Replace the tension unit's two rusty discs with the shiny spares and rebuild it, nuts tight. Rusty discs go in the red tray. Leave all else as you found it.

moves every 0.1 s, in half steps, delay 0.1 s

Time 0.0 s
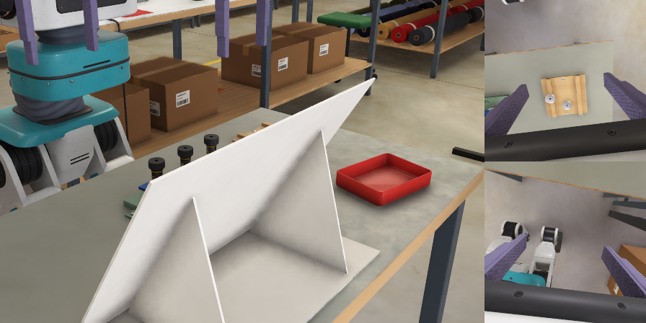C524 R416574531500600500440500420128e344498510 L501580572500600500560500580128e505529646

hold
B503500496
B510500484
B519499469
L500502496 B528499455
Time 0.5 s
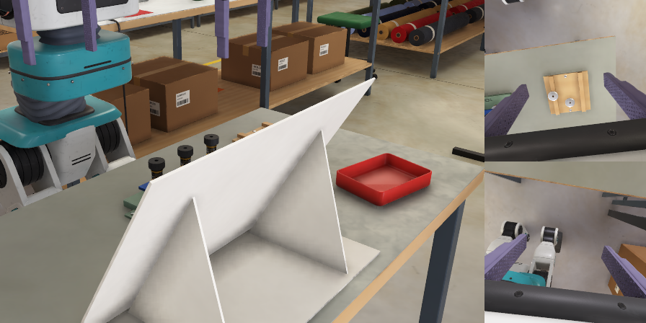C524 R415574529500600500438500422128e343498510 L502579567500600499562501578128e507529642

B535498443
R498500498 L500500496 B540498434
B543497430
B543497429
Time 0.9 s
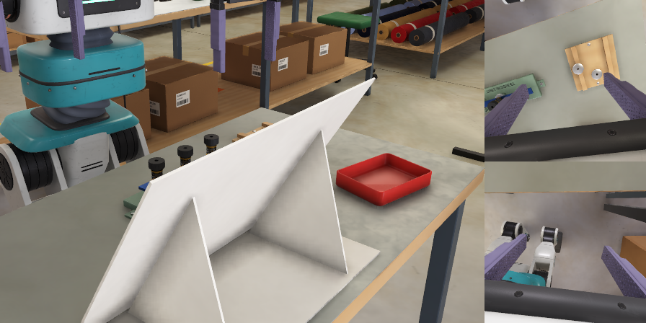C524 R410574514500600500425500434128e336498509 L502580537500600500575501566128e520529612

B541497432
B537498438
R500500502 B532499448
L500500502 B524499460
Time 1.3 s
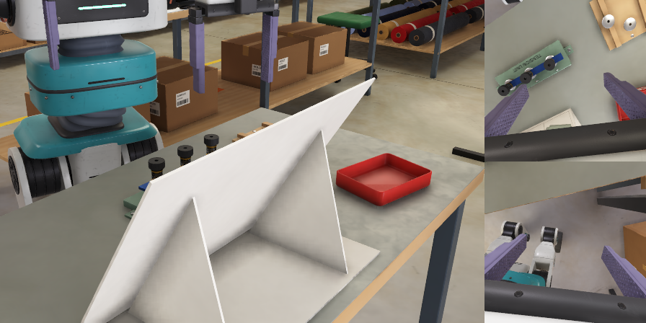C524 R401574500500600500413500450128e328498510 L496580503500600500587500550128e529529573

B515499475
B506500490
R502498502 L502498504
hold
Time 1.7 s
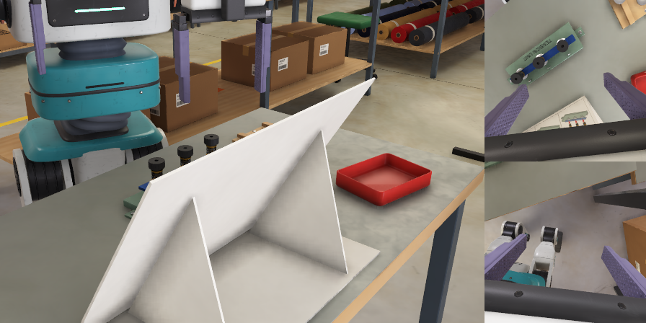C524 R398574496500600500410500456128e325498510 L493580493500600500590500544128e530529556

hold
hold
L487506493500504500460
L470514483500506500460
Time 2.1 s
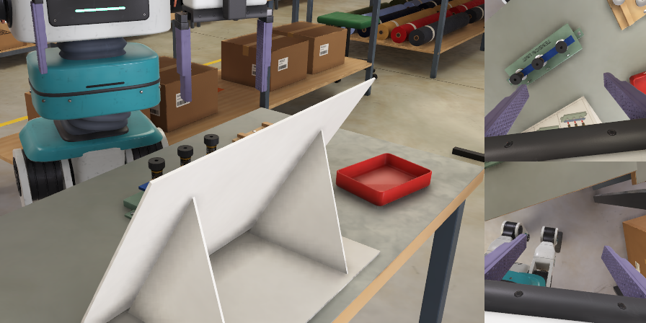C524 R399574496500600500410500456128e325498510 L493580494500600500590500544128e531529557

L449522471500510500460
L433530463500516500460
L424536458500518500460
L422542458500518500460
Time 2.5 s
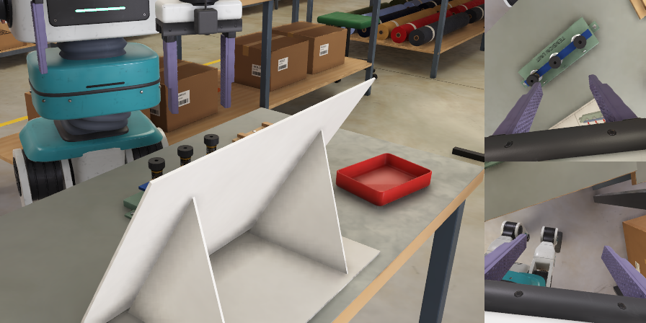C524 R399574496500600500410500456128e325498510 L481585487500600500594500535069e524530549

L428548461500520498476
L439552466498520500500
L462548478498514500500
L483540490498510500500
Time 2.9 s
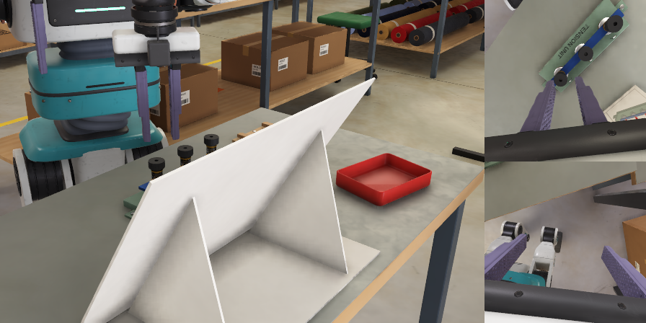C524 R399574496500600500410500456128e325498510 L467596479500600501598500522035e512535539

L494522497
hold
hold
hold
hold
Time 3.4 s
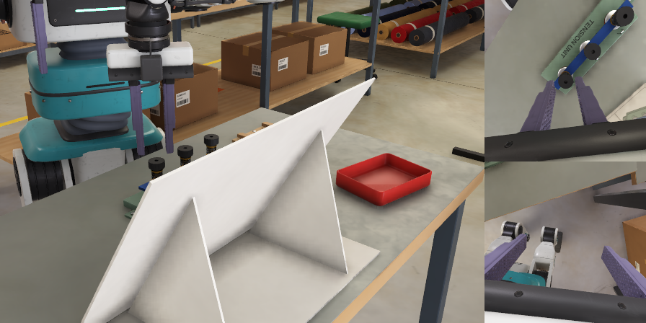C524 R399574496500600500410500456128e325498510 L465600478500600500598500519035e511538537

L502514500
L502528500
L500534500
L500530498
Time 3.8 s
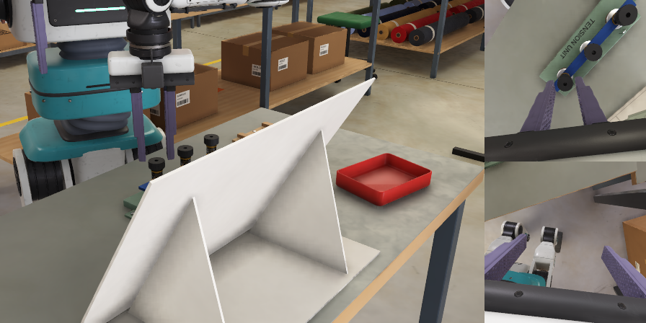C524 R399574496500600500410500456128e325498510 L466604478500600500598500519035e512539537

L500518500
L500506500
hold
L500500500500500502480
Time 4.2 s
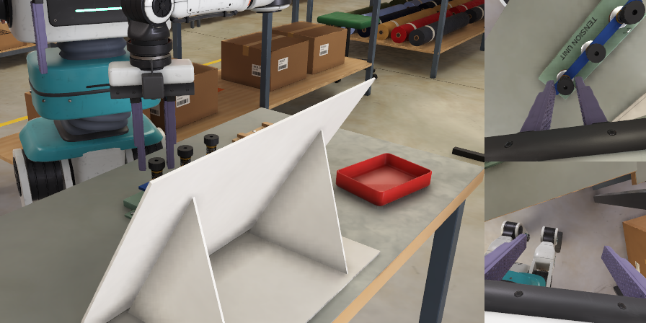C524 R399574496500600500410500456128e325498510 L465607478500600500598500519035e512541537

hold
hold
L500500500
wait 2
L500500500500450500500
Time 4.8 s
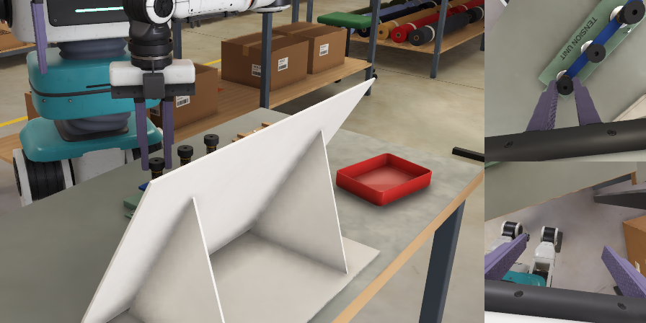C524 R399574496500600500410500456128e325498510 L466607478500600500598500519026e512541537

L500500500500400500500e496484500
L500500500500382500500
L500500500500382500500
L500500500500382500500
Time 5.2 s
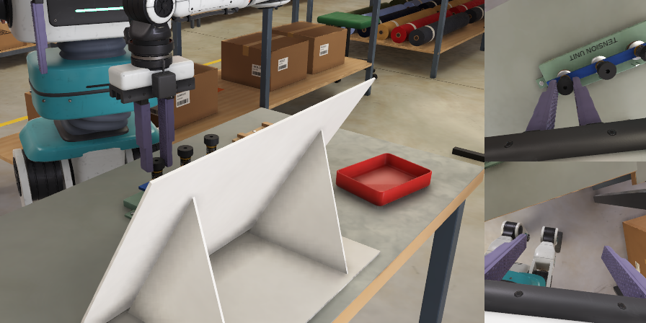C524 R399574496500600500410500456128e325498510 L466607478500600500571500570026e512539537

L500500500500380500500
L500500500500380500500
L500500498500380500500
L500500498500380500500
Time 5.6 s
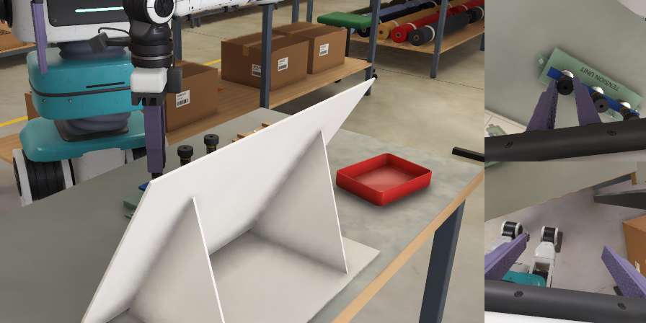C524 R399574496500600500410500456128e325498510 L466607478500600500490500599026e512538538

L500500498500380498500
L500500498500382498500
L500500498498382500500e496480502
L500500498498380500500
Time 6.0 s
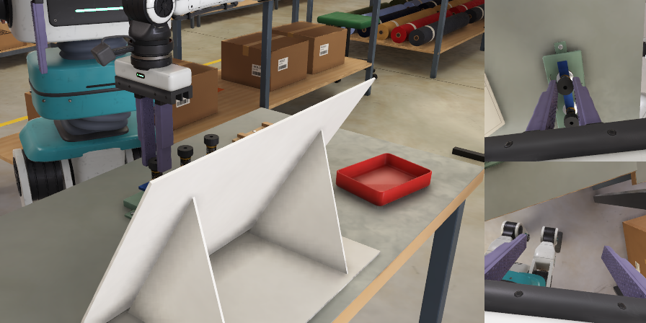C524 R399574496500600500410500456128e325498510 L466607478500600500416500554026e511536538

L500500498498380498500
L500500498498380498500
L500500498498382498500
L500500498500382498500
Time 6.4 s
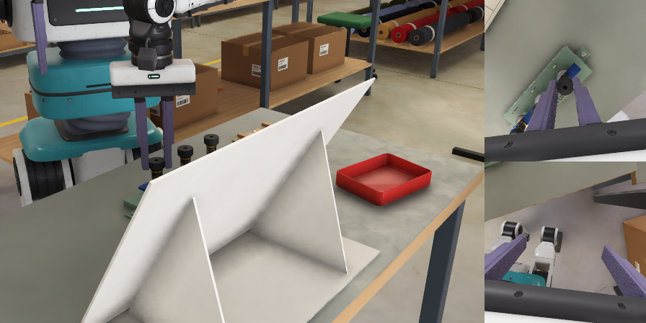C524 R399574496500600500410500456128e325498510 L465607478499600500405499468026e510532538

L502500498500380498500
L502500498500380498500
L502500498500380498500e486476501
L502500498500380498500
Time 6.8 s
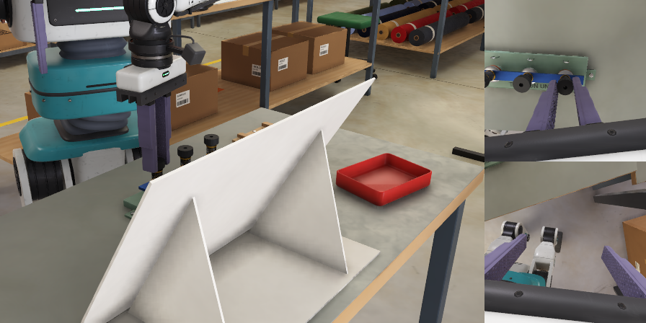C524 R399574496500600500410500456128e325498510 L465607478499600500466500406026e509529539

L502500498500390498510
L502500498500432498509
L502500500500474498500
hold
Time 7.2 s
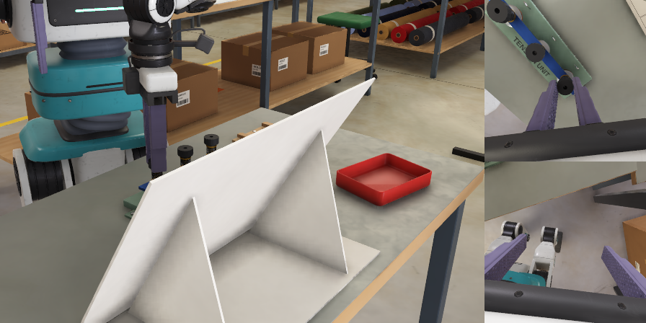C524 R399574496500600500410500456128e325498510 L465607478499600500538500408026e507525539

hold
L500500500
L500500500502510500500
L500500500502552500500
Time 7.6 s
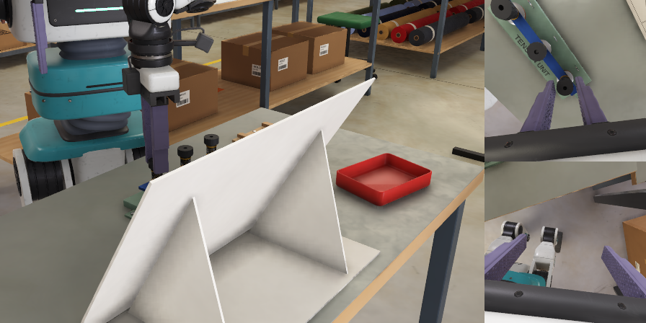C524 R399574496500600500410500456128e325498510 L466607478500600500541500409035e507525539

L500500500500594500500
L500500500500614500500
L500502500500620500500
L500500500500620500500
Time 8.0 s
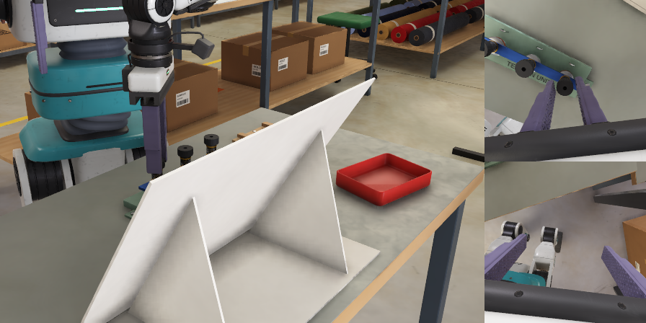C524 R399574496500600500410500456128e325498510 L466607478500600500483500401035e508528539

L500500500500618500500
L500500500500618500500
L500500500500620500500
L498500500502620500500
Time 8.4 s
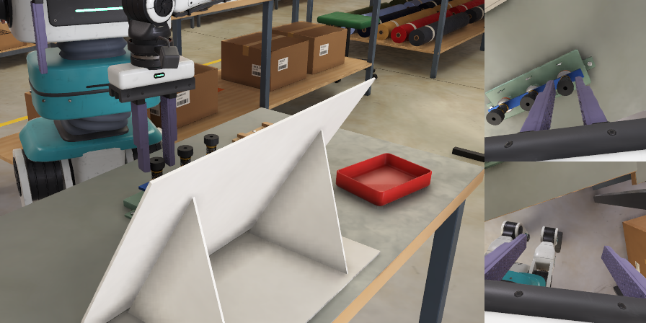C524 R399574496500600500410500456128e325498510 L466607478500600500412500452035e510532538

L500500500502620500500
L500500500500620500500e504508500
L500500500500618502500
L500500500500618500500
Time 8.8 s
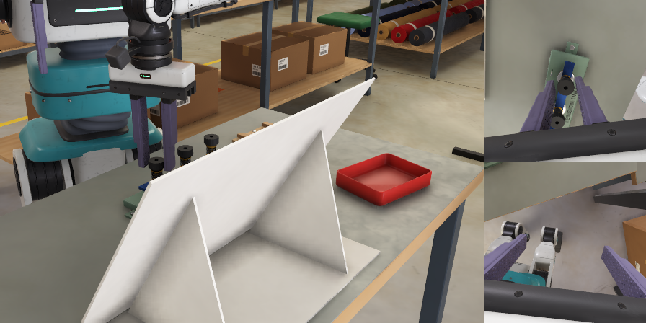C524 R399574496500600500410500456128e325498510 L466607478500600500408500539035e511535538

L500502500500618500500
L500500500500620500500
L500500500502620500500
L500500500502620500500
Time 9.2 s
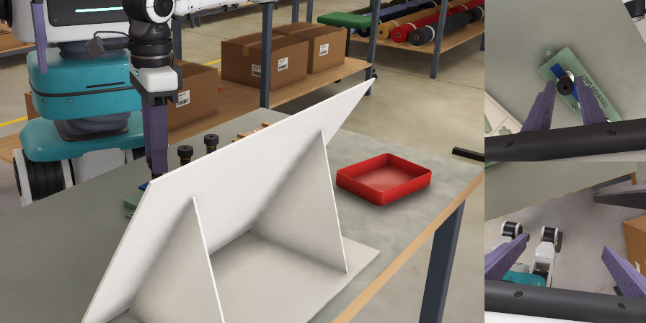C524 R399574496500600500410500456128e325498510 L466607478500600499473501596035e512537538

L500500500500618500500
L500500500500618500500
L500500500500620500500
L500502500502620500500e496500498
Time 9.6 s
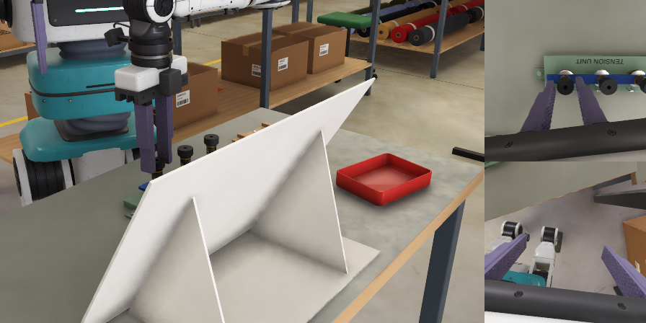C524 R399574496500600500410500456128e325498510 L466607478500600500559500581035e512540537

L500500500500618500500
L500498500500618500500
L500500500500612500480
L500500498500570500500
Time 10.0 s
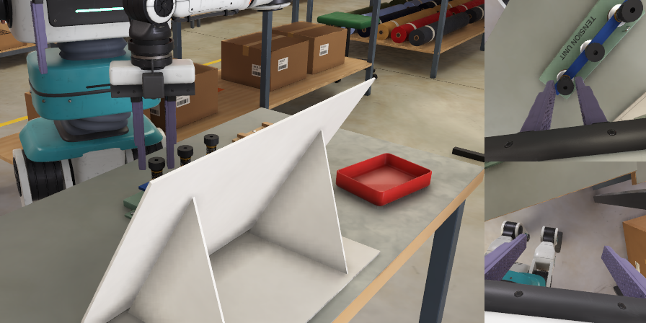C524 R399574496500600500410500456128e325498510 L466607478500600500600500505035e512541537

L500502500500524498500
hold
L500500500500500500500
hold
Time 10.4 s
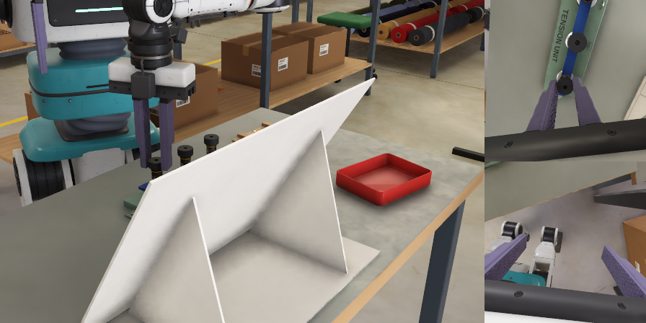C524 R399574496500600500410500456128e325498510 L465607478500600500596500473025e512542537

hold
L500500500500450500500
L500500500500400500500
L500500500500382500500
L500500500500382500500
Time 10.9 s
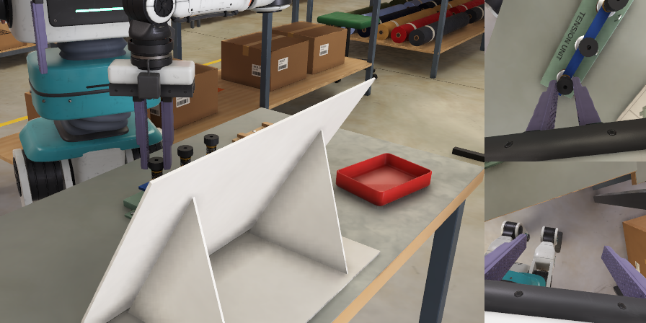C524 R399574496500600500410500456128e325498510 L466607478500600500600500510025e512541537

L500500500500380500500
L500500500500380500500
L500500500500380498500e498488502
L498500500500380498500
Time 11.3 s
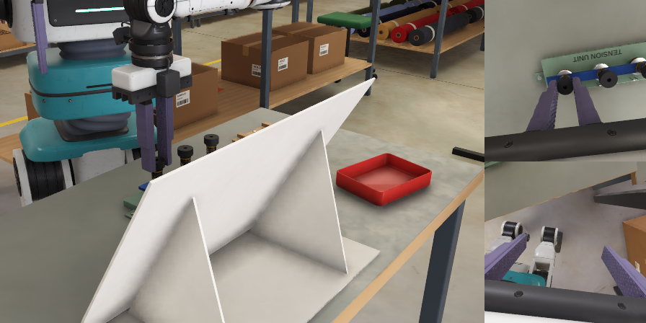C524 R399574496500600500410500456128e325498510 L466607478499600500554500584025e512540537

L498500500500382500500
L498500498500382500500
L498500498500380500500e496484502
L498500498498380500500
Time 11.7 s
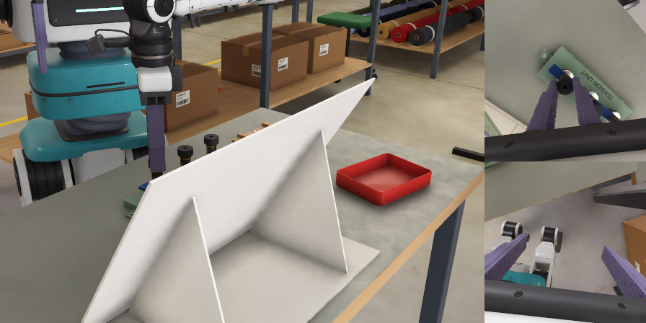C524 R399574496500600500410500456128e325498510 L466607478500600500469500595025e512538538

L498500498498380500500
L500500498498380500500
L500500498498380498500
L500500496498382498500
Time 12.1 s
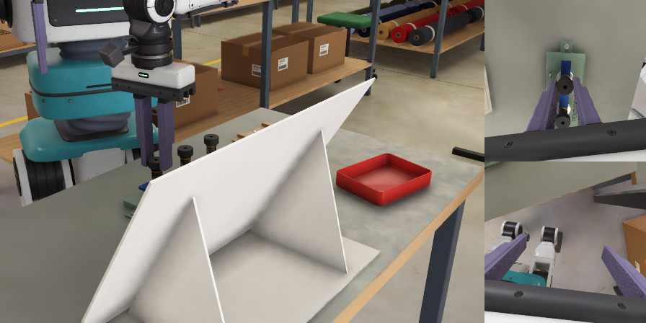C524 R399574496500600500410500456128e325498510 L466606479500600500406500534025e511535538

L500500496498382498500
L500500496498380498500e492480501
L500500496498380498500
L502500496500380498500
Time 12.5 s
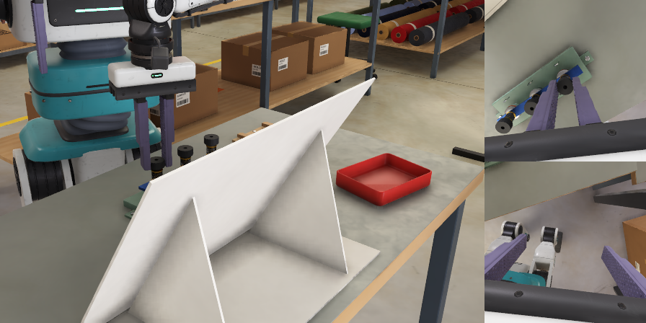C524 R399574496500600500410500456128e325498510 L465606479499600500415500448025e510532538

L502500498500380498500
L502500498500380498500
L502500498500382498500e486476501
L502500498500390498510
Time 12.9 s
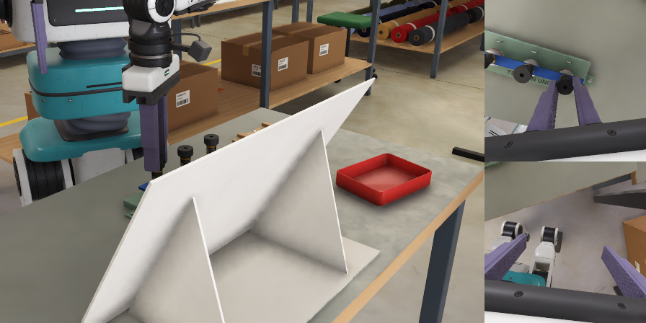C524 R399574496500600500410500456128e325498510 L465606478499600500488500401025e509528539

L502500498500430498500
L502500498500474498500
hold
L500500502500510498500
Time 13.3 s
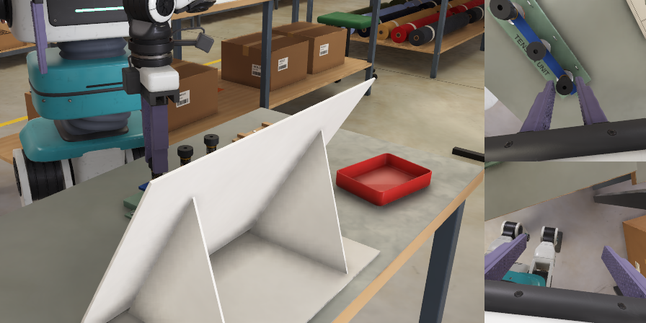C524 R399574496500600500410500456128e325498510 L465606478499600500541500409035e507525539

L500500502500550498500
L500500500502594500500
L500500500502616500500
L500502500500620500500
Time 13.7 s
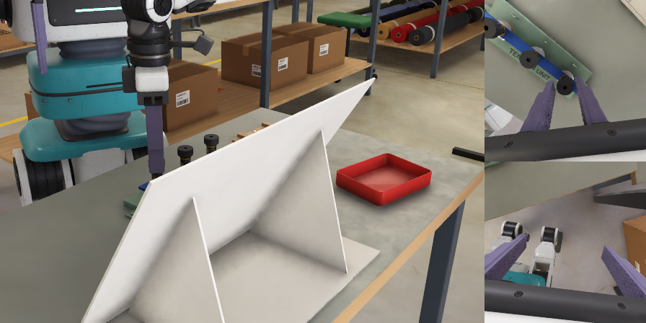C524 R399574496500600500410500456128e325498510 L465606478500600500505500400035e508527539

L500502500500620500500
L500500500500618500500
L500500500500618502500
L502500500502620500500
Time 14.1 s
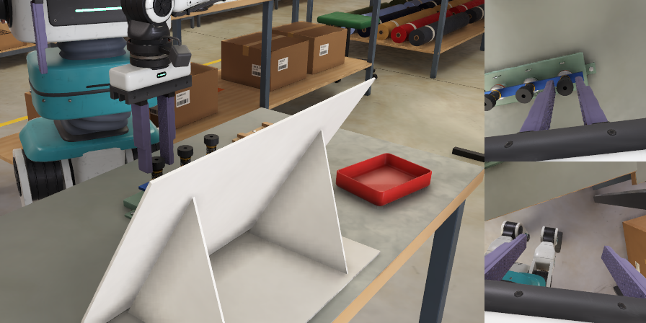C524 R399574496500600500410500456128e325498510 L465606478500600500425500434035e510531538

L500500500500620500500
L498500500500620500500
L500500500500618500500
L500500500500618500500
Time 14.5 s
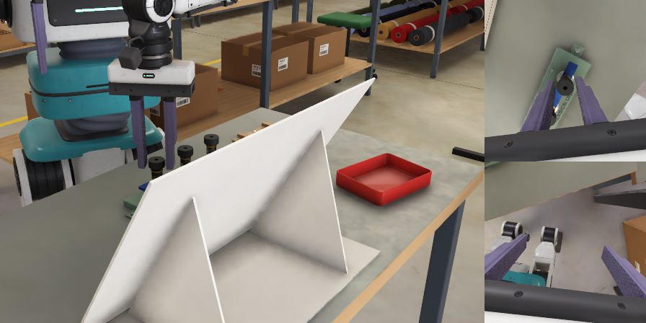C524 R399574496500600500410500456128e325498510 L466607478500600500402500518035e511534538

L500502500502620500500e500504500
L500500500502620500500
L500498500500618500500
L500500500500618500500
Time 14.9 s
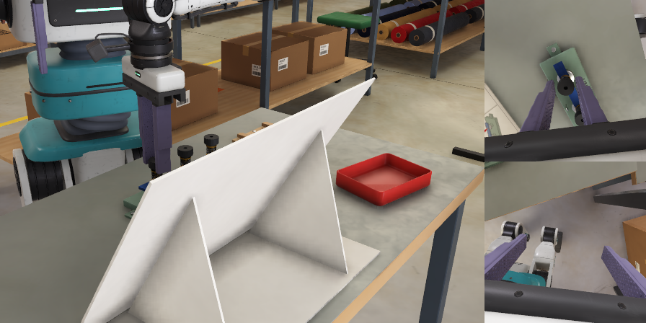C524 R399574496500600500410500456128e325498510 L466606478500600500453500588035e511536538

L500502500500620500500
L500500500502620500500
L500500500502620500500
L500500500500618500500
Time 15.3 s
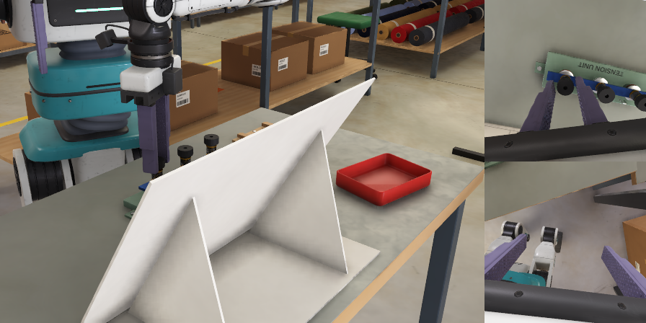C524 R399574496500600500410500456128e325498510 L466607478500600500539500592035e512539537

L500502500500618500500
L500500500500620500500
L500500500500620500500
L500500500502610500480
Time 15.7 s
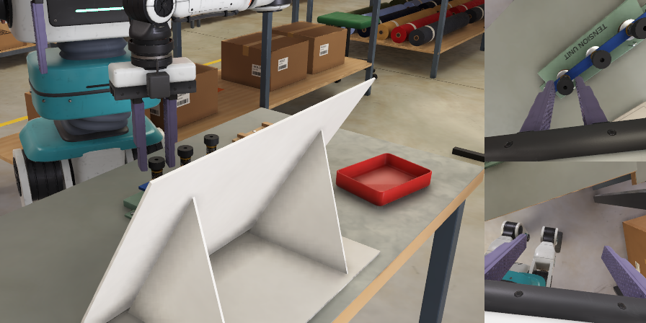C524 R399574496500600500410500456128e325498510 L465607478500600500596500526035e512541537

L500500500502568500500
L500500500500526500500
hold
hold
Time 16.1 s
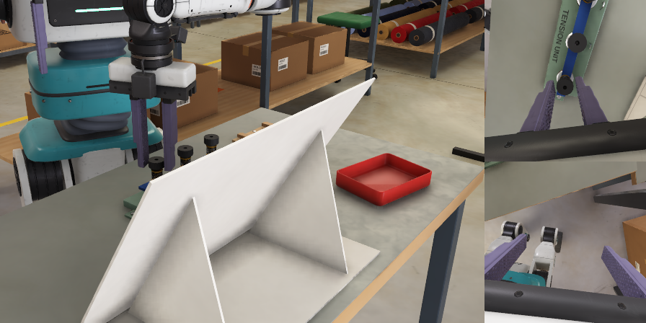C524 R399574496500600500410500456128e325498510 L466607478500600501596501473027e512542537

hold
hold
hold
L500500500500450498500
L500500500500400498500e498486502
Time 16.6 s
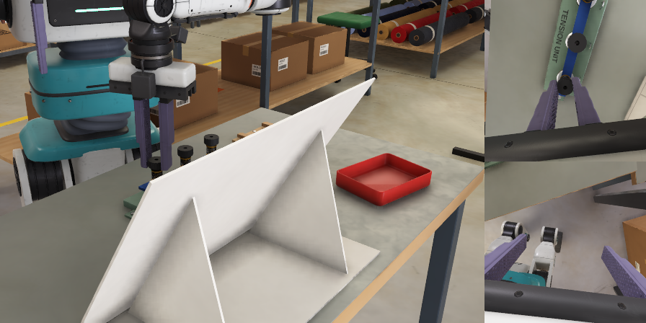C524 R399574496500600500410500456128e325498510 L465607478500600500597501478024e512542537

L500500500498382500500
L500500500498380498500
L500500500500380498500
L500500500500380500500
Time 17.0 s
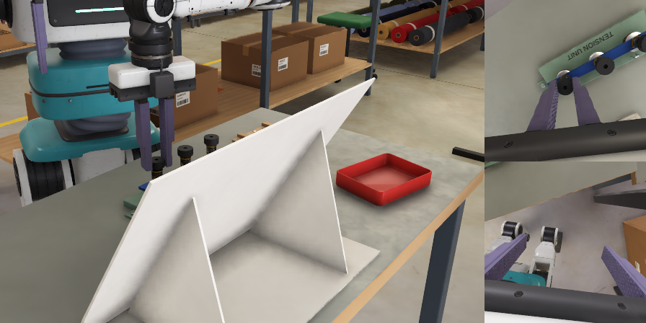C524 R399574496500600500410500456128e325498510 L466607478499600500579500561024e512540537

L500500500500382498500
L500500498500382498500
L500500498500380500500
L500500498500380500500
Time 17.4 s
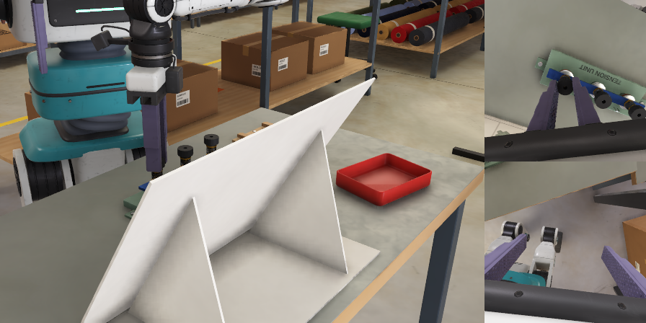C524 R399574496500600500410500456128e325498510 L466606478499600500502500600024e512539537

L500500498500380498500e496484502
L500500498500380498500
L500500498500380500500
L500500498500380500500
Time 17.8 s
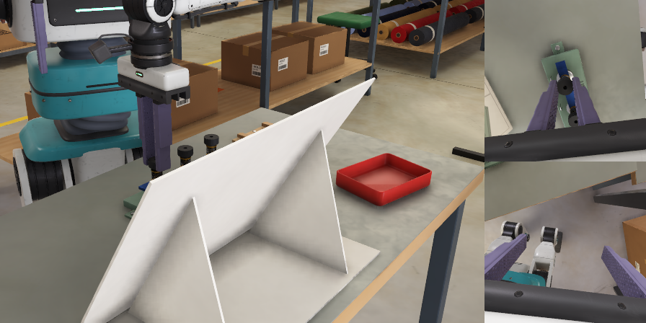C524 R399574496500600500410500456128e325498510 L466606478500600500423500563024e511536538

L500500498500380500500
L500500498498380500500e494480501
L500500498498382498500
L500500498500382498500
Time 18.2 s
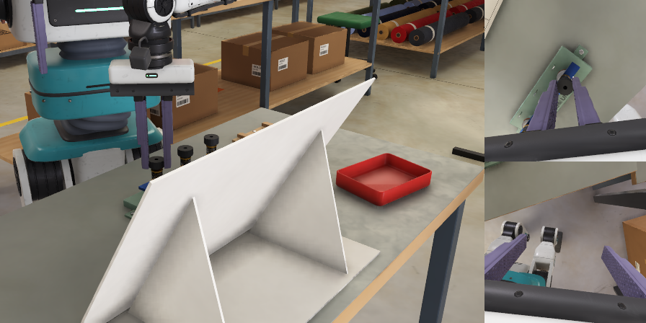C524 R399574496500600500410500456128e325498510 L465606478500600500402500479024e511533538

L500500498500380498500
L502500498498380498500
L502500498498380498500
L502500498500380498500
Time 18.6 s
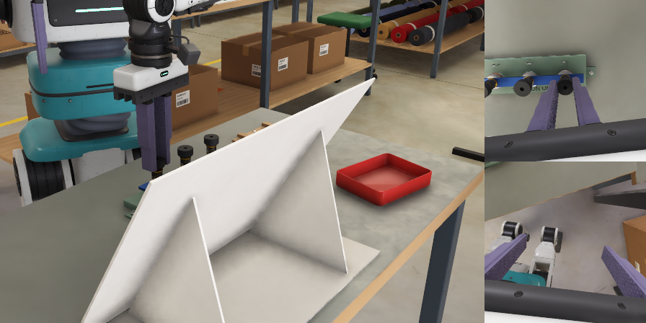C524 R399574496500600500410500456128e325498510 L465606478499600500456500410024e510530538

L502500498500382498500
L502500498500390498511
L502500498500430498500
L502500498500474498500
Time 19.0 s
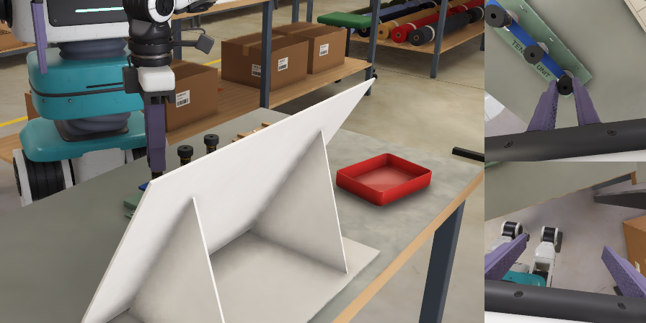C524 R399574496500600500410500456128e325498510 L465606478499600500536500407024e508527539

hold
hold
hold
L500500502500510500500
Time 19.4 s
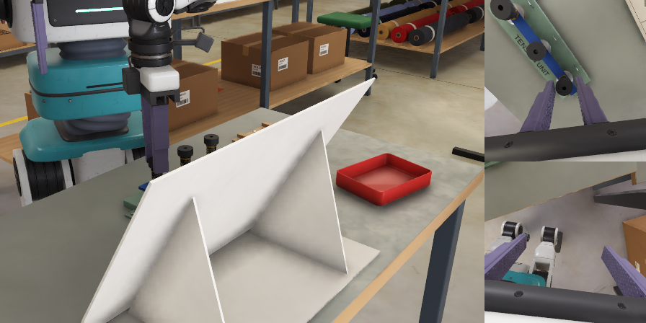C524 R399574496500600500410500456128e325498510 L466606478500600500541500409035e508526539

L500500502500550500500
L500500500502594500500e502508498
L500500500502616500500
L498500500500620500500
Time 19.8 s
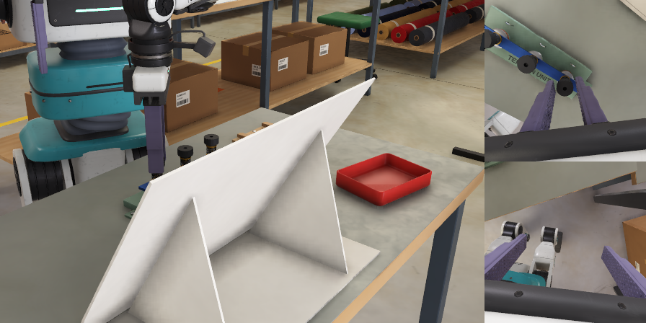C524 R399574496500600500410500456128e325498510 L466606478500600500494500400035e508527539

L500500500500620500500
L500500500500618500500
L500500500500618500500
L500502500500620500500
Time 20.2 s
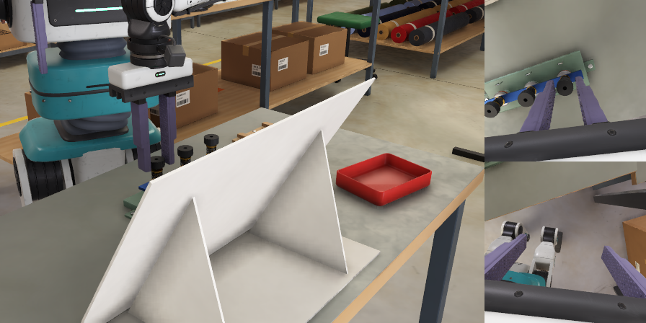C524 R399574496500600500410500456128e325498510 L466606478500600500418500442035e510531538

L500500500500620500500
L500500500502620500500
L500500500502618500500
L498500500500618502500
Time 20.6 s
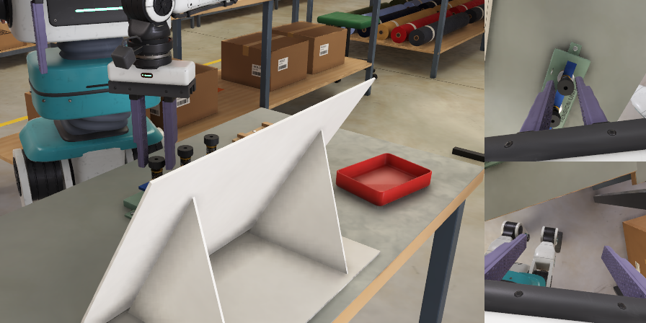C524 R399574496500600500410500456128e325498510 L466606478500600500404500529035e511534538

L500500500500620500500
L500500500500620500500
L500500500502618500500
L500500500502618500500e500504500
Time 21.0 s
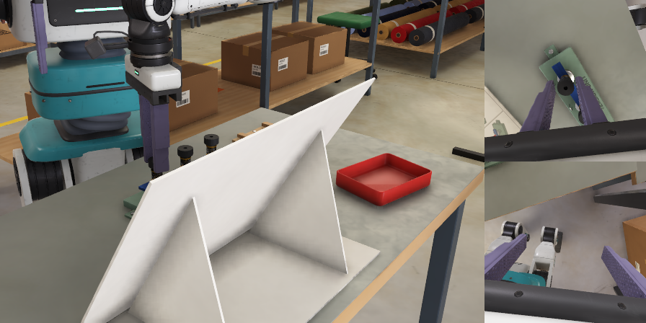C524 R399574496500600500410500456128e325498510 L465606478500600500463500593035e512537538

L500500500500620500500
L500500500500620500500
L500500500502620500500
L500500500502618500500
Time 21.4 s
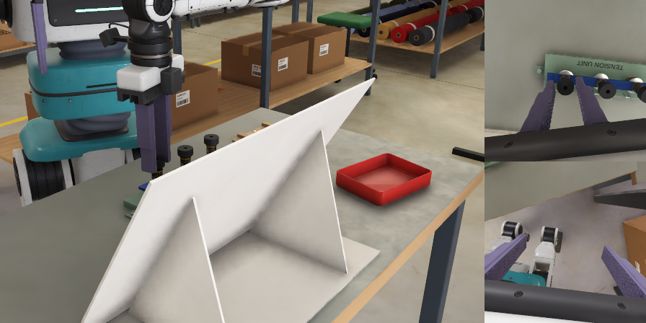C524 R399574496500600500410500456128e325498510 L466606478500600500549500587035e512539537

L500502500500618500500
L500500500500620500500
L500500500500620500500
L500500500500610500480
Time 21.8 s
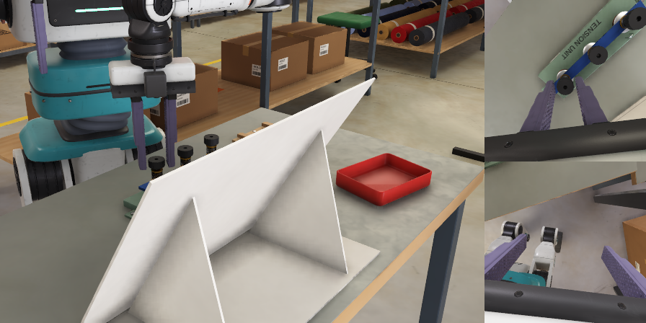C524 R399574496500600500410500456128e325498510 L466606478500600500599500515035e512541537

L500500500500570500500
hold
hold
hold
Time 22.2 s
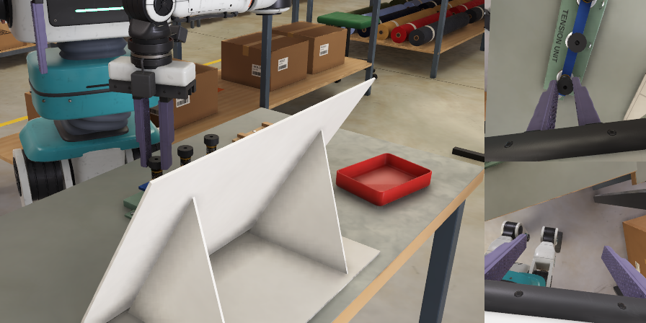C524 R399574496500600500410500456128e325498510 L465606478500600500596500474024e512542537

hold
L500500500500450500500
L500500500500400500500e498488500
L500500500500382500500
L500500500500382500500
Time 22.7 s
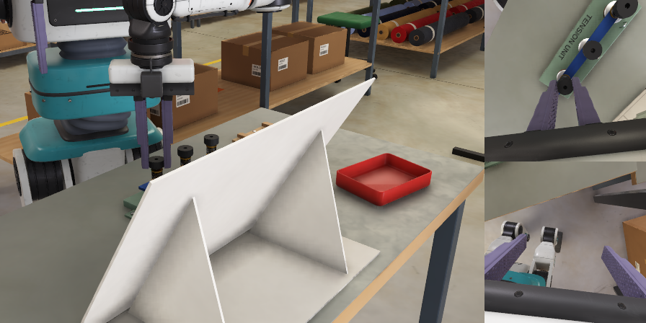C524 R399574496500600500410500456128e325498510 L466606478500600500598500521024e512541537

L500500500500382500500
L500500500500380500500
L500500500500380500500
L500500500500380500500
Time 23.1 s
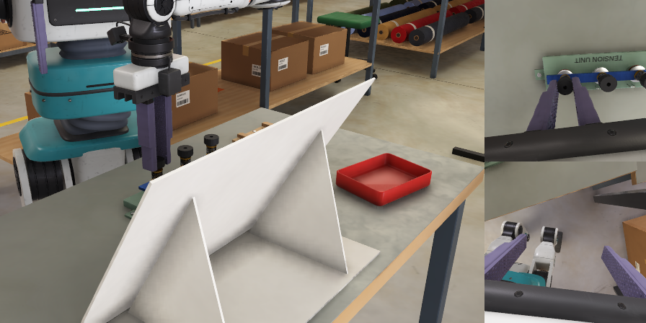C524 R399574496500600500410500456128e325498510 L466606478500600500545500590024e512540537

L498500498500380500500e496484502
L498500498500382500500
L498500498500382500500
L500500498498380500500
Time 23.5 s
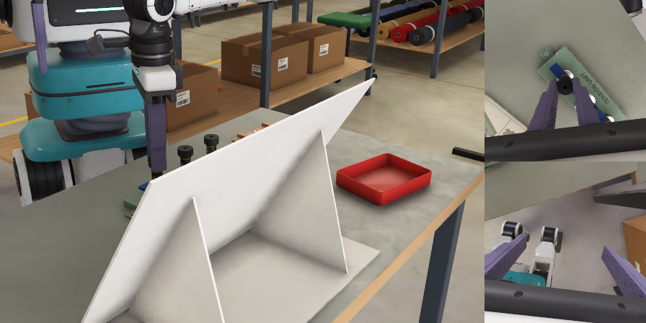C524 R399574496500600500410500456128e325498510 L466606478500600500458500591024e511537538

L500500498498380498500
L500500498498380498500
L500500498498380498500
L500500498498380498500
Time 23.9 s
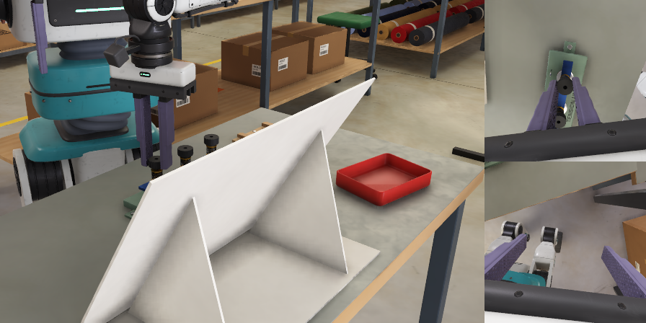C524 R399574496500600500410500456128e325498510 L465606478500600500403499523024e511535538

L500500496498382498500
L500500496500382498500e492478503
L500500498500380498500
L502500498500380498500
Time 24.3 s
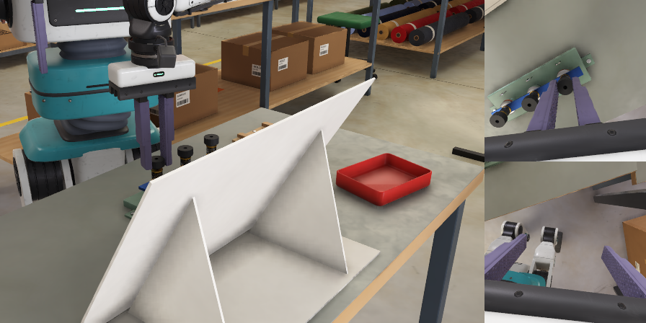C524 R399574496500600500410500456128e325498510 L465606478499600500421499439024e510532538

L502500498500380498500
L502500498500380498500
L502500498500382498500
L502500498500390498511
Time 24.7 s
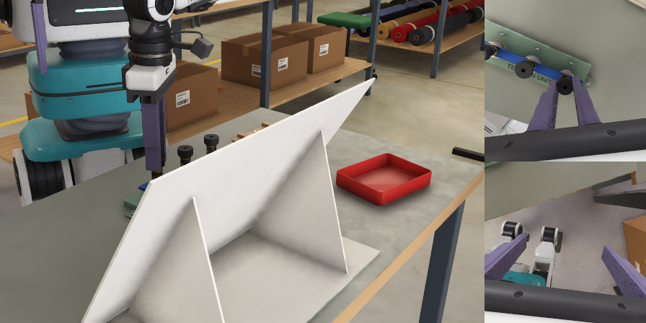C524 R399574496500600500410500456128e325498510 L465606478499600500499500400024e509528539

L502500498500430498500
L502500498500474498500
hold
hold
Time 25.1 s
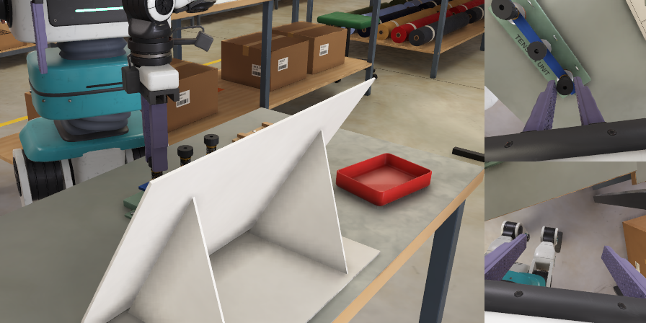C524 R399574496500600500410500456128e325498510 L466606478500600500541500409035e508526539

hold
L500500502500510500500
L500500500502550500500
L500500500502594500500
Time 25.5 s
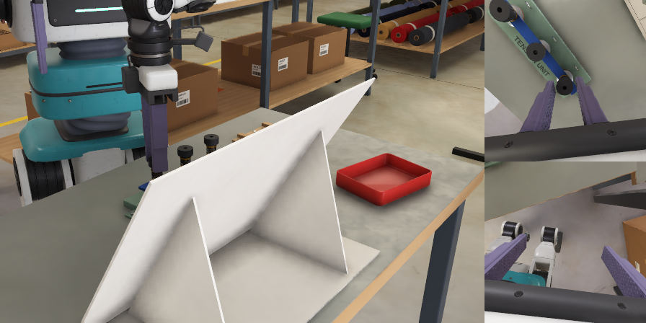C524 R399574496500600500410500456128e325498510 L466606478500600500533500406035e508526539

L500502500500616500500
L500500500500620500500
L500500502500618500500
L500500500500618500500
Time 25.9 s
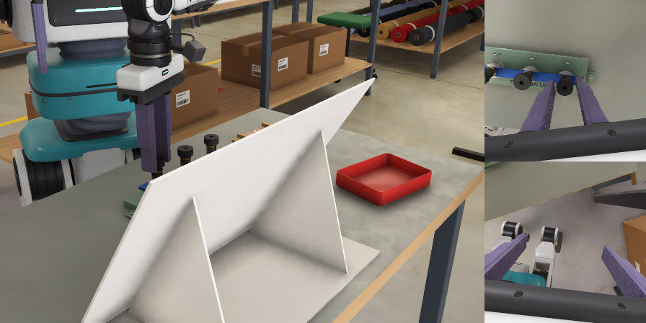C524 R399574496500600500410500456128e325498510 L465606478500600500451500413035e509530538

L500500500500620500500
L500500500502620500500
L500500500502620500500e502506500
L500502500500618500500
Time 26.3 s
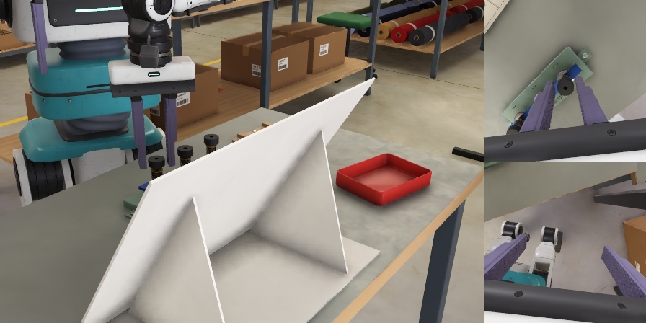C524 R399574496500600500410500456128e325498510 L466606478500600500401500484035e510533538

L500500500500618500500
L500500500502620500500
L500500498502620502500
L498502500500618502500
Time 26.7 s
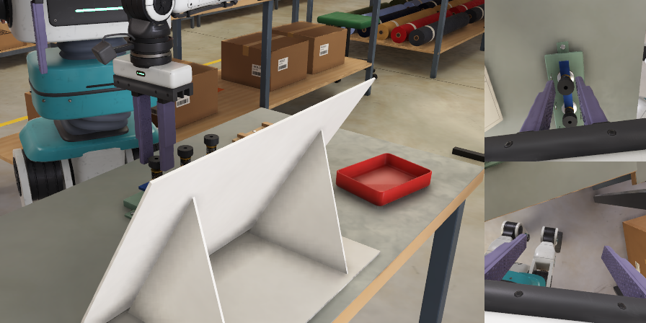C524 R399574496500600500410500456128e325498510 L466606478500600500426500568035e511535538

L500500500500618500500
L500500500500620500500
L500500500500620500500
L500500500500620500500
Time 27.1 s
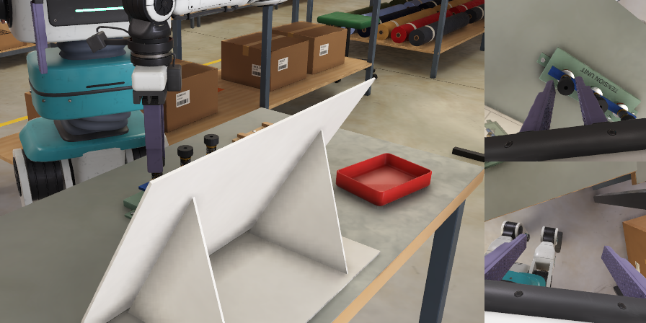C524 R399574496500600500410500456128e325498510 L465606478500600500507500600035e512538537

L500500500500618500500
L500500500502618500500
L500500500502620500500
L500500500500620500500
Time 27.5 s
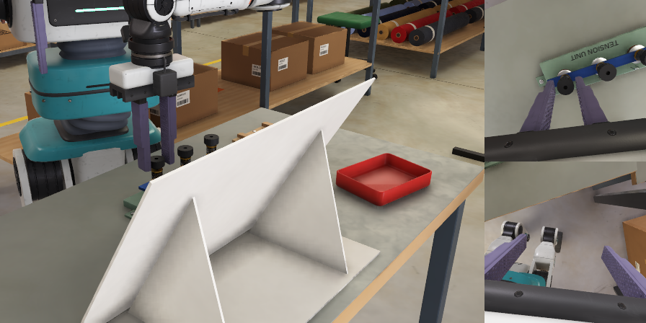C524 R399574496500600500410500456128e325498510 L465606478499600500582500557035e512541537

L500500500500620500500
L500500500500610500480e500500500
L500500500500568500500
L500500500500524498500
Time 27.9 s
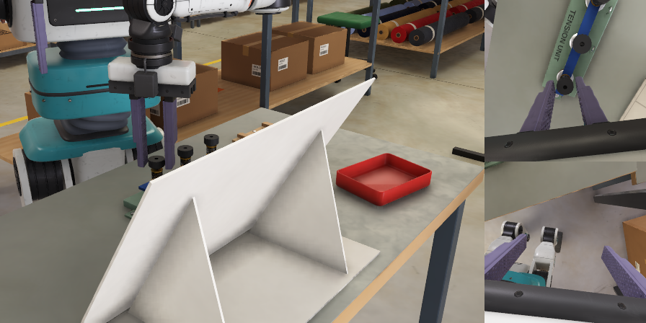C524 R399574496500600500410500456128e325498510 L465606478499600500598501478035e512542537

hold
L500500500500500500500
hold
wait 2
L500500500500450500500
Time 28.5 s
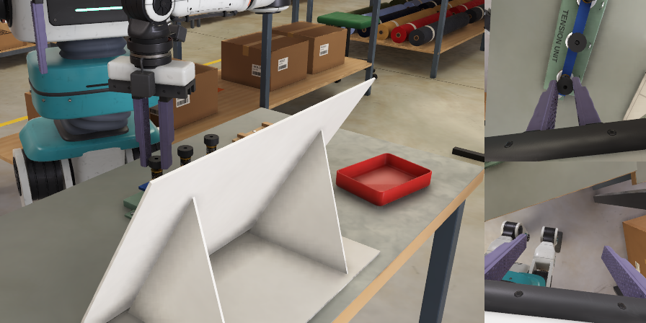C524 R399574496500600500410500456128e325497510 L465606478500600500596500474025e512542537

L500500500500402500500
L500500500498384500500
L500500500498382500500
L500500500500382500500
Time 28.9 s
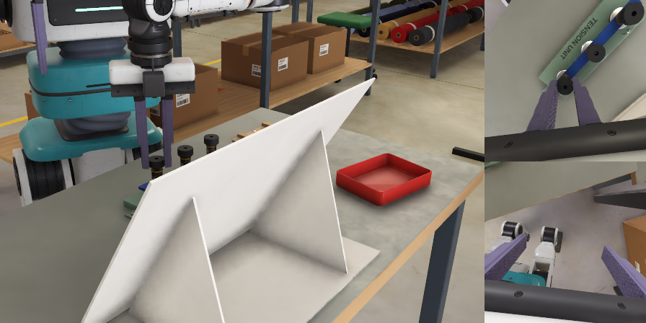C524 R399574496500600500410500456128e325497510 L466606478500600500595500531025e512541537

L500500500500382500500
L498500500498382500500e500488502
L498500500498382500500
L498500500498382500500
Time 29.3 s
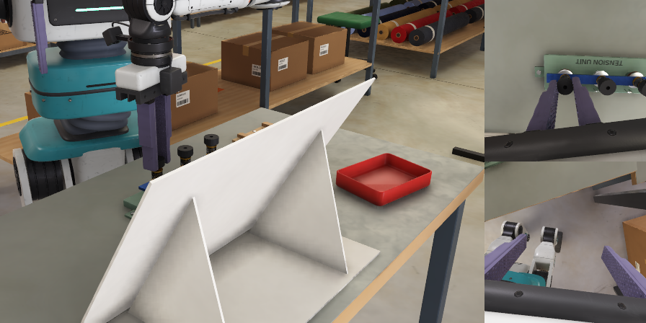C524 R399574496500600500410500456128e325497510 L466606478500600500536500593025e512539537

L498500498498382500500
L498500498498382500500e498486502
L498500498498382500500
L498500498498382500500
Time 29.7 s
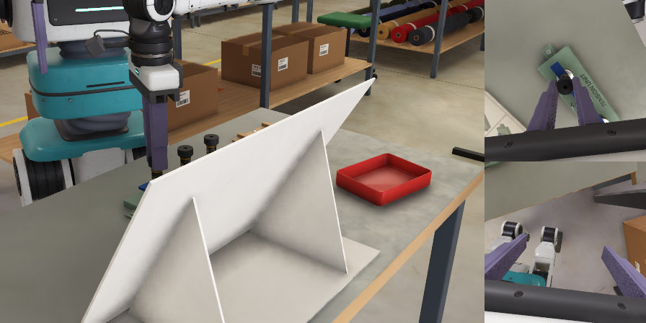C524 R399574496500600500410500456128e325498510 L466606478500600500450500587025e511537538

L498500498498382498500
L500500496498384498500
L500500496498382498500
L500500496498382498500e492480501
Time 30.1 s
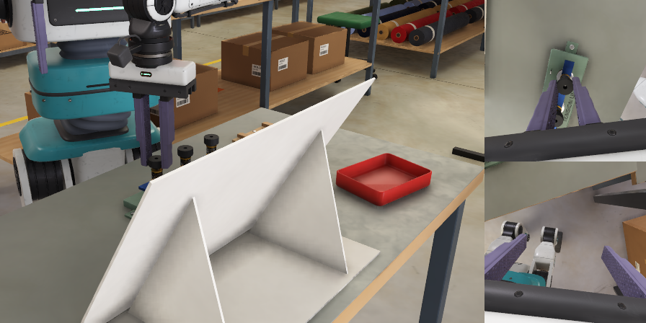C524 R399574496500600500410500456128e325498510 L465606479500600501401499516025e511535538

L500500496498382498500
L500500496498382498500
L502500496498382498500
L502500496500382498500
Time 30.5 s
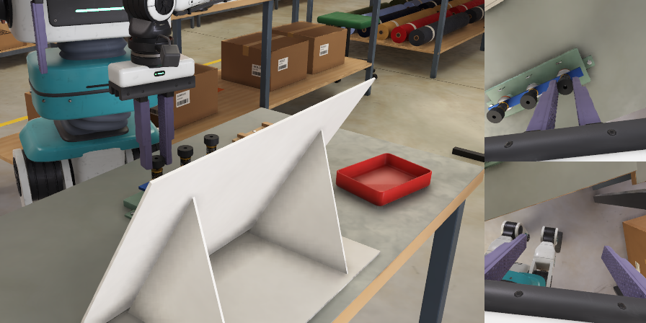C524 R399574496500600500410500456128e325498510 L465606478499600500425500434025e510531538

L502500498500390498500
L502498498498432498500
L502494498498476500500
L502494498500496500500
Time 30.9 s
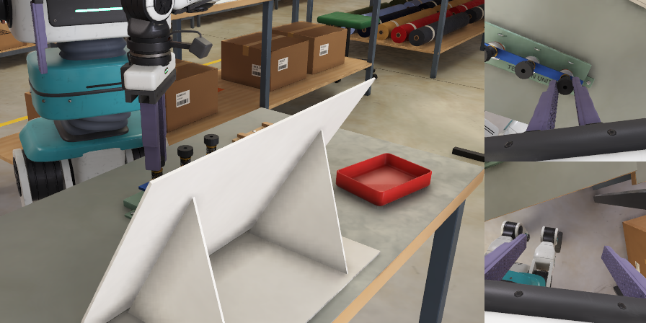C524 R399574496500600500410500456128e325498510 L465606478500600500489500401025e509528538

L502498498
hold
hold
L502496500
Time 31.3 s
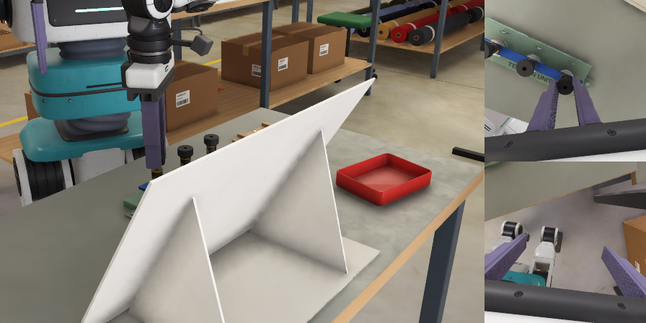C524 R399574496500600500410500456128e325498510 L465605478500600500491500400025e509528539

L500488500500508500500
L489474509500548500500
L472466521500592500500
L454474536500612500500
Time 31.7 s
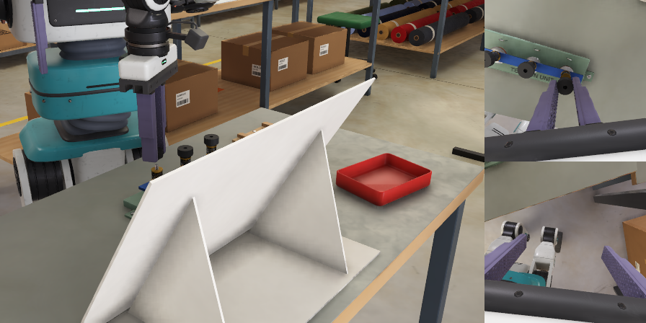C524 R399574496500600500410500456128e325498510 L464601480500600500467500406025e509527539

L444492543500616500500
L445510543502618500500e495508493
L456526536502618500500e495516491
L472548521502616500500
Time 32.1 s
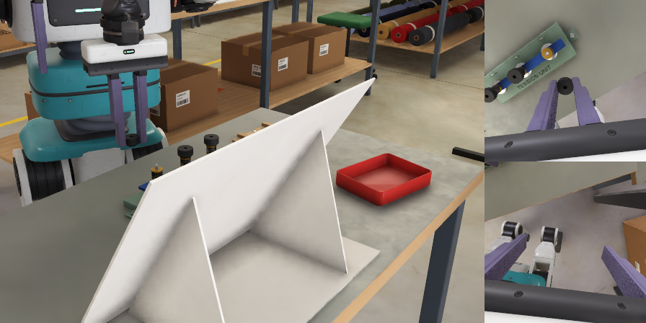C524 R399574496500600500410500456128e325498510 L453600488501600500406501466025e508527539

L485564511502614502500
L494570503502610502500
L500568502500598502500
L500554500500558500500
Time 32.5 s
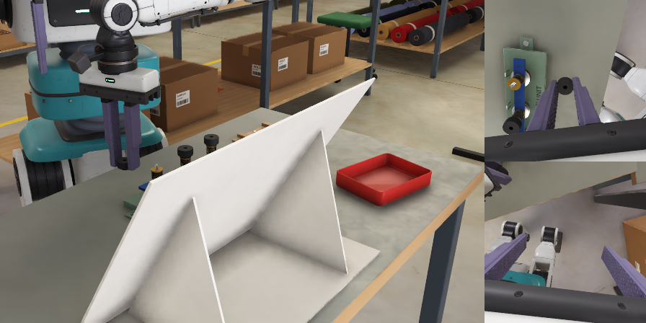C524 R399574496500600500410500456128e325498510 L450614490500600500412500547025e508536536

L500538500500520500500
L500528500
L500524500498500500510
L500514500
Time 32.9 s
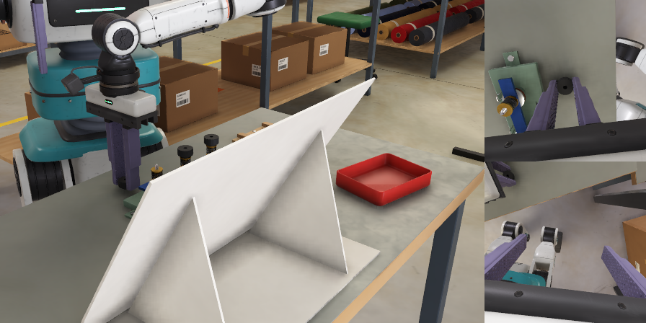C524 R399574496500600500410500456128e325498510 L450622490500600500421500562025e509542535

L500504500500500500500
hold
hold
hold
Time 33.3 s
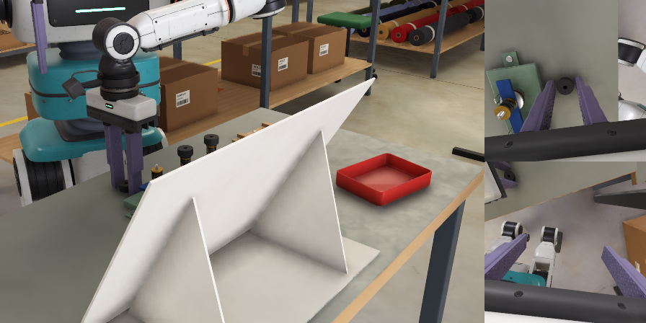C524 R399574496500600500410500456128e325498510 L450624490500600500421500562035e509543535

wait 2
L500480500
L500458500500508500500
L500440500500544500500
L500432500500582500500
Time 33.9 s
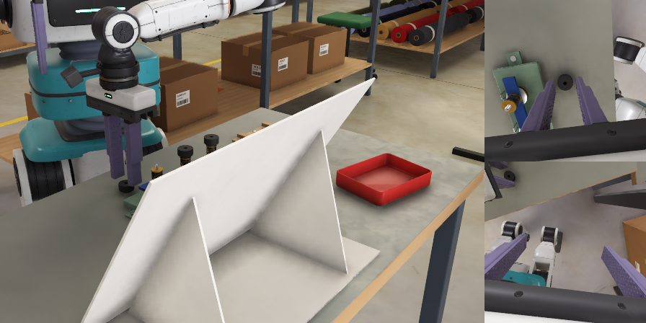C524 R399574496500600500410500456128e325498510 L450618490500600500426500567035e509541535

L504430500502602500500
L510436501502606500500
L524450502502606500500
L540466502500606500500
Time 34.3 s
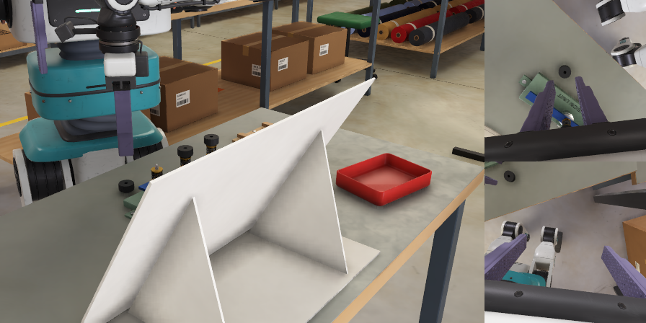C524 R399574496500600500410500456128e325498510 L451603491499600500492500600035e510536537

L556484504500606500500e538500524
L568496505500606498500
L574500505500606498500
L572502505502606500500
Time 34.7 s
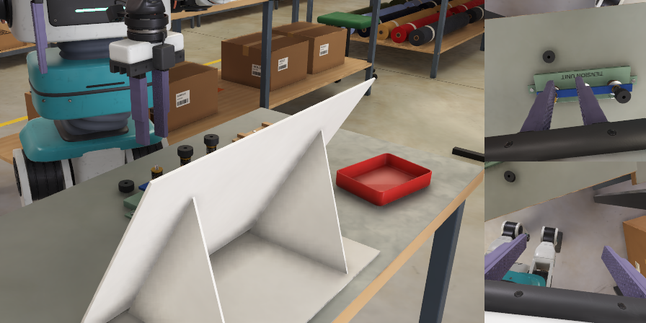C524 R399574496500600500410500456128e325498510 L464600491500600499566501576035e518536542

L560512504502602500500
L546520503500592498500
L524532502500558498500
L508534499500520498480
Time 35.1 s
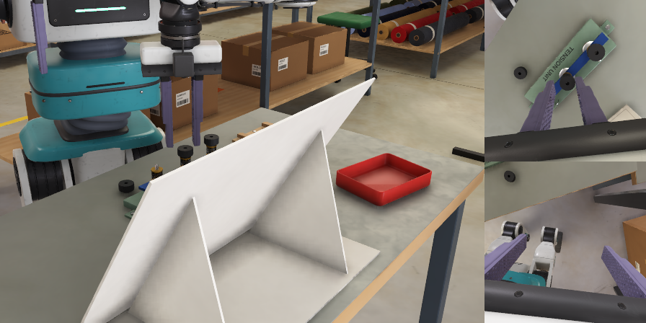C524 R399574496500600500410500456128e325498510 L476603492500600500599500515035e526541548

L500524500
hold
hold
L500500500
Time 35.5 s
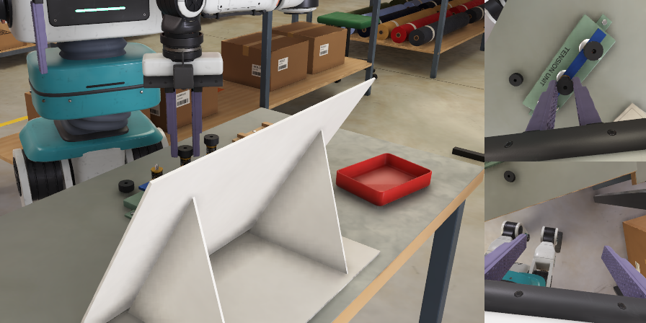C524 R399574496500600500410500456128e325498510 L476607492500600500599500511026e526544548

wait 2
L500500500500450500500
L500500500500400500500
L500500500500382500500e500488502
L500500500500380500500
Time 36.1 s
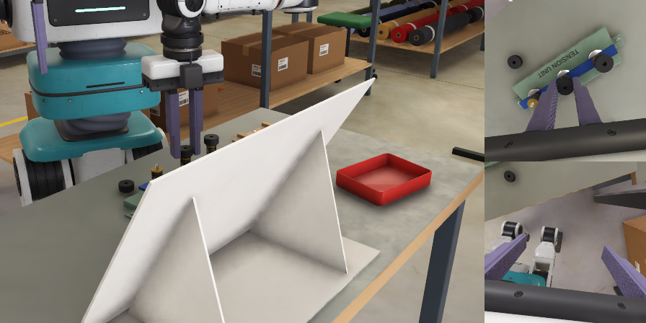C524 R399574496500600500410500456128e325498510 L476607492500600500583500556026e526543548

L500500500498380500500
L500500500498380500500
L500500500498382500500
L500500500498382500500e500488502
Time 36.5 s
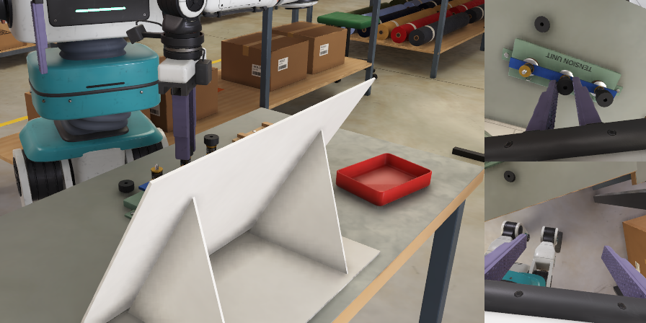C524 R399574496500600500410500456128e325498510 L476607492500600500508500600026e526541548

L500500498498380500500
L500500498498380498500
L500500498498380498500
L500500498498380498500e498484502
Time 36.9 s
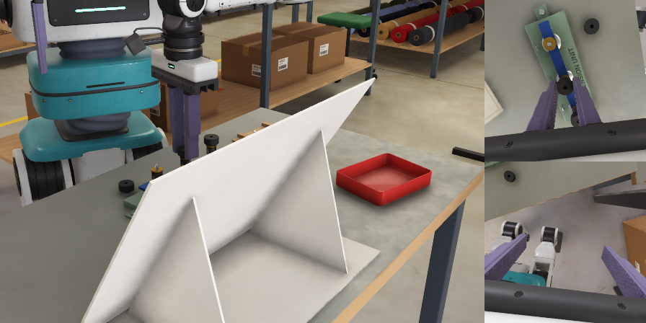C524 R399574496500600500410500456128e325498510 L476607492500600500427499568026e526539548

L500500498498382498500
L500500498498382498500
L500500498498380498500
L500500498500380498500
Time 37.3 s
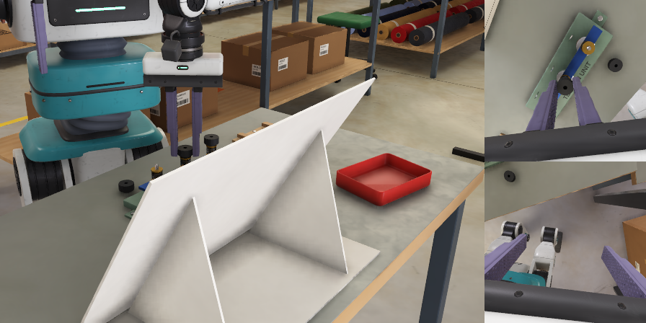C524 R399574496500600500410500456128e325498510 L476607492499600500401499486026e526537549

L500500498500380498500e494478501
L500500498500380498500
L502500498500382498500
L502500498500382498500
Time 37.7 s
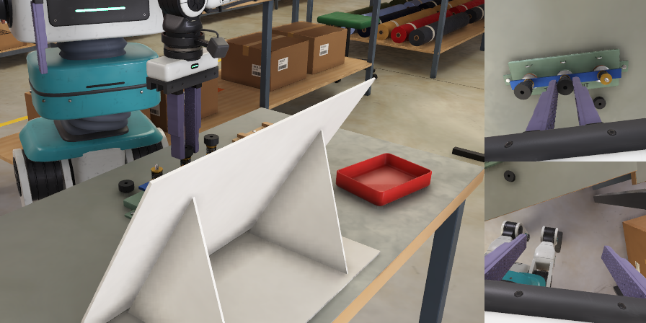C524 R399574496500600500410500456128e325498510 L476607492499600500450499414026e525533549

L502500498500380498500
L502500498500388498510
L502500498502430498509
hold
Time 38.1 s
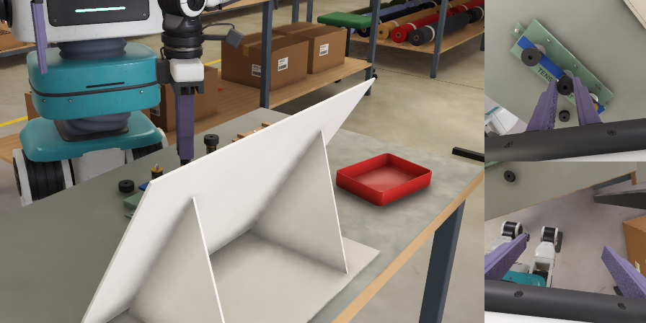C524 R399574496500600500410500456128e325498510 L476607492499600499529500404026e524530549

L502500500500496498500
hold
hold
L500500500502510500500
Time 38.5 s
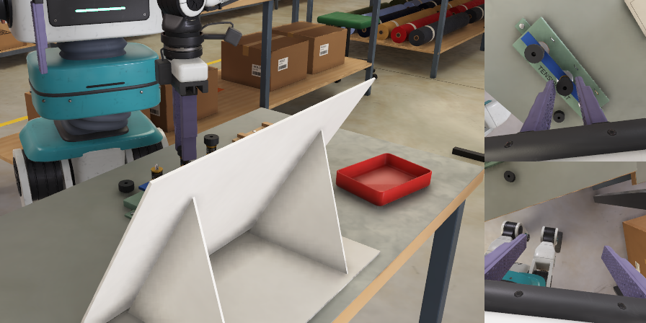C524 R399574496500600500410500456128e325498510 L476607492500600499534499406035e524530549

L500500500502552500500
L498500500500594500500
L500500500500614500500
L500500500500620500500
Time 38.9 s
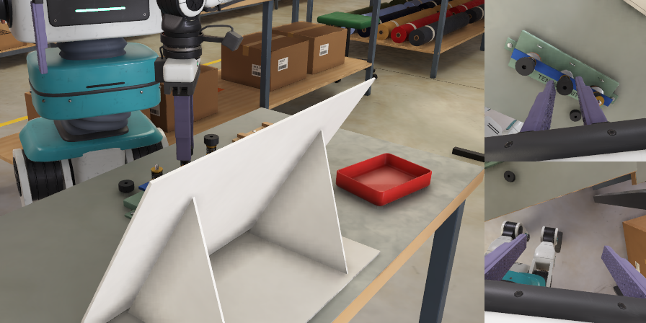C524 R399574496500600500410500456128e325498510 L476607492500600500487500401035e524531549

L500500500500620500500e502510498
L500500500500620500500
L500500500500620500500
L500502500500618500500
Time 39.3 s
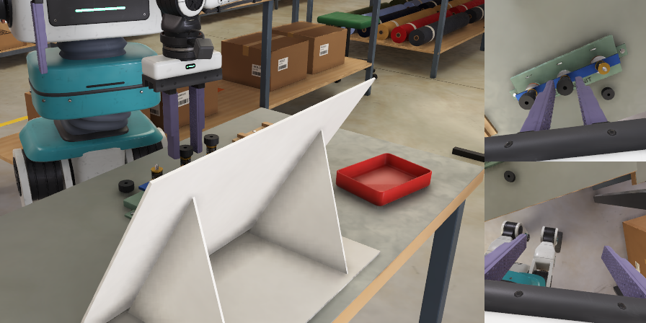C524 R399574496500600500410500456128e325498510 L476607492500600500414500449035e525534549

L500500500500618500500
L500500500502620500500
L500500500502620500500
L500500500500618500500e502506500
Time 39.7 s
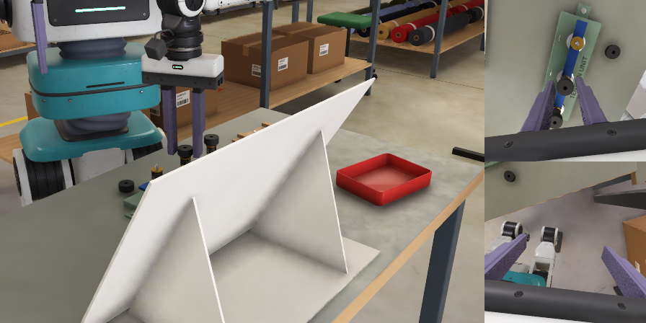C524 R399574496500600500410500456128e325498510 L476607492500600500407500536035e526538548

L500500500500618500500
L500500500500620500500
L500500500502620500500
L500500500502618500500
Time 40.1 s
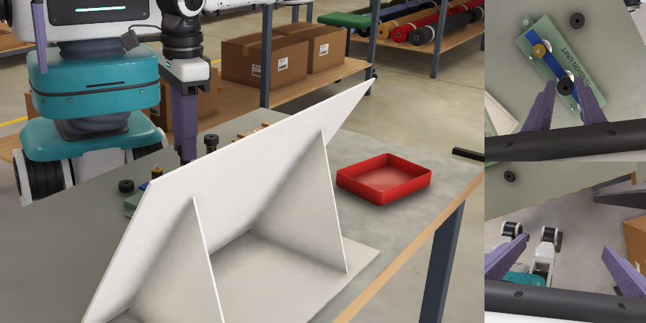C524 R399574496500600500410500456128e325498510 L476607492500600500470500595035e526539548

L500500500500618500500
L500500500500620500500
L500500500502620500500
L500502500502620500500e498504498
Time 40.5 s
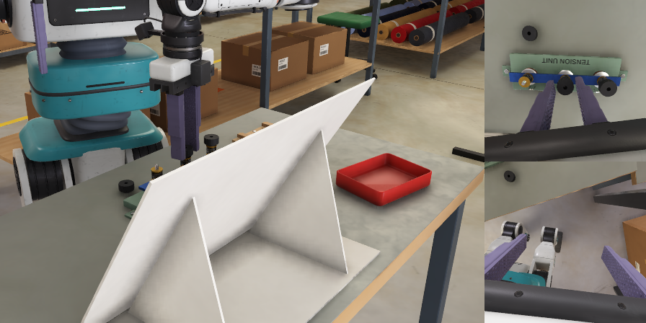C524 R399574496500600500410500456128e325498510 L476607492500600500555500583035e526542548

L500502500500620500500
L500500500500618500500
L500500500500618500500
L500500500500612500480
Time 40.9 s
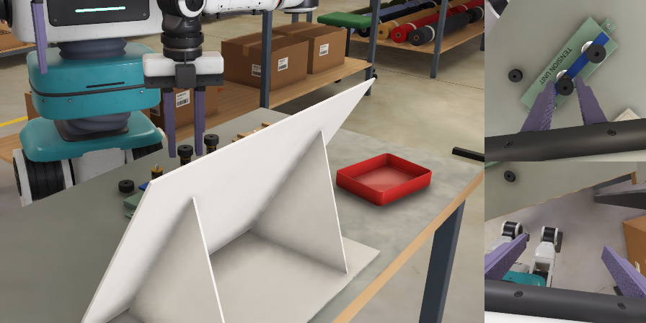C524 R399574496500600500410500456128e325498510 L476607492500600500600500509035e526543548

L500500500502570500500
L500500500502524500500
hold
hold
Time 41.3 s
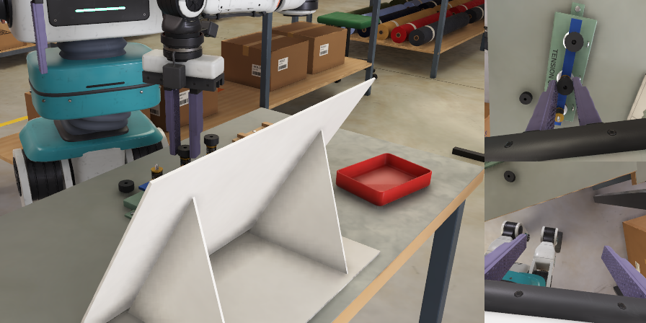C524 R399574496500600500410500456128e325498510 L476607492500600501594501467026e526545547

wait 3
L500500500498450498500
L500500500498400498500e500486502
L500500500500382500500
L500500500500382500500
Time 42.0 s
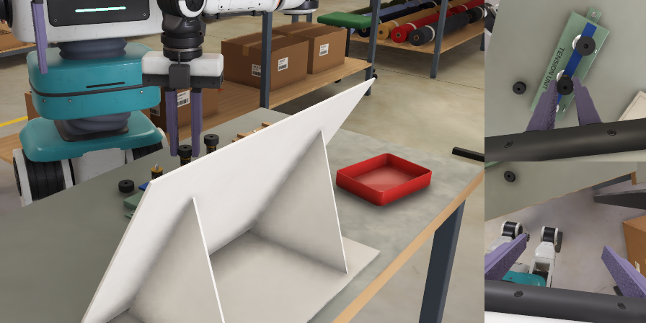C524 R399574496500600500410500456128e325498510 L476607492500600500600500503026e526543548

L500500500500382498500
L500500500500380498500
L500500500500380498500
L500500500500380498500
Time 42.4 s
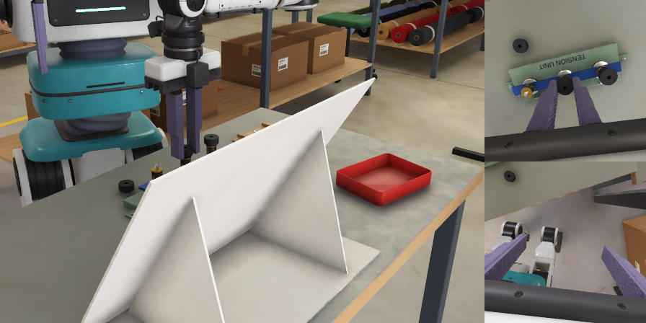C524 R399574496500600500410500456128e325498510 L476607492499600500560500580025e526542548

L500500500500380498500e496484500
L498500500500382498500
L498500498500382498500
L498500498500380500500
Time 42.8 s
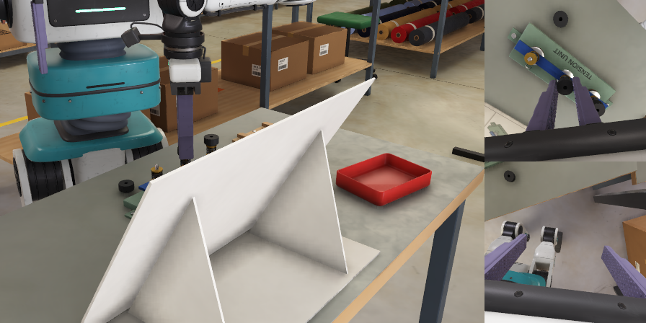C524 R399574496500600500410500456128e325498510 L476607492500600500475500597026e526540548

L500500498498380500500
L500500498498380500500
L500500498498380500500
L500500498498380498500e498484502
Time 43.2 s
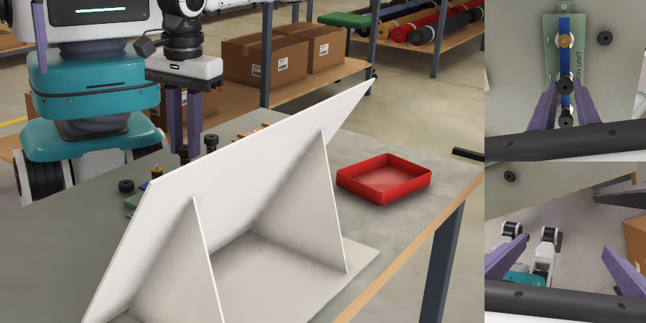C524 R399574496500600500410500456128e325498510 L476607492500600500409500541025e526538548

L500500498498380498500
L500500498498382498500
L500500498498382498500
L502500498500380498500e494478501
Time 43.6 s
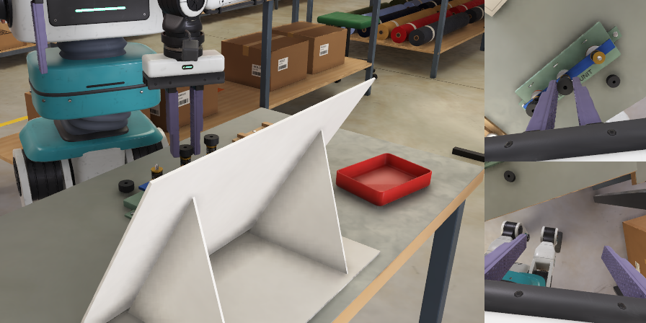C524 R399574496500600500410500456128e325498510 L476607492499600500411499454025e526535549

L502500498500380498500
L502500498500380498500
L502500498500380498500
L502500498500390498510
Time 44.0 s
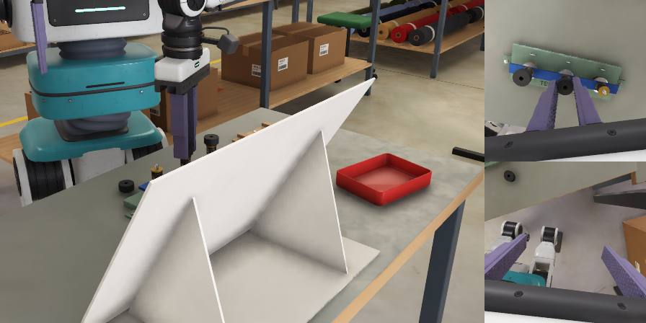C524 R399574496500600500410500456128e325498510 L476607492499600500481500402025e525532549

L502500498500430498500
hold
hold
L500500502502510498500
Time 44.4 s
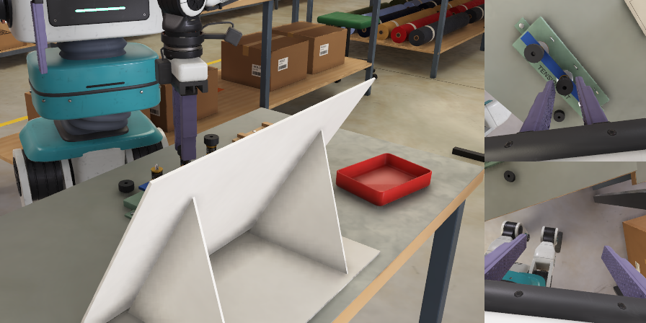C524 R399574496500600500410500456128e325498510 L476607492500600499534500406035e524530549

L500500502502550500500
L500500500500594500500
L500500500500616500500
L500500500500620500500
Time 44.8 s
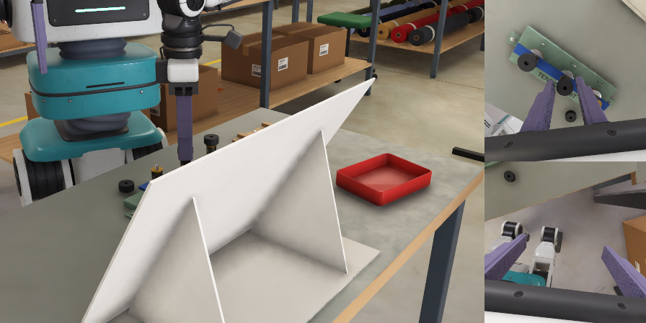C524 R399574496500600500410500456128e325498510 L476607492500600500498500400035e524531549

L500500500500618500500
L500500500500618500500
L500500500500620500500e502506500
L500500500500620500500
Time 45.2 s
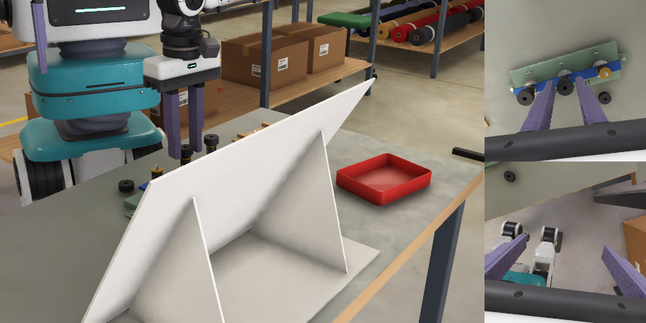C524 R399574496500600500410500456128e325498510 L476607492500600500421500439035e525535549

L500500500502620500500
L500500500502618500500
L500500500500618500500
L500500500500620500500
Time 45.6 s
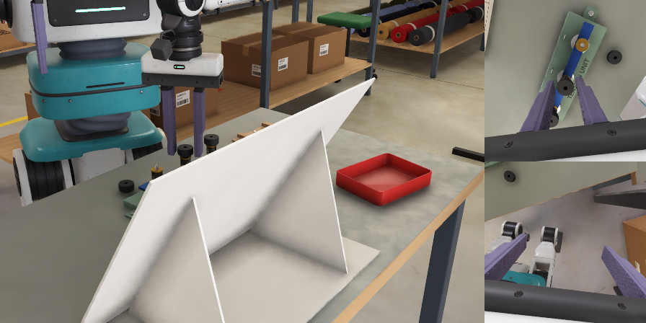C524 R399574496500600500410500456128e325498510 L476607492500600500403500524035e525537548

L500502500500620500500
L500500500502618502500
L500500500502618500500
L500500500500620500500e502506500
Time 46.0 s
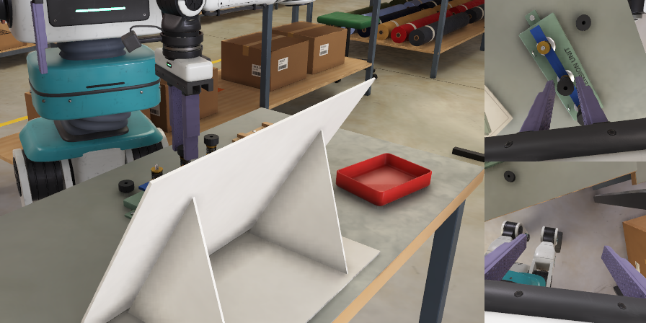C524 R399574496500600500410500456128e325498510 L476607492500600500459500591035e526540548

L500500500500620500500
L500500500500620500500
L500502500502620500500
L500500500502618500500
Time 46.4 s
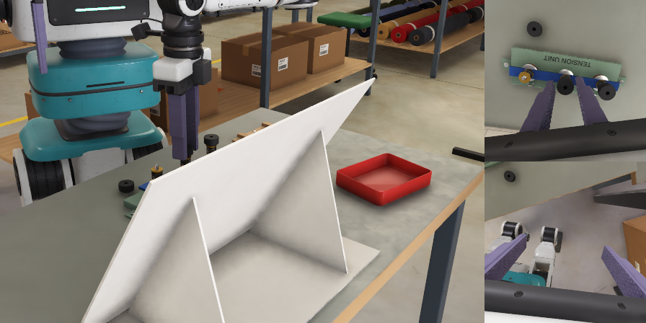C524 R399574496500600500410500456128e325497510 L476607492500600500546500589035e526542548

L500500500500618500500
L500500500500620500500e500502500
L500500500500620500500
L500500500500610500479
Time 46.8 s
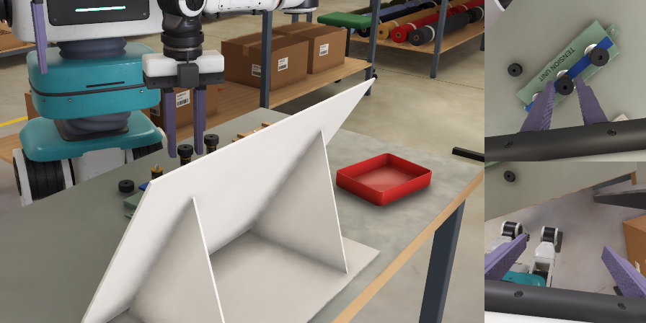C524 R399574496500600500410500456128e325498510 L476607492500600500598500520035e526543548

L500500500500570500500
hold
hold
hold
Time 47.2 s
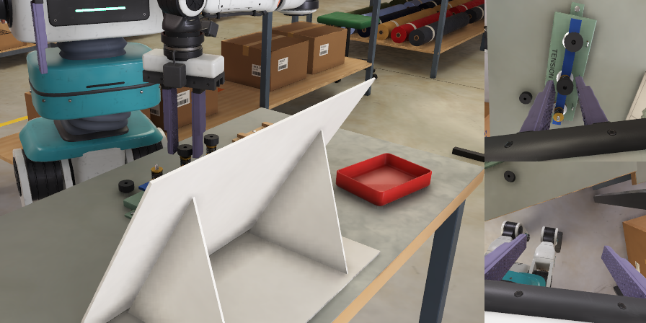C524 R399574496500600500410500456128e325498510 L476607492500600500594500467035e527544548

hold
hold
hold
L500500500500450500500
L500500500500400500500
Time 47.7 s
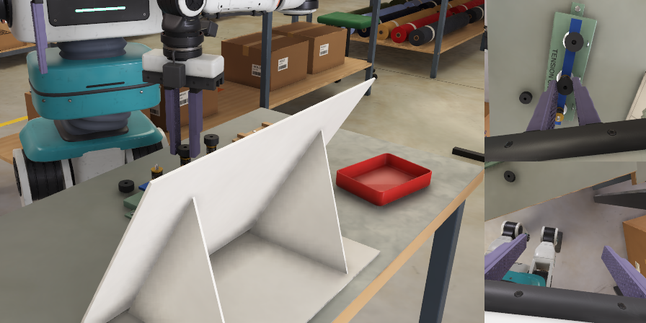C524 R399574496500600500410500456128e325498510 L476607492500600500596500471025e526544548

L500500500500382500500
L500500500500382500500e498486500
L500500500500382500500
L500500500500380500500
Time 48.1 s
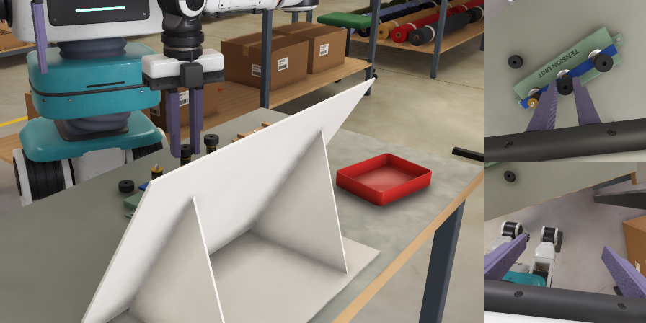C524 R399574496500600500410500456128e325498510 L476607492500600500583500555025e526543548

L500500500500380500500
L500500500500380500500
L500500500500380498500
L500500500500382498500
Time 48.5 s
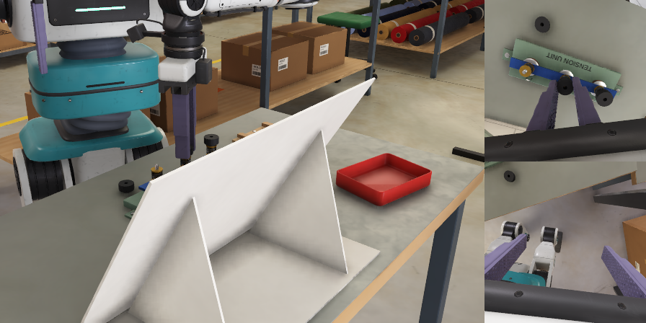C524 R399574496500600500410500456128e325497510 L476606492500600500508500600025e527541548

L500500498500382500500e498484502
L500500498500380500500
L500500498500380500500
L500500498498380500500
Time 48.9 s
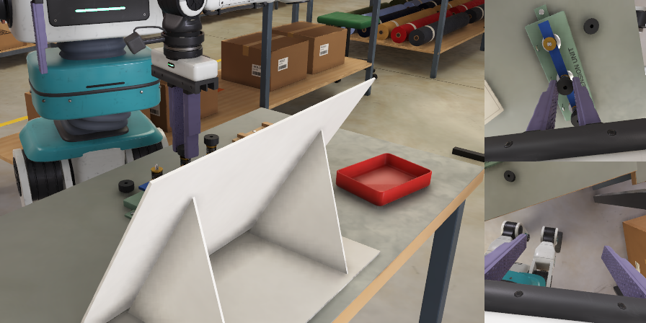C524 R399574496500600500410500456128e325498510 L476606492500600500427500569025e526539548

L500500498498380498500
L500500498500380498500
L500500498498382498500
L500500498498382498500e496480502
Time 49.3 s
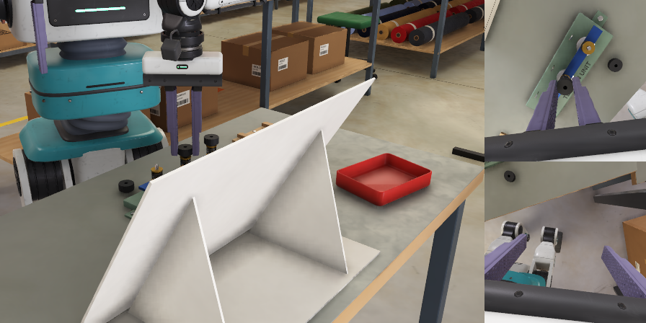C524 R399574496500600500410500456128e325498510 L476606492500600501401500486025e526537548

L500500498498380498500
L500500498500380498500
L502500498500380498500
L502500498500380498500
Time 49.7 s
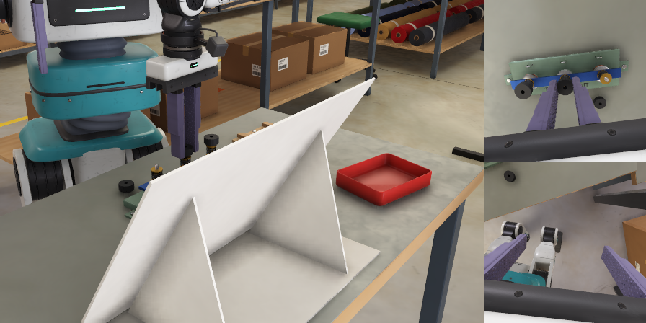C524 R399574496500600500410500456128e325498510 L476606492500600500449500414025e525534549

L502500498500380498500
L502500498500390498510
L502500498500430498500
hold
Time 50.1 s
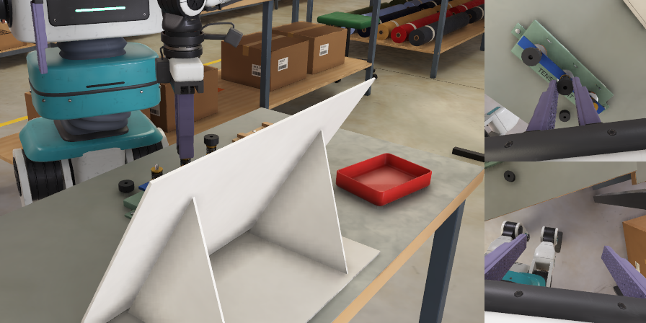C524 R399574496500600500410500456128e325498510 L476606492499600500529500404025e524531549

hold
L500500502500510500500
L500500502500550500500e500500500
L500500500500594500500
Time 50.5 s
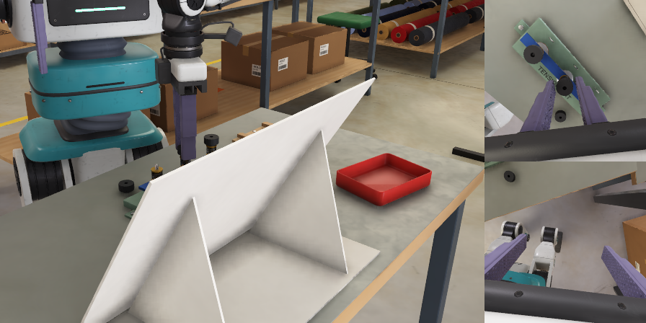C524 R399574496500600500410500456128e325498510 L476606492500600500527500404035e524531549

L500500500500616500500
L500500500500620500500
L500500500500620500500
L500500500500618500500
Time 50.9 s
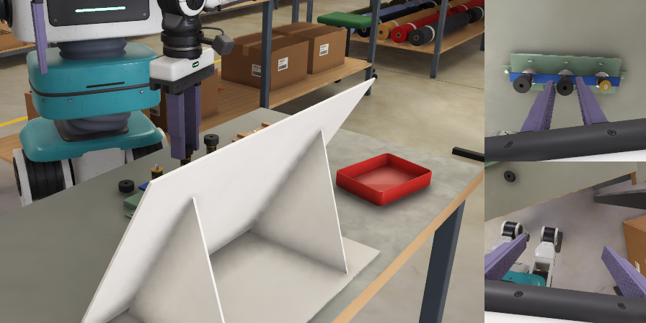C524 R399574496500600500410500456128e325498510 L476606492500600500445500417035e525533549

L500500500500618500500
L500500500500620500500
L500500500500620500500e500508498
L500500500500618500500
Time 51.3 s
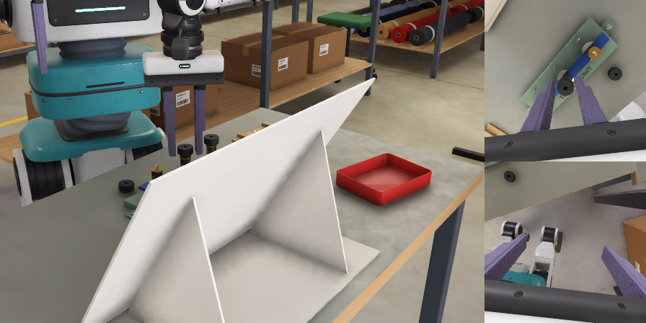C524 R399574496500600500410500456128e325498510 L476606492500600500400500491035e526537549

L500500500500618500500
L500500500502620500500
L500500500502620500500
L498500500500620500500
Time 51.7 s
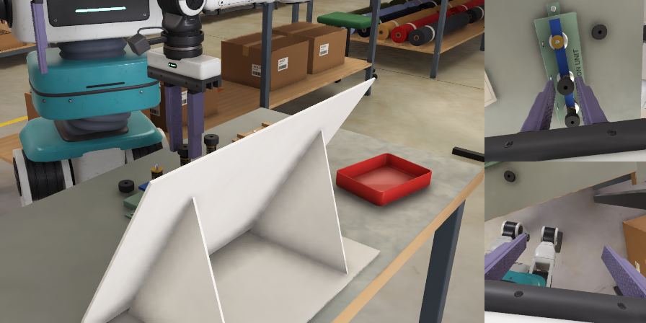C524 R399574496500600500410500456128e325498510 L476606492500600500431500572035e526539548

L500502500500618500500
L500500500500618500500e502506500
L500500500500620500500
L500500500502620500500
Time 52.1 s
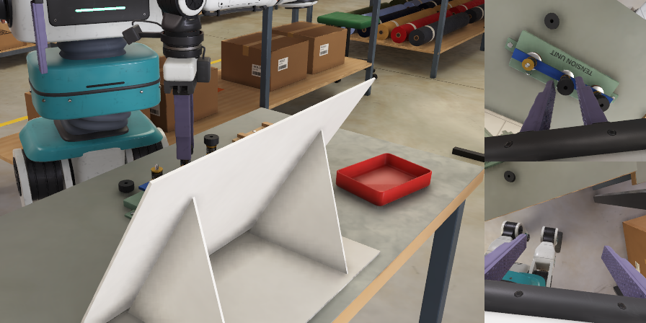C524 R399574496500600500410500456128e325498510 L476606492500600499514501599035e526541548

L500502500502620500500
L500500500500618500500
L500500500500618500500
L500500500500620500500e500502500
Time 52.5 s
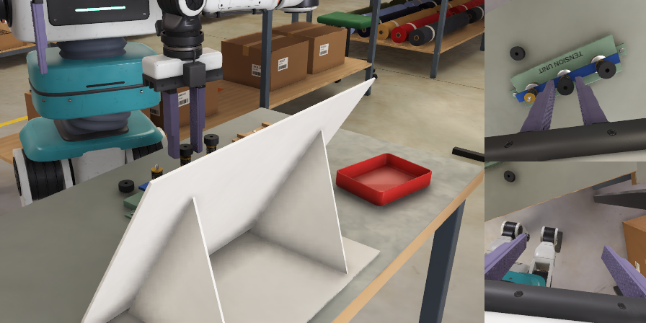C524 R399574496500600500410500456128e325497510 L476606492500600500586500551035e526543548

L500500500500620500500
L500500500500610500480
L500500500502570500500
hold
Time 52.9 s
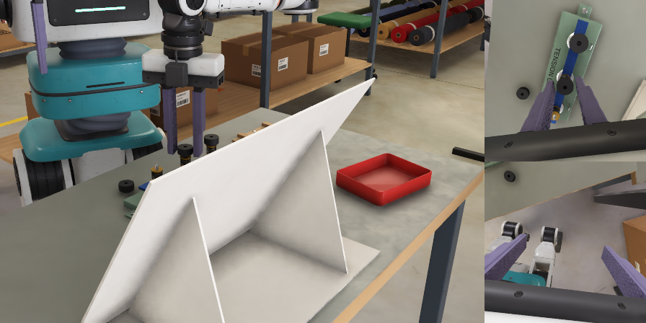C524 R399574496500600500410500456128e325498510 L476606492500600500596500471035e527544548

hold
hold
hold
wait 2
L500500500498450498500
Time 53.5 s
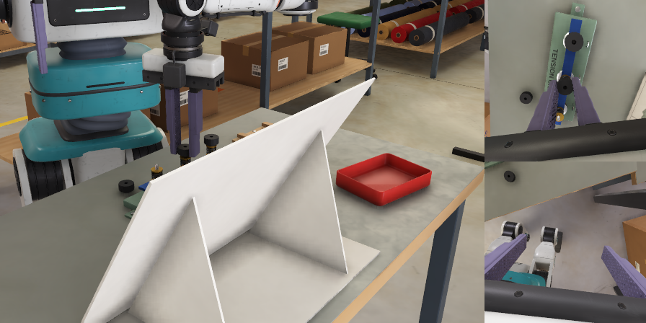C524 R399574496500600500410500456128e325498510 L476606492499600501594501467024e526544547

L500500500498400498500
L500500500498382498500
L500500500498382498500e500486502
L500500500500382498500
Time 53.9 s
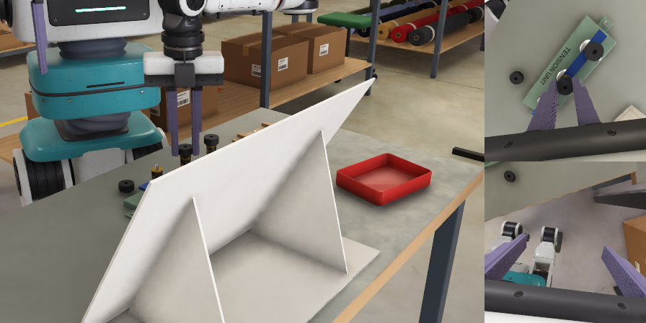C524 R399574496500600500410500456128e325498510 L476606492499600500597501525024e526544548

L500500500500382498500
L500500500500380498500
L500500500500380498500
L500500500500380498500
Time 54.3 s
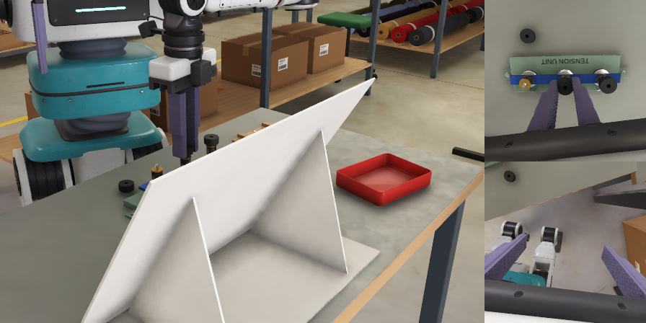C524 R399574496500600500410500456128e325498510 L476606492499600500541500591024e527542548

L500500500500380498500e496484500
L500500498500380498500
L500500498500382498500
L500500498500382498500
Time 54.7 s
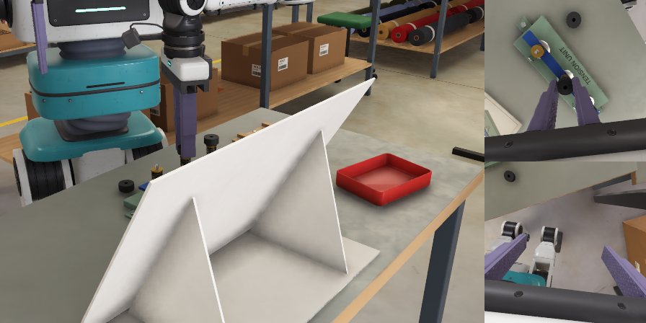C524 R399574496500600500410500456128e325498510 L476606492500600500454500589024e526539548

L500500498500380498500
L500500498500380500500
L500500498500380500500e496484500
L500500498500380498500
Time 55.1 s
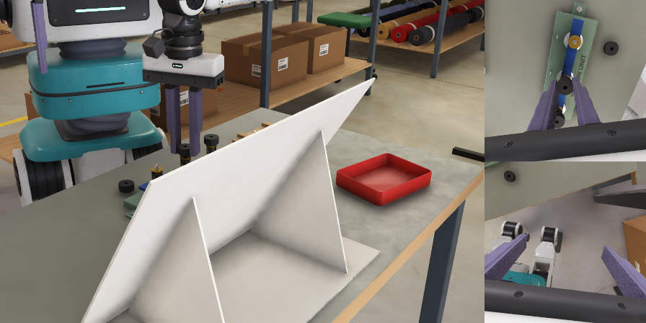C524 R399574496500600500410500456128e325498510 L476606492500600500402500520024e526538549

L500500498500380498500
L500500498500380498500
L502500498500380498500
L502500498500380498500
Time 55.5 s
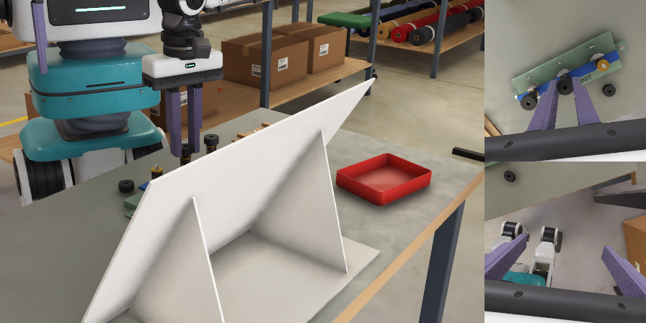C524 R399574496500600500410500456128e325497510 L476606492500600500424500435024e525535549

L502500498500380498500e494480501
L502500498500382498500
L502500498500390498511
L502500498500430498500
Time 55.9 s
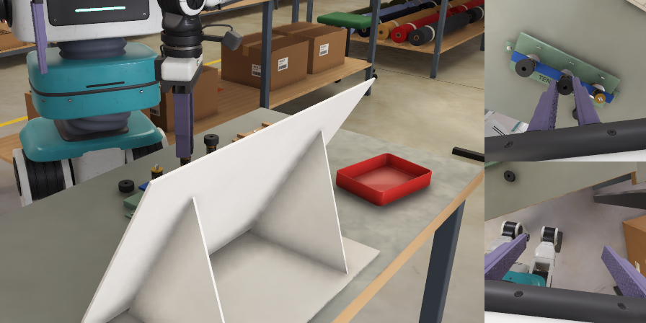C524 R399574496500600500410500456128e325498510 L476606492499600500503500400024e525531549

L502500498500474498500
hold
hold
hold
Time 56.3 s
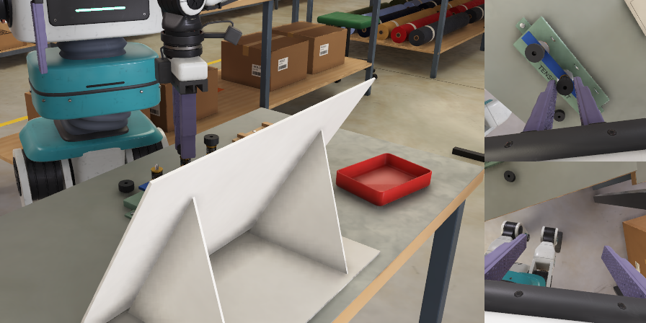C524 R399574496500600500410500456128e325498510 L476606492500600500534500406035e524530549

L500500502500510500500
L500500502500550500500
L500500500500594500500
L500500500500616500500
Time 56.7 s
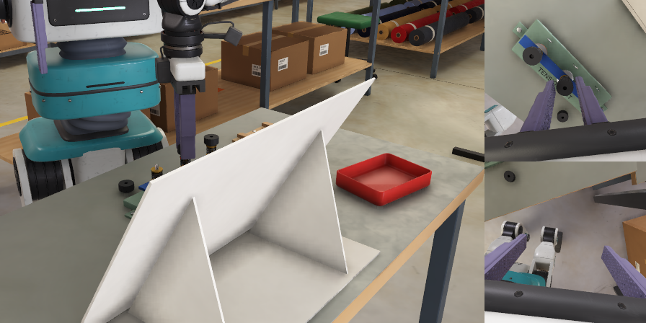C524 R399574496500600500410500456128e325498510 L476606492500600500519500402035e524531549

L500500500500620500500
L500500500500620500500
L500500500500618500500
L500500500502618500500e500508498
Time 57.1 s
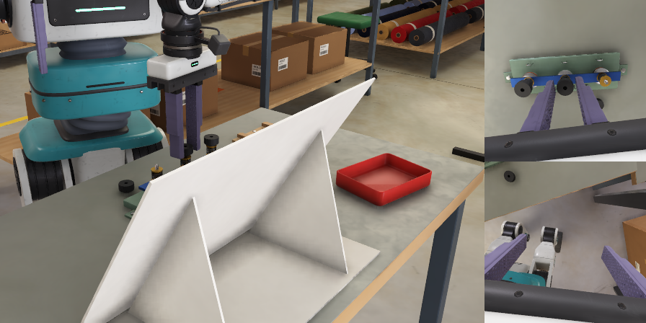C524 R399574496500600500410500456128e325498510 L476606492500600500436500423035e525534549

L500500500500620500500
L500500500500620500500
L500500500500618500500
L500500500500618500500
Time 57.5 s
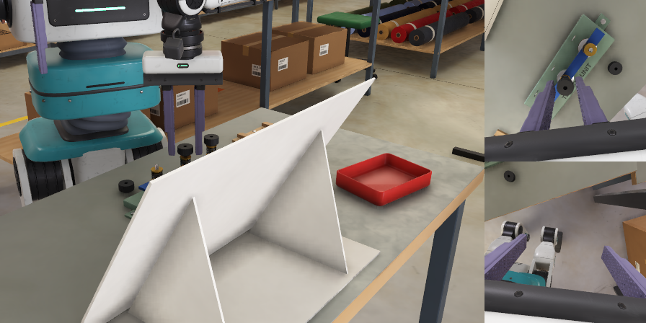C524 R399574496500600500410500456128e325498510 L476606492500600500400500503035e526537549

L500502500500620500500
L500500500500620500500
L500500500502618500500e498504498
L500500500502618500500
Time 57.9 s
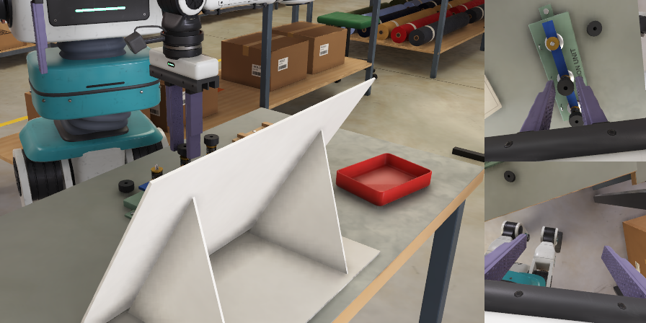C524 R399574496500600500410500456128e325498510 L476606492500600499440500580035e526540548

L500500500500620500500
L500500500500620500500
L500500500500620500500
L500500500502620500500
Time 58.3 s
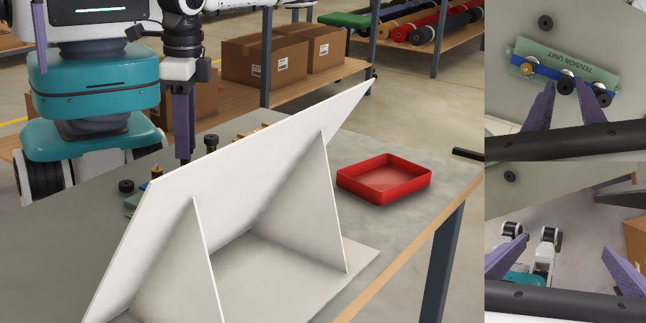C524 R399574496500600500410500456128e325498510 L476606492500600500525500597035e526541548

L500500500502618500500
L500500500500618500500
L500500500500620500500e500500500
L500500500500620500500
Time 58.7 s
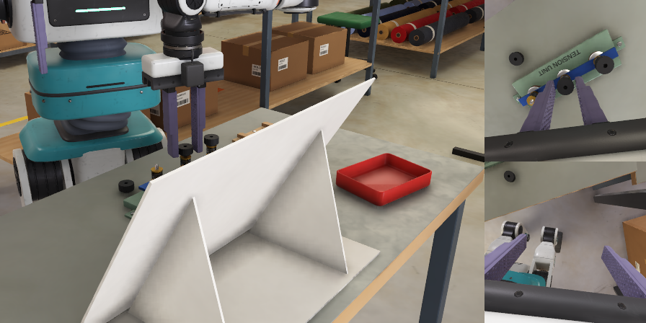C524 R399574496500600500410500456128e325498510 L476606492500600500591500541035e526544548

L500500500500610500480
L500500500500570500500
hold
hold
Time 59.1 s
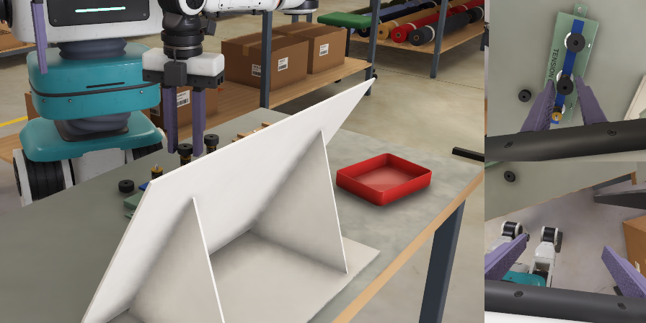C524 R399574496500600500410500456128e325498510 L476606492500600500595500468035e527544548

hold
hold
hold
hold
L500502500500452500500
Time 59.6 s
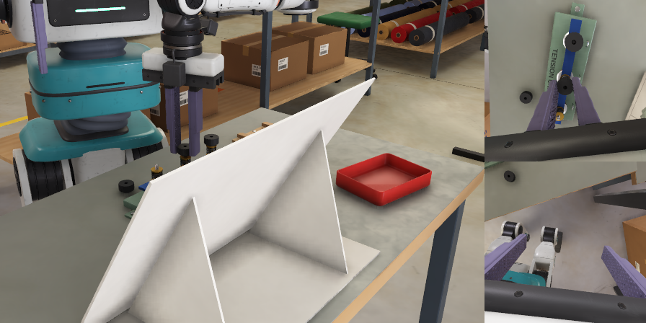C524 R399574496500600500410500456128e325498510 L476606492500600500594500467024e526544548

L500500500500402500500
L500500500500384500500
L500502500500382500500
L500502500500382500500e500488502
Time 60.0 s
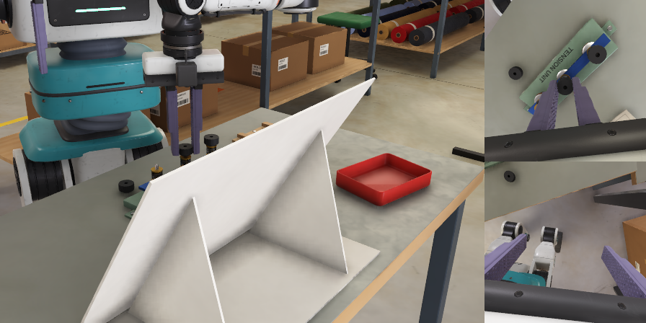C524 R399574496500600500410500456128e325498510 L476606492500600500594500534024e526544548

L500500500500382500500
L500500500500382500500
L500500500500382500500
L500500500500382500500
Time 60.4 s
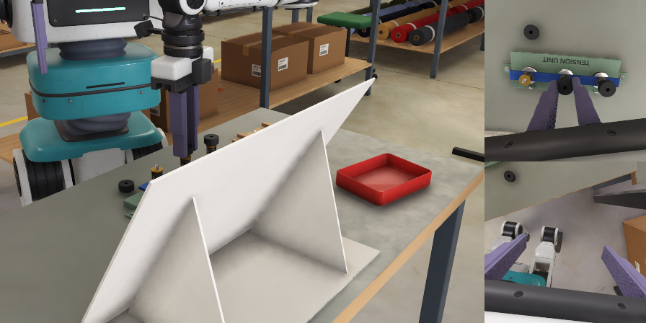C524 R399574496500600500410500456128e325498510 L476606492500600500532500595024e526542548

L500500500500382500500
L500500498500382500500
L500500498500382500500e496484500
L500500498500382500500
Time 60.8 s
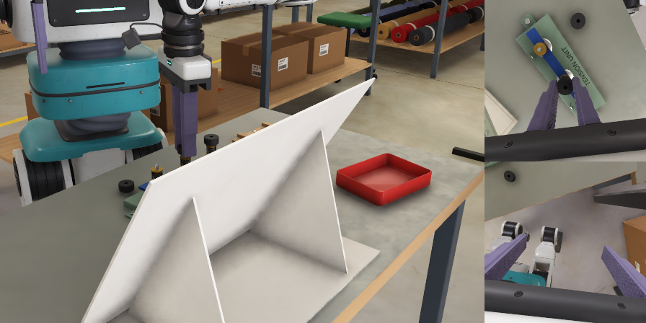C524 R399574496500600500410500456128e325498510 L476606492500600500447500585024e526540548

L500500498500382500500
L500500498500382500500
L500500498498382498500
L500500498498382498500
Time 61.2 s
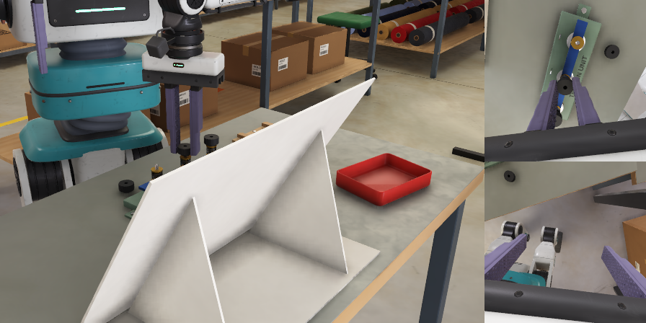C524 R399574496500600500410500456128e325498510 L476606492500600500401500513024e526537548

L500502498500382500500
L500502498500380500500e496482502
L500502498498382498500
L502500498500382498500
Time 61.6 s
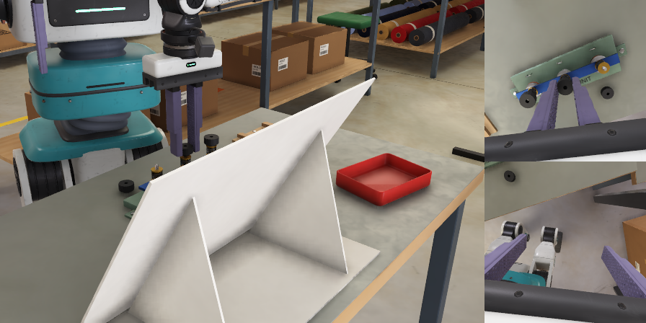C524 R399574496500600500410500456128e325498510 L476606492500600500428500430024e525535549

L502500498500390500500
L500498498500432500500
L500496500498476500500
L502496500
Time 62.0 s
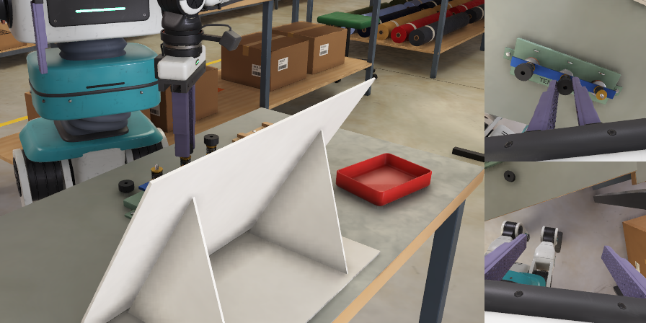C524 R399574496500600500410500456128e325498510 L476606492500600500483500401024e524532549

L502498500500500500500
hold
L500500500
L500498500
L500494500
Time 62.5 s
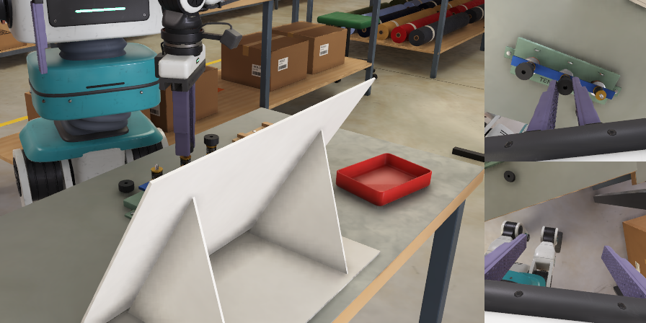C524 R399574496500600500410500456128e325498510 L476605492500600500484500401024e525532549

L498488502500508500500
L487474509500548500500
L474466520500588500500
L454474534500608500500
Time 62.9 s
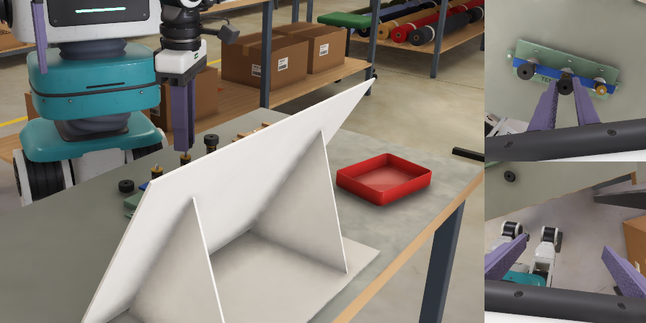C524 R399574496500600500410500456128e325498510 L475602493500600500469500405024e524531549

L443492545500614500500
L445512543502614500500
L454526536502612500500
L472548523502612500500e497528488
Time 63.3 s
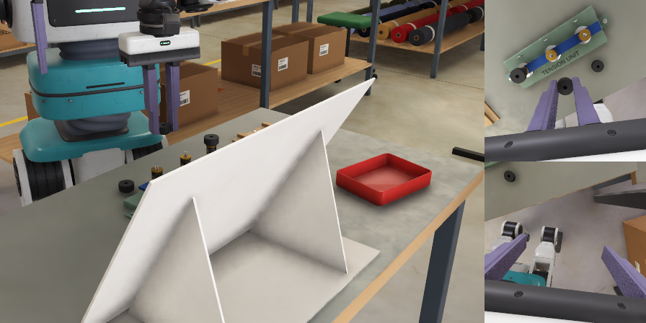C524 R399574496500600500410500456128e325498510 L465600501500600500409500460024e523532548

L487564511500612502500
L496572504502606502500
L498568500500592500500
L500552498500556500500
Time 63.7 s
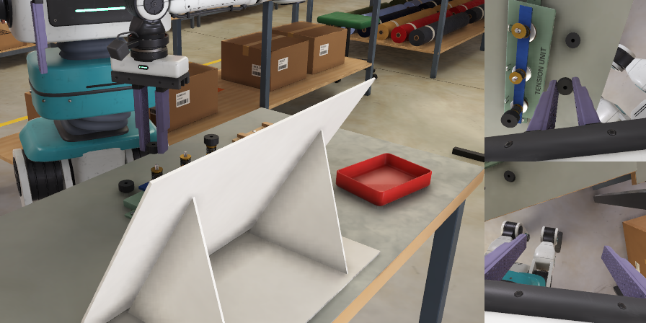C524 R399574496500600500410500456128e325498510 L461612504500600500408500540024e523540545

L500536500500520500500
L500528500
L500524500500500500511
L500514500
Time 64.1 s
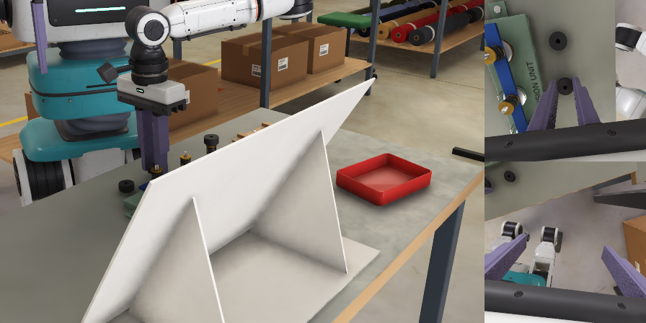C524 R399574496500600500410500456128e325498510 L461622504500600500421500562024e523546544

hold
hold
hold
hold
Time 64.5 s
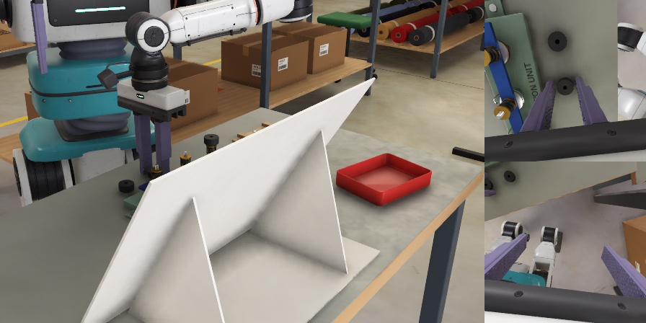C524 R399574496500600500410500456128e325498510 L460624504500600500421500562035e523546544

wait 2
L500480500
L500458500500508500500
L500440500500544500500
L500432500500584500500
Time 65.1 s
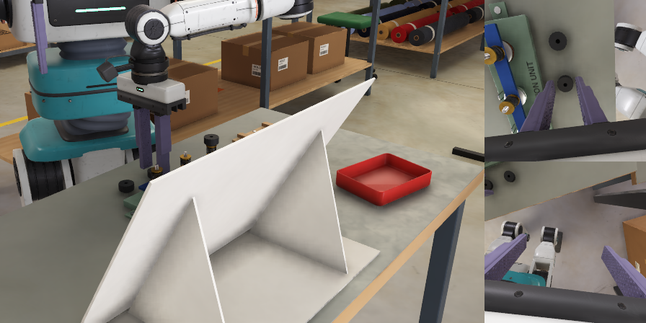C524 R399574496500600500410500456128e325498510 L461619504500600500423500563035e523544545

L504430500500602500500
L510436501502606500500
L524450500502606500500
L538466502502606500500e522494522
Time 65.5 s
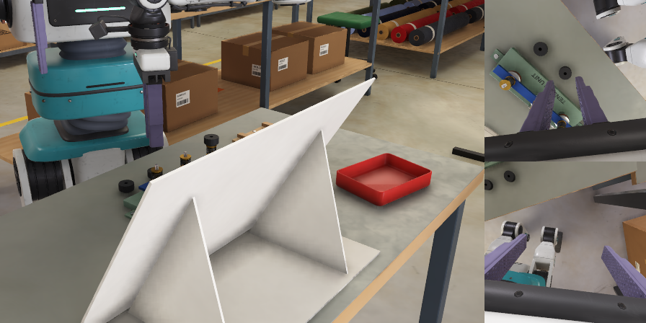C524 R399574496500600500410500456128e325498510 L462604504500600500482500598035e524539546

L556484504500608500500e531500531
L568496505500608500500
L574500505502608500500
L572504503502606500500
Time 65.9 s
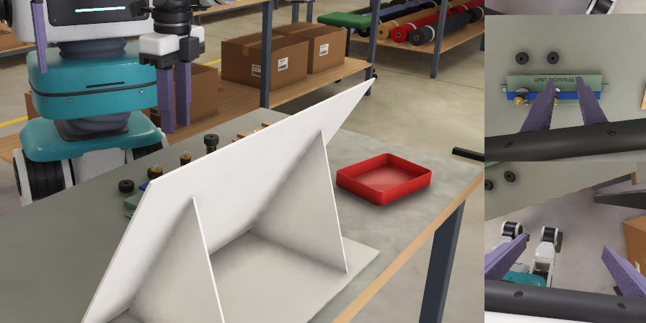C524 R399574496500600500410500456128e325498510 L473600505500600499559501581035e531540553

L560510502500602500500
L546520503500592498500
L526532503500558498500
L508536501500520498480
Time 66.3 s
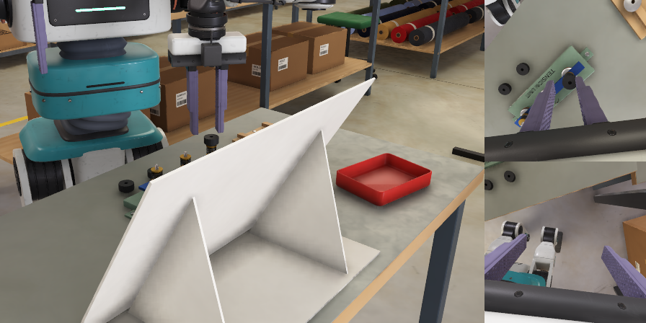C524 R399574496500600500410500456128e325498510 L486602506499600500598501519035e537544560

L500524500
L498508500500500500500
hold
hold
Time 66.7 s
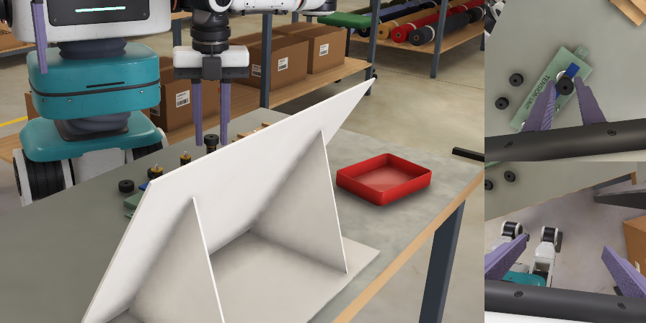C524 R399574496500600500410500456128e325498510 L487607506500600500600500510026e538547561

hold
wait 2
L500498500500450500500
L500498500500400500500e500488502
L500498500500382500500
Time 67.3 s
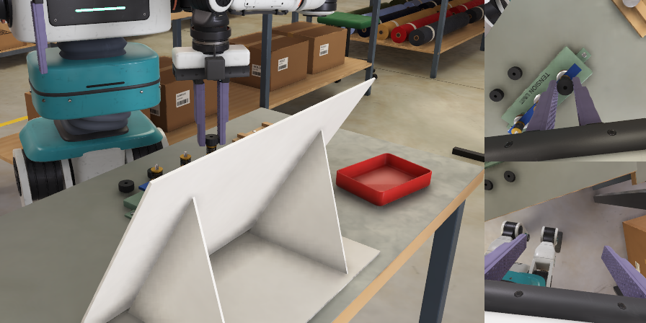C524 R399574496500600500410500456128e325498510 L487607506500600500594500535026e538547561

L500498500500380500500
L500498500498380500500
L500498500498380500500
L500498500500380500500
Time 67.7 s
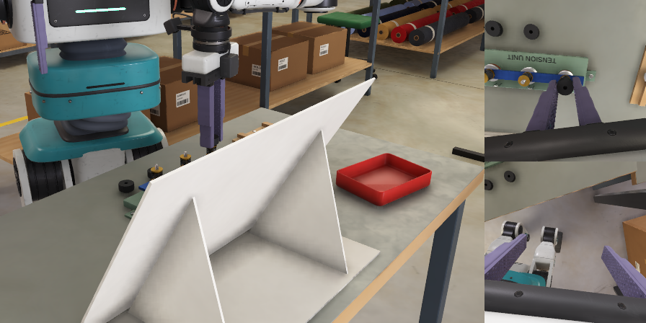C524 R399574496500600500410500456128e325498510 L487607506500600500532500595026e538545561

L500498500500382498500e500490500
L500498498500382498500
L500498498500380498500
L500498498498380498500e500490502
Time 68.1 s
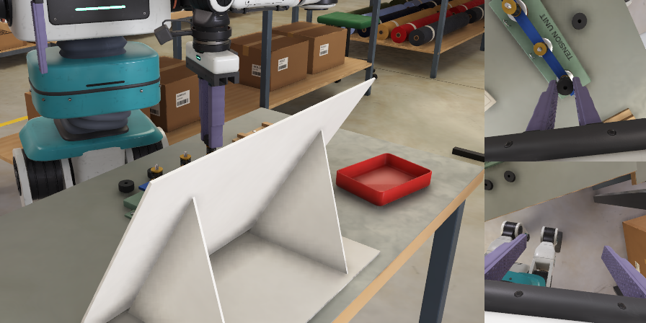C524 R399574496500600500410500456128e326497510 L487607506500600500446500584026e538544561

L500498498498380498500
L500498498498380498500
L500498498498382498500e498486500
L500498498498382498500
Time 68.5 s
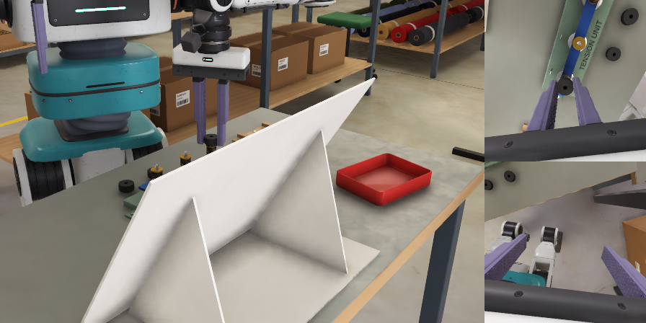C524 R399574496500600500410500456128e325498510 L487607506499600500400499509026e538543562

L500498498500380498500
L500498498500380498500
L502498498500380498500
L502498498500380498500e496482500
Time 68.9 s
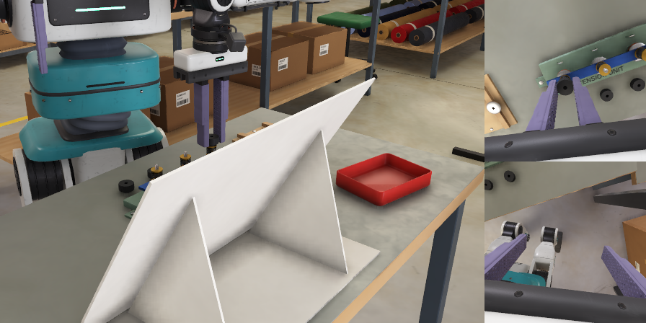C524 R399574496500600500410500456128e325497510 L487607506499600500431499428026e538541562

L502498498500382498500
L502498498500382498500
L502498498500388498510
L502498498502430498509
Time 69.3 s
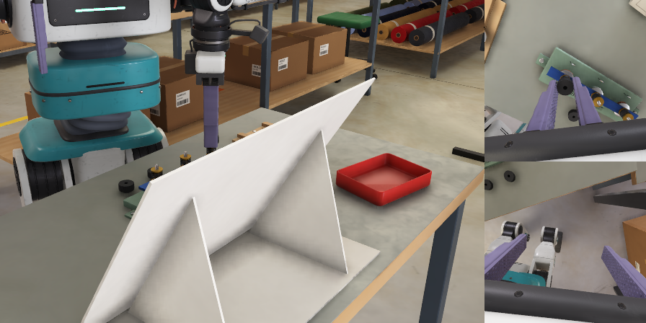C524 R399574496500600500410500456128e325498510 L487607506499600499512500401026e537538562

L502498500502476498500
L502498500500496498500
L500500500
hold
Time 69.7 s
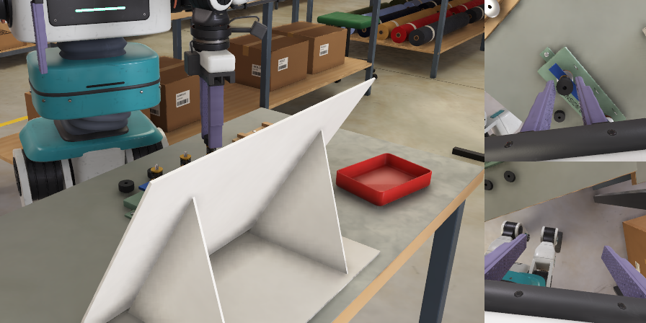C524 R399574496500600500410500456128e325498510 L487607506500600499533500405035e537537562

L500502500502510500500
L500500502502550500500
L500500502500594500500
L500500500500616500500
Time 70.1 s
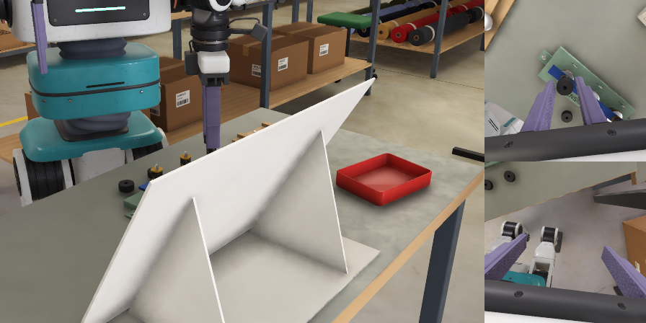C524 R399574496500600500410500456128e325498510 L487607506500600500507500400035e537538562

L500500500500620500500e500502500
L500500500500620500500
L500500500500618500500
L500500500500618500500
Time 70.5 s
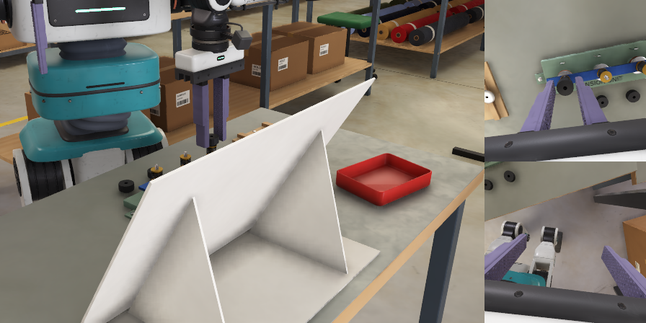C524 R399574496500600500410500456128e325498510 L487607506500600500427500432035e537539562

L500500500500620500500
L500500500500620500500
L500502500502620500500
L500500500502618500500e500506498
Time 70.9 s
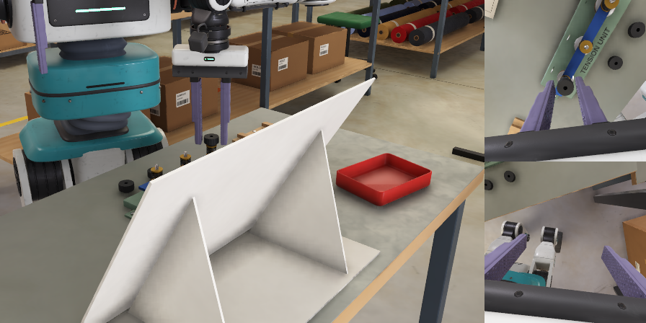C524 R399574496500600500410500456128e325498510 L487607506500600500401500515035e537542562

L500500500500618500500
L500500500500620500500
L500500500500620500500
L500500498500620500500e500502500
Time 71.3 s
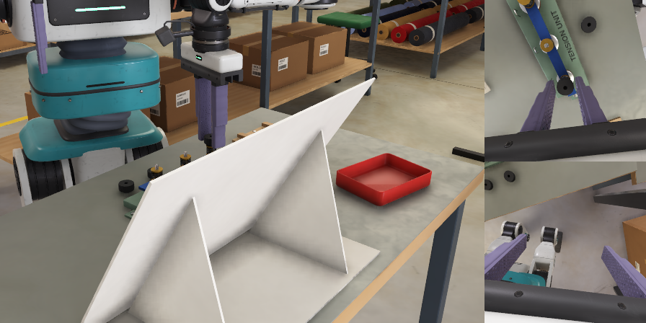C524 R399574496500600500410500456128e325497510 L487607506500600500450500587035e538544561

L500500500502618500500
L500500500502618500500
L500500500502620500500
L500500500500620500500
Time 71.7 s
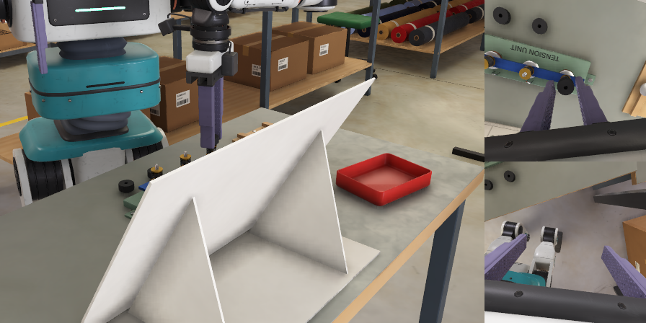C524 R399574496500600500410500456128e325498510 L487607506500600500537500593035e538545561

L500500500500620500500
L500500502500618500500e500502500
L500500500502618500500
L500500500502620500500
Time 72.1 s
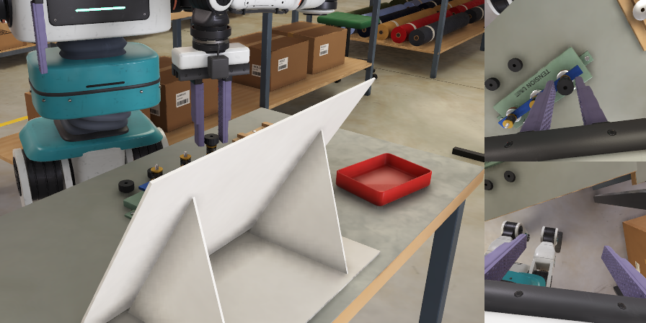C524 R399574496500600500410500456128e325498510 L487607506500600500596500529035e538546561

L500500500500612500480
L500500500500570500500
hold
hold
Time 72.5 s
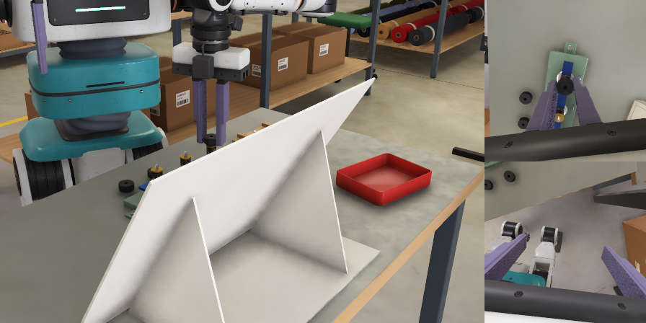C524 R399574496500600500410500456128e325498510 L487607506500600500594500465026e537548561

hold
hold
L500500500500450500500
L500500500500400500500e500488502
L500500500500382500500
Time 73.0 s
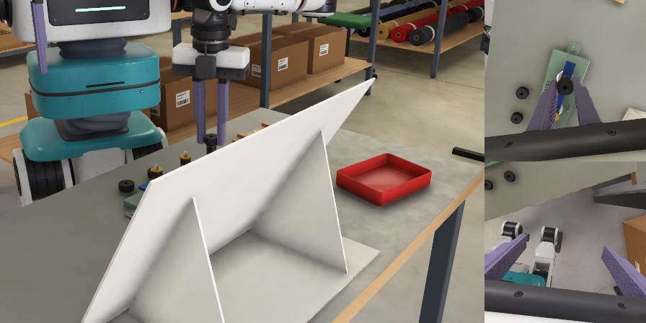C524 R399574496500600500410500456128e325498510 L487607506500600500600500490025e538548561

L500500500500382498500
L500500500500382498500
L500500500500380498500
L500500500500380498500
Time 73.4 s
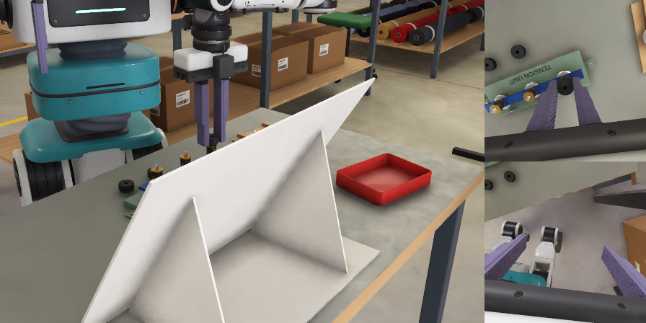C524 R399574496500600500410500456128e325498510 L487607506499600500570500571025e538546561

L500500498500380498500
L500500498500380498500e498490498
L500500498500382498500
L500500498500382498500
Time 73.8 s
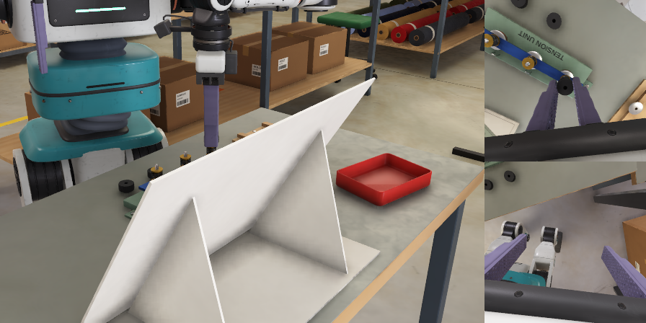C524 R399574496500600500410500456128e325498510 L487607506499600500487500599025e538545561

L500500498500380498500
L500500498500380500500e498488500
L500500498498380500500
L500500498498380500500
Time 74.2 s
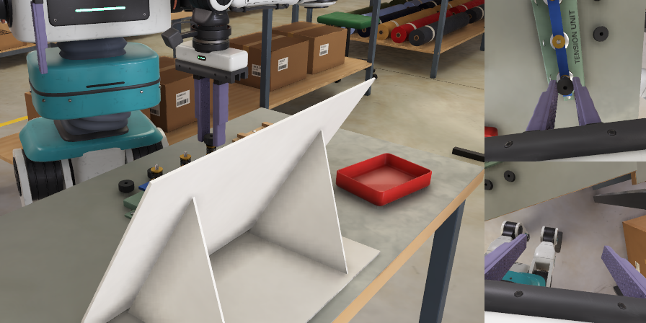C524 R399574496500600500410500456128e325498510 L487607506500600500415500552025e538543561

L500500498500380498500
L500500498500380498500
L500500498498382498500e500488502
L500500498498382498500
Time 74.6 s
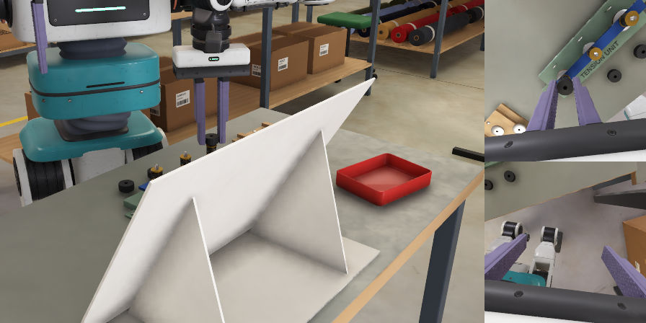C524 R399574496500600500410500456128e325498510 L487607506499600500406500465025e537542561

L500500498498380498500
L500500498500380498500e498482502
L500500498500380498500
L500500498500380498500
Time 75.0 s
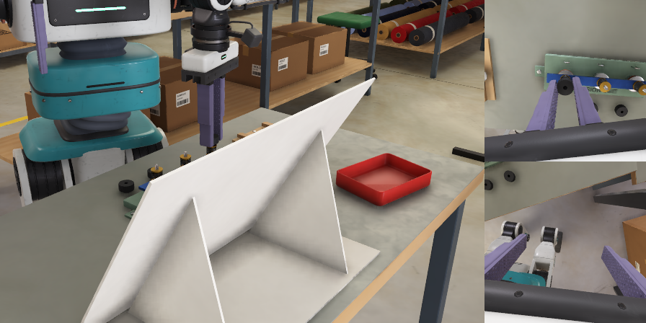C524 R399574496500600500410500456128e325498510 L487607506499600500469500405025e537539562

L500500498500390498510
L500500500500432498500
L500500500500474498500
hold
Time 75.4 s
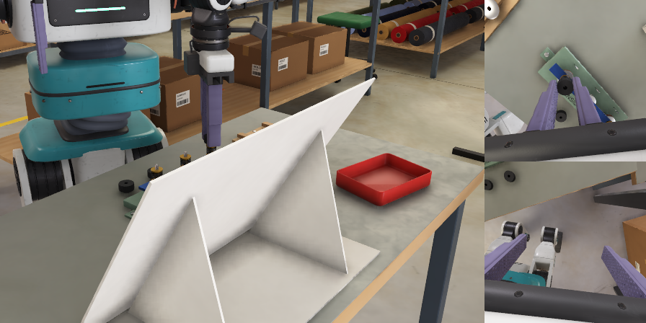C524 R399574496500600500410500456128e325498510 L487607506500600500532500405026e537537562

hold
L502500500
L502500500500510500500
L500500500500550500500
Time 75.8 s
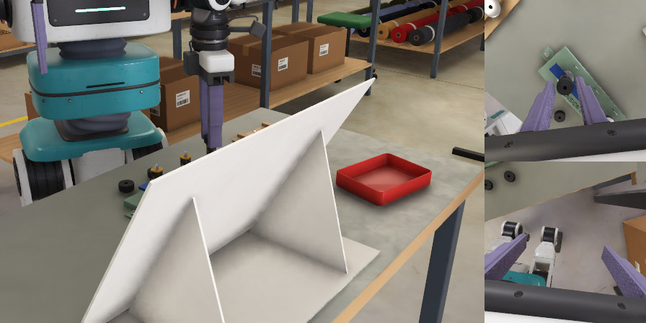C524 R399574496500600500410500456128e325498510 L487606506501600500532500405035e537537562

L500500500502594500500
L500500500502616500500
L500500500500620502500
L500500500500620502500e502504502
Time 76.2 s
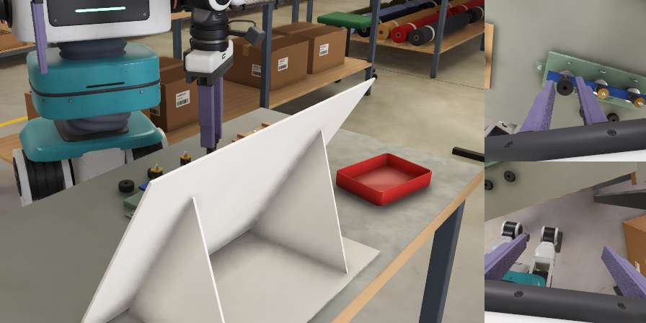C524 R399574496500600500410500456128e325498510 L487606506500600500463500407035e537539561

L500502500500618500500
L500500500500618500500
L500500500500620500500
L500500500500620500500
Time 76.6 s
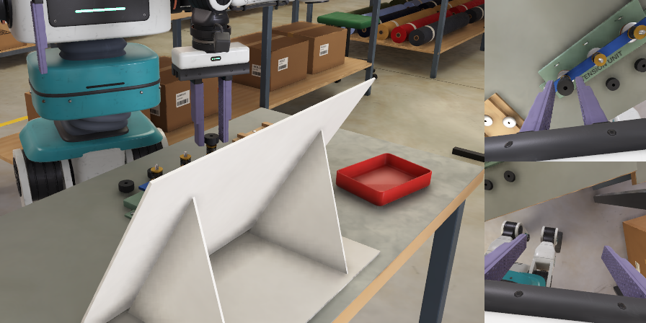C524 R399574496500600500410500456128e325498510 L487607506500600500405500470035e537540562

L500500500500620500500
L500500500500620500500
L500500500500618500500e500500500
L500502500502618500500
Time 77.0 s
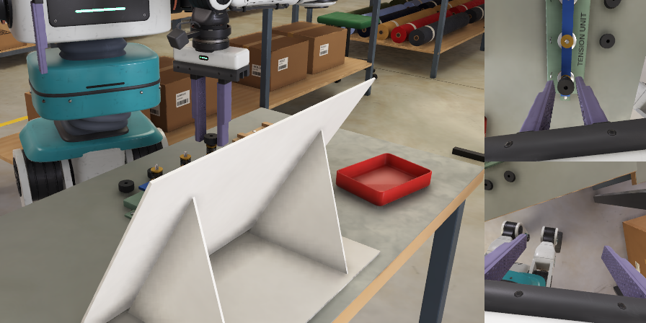C524 R399574496500600500410500456128e325498510 L487606506500600499418500557035e538543561

L498500500502620500500
L498500500500620500500
L500500500500620502500
L502500500502618500500
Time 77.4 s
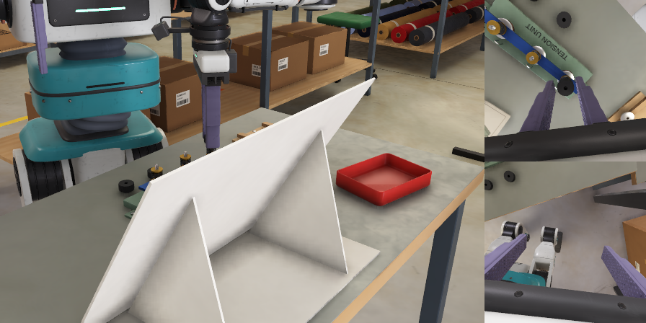C524 R399574496500600500410500456128e325498510 L487607506500600499493501600035e538544561

L500500500502618500500
L498500500500620500500e500500500
L500500500500620500500
L502500500500618500500
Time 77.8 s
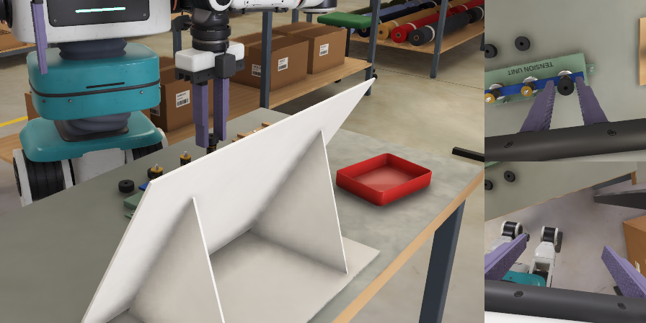C524 R399574496500600500410500456128e325498510 L487607506500600500574500568035e538546561

L500500500500618500500
L500500500500620500500
L500500500500612500479
L500500500500570500500
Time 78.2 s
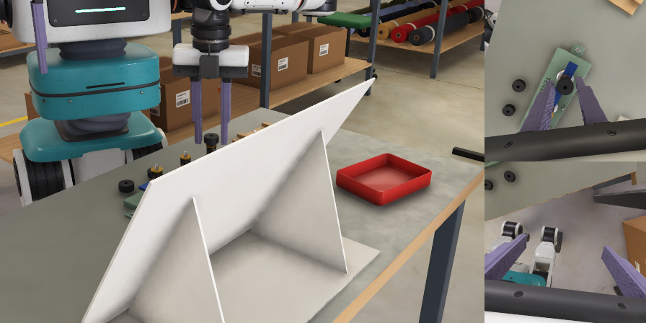C524 R399574496500600500410500456128e325498510 L487606506500600500599500485035e538547561

hold
hold
hold
L500500500500500500500
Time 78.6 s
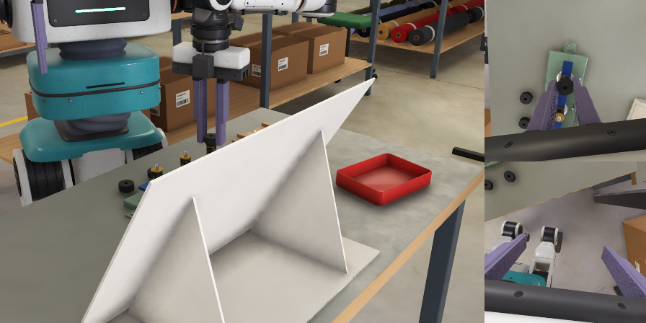C524 R399574496500600500410500456128e325498510 L487607506500600500594500466025e538548561

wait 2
L500500500500450500500e498488500
L500500500500400498500
L500500500500382498500
L500500500500382500500
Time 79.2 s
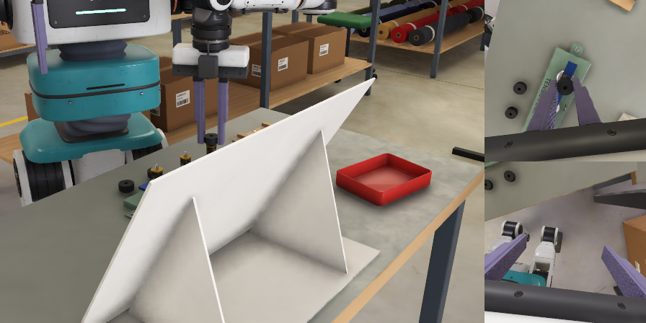C524 R399574496500600500410500456128e325499510 L487607506500600500600500502025e538546561

L500500500500382500500
L500500500500380500500
L500500500500380500500
L500500500500380498500
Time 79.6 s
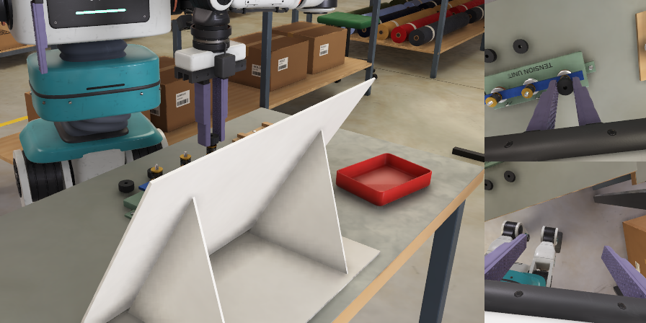C524 R399574496500600500410500456128e325499510 L487606506499600500561500579025e538546561

L500500500500380498500e500488500
L500500500500382500500
L500500498500382500500
L500500498500380500500
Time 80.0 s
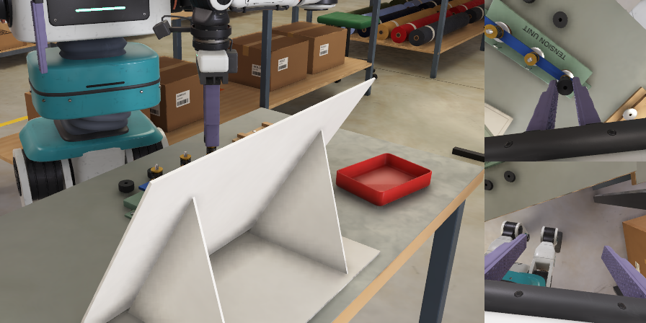C524 R399574496500600500410500456128e325497510 L487606506500600500477500597025e538544561

L500500498500380500500
L500500498500380498500e498486500
L500500498500380498500
L500500498498380498500
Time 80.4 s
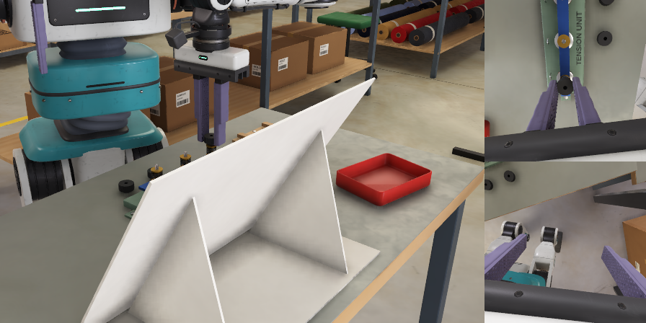C524 R399574496500600500410500456128e325498510 L487606506500600500409500542025e537542561

L500500498498380498500
L500500498498380498500
L500500498498382498500e498488500
L500500498498382498500
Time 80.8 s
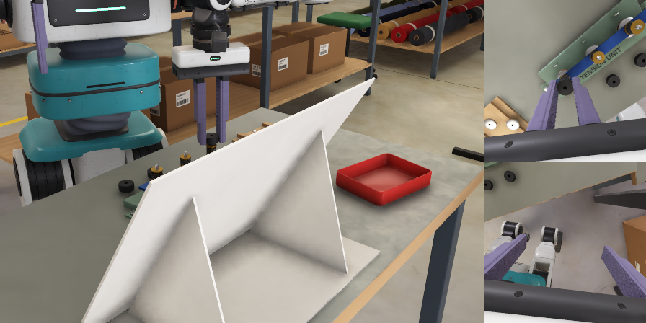C524 R399574496500600500410500456128e325498510 L487606506500600500411500455025e537541561

L502500498500380498500
L502500498500380500500e498486502
L500500500500380498500
L500500500500388498510
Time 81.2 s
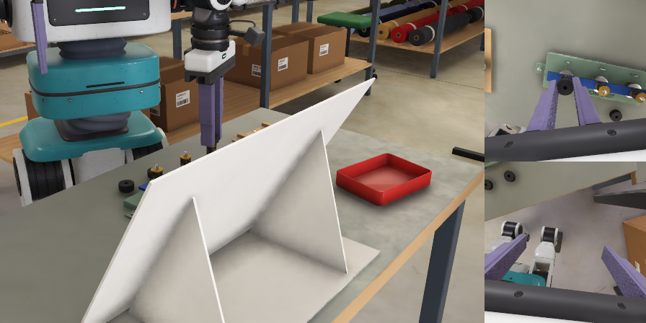C524 R399574496500600500410500456128e325498510 L487606506500600500479500402025e537538562

L500500500500430500500
L500500500500476500500
hold
hold
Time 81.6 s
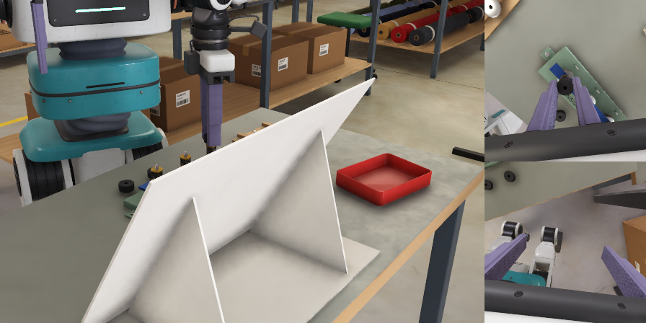C524 R399574496500600500410500456128e325498510 L487606506500600500532500405026e537537562

hold
L500500500500508500500
L500500500500550500500
L500500500500594500500
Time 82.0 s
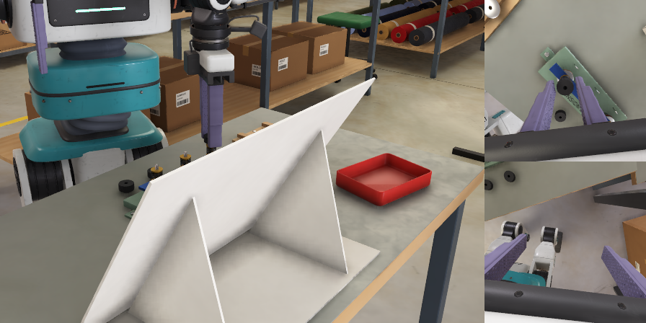C524 R399574496500600500410500456128e325498510 L487606506500600500530500405035e537537562

L502500500500614500500
L502500500500620500500e500508498
L500500500500620500500
L498502500500620500500
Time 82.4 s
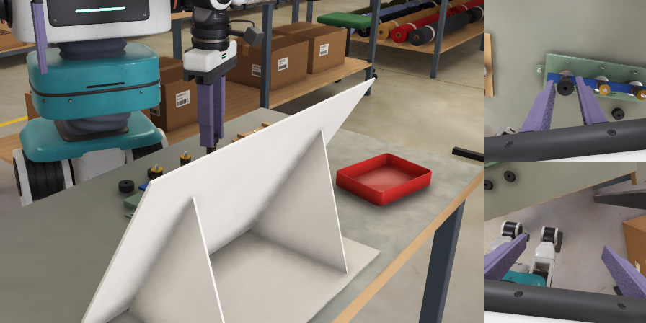C524 R399574496500600500410500456128e325498510 L487606506500600500453500412035e537539562

L500502500500620500500
L500500498500620500500e500502500
L500500500500618500500
L500498500500618500500
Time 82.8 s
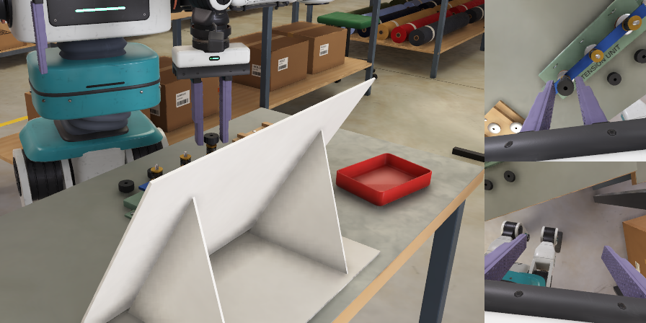C524 R399574496500600500410500456128e325498510 L487606506500600500402500482035e537541562

L500500500502620500500
L500500500502620500500
L500500500500618500500
L500500500500618500500
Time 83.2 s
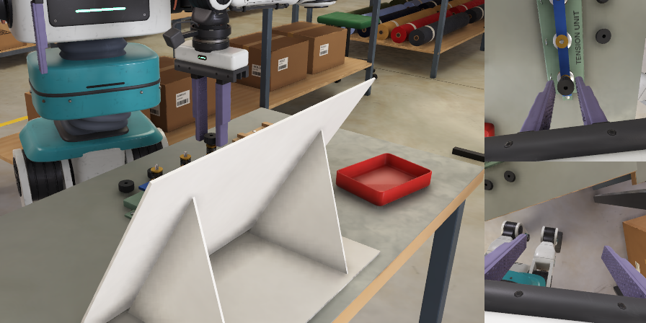C524 R399574496500600500410500456128e325498510 L487606506500600500424500566035e537543561

L500500500500620500500e500500500
L500500500502620500500
L500500500502620500500
L500500500500618500500
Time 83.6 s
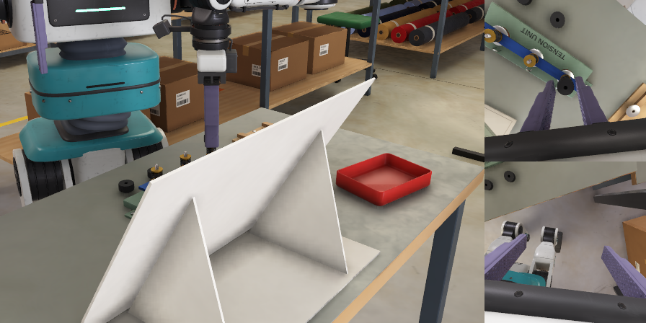C524 R399574496500600500410500456128e325498510 L487606506500600500504500600035e538544561

L500500500500618500500
L500500500502620500500
L500500500502620500500
L500500500500620500500e500500500
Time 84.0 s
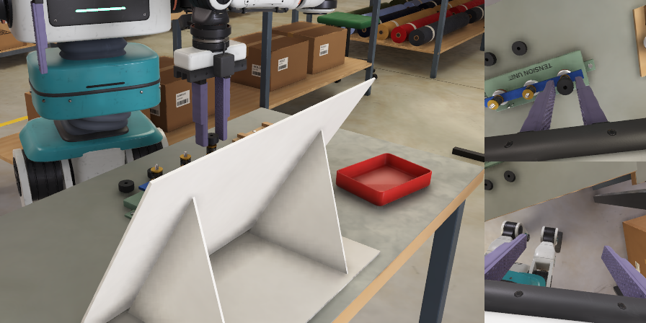C524 R399574496500600500410500456128e325498510 L487606506500600500581500559035e537546561

L500500500500618500500
L500500500500610500480
L500502500500570500500
hold
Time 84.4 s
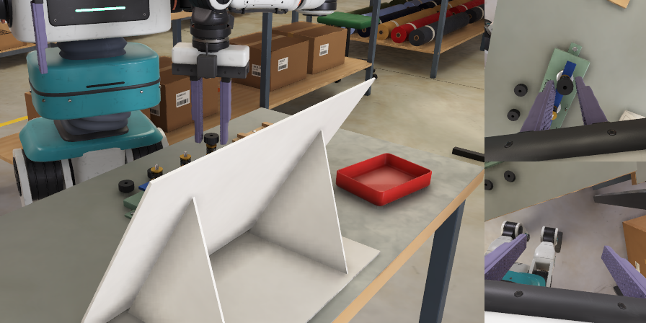C524 R399574496500600500410500456128e325498510 L487606506500600500597500476035e538547561

L500500500500504500500
hold
hold
L500500500500450500500
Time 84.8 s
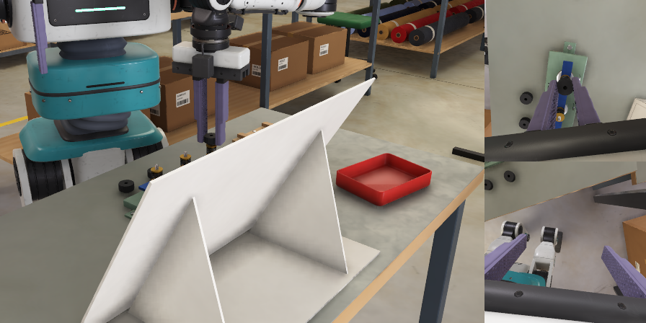C524 R399574496500600500410500456128e325498510 L487606506500600500594500465024e538547561

L500500500500400500500
L500500500500382500500e500490502
L500500500500380500500
L500500500500380500500
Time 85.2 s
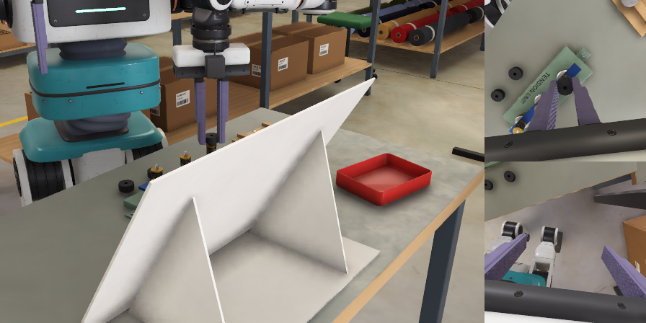C524 R399574496500600500410500456128e325498510 L487606506500600500594500534024e538546561

L500500500500380500500
L500500500500380500500
L500500500500380498500
L500500500500382498500e500490500
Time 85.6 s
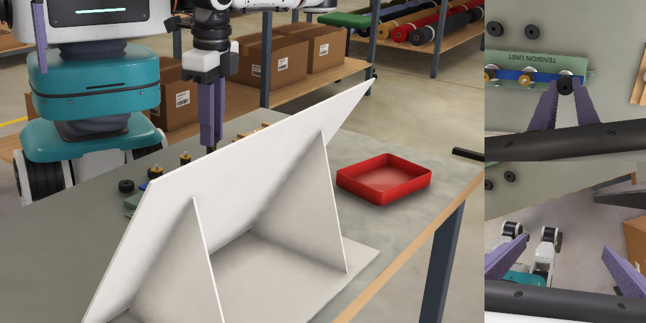C524 R399574496500600500410500456128e325498510 L487606506499600500532500595024e538546561

L500500500500382500500
L500500500500380500500
L500500498500380498500e498486500
L500500498500380498500
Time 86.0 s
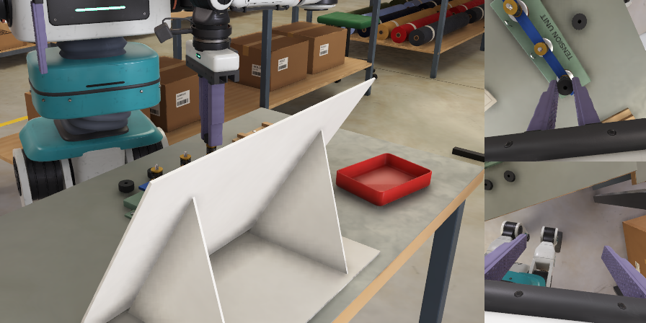C524 R399574496500600500410500456128e325497510 L487606506500600500446500584024e538544561

L500500498500380500500
L500500498500380498500
L500500498500382498500
L500500498500382500500
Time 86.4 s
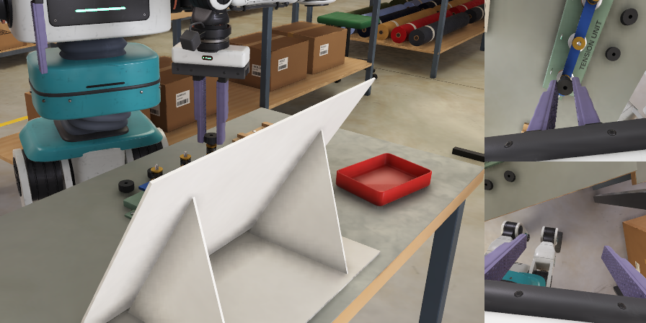C524 R399574496500600500410500456128e325498510 L487606506500600500400500510024e537542561

L500500498498380498500e500488502
L500500498498380498500
L500500498500380500500
L502500498500380498500
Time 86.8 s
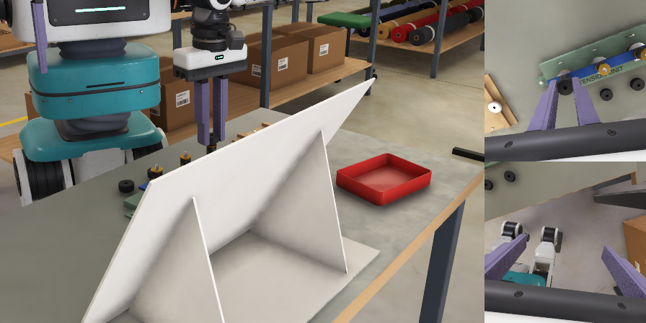C524 R399574496500600500410500456128e325498510 L487606506500600500430500428024e537540562

L502500498500380498500e496482500
L502500498500380498500
L502500498500390498511
L502500500500432498500
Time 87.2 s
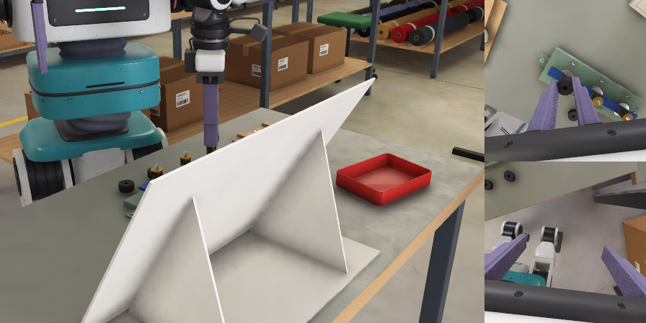C524 R399574496500600500410500456128e325498510 L487606506500600500512500401024e537538562

L502500500500474498500
L500500500
L500500500500510500500
L500500500500552500500
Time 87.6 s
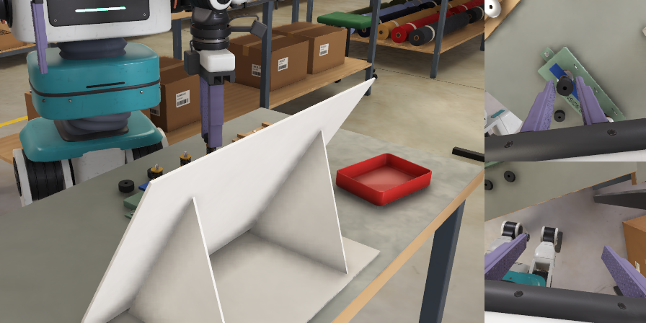C524 R399574496500600500410500456128e325498510 L487606506500600500532500405035e537537562

L500500500500594500500
L500500500500614500500
L500500500500620500500
L500500500500620500500
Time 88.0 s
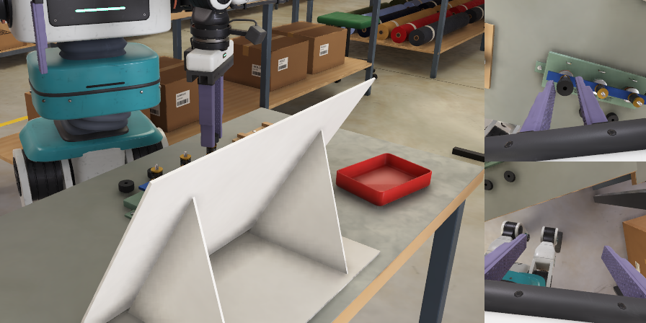C524 R399574496500600500410500456128e325498510 L487606506500600500464500407035e537539562

L500500500502620500500e500506498
L500500500500620500500
L500500500500618500500
L500500500500618500500
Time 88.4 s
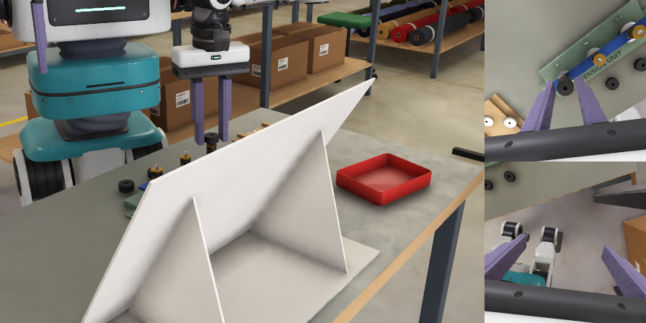C524 R399574496500600500410500456128e325498510 L487606506500600500404500471035e537541562

L500500500500620500500e500502500
L500500500500620500500
L500500500500618500500
L500500500502618500500
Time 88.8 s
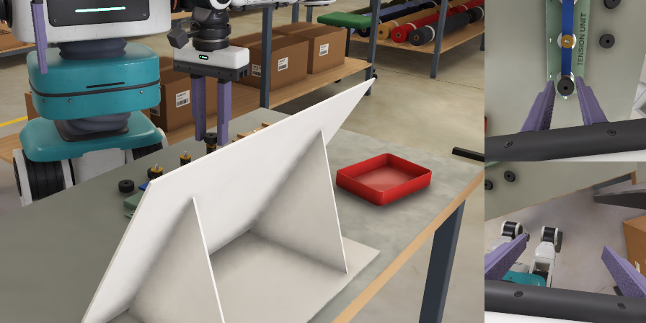C524 R399574496500600500410500456128e325498510 L487606506500600500417500556035e537542561

L500500500502620500500
L498500500500620500500
L500500500500620500500
L500500500500620500500e500502500
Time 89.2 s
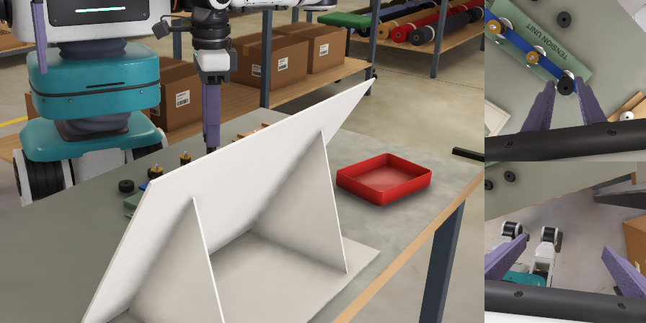C524 R399574496500600500410500456128e325498510 L487606506500600500493500600035e538545561

L500500500502618500500
L500500500502618500500
L500500500502620500500
L500500500500620500500
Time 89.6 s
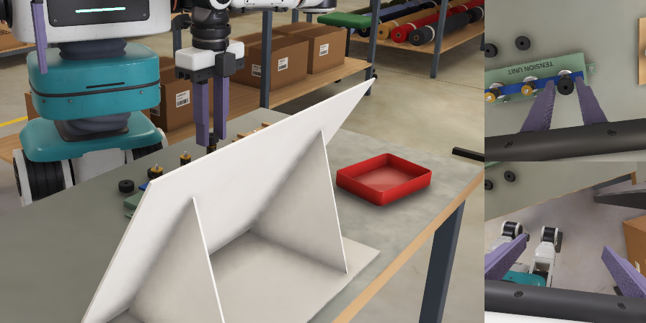C524 R399574496500600500410500456128e325498510 L487606506500600500574500568035e537546561

L500500500500618500500e500502500
L500502500500618500500
L500500500500612500480
L500500500500570500500
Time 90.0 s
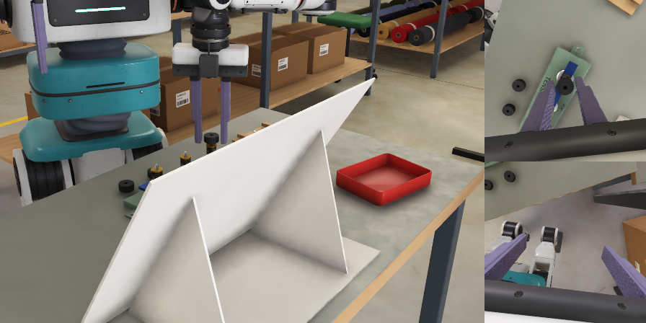C524 R399574496500600500410500456128e325498510 L487606506500600500599500485035e538547561

L500500500500524500500
hold
hold
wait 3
L500500500500452500500
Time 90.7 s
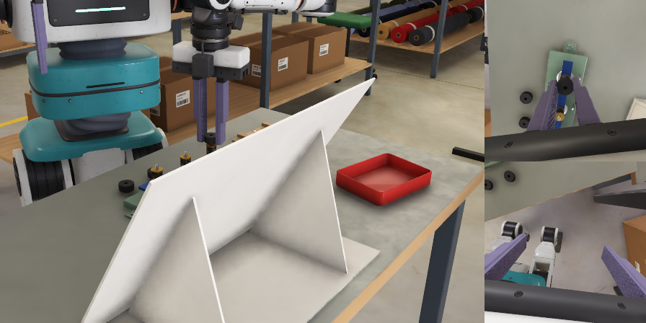C524 R399574496500600500410500456128e325498510 L487606506500600500594500466025e538548561

L500500500500402500500
L500500500500384500500e500486502
L500500500500382500500
L500500500500382500500
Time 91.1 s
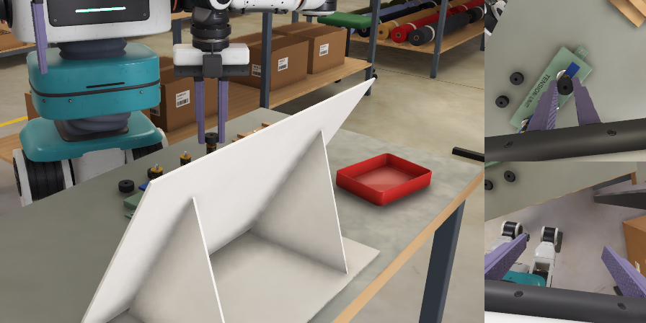C524 R399574496500600500410500456128e325498510 L487606506500600500597500522025e538546561

L500500500500382500500
L500500500500382500500
L500500500500382500500
L500500500500382500500
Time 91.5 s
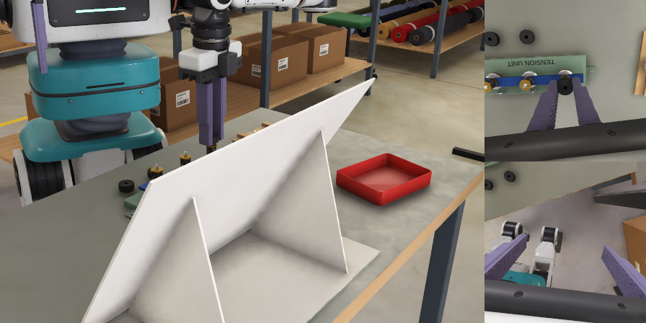C524 R399574496500600500410500456128e325498510 L487606506500600500544500590025e538545561

L500500500500382500500
L500500500500382498500e498484500
L500500498500382498500
L500500498500382500500
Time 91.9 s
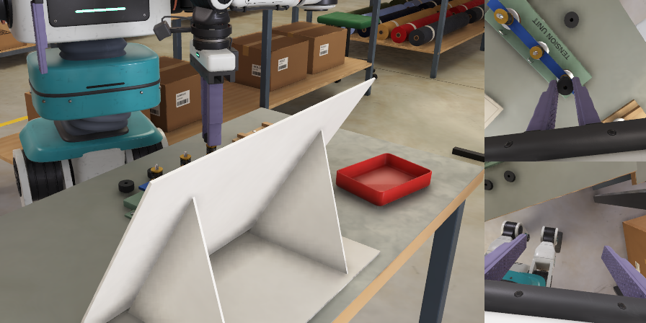C524 R399574496500600500410500456128e325498510 L487606506500600500458500591025e538544561

L500500498498382500500
L500500498498382498500
L500500498498382498500
L500500498498382498500
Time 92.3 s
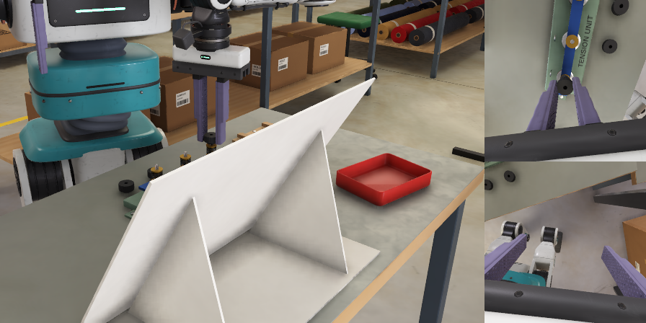C524 R399574496500600500410500456128e325498510 L487606506500600500403500525025e537542561

L500500498498382498500e498486500
L500500498500382498500
L502500498500382498500
L502500498500382498500
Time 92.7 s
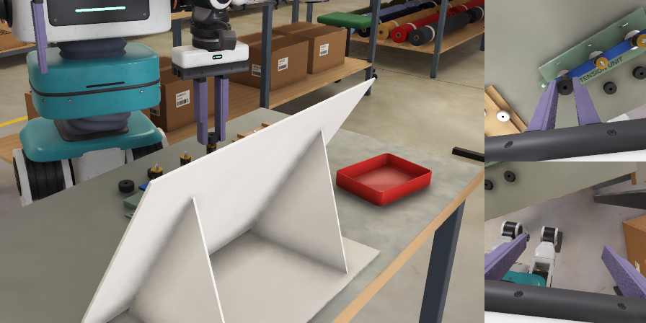C524 R399574496500600500410500456128e325498510 L487606506500600500420500440025e537540562

L500500498500390500500
L500496500498432500500e498486502
L502494500500476500500
L502496500500496500500
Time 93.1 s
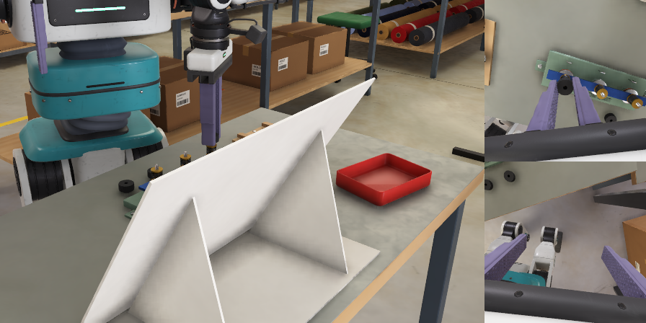C524 R399574496500600500410500456128e325498510 L487606506500600500480500402025e537538562

L500498500
hold
hold
L500496500
L498490502500508500500
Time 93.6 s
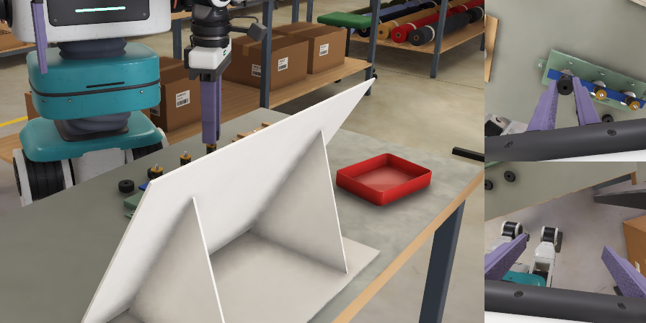C524 R399574496500600500410500456128e325498510 L487605506500600500482500402025e537538562

L485482511500546500500
L470476523500586500500
L454484536500606500500
L445496543502612500500
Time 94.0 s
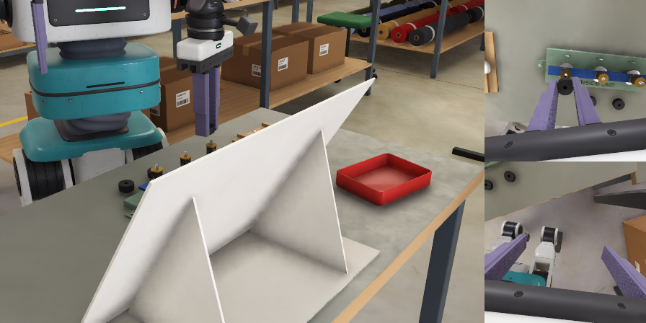C524 R399574496500600500410500456128e325498510 L484601508500600500451500413025e537537562

L450512539502612500500
L459524532502612500500
L472540521500612500500e497522490
L485556511500610502500
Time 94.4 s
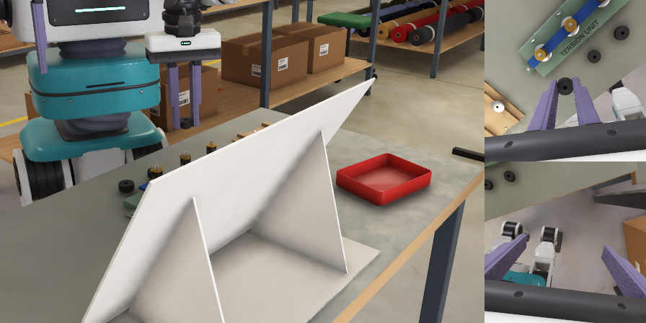C524 R399574496500600500410500456128e325498510 L473603517501600500402501479025e535540558

L495564506502604502500
L500564502502594502500
L500550500500558500500
L500536500498520500500
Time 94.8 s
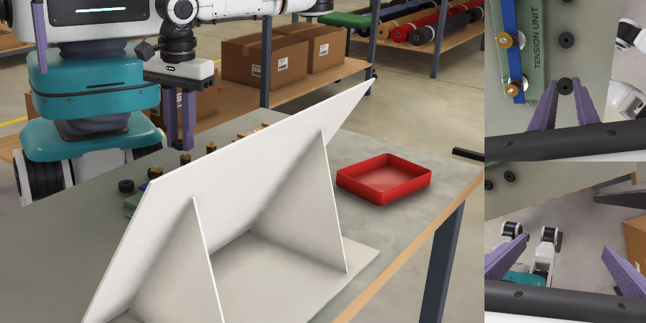C524 R399574496500600500410500456128e325498510 L471616518500600501416499554025e535548557

L500528500
L500524500500500500510
L500514500
hold
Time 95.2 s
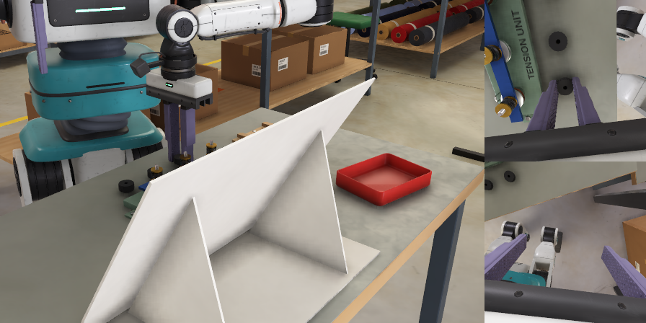C524 R399574496500600500410500456128e325498510 L471623518500600500421500562025e535551557

hold
hold
hold
L500482500
L500462500
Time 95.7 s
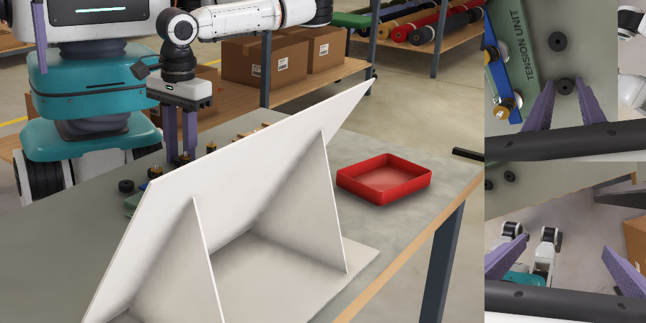C524 R399574496500600500410500456128e325498510 L471624518500600500421500562035e535552557

L500436498
L502418496500500500495e500452504
L513418489
L530434479
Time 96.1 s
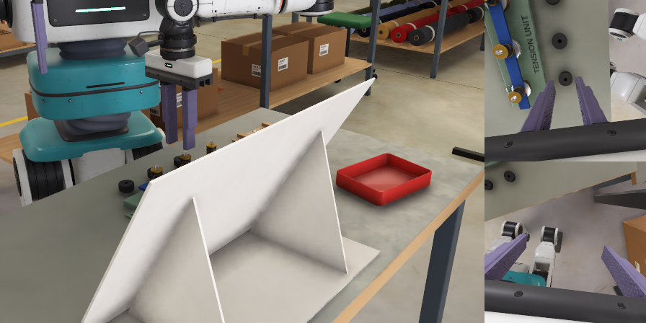C524 R399574496500600500410500456128e325498510 L472611518500600500421500562035e535545558

L552462461
L565490448
L557518453
L541536468
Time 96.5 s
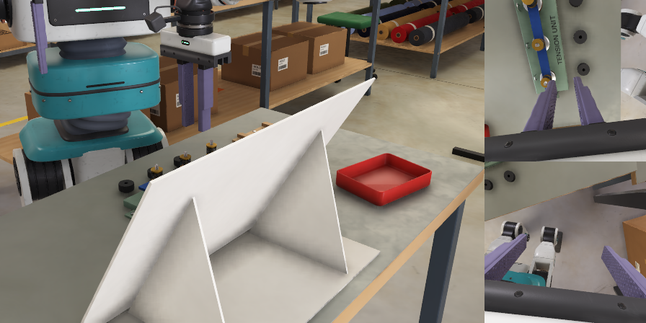C524 R399574496500600500410500456128e325498510 L482602510500600500421500562030e537541561

L522548484
L506550497
L500532500
hold
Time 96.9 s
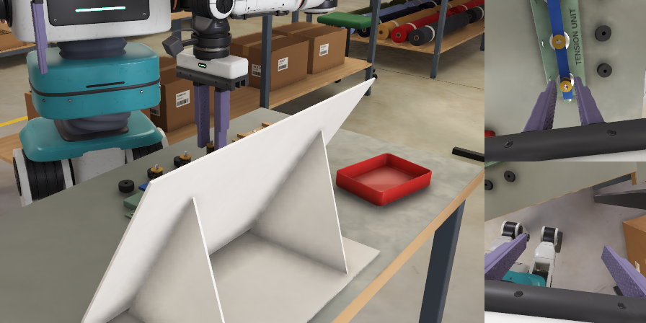C524 R399574496500600500410500456128e325498510 L487611506500600500421500562030e538546561

hold
L500500500500500500483
L500500500
hold
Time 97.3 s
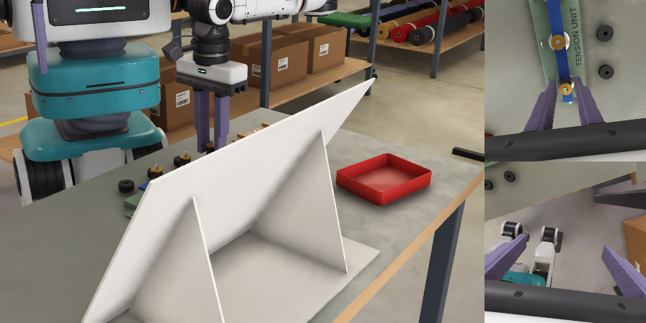C524 R399574496500600500410500456128e325498510 L487612506500600500421500562030e538547561

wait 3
L500500500500500500492
hold
hold
L500488500
L500474500
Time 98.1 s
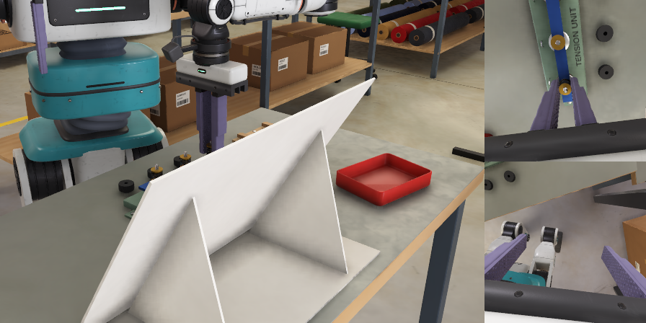C524 R399574496500600500410500456128e325498510 L487612506500600500421500562019e538547561

L500462500
L496456500
L480460504
L459470510
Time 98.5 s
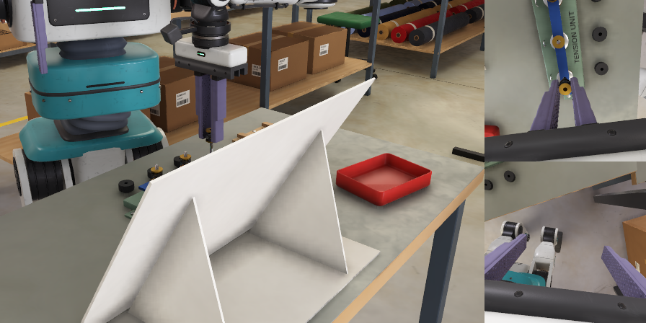C524 R399574496500600500410500456128e325498510 L486604506500600500421500562019e537544561

L434482518
L420498520e471484465
L426520519
L444542515
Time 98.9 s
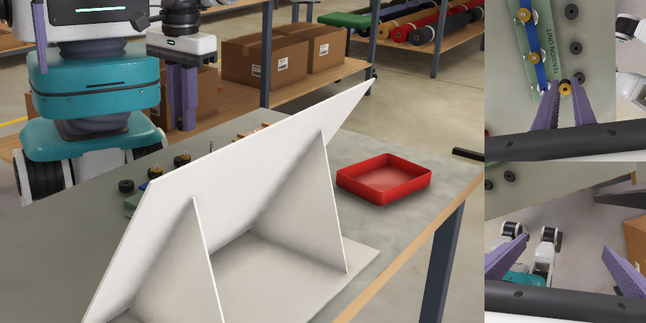C524 R399574496500600500410500456128e325498510 L472601510501600500421501562019e533540555

L469566509
L488582503
L496574500
L500554500
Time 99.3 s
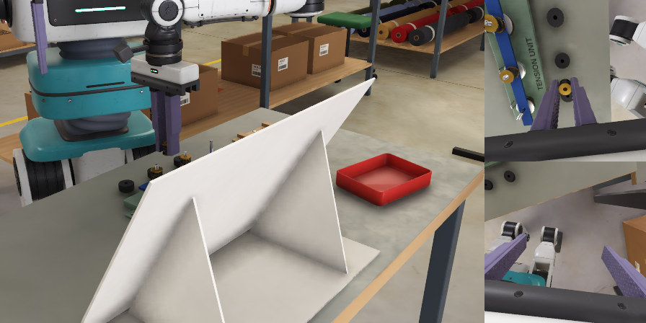C524 R399574496500600500410500456128e325498510 L466616511500600501421500562019e530546551

L502536500
L500524500498500500511
L500512500
hold
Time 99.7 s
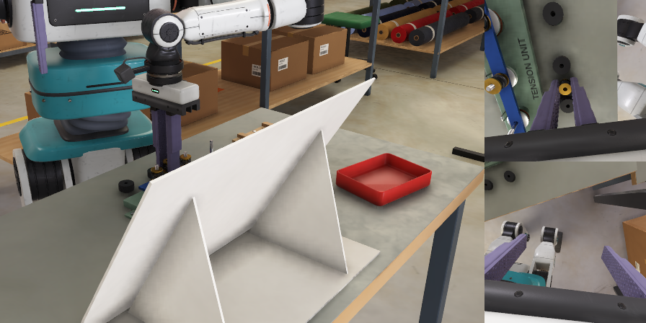C524 R399574496500600500410500456128e325498510 L466624511500600500421500562019e530551550

hold
hold
hold
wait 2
L500482500
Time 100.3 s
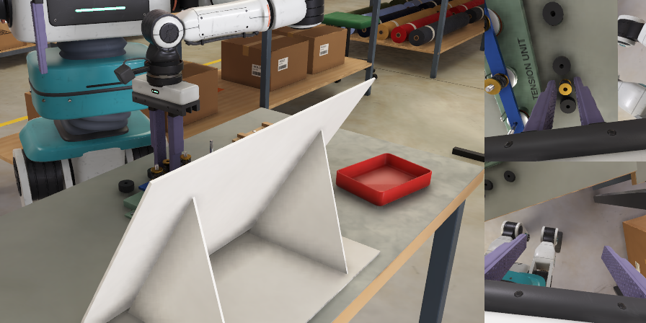C524 R399574496500600500410500456128e325498510 L466624511500600500421500562030e530551551

L500460500
L500432500
L502416496
L510420481
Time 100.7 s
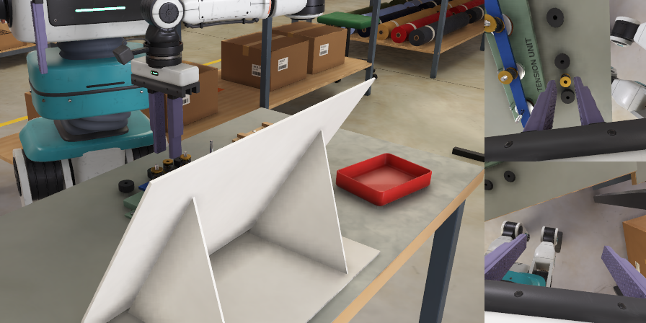C524 R399574496500600500410500456128e325498510 L466613511500600499421501562030e530547551

L520438462502500500500
L534466439
L542492424
L537518431
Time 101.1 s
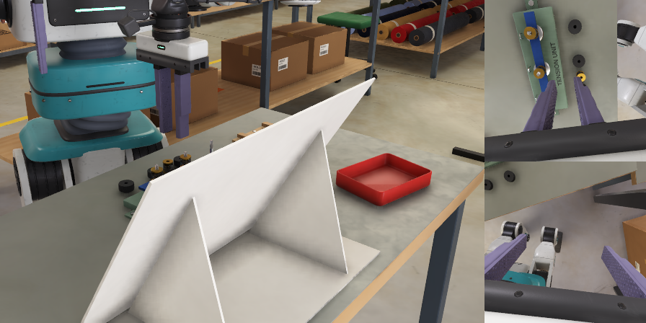C524 R399574496500600500410500456128e325498510 L472602501500600500421500562030e529541550

L527538450
L515550473
L505550492
L500532500
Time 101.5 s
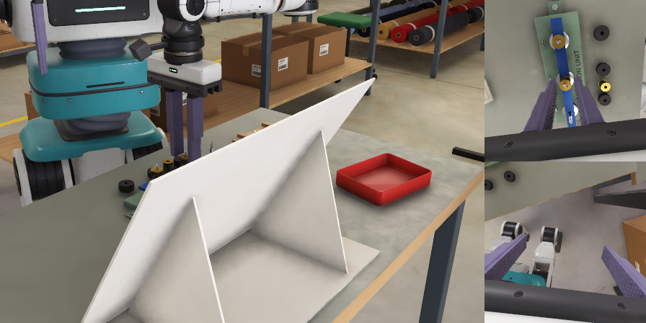C524 R399574496500600500410500456128e325498510 L476610492500600501421499562030e526545548

hold
hold
L498500500500500500483
hold
L500500500
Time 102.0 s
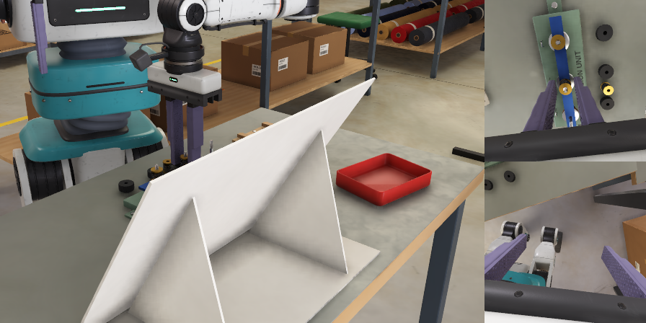C524 R399574496500600500410500456128e325498510 L476612492500600500421500562030e527547548

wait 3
L500500500500500500492
hold
hold
L500488500
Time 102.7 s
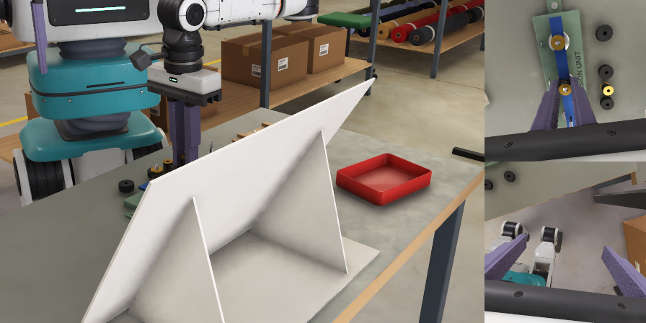C524 R399574496500600500410500456128e325498510 L476612492500600500421500562019e527547548

L500474500
L500462500
L496456500
L481458504e490474495
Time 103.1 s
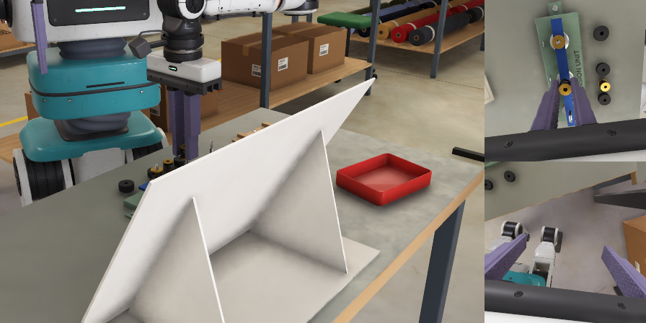C524 R399574496500600500410500456128e325498510 L476606492500600500421500562019e527544548

L461468510e481472488
L434484518e470482477
L417500522
L424520521
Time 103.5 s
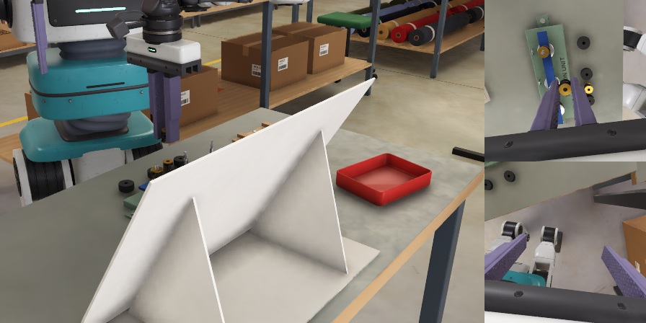C524 R399574496500600500410500456128e325498510 L466601495500600500421500562019e523539545

L444542515
L469568507
L488582501
L498572502
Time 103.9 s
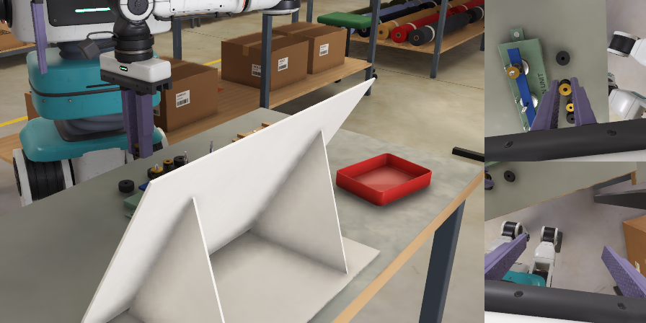C524 R399574496500600500410500456128e325498510 L455612497500600500421500562019e517543540

L500554500
L500536500
L500524500500500500511
L500512500
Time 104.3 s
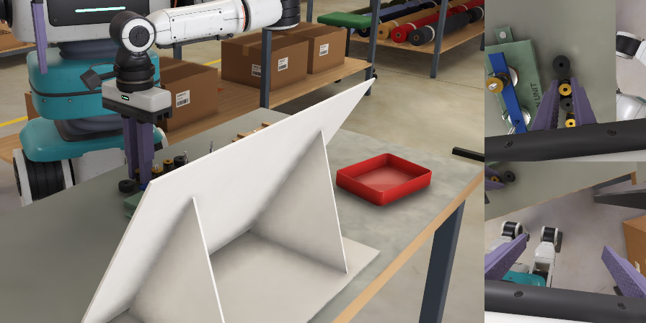C524 R399574496500600500410500456128e325498510 L455623498500600500421500562019e517550539

hold
hold
hold
hold
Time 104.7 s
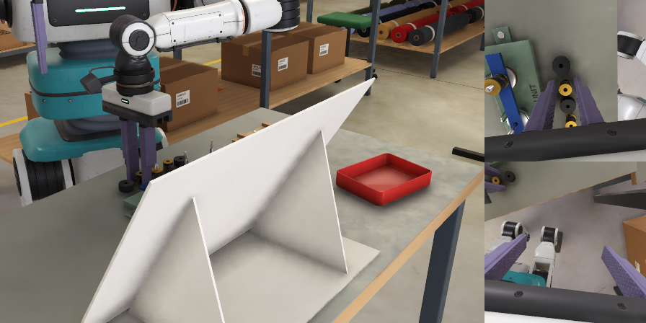C524 R399574496500600500410500456128e325498510 L455624497500600500421500562030e517550539

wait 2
L502482500
L502460500
L500432500
L500416496
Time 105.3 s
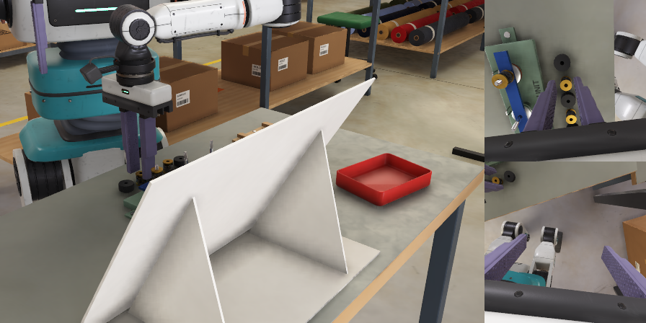C524 R399574496500600500410500456128e325498510 L455618498500600500421500562030e517548540

L510420481
L520438464500500500500
L534466439
L542492422
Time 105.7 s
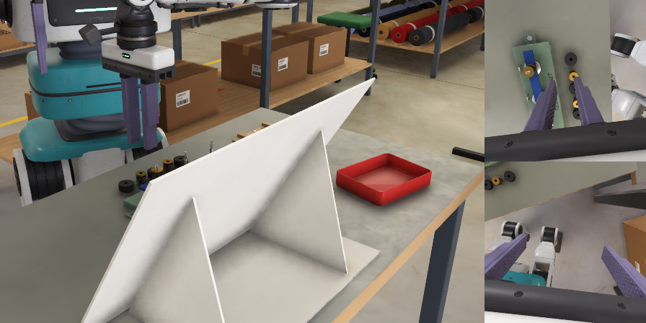C524 R399574496500600500410500456128e325498510 L458602492500600500421500562030e516541540

L537518431
L527538450
L515550475
L505548492
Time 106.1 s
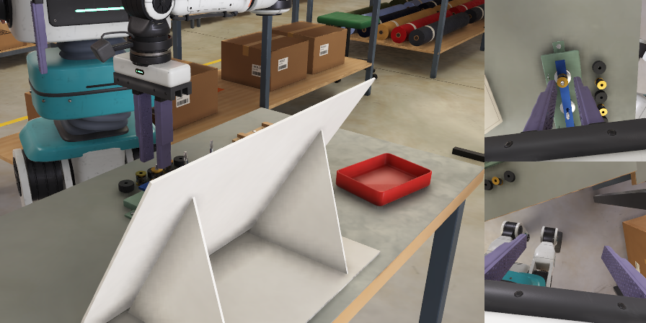C524 R399574496500600500410500456128e325498510 L465607479499600501421499562030e512543537

L500532498
hold
hold
L500500500500500500483
hold
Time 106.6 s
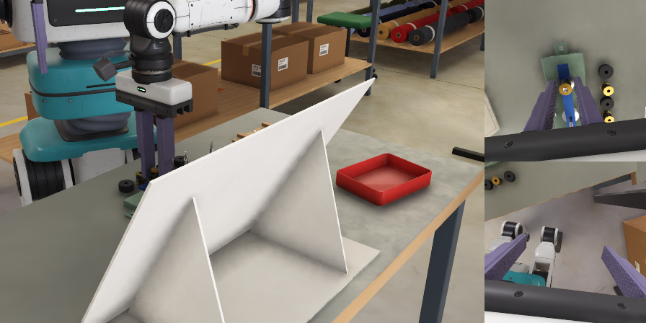C524 R399574496500600500410500456128e325498510 L466612478500600500421500562030e513546537

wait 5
L500500500500500500492
hold
hold
L500488500
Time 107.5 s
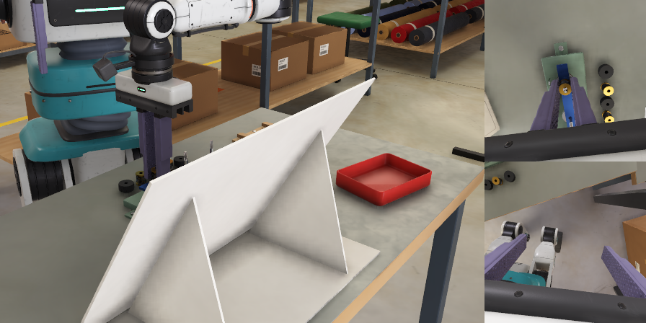C524 R399574496500600500410500456128e325498510 L466612478500600500421500562019e513546537

L500474500
L500460500
L498456502
L480460504
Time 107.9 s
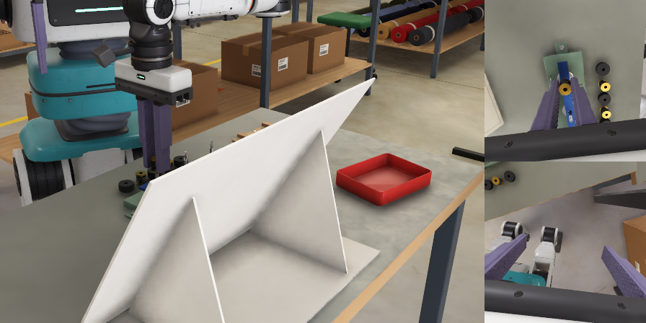C524 R399574496500600500410500456128e325498510 L466606478500600500421500562019e512544537

L457470508
L432484513
L416498518
L422518516
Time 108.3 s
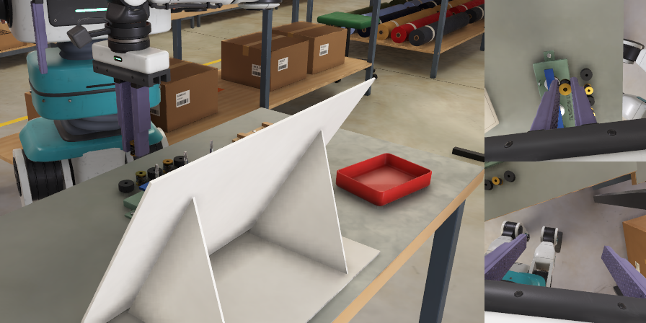C524 R399574496500600500410500456128e325498510 L455601481500600500421500562019e508540535

L441540512
L467568507
L488584503
L498574500
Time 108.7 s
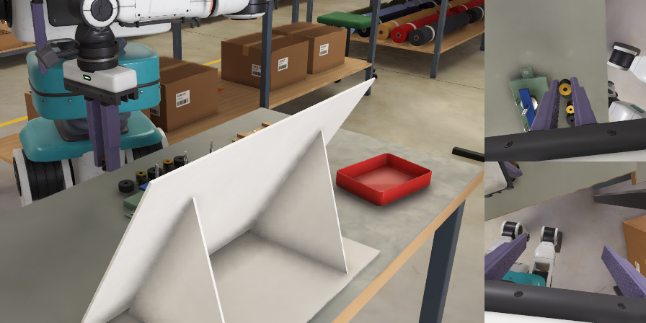C524 R399574496500600500410500456128e325498510 L444612483500600500421500562019e501544531

L500554500
L500536500
L502524500498500500511
L502512500
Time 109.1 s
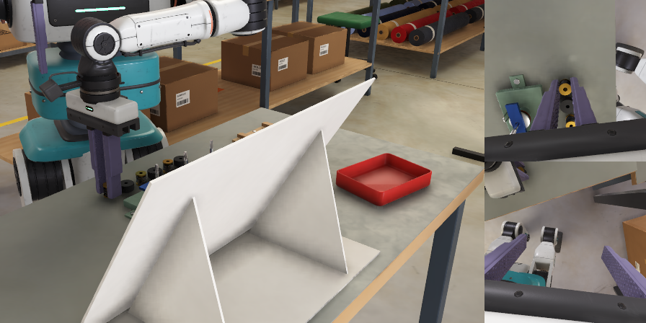C524 R399574496500600500410500456128e325498510 L444623483500600500421500562019e501550531

L500504500
hold
hold
hold
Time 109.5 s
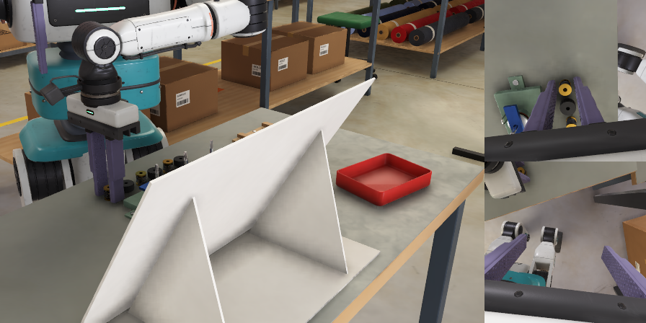C524 R399574496500600500410500456128e325498510 L444624483500600500421500562030e501551531

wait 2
L500480500
L500458500
L502432500
L504416500
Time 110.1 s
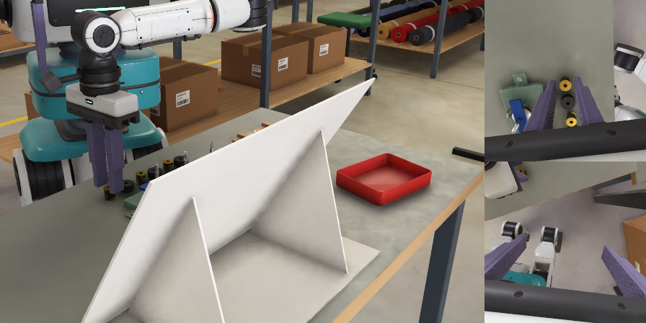C524 R399574496500600500410500456128e325498510 L444618483500600499421500562030e501549531

L521420506
L543438512
L570466521
L592488527502500500500
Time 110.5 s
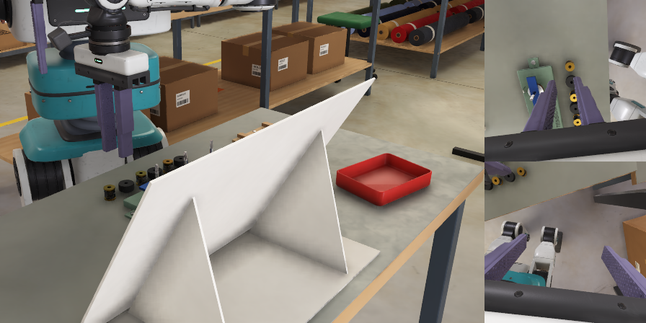C524 R399574496500600500410500456128e325498510 L450602485500600499421501562030e505541534

L602498528
L598504528
L578520522
L553536515
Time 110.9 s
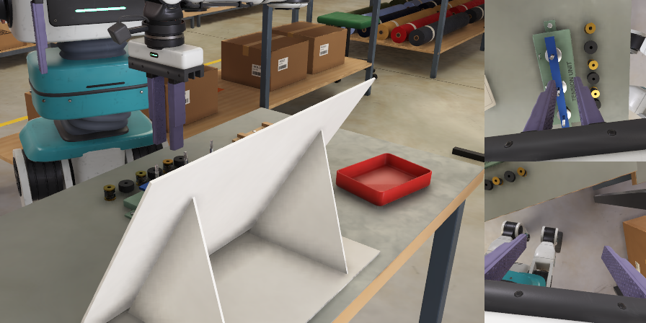C524 R399574496500600500410500456128e325498510 L471602491500600499421500562030e522541544

L527544509
L510544503
L500538500
L498528500
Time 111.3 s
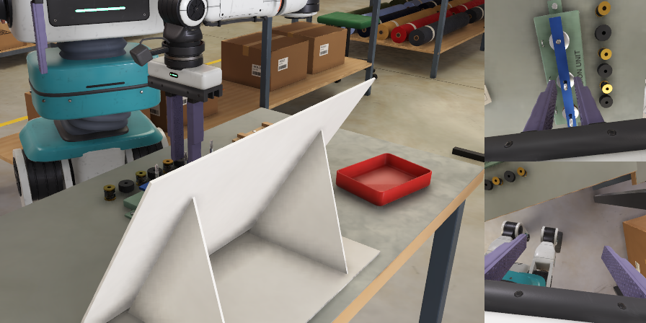C524 R399574496500600500410500456128e325498510 L477611492500600500421500562030e527546548

L498516500
hold
hold
L500500500500500500481
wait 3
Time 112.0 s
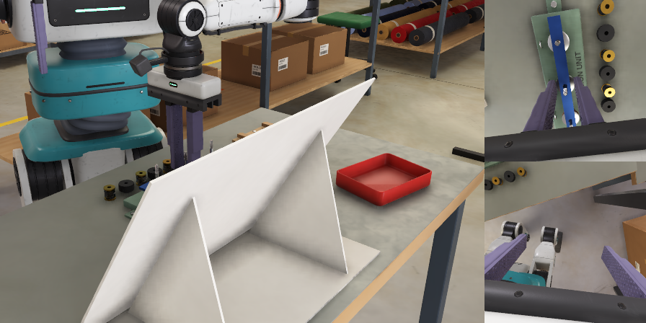C524 R399574496500600500410500456128e325498510 L476614492500600500421500562030e527548548

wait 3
L500498500500500500492
hold
hold
L500500500
L500498500
L500486500e500484502
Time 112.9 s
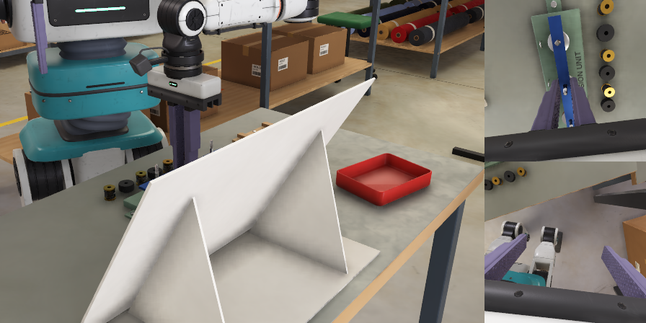C524 R399574496500600500410500456128e325498510 L476614492500600500421500562017e527548548

L500470500
L500456500
L498450502
L485456513
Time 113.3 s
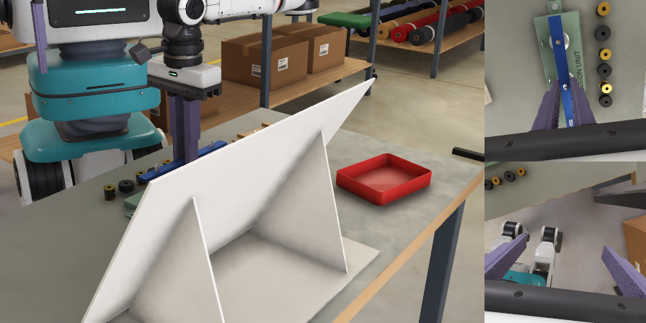C524 R399574496500600500410500456128e325498510 L476608492500600500421500562017e527544548

L467468527
L445482543
L430494553
L422500559
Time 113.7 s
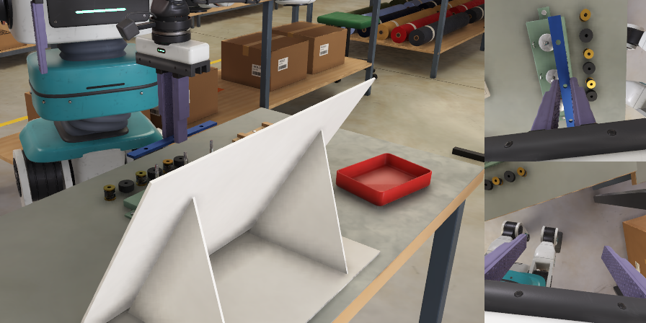C524 R399574496500600500410500456128e325498510 L469601498500600500421500562017e525540547

L424504559
L437520550
L454540538
L474566520
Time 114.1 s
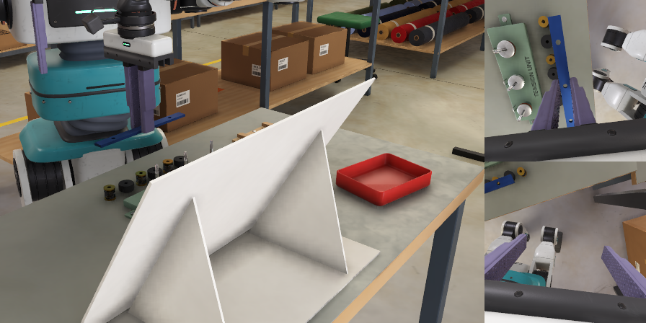C524 R399574496500600500410500456128e325498510 L454603510500600500421501562017e520539543

L491582507
L498574502
L500556500
L500536500
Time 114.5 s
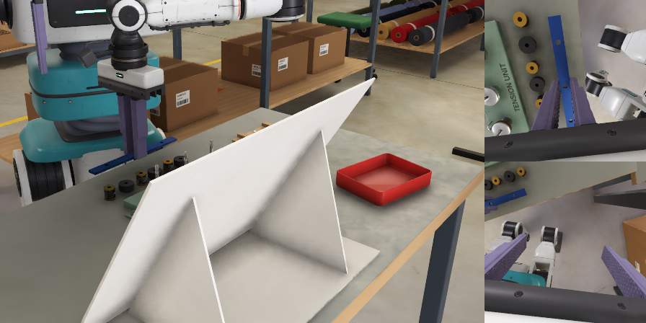C524 R399574496500600500410500456128e325498510 L450618512500600501421500562017e519547541

L500524500498500500513
hold
L500504500
hold
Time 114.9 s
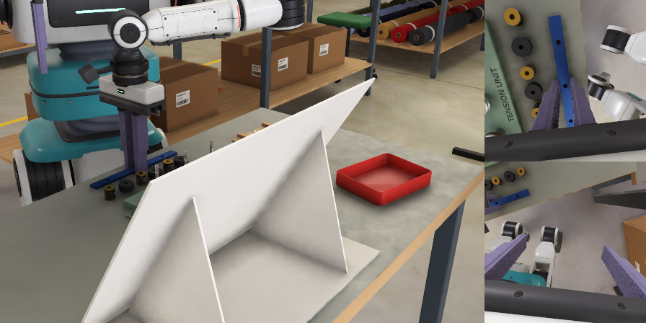C524 R399574496500600500410500456128e325498510 L450624512500600500421500562017e519550541

hold
hold
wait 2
L500478500
L500454500
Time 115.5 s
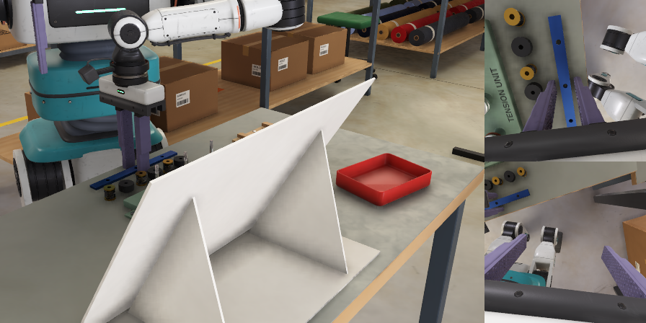C524 R399574496500600500410500456128e325498510 L450624512500600500421500562030e519550541

L500426500
L502410496502500500513
L511418475
L521442450
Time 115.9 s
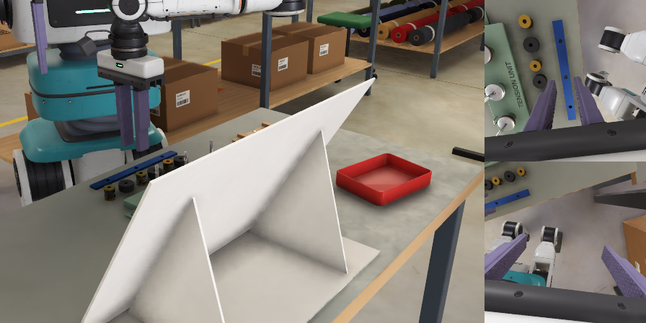C524 R399574496500600500410500456128e325498510 L451610512500600500421500562030e520543542

L534470425
L541490408
L546500400
L546506400
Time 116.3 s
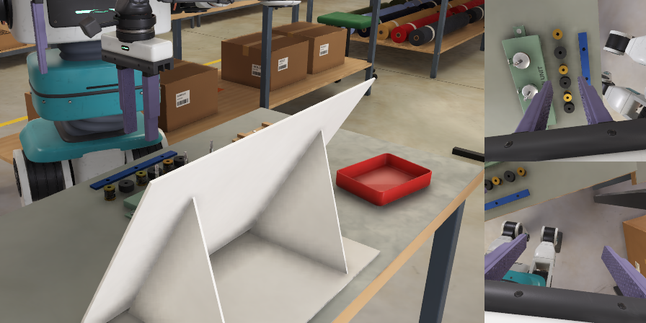C524 R399574496500600500410500456128e325498510 L457601497499600501421499562043e518540541

L536520419
L526538442
L515548469
L505550488
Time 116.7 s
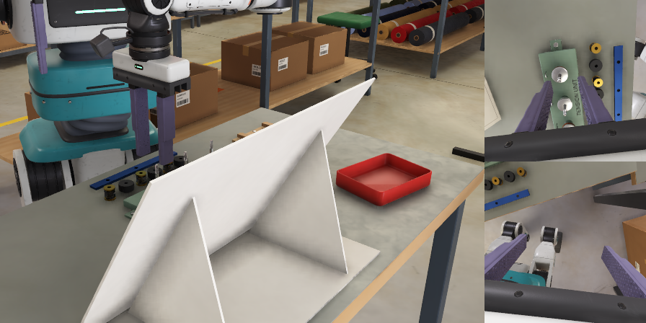C524 R399574496500600500410500456128e325498510 L465605480499600501421499562043e512543537

L500544498
L500536500
L500520500
hold
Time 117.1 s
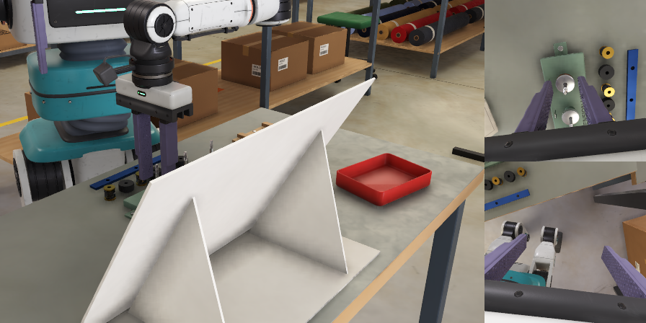C524 R399574496500600500410500456128e325498510 L466615478500600500421500562043e512548537

hold
L500498500500500500482
hold
L500500500
hold
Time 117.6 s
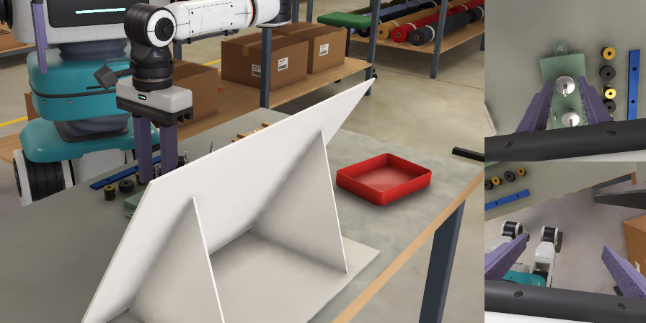C524 R399574496500600500410500456128e325498510 L466615478500600500421500562034e513548537

hold
hold
L500500500500500500492
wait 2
L500484500
L500466500
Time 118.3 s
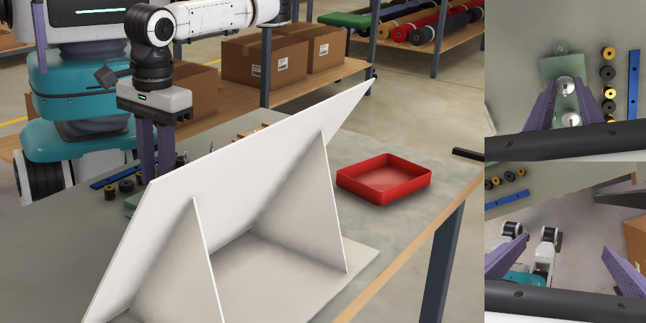C524 R399574496500600500410500456128e325498510 L466615478500600500421500562032e513548537

L500450500
L496444500
L476452496
L448466493
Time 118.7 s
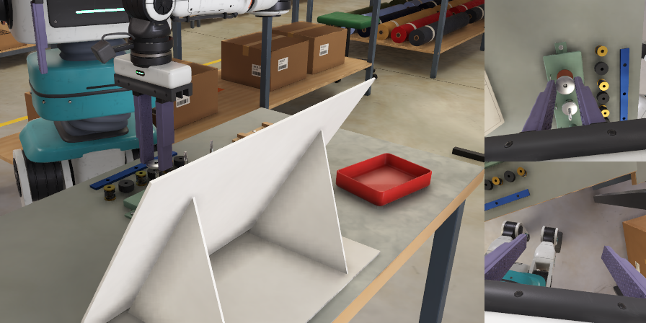C524 R399574496500600500410500456128e325498510 L465604478499600500421500562032e512543537

L419484490
L401496488
L405512489
L421528490498500500500
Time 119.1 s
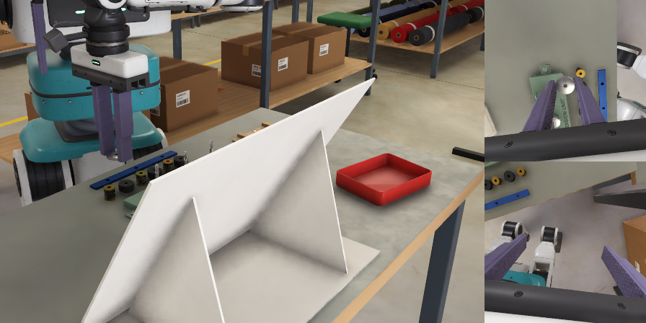C524 R399574496500600500410500456128e325498510 L447602476500600501421499562032e500541531

L450560493
L476586496
L494584499
L500564500
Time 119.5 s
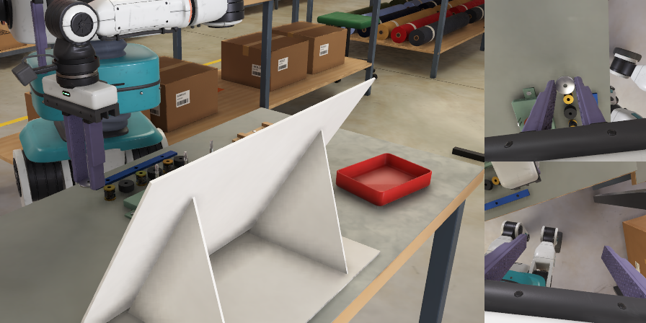C524 R399574496500600500410500456128e325498510 L437616475500600500421500562032e490547528

L502542500
L500526500500500500511
L500512500
hold
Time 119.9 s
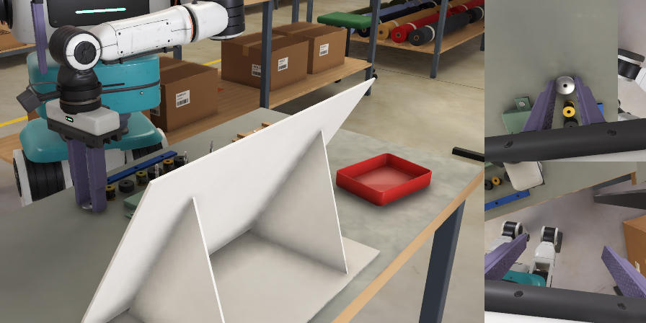C524 R399574496500600500410500456128e325498510 L437624475500600500421500562032e491552528

hold
hold
hold
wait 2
L500484500
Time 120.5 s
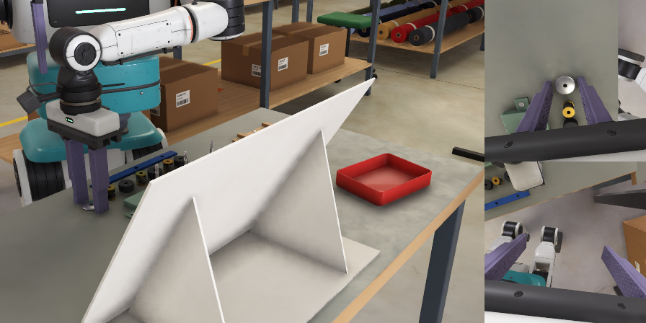C524 R399574496500600500410500456128e325498510 L437624475500600500421500562043e491552528

L500464500
L500438498
L502422498
L512418501
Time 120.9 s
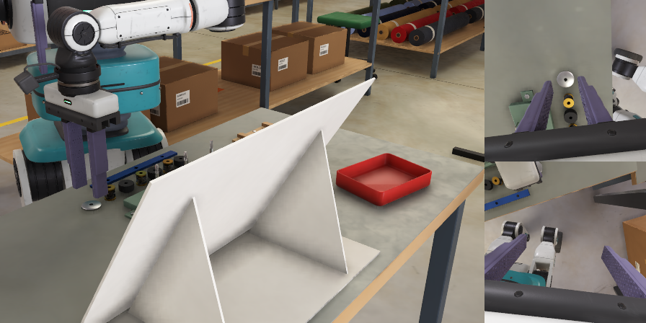C524 R399574496500600500410500456128e325498510 L438614475500600500421500562043e491548528

L530428505
L556456508
L579482510
L591496511
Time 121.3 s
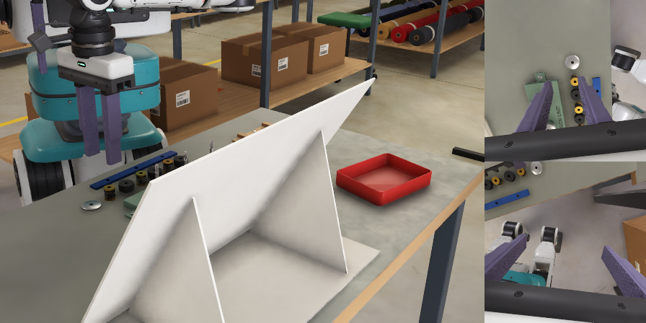C524 R399574496500600500410500456128e325498510 L446602476500600500421500562043e496541530

L589504511
L571520509
L550536507e536512518
L526548503
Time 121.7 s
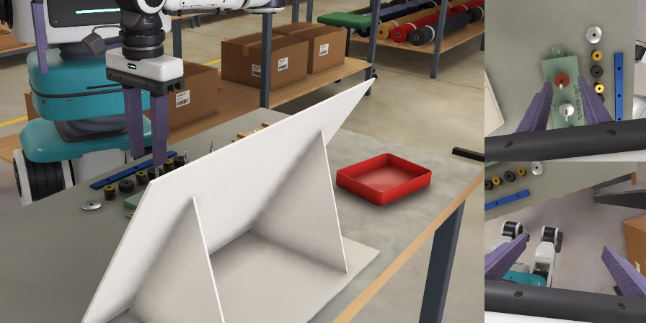C524 R399574496500600500410500456128e325498510 L464604478500600500421500562043e510542536

L508554501
L500550500
L500538500
L500522500
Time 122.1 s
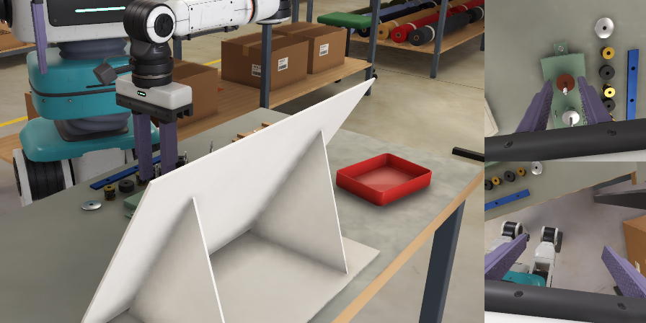C524 R399574496500600500410500456128e325498510 L466615478500600500421500562043e512546537

hold
hold
L500500500500500500483
hold
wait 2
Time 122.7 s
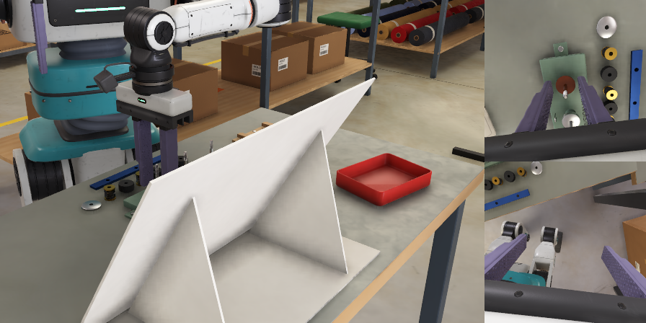C524 R399574496500600500410500456128e325498510 L466617478500600500421500562043e513548537

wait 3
L500500500500500500492
hold
hold
L500480500
L500460500
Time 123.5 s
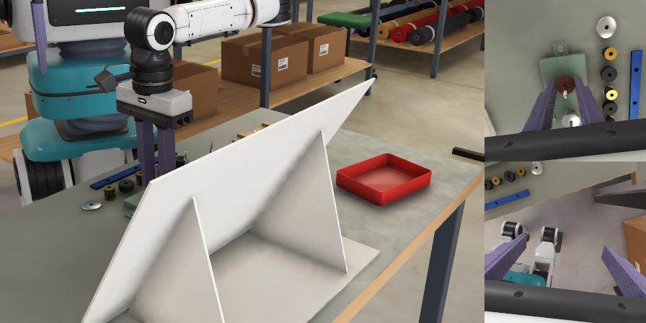C524 R399574496500600500410500456128e325498510 L466617478500600500421500562032e513548537

L500444500
L504440500
L524448504500502500500
L553466509
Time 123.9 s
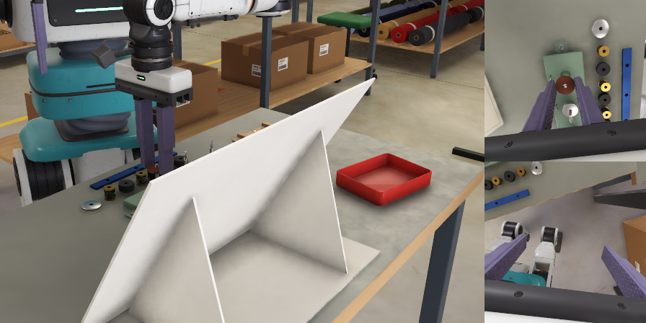C524 R399574496500600500410500456128e325498510 L466606478500600500421500562032e512543537

L581484516500504500500
L601496520
L610500521500504500500
L610500521502504500500
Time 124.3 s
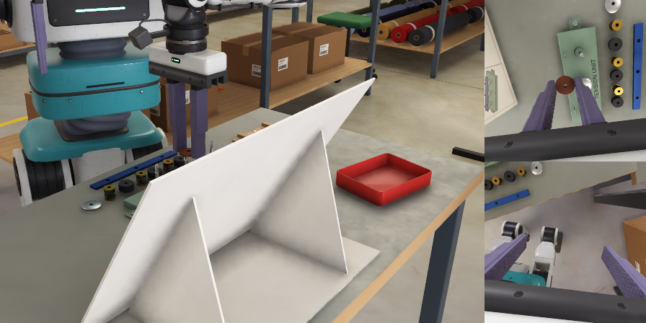C524 R399574496500600500410500456128e325498510 L482601481500600499423500563032e522541545

L610500521502504500500
L612500521500504498500
L612500521500504498500
L610500523
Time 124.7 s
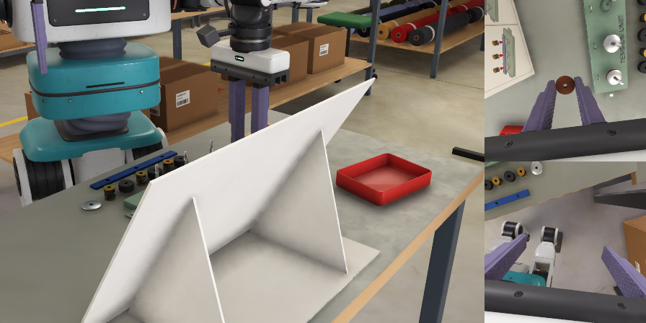C524 R399574496500600500410500456128e325498510 L506601486500600500425500566032e533542556

L610500521500504500500
L610500521500504500500
L610500521500504498500
L610500521500504498500
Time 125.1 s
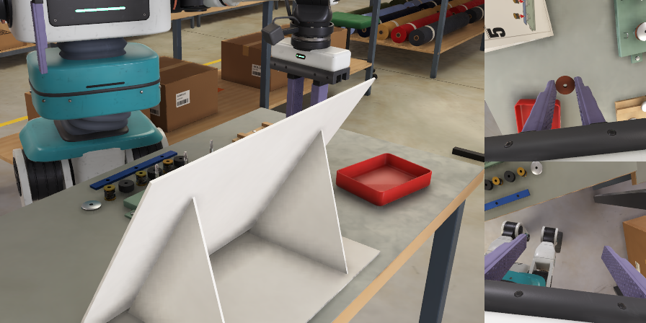C524 R399574496500600500410500456128e325498510 L531601491499600500427500568032e540543565

L610500521500504498500
L606504521500504498500
L585524516500504498500
L561544510500504498500
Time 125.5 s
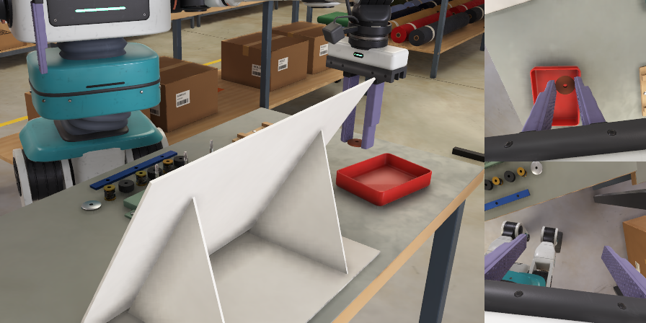C524 R399574496500600500410500456128e325498510 L555602495499600500429500570032e542544568

L534552505
L510548501500502500500
L500528500
hold
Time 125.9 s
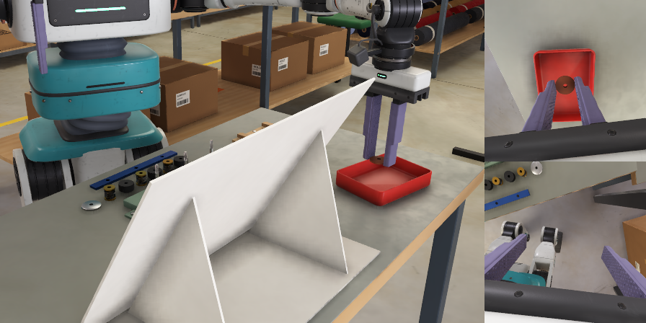C524 R399574496500600500410500456128e325498510 L563612497500600500430500572032e542548568

L500500500
hold
L500504500
L500520500
L500536500
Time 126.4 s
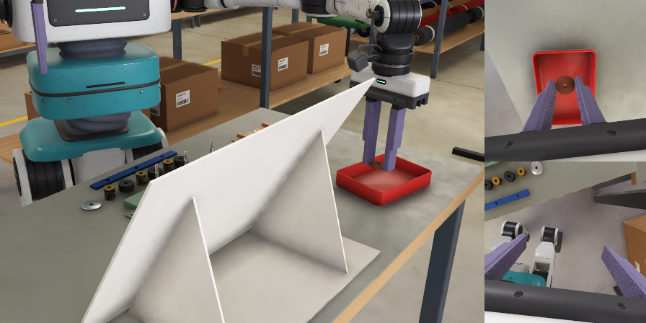C524 R399574496500600500410500456128e325498510 L563613497500600500431500572032e542549568

L500546500
L498542500498500500510
L498526500498500500509
Le498494500
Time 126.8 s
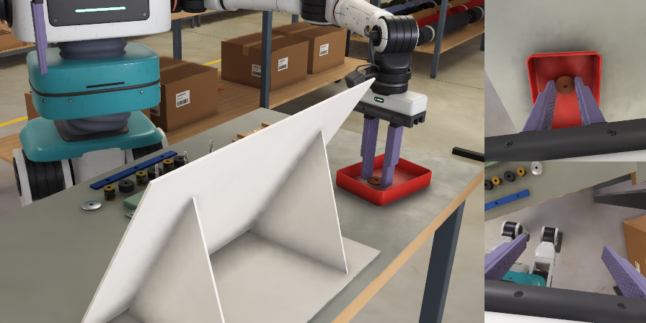C524 R399574496500600500410500456128e325498510 L563622497500600500431500572032e542553569

hold
hold
hold
hold
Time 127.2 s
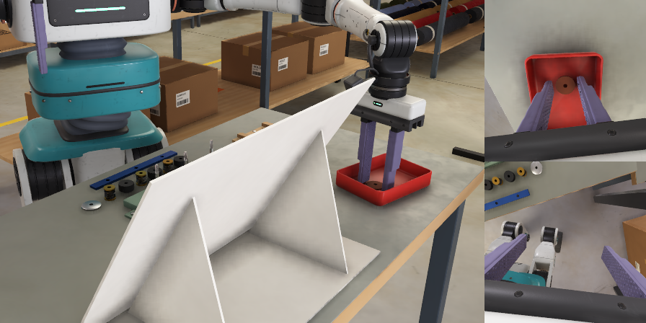C524 R399574496500600500410500456128e325498510 L563623497500600500431500572041e542553569

hold
L500490500
L502478500
L502466500
L500456500
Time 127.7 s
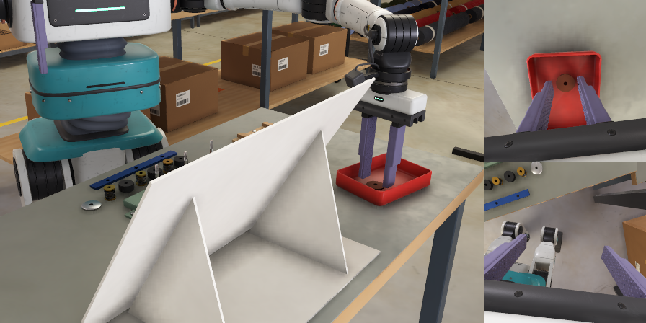C524 R399574496500600500410500456128e325498510 L563620497500600499431500572041e543552569

L498436502502498500500
L491420505500496500503
L474434523500496500500
L455458544500496500500
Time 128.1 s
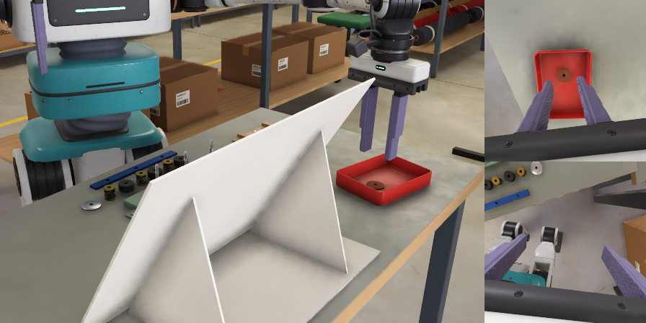C524 R399574496500600500410500456128e325498510 L562605498500600499429501571041e542546570

L438480558502496500500
L425494569502496500500e523498575
L418500574502496502500e519498574
L418502574500496502500
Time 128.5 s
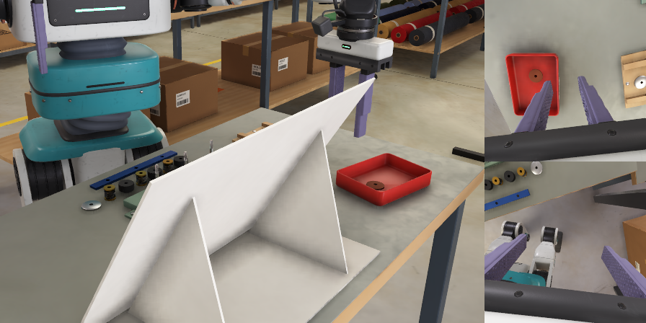C524 R399574496500600500410500456128e325498510 L548601511501600499427501569044e547544583

L418502574502496502500
L418502574502494502500
L418502574
L418502574502496502500
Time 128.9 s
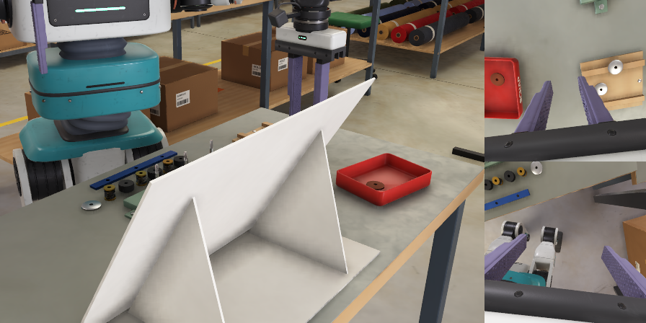C524 R399574496500600500410500456128e325498510 L530602527501600499425502566044e550545597

L423504571502494502500
L429512563
L449540545502496504500
L469568527502496504500e499516514
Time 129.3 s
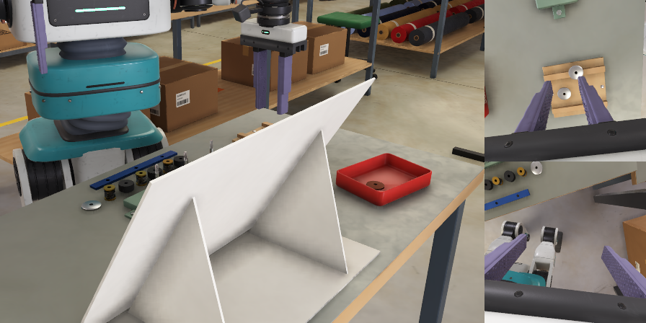C524 R399574496500600500410500456128e325498510 L515603541501600499423502564044e550546606

L487568513502496502500e499514506
L496550504e500512502
L498526500e500508500
L500508500
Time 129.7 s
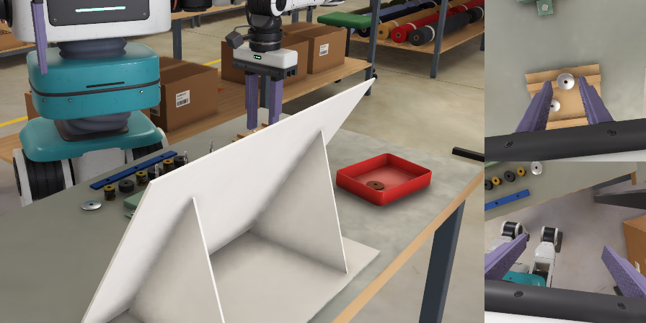C524 R399574496500600500410500456128e325498510 L512616544500600500421500562044e550549608

hold
hold
L500516502
L500530502500500500482
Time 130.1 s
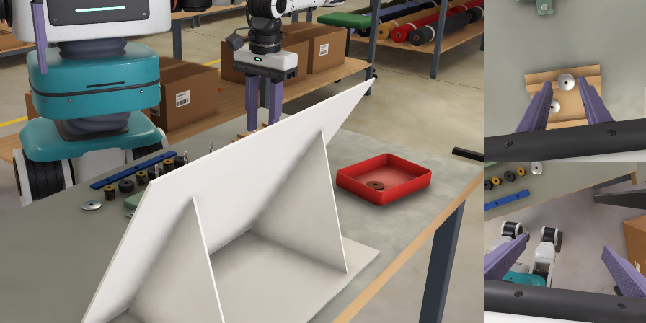C524 R399574496500600500410500456128e325498510 L512617544500600500421500562044e550550608

L502524502
L500508500
hold
hold
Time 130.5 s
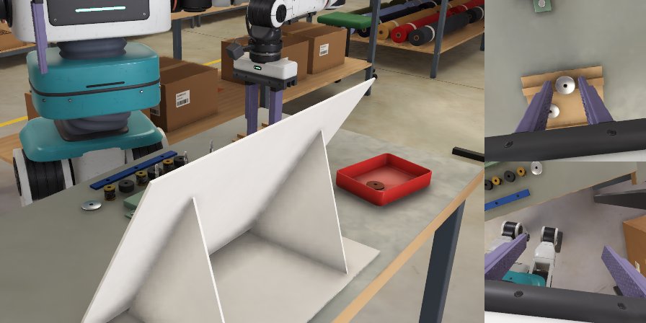C524 R399574496500600500410500456128e325498510 L512621544500600500421500562038e550551609

hold
hold
L500500500500500500492
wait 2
L500480500
L500458500
L498434498
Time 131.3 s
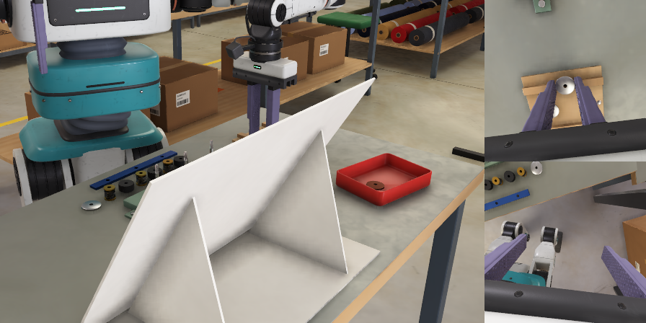C524 R399574496500600500410500456128e325498510 L512619544500600500421500562032e550551609

L495420493
L482430474e500470458
L467454452e497468427
L452478433
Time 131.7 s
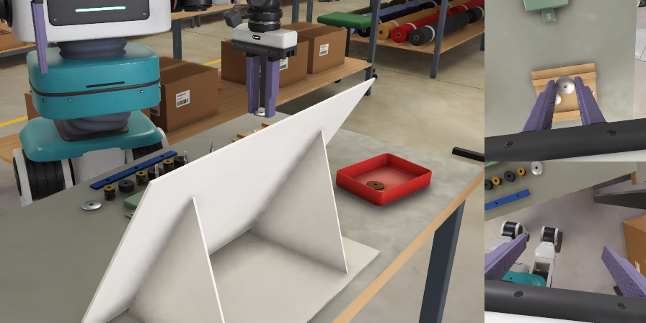C524 R399574496500600500410500456128e325498510 L510604541500600499421500562032e550546605

L444494420
L440500414
L438502411
L438500413
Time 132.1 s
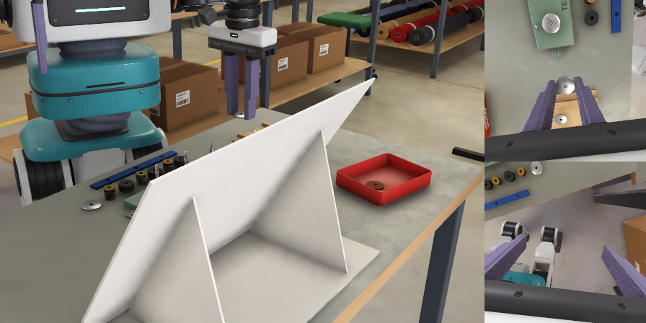C524 R399574496500600500410500456128e325498510 L499601525500600501421500562032e547542582

L438500413
L440500414e448490412
L440502414e442488418
L440500414
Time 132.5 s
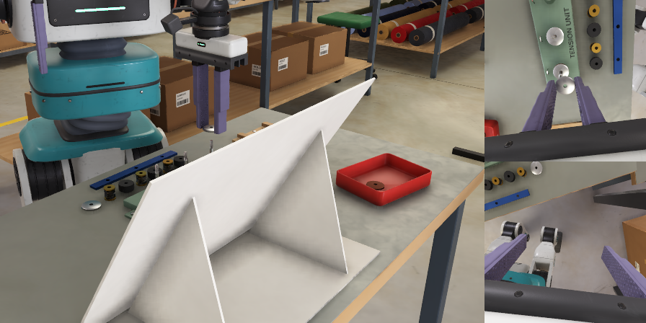C524 R399574496500600500410500456128e326497510 L485601506500600501421499562032e536540560

L440500414
L442500414
L446502420
L460508440
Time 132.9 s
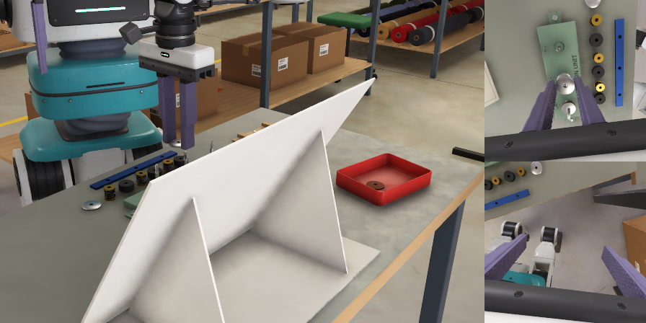C524 R399574496500600500410500456128e325498510 L472601488500600501421499562032e521539544

L474512459
L490514479
L499514494
L500514500
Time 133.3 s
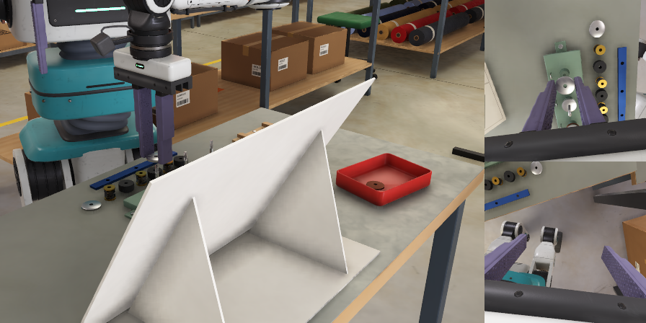C524 R399574496500600500410500456128e325498510 L465604478500600500421500562032e512540537

L500514500
hold
hold
hold
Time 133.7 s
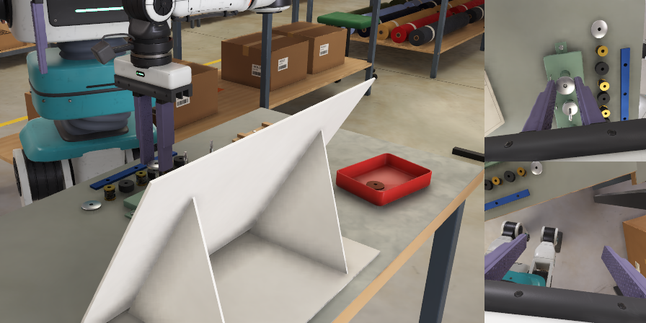C524 R399574496500600500410500456128e325498510 L465606478500600500421500562032e512542537

L500516500
L500532500
L500540500
L502538500
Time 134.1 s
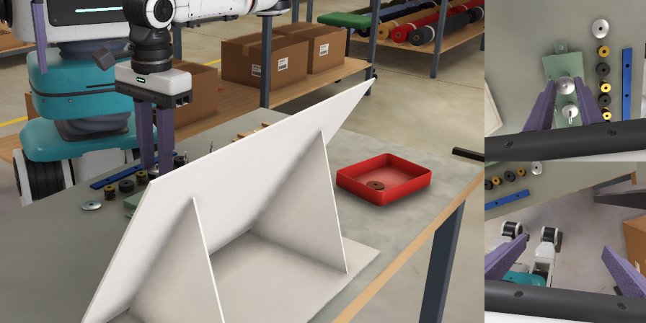C524 R399574496500600500410500456128e325498510 L465610478500600500421500562032e512543537

L502532500
L500522500500500500511
hold
hold
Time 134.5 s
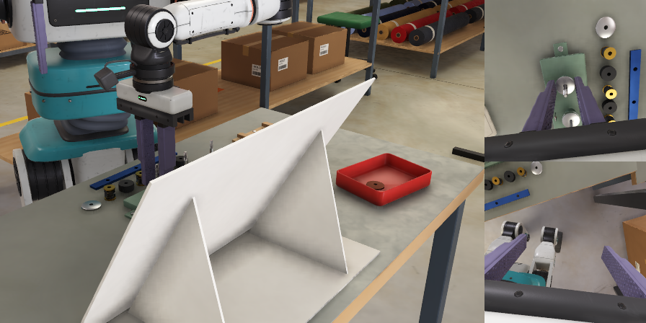C524 R399574496500600500410500456128e325498510 L466616478500600500421500562032e513547537

L500500500
hold
hold
hold
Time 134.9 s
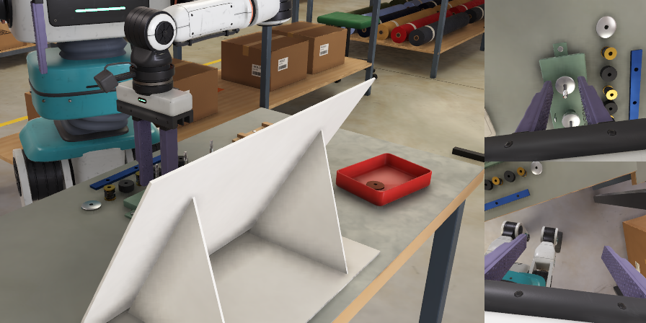C524 R399574496500600500410500456128e325498510 L466617478500600500421500562043e513547537

hold
L500486500
L500470500
L500454500
L496448500
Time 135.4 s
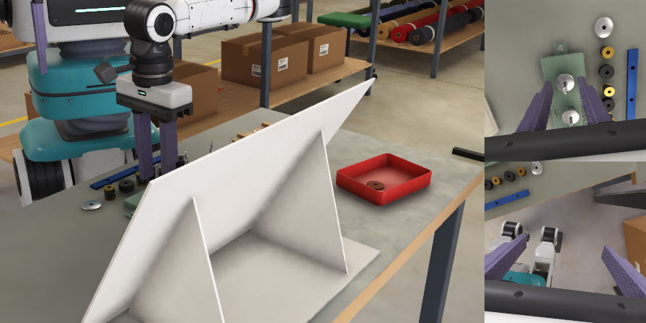C524 R399574496500600500410500456128e325498510 L466613478500600500421500562043e513546537

L480448496
L458454494
L429472491
L407492489
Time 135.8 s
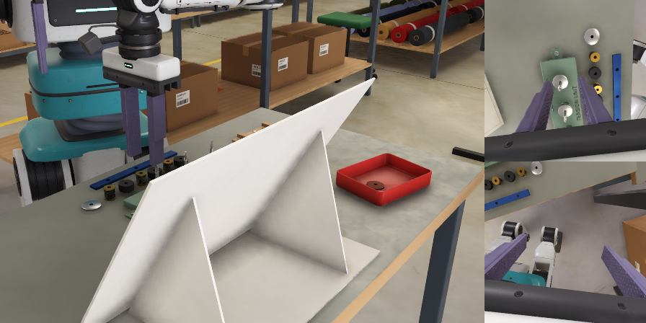C524 R399574496500600500410500456128e325498510 L459602477500600500421500562043e509540535

L403506488
L415516489
L442546492
L470570495
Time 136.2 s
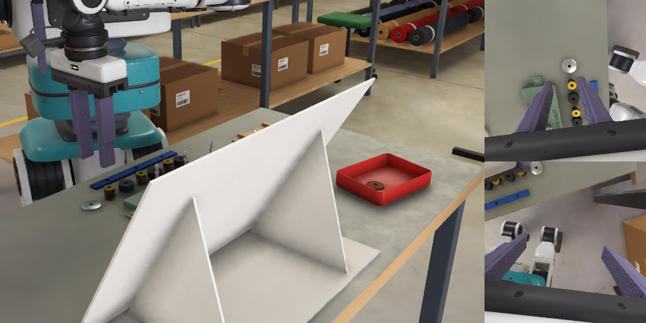C524 R399574496500600500410500456128e325498510 L440604475500600501421500562043e493540529

L488568499
L496550500
L500526500
hold
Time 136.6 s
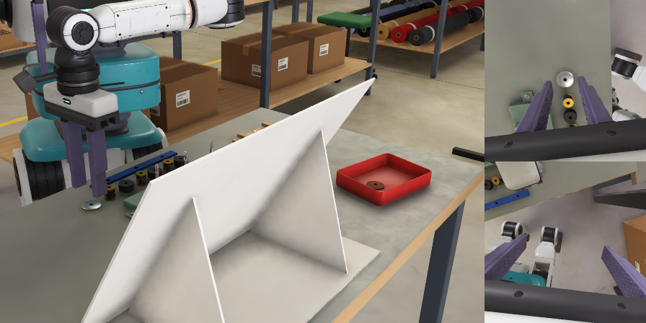C524 R399574496500600500410500456128e325498510 L437617475500600500421500562043e490547528

hold
L500500500
L500502500
L500512500
L500524500
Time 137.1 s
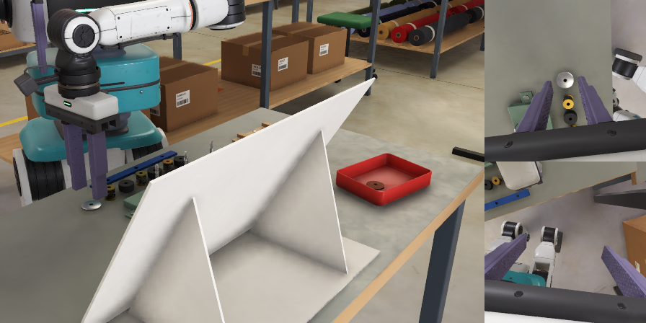C524 R399574496500600500410500456128e325498510 L437618475500600500421500562043e491547528

L500530500
L500530500
L500518500
hold
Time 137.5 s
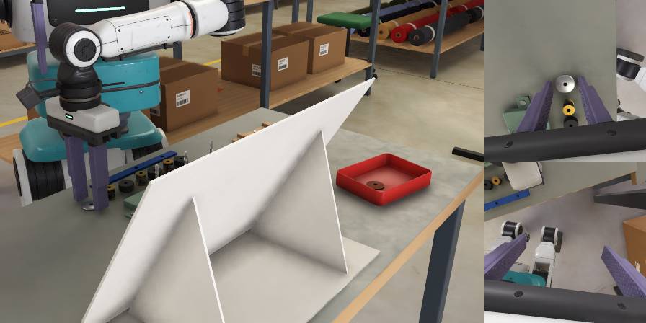C524 R399574496500600500410500456128e325498510 L437624475500600500421500562043e491551528

hold
L500500500498500500483
hold
hold
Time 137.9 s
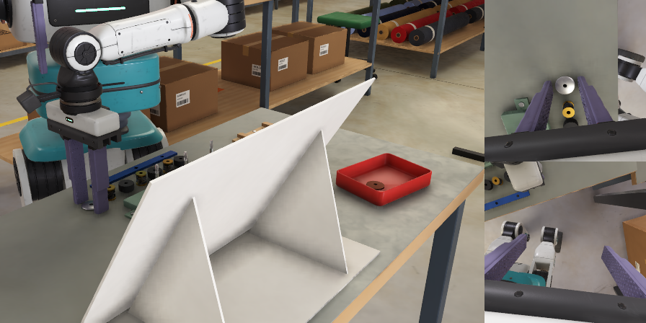C524 R399574496500600500410500456128e325498510 L437624475500600500421500562043e491551528

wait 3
L500500500500500500492
hold
hold
L500482500
L500462500
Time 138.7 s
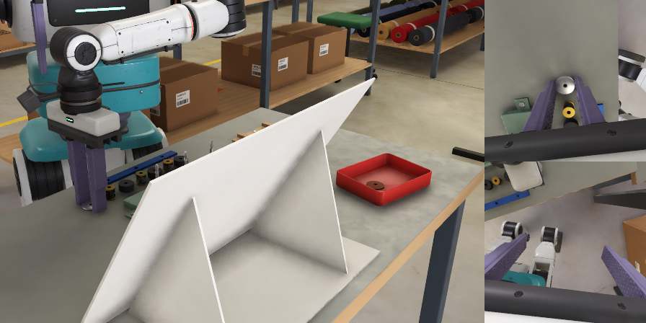C524 R399574496500600500410500456128e325498510 L438624475500600500421500562032e491551528

L500436500
L502420502502500500500
L514416501
L532428503
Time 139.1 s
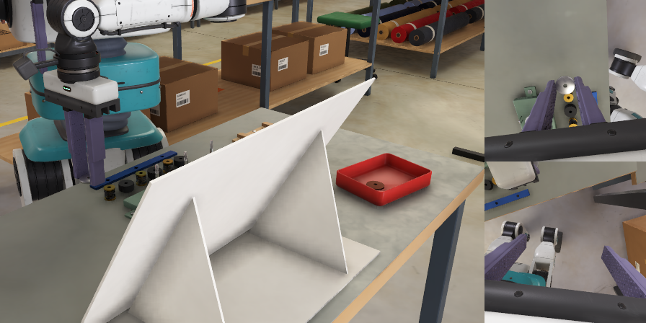C524 R399574496500600500410500456128e325498510 L438609475500600500421500562032e491544528

L560456508
L583484510
L593498511
L589502511
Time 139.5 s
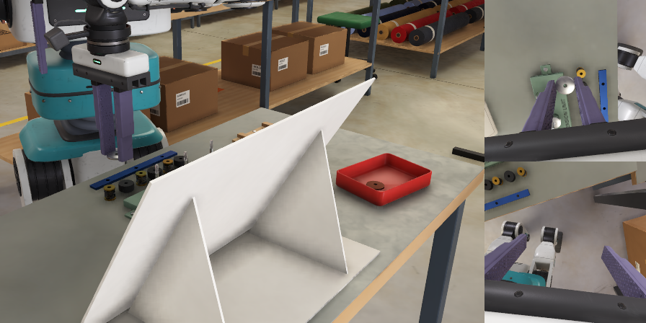C524 R399574496500600500410500456128e325498510 L452601477500600499421500562032e501539532

L567508509
L544512506
L522514502
L508514501
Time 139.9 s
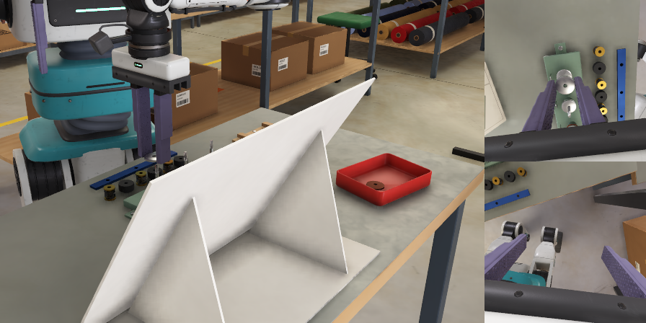C524 R399574496500600500410500456128e325498510 L465603478500600500421500562032e512540537

L500514500
L498514500
hold
L500502500
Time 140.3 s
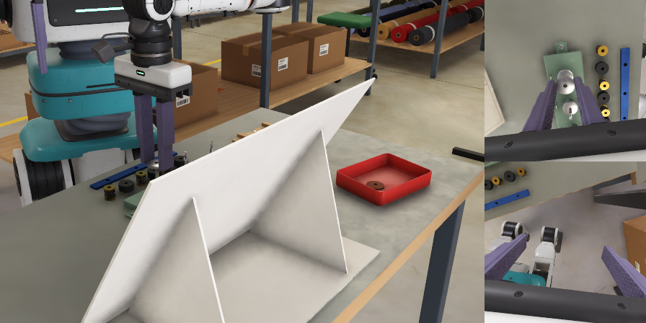C524 R399574496500600500410500456128e325498510 L466606478500600500421500562032e512542537

hold
hold
L500514500
L500528500
L502534500
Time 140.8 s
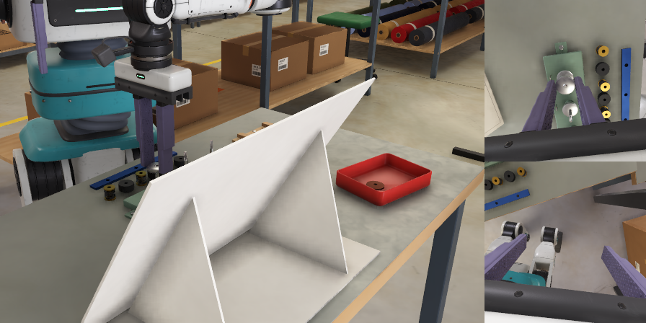C524 R399574496500600500410500456128e325498510 L465608478500600500421500562032e512542537

L502532500
L500528500
L500520500500500500511
L500510500
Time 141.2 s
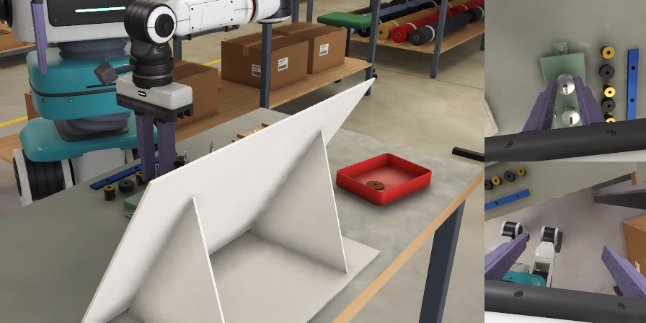C524 R399574496500600500410500456128e325498510 L466615478500600500421500562032e513546537

L500504500
hold
hold
hold
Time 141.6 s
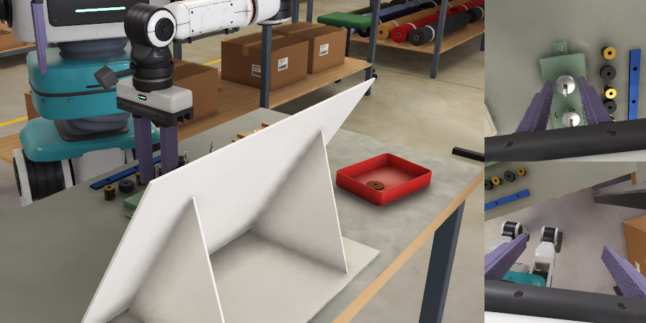C524 R399574496500600500410500456128e325498510 L466616478500600500421500562043e513547537

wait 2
L500488500
L500474500
L500460500
L502454502
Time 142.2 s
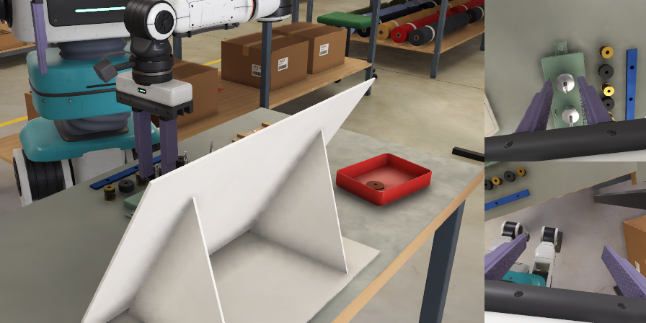C524 R399574496500600500410500456128e325498510 L466612478500600500421500562043e513545537

L512452517
L527456535
L546472559
L561490578
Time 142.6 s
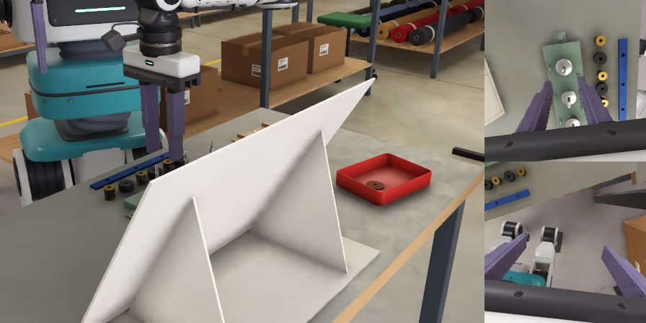C524 R399574496500600500410500456128e325498510 L470602484500600499421500562043e516540540

L568500585
L564504583e569500575
L552520567e552504563
L537536548
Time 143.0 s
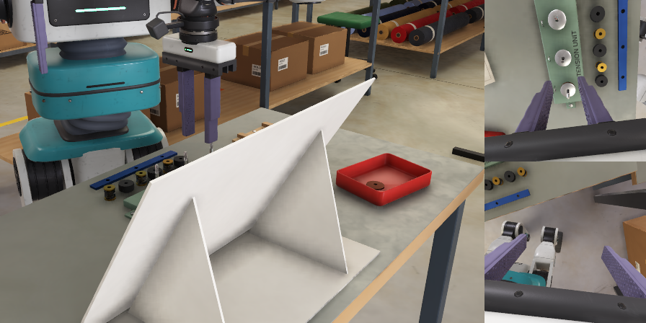C524 R399574496500600500410500456128e325498510 L484602501500600499421501562043e533540555

L520548526
L505550509
L500544500
L500534500
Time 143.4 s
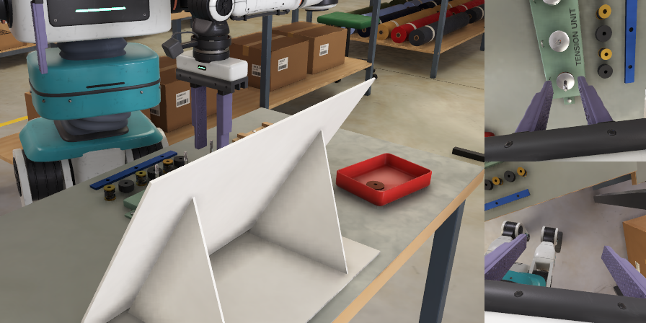C524 R399574496500600500410500456128e325498510 L487612506500600500421500562043e538544562

L500518500
hold
hold
L500500500500500500483
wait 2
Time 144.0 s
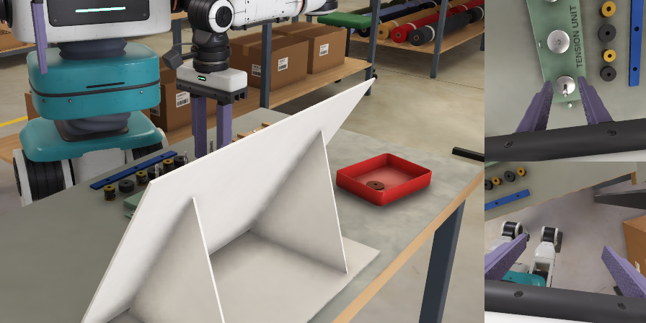C524 R399574496500600500410500456128e325498510 L487616506500600500421500562043e538546561

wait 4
L500500500500500500492
hold
hold
L500482500
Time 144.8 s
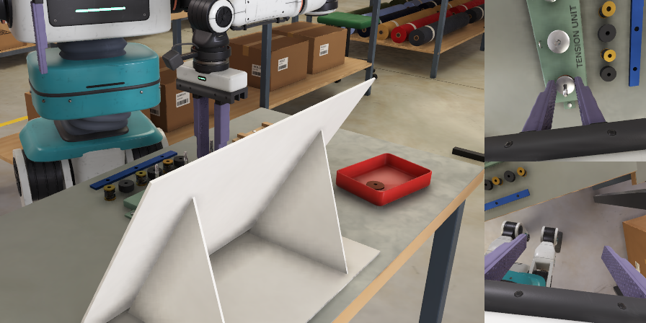C524 R399574496500600500410500456128e325498510 L487616506500600500421500562032e538546561

L500464500
L500450500
L498446504
L490454517
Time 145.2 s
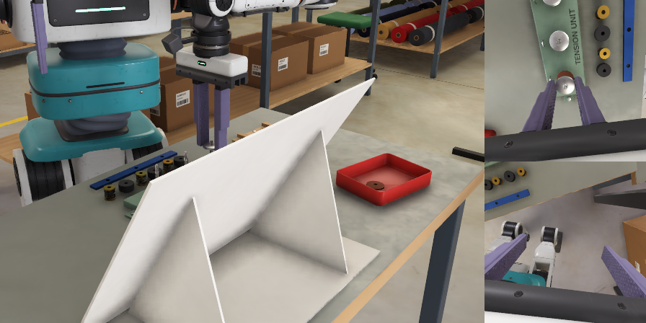C524 R399574496500600500410500456128e325498510 L487607506500600500421500562032e538544562

L482468538
L472482562
L464498577
L467520571
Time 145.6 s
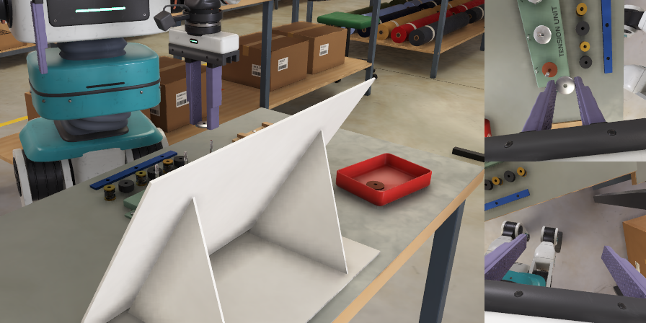C524 R399574496500600500410500456128e325498510 L482601516500600499421501562032e539540564

L474540556e507508511
L485566531
L493582511
L498576504
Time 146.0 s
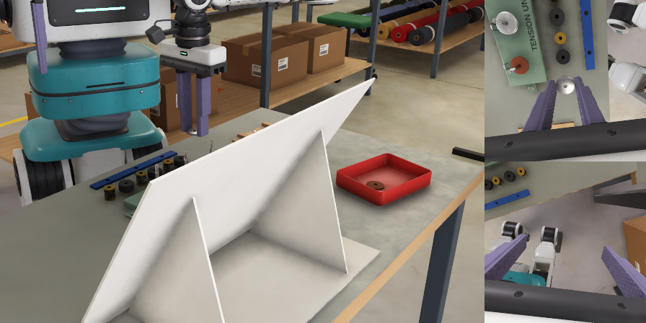C524 R399574496500600500410500456128e325498510 L478612526500600500421500562032e541542567

L500556500
L500536500
L500524500498500500511
L500512500
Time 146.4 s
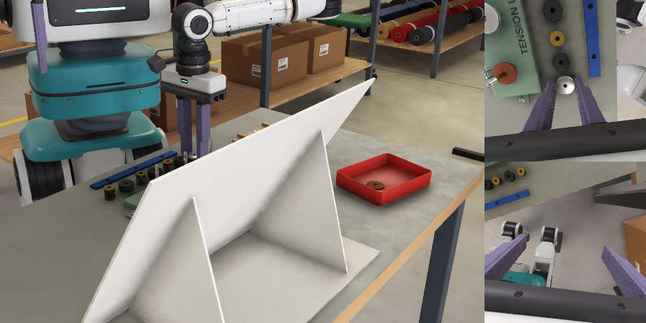C524 R399574496500600500410500456128e325498510 L477623526500600500421500562032e541549566

hold
hold
hold
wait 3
L500480500
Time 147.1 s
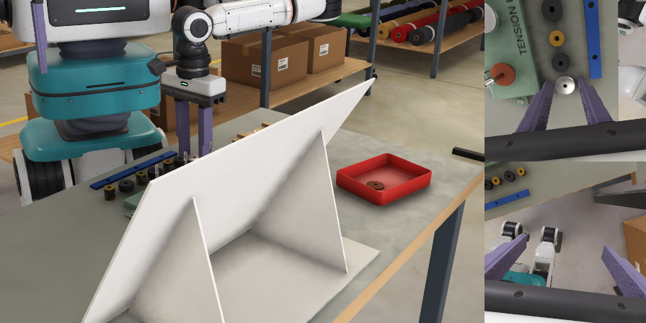C524 R399574496500600500410500456128e325498510 L477624526500600500421500562043e541550566

L500458500
L500432500
L502414496
L510416481
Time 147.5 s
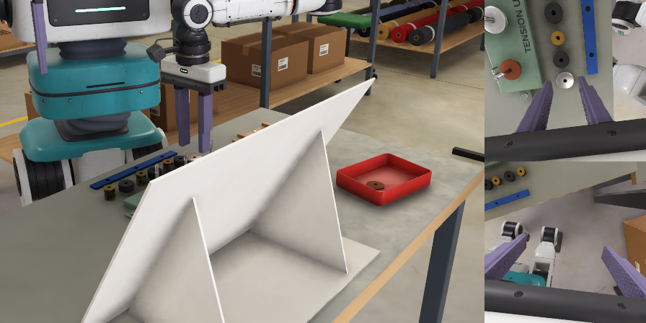C524 R399574496500600500410500456128e325498510 L477616526500600499421500562043e541546567

L518434460
L531464435502500500500e486478482
L538492419
L535518427
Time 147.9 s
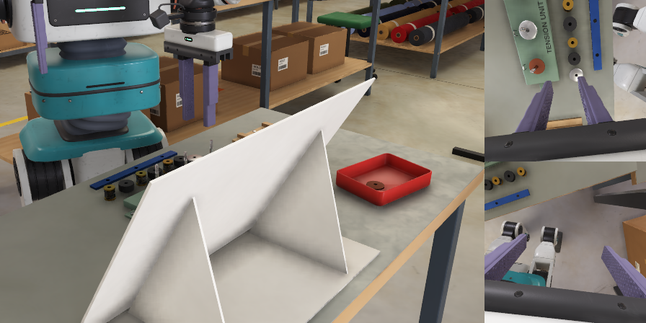C524 R399574496500600500410500456128e325498510 L481602518500600500421500562043e539539565

L525538448
L515550471
L505556490
L500550500
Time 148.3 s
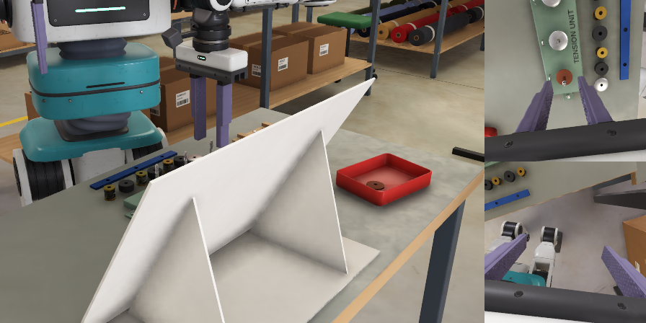C524 R399574496500600500410500456128e325498510 L487608506500600501421499562043e538543561

L500540500
L500524500
hold
hold
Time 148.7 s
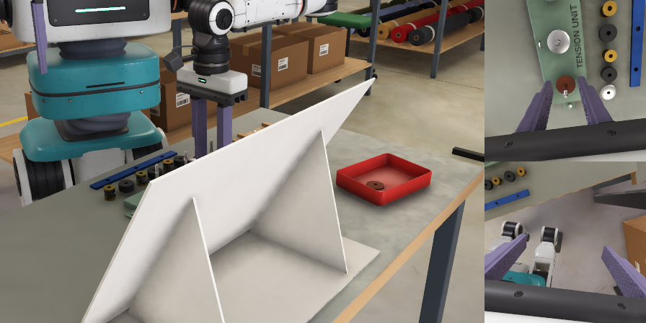C524 R399574496500600500410500456128e325498510 L487617506500600500421500562043e538547561

L500500500500500500483
hold
hold
hold
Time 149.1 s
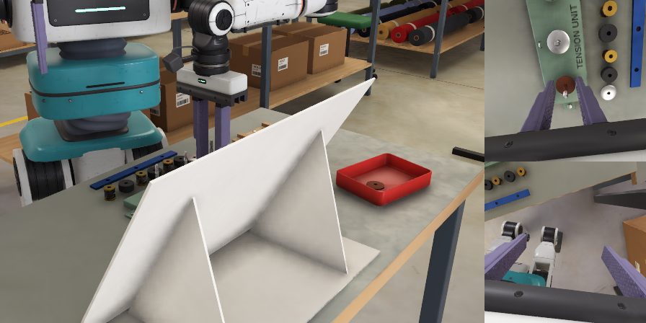C524 R399574496500600500410500456128e325498510 L487617506500600500421500562032e538547561

hold
hold
L500480500500500500492
L500460500
L500444500
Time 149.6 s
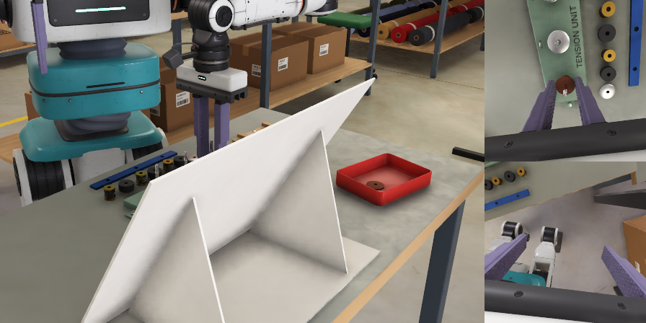C524 R399574496500600500410500456128e325498510 L487614506500600500421500562032e538547561

L504440500
L524450498
L552466499500502498500
L581482498500504500500
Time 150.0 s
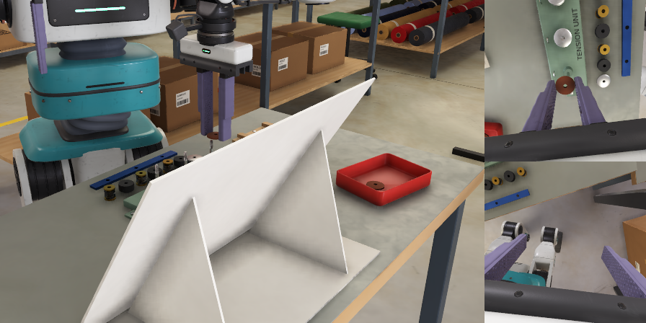C524 R399574496500600500410500456128e325498510 L491603506500600500422500562032e538542563

L599494498500504500500
L609500497500504500500
L611502497500504498500e518502540
L611500497500504498500e513500531
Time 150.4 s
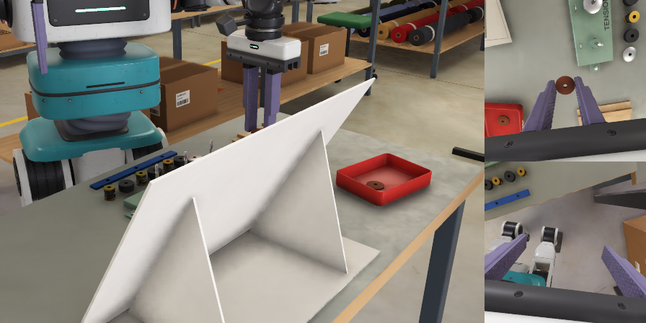C524 R399574496500600500410500456128e325498510 L512601505499600500424500565032e543543572

L611500497500504498500e510500525
L611500497500504498500
L609500497500506498500
L609500497
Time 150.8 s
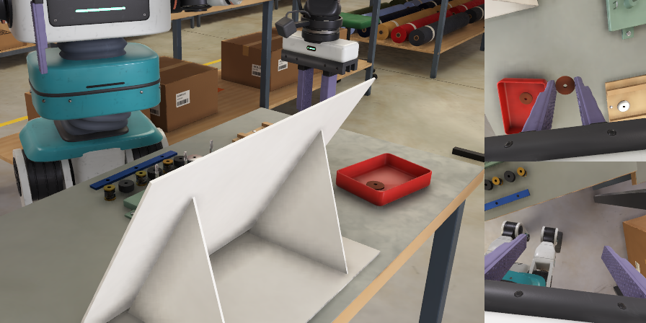C524 R399574496500600500410500456128e325498510 L537601504500600500426500567032e546543578

L611500497500504500500
L609500497498504498500
L603504496498506498500
L583524496
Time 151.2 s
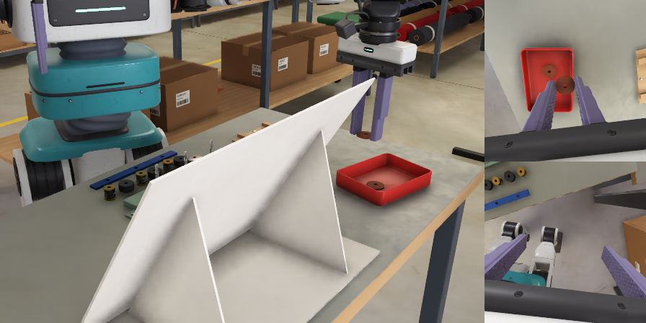C524 R399574496500600500410500456128e325498510 L560602504499600500428499569032e545544577

L559546496500504498500
L530554497
L510546497498502498500
L500528498498502498500
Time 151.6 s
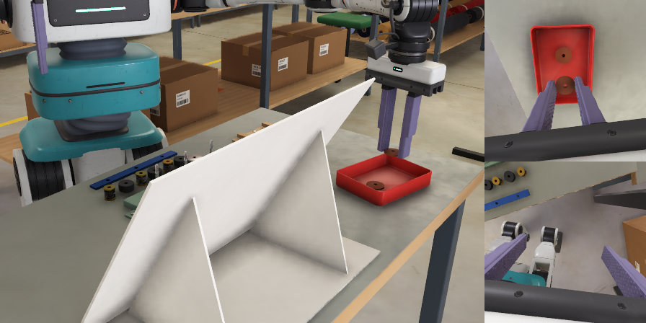C524 R399574496500600500410500456128e325498510 L571611503500600500430499571032e544547573

hold
hold
hold
L500518500
L500538500
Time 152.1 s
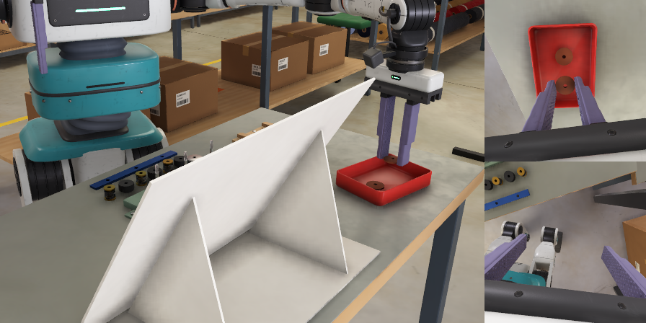C524 R399574496500600500410500456128e325498510 L571613503500600500430500572032e544549574

L500548500
L500542500500500500510
L500526500500500500509
hold
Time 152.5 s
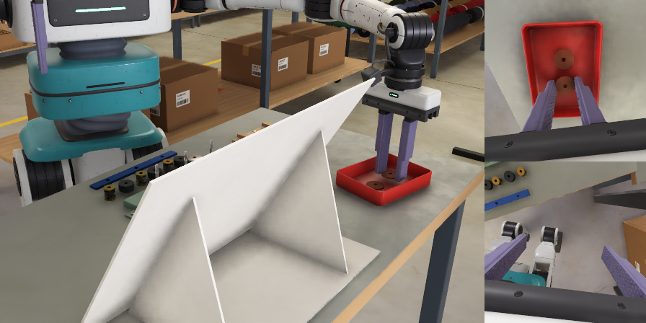C524 R399574496500600500410500456128e325498510 L571622503500600500430500572032e544552573

hold
hold
hold
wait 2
L500490500
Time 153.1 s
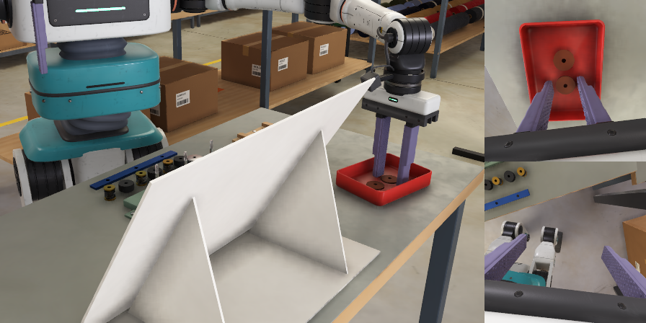C524 R399574496500600500410500456128e325498510 L571623503500600500430500572041e544553573

L500478500
L500466500
L500456500500498500500
L498438502500490500500
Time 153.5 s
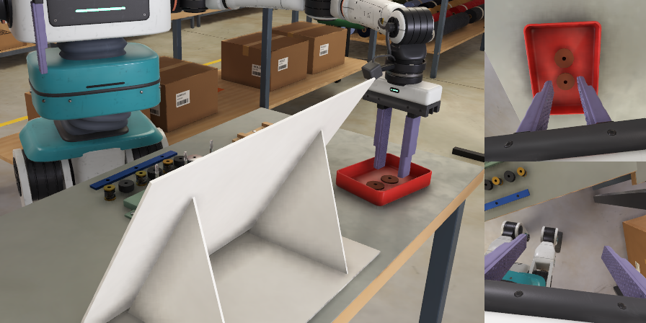C524 R399574496500600500410500456128e325498510 L571618503500600500430500572041e545551574

L493424505500478500503
L480434520500472500500
L462454536500472500500e515474550
L446478555502470500500e519486570
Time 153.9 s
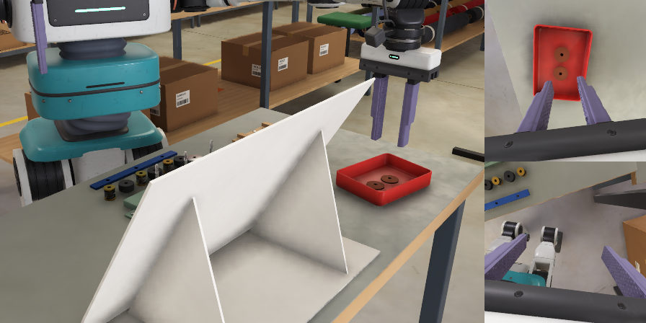C524 R399574496500600500410500456128e325498510 L568603506500600499420501560041e545545576

L435492568502470502500
L428500573500470502500
L426502575500470502500
L426502573502470502500
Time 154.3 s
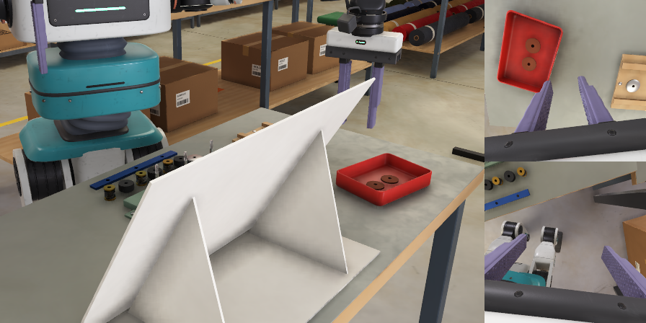C524 R399574496500600500410500456128e325498510 L554601521501600499408501540044e549544593

L426500573502470502500
L426500573502472502500
L428502573502472502500
L433508568502470502500
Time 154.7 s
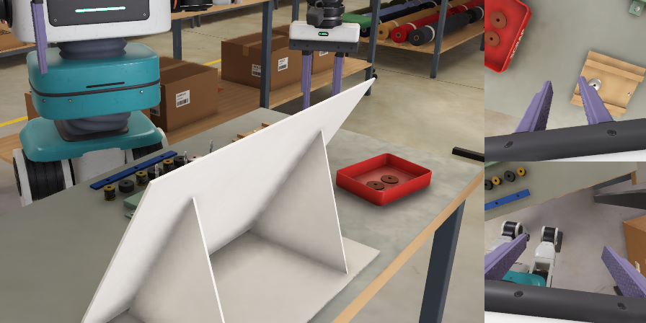C524 R399574496500600500410500456128e325498510 L538601537501600499402501519044e550546608

L440518558500470502500
L458544540502472504500
L478566524502472504500
L491564509502478502500
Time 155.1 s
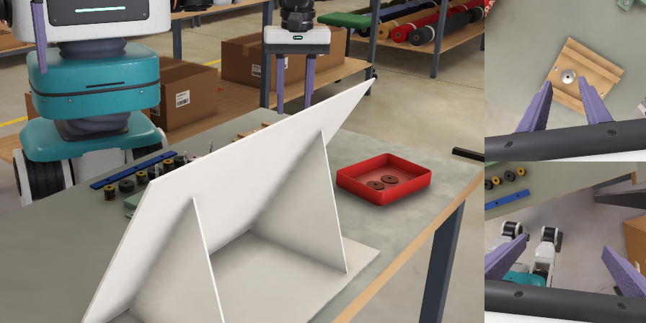C524 R399574496500600500410500456128e325498510 L528608547500600500400500497044e549549618

L498546504500486500500
L498524500500494500500
hold
hold
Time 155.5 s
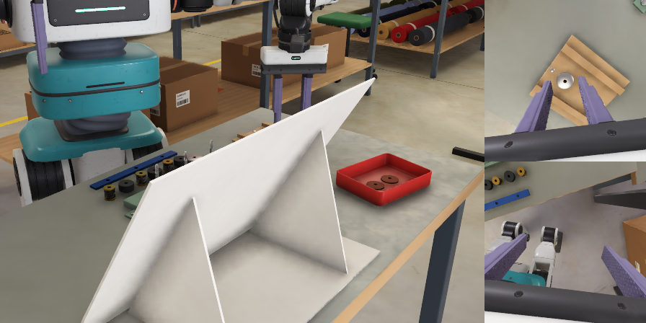C524 R399574496500600500410500456128e325498510 L527616548500600500401500488044e549551620

L500500500
L500502500
L500512500
L502524502
L502528502
L500526502
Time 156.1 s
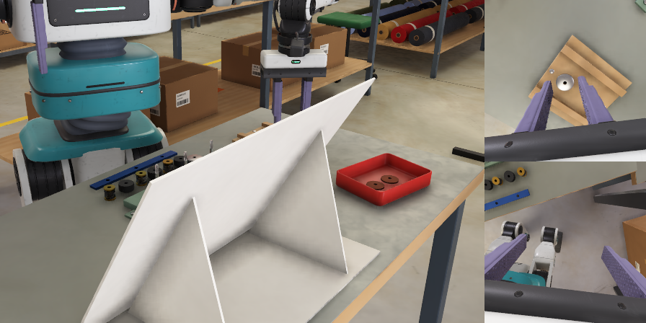C524 R399574496500600500410500456128e325498510 L527619548500600500401500488044e549551620

L500516500
hold
hold
L500500500500500500482
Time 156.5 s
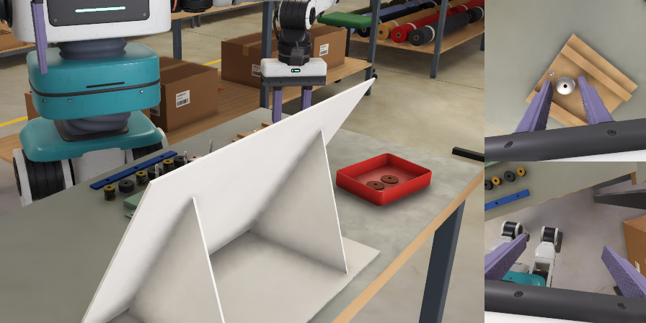C524 R399574496500600500410500456128e325498510 L527623548500600500401500488044e549552620

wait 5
L500500500500500500492
hold
hold
L500482500
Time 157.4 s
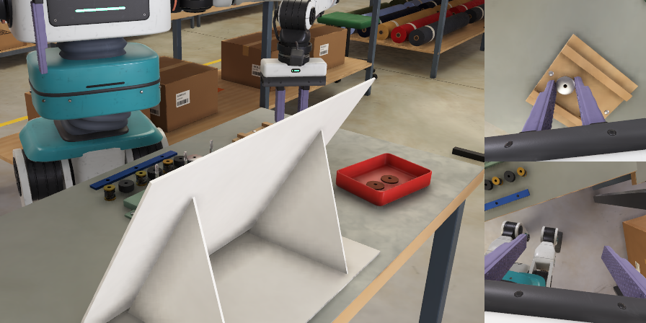C524 R399574496500600500410500456128e325498510 L527623548500600500401500488032e549552620

L500460500500502500500
L498432500500512500500
L496416496500522500500e501478492
L484422482500530500500e503470468
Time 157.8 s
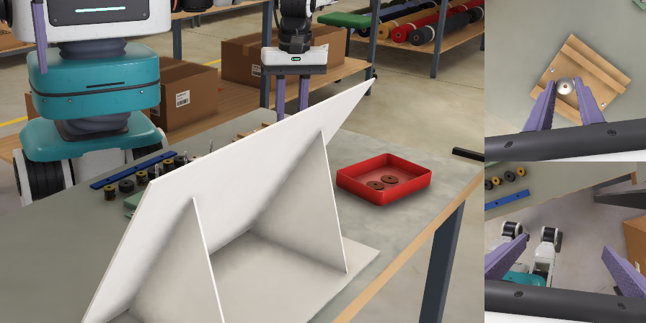C524 R399574496500600500410500456128e325498510 L527614548500600500400500492032e548551620

L468440463502532500500e510476443
L447468443502532500500e509482412
L431490427500532500500e504480396
L426500420500532500500e495478387
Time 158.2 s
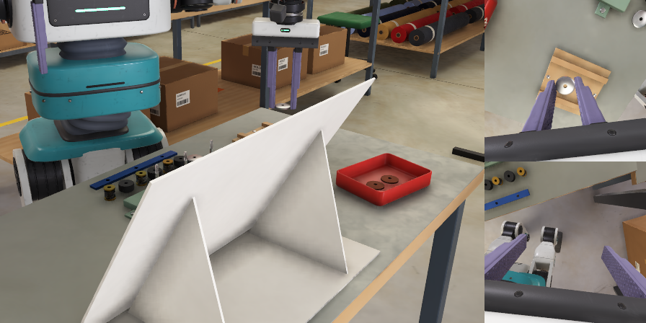C524 R399574496500600500410500456128e325498510 L520601541500600500401500515032e550545608

L426502420500532502500
L426500420498532502500
L424500418498532502500
L426500420498532500500
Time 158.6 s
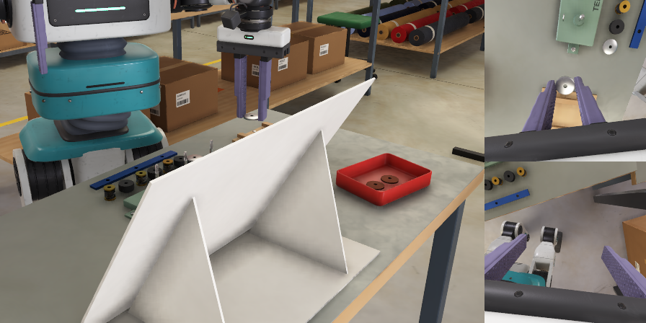C524 R399574496500600500410500456128e325498510 L504601524500600501408500539032e547542584

L431502427498530500500
L447506443498524500500
L466512462498518502500
L484514482498510502500
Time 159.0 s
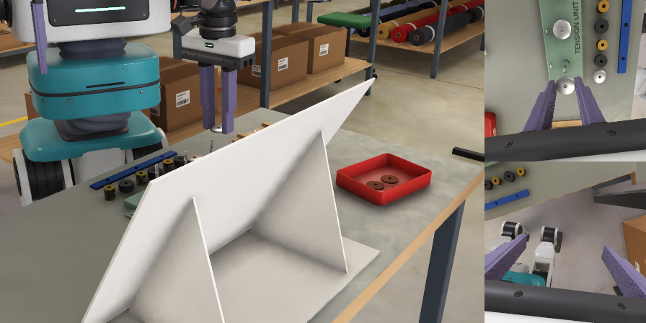C524 R399574496500600500410500456128e325498510 L489602508501600501418500558032e538541563

L497514494
L500514498
L502514500
hold
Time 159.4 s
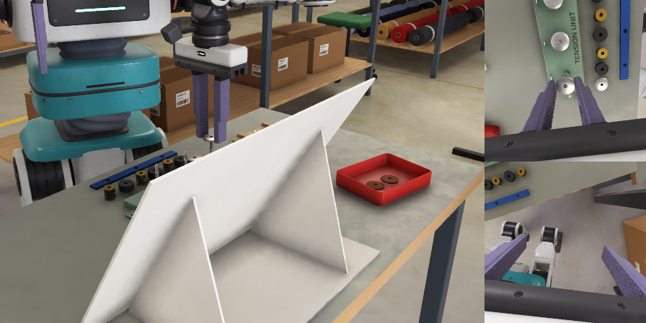C524 R399574496500600500410500456128e325498510 L487605506500600500421500561032e537542561

hold
L500500500
hold
L500502500
L500516500e500500500
L500532500
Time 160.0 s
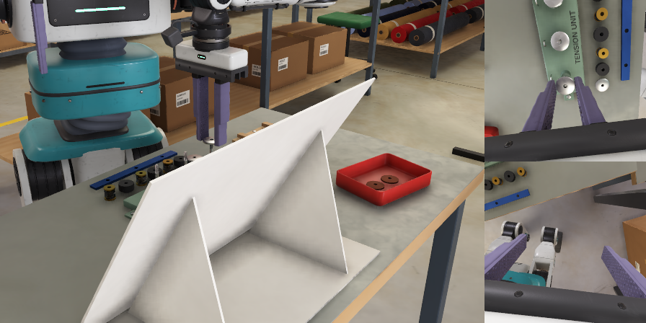C524 R399574496500600500410500456128e325498510 L487606506500600500421500561032e537543561

L500538500
L500538500
L500532500
L500522500500500500511
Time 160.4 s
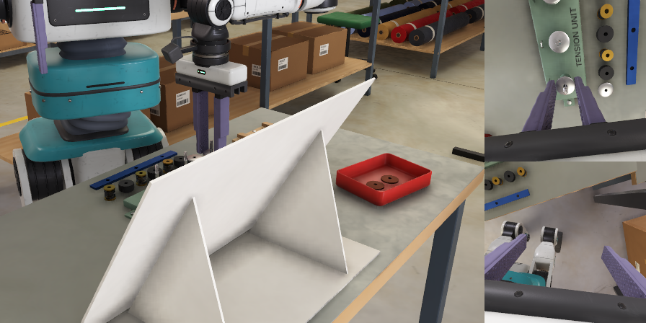C524 R399574496500600500410500456128e325498510 L487614506500600500421500561032e538546561

L500510500
hold
hold
hold
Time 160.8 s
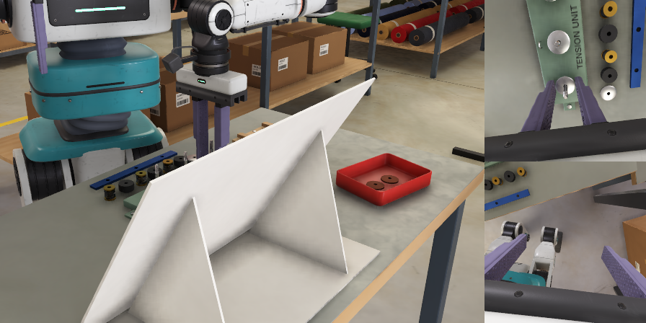C524 R399574496500600500410500456128e325498510 L487617506500600500421500561043e538547561

hold
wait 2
L500486500
L500470500
L500456500
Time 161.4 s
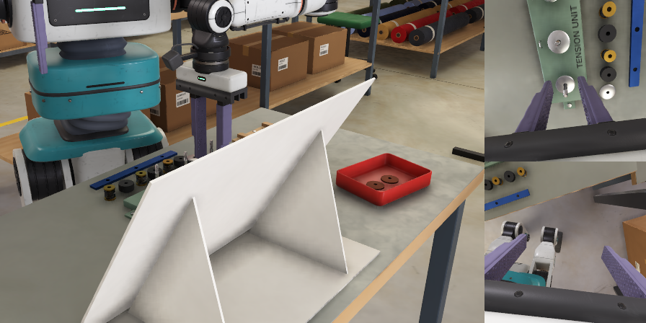C524 R399574496500600500410500456128e325498510 L487615506500600500421500561043e538547561

L498448502
L492448515
L485454531
L474474556
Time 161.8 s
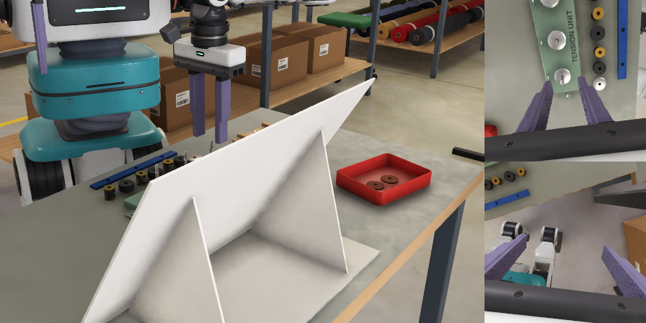C524 R399574496500600500410500456128e325498510 L486604508500600500421500561043e538542562

L467492573
L467510573e510496519
L472526560e507502513
L482550538
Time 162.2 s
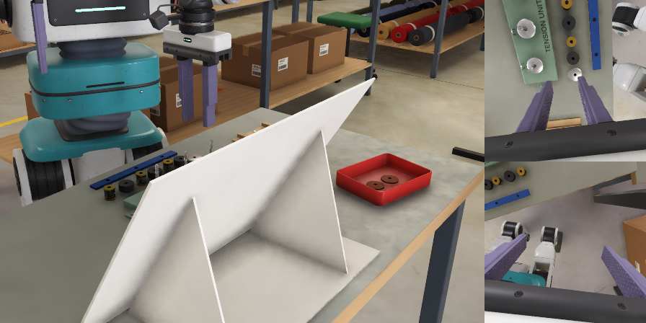C524 R399574496500600500410500456128e325498510 L479603522500600499421501561043e540540566

L490568517
L495562506
L500544502
L500522500
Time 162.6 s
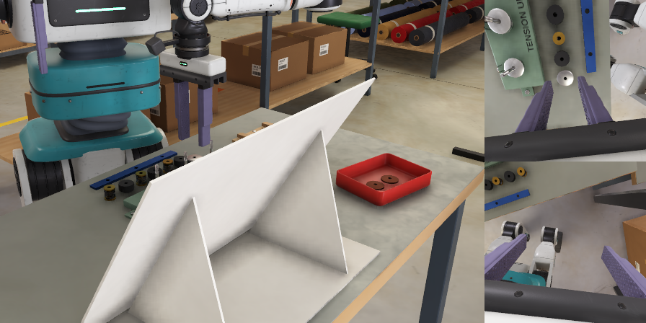C524 R399574496500600500410500456128e325498510 L477616526500600500421500561043e541545566

hold
L500500500
hold
L500502500
L500512500
L500524500
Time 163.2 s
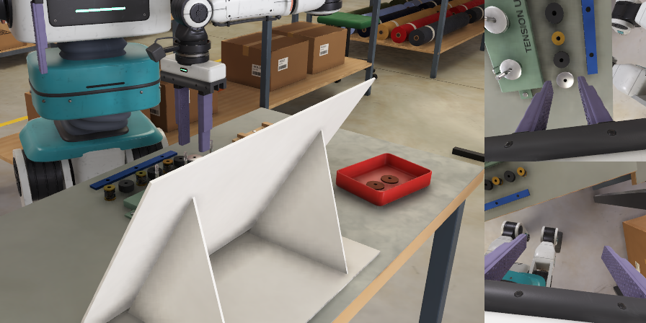C524 R399574496500600500410500456128e325498510 L477618526500600500421500561043e541547566

L500530500
L500530500
L500518500
hold
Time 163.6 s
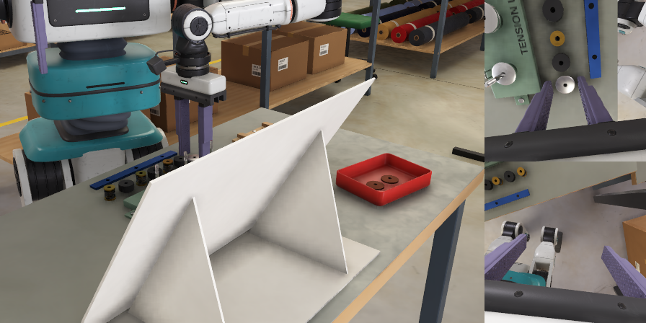C524 R399574496500600500410500456128e325498510 L477624526500600500421500561043e541550566

hold
L500500500500500500483
hold
hold
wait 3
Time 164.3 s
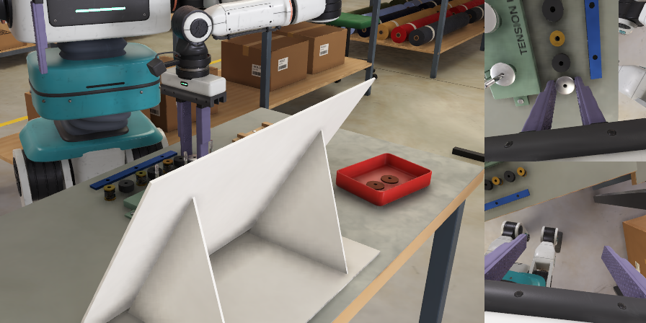C524 R399574496500600500410500456128e325498510 L477624526500600500421500561032e541551566

hold
L500500500500500500492
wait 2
L500480500
L500456500
L500428500
L502410496e499448506
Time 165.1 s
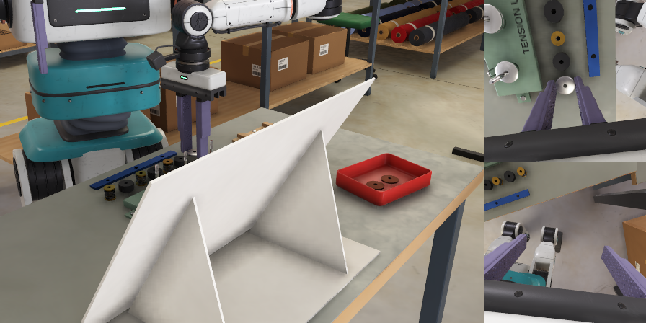C524 R399574496500600500410500456128e325498510 L477620526500600500421500561032e541549566

L510416477
L520436456
L533468433
L540492418
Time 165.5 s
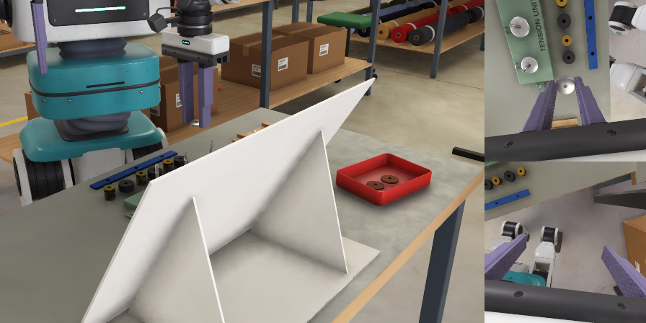C524 R399574496500600500410500456128e325498510 L480603521500600500421500561032e540540566

L535508429
L523514452
L511516475
L503514492
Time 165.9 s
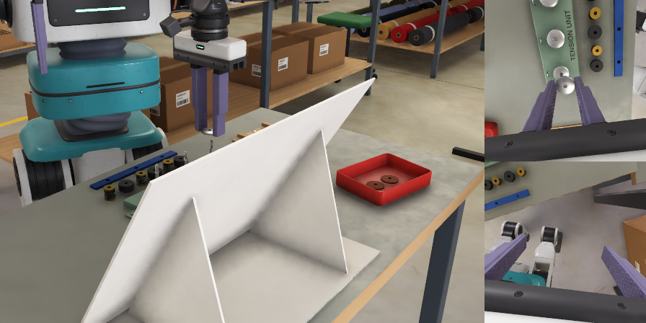C524 R399574496500600500410500456128e325498510 L487603507500600501421499561032e537541562

L500514500
L500514500
L500508500
hold
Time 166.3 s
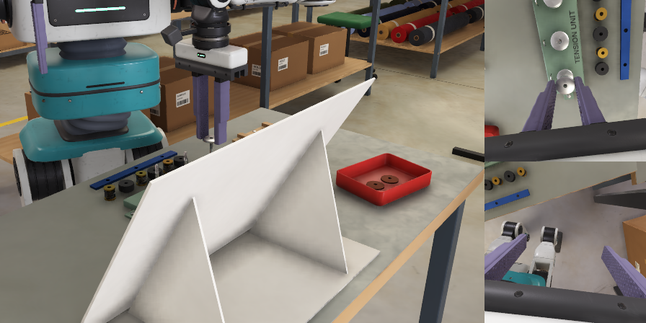C524 R399574496500600500410500456128e325498510 L487606506500600500421500561032e537542561

hold
hold
L500514500
L500528500
L500534500
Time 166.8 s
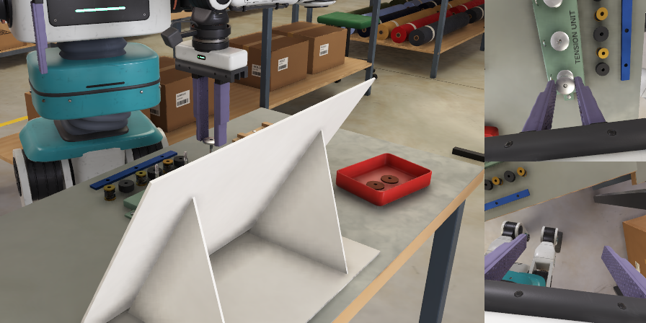C524 R399574496500600500410500456128e325498510 L487607506500600500421500561032e537543561

L502532500
L500528500
L500520500498500500511
L500510500
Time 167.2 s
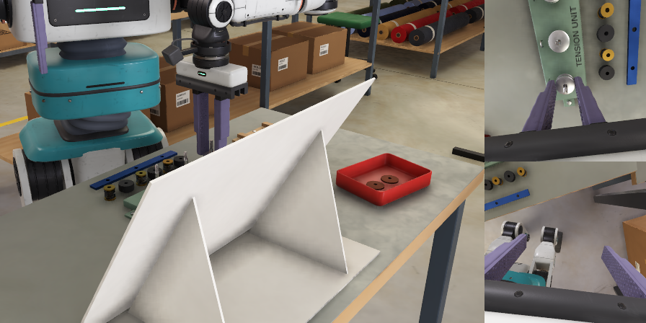C524 R399574496500600500410500456128e325498510 L487614506500600500421500561032e538547561

hold
hold
L500500500
hold
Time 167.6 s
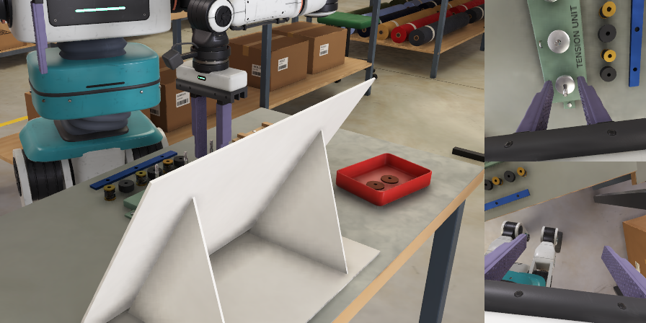C524 R399574496500600500410500456128e325498510 L487615506500600499421500561043e538547561

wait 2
L500488500
L500474500
L500462500
L498454502502500500487e496470500
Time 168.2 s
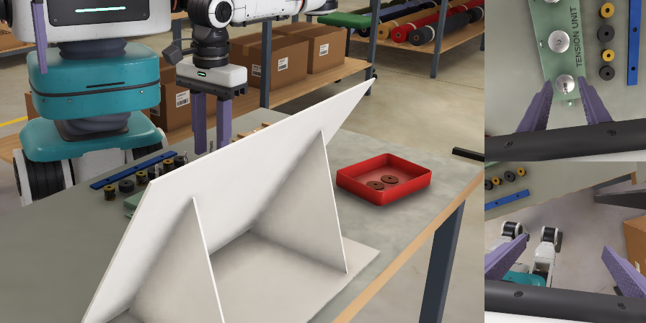C524 R399574496500600500410500456128e325498510 L487613506500600499421500561043e538546561

L482452502
L461456506
L433472511
L412490515
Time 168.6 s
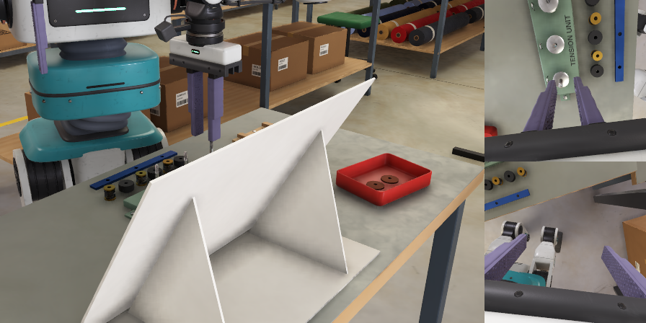C524 R399574496500600500410500456128e325498510 L483603507500600500421500561030e536540560

L402498516
L400502516
L408508515
L422520514
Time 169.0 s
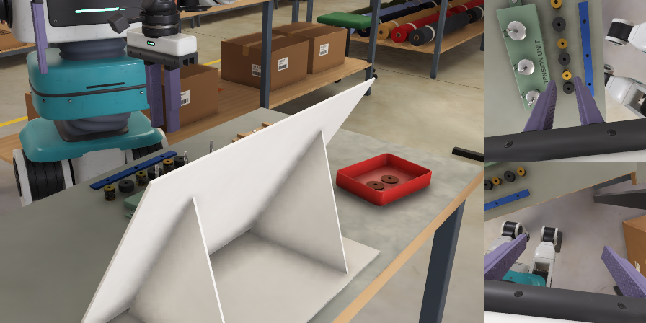C524 R399574496500600500410500456128e325498510 L463602510500600500421500561030e526538549

L449548511
L473570505
L492564501498502502500
L498546500
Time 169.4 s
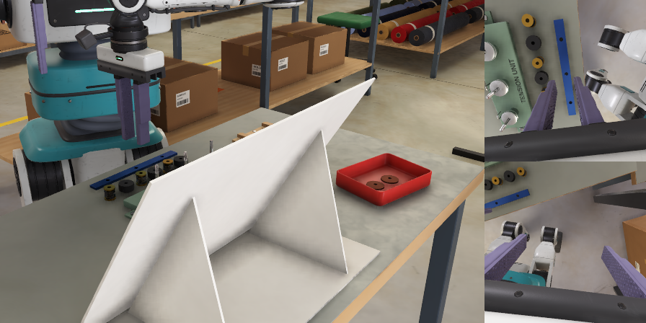C524 R399574496500600500410500456128e325498510 L451611512501600501421500561030e519542542

L500524500
L500508500500500500500
hold
L500500500
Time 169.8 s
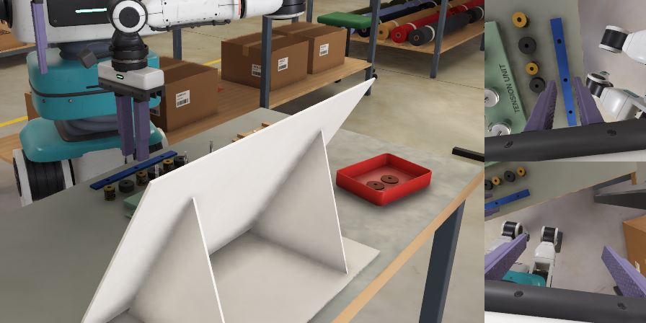C524 R399574496500600500410500456128e325498510 L450618512500600500421500562030e519545542

L500502500
L500512500
L500524500
L498530500
L498528500
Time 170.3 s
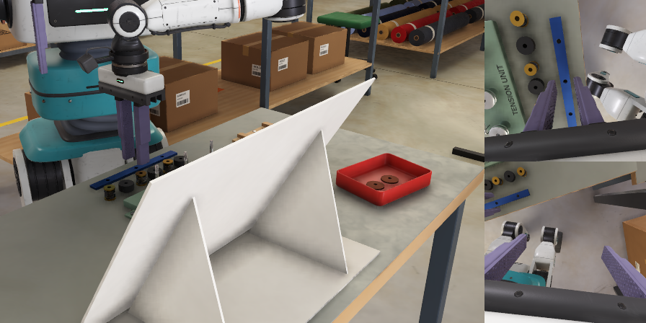C524 R399574496500600500410500456128e325498510 L450620512500600500421500562030e519546541

L500518500
hold
hold
L500500500500500500481
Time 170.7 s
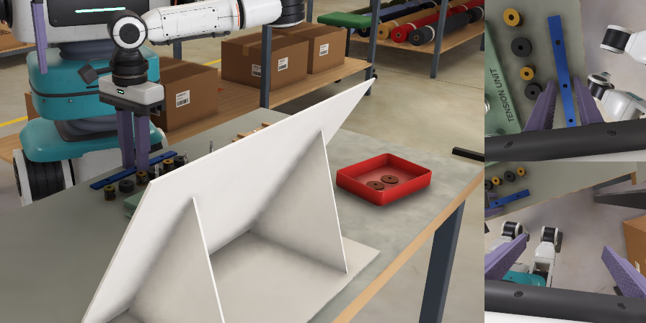C524 R399574496500600500410500456128e325498510 L450624512500600500421500562030e519549541

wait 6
L500500500500500500492
hold
hold
L500480500
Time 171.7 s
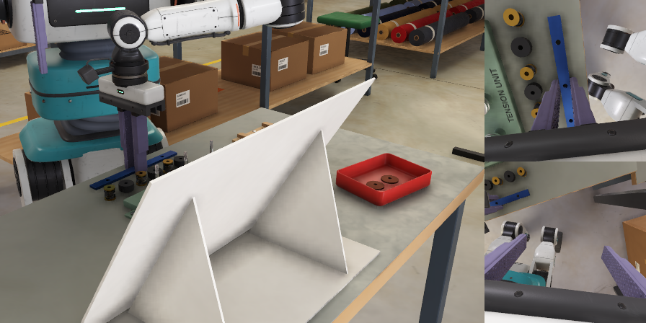C524 R399574496500600500410500456128e325498510 L450624512500600500421500562017e519549541

L500456500
L500430500
L504412498
L518416486
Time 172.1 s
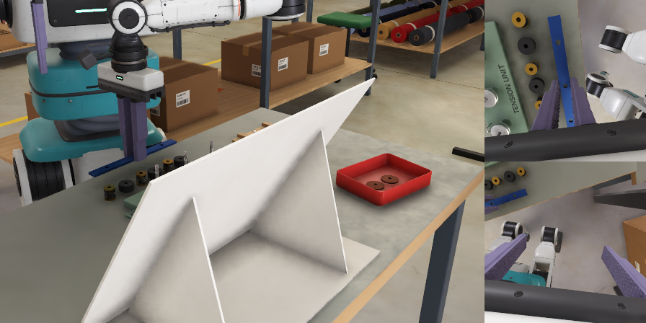C524 R399574496500600500410500456128e325498510 L450616512500600500421500562017e519544542

L535436471
L559466456e520482520
L576488441
L583500436
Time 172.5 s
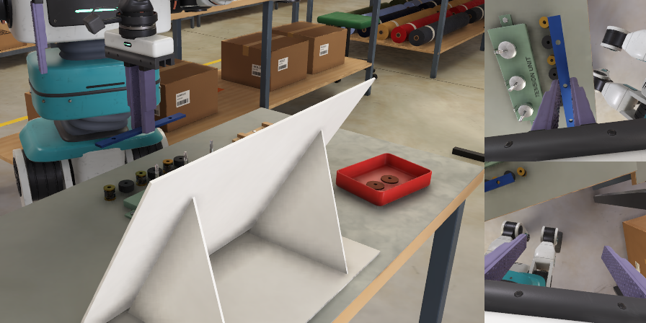C524 R399574496500600500410500456128e325498510 L458602506500600500422500562017e522537545

L578504439
L561506454
L541510470
L522514484
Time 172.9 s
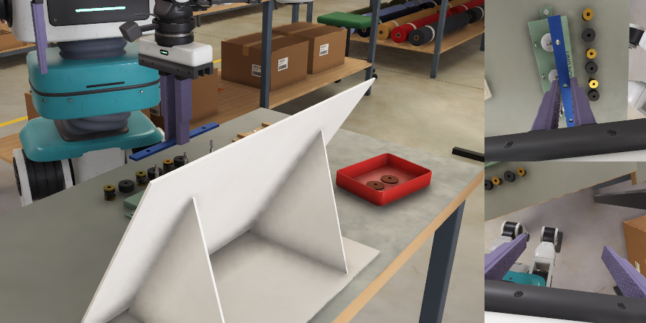C524 R399574496500600500410500456128e325498510 L474602494499600500422499562017e526539548

L507516495
L500514500
L498512500
L498508500
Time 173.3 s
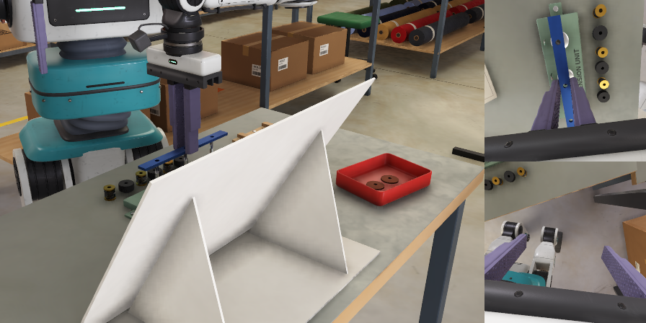C524 R399574496500600500410500456128e325498510 L477605492500600500422500562017e526541548

hold
hold
hold
L500510500
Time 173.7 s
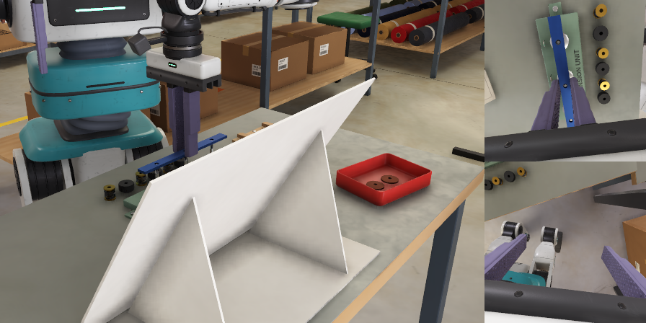C524 R399574496500600500410500456128e325498510 L476606492500600500422500562017e526542548

L500522500
L500528500
L500528500
L500524500
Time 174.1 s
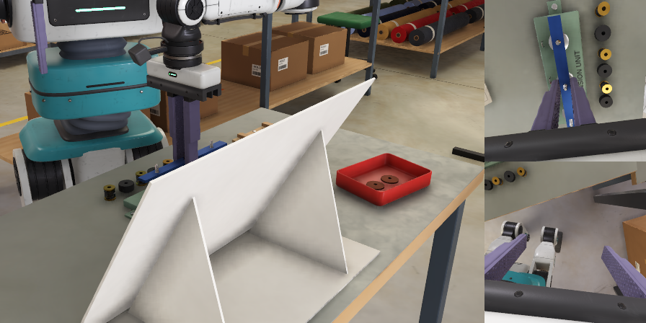C524 R399574496500600500410500456128e325498510 L476611492500600500422500562017e526544548

L500520500500500500513
L500510500
hold
L500500500
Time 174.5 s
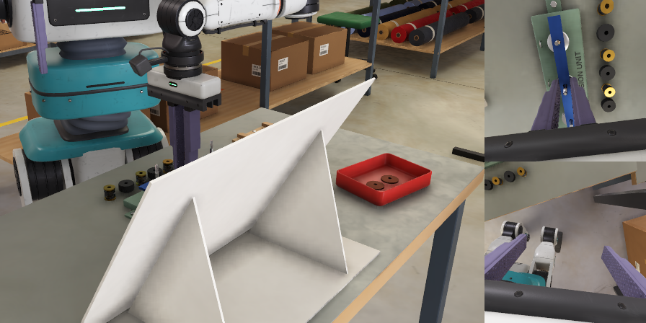C524 R399574496500600500410500456128e325498510 L476614492500600500421500562017e527546548

hold
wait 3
L500490500
L500478500
L500466500
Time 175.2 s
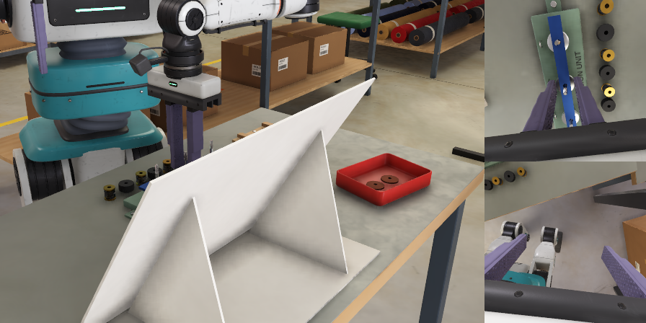C524 R399574496500600500410500456128e325498510 L476614492500600500422500562030e527545548

L498460500
L484456496
L465456490
L439474482
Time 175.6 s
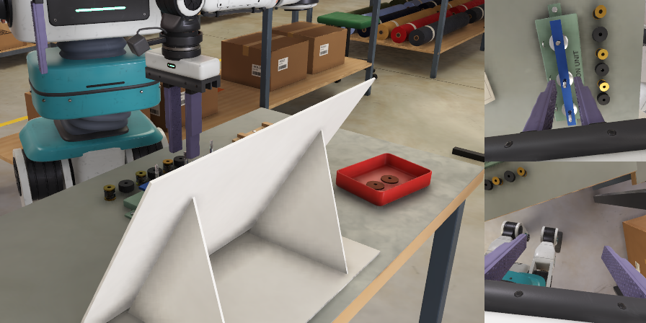C524 R399574496500600500410500456128e325498510 L475605492500600500422500562030e526541547

L420490476
L410498473
L408502475
L418512478
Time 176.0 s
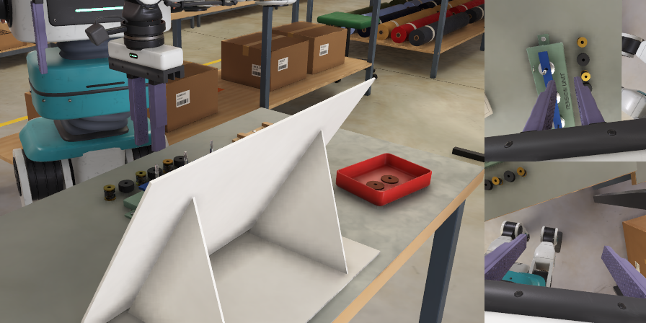C524 R399574496500600500410500456128e326497510 L459601487500600500422500562030e513539538

L434526481
L459550488
L480568494
L494562497
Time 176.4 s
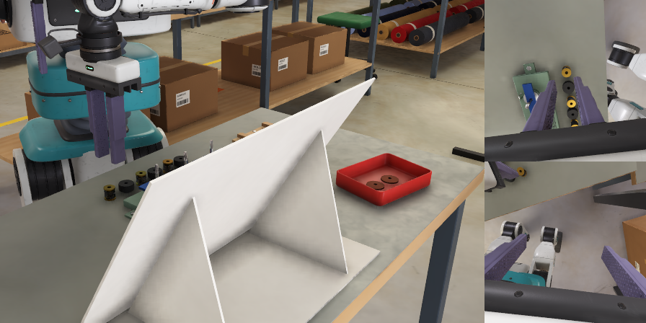C524 R399574496500600500410500456128e326497510 L445607483500600500421500562030e501542532

L498544498
L498522500
hold
hold
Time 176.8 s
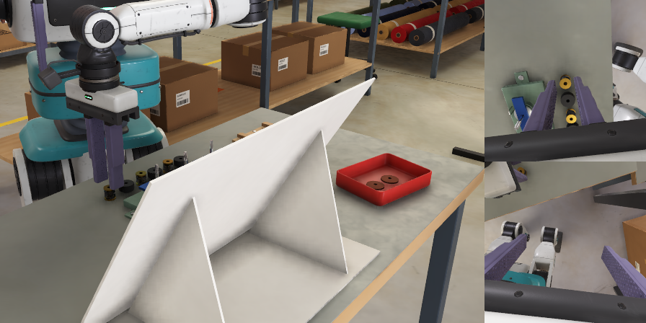C524 R399574496500600500410500456128e325498510 L444618483500600500422500562030e501547531

hold
L500512500
L500524500
L500528500
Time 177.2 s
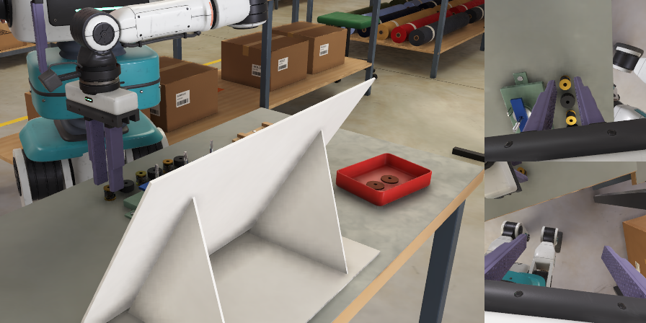C524 R399574496500600500410500456128e325498510 L444619483500600500421500562030e501547531

L500524500
L500516500
hold
L500500500
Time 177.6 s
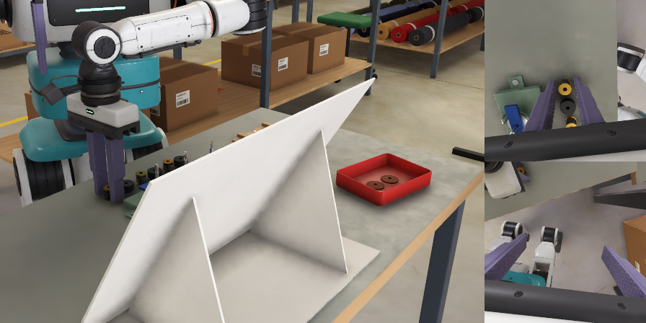C524 R399574496500600500410500456128e325498510 L444624483500600500421500562030e501550531

L500498500500500500482
hold
L500500500
hold
hold
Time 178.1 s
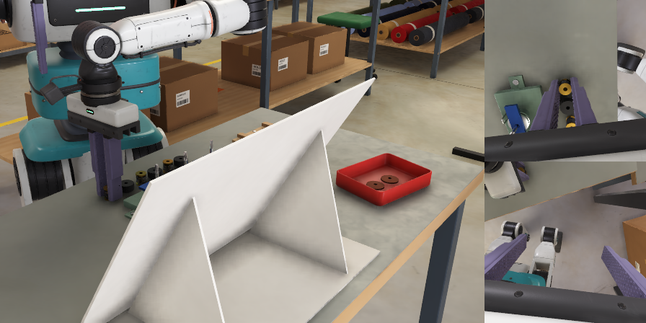C524 R399574496500600500410500456128e325498510 L444623483500600500421500562019e501550531

L500500500500500500492
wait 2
L500480500
L500456500
L500428500
L504410500
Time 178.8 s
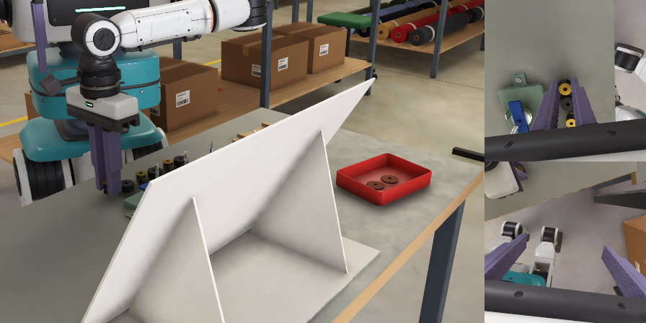C524 R399574496500600500410500456128e325498510 L444619483500600500421500562019e501548531

L525416494
L549438491
L576466485
L588490481
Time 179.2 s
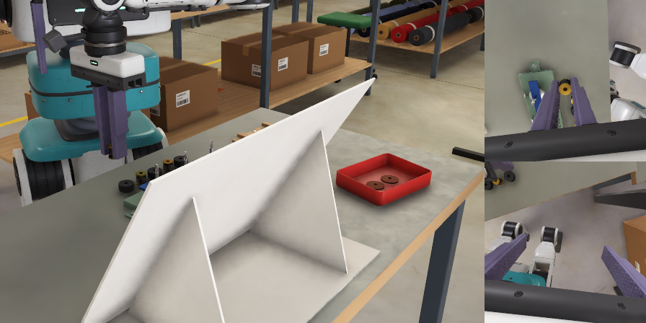C524 R399574496500600500410500456128e325498510 L449602482500600500421500562019e504539533

L576506483
L553514489
L527516495
L506514499
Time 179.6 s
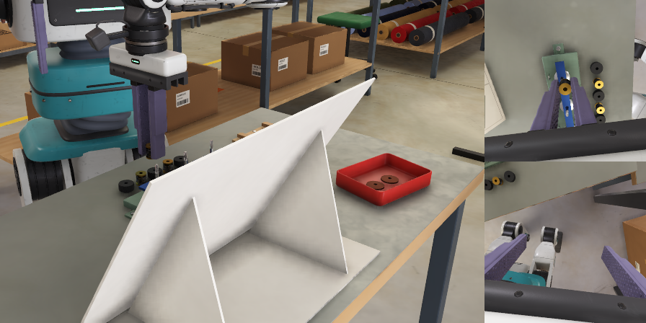C524 R399574496500600500410500456128e325498510 L465602479500600500421500562019e512540537

L500514500
L498514500
hold
L500502500
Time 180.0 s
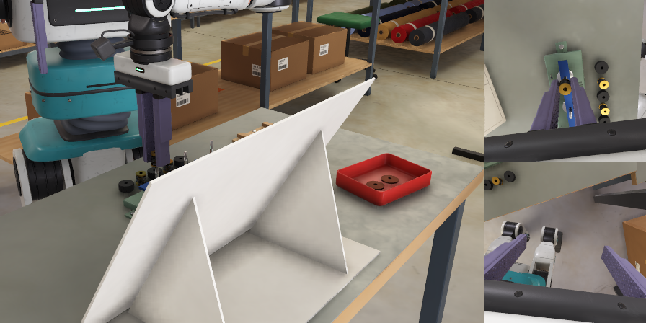C524 R399574496500600500410500456128e325498510 L466605478500600500422500562019e512542537

hold
hold
L500518500
L500536500
L500536500
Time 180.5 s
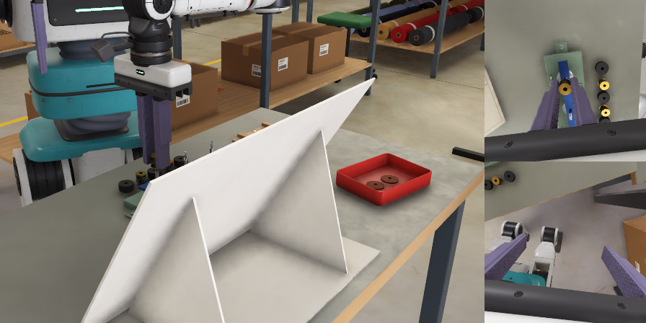C524 R399574496500600500410500456128e325498510 L466607478500600500422500562019e512542537

L500522500500498500511
L500510500
L500502500500500500500
hold
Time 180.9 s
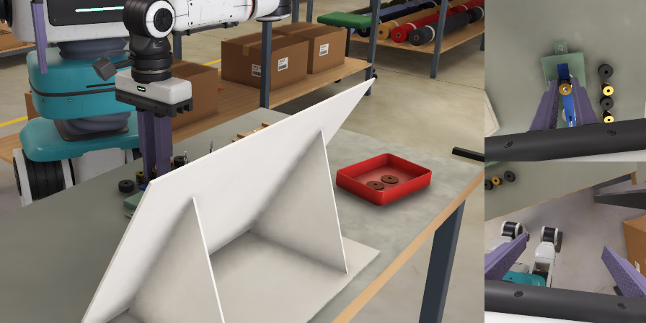C524 R399574496500600500410500456128e325498510 L466612478500600500421500561030e512545537

hold
hold
L500480500
L500460502
L493452513
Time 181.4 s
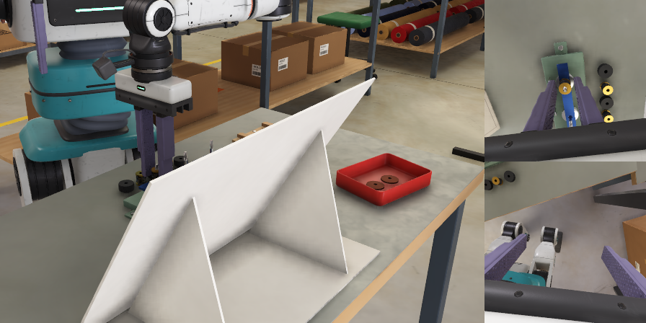C524 R399574496500600500410500456128e325498510 L466611478500600500421500562030e512544537

L483456530
L471472551e517476516
L461492570
L463510569
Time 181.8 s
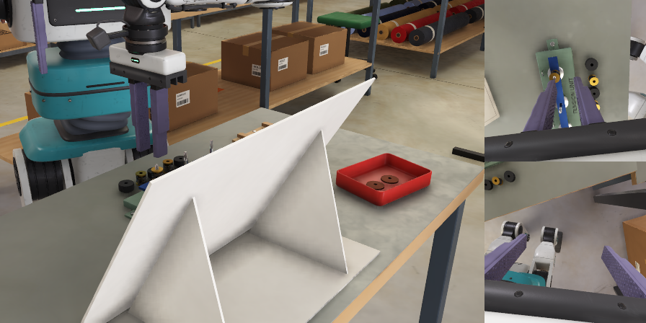C524 R399574496500600500410500456128e325498510 L462602485500600500421500562030e514539539

L468528557
L480552536
L492568517
L497560506
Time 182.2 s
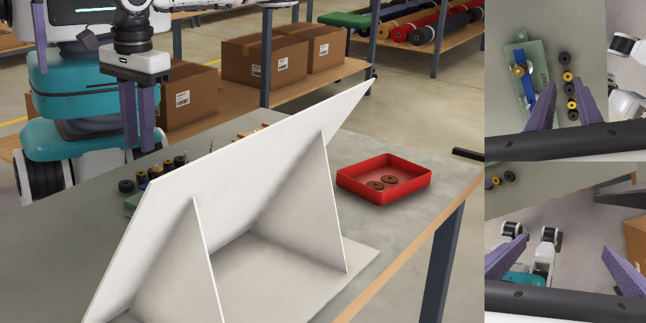C524 R399574496500600500410500456128e325498510 L455608497500600500421501562030e517541540

L498542502
L500522500
hold
hold
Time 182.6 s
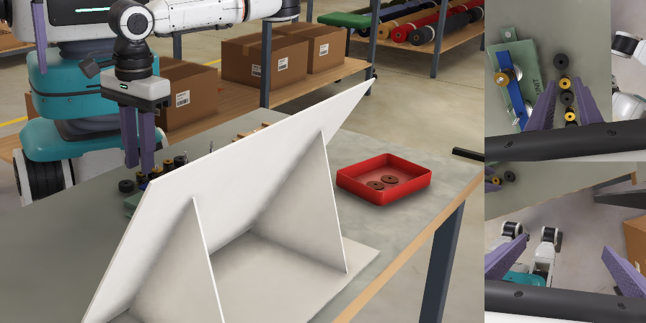C524 R399574496500600500410500456128e325498510 L455617498500600500421500562030e517546540

hold
L500510500
L500522500
L500528500
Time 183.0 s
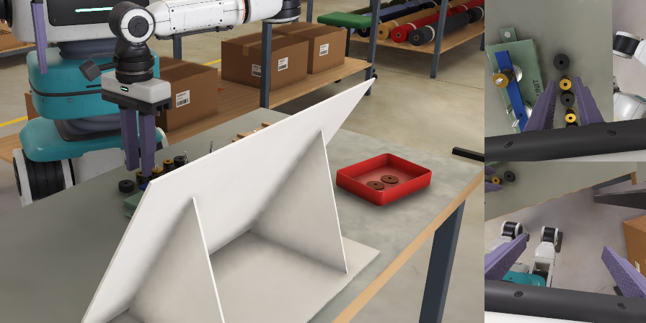C524 R399574496500600500410500456128e325498510 L455619498500600500421500562030e517546540

L500526500
L500516500
hold
hold
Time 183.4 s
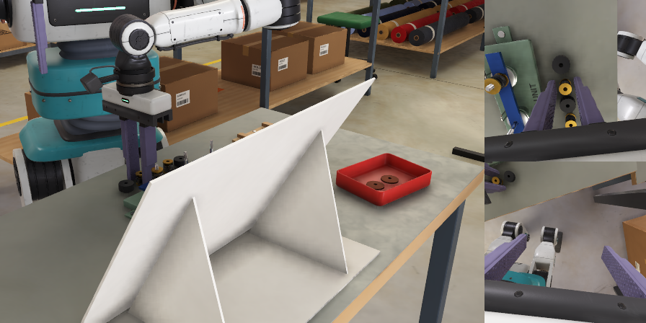C524 R399574496500600500410500456128e325498510 L455623498500600500421500562030e517549539

L500500500500500500483
hold
hold
hold
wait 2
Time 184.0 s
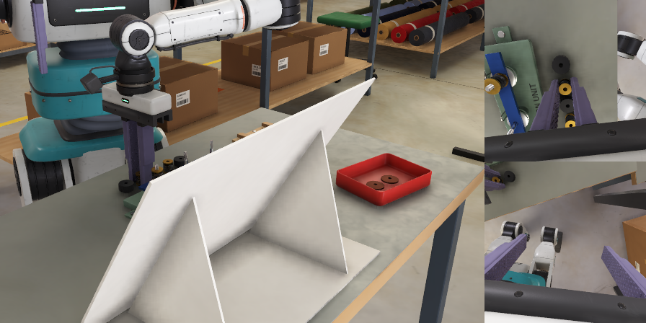C524 R399574496500600500410500456128e325498510 L455624498500600500421500561019e517549539

hold
L500500500500500500492
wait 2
L500480500
L500456500
L500428500
L504410498
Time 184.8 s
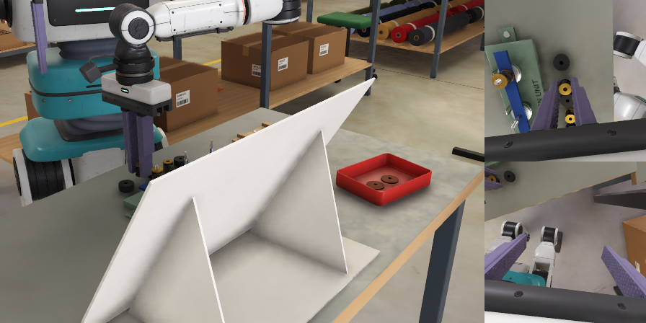C524 R399574496500600500410500456128e325498510 L455617498500600500421500561019e517547540

L523416494
L545436488
L572466481
L587490476
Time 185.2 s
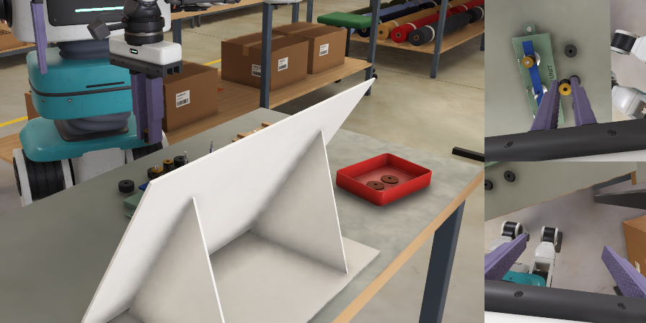C524 R399574496500600500410500456128e325498510 L462601496500600500421500562019e519539542

L574508481
L550514487
L525516492
L508514497
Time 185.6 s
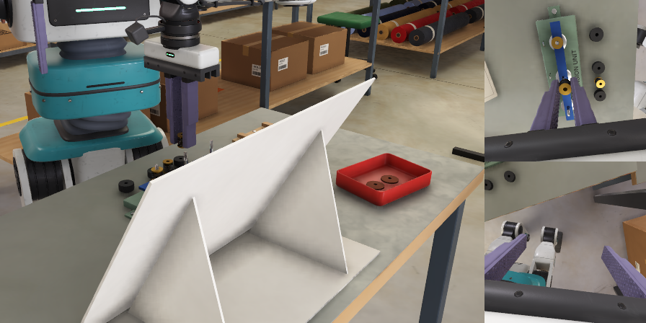C524 R399574496500600500410500456128e325498510 L476602492500600500421500561019e526540548

L500514500
L498512502
L500508500
L500504500
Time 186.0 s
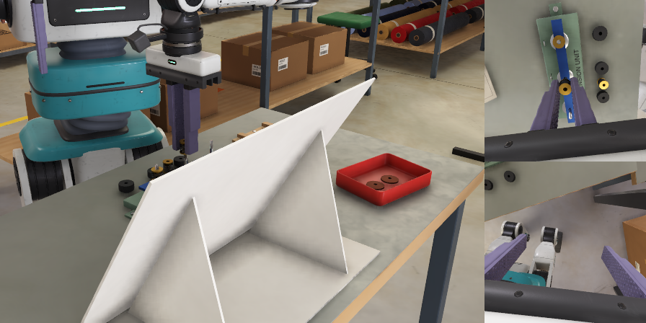C524 R399574496500600500410500456128e325498510 L476605492500600500421500562019e526542548

hold
hold
L500518500
L500534500
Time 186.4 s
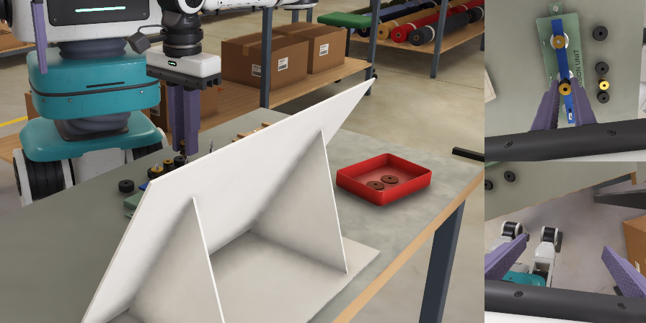C524 R399574496500600500410500456128e325498510 L476606492500600500421500562019e526542548

L500534500
L500522500500500500511
hold
L500502500
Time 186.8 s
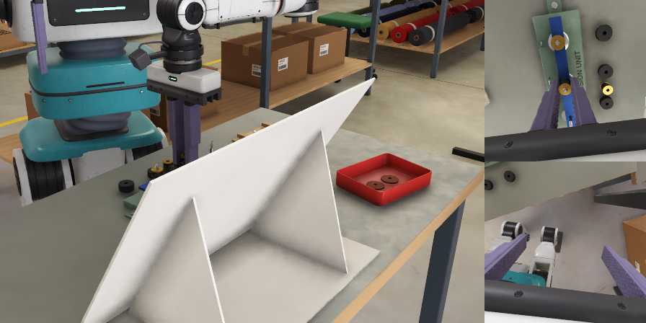C524 R399574496500600500410500456128e325498510 L476612492500600500421500561019e526545548

hold
hold
hold
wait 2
L500480500
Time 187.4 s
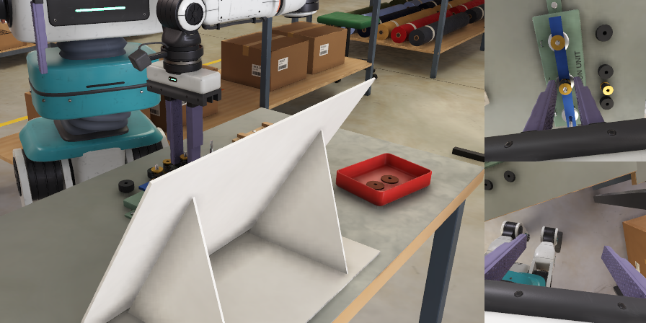C524 R399574496500600500410500456128e325498510 L476612492500600500421500562030e526545548

L498460504
L488450521
L478456544e509470515
L463476569e512476517
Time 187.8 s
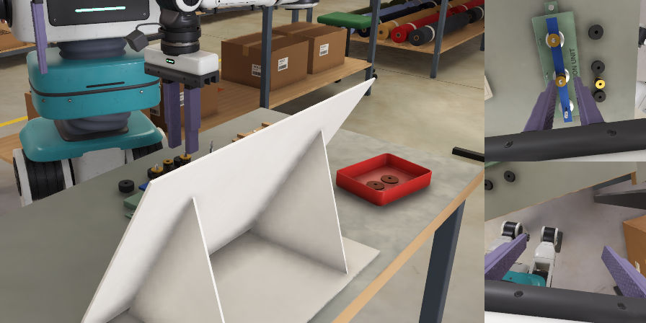C524 R399574496500600500410500456128e325498510 L475604495500600500421500562030e527542548

L456500582500500500500
L463538565
L478570540
L490574519
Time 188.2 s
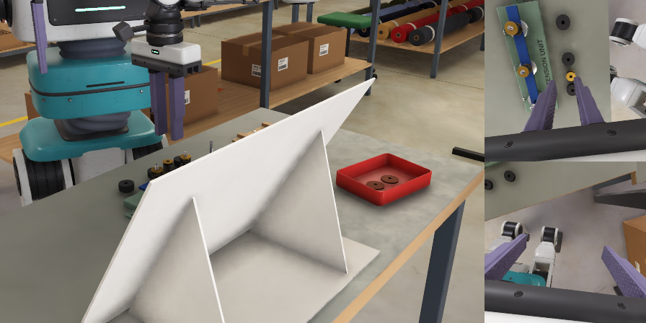C524 R399574496500600500410500456128e325497510 L467607510501600499421501562030e529540551

L495556506
L498530500
L500510500
hold
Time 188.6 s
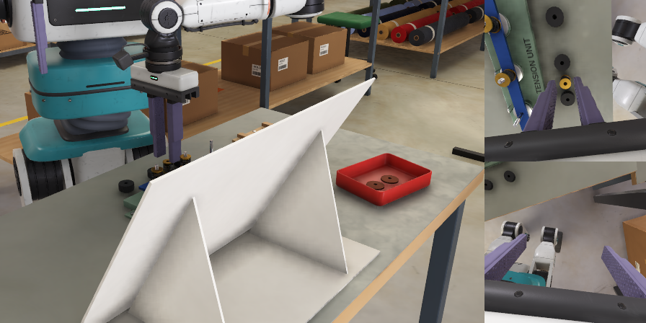C524 R399574496500600500410500456128e325498510 L466617511500600500421500562030e529546550

hold
L500512500
L500524500
L500528502
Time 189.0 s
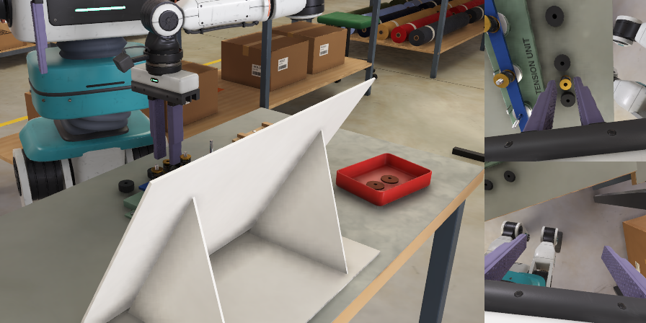C524 R399574496500600500410500456128e325497510 L466619511500600500421500562030e530547551

L500524502
L500516500
hold
hold
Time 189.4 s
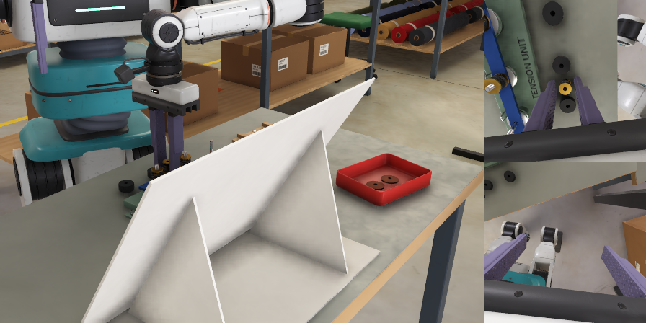C524 R399574496500600500410500456128e325497510 L466624511500600500421500562030e530549550

L500498500500500500483
hold
L500500500
hold
hold
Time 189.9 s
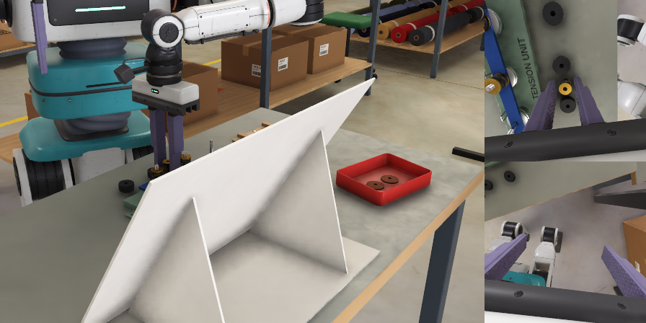C524 R399574496500600500410500456128e325497510 L466623511500600500421500562030e530549550

hold
hold
L500500500500500500492
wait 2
L500480500
L500456500
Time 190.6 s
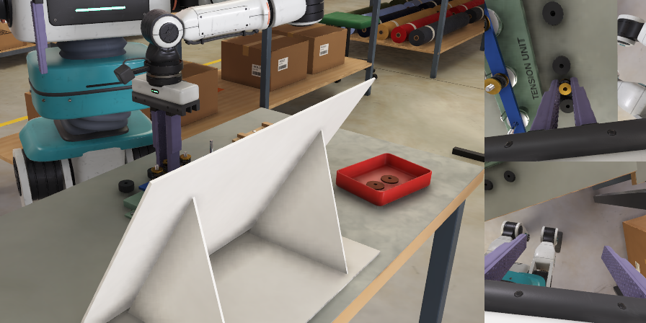C524 R399574496500600500410500456128e325497510 L466623511500600500421500562019e530549550

L500428500
L504410498
L523416494
L545436488
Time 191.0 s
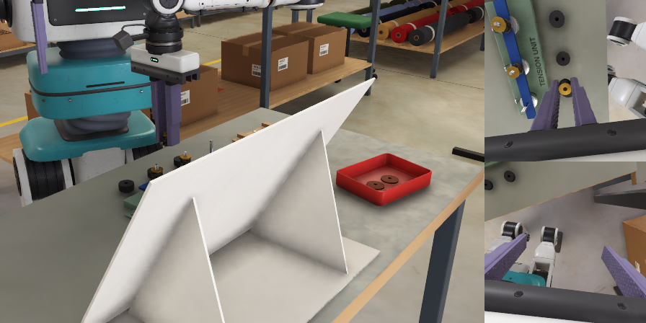C524 R399574496500600500410500456128e325497510 L467607511500600499421500562019e530542551

L572466481
L587492478
L574508481500500500500e525502535
L552512487e516502524
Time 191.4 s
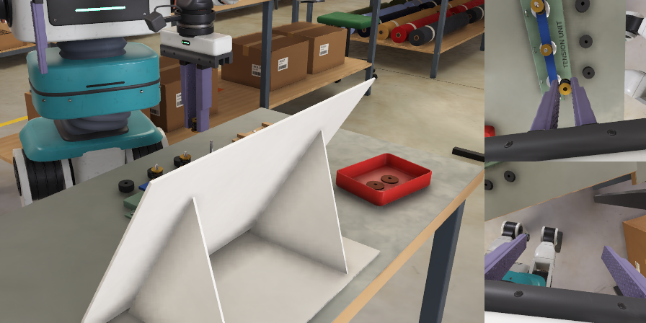C524 R399574496500600500410500456128e325498510 L482601507499600500421499562019e535540559

L525514492
L508514499
L500514500
L500514500
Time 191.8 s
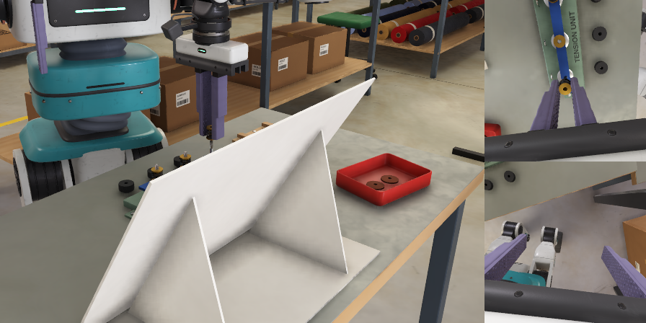C524 R399574496500600500410500456128e325498510 L487604506500600500421500562019e537541562

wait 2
L500500500
hold
L500504500
L500518500
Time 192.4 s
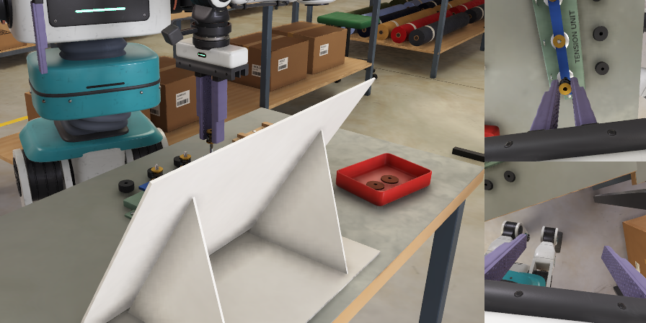C524 R399574496500600500410500456128e325498510 L487605506500600500421500562019e537542562

L500534500
L500532500
L500522500500500500511
L500510500
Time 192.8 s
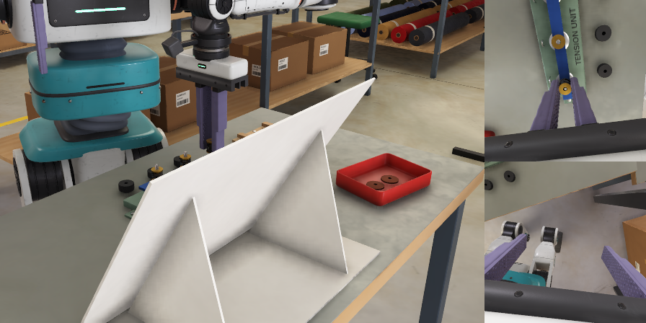C524 R399574496500600500410500456128e325498510 L487611506500600500421500562019e538544561

L500504500
hold
hold
hold
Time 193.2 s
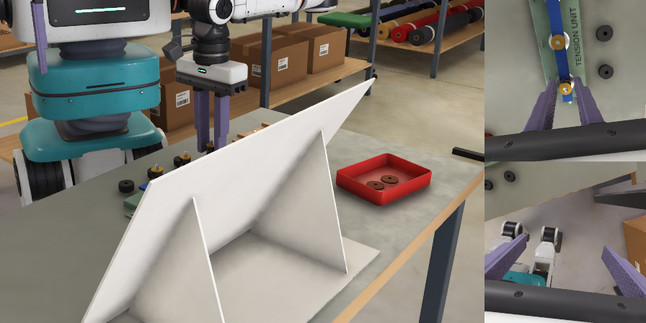C524 R399574496500600500410500456128e325498510 L487612506500600500421500562030e538545561

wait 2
L500480500
L496460502500500500505
L481450514
L463454528
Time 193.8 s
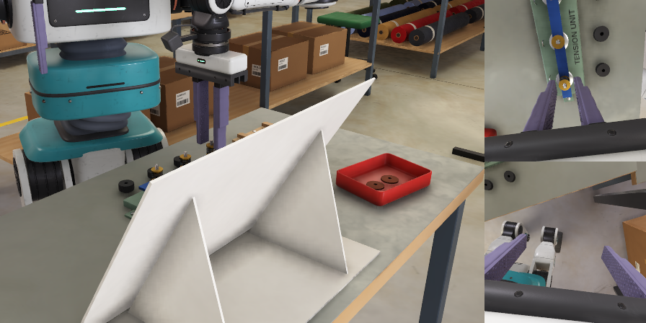C524 R399574496500600500410500456128e325498510 L486607506500600500421500562030e538543561

L444476543
L430504553
L445540543
L467570525
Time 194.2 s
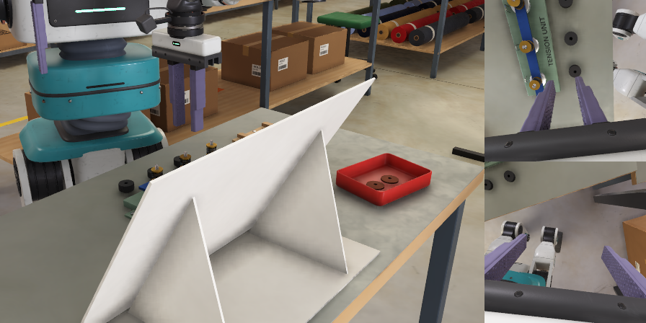C524 R399574496500600500410500456128e325498510 L474604516500600500421501562035e536540559

L487572511
L496554504e502522498
L500528500
hold
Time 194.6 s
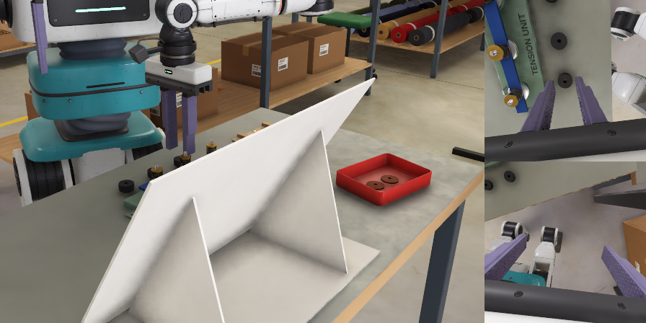C524 R399574496500600500410500456128e325498510 L471617518500600500421500562035e535546557

hold
L500500500
L500502500
L500512500
L500522500
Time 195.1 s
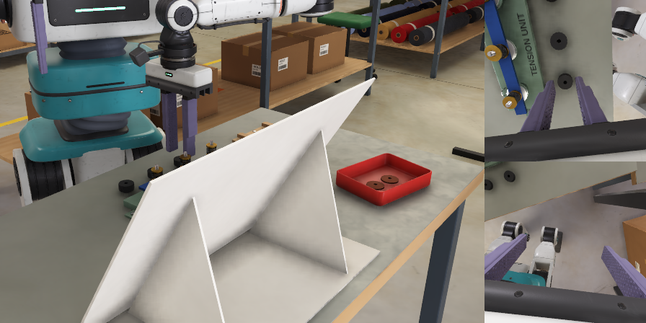C524 R399574496500600500410500456128e325498510 L471618518500600500421500562035e535546557

L500528500
L500526500
L500516500
hold
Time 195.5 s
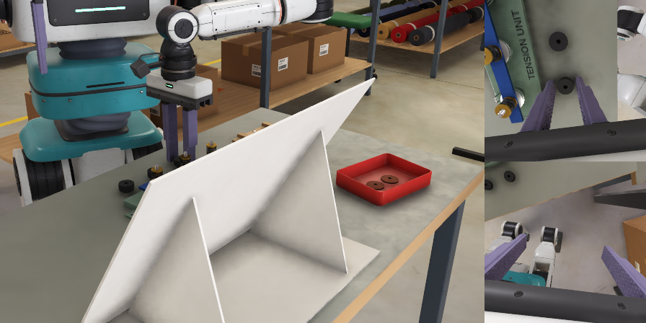C524 R399574496500600500410500456128e325498510 L471623518500600500421500562035e535549557

hold
L500500500500500500480
hold
hold
hold
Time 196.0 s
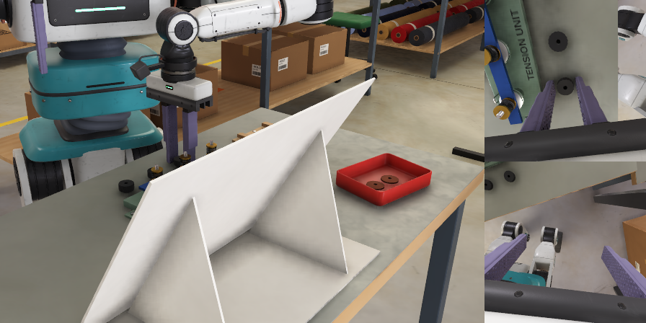C524 R399574496500600500410500456128e325498510 L471624518500600500421500562029e535550557

hold
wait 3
L500476500
L500450500500492500500
L500434500500452500500
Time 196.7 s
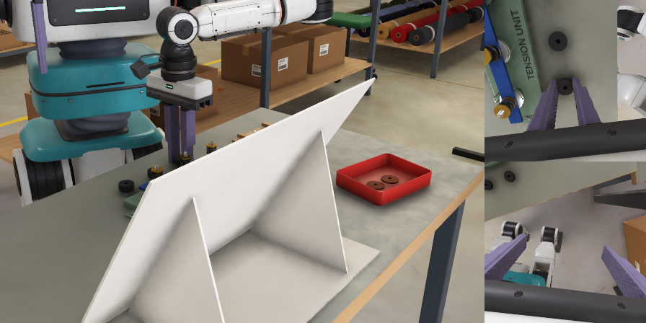C524 R399574496500600500410500456128e325498510 L471622518500600500421500562025e535549557

L500432498500408500500e498456504
L505434494500388500500e499452508
L511442491500384500500
L524458482500384500500
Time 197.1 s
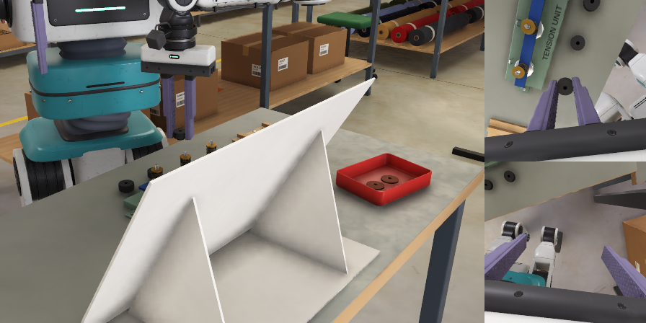C524 R399574496500600500410500456128e325498510 L472607518500600500400500509025e535540558

L537474474500384498500
L548488465500384498500
L552498459500386500500
L548506463500394500500
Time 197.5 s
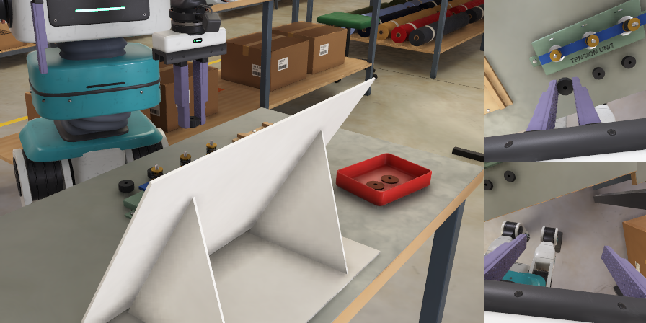C524 R399574496500600500410500456128e325498510 L479601512500600500429500429025e536535561

L537512472498408498500e502496504
L520516484498446498500e502494504
L507516495498482500500
L502518500
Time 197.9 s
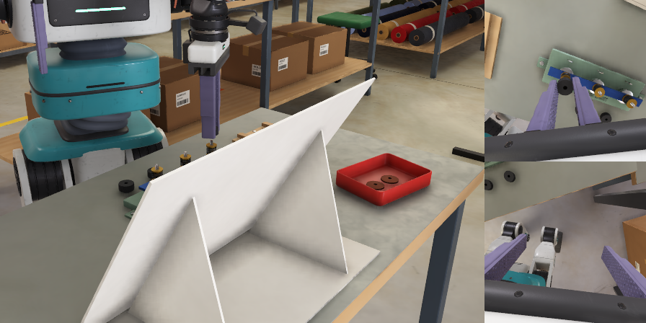C524 R399574496500600500410500456128e325498510 L487603506500600500486500401025e536535562

L500518502
hold
L500506500
hold
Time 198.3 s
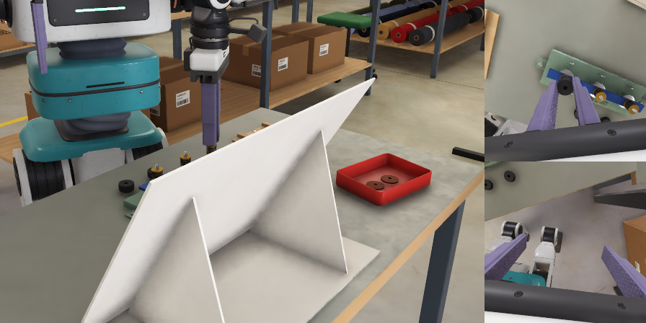C524 R399574496500600500410500456128e325498510 L487606506500600500487500401024e537536562

hold
L500502500502550500500
L500502500502600500500
L500502500500618500500
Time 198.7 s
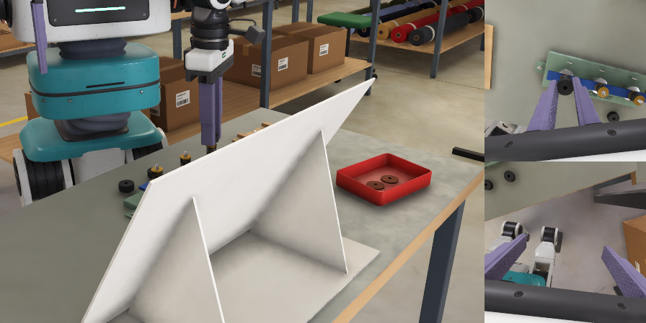C524 R399574496500600500410500456128e325498510 L487606506500600500463500407024e537537562

L500502500500620500500
L502502500500620500500
L500502500500620500500e502508500
L500502500500620500500
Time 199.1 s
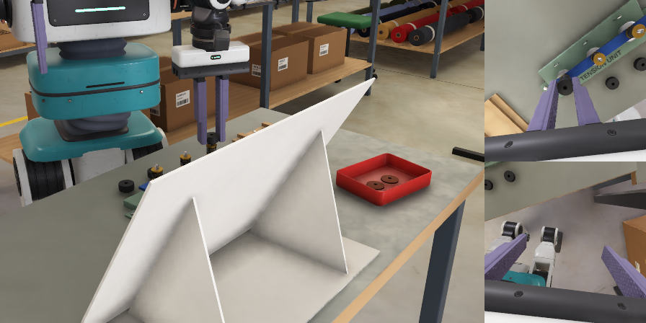C524 R399574496500600500410500456128e325498510 L487606506500600500404500471024e537540562

L500502500500620500500
L500502500502620500500
L500502500502618500500
L500502500500618500500e500504500
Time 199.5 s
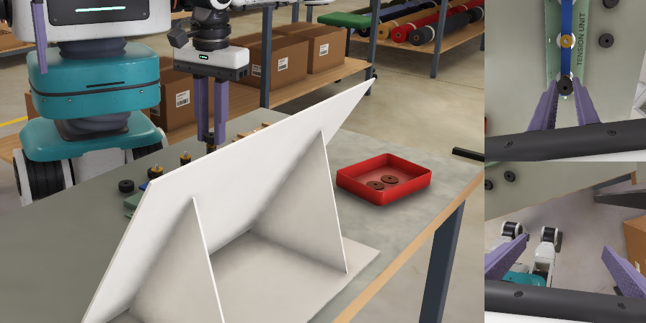C524 R399574496500600500410500456128e325498510 L487606506500600500418500557024e538542562

L500502500500620500500
L500502500502620500500
L500502500502620500500
L500502500500620500500
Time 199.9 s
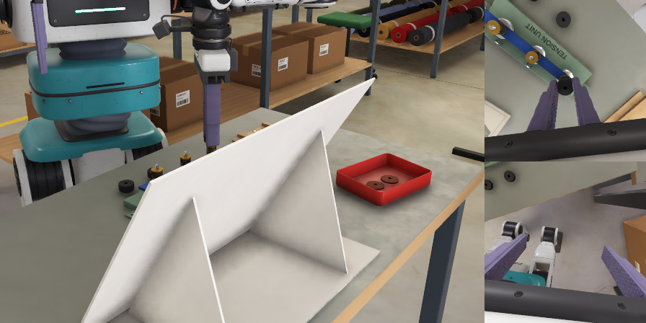C524 R399574496500600500410500456128e325498510 L487606506500600500493500600024e538543561

L500502500500620500500e500500500
L500502500502618500500
L500502500502618500500
L500502500502620500500
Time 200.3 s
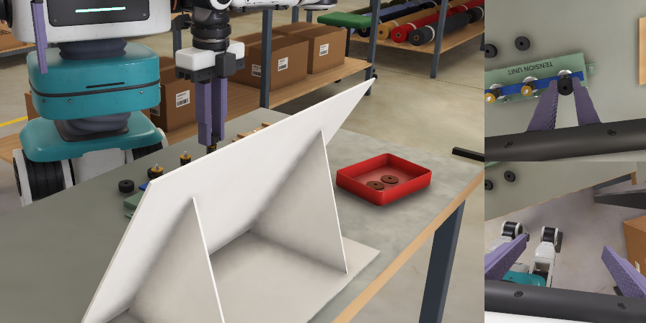C524 R399574496500600500410500456128e325498510 L487606506500600500574500568024e538544561

L500502500502620500500
L500502500502620500500
L500502500500612500511
L500502500500570500500
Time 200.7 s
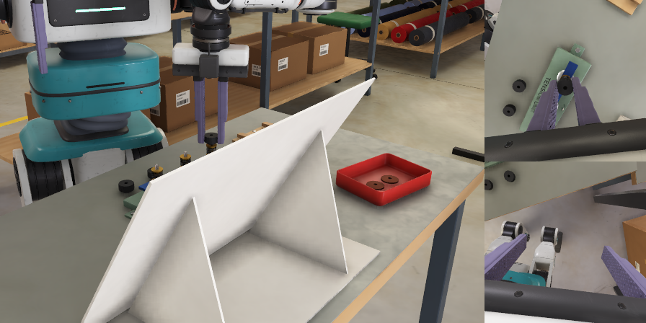C524 R399574496500600500410500456128e325498510 L487606506500600500599500485024e538546561

hold
hold
L500500500500492500500
L500500500500450500500e498488500
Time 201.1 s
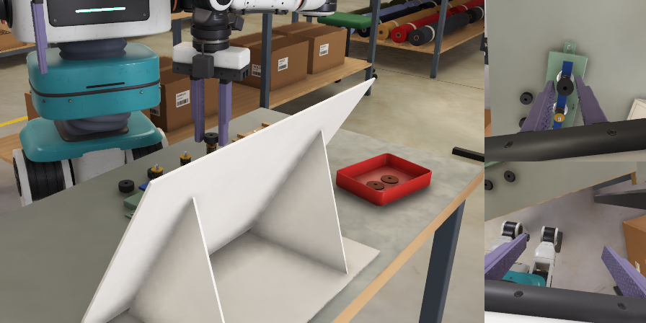C524 R399574496500600500410500456128e325498510 L487607506500600500594500466035e538547561

L500500500500404498500
L500498500500384500500
L500498500500382500500
L500500500500380500500
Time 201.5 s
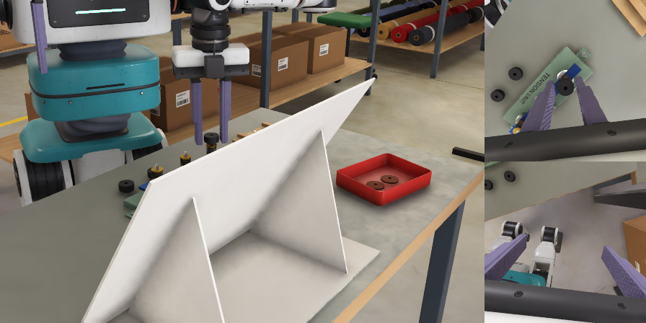C524 R399574496500600500410500456128e325498510 L487606506500600500594500534035e537546561

L500500500500380500500
L500500500498382500500
L500500498498382500500e500486502
L500500500500380500500
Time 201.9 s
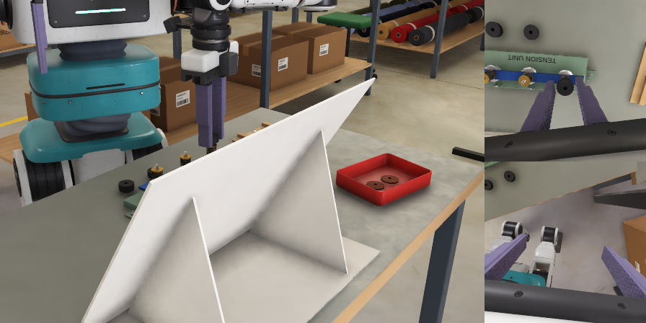C524 R399574496500600500410500456128e325498510 L487607506500600500533500595035e538545561

L500498500500380500500
L500500500500380500500
L500500500500382500500
L500500500498382500500
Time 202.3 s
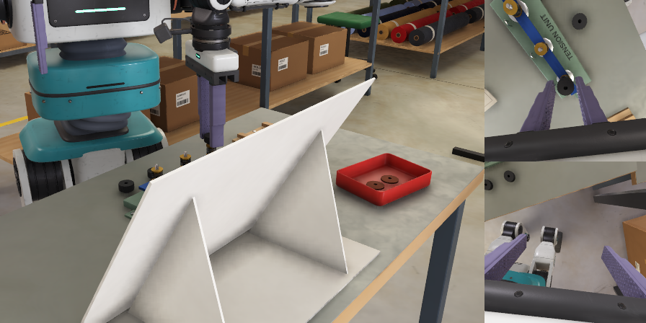C524 R399574496500600500410500456128e325498510 L487606506500600500446500584035e537543561

L500500500498380500500e500490502
L500500500500380500500
L500500500500380500500
L500500500500382500500e498484502
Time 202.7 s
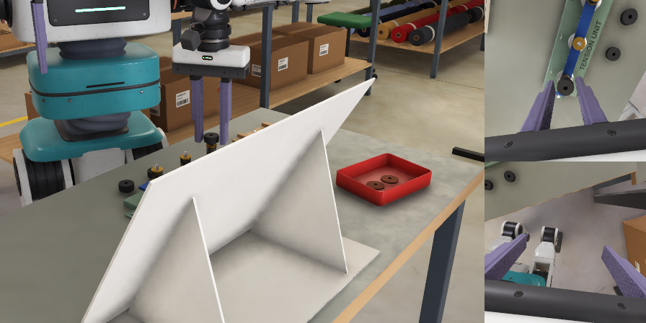C524 R399574496500600500410500456128e325498510 L487606506500600500400500510035e537541562

L500498500500382500500
L500498500500380498500
L500500500500380498500
L500500500498382500500
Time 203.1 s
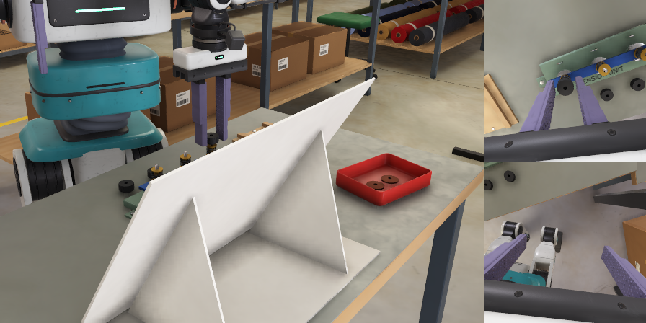C524 R399574496500600500410500456128e325498510 L487606506500600500430500428035e537538562

L500500500498382500500
L500500500500380500500
L500500500500388500480
L500500500500430500500
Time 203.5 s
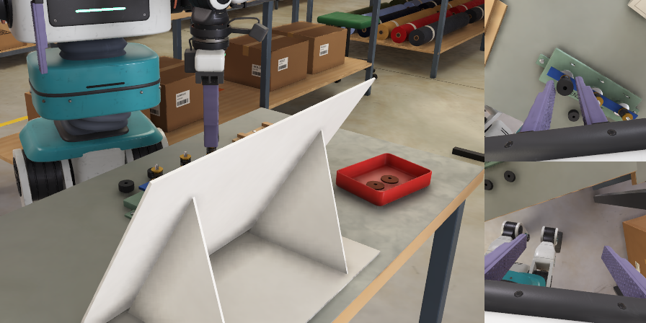C524 R399574496500600500410500456128e325498510 L487606506500600500512500401035e537537562

hold
hold
L500500500500500500500
hold
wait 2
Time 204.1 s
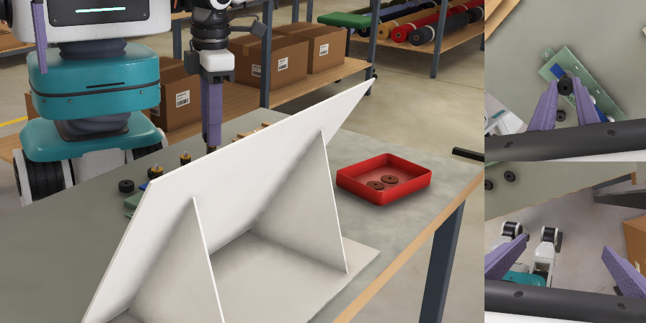C524 R399574496500600500410500456128e325498510 L487606506500600500532500405024e537536562

L500500500500550500500e500498500
L500500500500600500500
L500500500500618500500
L500500500500618500500
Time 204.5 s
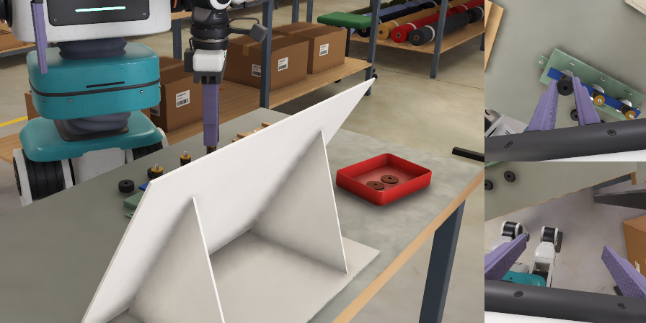C524 R399574496500600500410500456128e325498510 L487606506500600500485500401024e537536562

L500500500500620500500
L500500500502620500500
L500500500502620500500e500506498
L500500500500620500500
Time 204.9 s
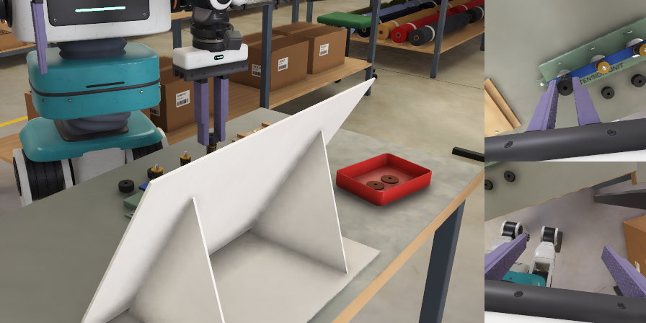C524 R399574496500600500410500456128e325498510 L487606506500600500413500450024e537540562

L500500500500618500500
L500500500500618500500
L500500500500620500500
L500500500500620500500e500502500
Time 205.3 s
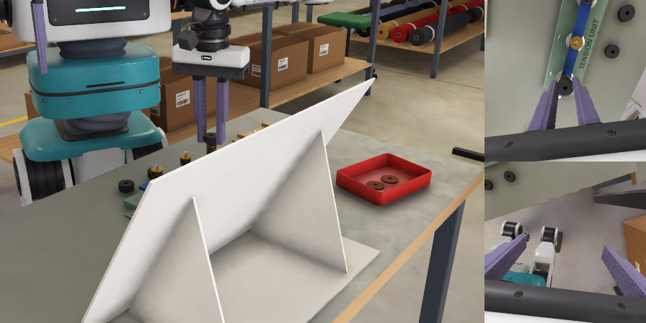C524 R399574496500600500410500456128e325498510 L487606506500600500407500537024e537541562

L500500500500620500500
L500500500500620500500
L500500500500620500500
L500500500500618500500
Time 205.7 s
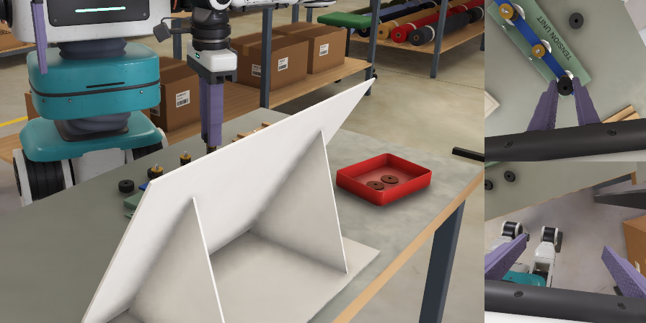C524 R399574496500600500410500456128e325498510 L487606506500600500471500596024e538543561

L500500500502618500500
L500500500502620500500e500500500
L500500500500620500500
L500500500500620500500
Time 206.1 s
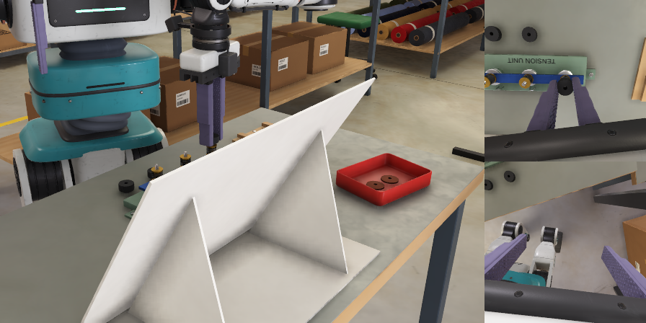C524 R399574496500600500410500456128e325498510 L487606506500600500557500582024e538544561

L500500500500620500500
L500500500502620500500
L500500500502618500500
L500500500500610500511
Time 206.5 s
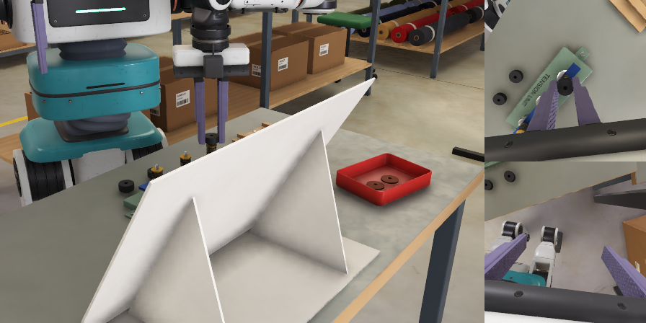C524 R399574496500600500410500456128e325498510 L487606506500600501600500506024e537546561

L500500500500570500500
L500500500500526500500
hold
L500500500500490500500e502494502
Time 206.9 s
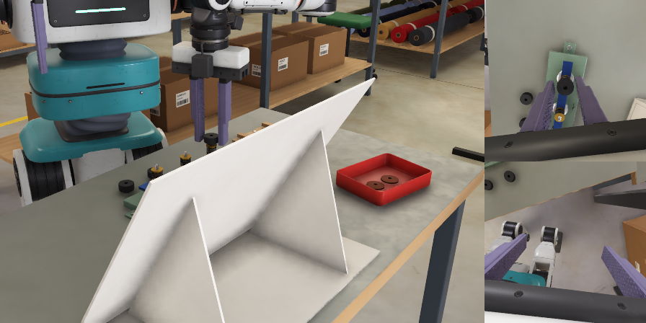C524 R399574496500600500410500456128e325498510 L487606506500600500593500464035e537547561

L500500500500448500500e502492502
L500500500500406500500
L500502500500386500500
L500500500500380500500
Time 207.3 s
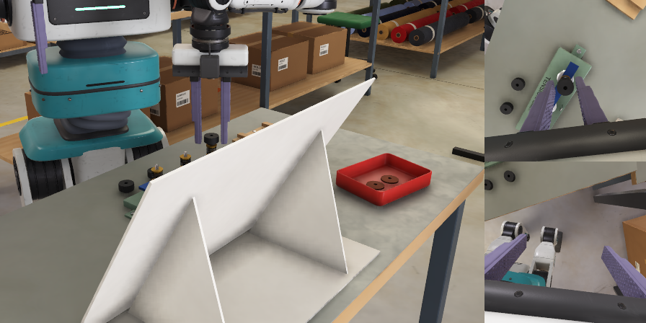C524 R399574496500600500410500456128e325497510 L487606506500600500599500512035e537546561

L500500500500380500500e502490504
L500500500498380500500
L500498500498380500500
L500498500500382500500
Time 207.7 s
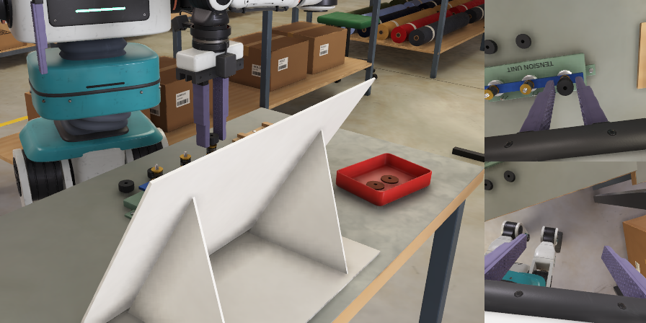C524 R399574496500600500410500456128e325498510 L487606506500600500552500585035e538545561

L500500500500382500500
L500500500500380500500e500488502
L500500500500380500500
L500500500500382500500
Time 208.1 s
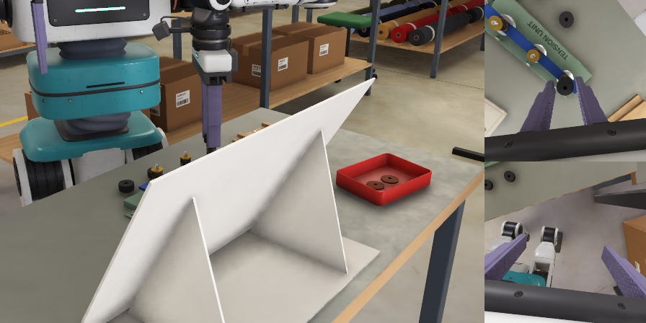C524 R399574496500600500410500456128e325498510 L487606506500600500466500594035e538543561

L500502500498382500500
L500500500498380500500
L500500500500380500500e498488500
L500500500500380500500
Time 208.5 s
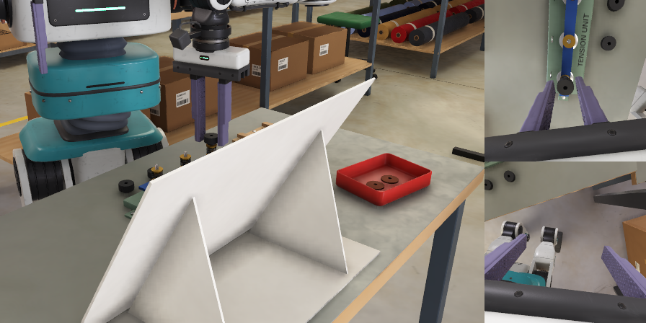C524 R399574496500600500410500456128e325498510 L487606506500600500405500532035e538542562

L500500498500382500500
L500500500500382500500
L500498500500380500500e498484502
L500500500500380498500
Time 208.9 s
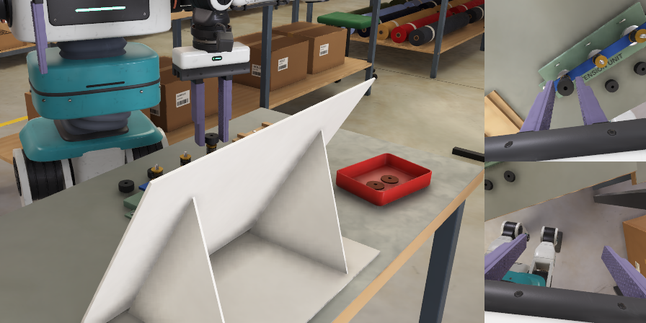C524 R399574496500600500410500456128e325497510 L487606506500600500416500446035e537540562

L500500500500382498500
L500500500498382500500
L500500500498380500500
L500500500500388500480
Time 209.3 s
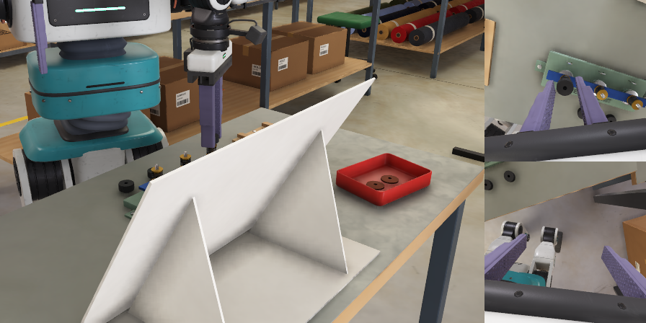C524 R399574496500600500410500456128e325498510 L487606506500600500490500401035e537537562

L500500500500430500500
hold
hold
hold
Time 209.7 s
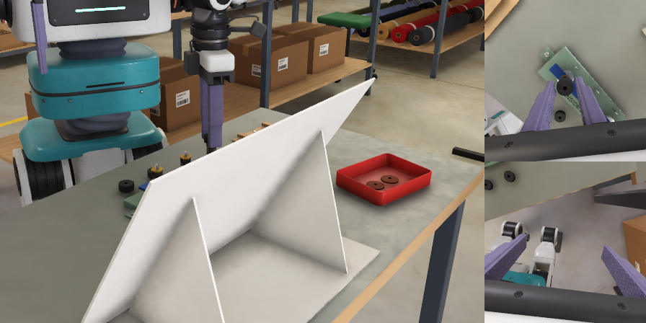C524 R399574496500600500410500456128e325498510 L487606506500600500532500405026e537536562

hold
L500500500500500500500
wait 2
L500500500500550500500e500500500
L500500500502600500500
L500500500502618500500
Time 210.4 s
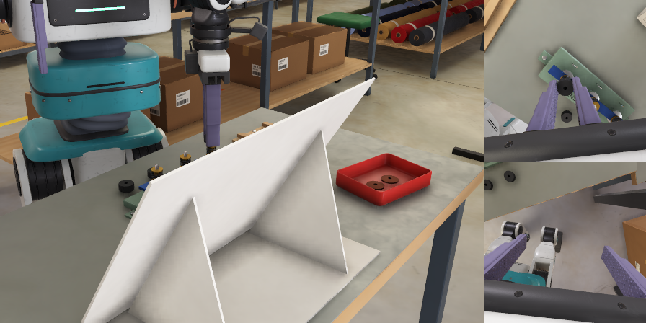C524 R399574496500600500410500456128e325498510 L487606506500600500507500400025e537536562

L500500500502618500500
L500500500502618500500e500506498
L500500500500620500500
L500500500500620500500
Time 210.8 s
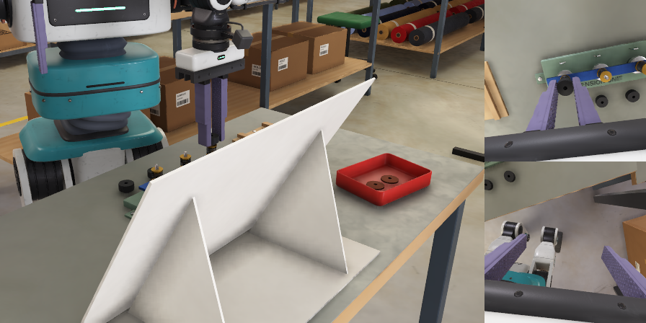C524 R399574496500600500410500456128e325498510 L487606506500600500427500432025e537539562

L500500500500620500500
L500500500500620500500
L500500500500618500500
L500500500502618500500e498500498
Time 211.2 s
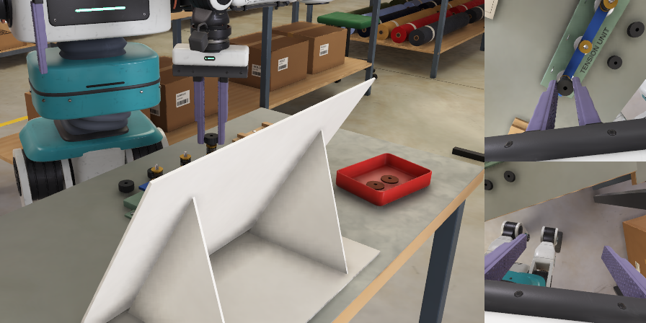C524 R399574496500600500410500456128e325498510 L487607506500600499401500516025e538541562

L500500500502620500500
L500500500500620500500
L500500500500620500500
L502500500500620500500
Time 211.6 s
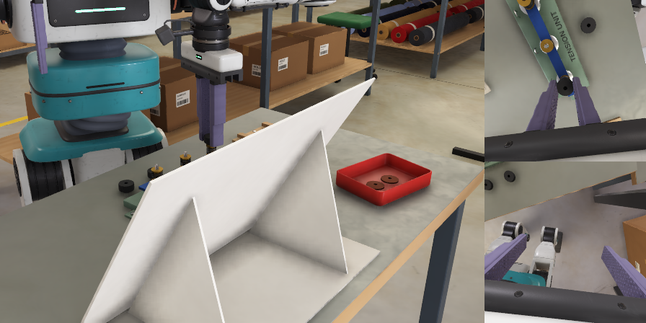C524 R399574496500600500410500456128e325498510 L487607506500600500451500587025e538542562

L502500500500620500500
L502500500500618500500
L502500500502618500500e498500498
L500500500502620500500
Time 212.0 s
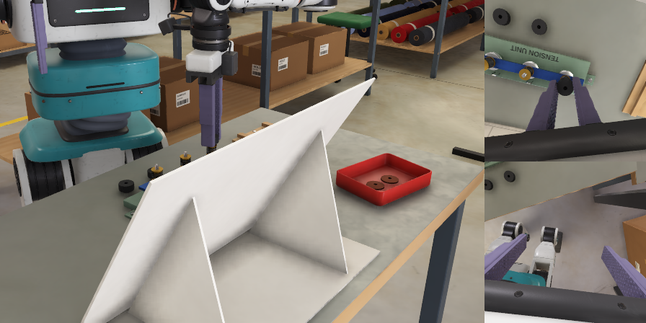C524 R399574496500600500410500456128e325498510 L487607506500600500537500593025e538545561

L500500500500620500500
L500500500500620500500
L500500500500620500500
L500500498500618500500
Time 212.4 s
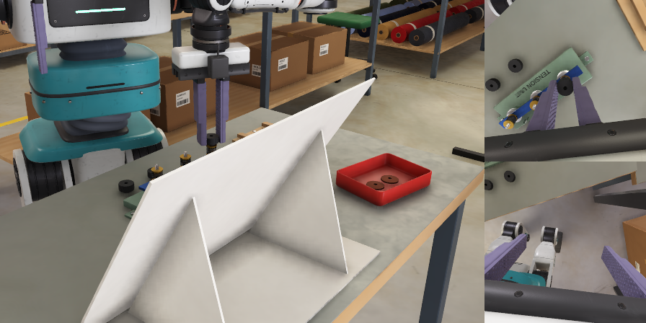C524 R399574496500600500410500456128e325498510 L487607506500600500596500528025e538546561

L500500498500610500510e498496498
L500500498500570500500
L500500500500526500500
hold
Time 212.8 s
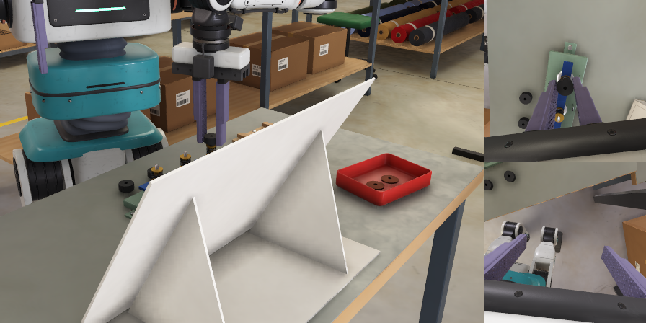C524 R399574496500600500410500456128e325498510 L487607506500600500594500465035e538546561

L500500500500492500500
L500500500500450500500
L500500500500404500500
L500500500500384500500
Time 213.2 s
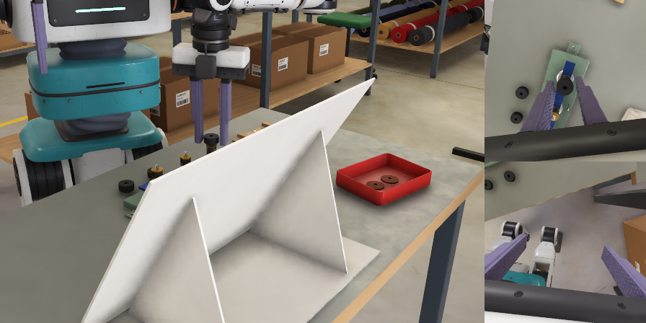C524 R399574496500600500410500456128e325498510 L487607506500600500599500490035e538546561

L500500500500380500500
L500500500500380500500
L500500500500382500500
L500500500500382500500e500486502
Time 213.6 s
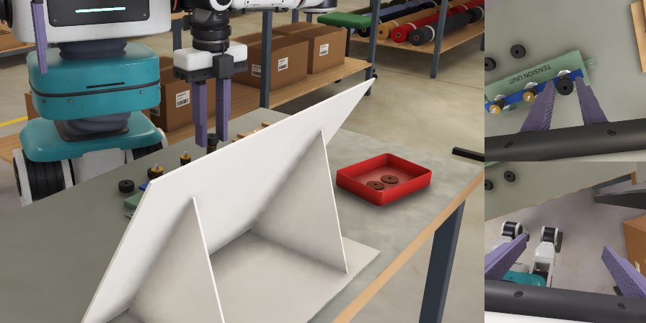C524 R399574496500600500410500456128e325498510 L487607506500600500570500571035e538546561

L500500500500380500500
L500500500500380500500
L500500500498380500500
L500500500498380500500
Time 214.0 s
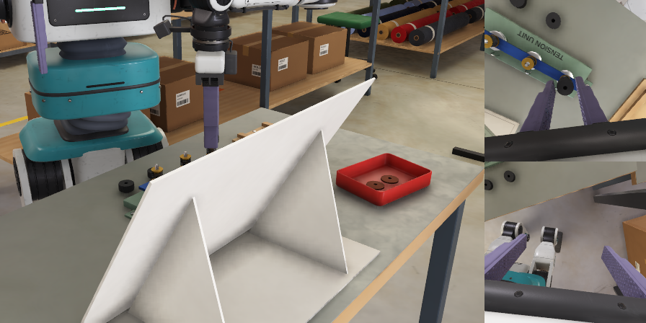C524 R399574496500600500410500456128e325498510 L487607506500600500488500599035e537544561

L500500500500382500500
L500500500500382500500e498488500
L500500500500380500500
L500500500500380500500
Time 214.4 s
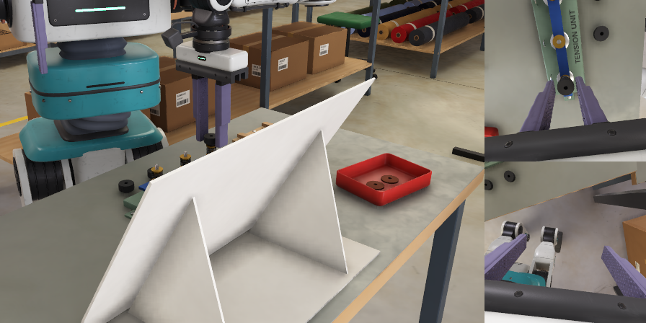C524 R399574496500600500410500456128e325498510 L487607506500600500415500552035e537542561

L500500500498380500500
L500500500498382500500
L500500500500382500500e498484502
L500500500500380500500
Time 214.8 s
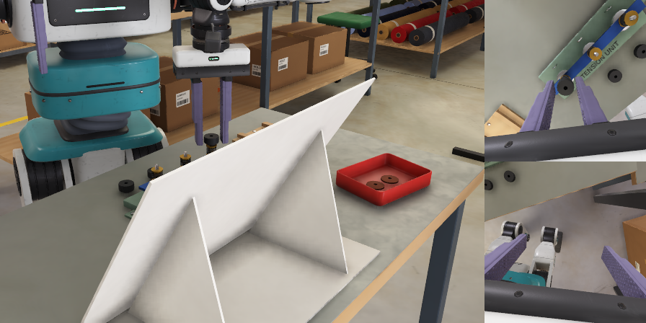C524 R399574496500600500410500456128e325498510 L487607506500600499406500466035e538541562

L500498500500380498500
L500500500500382500500
L500500500500382500500
L500500500500380500500
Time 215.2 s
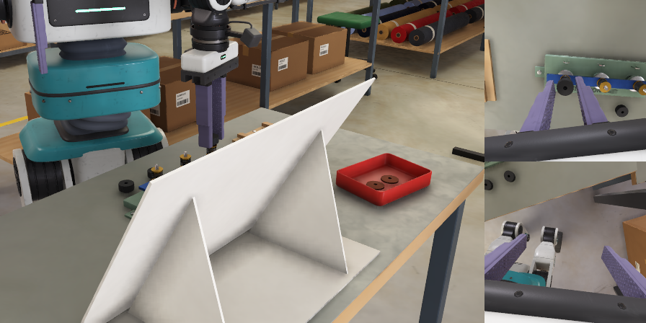C524 R399574496500600500410500456128e325498510 L487607506500600500468500405035e537538562

L500500500500388500480
L500500500500430500500
hold
hold
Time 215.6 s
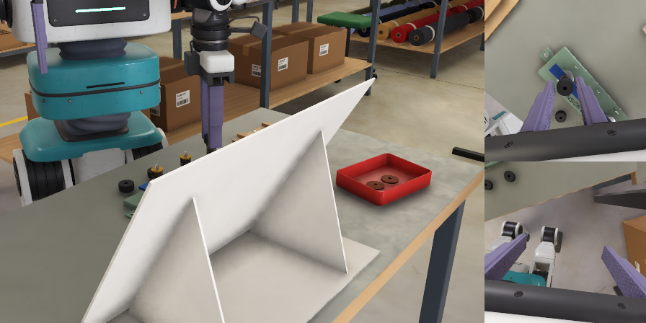C524 R399574496500600500410500456128e325498510 L487607506500600500532500405029e537537562

L500500500500500500500
hold
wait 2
L500500500500550500500e500498500
L500500500500600500500
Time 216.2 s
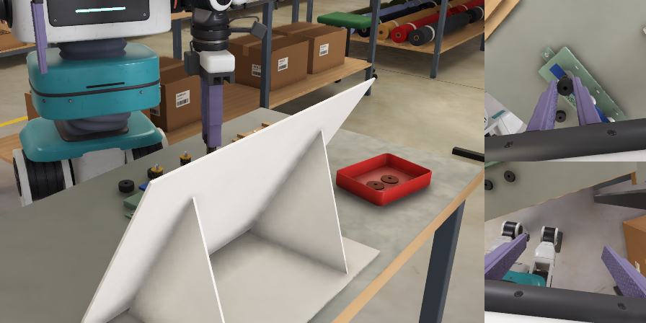C524 R399574496500600500410500456128e325498510 L487607506500600500528500404026e537537562

L500500500500618500500
L500500500500618500500
L500500500500620500500
L500500500500620500500
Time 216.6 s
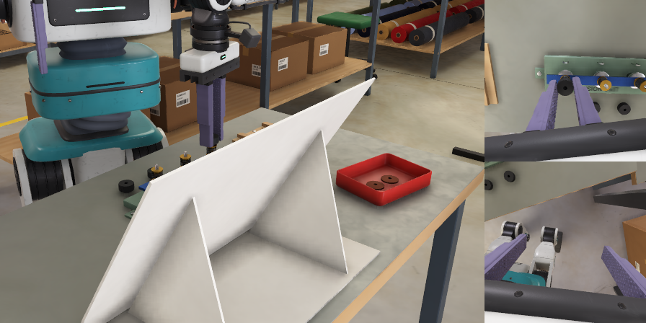C524 R399574496500600500410500456128e325498510 L487607506500600500444500417026e537538562

L500500500500620500500e500504500
L500500500502620500500
L500500500502618500500
L500500500500618500500
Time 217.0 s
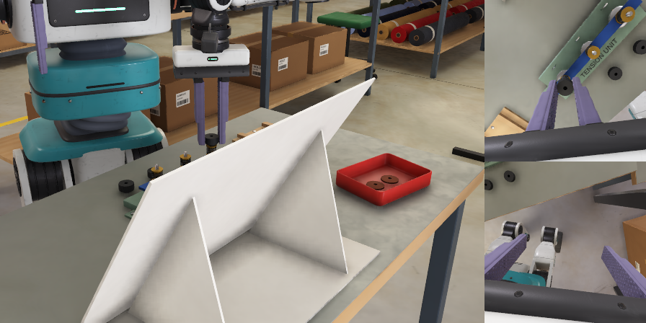C524 R399574496500600500410500456128e325498510 L487607506500600500400500493026e537540562

L500500500500620500500
L500500500500620500500
L500500500500620500500e500500500
L500500500502620500500
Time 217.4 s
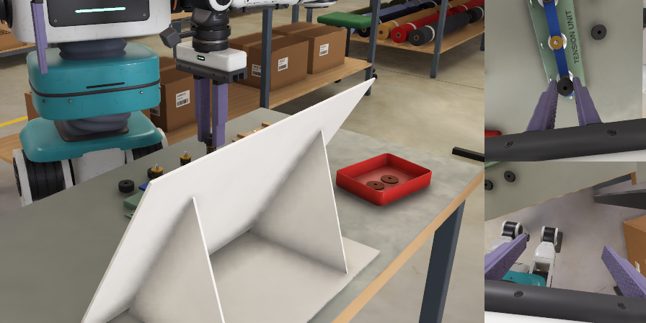C524 R399574496500600500410500456128e325498510 L487607506500600499432500574026e538543561

L502500500502620500500
L502500500502618500500
L502500500502618500500
L502500500502620500500
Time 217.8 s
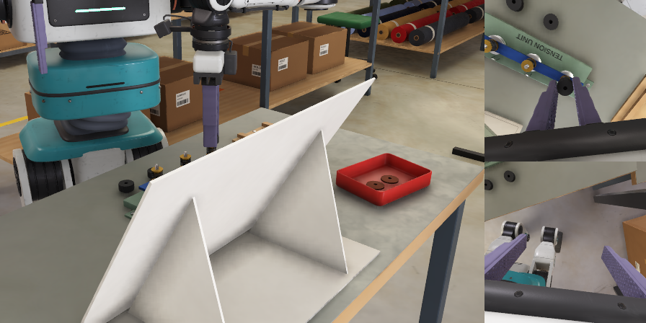C524 R399574496500600500410500456128e325498510 L487607506500600500515501599026e538544561

L502500500502620500500
L502500500502618500500e498498498
L500500500502618498500
L500500500500620498500
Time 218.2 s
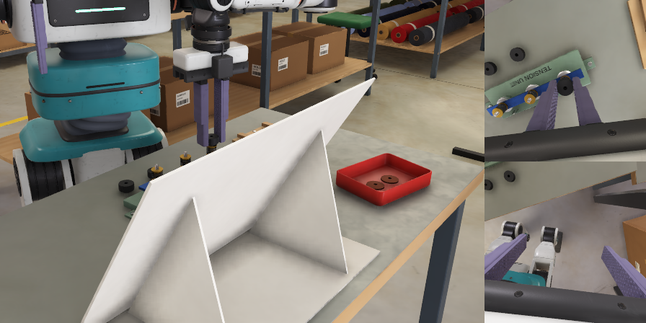C524 R399574496500600500410500456128e325498510 L487607506499600500587501550026e538546561

L500500498500620500500
L500500498500612498510
L500500498500570498509
hold
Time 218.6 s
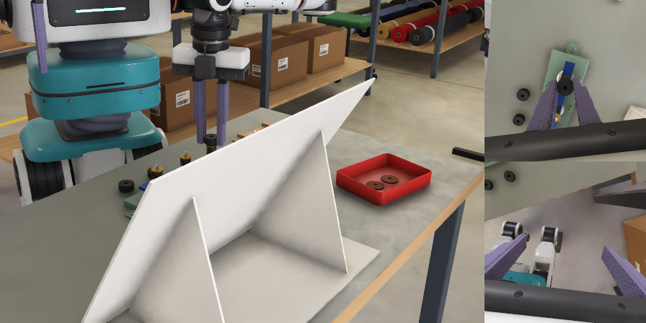C524 R399574496500600500410500456128e325498510 L487607506500600500595500469026e538547561

L500500500500504500500
hold
hold
L500500500500492498500
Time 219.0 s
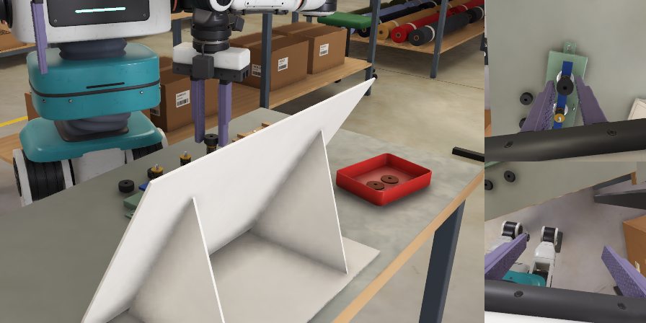C524 R399574496500600500410500456128e325498510 L487607506500600500594500465035e538547561

L500500500500452500500
L500500500500410500500
L500500500500392500500e500488502
L500500500500390500500
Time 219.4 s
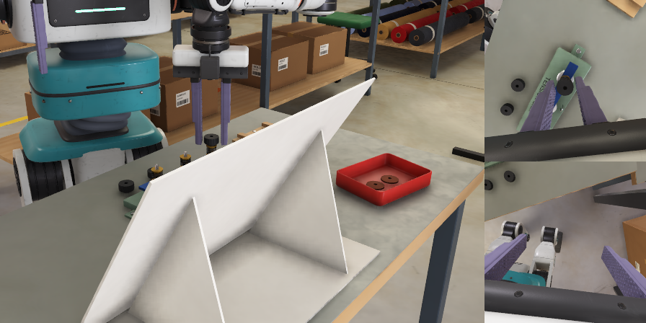C524 R399574496500600500410500456128e325498510 L487607506500600500600500509035e538547561

L500500500500390500500
L500500500500390500500
L500500500500388500500
L500500500500388500500
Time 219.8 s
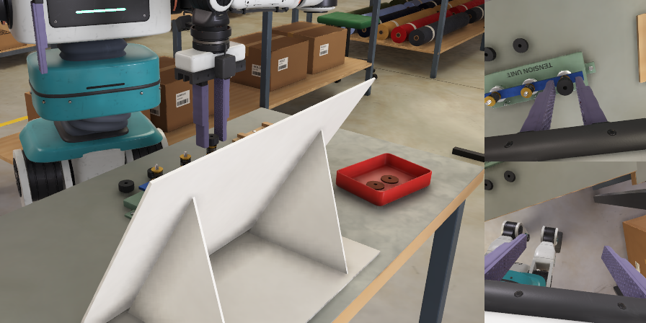C524 R399574496500600500410500456128e325498510 L487607506500600500560500580035e538545561

L500500500498388500500
L500500500498390500500e500488502
L500500500500390500500
L500500500500388500500
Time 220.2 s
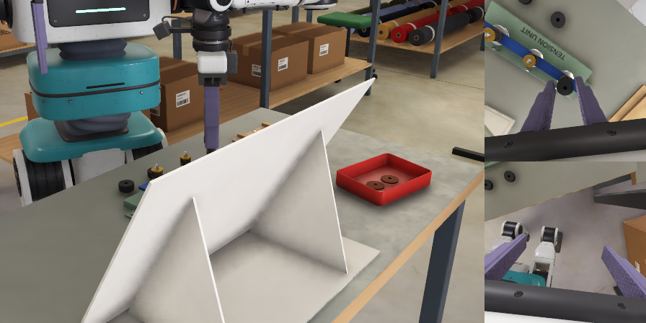C524 R399574496500600500410500456128e325498510 L487607506500600500481500598035e538544561

L500500500500388500500
L500500500500390500500
L500500500500390500500
L500500500500390500500e498488500
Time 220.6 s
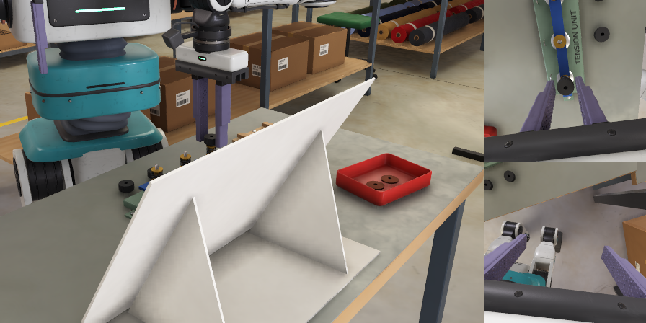C524 R399574496500600500410500456128e325498510 L487607506500600500414500552035e538543562

L500500500500388500500
L500500500498388498500
L500500500498390498500
L500498500500390500500
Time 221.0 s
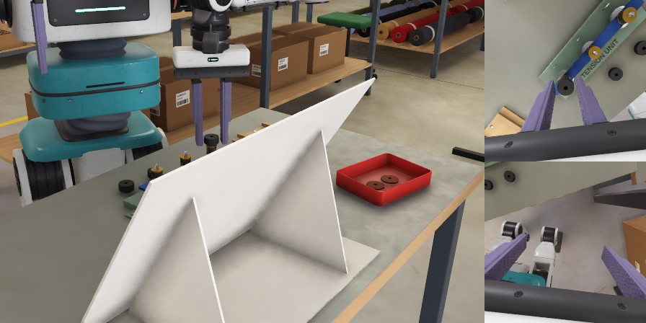C524 R399574496500600500410500456128e325498510 L487607506500600500404500471035e537541562

L500500500500388500500e498488500
L500500500500388500500
L500500500500390500500
L500500500500396500480
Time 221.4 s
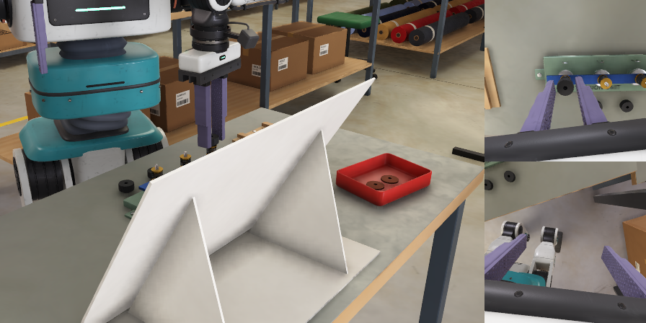C524 R399574496500600500410500456128e325497510 L487607506500600500458500409035e537539562

L500500500500436500500
L500500500500478500500
hold
hold
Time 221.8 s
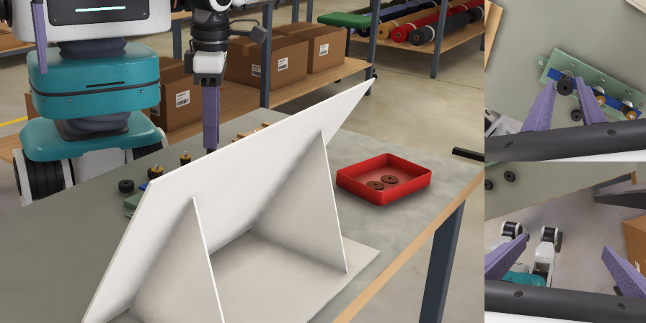C524 R399574496500600500410500456128e325497510 L487607506500600500496500400025e537538562

hold
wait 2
L500500500500546500500e500494502
L500500500500592500500
L500500500500610500500
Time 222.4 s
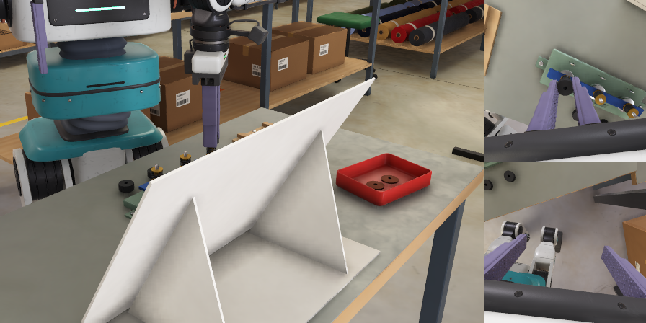C524 R399574496500600500410500456128e325498510 L487607506500600500482500402024e537538562

L500500500500610500500
L500500500500610500500
L500500500500610500500
L500500500500612500500
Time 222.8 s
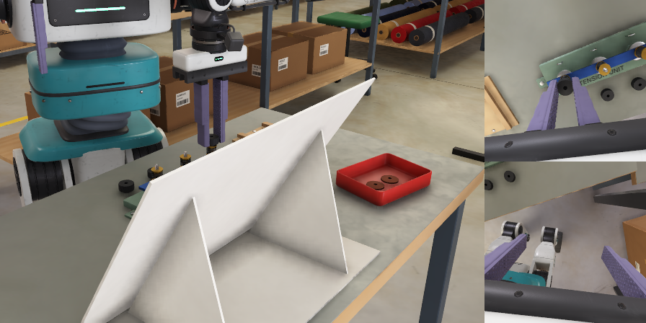C524 R399574496500600500410500456128e325498510 L487607506500600500416500446024e537540562

L500500500500612500500
L500500500502610500500e502506500
L500500500502610500500
L500500500502610500500
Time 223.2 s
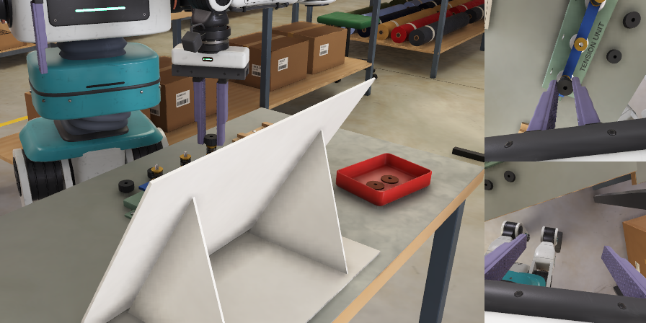C524 R399574496500600500410500456128e325498510 L487607506500600499404500527024e538542562

L500500500502610500500
L500500500502612500500e500500500
L500500500502612500500
L500500500502610500500
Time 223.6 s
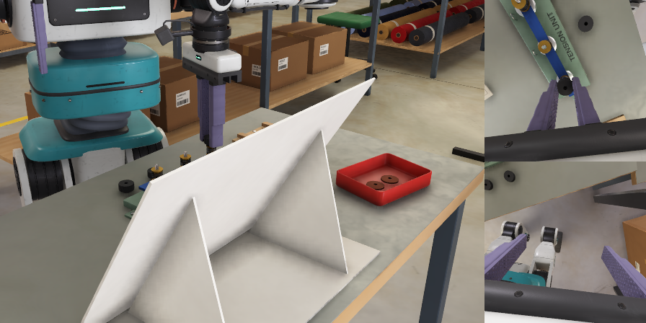C524 R399574496500600500410500456128e325498510 L487607506500600499455501589024e538543562

L500500500502610500500
L500500500502610500500
L500500500502610498500
L500500500502612498500
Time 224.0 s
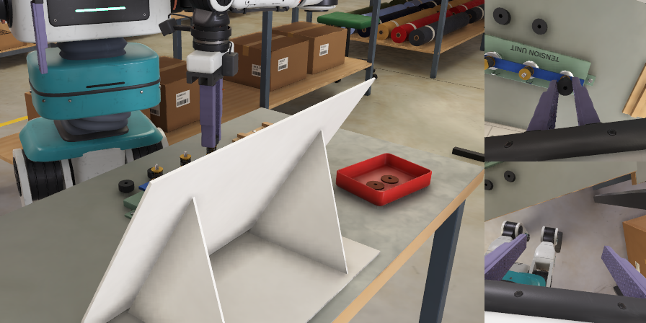C524 R399574496500600500410500456128e325498510 L487607506499600499536501593024e538545562

L500500500502610498500
L500500500502594498500e496496496
L500500500502578498500
L500500500500572498500
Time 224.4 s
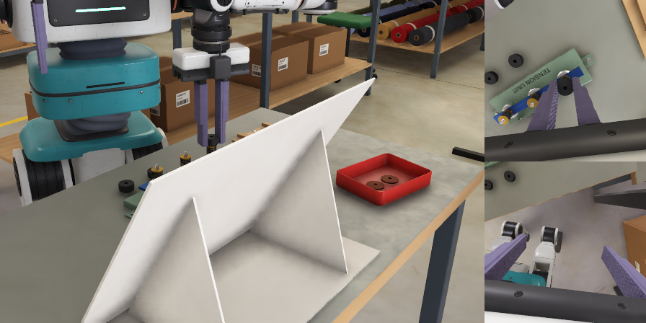C524 R399574496500600500410500456128e325498510 L487607506499600500591501541024e538546561

L500500500500572498500
L500500500500572498500
L500500500500566498500
L500500500500542498500
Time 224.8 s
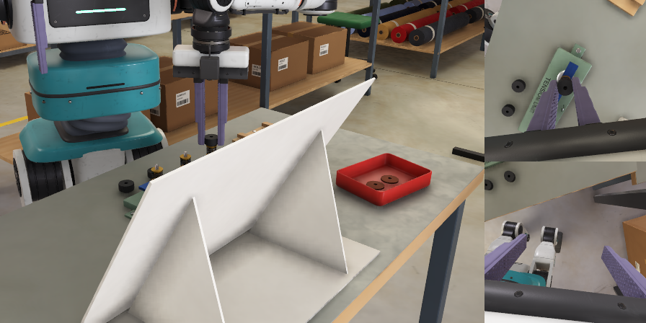C524 R399574496500600500410500456128e325498510 L487607506499600500600501490024e538547561

L500500500500518500500
hold
hold
L500500500500504500511
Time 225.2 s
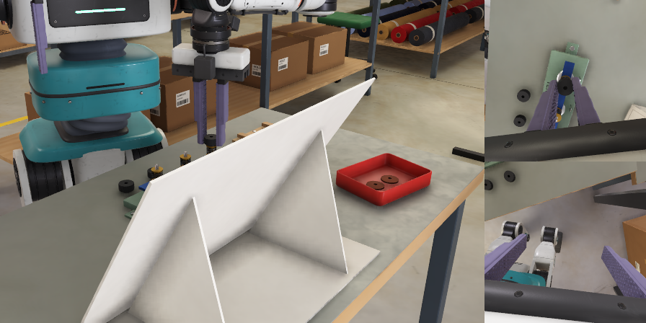C524 R399574496500600500410500456128e325498510 L487607506500600500596500473024e538547561

hold
hold
hold
hold
hold
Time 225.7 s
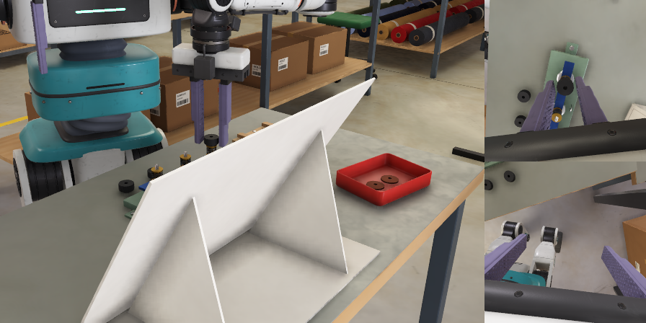C524 R399574496500600500410500456128e325498510 L487607506500600500596500472035e538547561

L500498500
L500484500
L498472500500492500500
L484468498500454500500
L470472497500414498500e484472480
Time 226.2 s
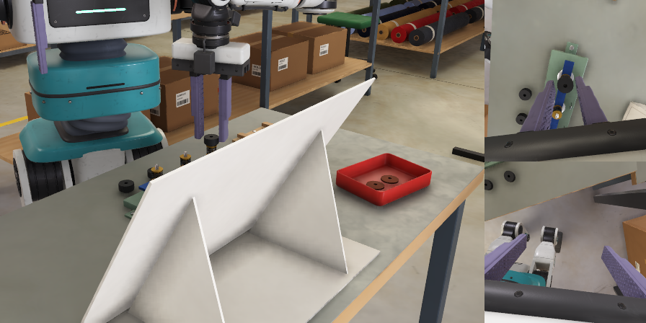C524 R399574496500600500410500456128e325498510 L487604506500600500597500474035e537546561

L452482497500394500500e478476474
L440494496500390500500e471478467
L436500496500390500500
L436500494498390500500
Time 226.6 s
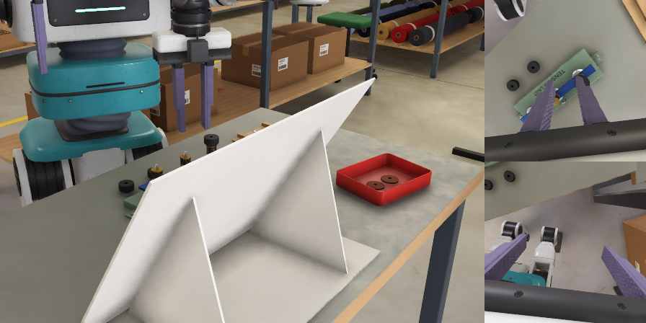C524 R399574496500600500410500456128e325498510 L477600505500600500590500544035e533541555

L440504496500390500500
L446510497500390502500
L458524498498390502500
L474540499498390500500
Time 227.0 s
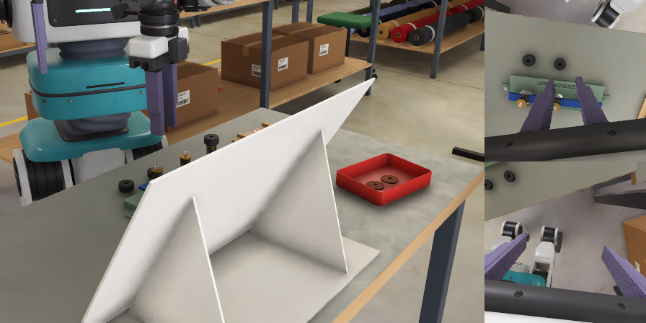C524 R399574496500600500410500456128e325498510 L464601504500600501528499596035e525538548

L486552499500390500500
L496558500498392502500e498514496
L500554500498404502500e504514500
L500544500498424500500e500512498
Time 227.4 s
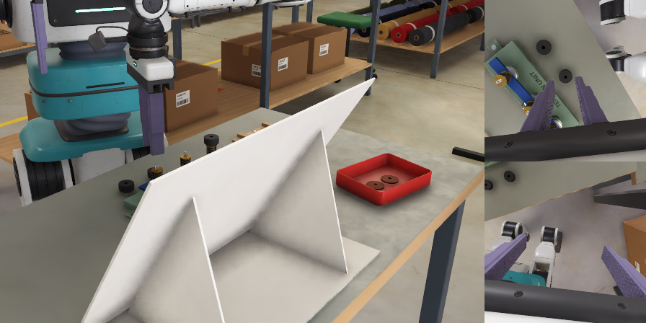C524 R399574496500600500410500456128e325498510 L460611504500600500449500586035e523540545

L500526500500456500500
hold
hold
L500500500
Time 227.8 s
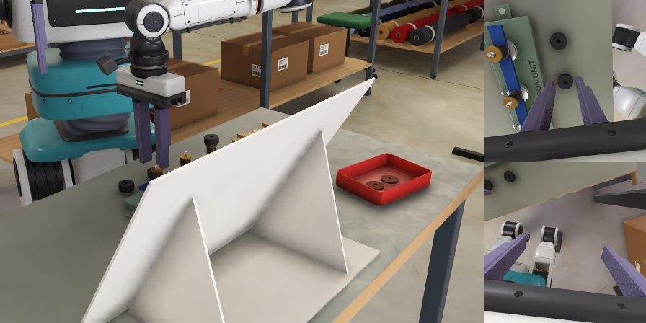C524 R399574496500600500410500456128e325498510 L461618504500600500421500562035e523542545

L500502500
L500512500500500500500
L500522500
L500528500
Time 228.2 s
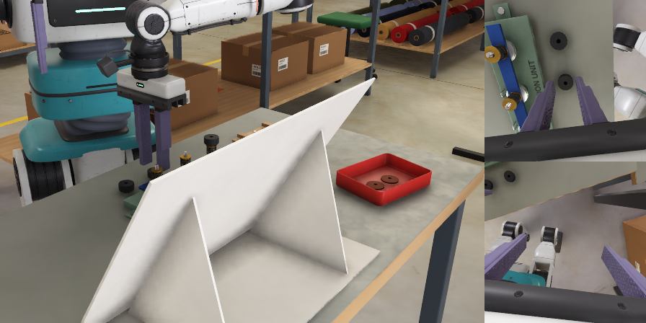C524 R399574496500600500410500456128e325498510 L461619504500600500421500562035e523542545

L500526500
L500516500
hold
hold
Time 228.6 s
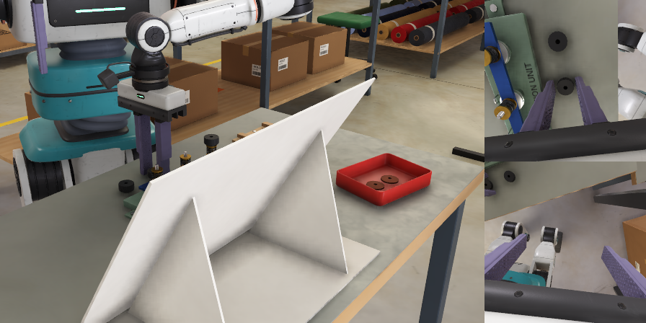C524 R399574496500600500410500456128e325498510 L461624504500600500421500562035e523545544

L500500500500500500480
hold
hold
hold
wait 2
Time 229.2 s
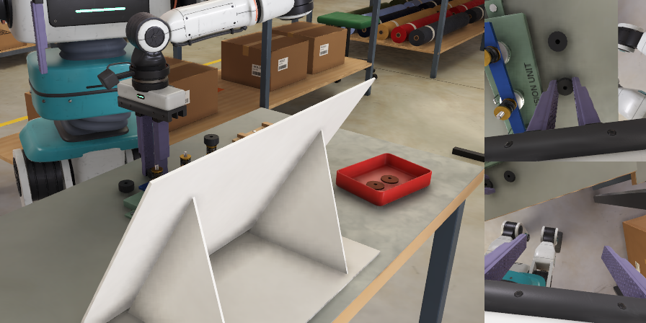C524 R399574496500600500410500456128e325498510 L461624504500600500421500562024e523545544

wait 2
L500476500
L500450500500492500500
L500438500500458500500
L500436500500422500500
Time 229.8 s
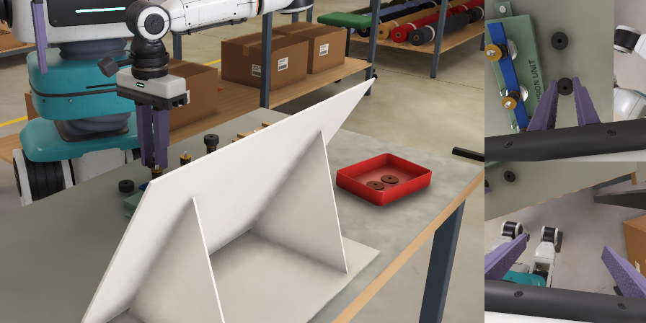C524 R399574496500600500410500456128e325498510 L461617504500600500418500557024e523543545

L502436498500406500500
L504438496500404500500e497454510
L513448491500402500500e495456510
L522462484500402500500
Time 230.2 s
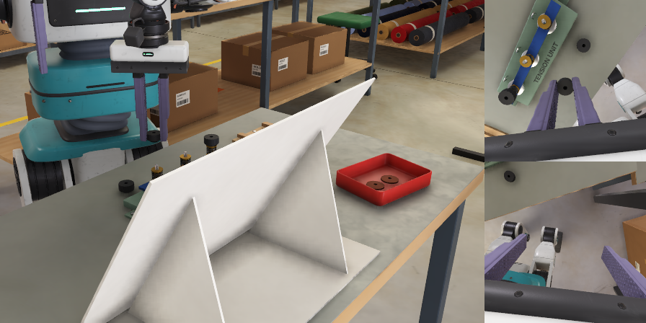C524 R399574496500600500410500456128e325498510 L461603504500600499400500490024e523534547

L535478473500402500500
L546492464500402498500
L550500461500402498500
L548506465500404500500
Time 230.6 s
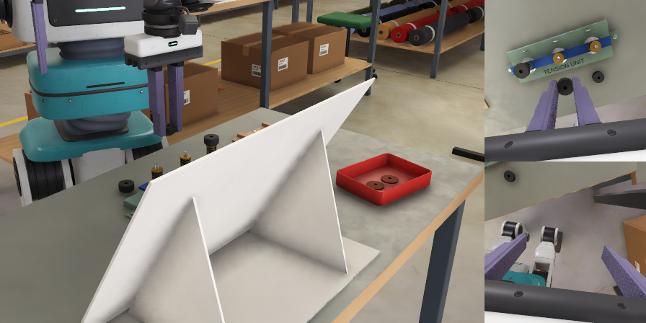C524 R399574496500600500410500456128e325498510 L469599497500600500433500425024e523529549

L537514474498414500500
L522522482498430498500
L509522491498460498500
L502520498500486500500
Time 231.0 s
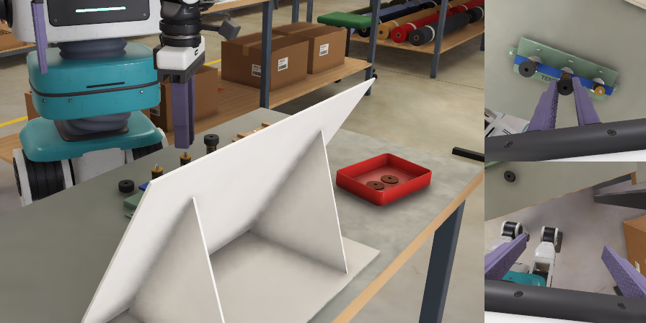C524 R399574496500600500410500456128e325498510 L476603492500600500486500401024e524529549

L500518502
L500516500
hold
hold
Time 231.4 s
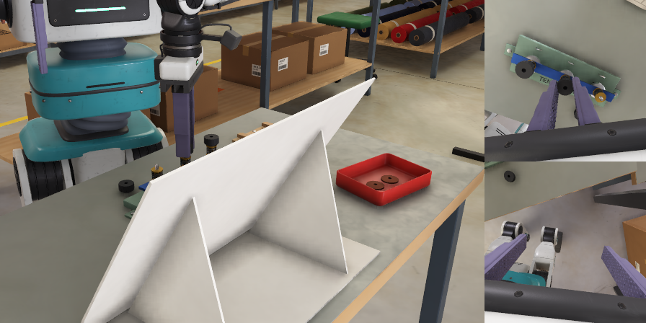C524 R399574496500600500410500456128e325498510 L476606492500600500488500401024e524531549

hold
L502502500500550500500
L502502500500600500500
L502502500500618500500e504510500
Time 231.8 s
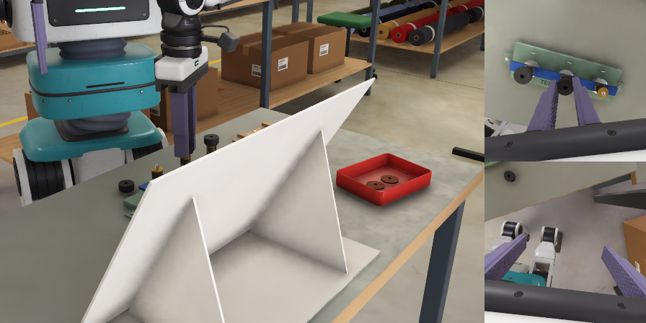C524 R399574496500600500410500456128e325498510 L476606492500600500464500407024e525532549

L502502500500620500500
L502502500500620500500
L502502500500618500500
L500502500500618500500
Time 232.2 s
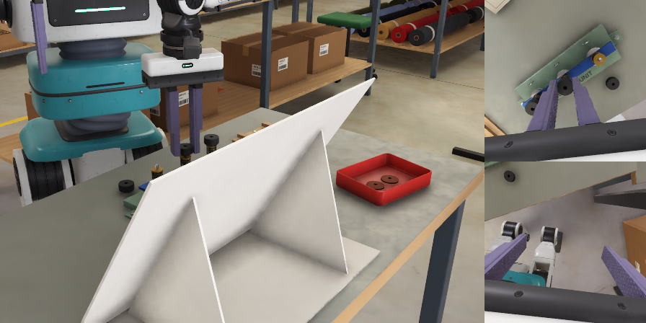C524 R399574496500600500410500456128e325498510 L476606492500600500405500470024e525534549

L500502498500620500500
L500502498502620500500
L500502500502620500500
L500502500500620500500e502506500
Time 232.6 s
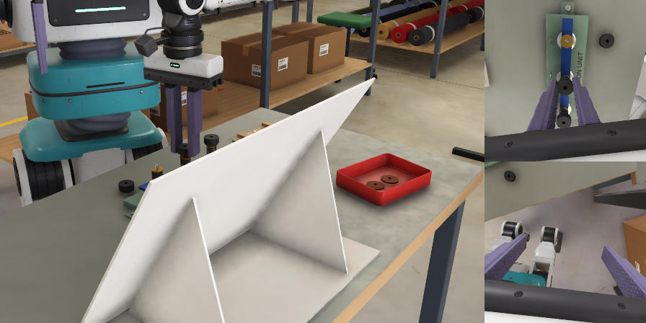C524 R399574496500600500410500456128e325498510 L476606492500600500417500556024e526538548

L500502500500618500500
L500502500502618500500
L500502500502620500500
L500502500500620500500
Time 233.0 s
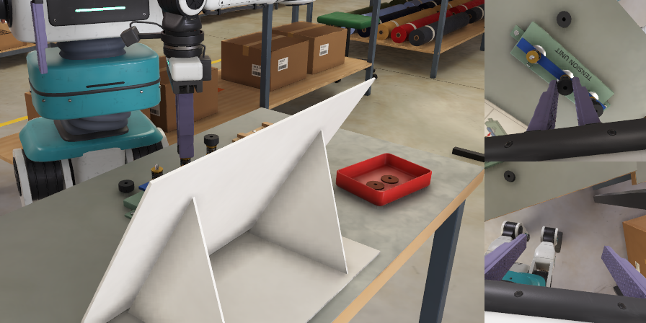C524 R399574496500600500410500456128e325498510 L476606492500600500492500600024e526540548

L500502500502620500500
L500502500502620500500
L500502500502620500500e498502498
L500502500502618500500
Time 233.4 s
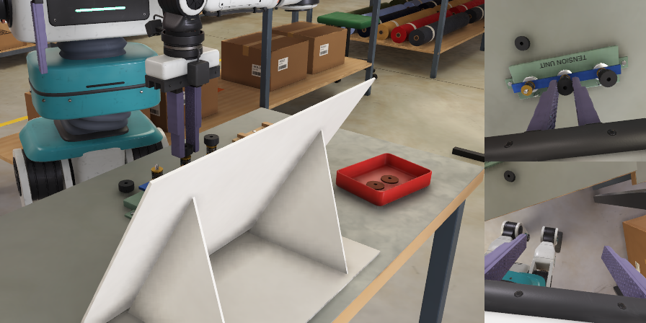C524 R399574496500600500410500456128e325498510 L476606492500600500573501568024e527542548

L500502500502618500500
L500502500500620498500
L500502500500612498511
L500502500502570498500
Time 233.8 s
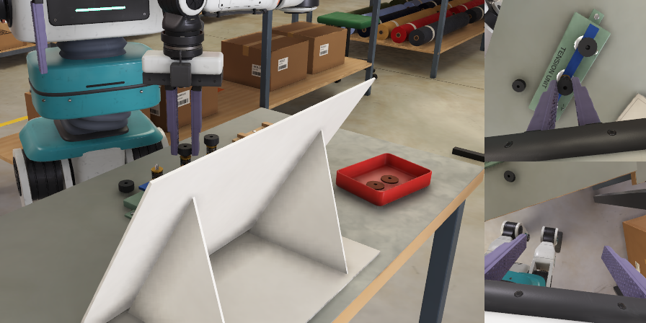C524 R399574496500600500410500456128e325498510 L476606492500600500599500486024e527543548

hold
L500500500500504500500
L500500500500492500500
L500500500500450500500
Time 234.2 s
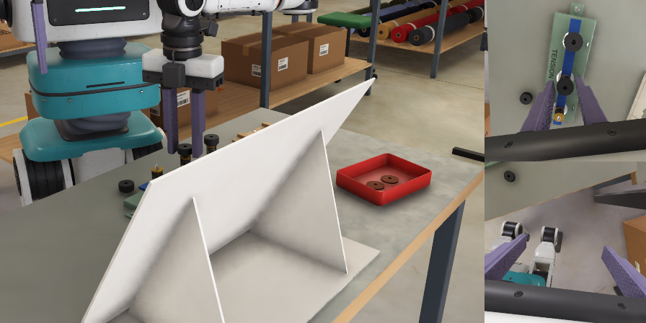C524 R399574496500600500410500456128e325498510 L476606492500600500594500467035e526544548

L500500500500404500500
L500498500498384500500
L500500500500382498500e500488502
L500500500500380500500
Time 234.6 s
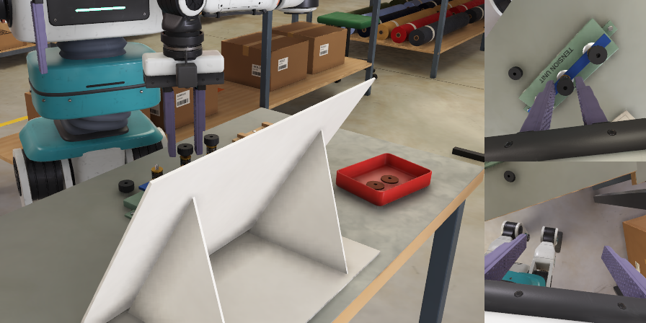C524 R399574496500600500410500456128e325498510 L476606492500600500594500535035e526544548

L500498498498380500500
L500500500500380500500
L500500500500382500500
L500500500500382500500e500488502
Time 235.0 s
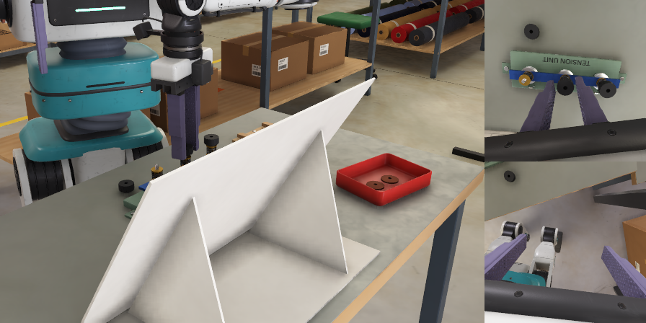C524 R399574496500600500410500456128e325498510 L476606492500600500531500595035e526542548

L500500500498380500500
L500498500498380500500
L500500500500382500500
L500500500500382500500e498486502
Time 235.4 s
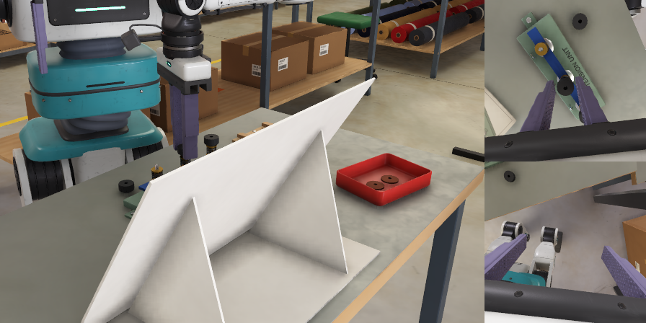C524 R399574496500600500410500456128e325497510 L476606492500600500445500583035e526539548

L500500500500380500500
L500498500498380500500
L500500500498380500500
L500500500500380500500
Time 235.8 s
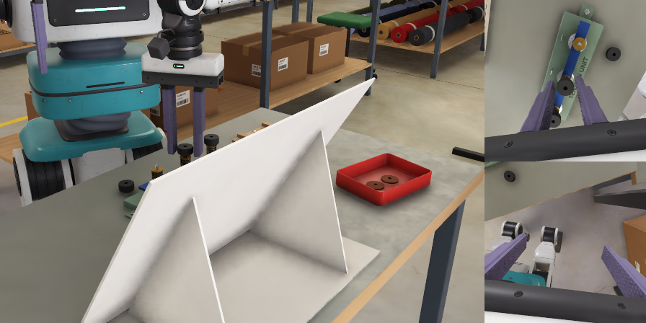C524 R399574496500600500410500456128e325498510 L476606492500600500400500509035e526537548

L500500500500382500500e496482502
L500500500500382500500
L500498500500380500500
L500500500500380500500
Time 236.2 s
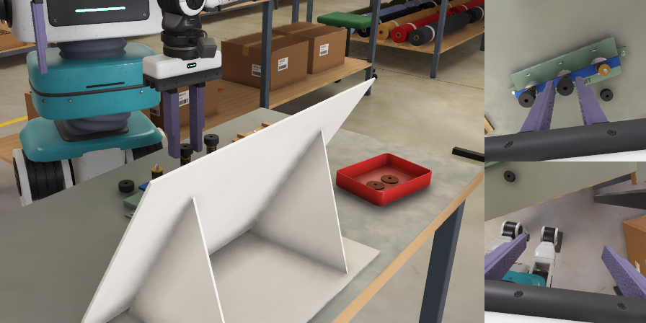C524 R399574496500600500410500456128e325498510 L476606492500600500431500428035e525534549

L500500500500382498500
L500500500500382498500
L500500500498388500480
L500500500500430500500e496482504
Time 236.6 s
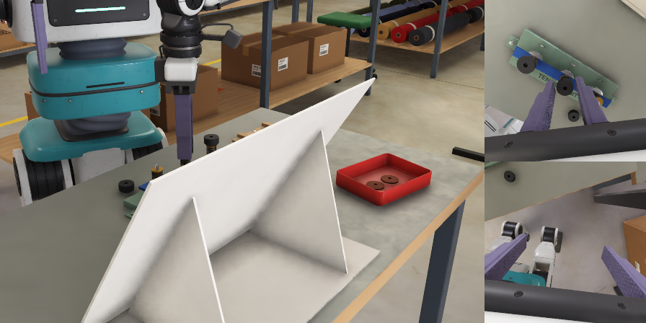C524 R399574496500600500410500456128e325498510 L476606492500600500513500401035e524531549

L500498500500476500500
L500500500
L500500500500500500500
hold
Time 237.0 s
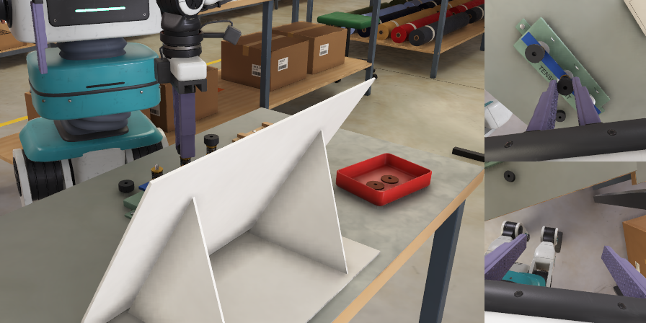C524 R399574496500600500410500456128e325498510 L476606492500600500533500406025e524528549

hold
hold
L502500500500550500500
L500500500500600500500
L500500500500618500500
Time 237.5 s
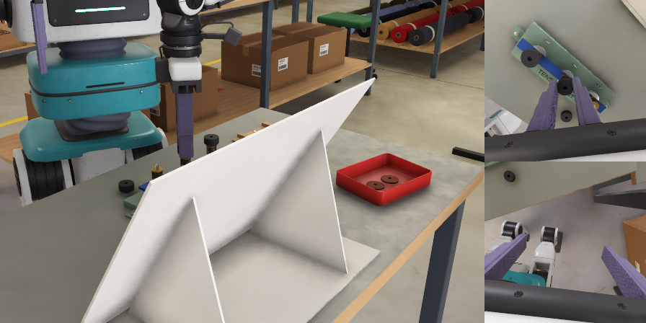C524 R399574496500600500410500456128e325498510 L476606492500600500508500400025e524529549

L500500500500618500500
L500500500502620500500
L500500500502620500500
L500500500500620500500
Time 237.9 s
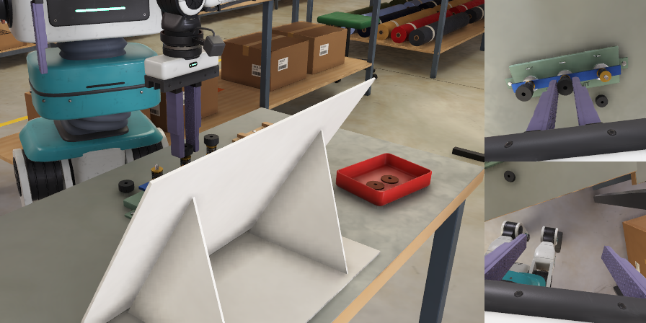C524 R399574496500600500410500456128e325498510 L476606492500600500427500431025e525533549

L500500500500618500500
L500500500500618500500
L500500500500620500500e500508498
L500500500502620500500
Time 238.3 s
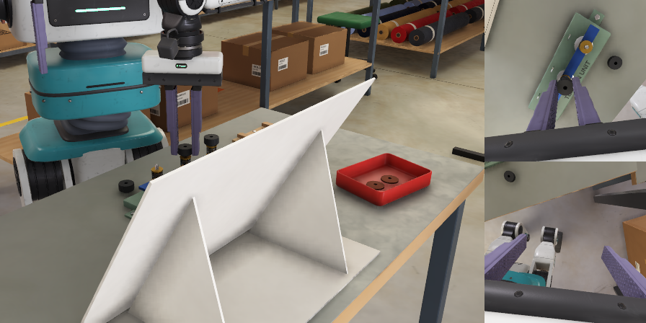C524 R399574496500600500410500456128e325498510 L476606492500600499401500514025e526537549

L500500500502620500500
L500500500500620500500
L500500500500620500500
L500500500502618500500
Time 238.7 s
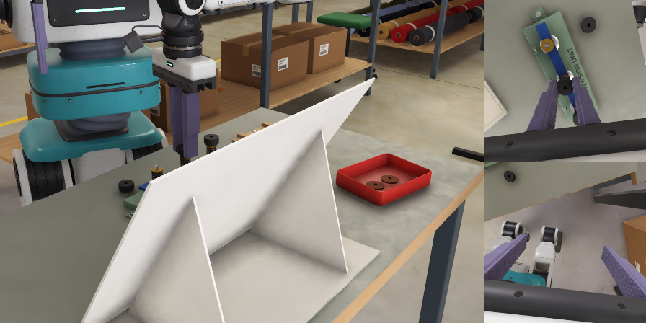C524 R399574496500600500410500456128e325498510 L476606492500600500450500586025e526539548

L500500500502618500500e498502498
L500500500502620500500
L500500500502620500500
L500500500502620500500
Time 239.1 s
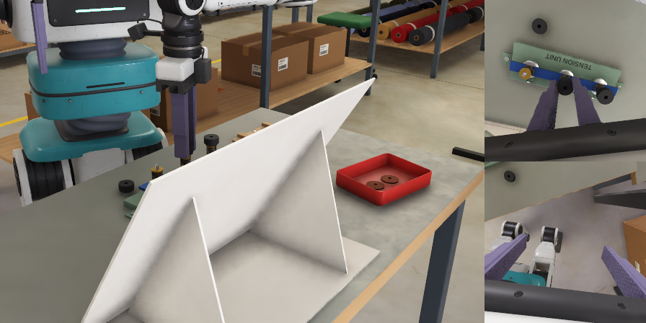C524 R399574496500600500410500456128e325498510 L476606492500600500536500593025e526540548

L500500500502620500500
L500500500502620500500
L500500500500618500500
L500500500500618500500
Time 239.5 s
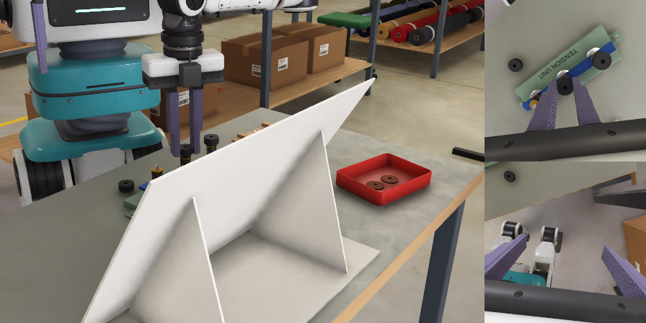C524 R399574496500600500410500456128e325498510 L476606492500600500595500530024e526543548

L500500500500612500510
L500500500500570500500
L500500500500524500500e500496500
L500500500500504500500
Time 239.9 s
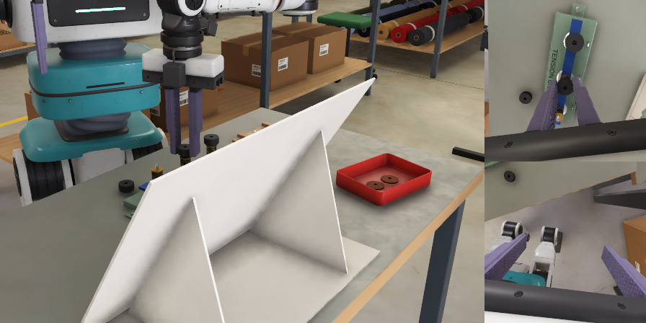C524 R399574496500600500410500456128e325498510 L476606492500600500594500467032e526545548

L500500500500492500500
L500502500500450500500
L500500500500404500500
L500500500500384500500
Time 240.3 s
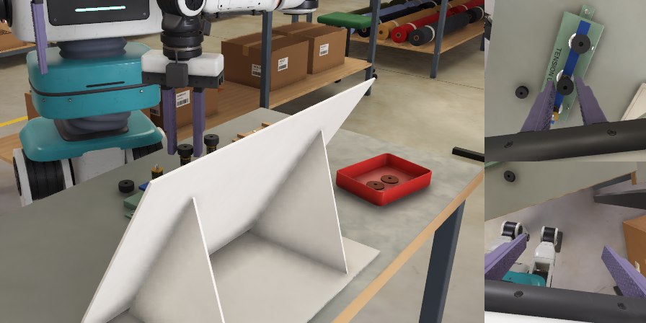C524 R399574496500600500410500456128e325497510 L476606492500600500600500491034e526544548

L500500500500382500500e500488502
L500500500500382500500
L500498500500380500500
L500500500500380500500
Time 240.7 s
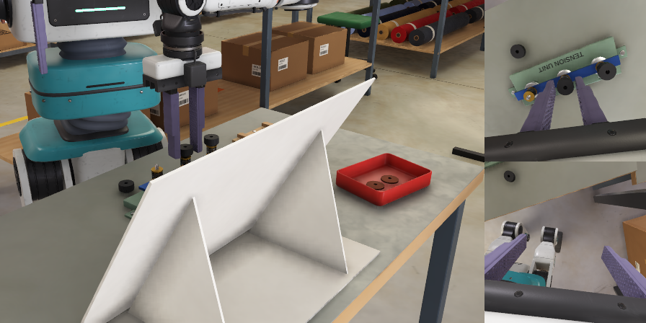C524 R399574496500600500410500456128e325498510 L476606492500600500569500572034e526542548

L500500500498380500500
L500500500498380500500
L500500500500382500500e500488502
L500500500500382500500
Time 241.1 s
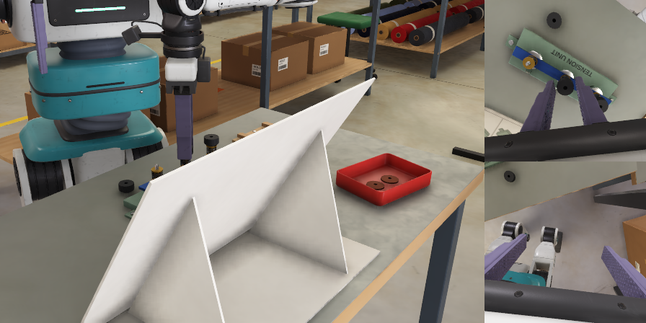C524 R399574496500600500410500456128e325498510 L476606492500600500486500599034e526541548

L500500500500380500500
L500500500500380500500
L500500500498380500500e498484502
L500500500498382500500
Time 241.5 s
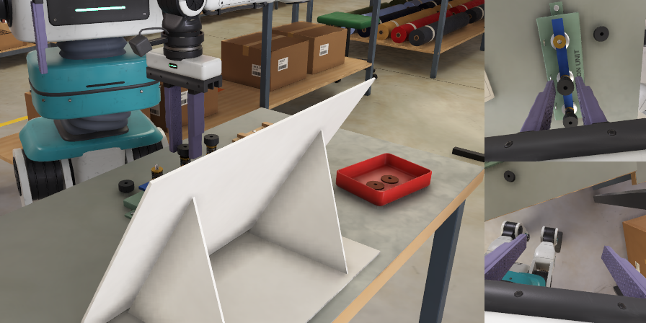C524 R399574496500600500410500456128e325497510 L476606492500600500414500551034e526539548

L500500500500382500500
L500500500500380500500
L500498500500380500500
L500500500500382500500
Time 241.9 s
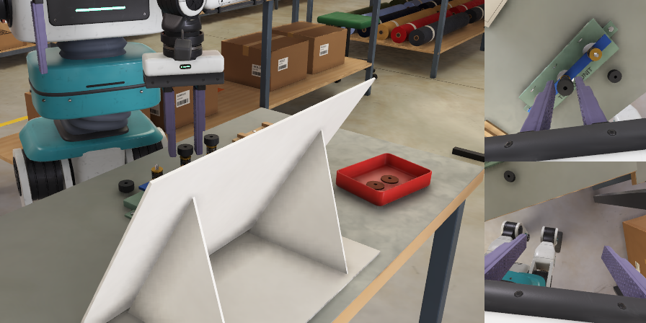C524 R399574496500600500410500456128e325497510 L476606492500600500407500464034e526536549

L500500500500382500500e494480501
L500500500500380498500
L500498500500380498500
L500500500498380500500
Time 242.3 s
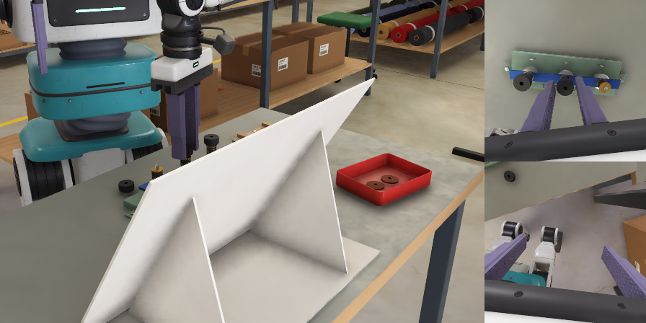C524 R399574496500600500410500456128e325498510 L476606492500600500470500405034e525532549

L500500500498390500480
L502500500500432500500
L500500500500476500500
hold
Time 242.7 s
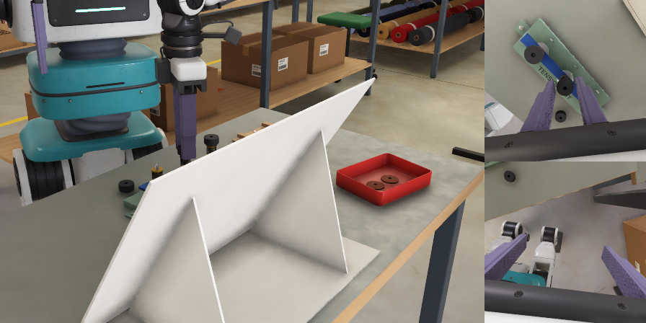C524 R399574496500600500410500456128e325498510 L476606492500600500533500405034e524529549

L500500500500500500500
hold
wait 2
L500500500500550500500
L500500500500600500500
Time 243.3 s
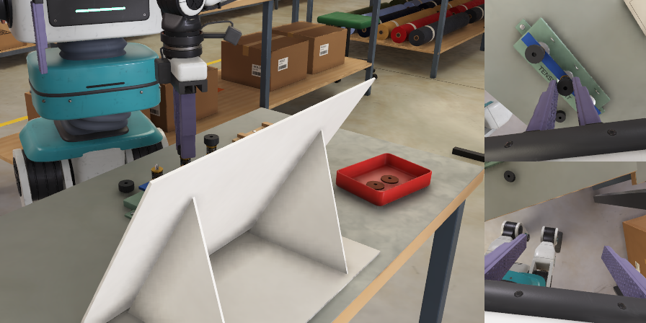C524 R399574496500600500410500456128e325498510 L476606492500600500529500404025e524529549

L500500500502618500500
L500500500502614500500
L500500500502586500500
L500500500500556500500
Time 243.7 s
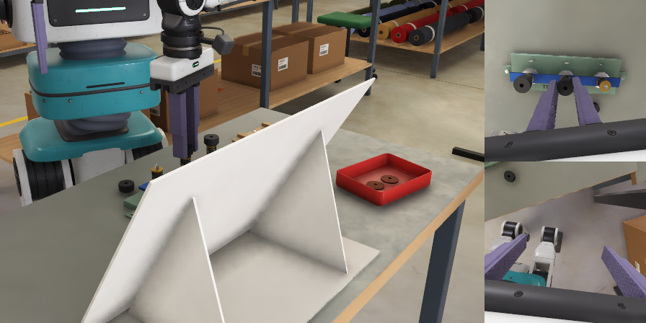C524 R399574496500600500410500456128e325498510 L476606492500600500448500414025e525533549

L500500500500542500500
L500500500502538500500
L500500500502538500500
L500500500500544500500e500498500
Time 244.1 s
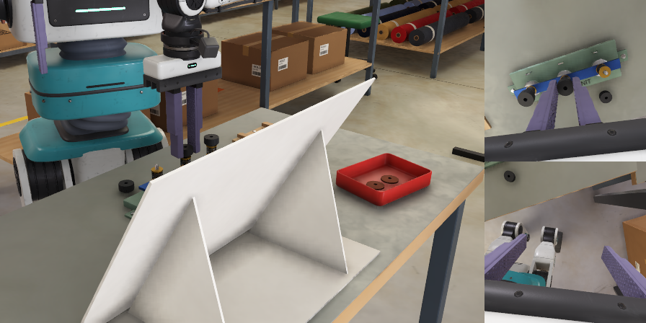C524 R399574496500600500410500456128e325498510 L476606492500600500424500436025e525535549

L500500500500574500500
L500500500500602500500
L500500500500616500500
L500500500500620500500
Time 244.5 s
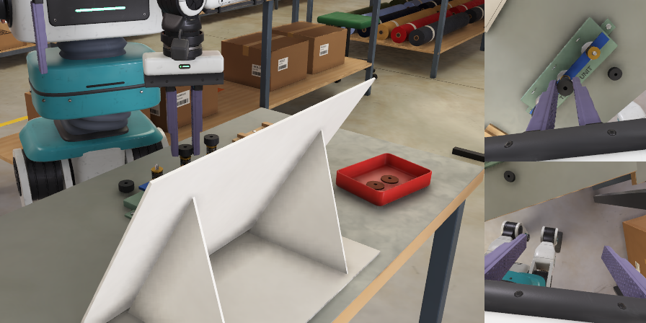C524 R399574496500600500410500456128e325498510 L476606492500600500400500491025e526536549

L500500500500620500500
L500500500502618500500
L500500500502618500500
L502500500500620500500e500502500
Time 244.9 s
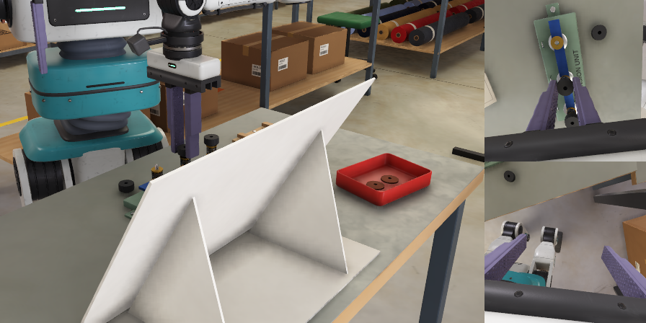C524 R399574496500600500410500456128e325498510 L476606492500600500431500573025e526539548

L502500500500620500500
L502500500502620500500
L502500500502620500500
L502500500502618500500
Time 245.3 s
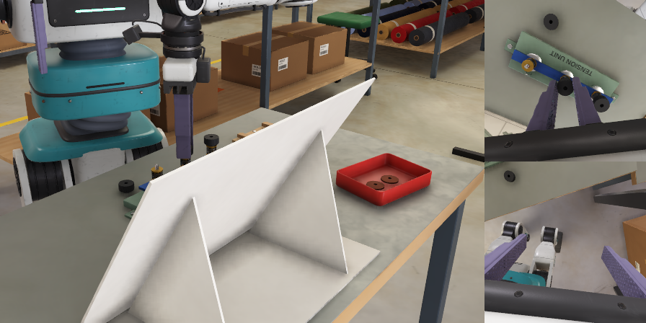C524 R399574496500600500410500456128e325498510 L476606492500600500515500599025e526540548

L502500500502618500500
L502500500502620500500
L502500498500620500500
L500500498500618500500e498500498
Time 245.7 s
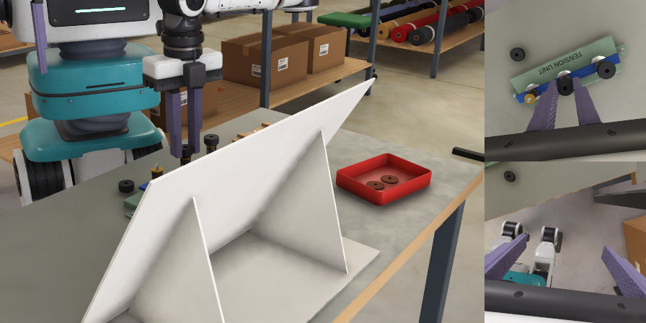C524 R399574496500600500410500456128e325498510 L476607492499600500586500550025e527543548

L500500498500618500500
L500500498500612500510
L500500498500570500500
L500500498500526500500
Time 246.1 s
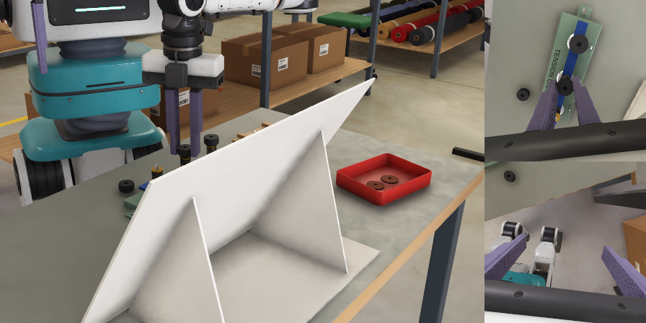C524 R399574496500600500410500456128e325497510 L476607492500600500596500471025e526544548

hold
hold
hold
L500500502500490500500
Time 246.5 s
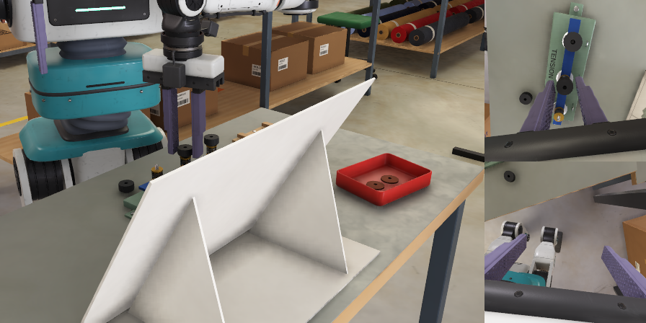C524 R399574496500600500410500456128e325497510 L476607492500600500594500466035e526544548

L500500502500450500500
L500500500500406500500
L500500500500384500500
L500500500500380500500
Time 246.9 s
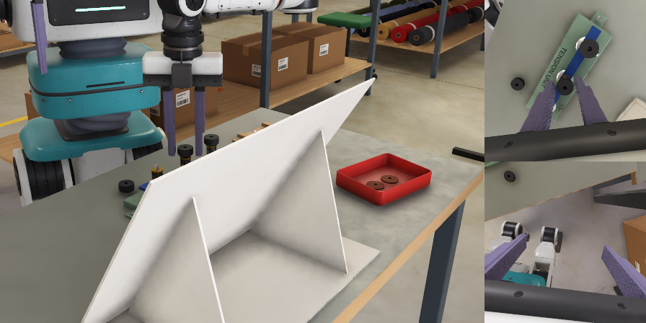C524 R399574496500600500410500456128e325497510 L476607492500600500599500513035e526544548

L500500500500380500500e500488502
L500500500500380500500
L500500500498382500500
L500500500500382500500
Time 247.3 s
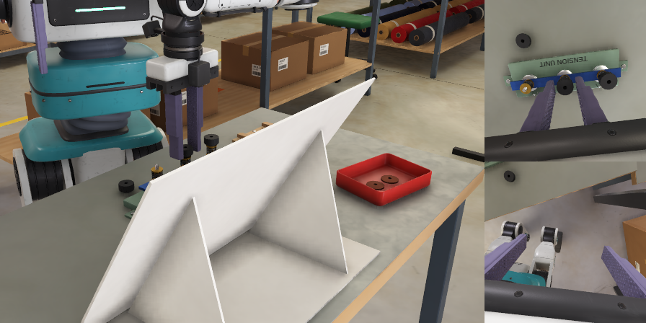C524 R399574496500600500410500456128e325498510 L476607492500600500551500586035e526542548

L500500500500380500500
L498500500500380500500
L500500500498382500500e498484502
L500500498498382500500
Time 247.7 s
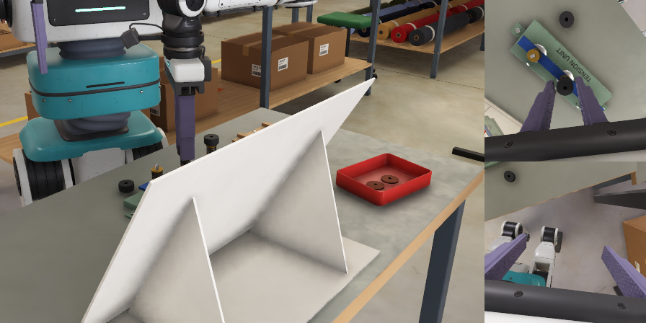C524 R399574496500600500410500456128e325498510 L476607492500600500465500594035e526541548

L500500500500380500500
L500500500500386500500
L500500500500414500500
L500500500500444500500
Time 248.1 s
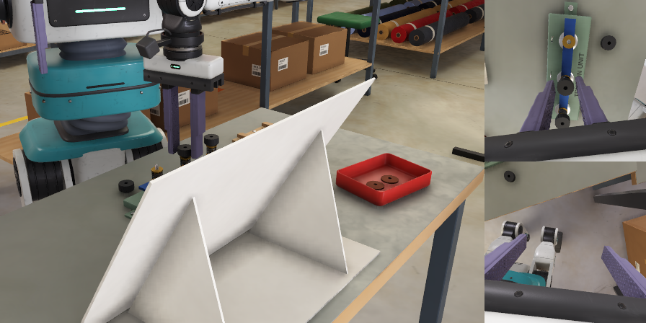C524 R399574496500600500410500456128e325498510 L476607492500600500406500535035e526538548

L500500500500458500500
L500500500500460500500
L500500500500460500500
L500500500500456500500
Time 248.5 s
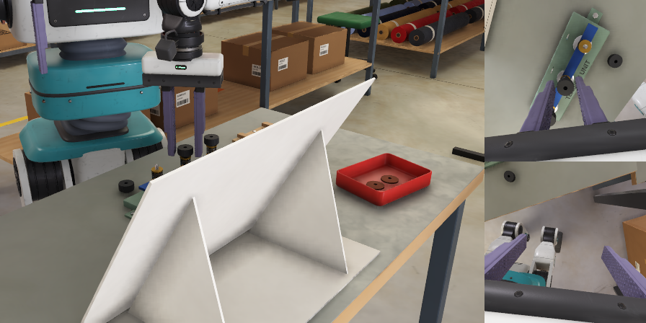C524 R399574496500600500410500456128e325498510 L476607492500600500400500502035e526537549

L500498500500428500500
L500498500498398500500e498482502
L500500500498384498500
L500502500500382498500
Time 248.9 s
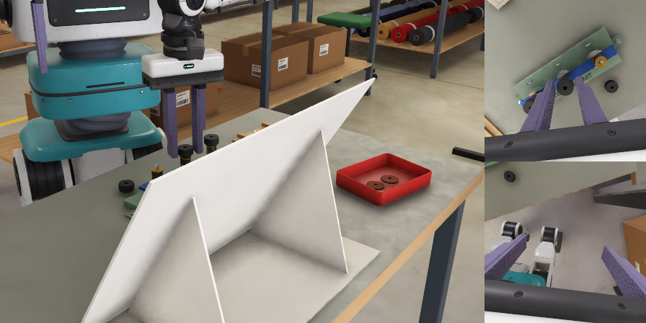C524 R399574496500600500410500456128e325498510 L476606492500600499417500444035e526535549

L500500500500382500500
L500500500500380500500
L502500500500380500500
L500500500500390500480e494478503
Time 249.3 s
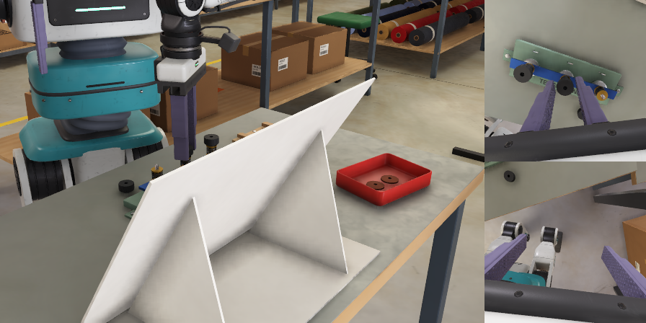C524 R399574496500600500410500456128e325497510 L476607492500600500492500400035e525532549

L500500500500430500500
hold
hold
hold
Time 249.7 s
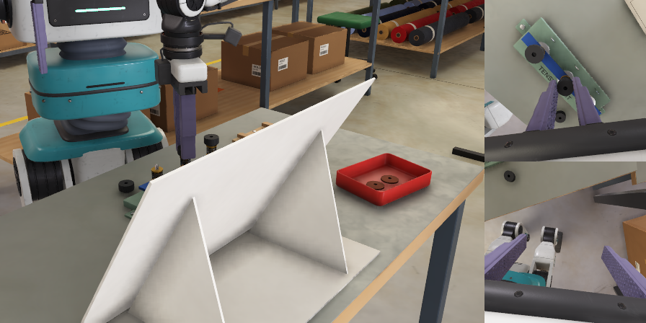C524 R399574496500600500410500456128e325498510 L476607492500600500533500406026e524529549

hold
L500500500500550500500
L500500500500600500500
L500500500500618500500
L500500500500618500500
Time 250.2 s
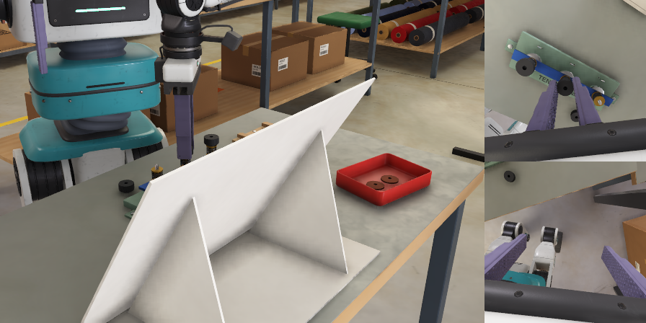C524 R399574496500600500410500456128e325498510 L476607492500600500486500401026e524531549

L500500500500618500500
L500500500502620500500
L500500500502620500500
L500500500502620500500
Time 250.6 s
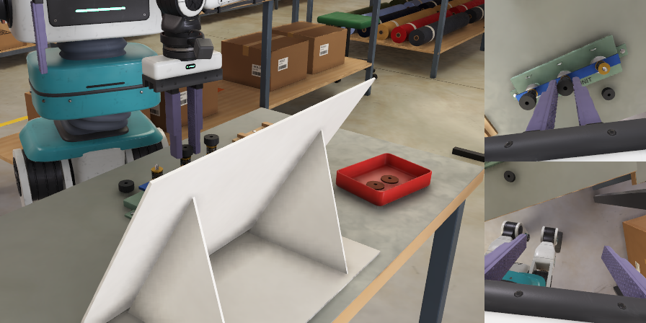C524 R399574496500600500410500456128e325498510 L476607492500600500414500449026e525535549

L500500500502618500500
L500500500502618500500e502506500
L500500500502620500500
L500500500502620500500
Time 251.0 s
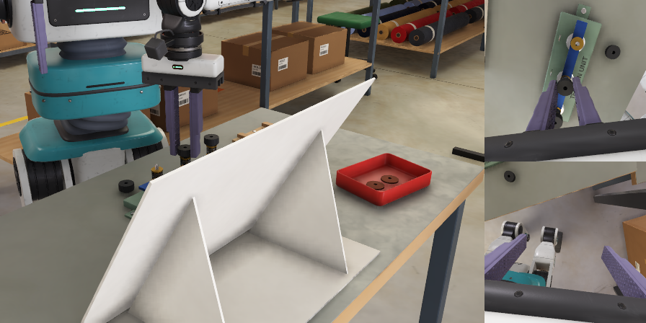C524 R399574496500600500410500456128e325498510 L476607492500600499407500536026e526537548

L500500500502620500500
L502500500502620500500
L502500500502618500500
L502500500502618500500
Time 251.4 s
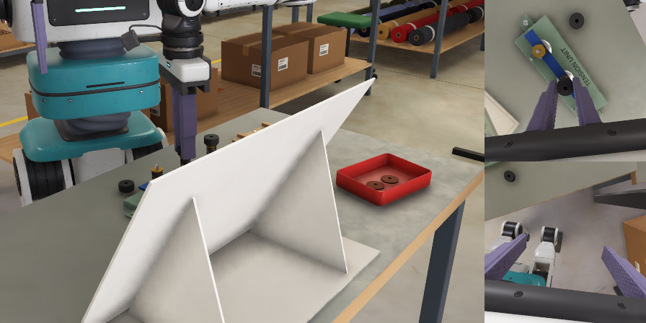C524 R399574496500600500410500456128e325498510 L476607492500600499470500595026e526540548

L502500500502620500500
L502500500502620500500e498502498
L502500500502620500500
L502500500502618498500
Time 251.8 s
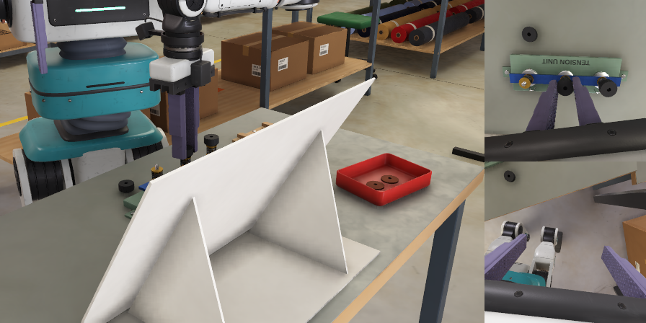C524 R399574496500600500410500456128e325498510 L476607492499600500556501583026e527542548

L502500500502618498500
L500500498502620498500
L500500498500620498500
L500500498500612500510
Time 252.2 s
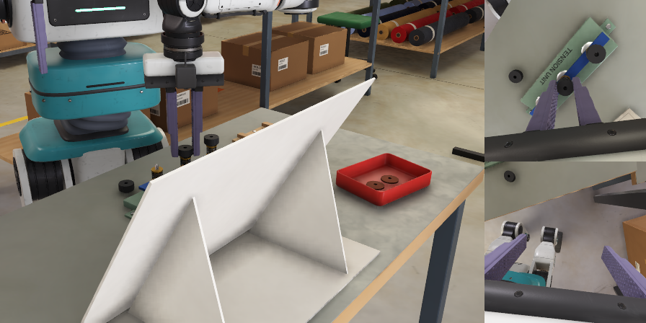C524 R399574496500600500410500456128e325498510 L476607492500600500600500508026e527544548

L500500498500570500509
hold
L500500498500504500500
hold
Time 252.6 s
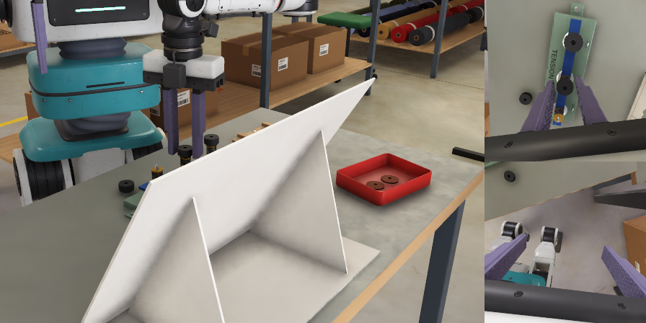C524 R399574496500600500410500456128e325498510 L476607492500600500594500466035e526545548

hold
L500500502500492500500
L500500502500452500500
L500500500500410498500e500488502
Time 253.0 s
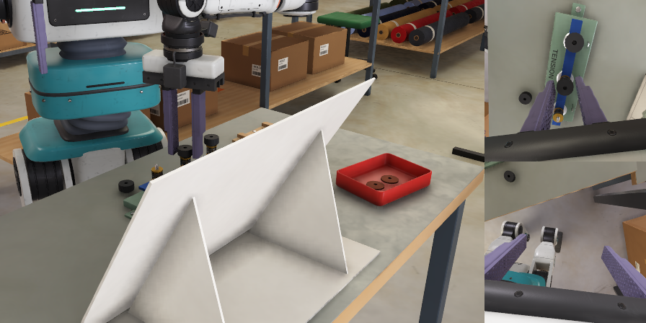C524 R399574496500600500410500456128e325498510 L476607492500600500596500472035e526545548

L500500500500392498500
L498500500500388500500
L500500500498388500500
L502500500498388500500
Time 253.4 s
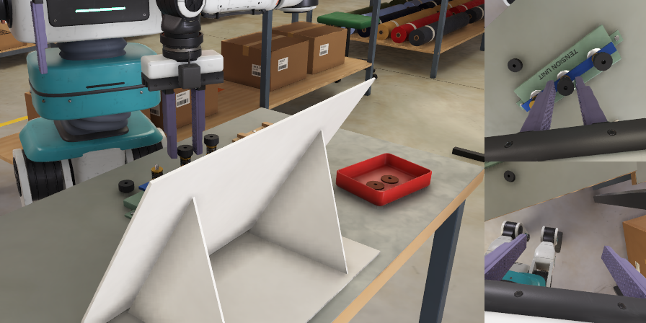C524 R399574496500600500410500456128e325498510 L476607492500600501586500550035e526543548

L500500500500388500500
L500500500500388500500
L500500500500388500500e500486502
L500500500498388500500
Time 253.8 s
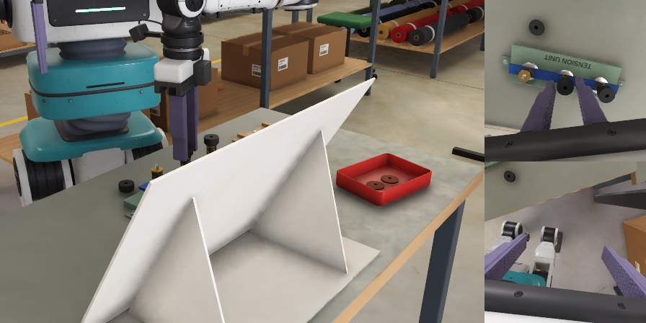C524 R399574496500600500410500456128e325498510 L476607492500600500520500598035e526542548

L500500500498388500500
L500500500500388500500
L500500500500388500500
L500500500500390500500
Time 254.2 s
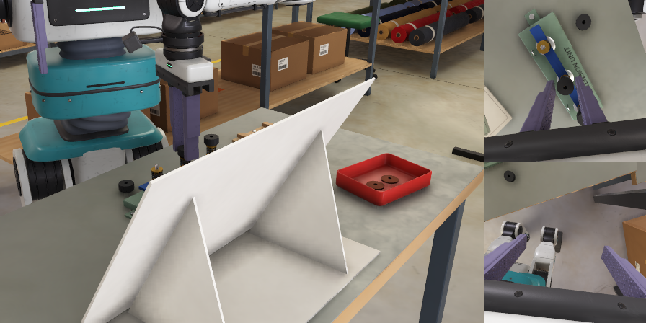C524 R399574496500600500410500456128e325498510 L476607492500600500440500580035e526540548

L500500500498390500500
L500500500498388500500e498484502
L500498500500388500500
L500498500500388500500
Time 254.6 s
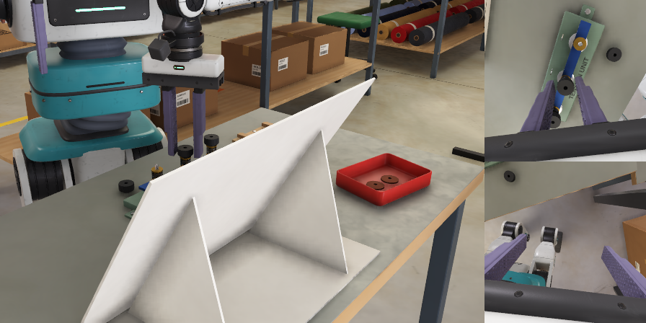C524 R399574496500600500410500456128e325498510 L476607492500600500400500509035e526538549

L498500500498388500500
L500500500500388500500
L500500500500388500500
L500500500500388500500e494484499
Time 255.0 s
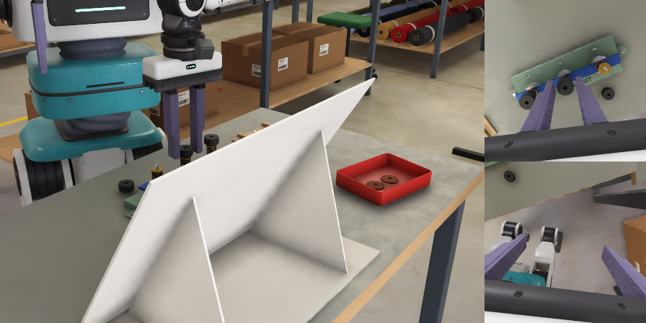C524 R399574496500600500410500456128e325498510 L476607492500600500427500431035e526535549

L500500500500388500500
L500500500500396500480
L500500500500436500500
L500500500500476500500
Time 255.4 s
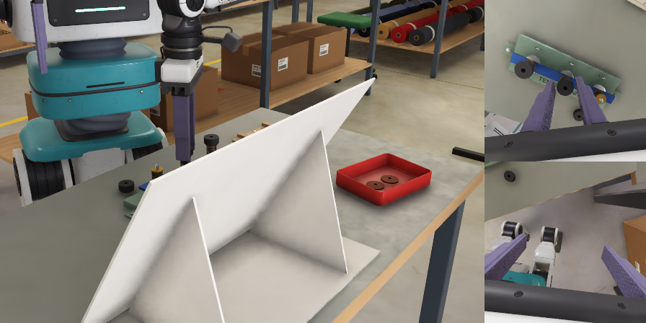C524 R399574496500600500410500456128e325498510 L476607492500600500496500400035e525532549

hold
hold
hold
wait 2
L500500500500548500500
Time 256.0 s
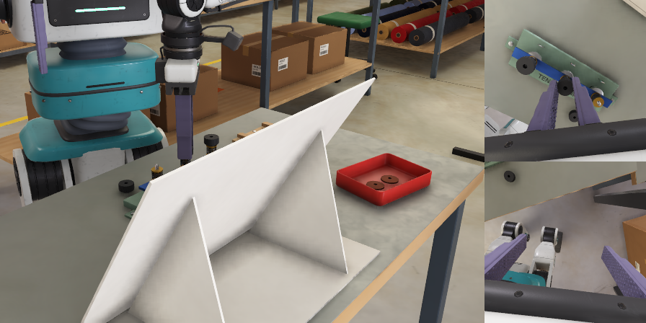C524 R399574496500600500410500456128e325498510 L476607492500600500501500400024e525532549

L500500500500594500500
L500500500500610500500
L500500500500610500500
L500500500500610500500
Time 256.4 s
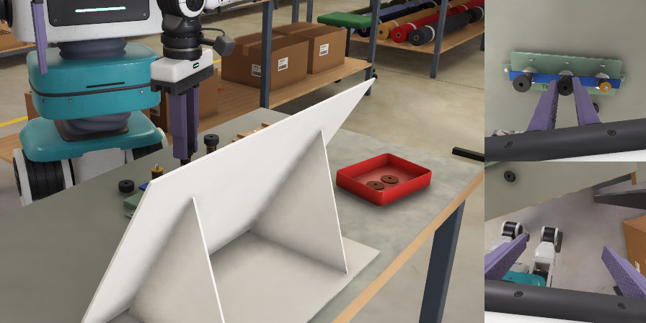C524 R399574496500600500410500456128e325498510 L476607492500600500448500414024e525534549

L500500500500610500500e502506500
L500500500500610500500
L500500500500610500500
L500500500502612500500
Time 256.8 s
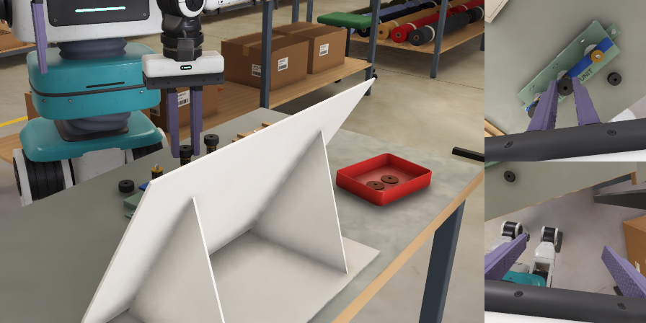C524 R399574496500600500410500456128e325498510 L476607492500600499402500480024e526536549

L500500500502612500500
L500500500502610500500
L500500500500610500500
L500500500500610500500
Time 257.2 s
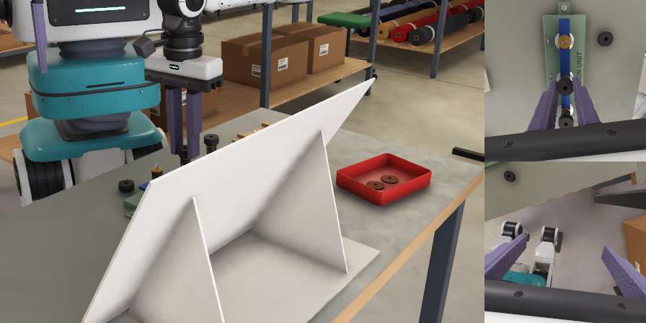C524 R399574496500600500410500456128e325498510 L476607492500600500420500560024e526539548

L500500500502610500500e498502498
L500500500502612500500
L500500500502612500500
L500500500502610500500
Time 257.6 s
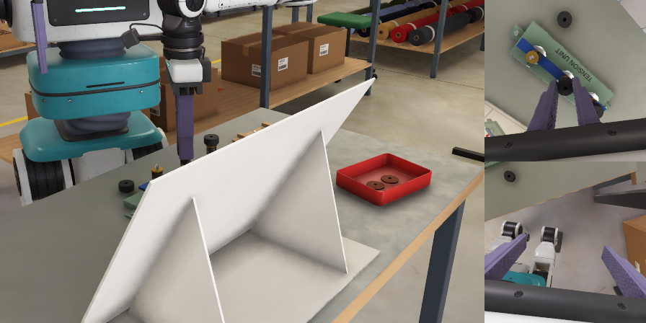C524 R399574496500600500410500456128e325498510 L476607492500600500490500600024e526541548

L500500500502610500500
L500500500502610500500
L500500500502608500500
L500500500502594500500
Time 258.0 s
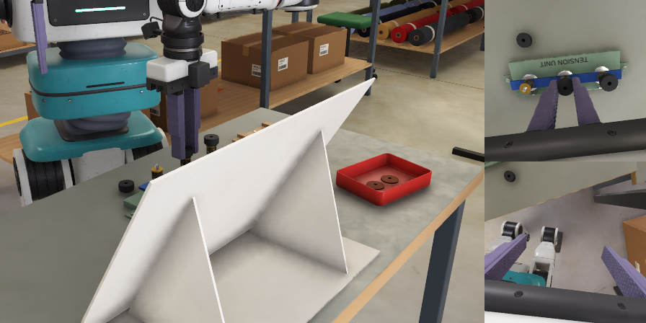C524 R399574496500600500410500456128e325498510 L476607492500600500567500574024e527543548

L500500500502580500500
L500500500500572498500
L500500500500570498500
L500500500500572500500e500498500
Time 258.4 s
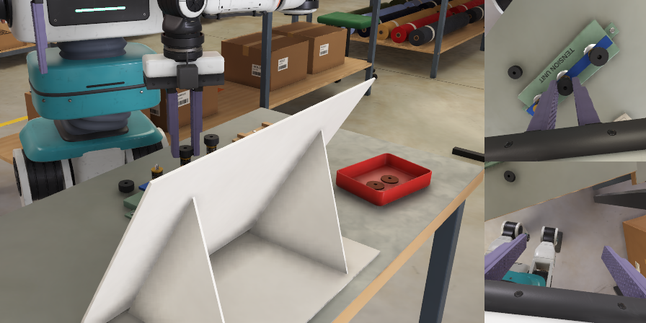C524 R399574496500600500410500456128e325498510 L476607492500600500598500521024e527544548

L500500500500568500500
L500500500500544500500
hold
hold
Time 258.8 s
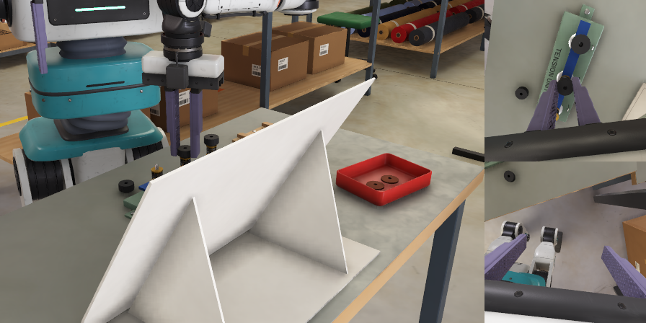C524 R399574496500600500410500456128e325497510 L476607492500600500598500479024e527544548

hold
L500500500500504500511
hold
hold
hold
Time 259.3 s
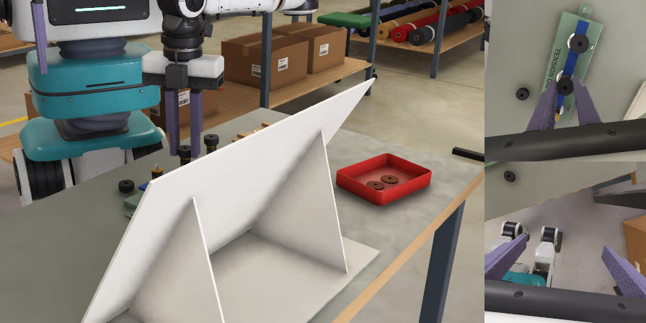C524 R399574496500600500410500456128e325497510 L476607492500600500597500478035e527544548

L500492500
L500478500
L492468499500476500500
L476468498500434500500
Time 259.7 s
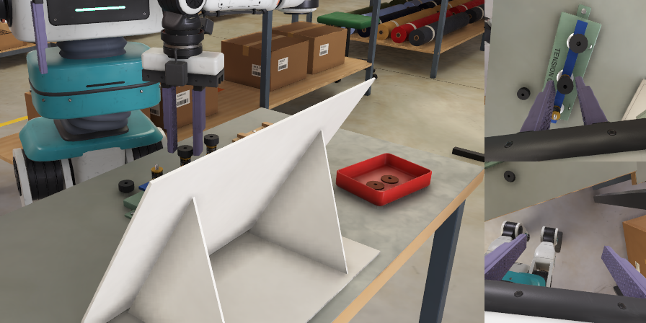C524 R399574496500600500410500456128e325497510 L476605492500600500597500476035e526543548

L460476496500402500500
L446488497500392500500e468480477
L438498496500392500500e462480474
L434500495500392500500
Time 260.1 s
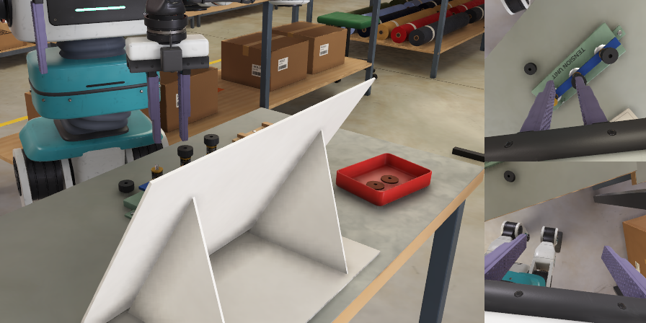C524 R399574496500600500410500456128e325497510 L468600492500600500592500539035e521539544

L438502496500392500500
L442506496500392500500
L452518495498392500500
L466532497498392500500
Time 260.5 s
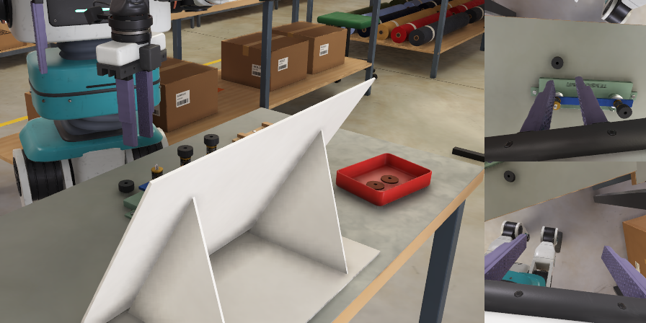C524 R399574496500600500410500456128e325498510 L455600491500600501535499594035e512536538

L480546498498392502500
L492558499498390502500e498514496
L498558500500400502500e500510498
L500550500500416500500e500512498
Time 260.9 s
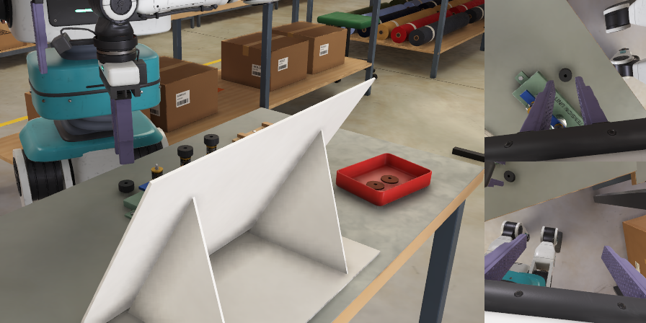C524 R399574496500600500410500456128e325498510 L450610490500600500456500590035e509538536

L500534500498442500500
L500516500498472500500
hold
hold
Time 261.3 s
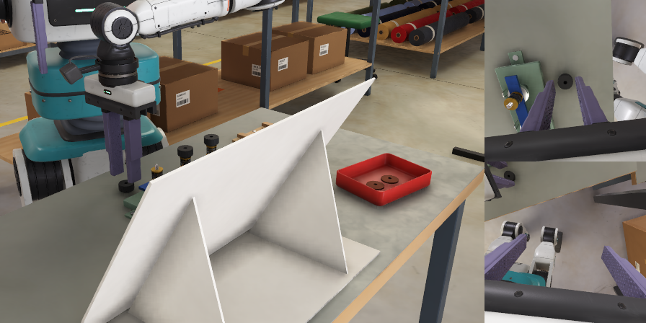C524 R399574496500600500410500456128e325498510 L450618490500600500421500562035e509540535

L500510500
L500522500
L500528500
L500526500
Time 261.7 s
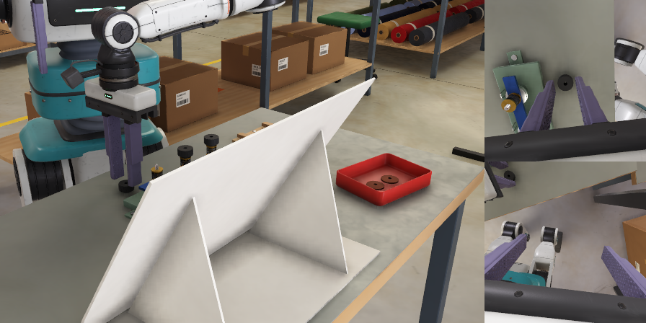C524 R399574496500600500410500456128e325498510 L450620490500600500421500561035e509541535

L500516500
hold
L500500500
L500500500500500500480
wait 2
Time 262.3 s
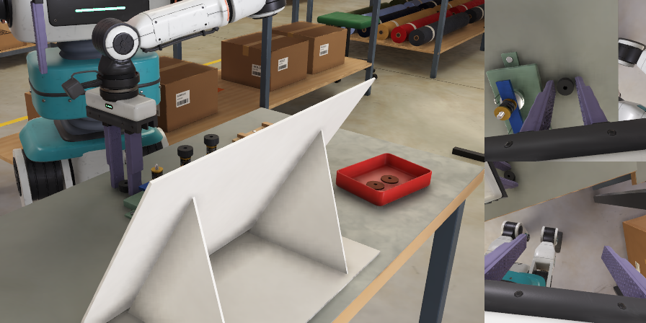C524 R399574496500600500410500456128e325498510 L450624490500600500421500561035e509543535

hold
hold
hold
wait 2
L500476500
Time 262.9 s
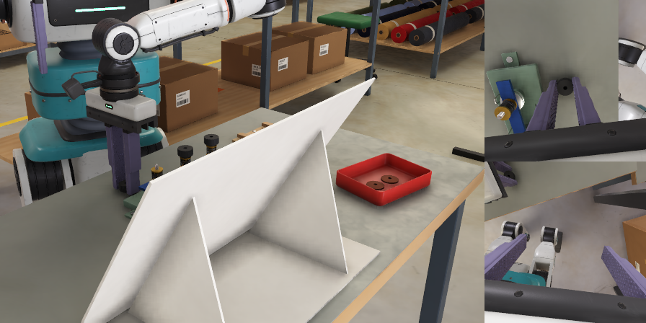C524 R399574496500600500410500456128e325498510 L450624490500600500421500561025e509543535

L500450500500494500500
L500438500500458500500
L500436500500420500500
L502436498500402500500
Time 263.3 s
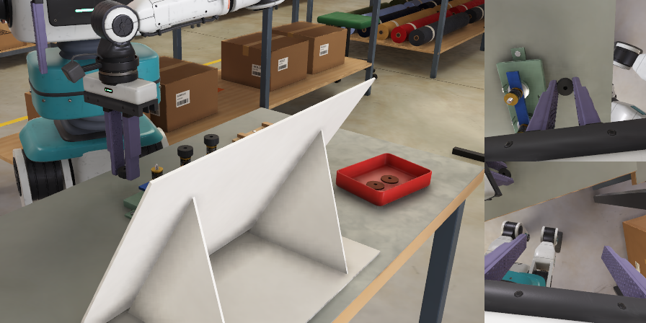C524 R399574496500600500410500456128e325498510 L450615490500600499414500551025e509538536

L504438496500400500500
L511450491500400500500
L522462484500400500500
L535478473500400500500e501474510
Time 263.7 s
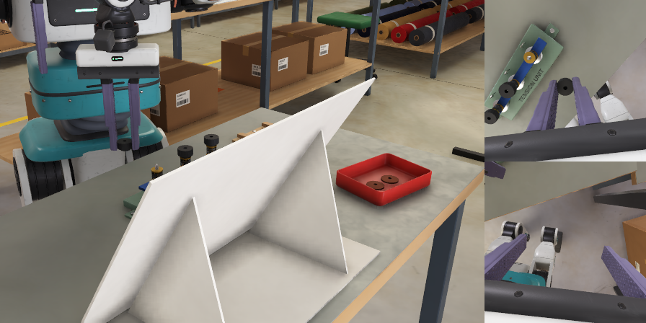C524 R399574496500600500410500456128e325498510 L451602489500600499402500479025e508530538

L546490466500400500500
L550500465500400500500
L550506465500402500500
L537514474498410498500
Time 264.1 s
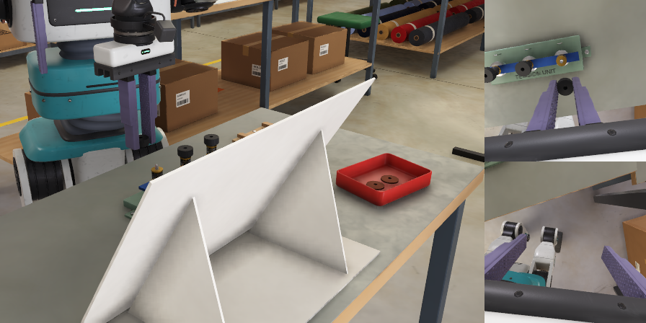C524 R399574496500600500410500456128e325498510 L460599483500600500444500417025e509526539

L522522484498426498500
L509522491498458500500
L504520496500486500500
L502518500
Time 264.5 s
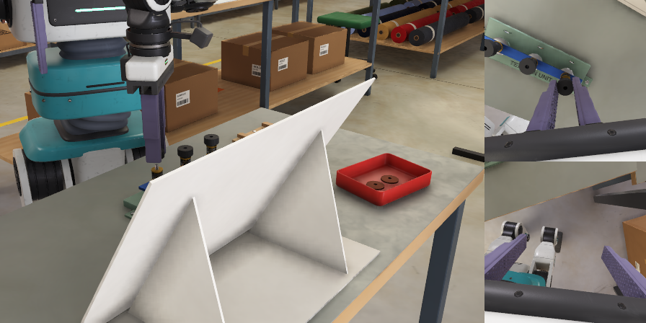C524 R399574496500600500410500456128e325498510 L465603478500600500493500400025e509527539

L500516502500500500500
hold
L500504500
hold
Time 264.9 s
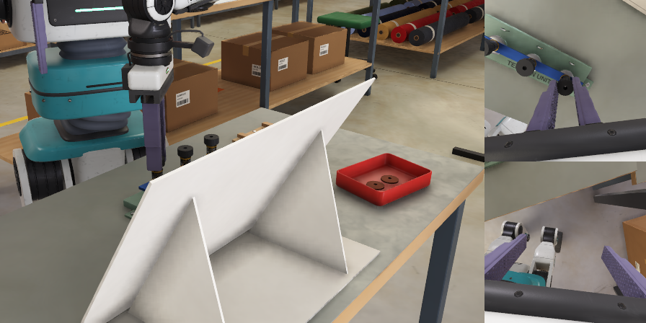C524 R399574496500600500410500456128e325498510 L465606478500600499495499400025e509528539

hold
L502502500502550500500
L502502500502600500500
L502502500502618500500
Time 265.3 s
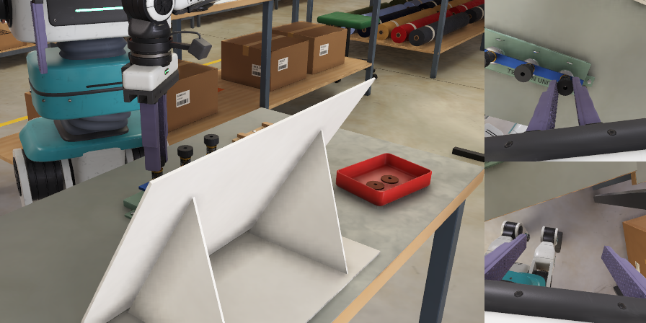C524 R399574496500600500410500456128e325498510 L465606478500600500470500405025e509529539

L500502500502618500500
L500502500502618500500
L500502500500620500500
L500502500500620500500
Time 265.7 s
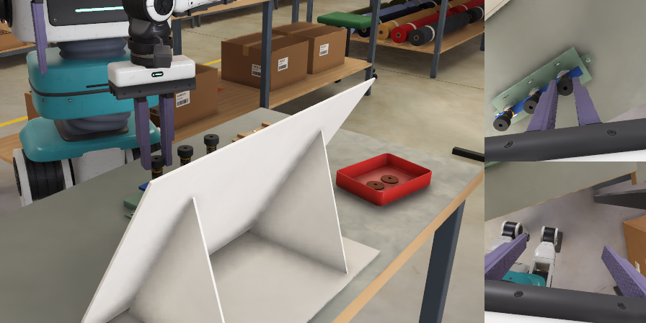C524 R399574496500600500410500456128e325498510 L465606478500600500407500464025e511533538

L500502500502620500500
L500502500502618500500e498506498
L500502500500618500500
L500502500500620500500
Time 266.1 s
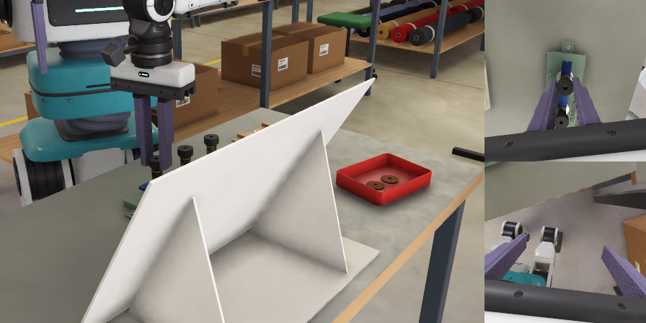C524 R399574496500600500410500456128e325498510 L465606478500600500413500550025e511536538

L500502500500620500500
L500502500500620500500
L500502500502620500500
L500502500502618500500
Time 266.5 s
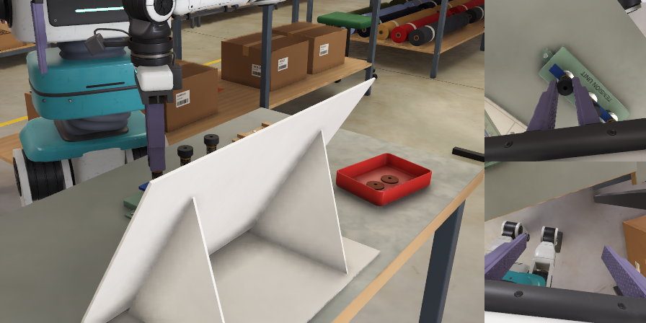C524 R399574496500600500410500456128e325498510 L465606478500600500486500599025e512538538

L500502500500618500500
L500502500500620500500
L500502500502620500500
L500502500502620500500
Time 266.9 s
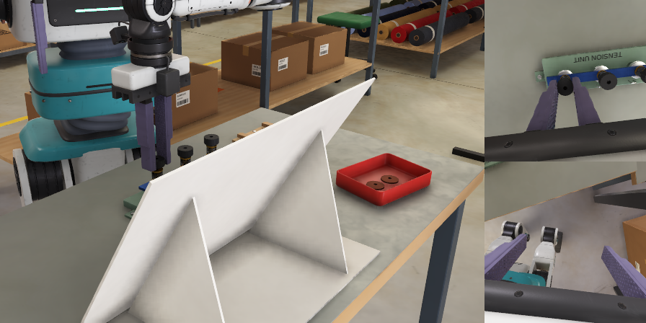C524 R399574496500600500410500456128e325498510 L465606478500600500569500573025e512540537

L500502500502620500500
L500502500500618500500
L500502500500610500510
L500502500500570500500
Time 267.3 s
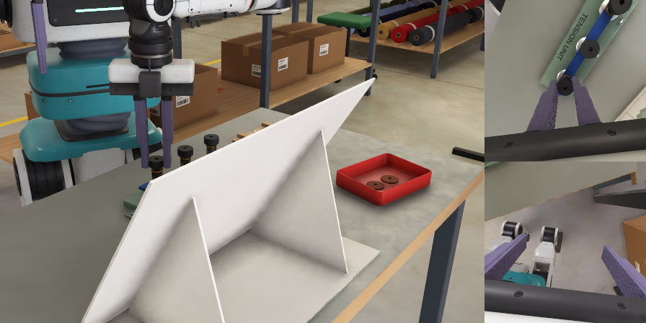C524 R399574496500600500410500456128e325498510 L466606478500600500600500493024e512542537

hold
L500502500500504500500
hold
hold
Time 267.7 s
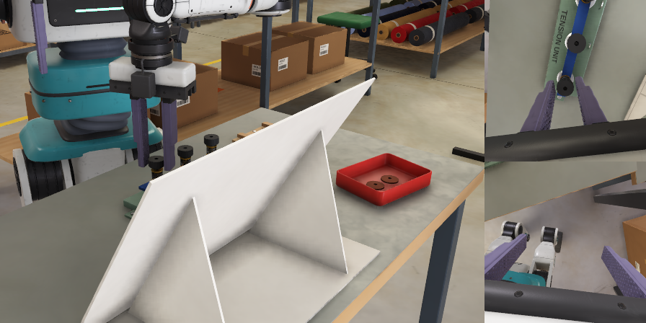C524 R399574496500600500410500456128e325498510 L466607478500600500596500472034e512543537

L500498500500490500500
L500498500500450500500e498488500
L500500500500406500500
L500500500500384500500
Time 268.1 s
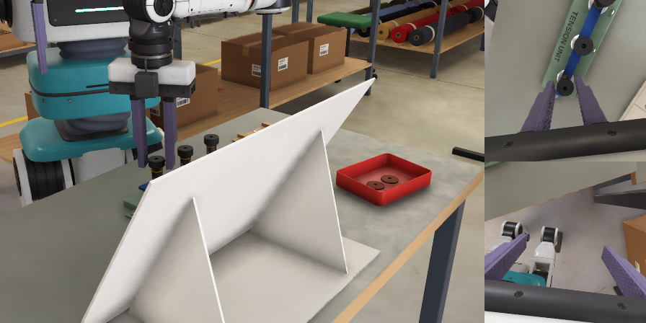C524 R399574496500600500410500456128e325498510 L466606478500600500600500497034e512542537

L500500500500380500500
L500500500500380500500
L500500500500382500500
L500498500500382500500
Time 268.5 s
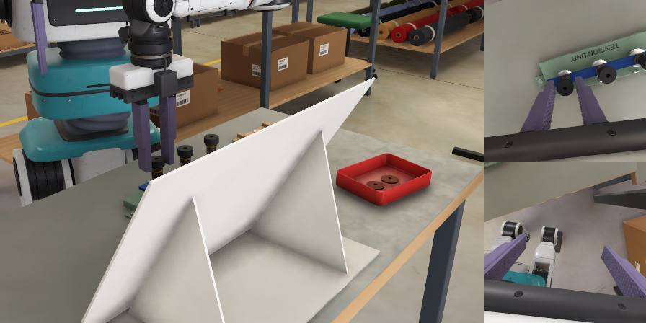C524 R399574496500600500410500456128e325498510 L466607478500600500564500577034e512541537

L500498500500380500500
L500500500500380500500
L500500500498382500500e498482502
L500500500498382500500
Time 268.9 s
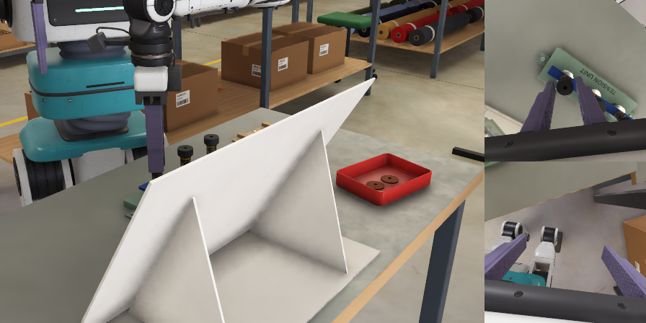C524 R399574496500600500410500456128e325498510 L466606478500600500480500598034e512539537

L498500500500380500500
L500500500500380500500
L500500500500380500500
L500500500498380500500
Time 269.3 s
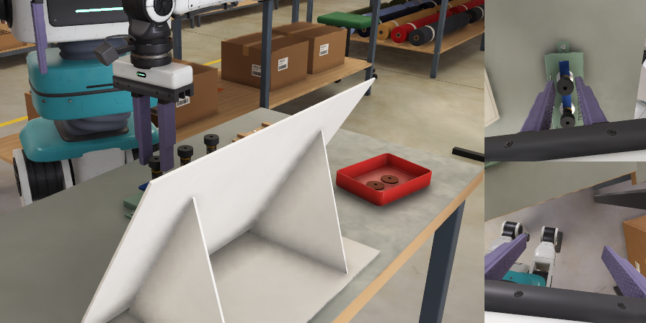C524 R399574496500600500410500456128e325498510 L465606478500600500411500546034e511536538

L500500498498382500500
L500500500500382500500
L500498500500380500500
L500498500500380500500
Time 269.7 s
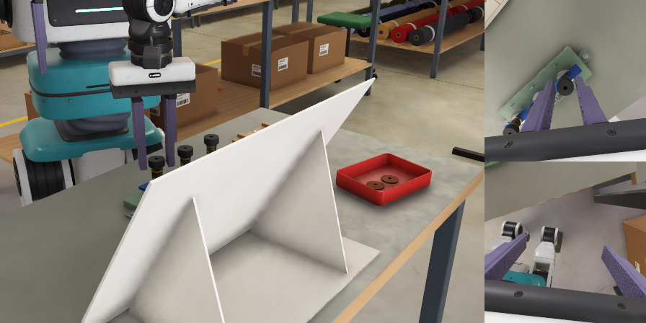C524 R399574496500600500410500456128e325498510 L465606478500600500409500459034e511534538

L500500500500382500500e492480501
L500500500500382500500
L500500500500380500500
L500500500500380500500
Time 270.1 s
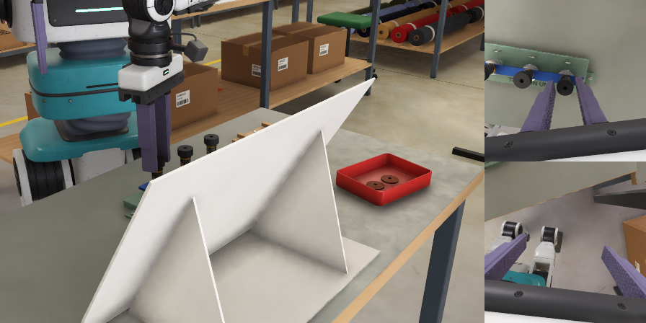C524 R399574496500600500410500456128e325498510 L466606478500600500475500403034e510530538

L500500500500390498480
L500500500500432500500
L500500500500476500500
L500500500500496500500
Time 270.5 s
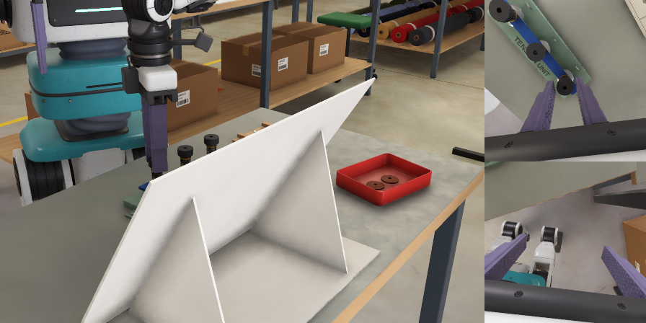C524 R399574496500600500410500456128e325498510 L465606478500600500538500408031e508527539

L500500500
hold
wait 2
L500500500500550500500
L500500500500600500500
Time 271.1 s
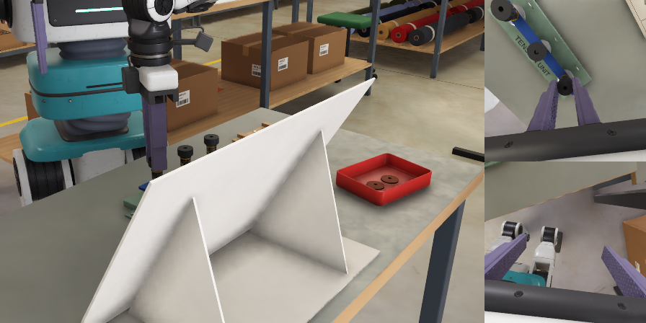C524 R399574496500600500410500456128e325498510 L465606478500600500535500406024e508527539

L500500500500618500500
L500500500500618500500
L500500500500618500500
L500500500502620500500
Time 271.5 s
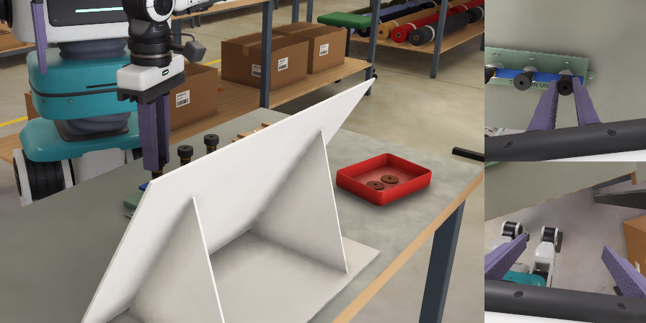C524 R399574496500600500410500456128e325498510 L465606478500600500450500413024e510531538

L500500500502620500500
L500500500500620500500
L500500500500620500500
L500500500502618500500e500508498
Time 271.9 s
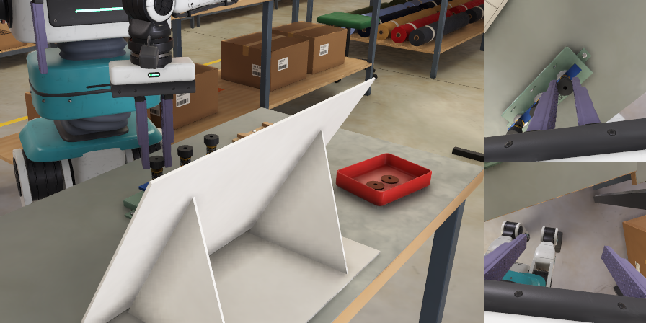C524 R399574496500600500410500456128e325498510 L465606478500600499401500486024e511534538

L500500500502618500500
L500500500502620500500
L500500500502620500500
L500500500502620500500
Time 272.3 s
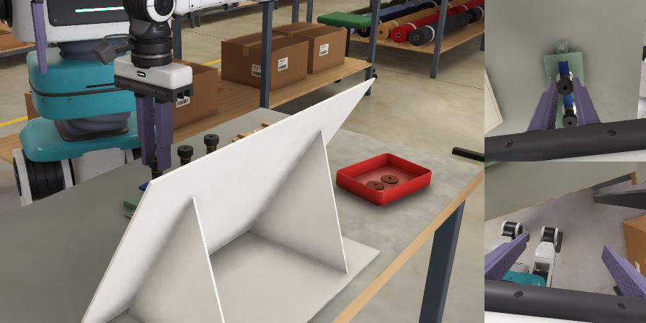C524 R399574496500600500410500456128e325498510 L465606478500600500427500568024e512537538

L500500500500620500500
L500500500500618500500
L500500500502618498500
L500500500502620498500
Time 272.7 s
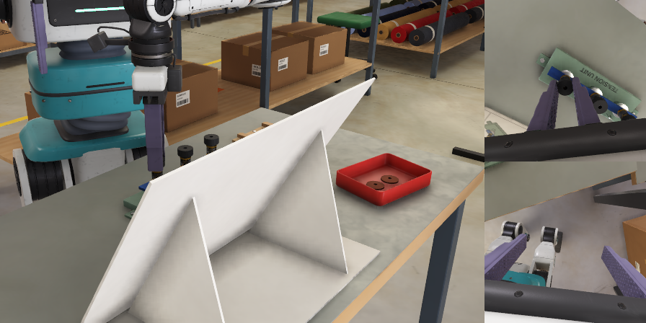C524 R399574496500600500410500456128e325498510 L465606478499600500508500600024e512539538

L500500500500620500500
L500500500500620500500
L500500500502620498500
L500500500500618498500e496500498
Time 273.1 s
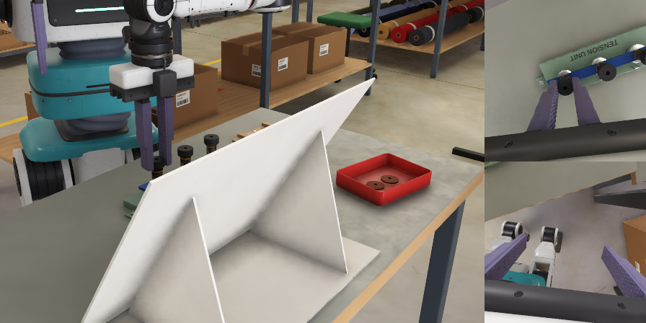C524 R399574496500600500410500456128e325498510 L465606478499600500583501556024e512542537

L500500500500618498500
L500500500500612498511
L500500500500570498500
L500500500500526498500
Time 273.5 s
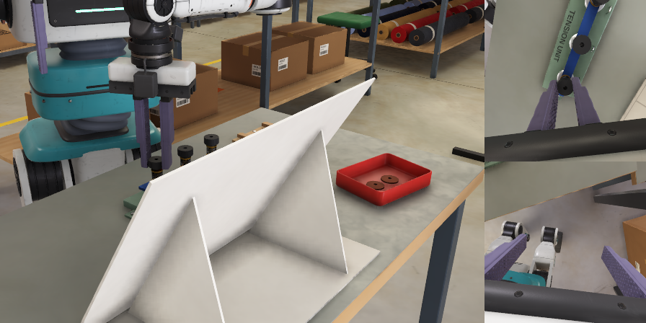C524 R399574496500600500410500456128e325498510 L466606478500600500597500477024e512542537

hold
hold
hold
L500500500500490500500
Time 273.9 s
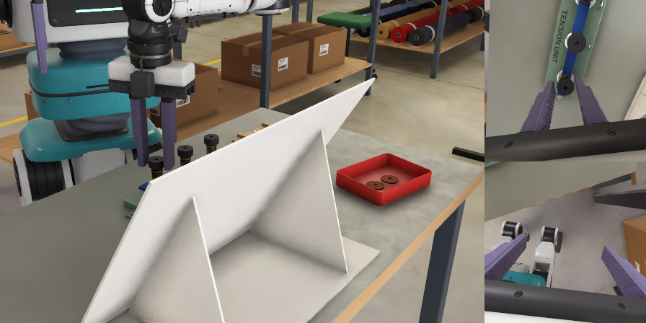C524 R399574496500600500410500456128e325498510 L465606478500600500596500472035e512543537

L500500500500450500500
L500500500500406500500
L500500500500384500500
L500500500500380500500
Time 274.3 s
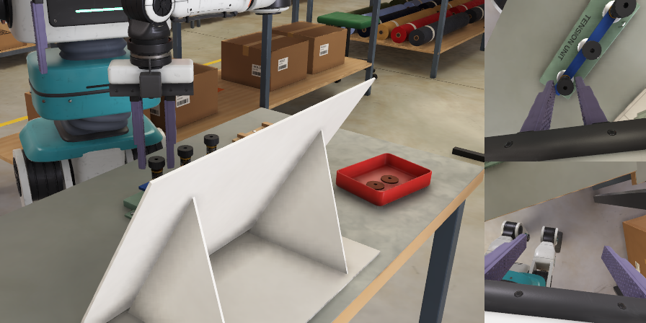C524 R399574496500600500410500456128e325498510 L466606478500600500598500519035e512542537

L500500500500380500500
L500500500498382500500e500484502
L500500500498382500500
L500498500500380500500
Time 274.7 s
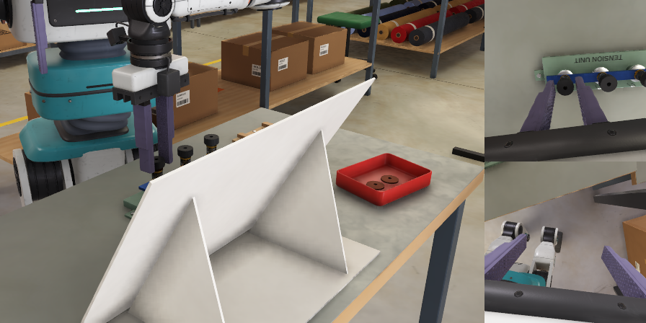C524 R399574496500600500410500456128e325498510 L466606478500600500546500589035e512540537

L500500500500380500500
L500500500498382500500
L500500500498382500500
L500500500500380500500
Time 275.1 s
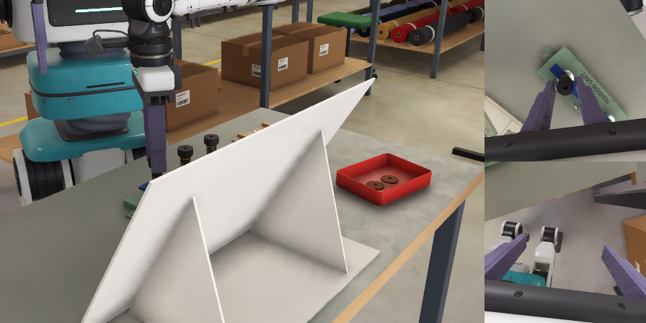C524 R399574496500600500410500456128e325498510 L465606478500600500459500591035e512538537

L500500500500380500500
L500500500498380500500
L500500500498380500500
L500500500500382500500e496484502
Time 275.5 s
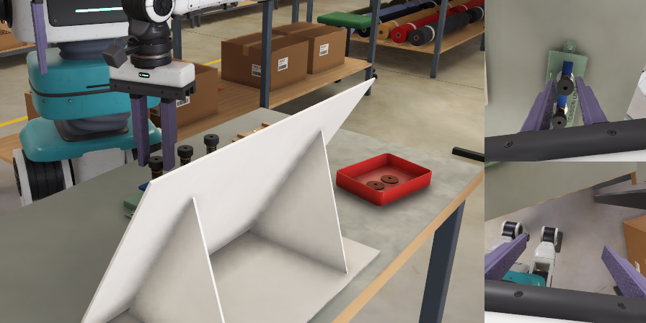C524 R399574496500600500410500456128e325498510 L466606478500600500403500524035e511536538

L500500500500382500500
L500500500498380500500
L500500500498380500500
L500500500500382500500
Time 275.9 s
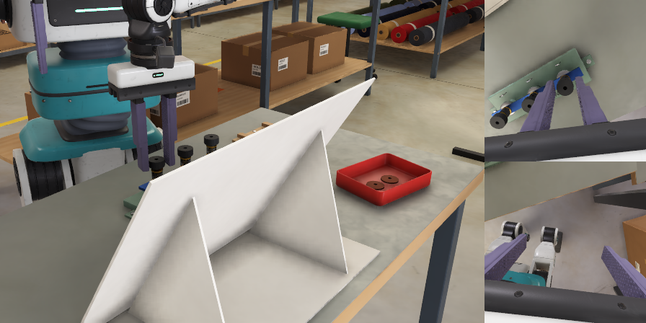C524 R399574496500600500410500456128e325498510 L466606478500600499421500439035e511533538

L500500500500382500500
L500500500500380500500e492480501
L500498500500380500500
L500498500500390500480
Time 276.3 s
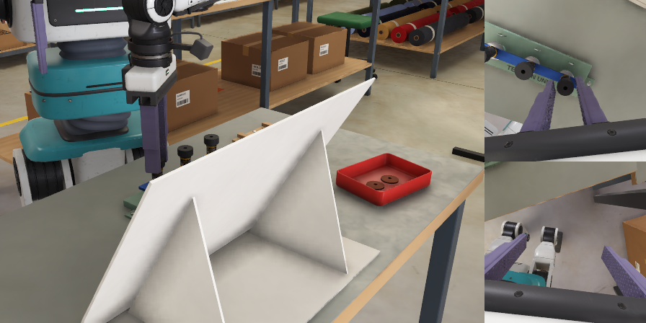C524 R399574496500600500410500456128e325498510 L465606478500600500498500400035e510530538

L500500500500430500500
hold
hold
hold
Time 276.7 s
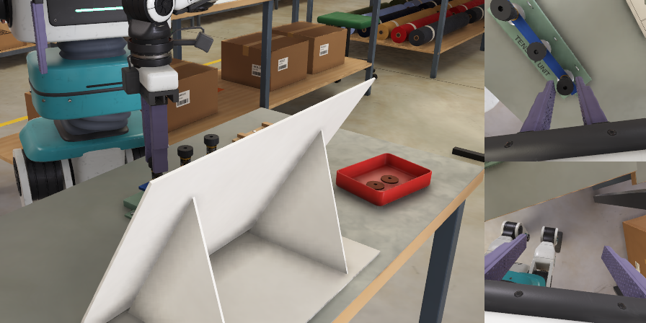C524 R399574496500600500410500456128e325498510 L465606478500600500539500408026e508527539

hold
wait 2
L500500500500550500500
L500500500500600500500
L500500500500618500500
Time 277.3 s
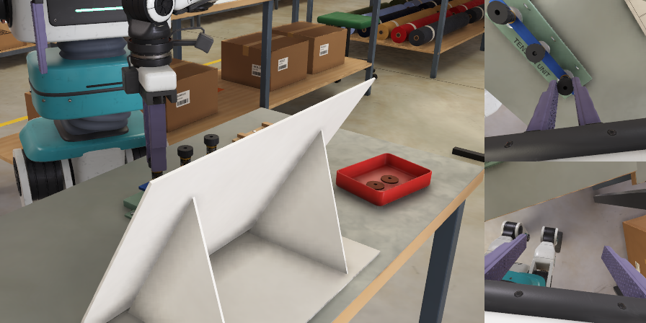C524 R399574496500600500410500456128e325498510 L465606478500600500525500403025e509528539

L500500500500618500500
L500500500500618500500
L500500500500620500500
L500500500502620500500
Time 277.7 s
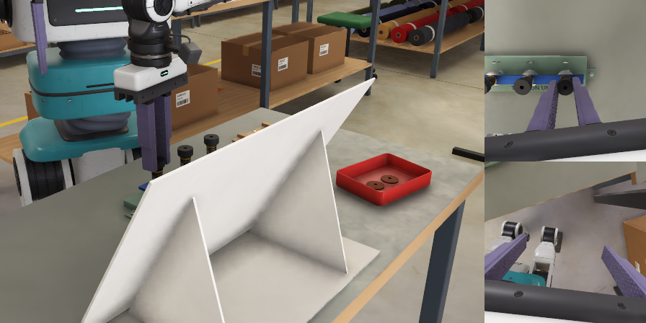C524 R399574496500600500410500456128e325498510 L465606478500600500441500419025e510532538

L500500500502618500500
L500500500500618500500
L500500500500620500500
L500500500500620500500e502506500
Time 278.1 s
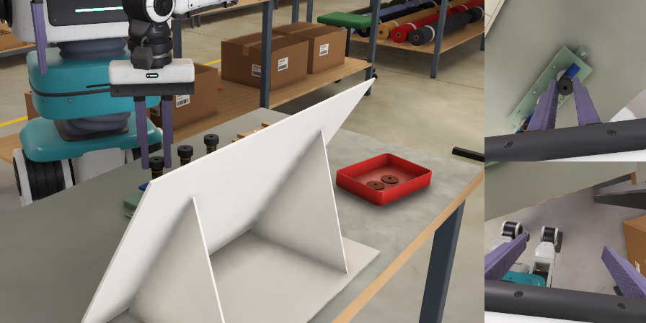C524 R399574496500600500410500456128e325498510 L465606478500600500400500496025e511535538

L500500500500620500500
L500500500500620500500
L500500500502614500500
L500500500502586500500
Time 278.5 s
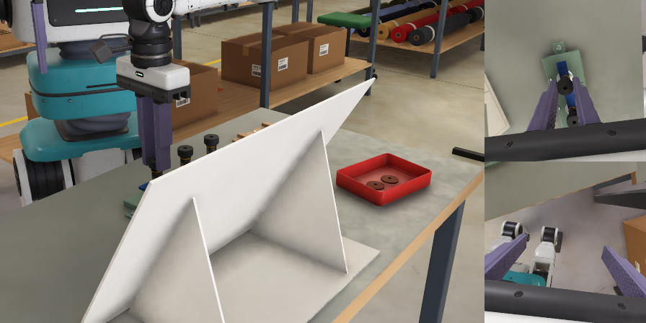C524 R399574496500600500410500456128e325498510 L465606478500600500435500576025e512537538

L500500500502556500500
L500500500500542500500
L500500500500540500500
L500500500502540500500
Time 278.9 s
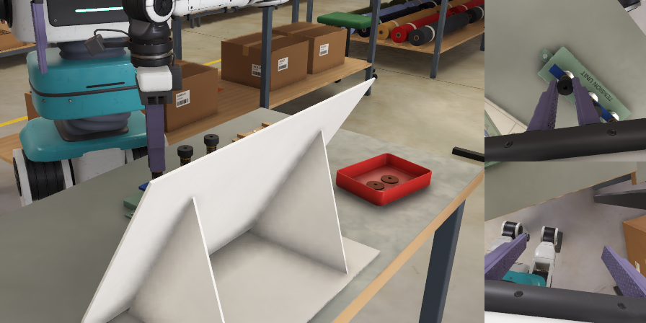C524 R399574496500600500410500456128e325498510 L465606478500600500480500598025e512539537

L500500500502544500500
L500500500502572500500
L500500500502602500500
L500500500502616500500
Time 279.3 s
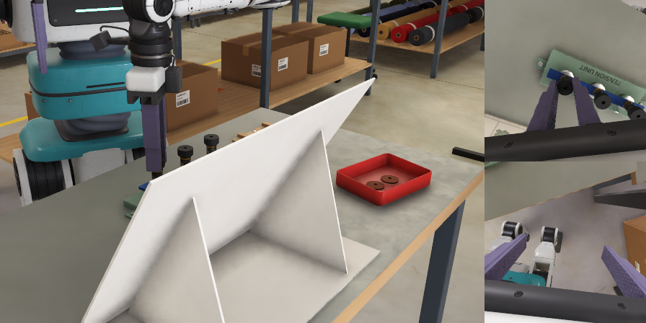C524 R399574496500600500410500456128e325498510 L465606478500600500521500598025e512540537

L500500500500618500500
L500500500500620500500
L500500500500620500500
L500500500500620500500
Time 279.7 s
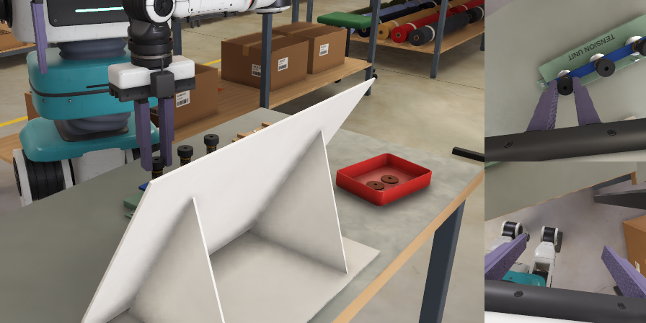C524 R399574496500600500410500456128e325498510 L465606478500600500589500546024e512542537

L500500500500610500510
L500500500500568500500
L500500500500526500500
hold
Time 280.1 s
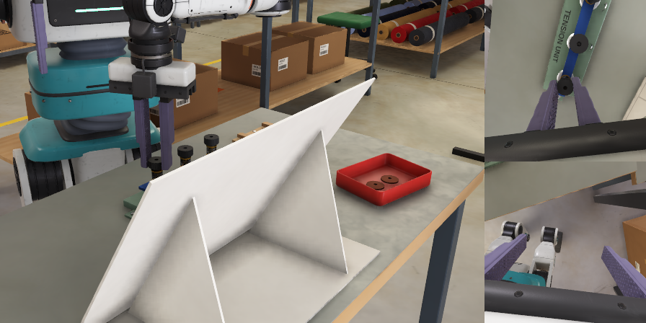C524 R399574496500600500410500456128e325498510 L466607478500600500597500474024e512543537

hold
hold
L500500500500490500500e498490500
L500500500500450500500
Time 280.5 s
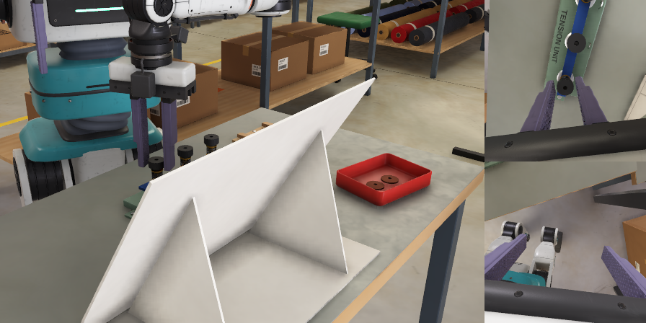C524 R399574496500600500410500456128e325498510 L466607478500600500596500473034e512543537

L500500500500406500500
L500500500500384500500
L500500500500380500500
L500500500500380500500
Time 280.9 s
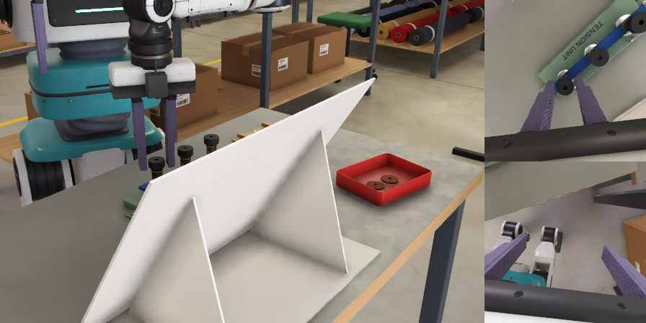C524 R399574496500600500410500456128e325498510 L466606478500600500591500541034e512541537

L500500500500382500500
L500500500500382500500
L500500500500380500500
L500500500500380500500
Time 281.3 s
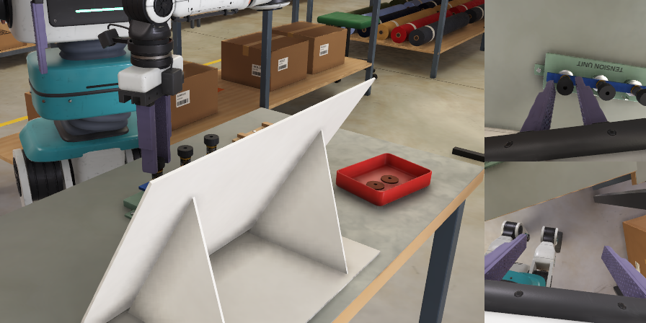C524 R399574496500600500410500456128e325498510 L466607478500600500525500597034e512540537

L500500500498380500500
L500500500498382500500e500484502
L500500500500382500500
L500500500500380500500
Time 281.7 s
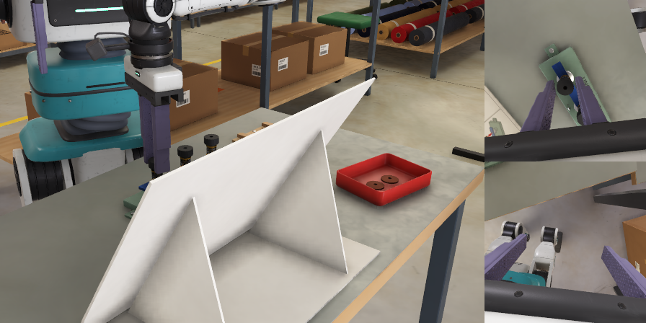C524 R399574496500600500410500456128e325498510 L466607478500600500440500580034e512538538

L500500500500380500500
L500500500498382500500
L500500500498382500500
L500500500500380500500
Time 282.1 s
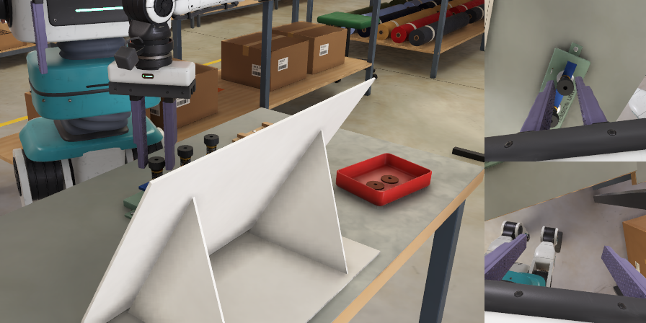C524 R399574496500600500410500456128e325498510 L465607478500600500400500503034e511536538

L500500500500380500500e494482501
L500500500500380500500
L500498500500382500500
L500500500500382500500
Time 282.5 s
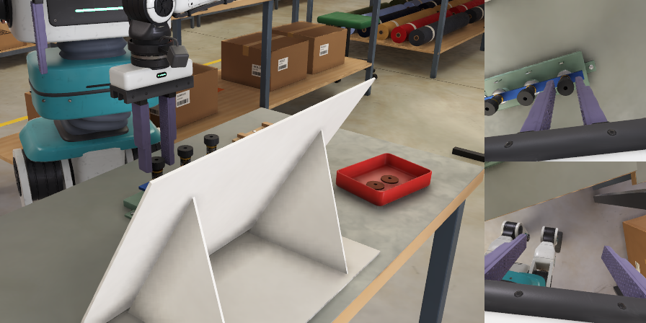C524 R399574496500600500410500456128e325498510 L466607478500600500436500423034e511532538

L500500500500380498500
L500500500500380500500
L500500500500390500480
L500498500500430500500
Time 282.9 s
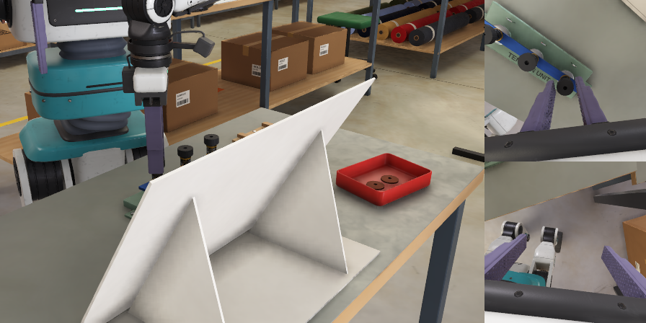C524 R399574496500600500410500456128e325498510 L465607478500600500519500402034e509530538

L500500500
hold
hold
hold
L500500500500550500500
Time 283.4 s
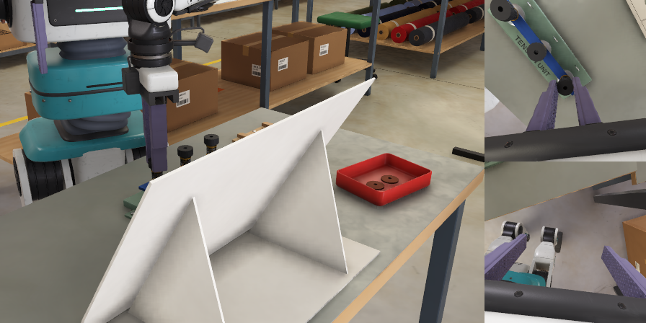C524 R399574496500600500410500456128e325498510 L466606478500600500539500408025e509528539

L500500500500600500500
L500500500500618500500
L500500500500618500500
L500500500500618500500
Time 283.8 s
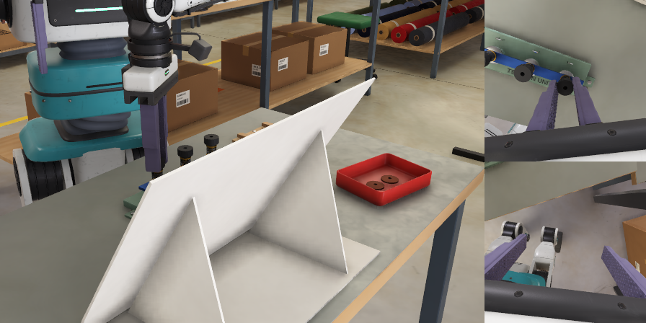C524 R399574496500600500410500456128e325498510 L466607478500600500470500405025e510531538

L500500500500620500500e502508498
L500500500502620500500
L500500500502620500500
L500500500500620500500
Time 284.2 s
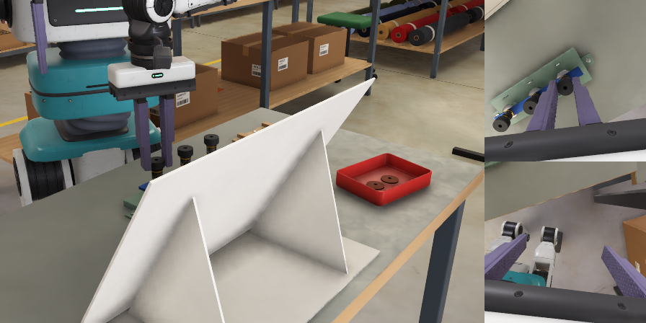C524 R399574496500600500410500456128e325498510 L465607478500600500407500464025e511533538

L500500500500618500500
L500500500500618500500
L500500500502620500500
L500500500502620500500
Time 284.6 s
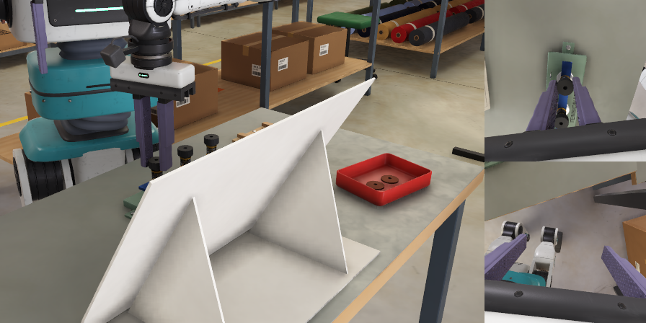C524 R399574496500600500410500456128e325498510 L465607478500600500414500550025e512537538

L500500500500620500500
L500500500502620500500
L500500500502618500500
L500500500502618500500
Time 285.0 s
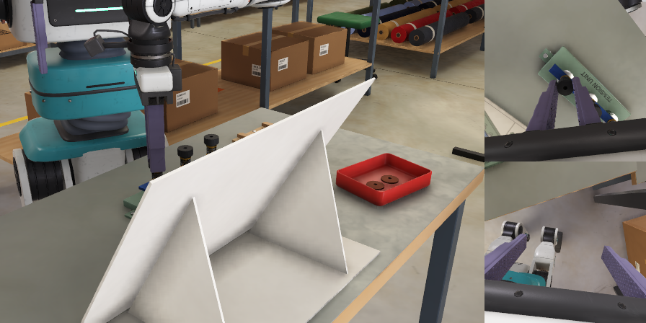C524 R399574496500600500410500456128e325498510 L465607478500600500486500599025e512539537

L500500500502620500500
L500500500502620500500
L500500500502614500500e496498498
L500500500502586500500
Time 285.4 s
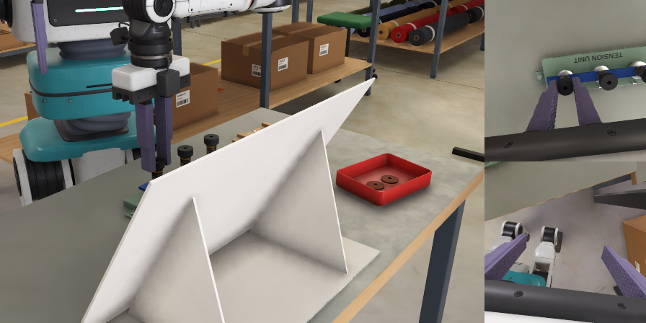C524 R399574496500600500410500456128e325498510 L465607478500600500568501573025e512541537

L500500500502556500500
L500500500500542498500
L500500500500540498500
L500500500500540500500
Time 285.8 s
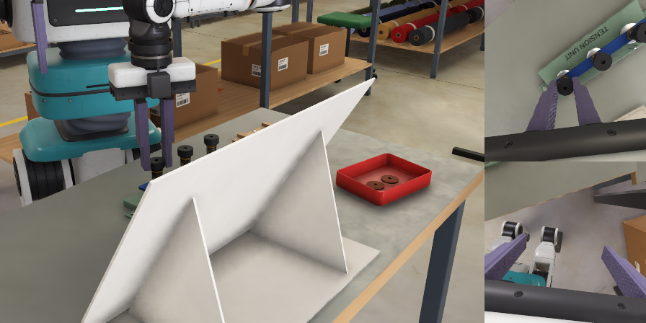C524 R399574496500600500410500456128e325498510 L465607478500600500593500537025e512541537

L500500500500544500500
L500500500500572500500
L500500500500594500510
L500500500500566500500
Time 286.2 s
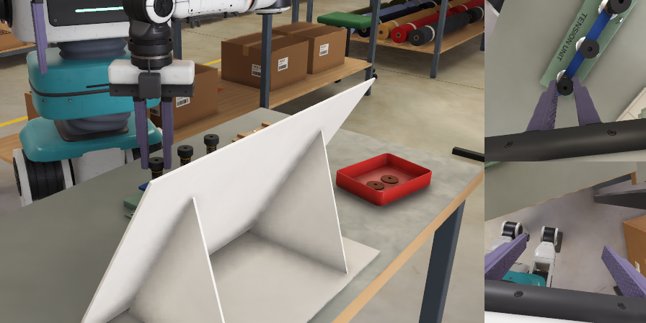C524 R399574496500600500410500456128e325498510 L466607478500600500600500492025e512542537

L500500500500524500500
hold
hold
hold
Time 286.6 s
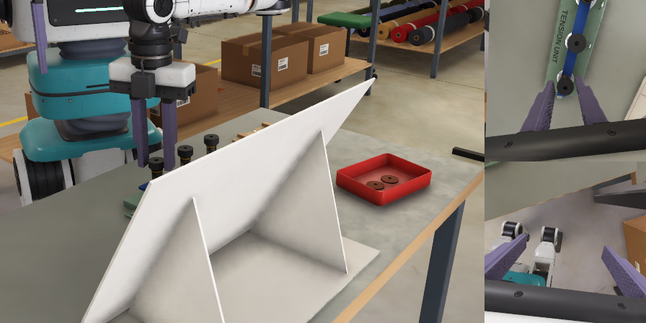C524 R399574496500600500410500456128e325498510 L465607478500600500596500472035e512543537

L500500500500492500500
L500500500500454500500
L500500500500414500500
L500500500500394500500
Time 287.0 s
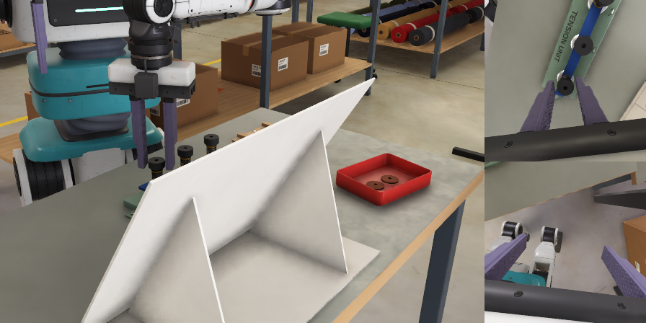C524 R399574496500600500410500456128e325498510 L465607478500600500600500496035e512543537

L500500500500396500500
L500500500500422500500
L500500500500448500500
L500500500500460500500
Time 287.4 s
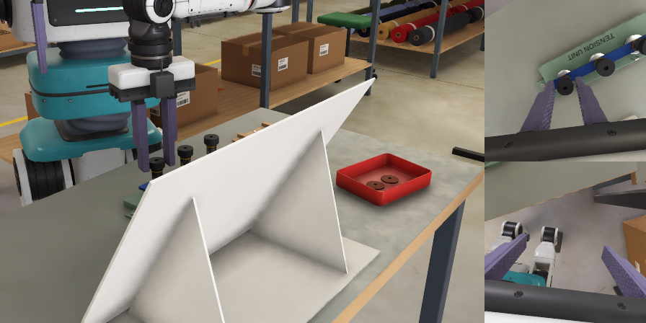C524 R399574496500600500410500456128e325498510 L466607478500600500581500558035e512542537

L500500500500464500500
L500500500500466500500
L500500500500460500500
L500500500500434500500
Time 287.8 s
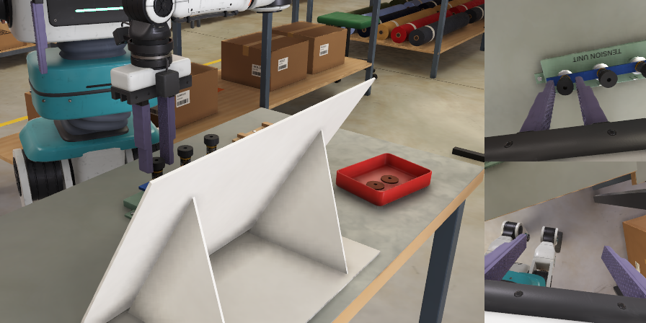C524 R399574496500600500410500456128e325498510 L466607478500600500562500579035e512541537

L500500500500406500500
L500500500500394500500e498484502
L500500500498390500500
L500500500498390500500
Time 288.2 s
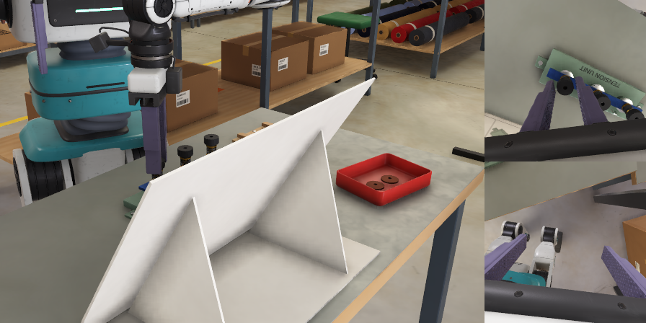C524 R399574496500600500410500456128e325498510 L466607478500600500497500600035e512540537

L500500500500390500500
L500500500500390500500
L500500500500392500500
L500500500500392500500
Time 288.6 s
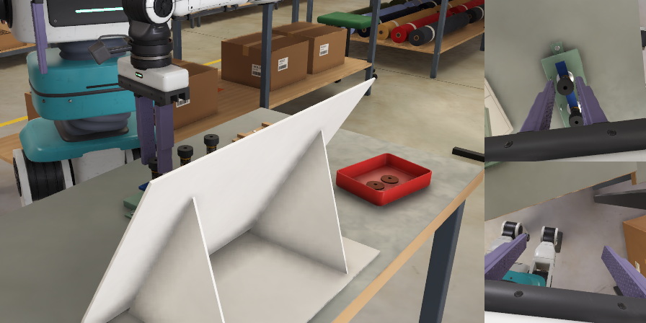C524 R399574496500600500410500456128e325498510 L465607478500600500424500565035e512537538

L500500500498390500500
L500500500498390500500
L500500500500396500500
L500500500500420500500
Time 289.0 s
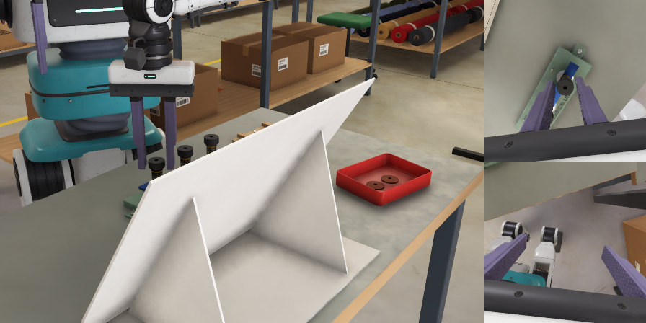C524 R399574496500600500410500456128e325498510 L466607478500600500401500489035e511536538

L500500500500448500500
L500500500500462500500
L500500500500464500500
L500500500500464500500
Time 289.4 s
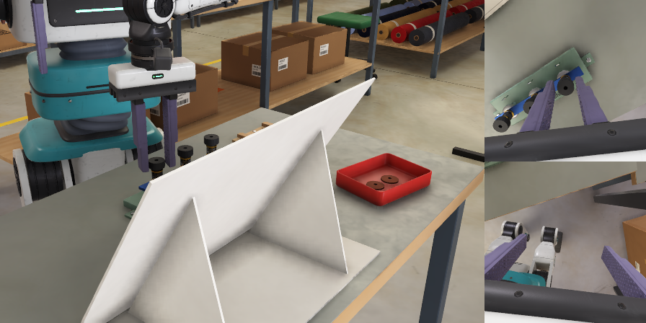C524 R399574496500600500410500456128e325498510 L466607478500600500413500451035e511534538

L500500500500460500500
L500500500500434500500
L500500500500406500500e494480501
L500500500500394498500
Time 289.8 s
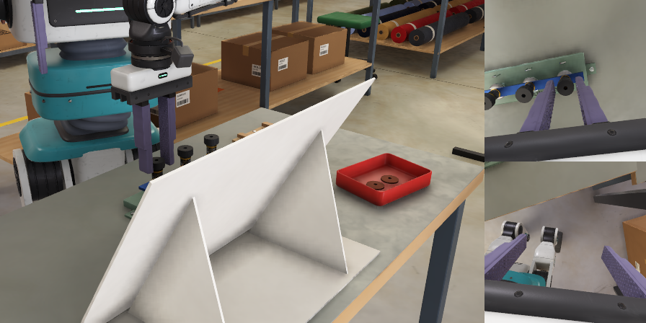C524 R399574496500600500410500456128e325498510 L466607478500600500442500419035e511533538

L500498500500398498480
L500500500500436500500
hold
hold
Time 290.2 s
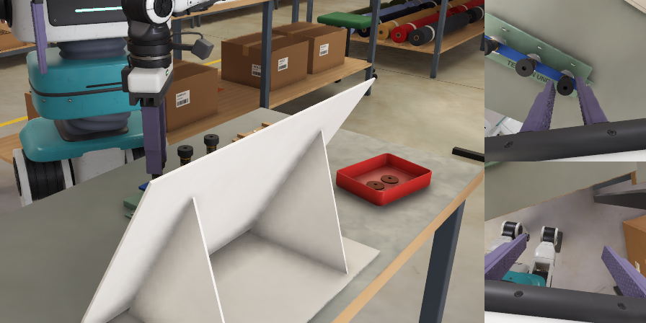C524 R399574496500600500410500456128e325498510 L466607478500600500496500400029e509530538

L500500500500500500500
hold
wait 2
L500500500500546500500
L500500500500592500500
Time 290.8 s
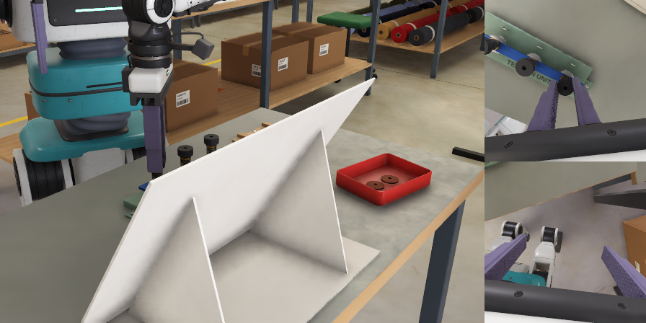C524 R399574496500600500410500456128e325498510 L466607478500600500492500400024e509530538

L500500500500610500500
L500500500500610500500
L500500500500610500500
L500500500502610500500
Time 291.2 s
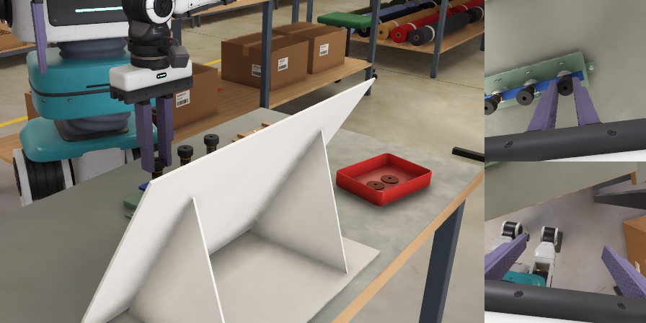C524 R399574496500600500410500456128e325498510 L466607478500600500422500437024e511533538

L500500500502612500500
L500500500502612500500
L500500500502610500500
L500500500502610500500
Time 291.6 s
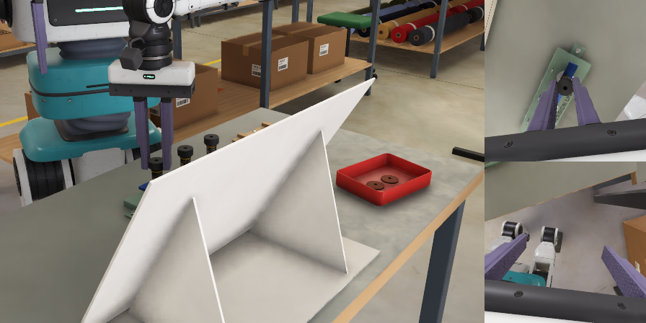C524 R399574496500600500410500456128e325498510 L465607478500600499401500516024e512536538

L500500500502610500500
L500500500502610500500
L500500500502612500500
L500500500500612500500
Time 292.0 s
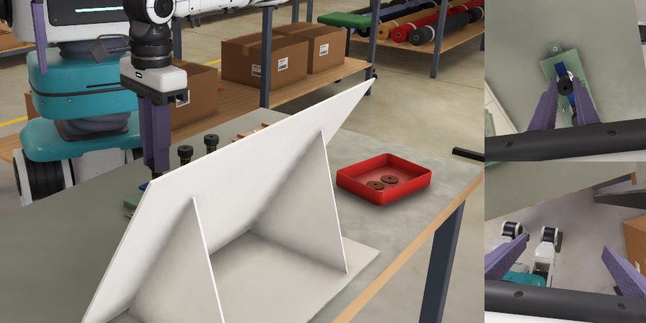C524 R399574496500600500410500456128e325498510 L465607478500600500445500584024e512539538

L500500500500610500500
L500500500502610500500
L500500500502610500500e498500500
L500500500500610500500
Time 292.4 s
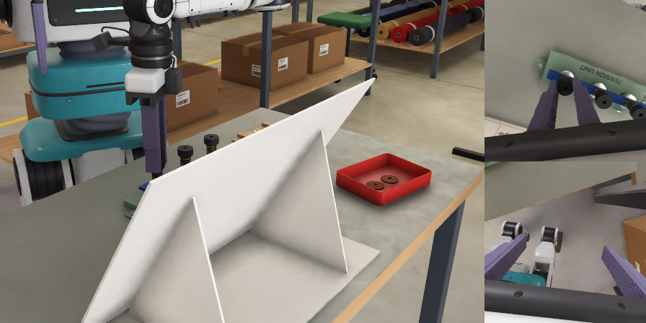C524 R399574496500600500410500456128e325498510 L465607478499600500525500597024e512541537

L500500500502612500500
L500500500502608498500
L500500500500594498500
L500500500500578500500
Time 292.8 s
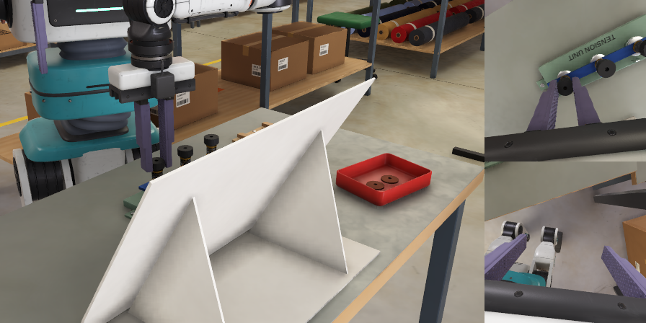C524 R399574496500600500410500456128e325498510 L465607478500600500587500549024e512542537

L500500500500572500500
L500500500500572498500
L500500500500572498500
L500500500500566500500
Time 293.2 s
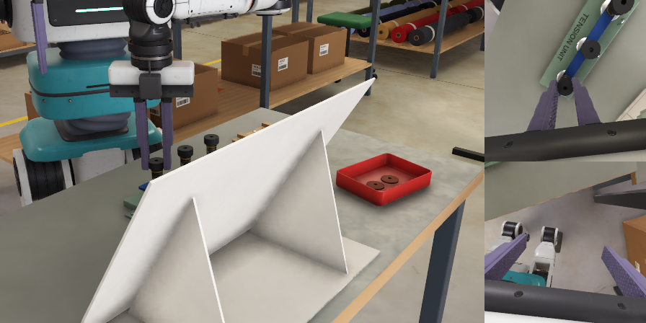C524 R399574496500600500410500456128e325498510 L466607478500600500600500498024e512543537

L500500500502544500500
hold
hold
hold
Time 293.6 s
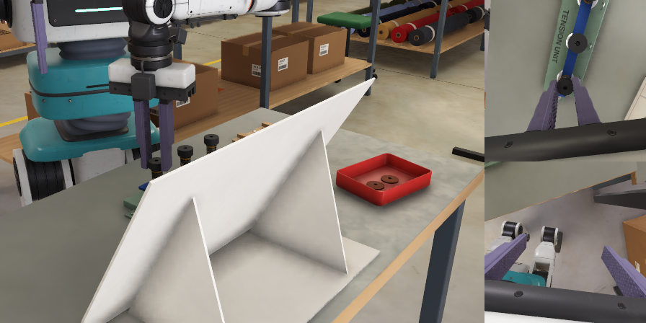C524 R399574496500600500410500456128e325498510 L466607478500600500597500474024e512543537

L500500500500504500511
hold
hold
hold
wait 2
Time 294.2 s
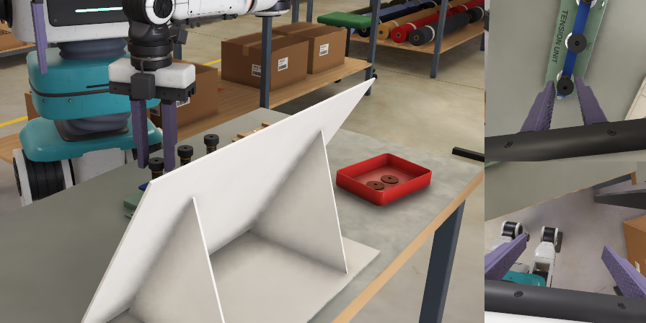C524 R399574496500600500410500456128e325498510 L466607478500600500596500473035e512543537

L500492500
L500478500
L500458500500484500500
L498442502500456500500
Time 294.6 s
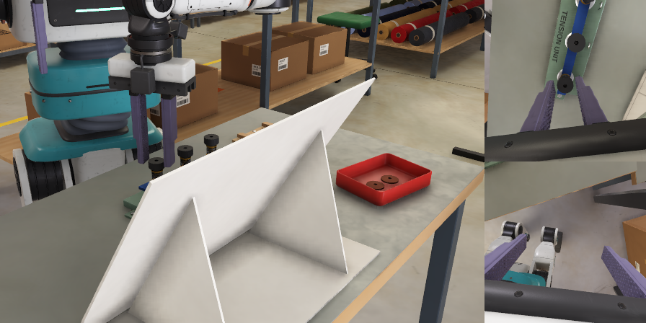C524 R399574496500600500410500456128e325498510 L466604478500600500596500474035e512542537

L489432507500432500540
L478424516500416498540
L469424525500412500540
L463432528500416500540e485450509
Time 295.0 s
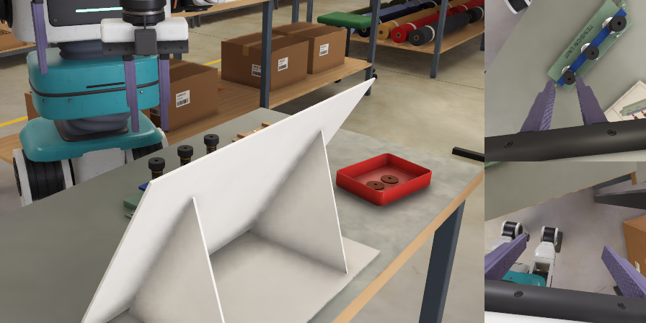C524 R399574496500600500410500456128e325498510 L462588481500600500596500526035e510534537

L467446527500428500540
L474460520500448500540
L485476513500470500540
L496490504500488500540
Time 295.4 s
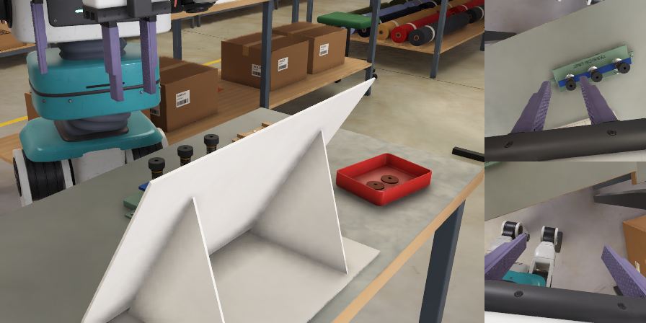C524 R399574496500600500410500456128e325498510 L456577486500600500574500567060e507525539

hold
L500500500
hold
hold
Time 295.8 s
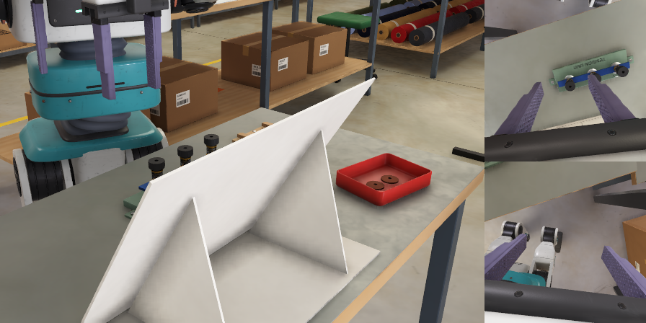C524 R399574496500600500410500456128e325498510 L456577486500600500572500569087e507524539

hold
hold
hold
hold
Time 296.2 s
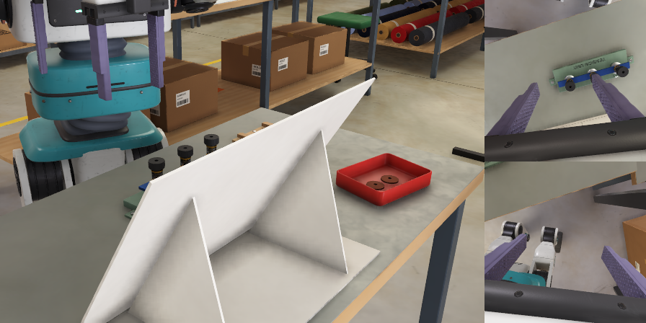C524 R399574496500600500410500456128e325498510 L456577486500600500572500569090e507524539

hold
hold
hold
hold
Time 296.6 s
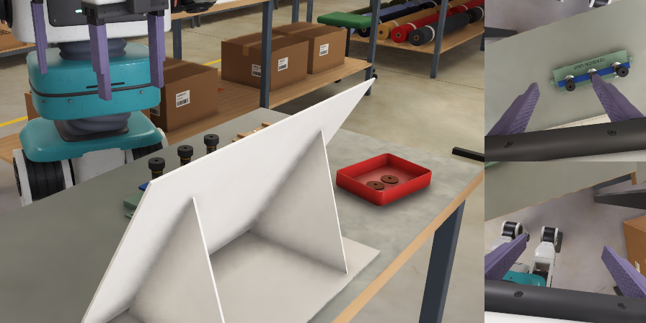C524 R399574496500600500410500456128e325498510 L456577486500600500572500569090e507524539

done
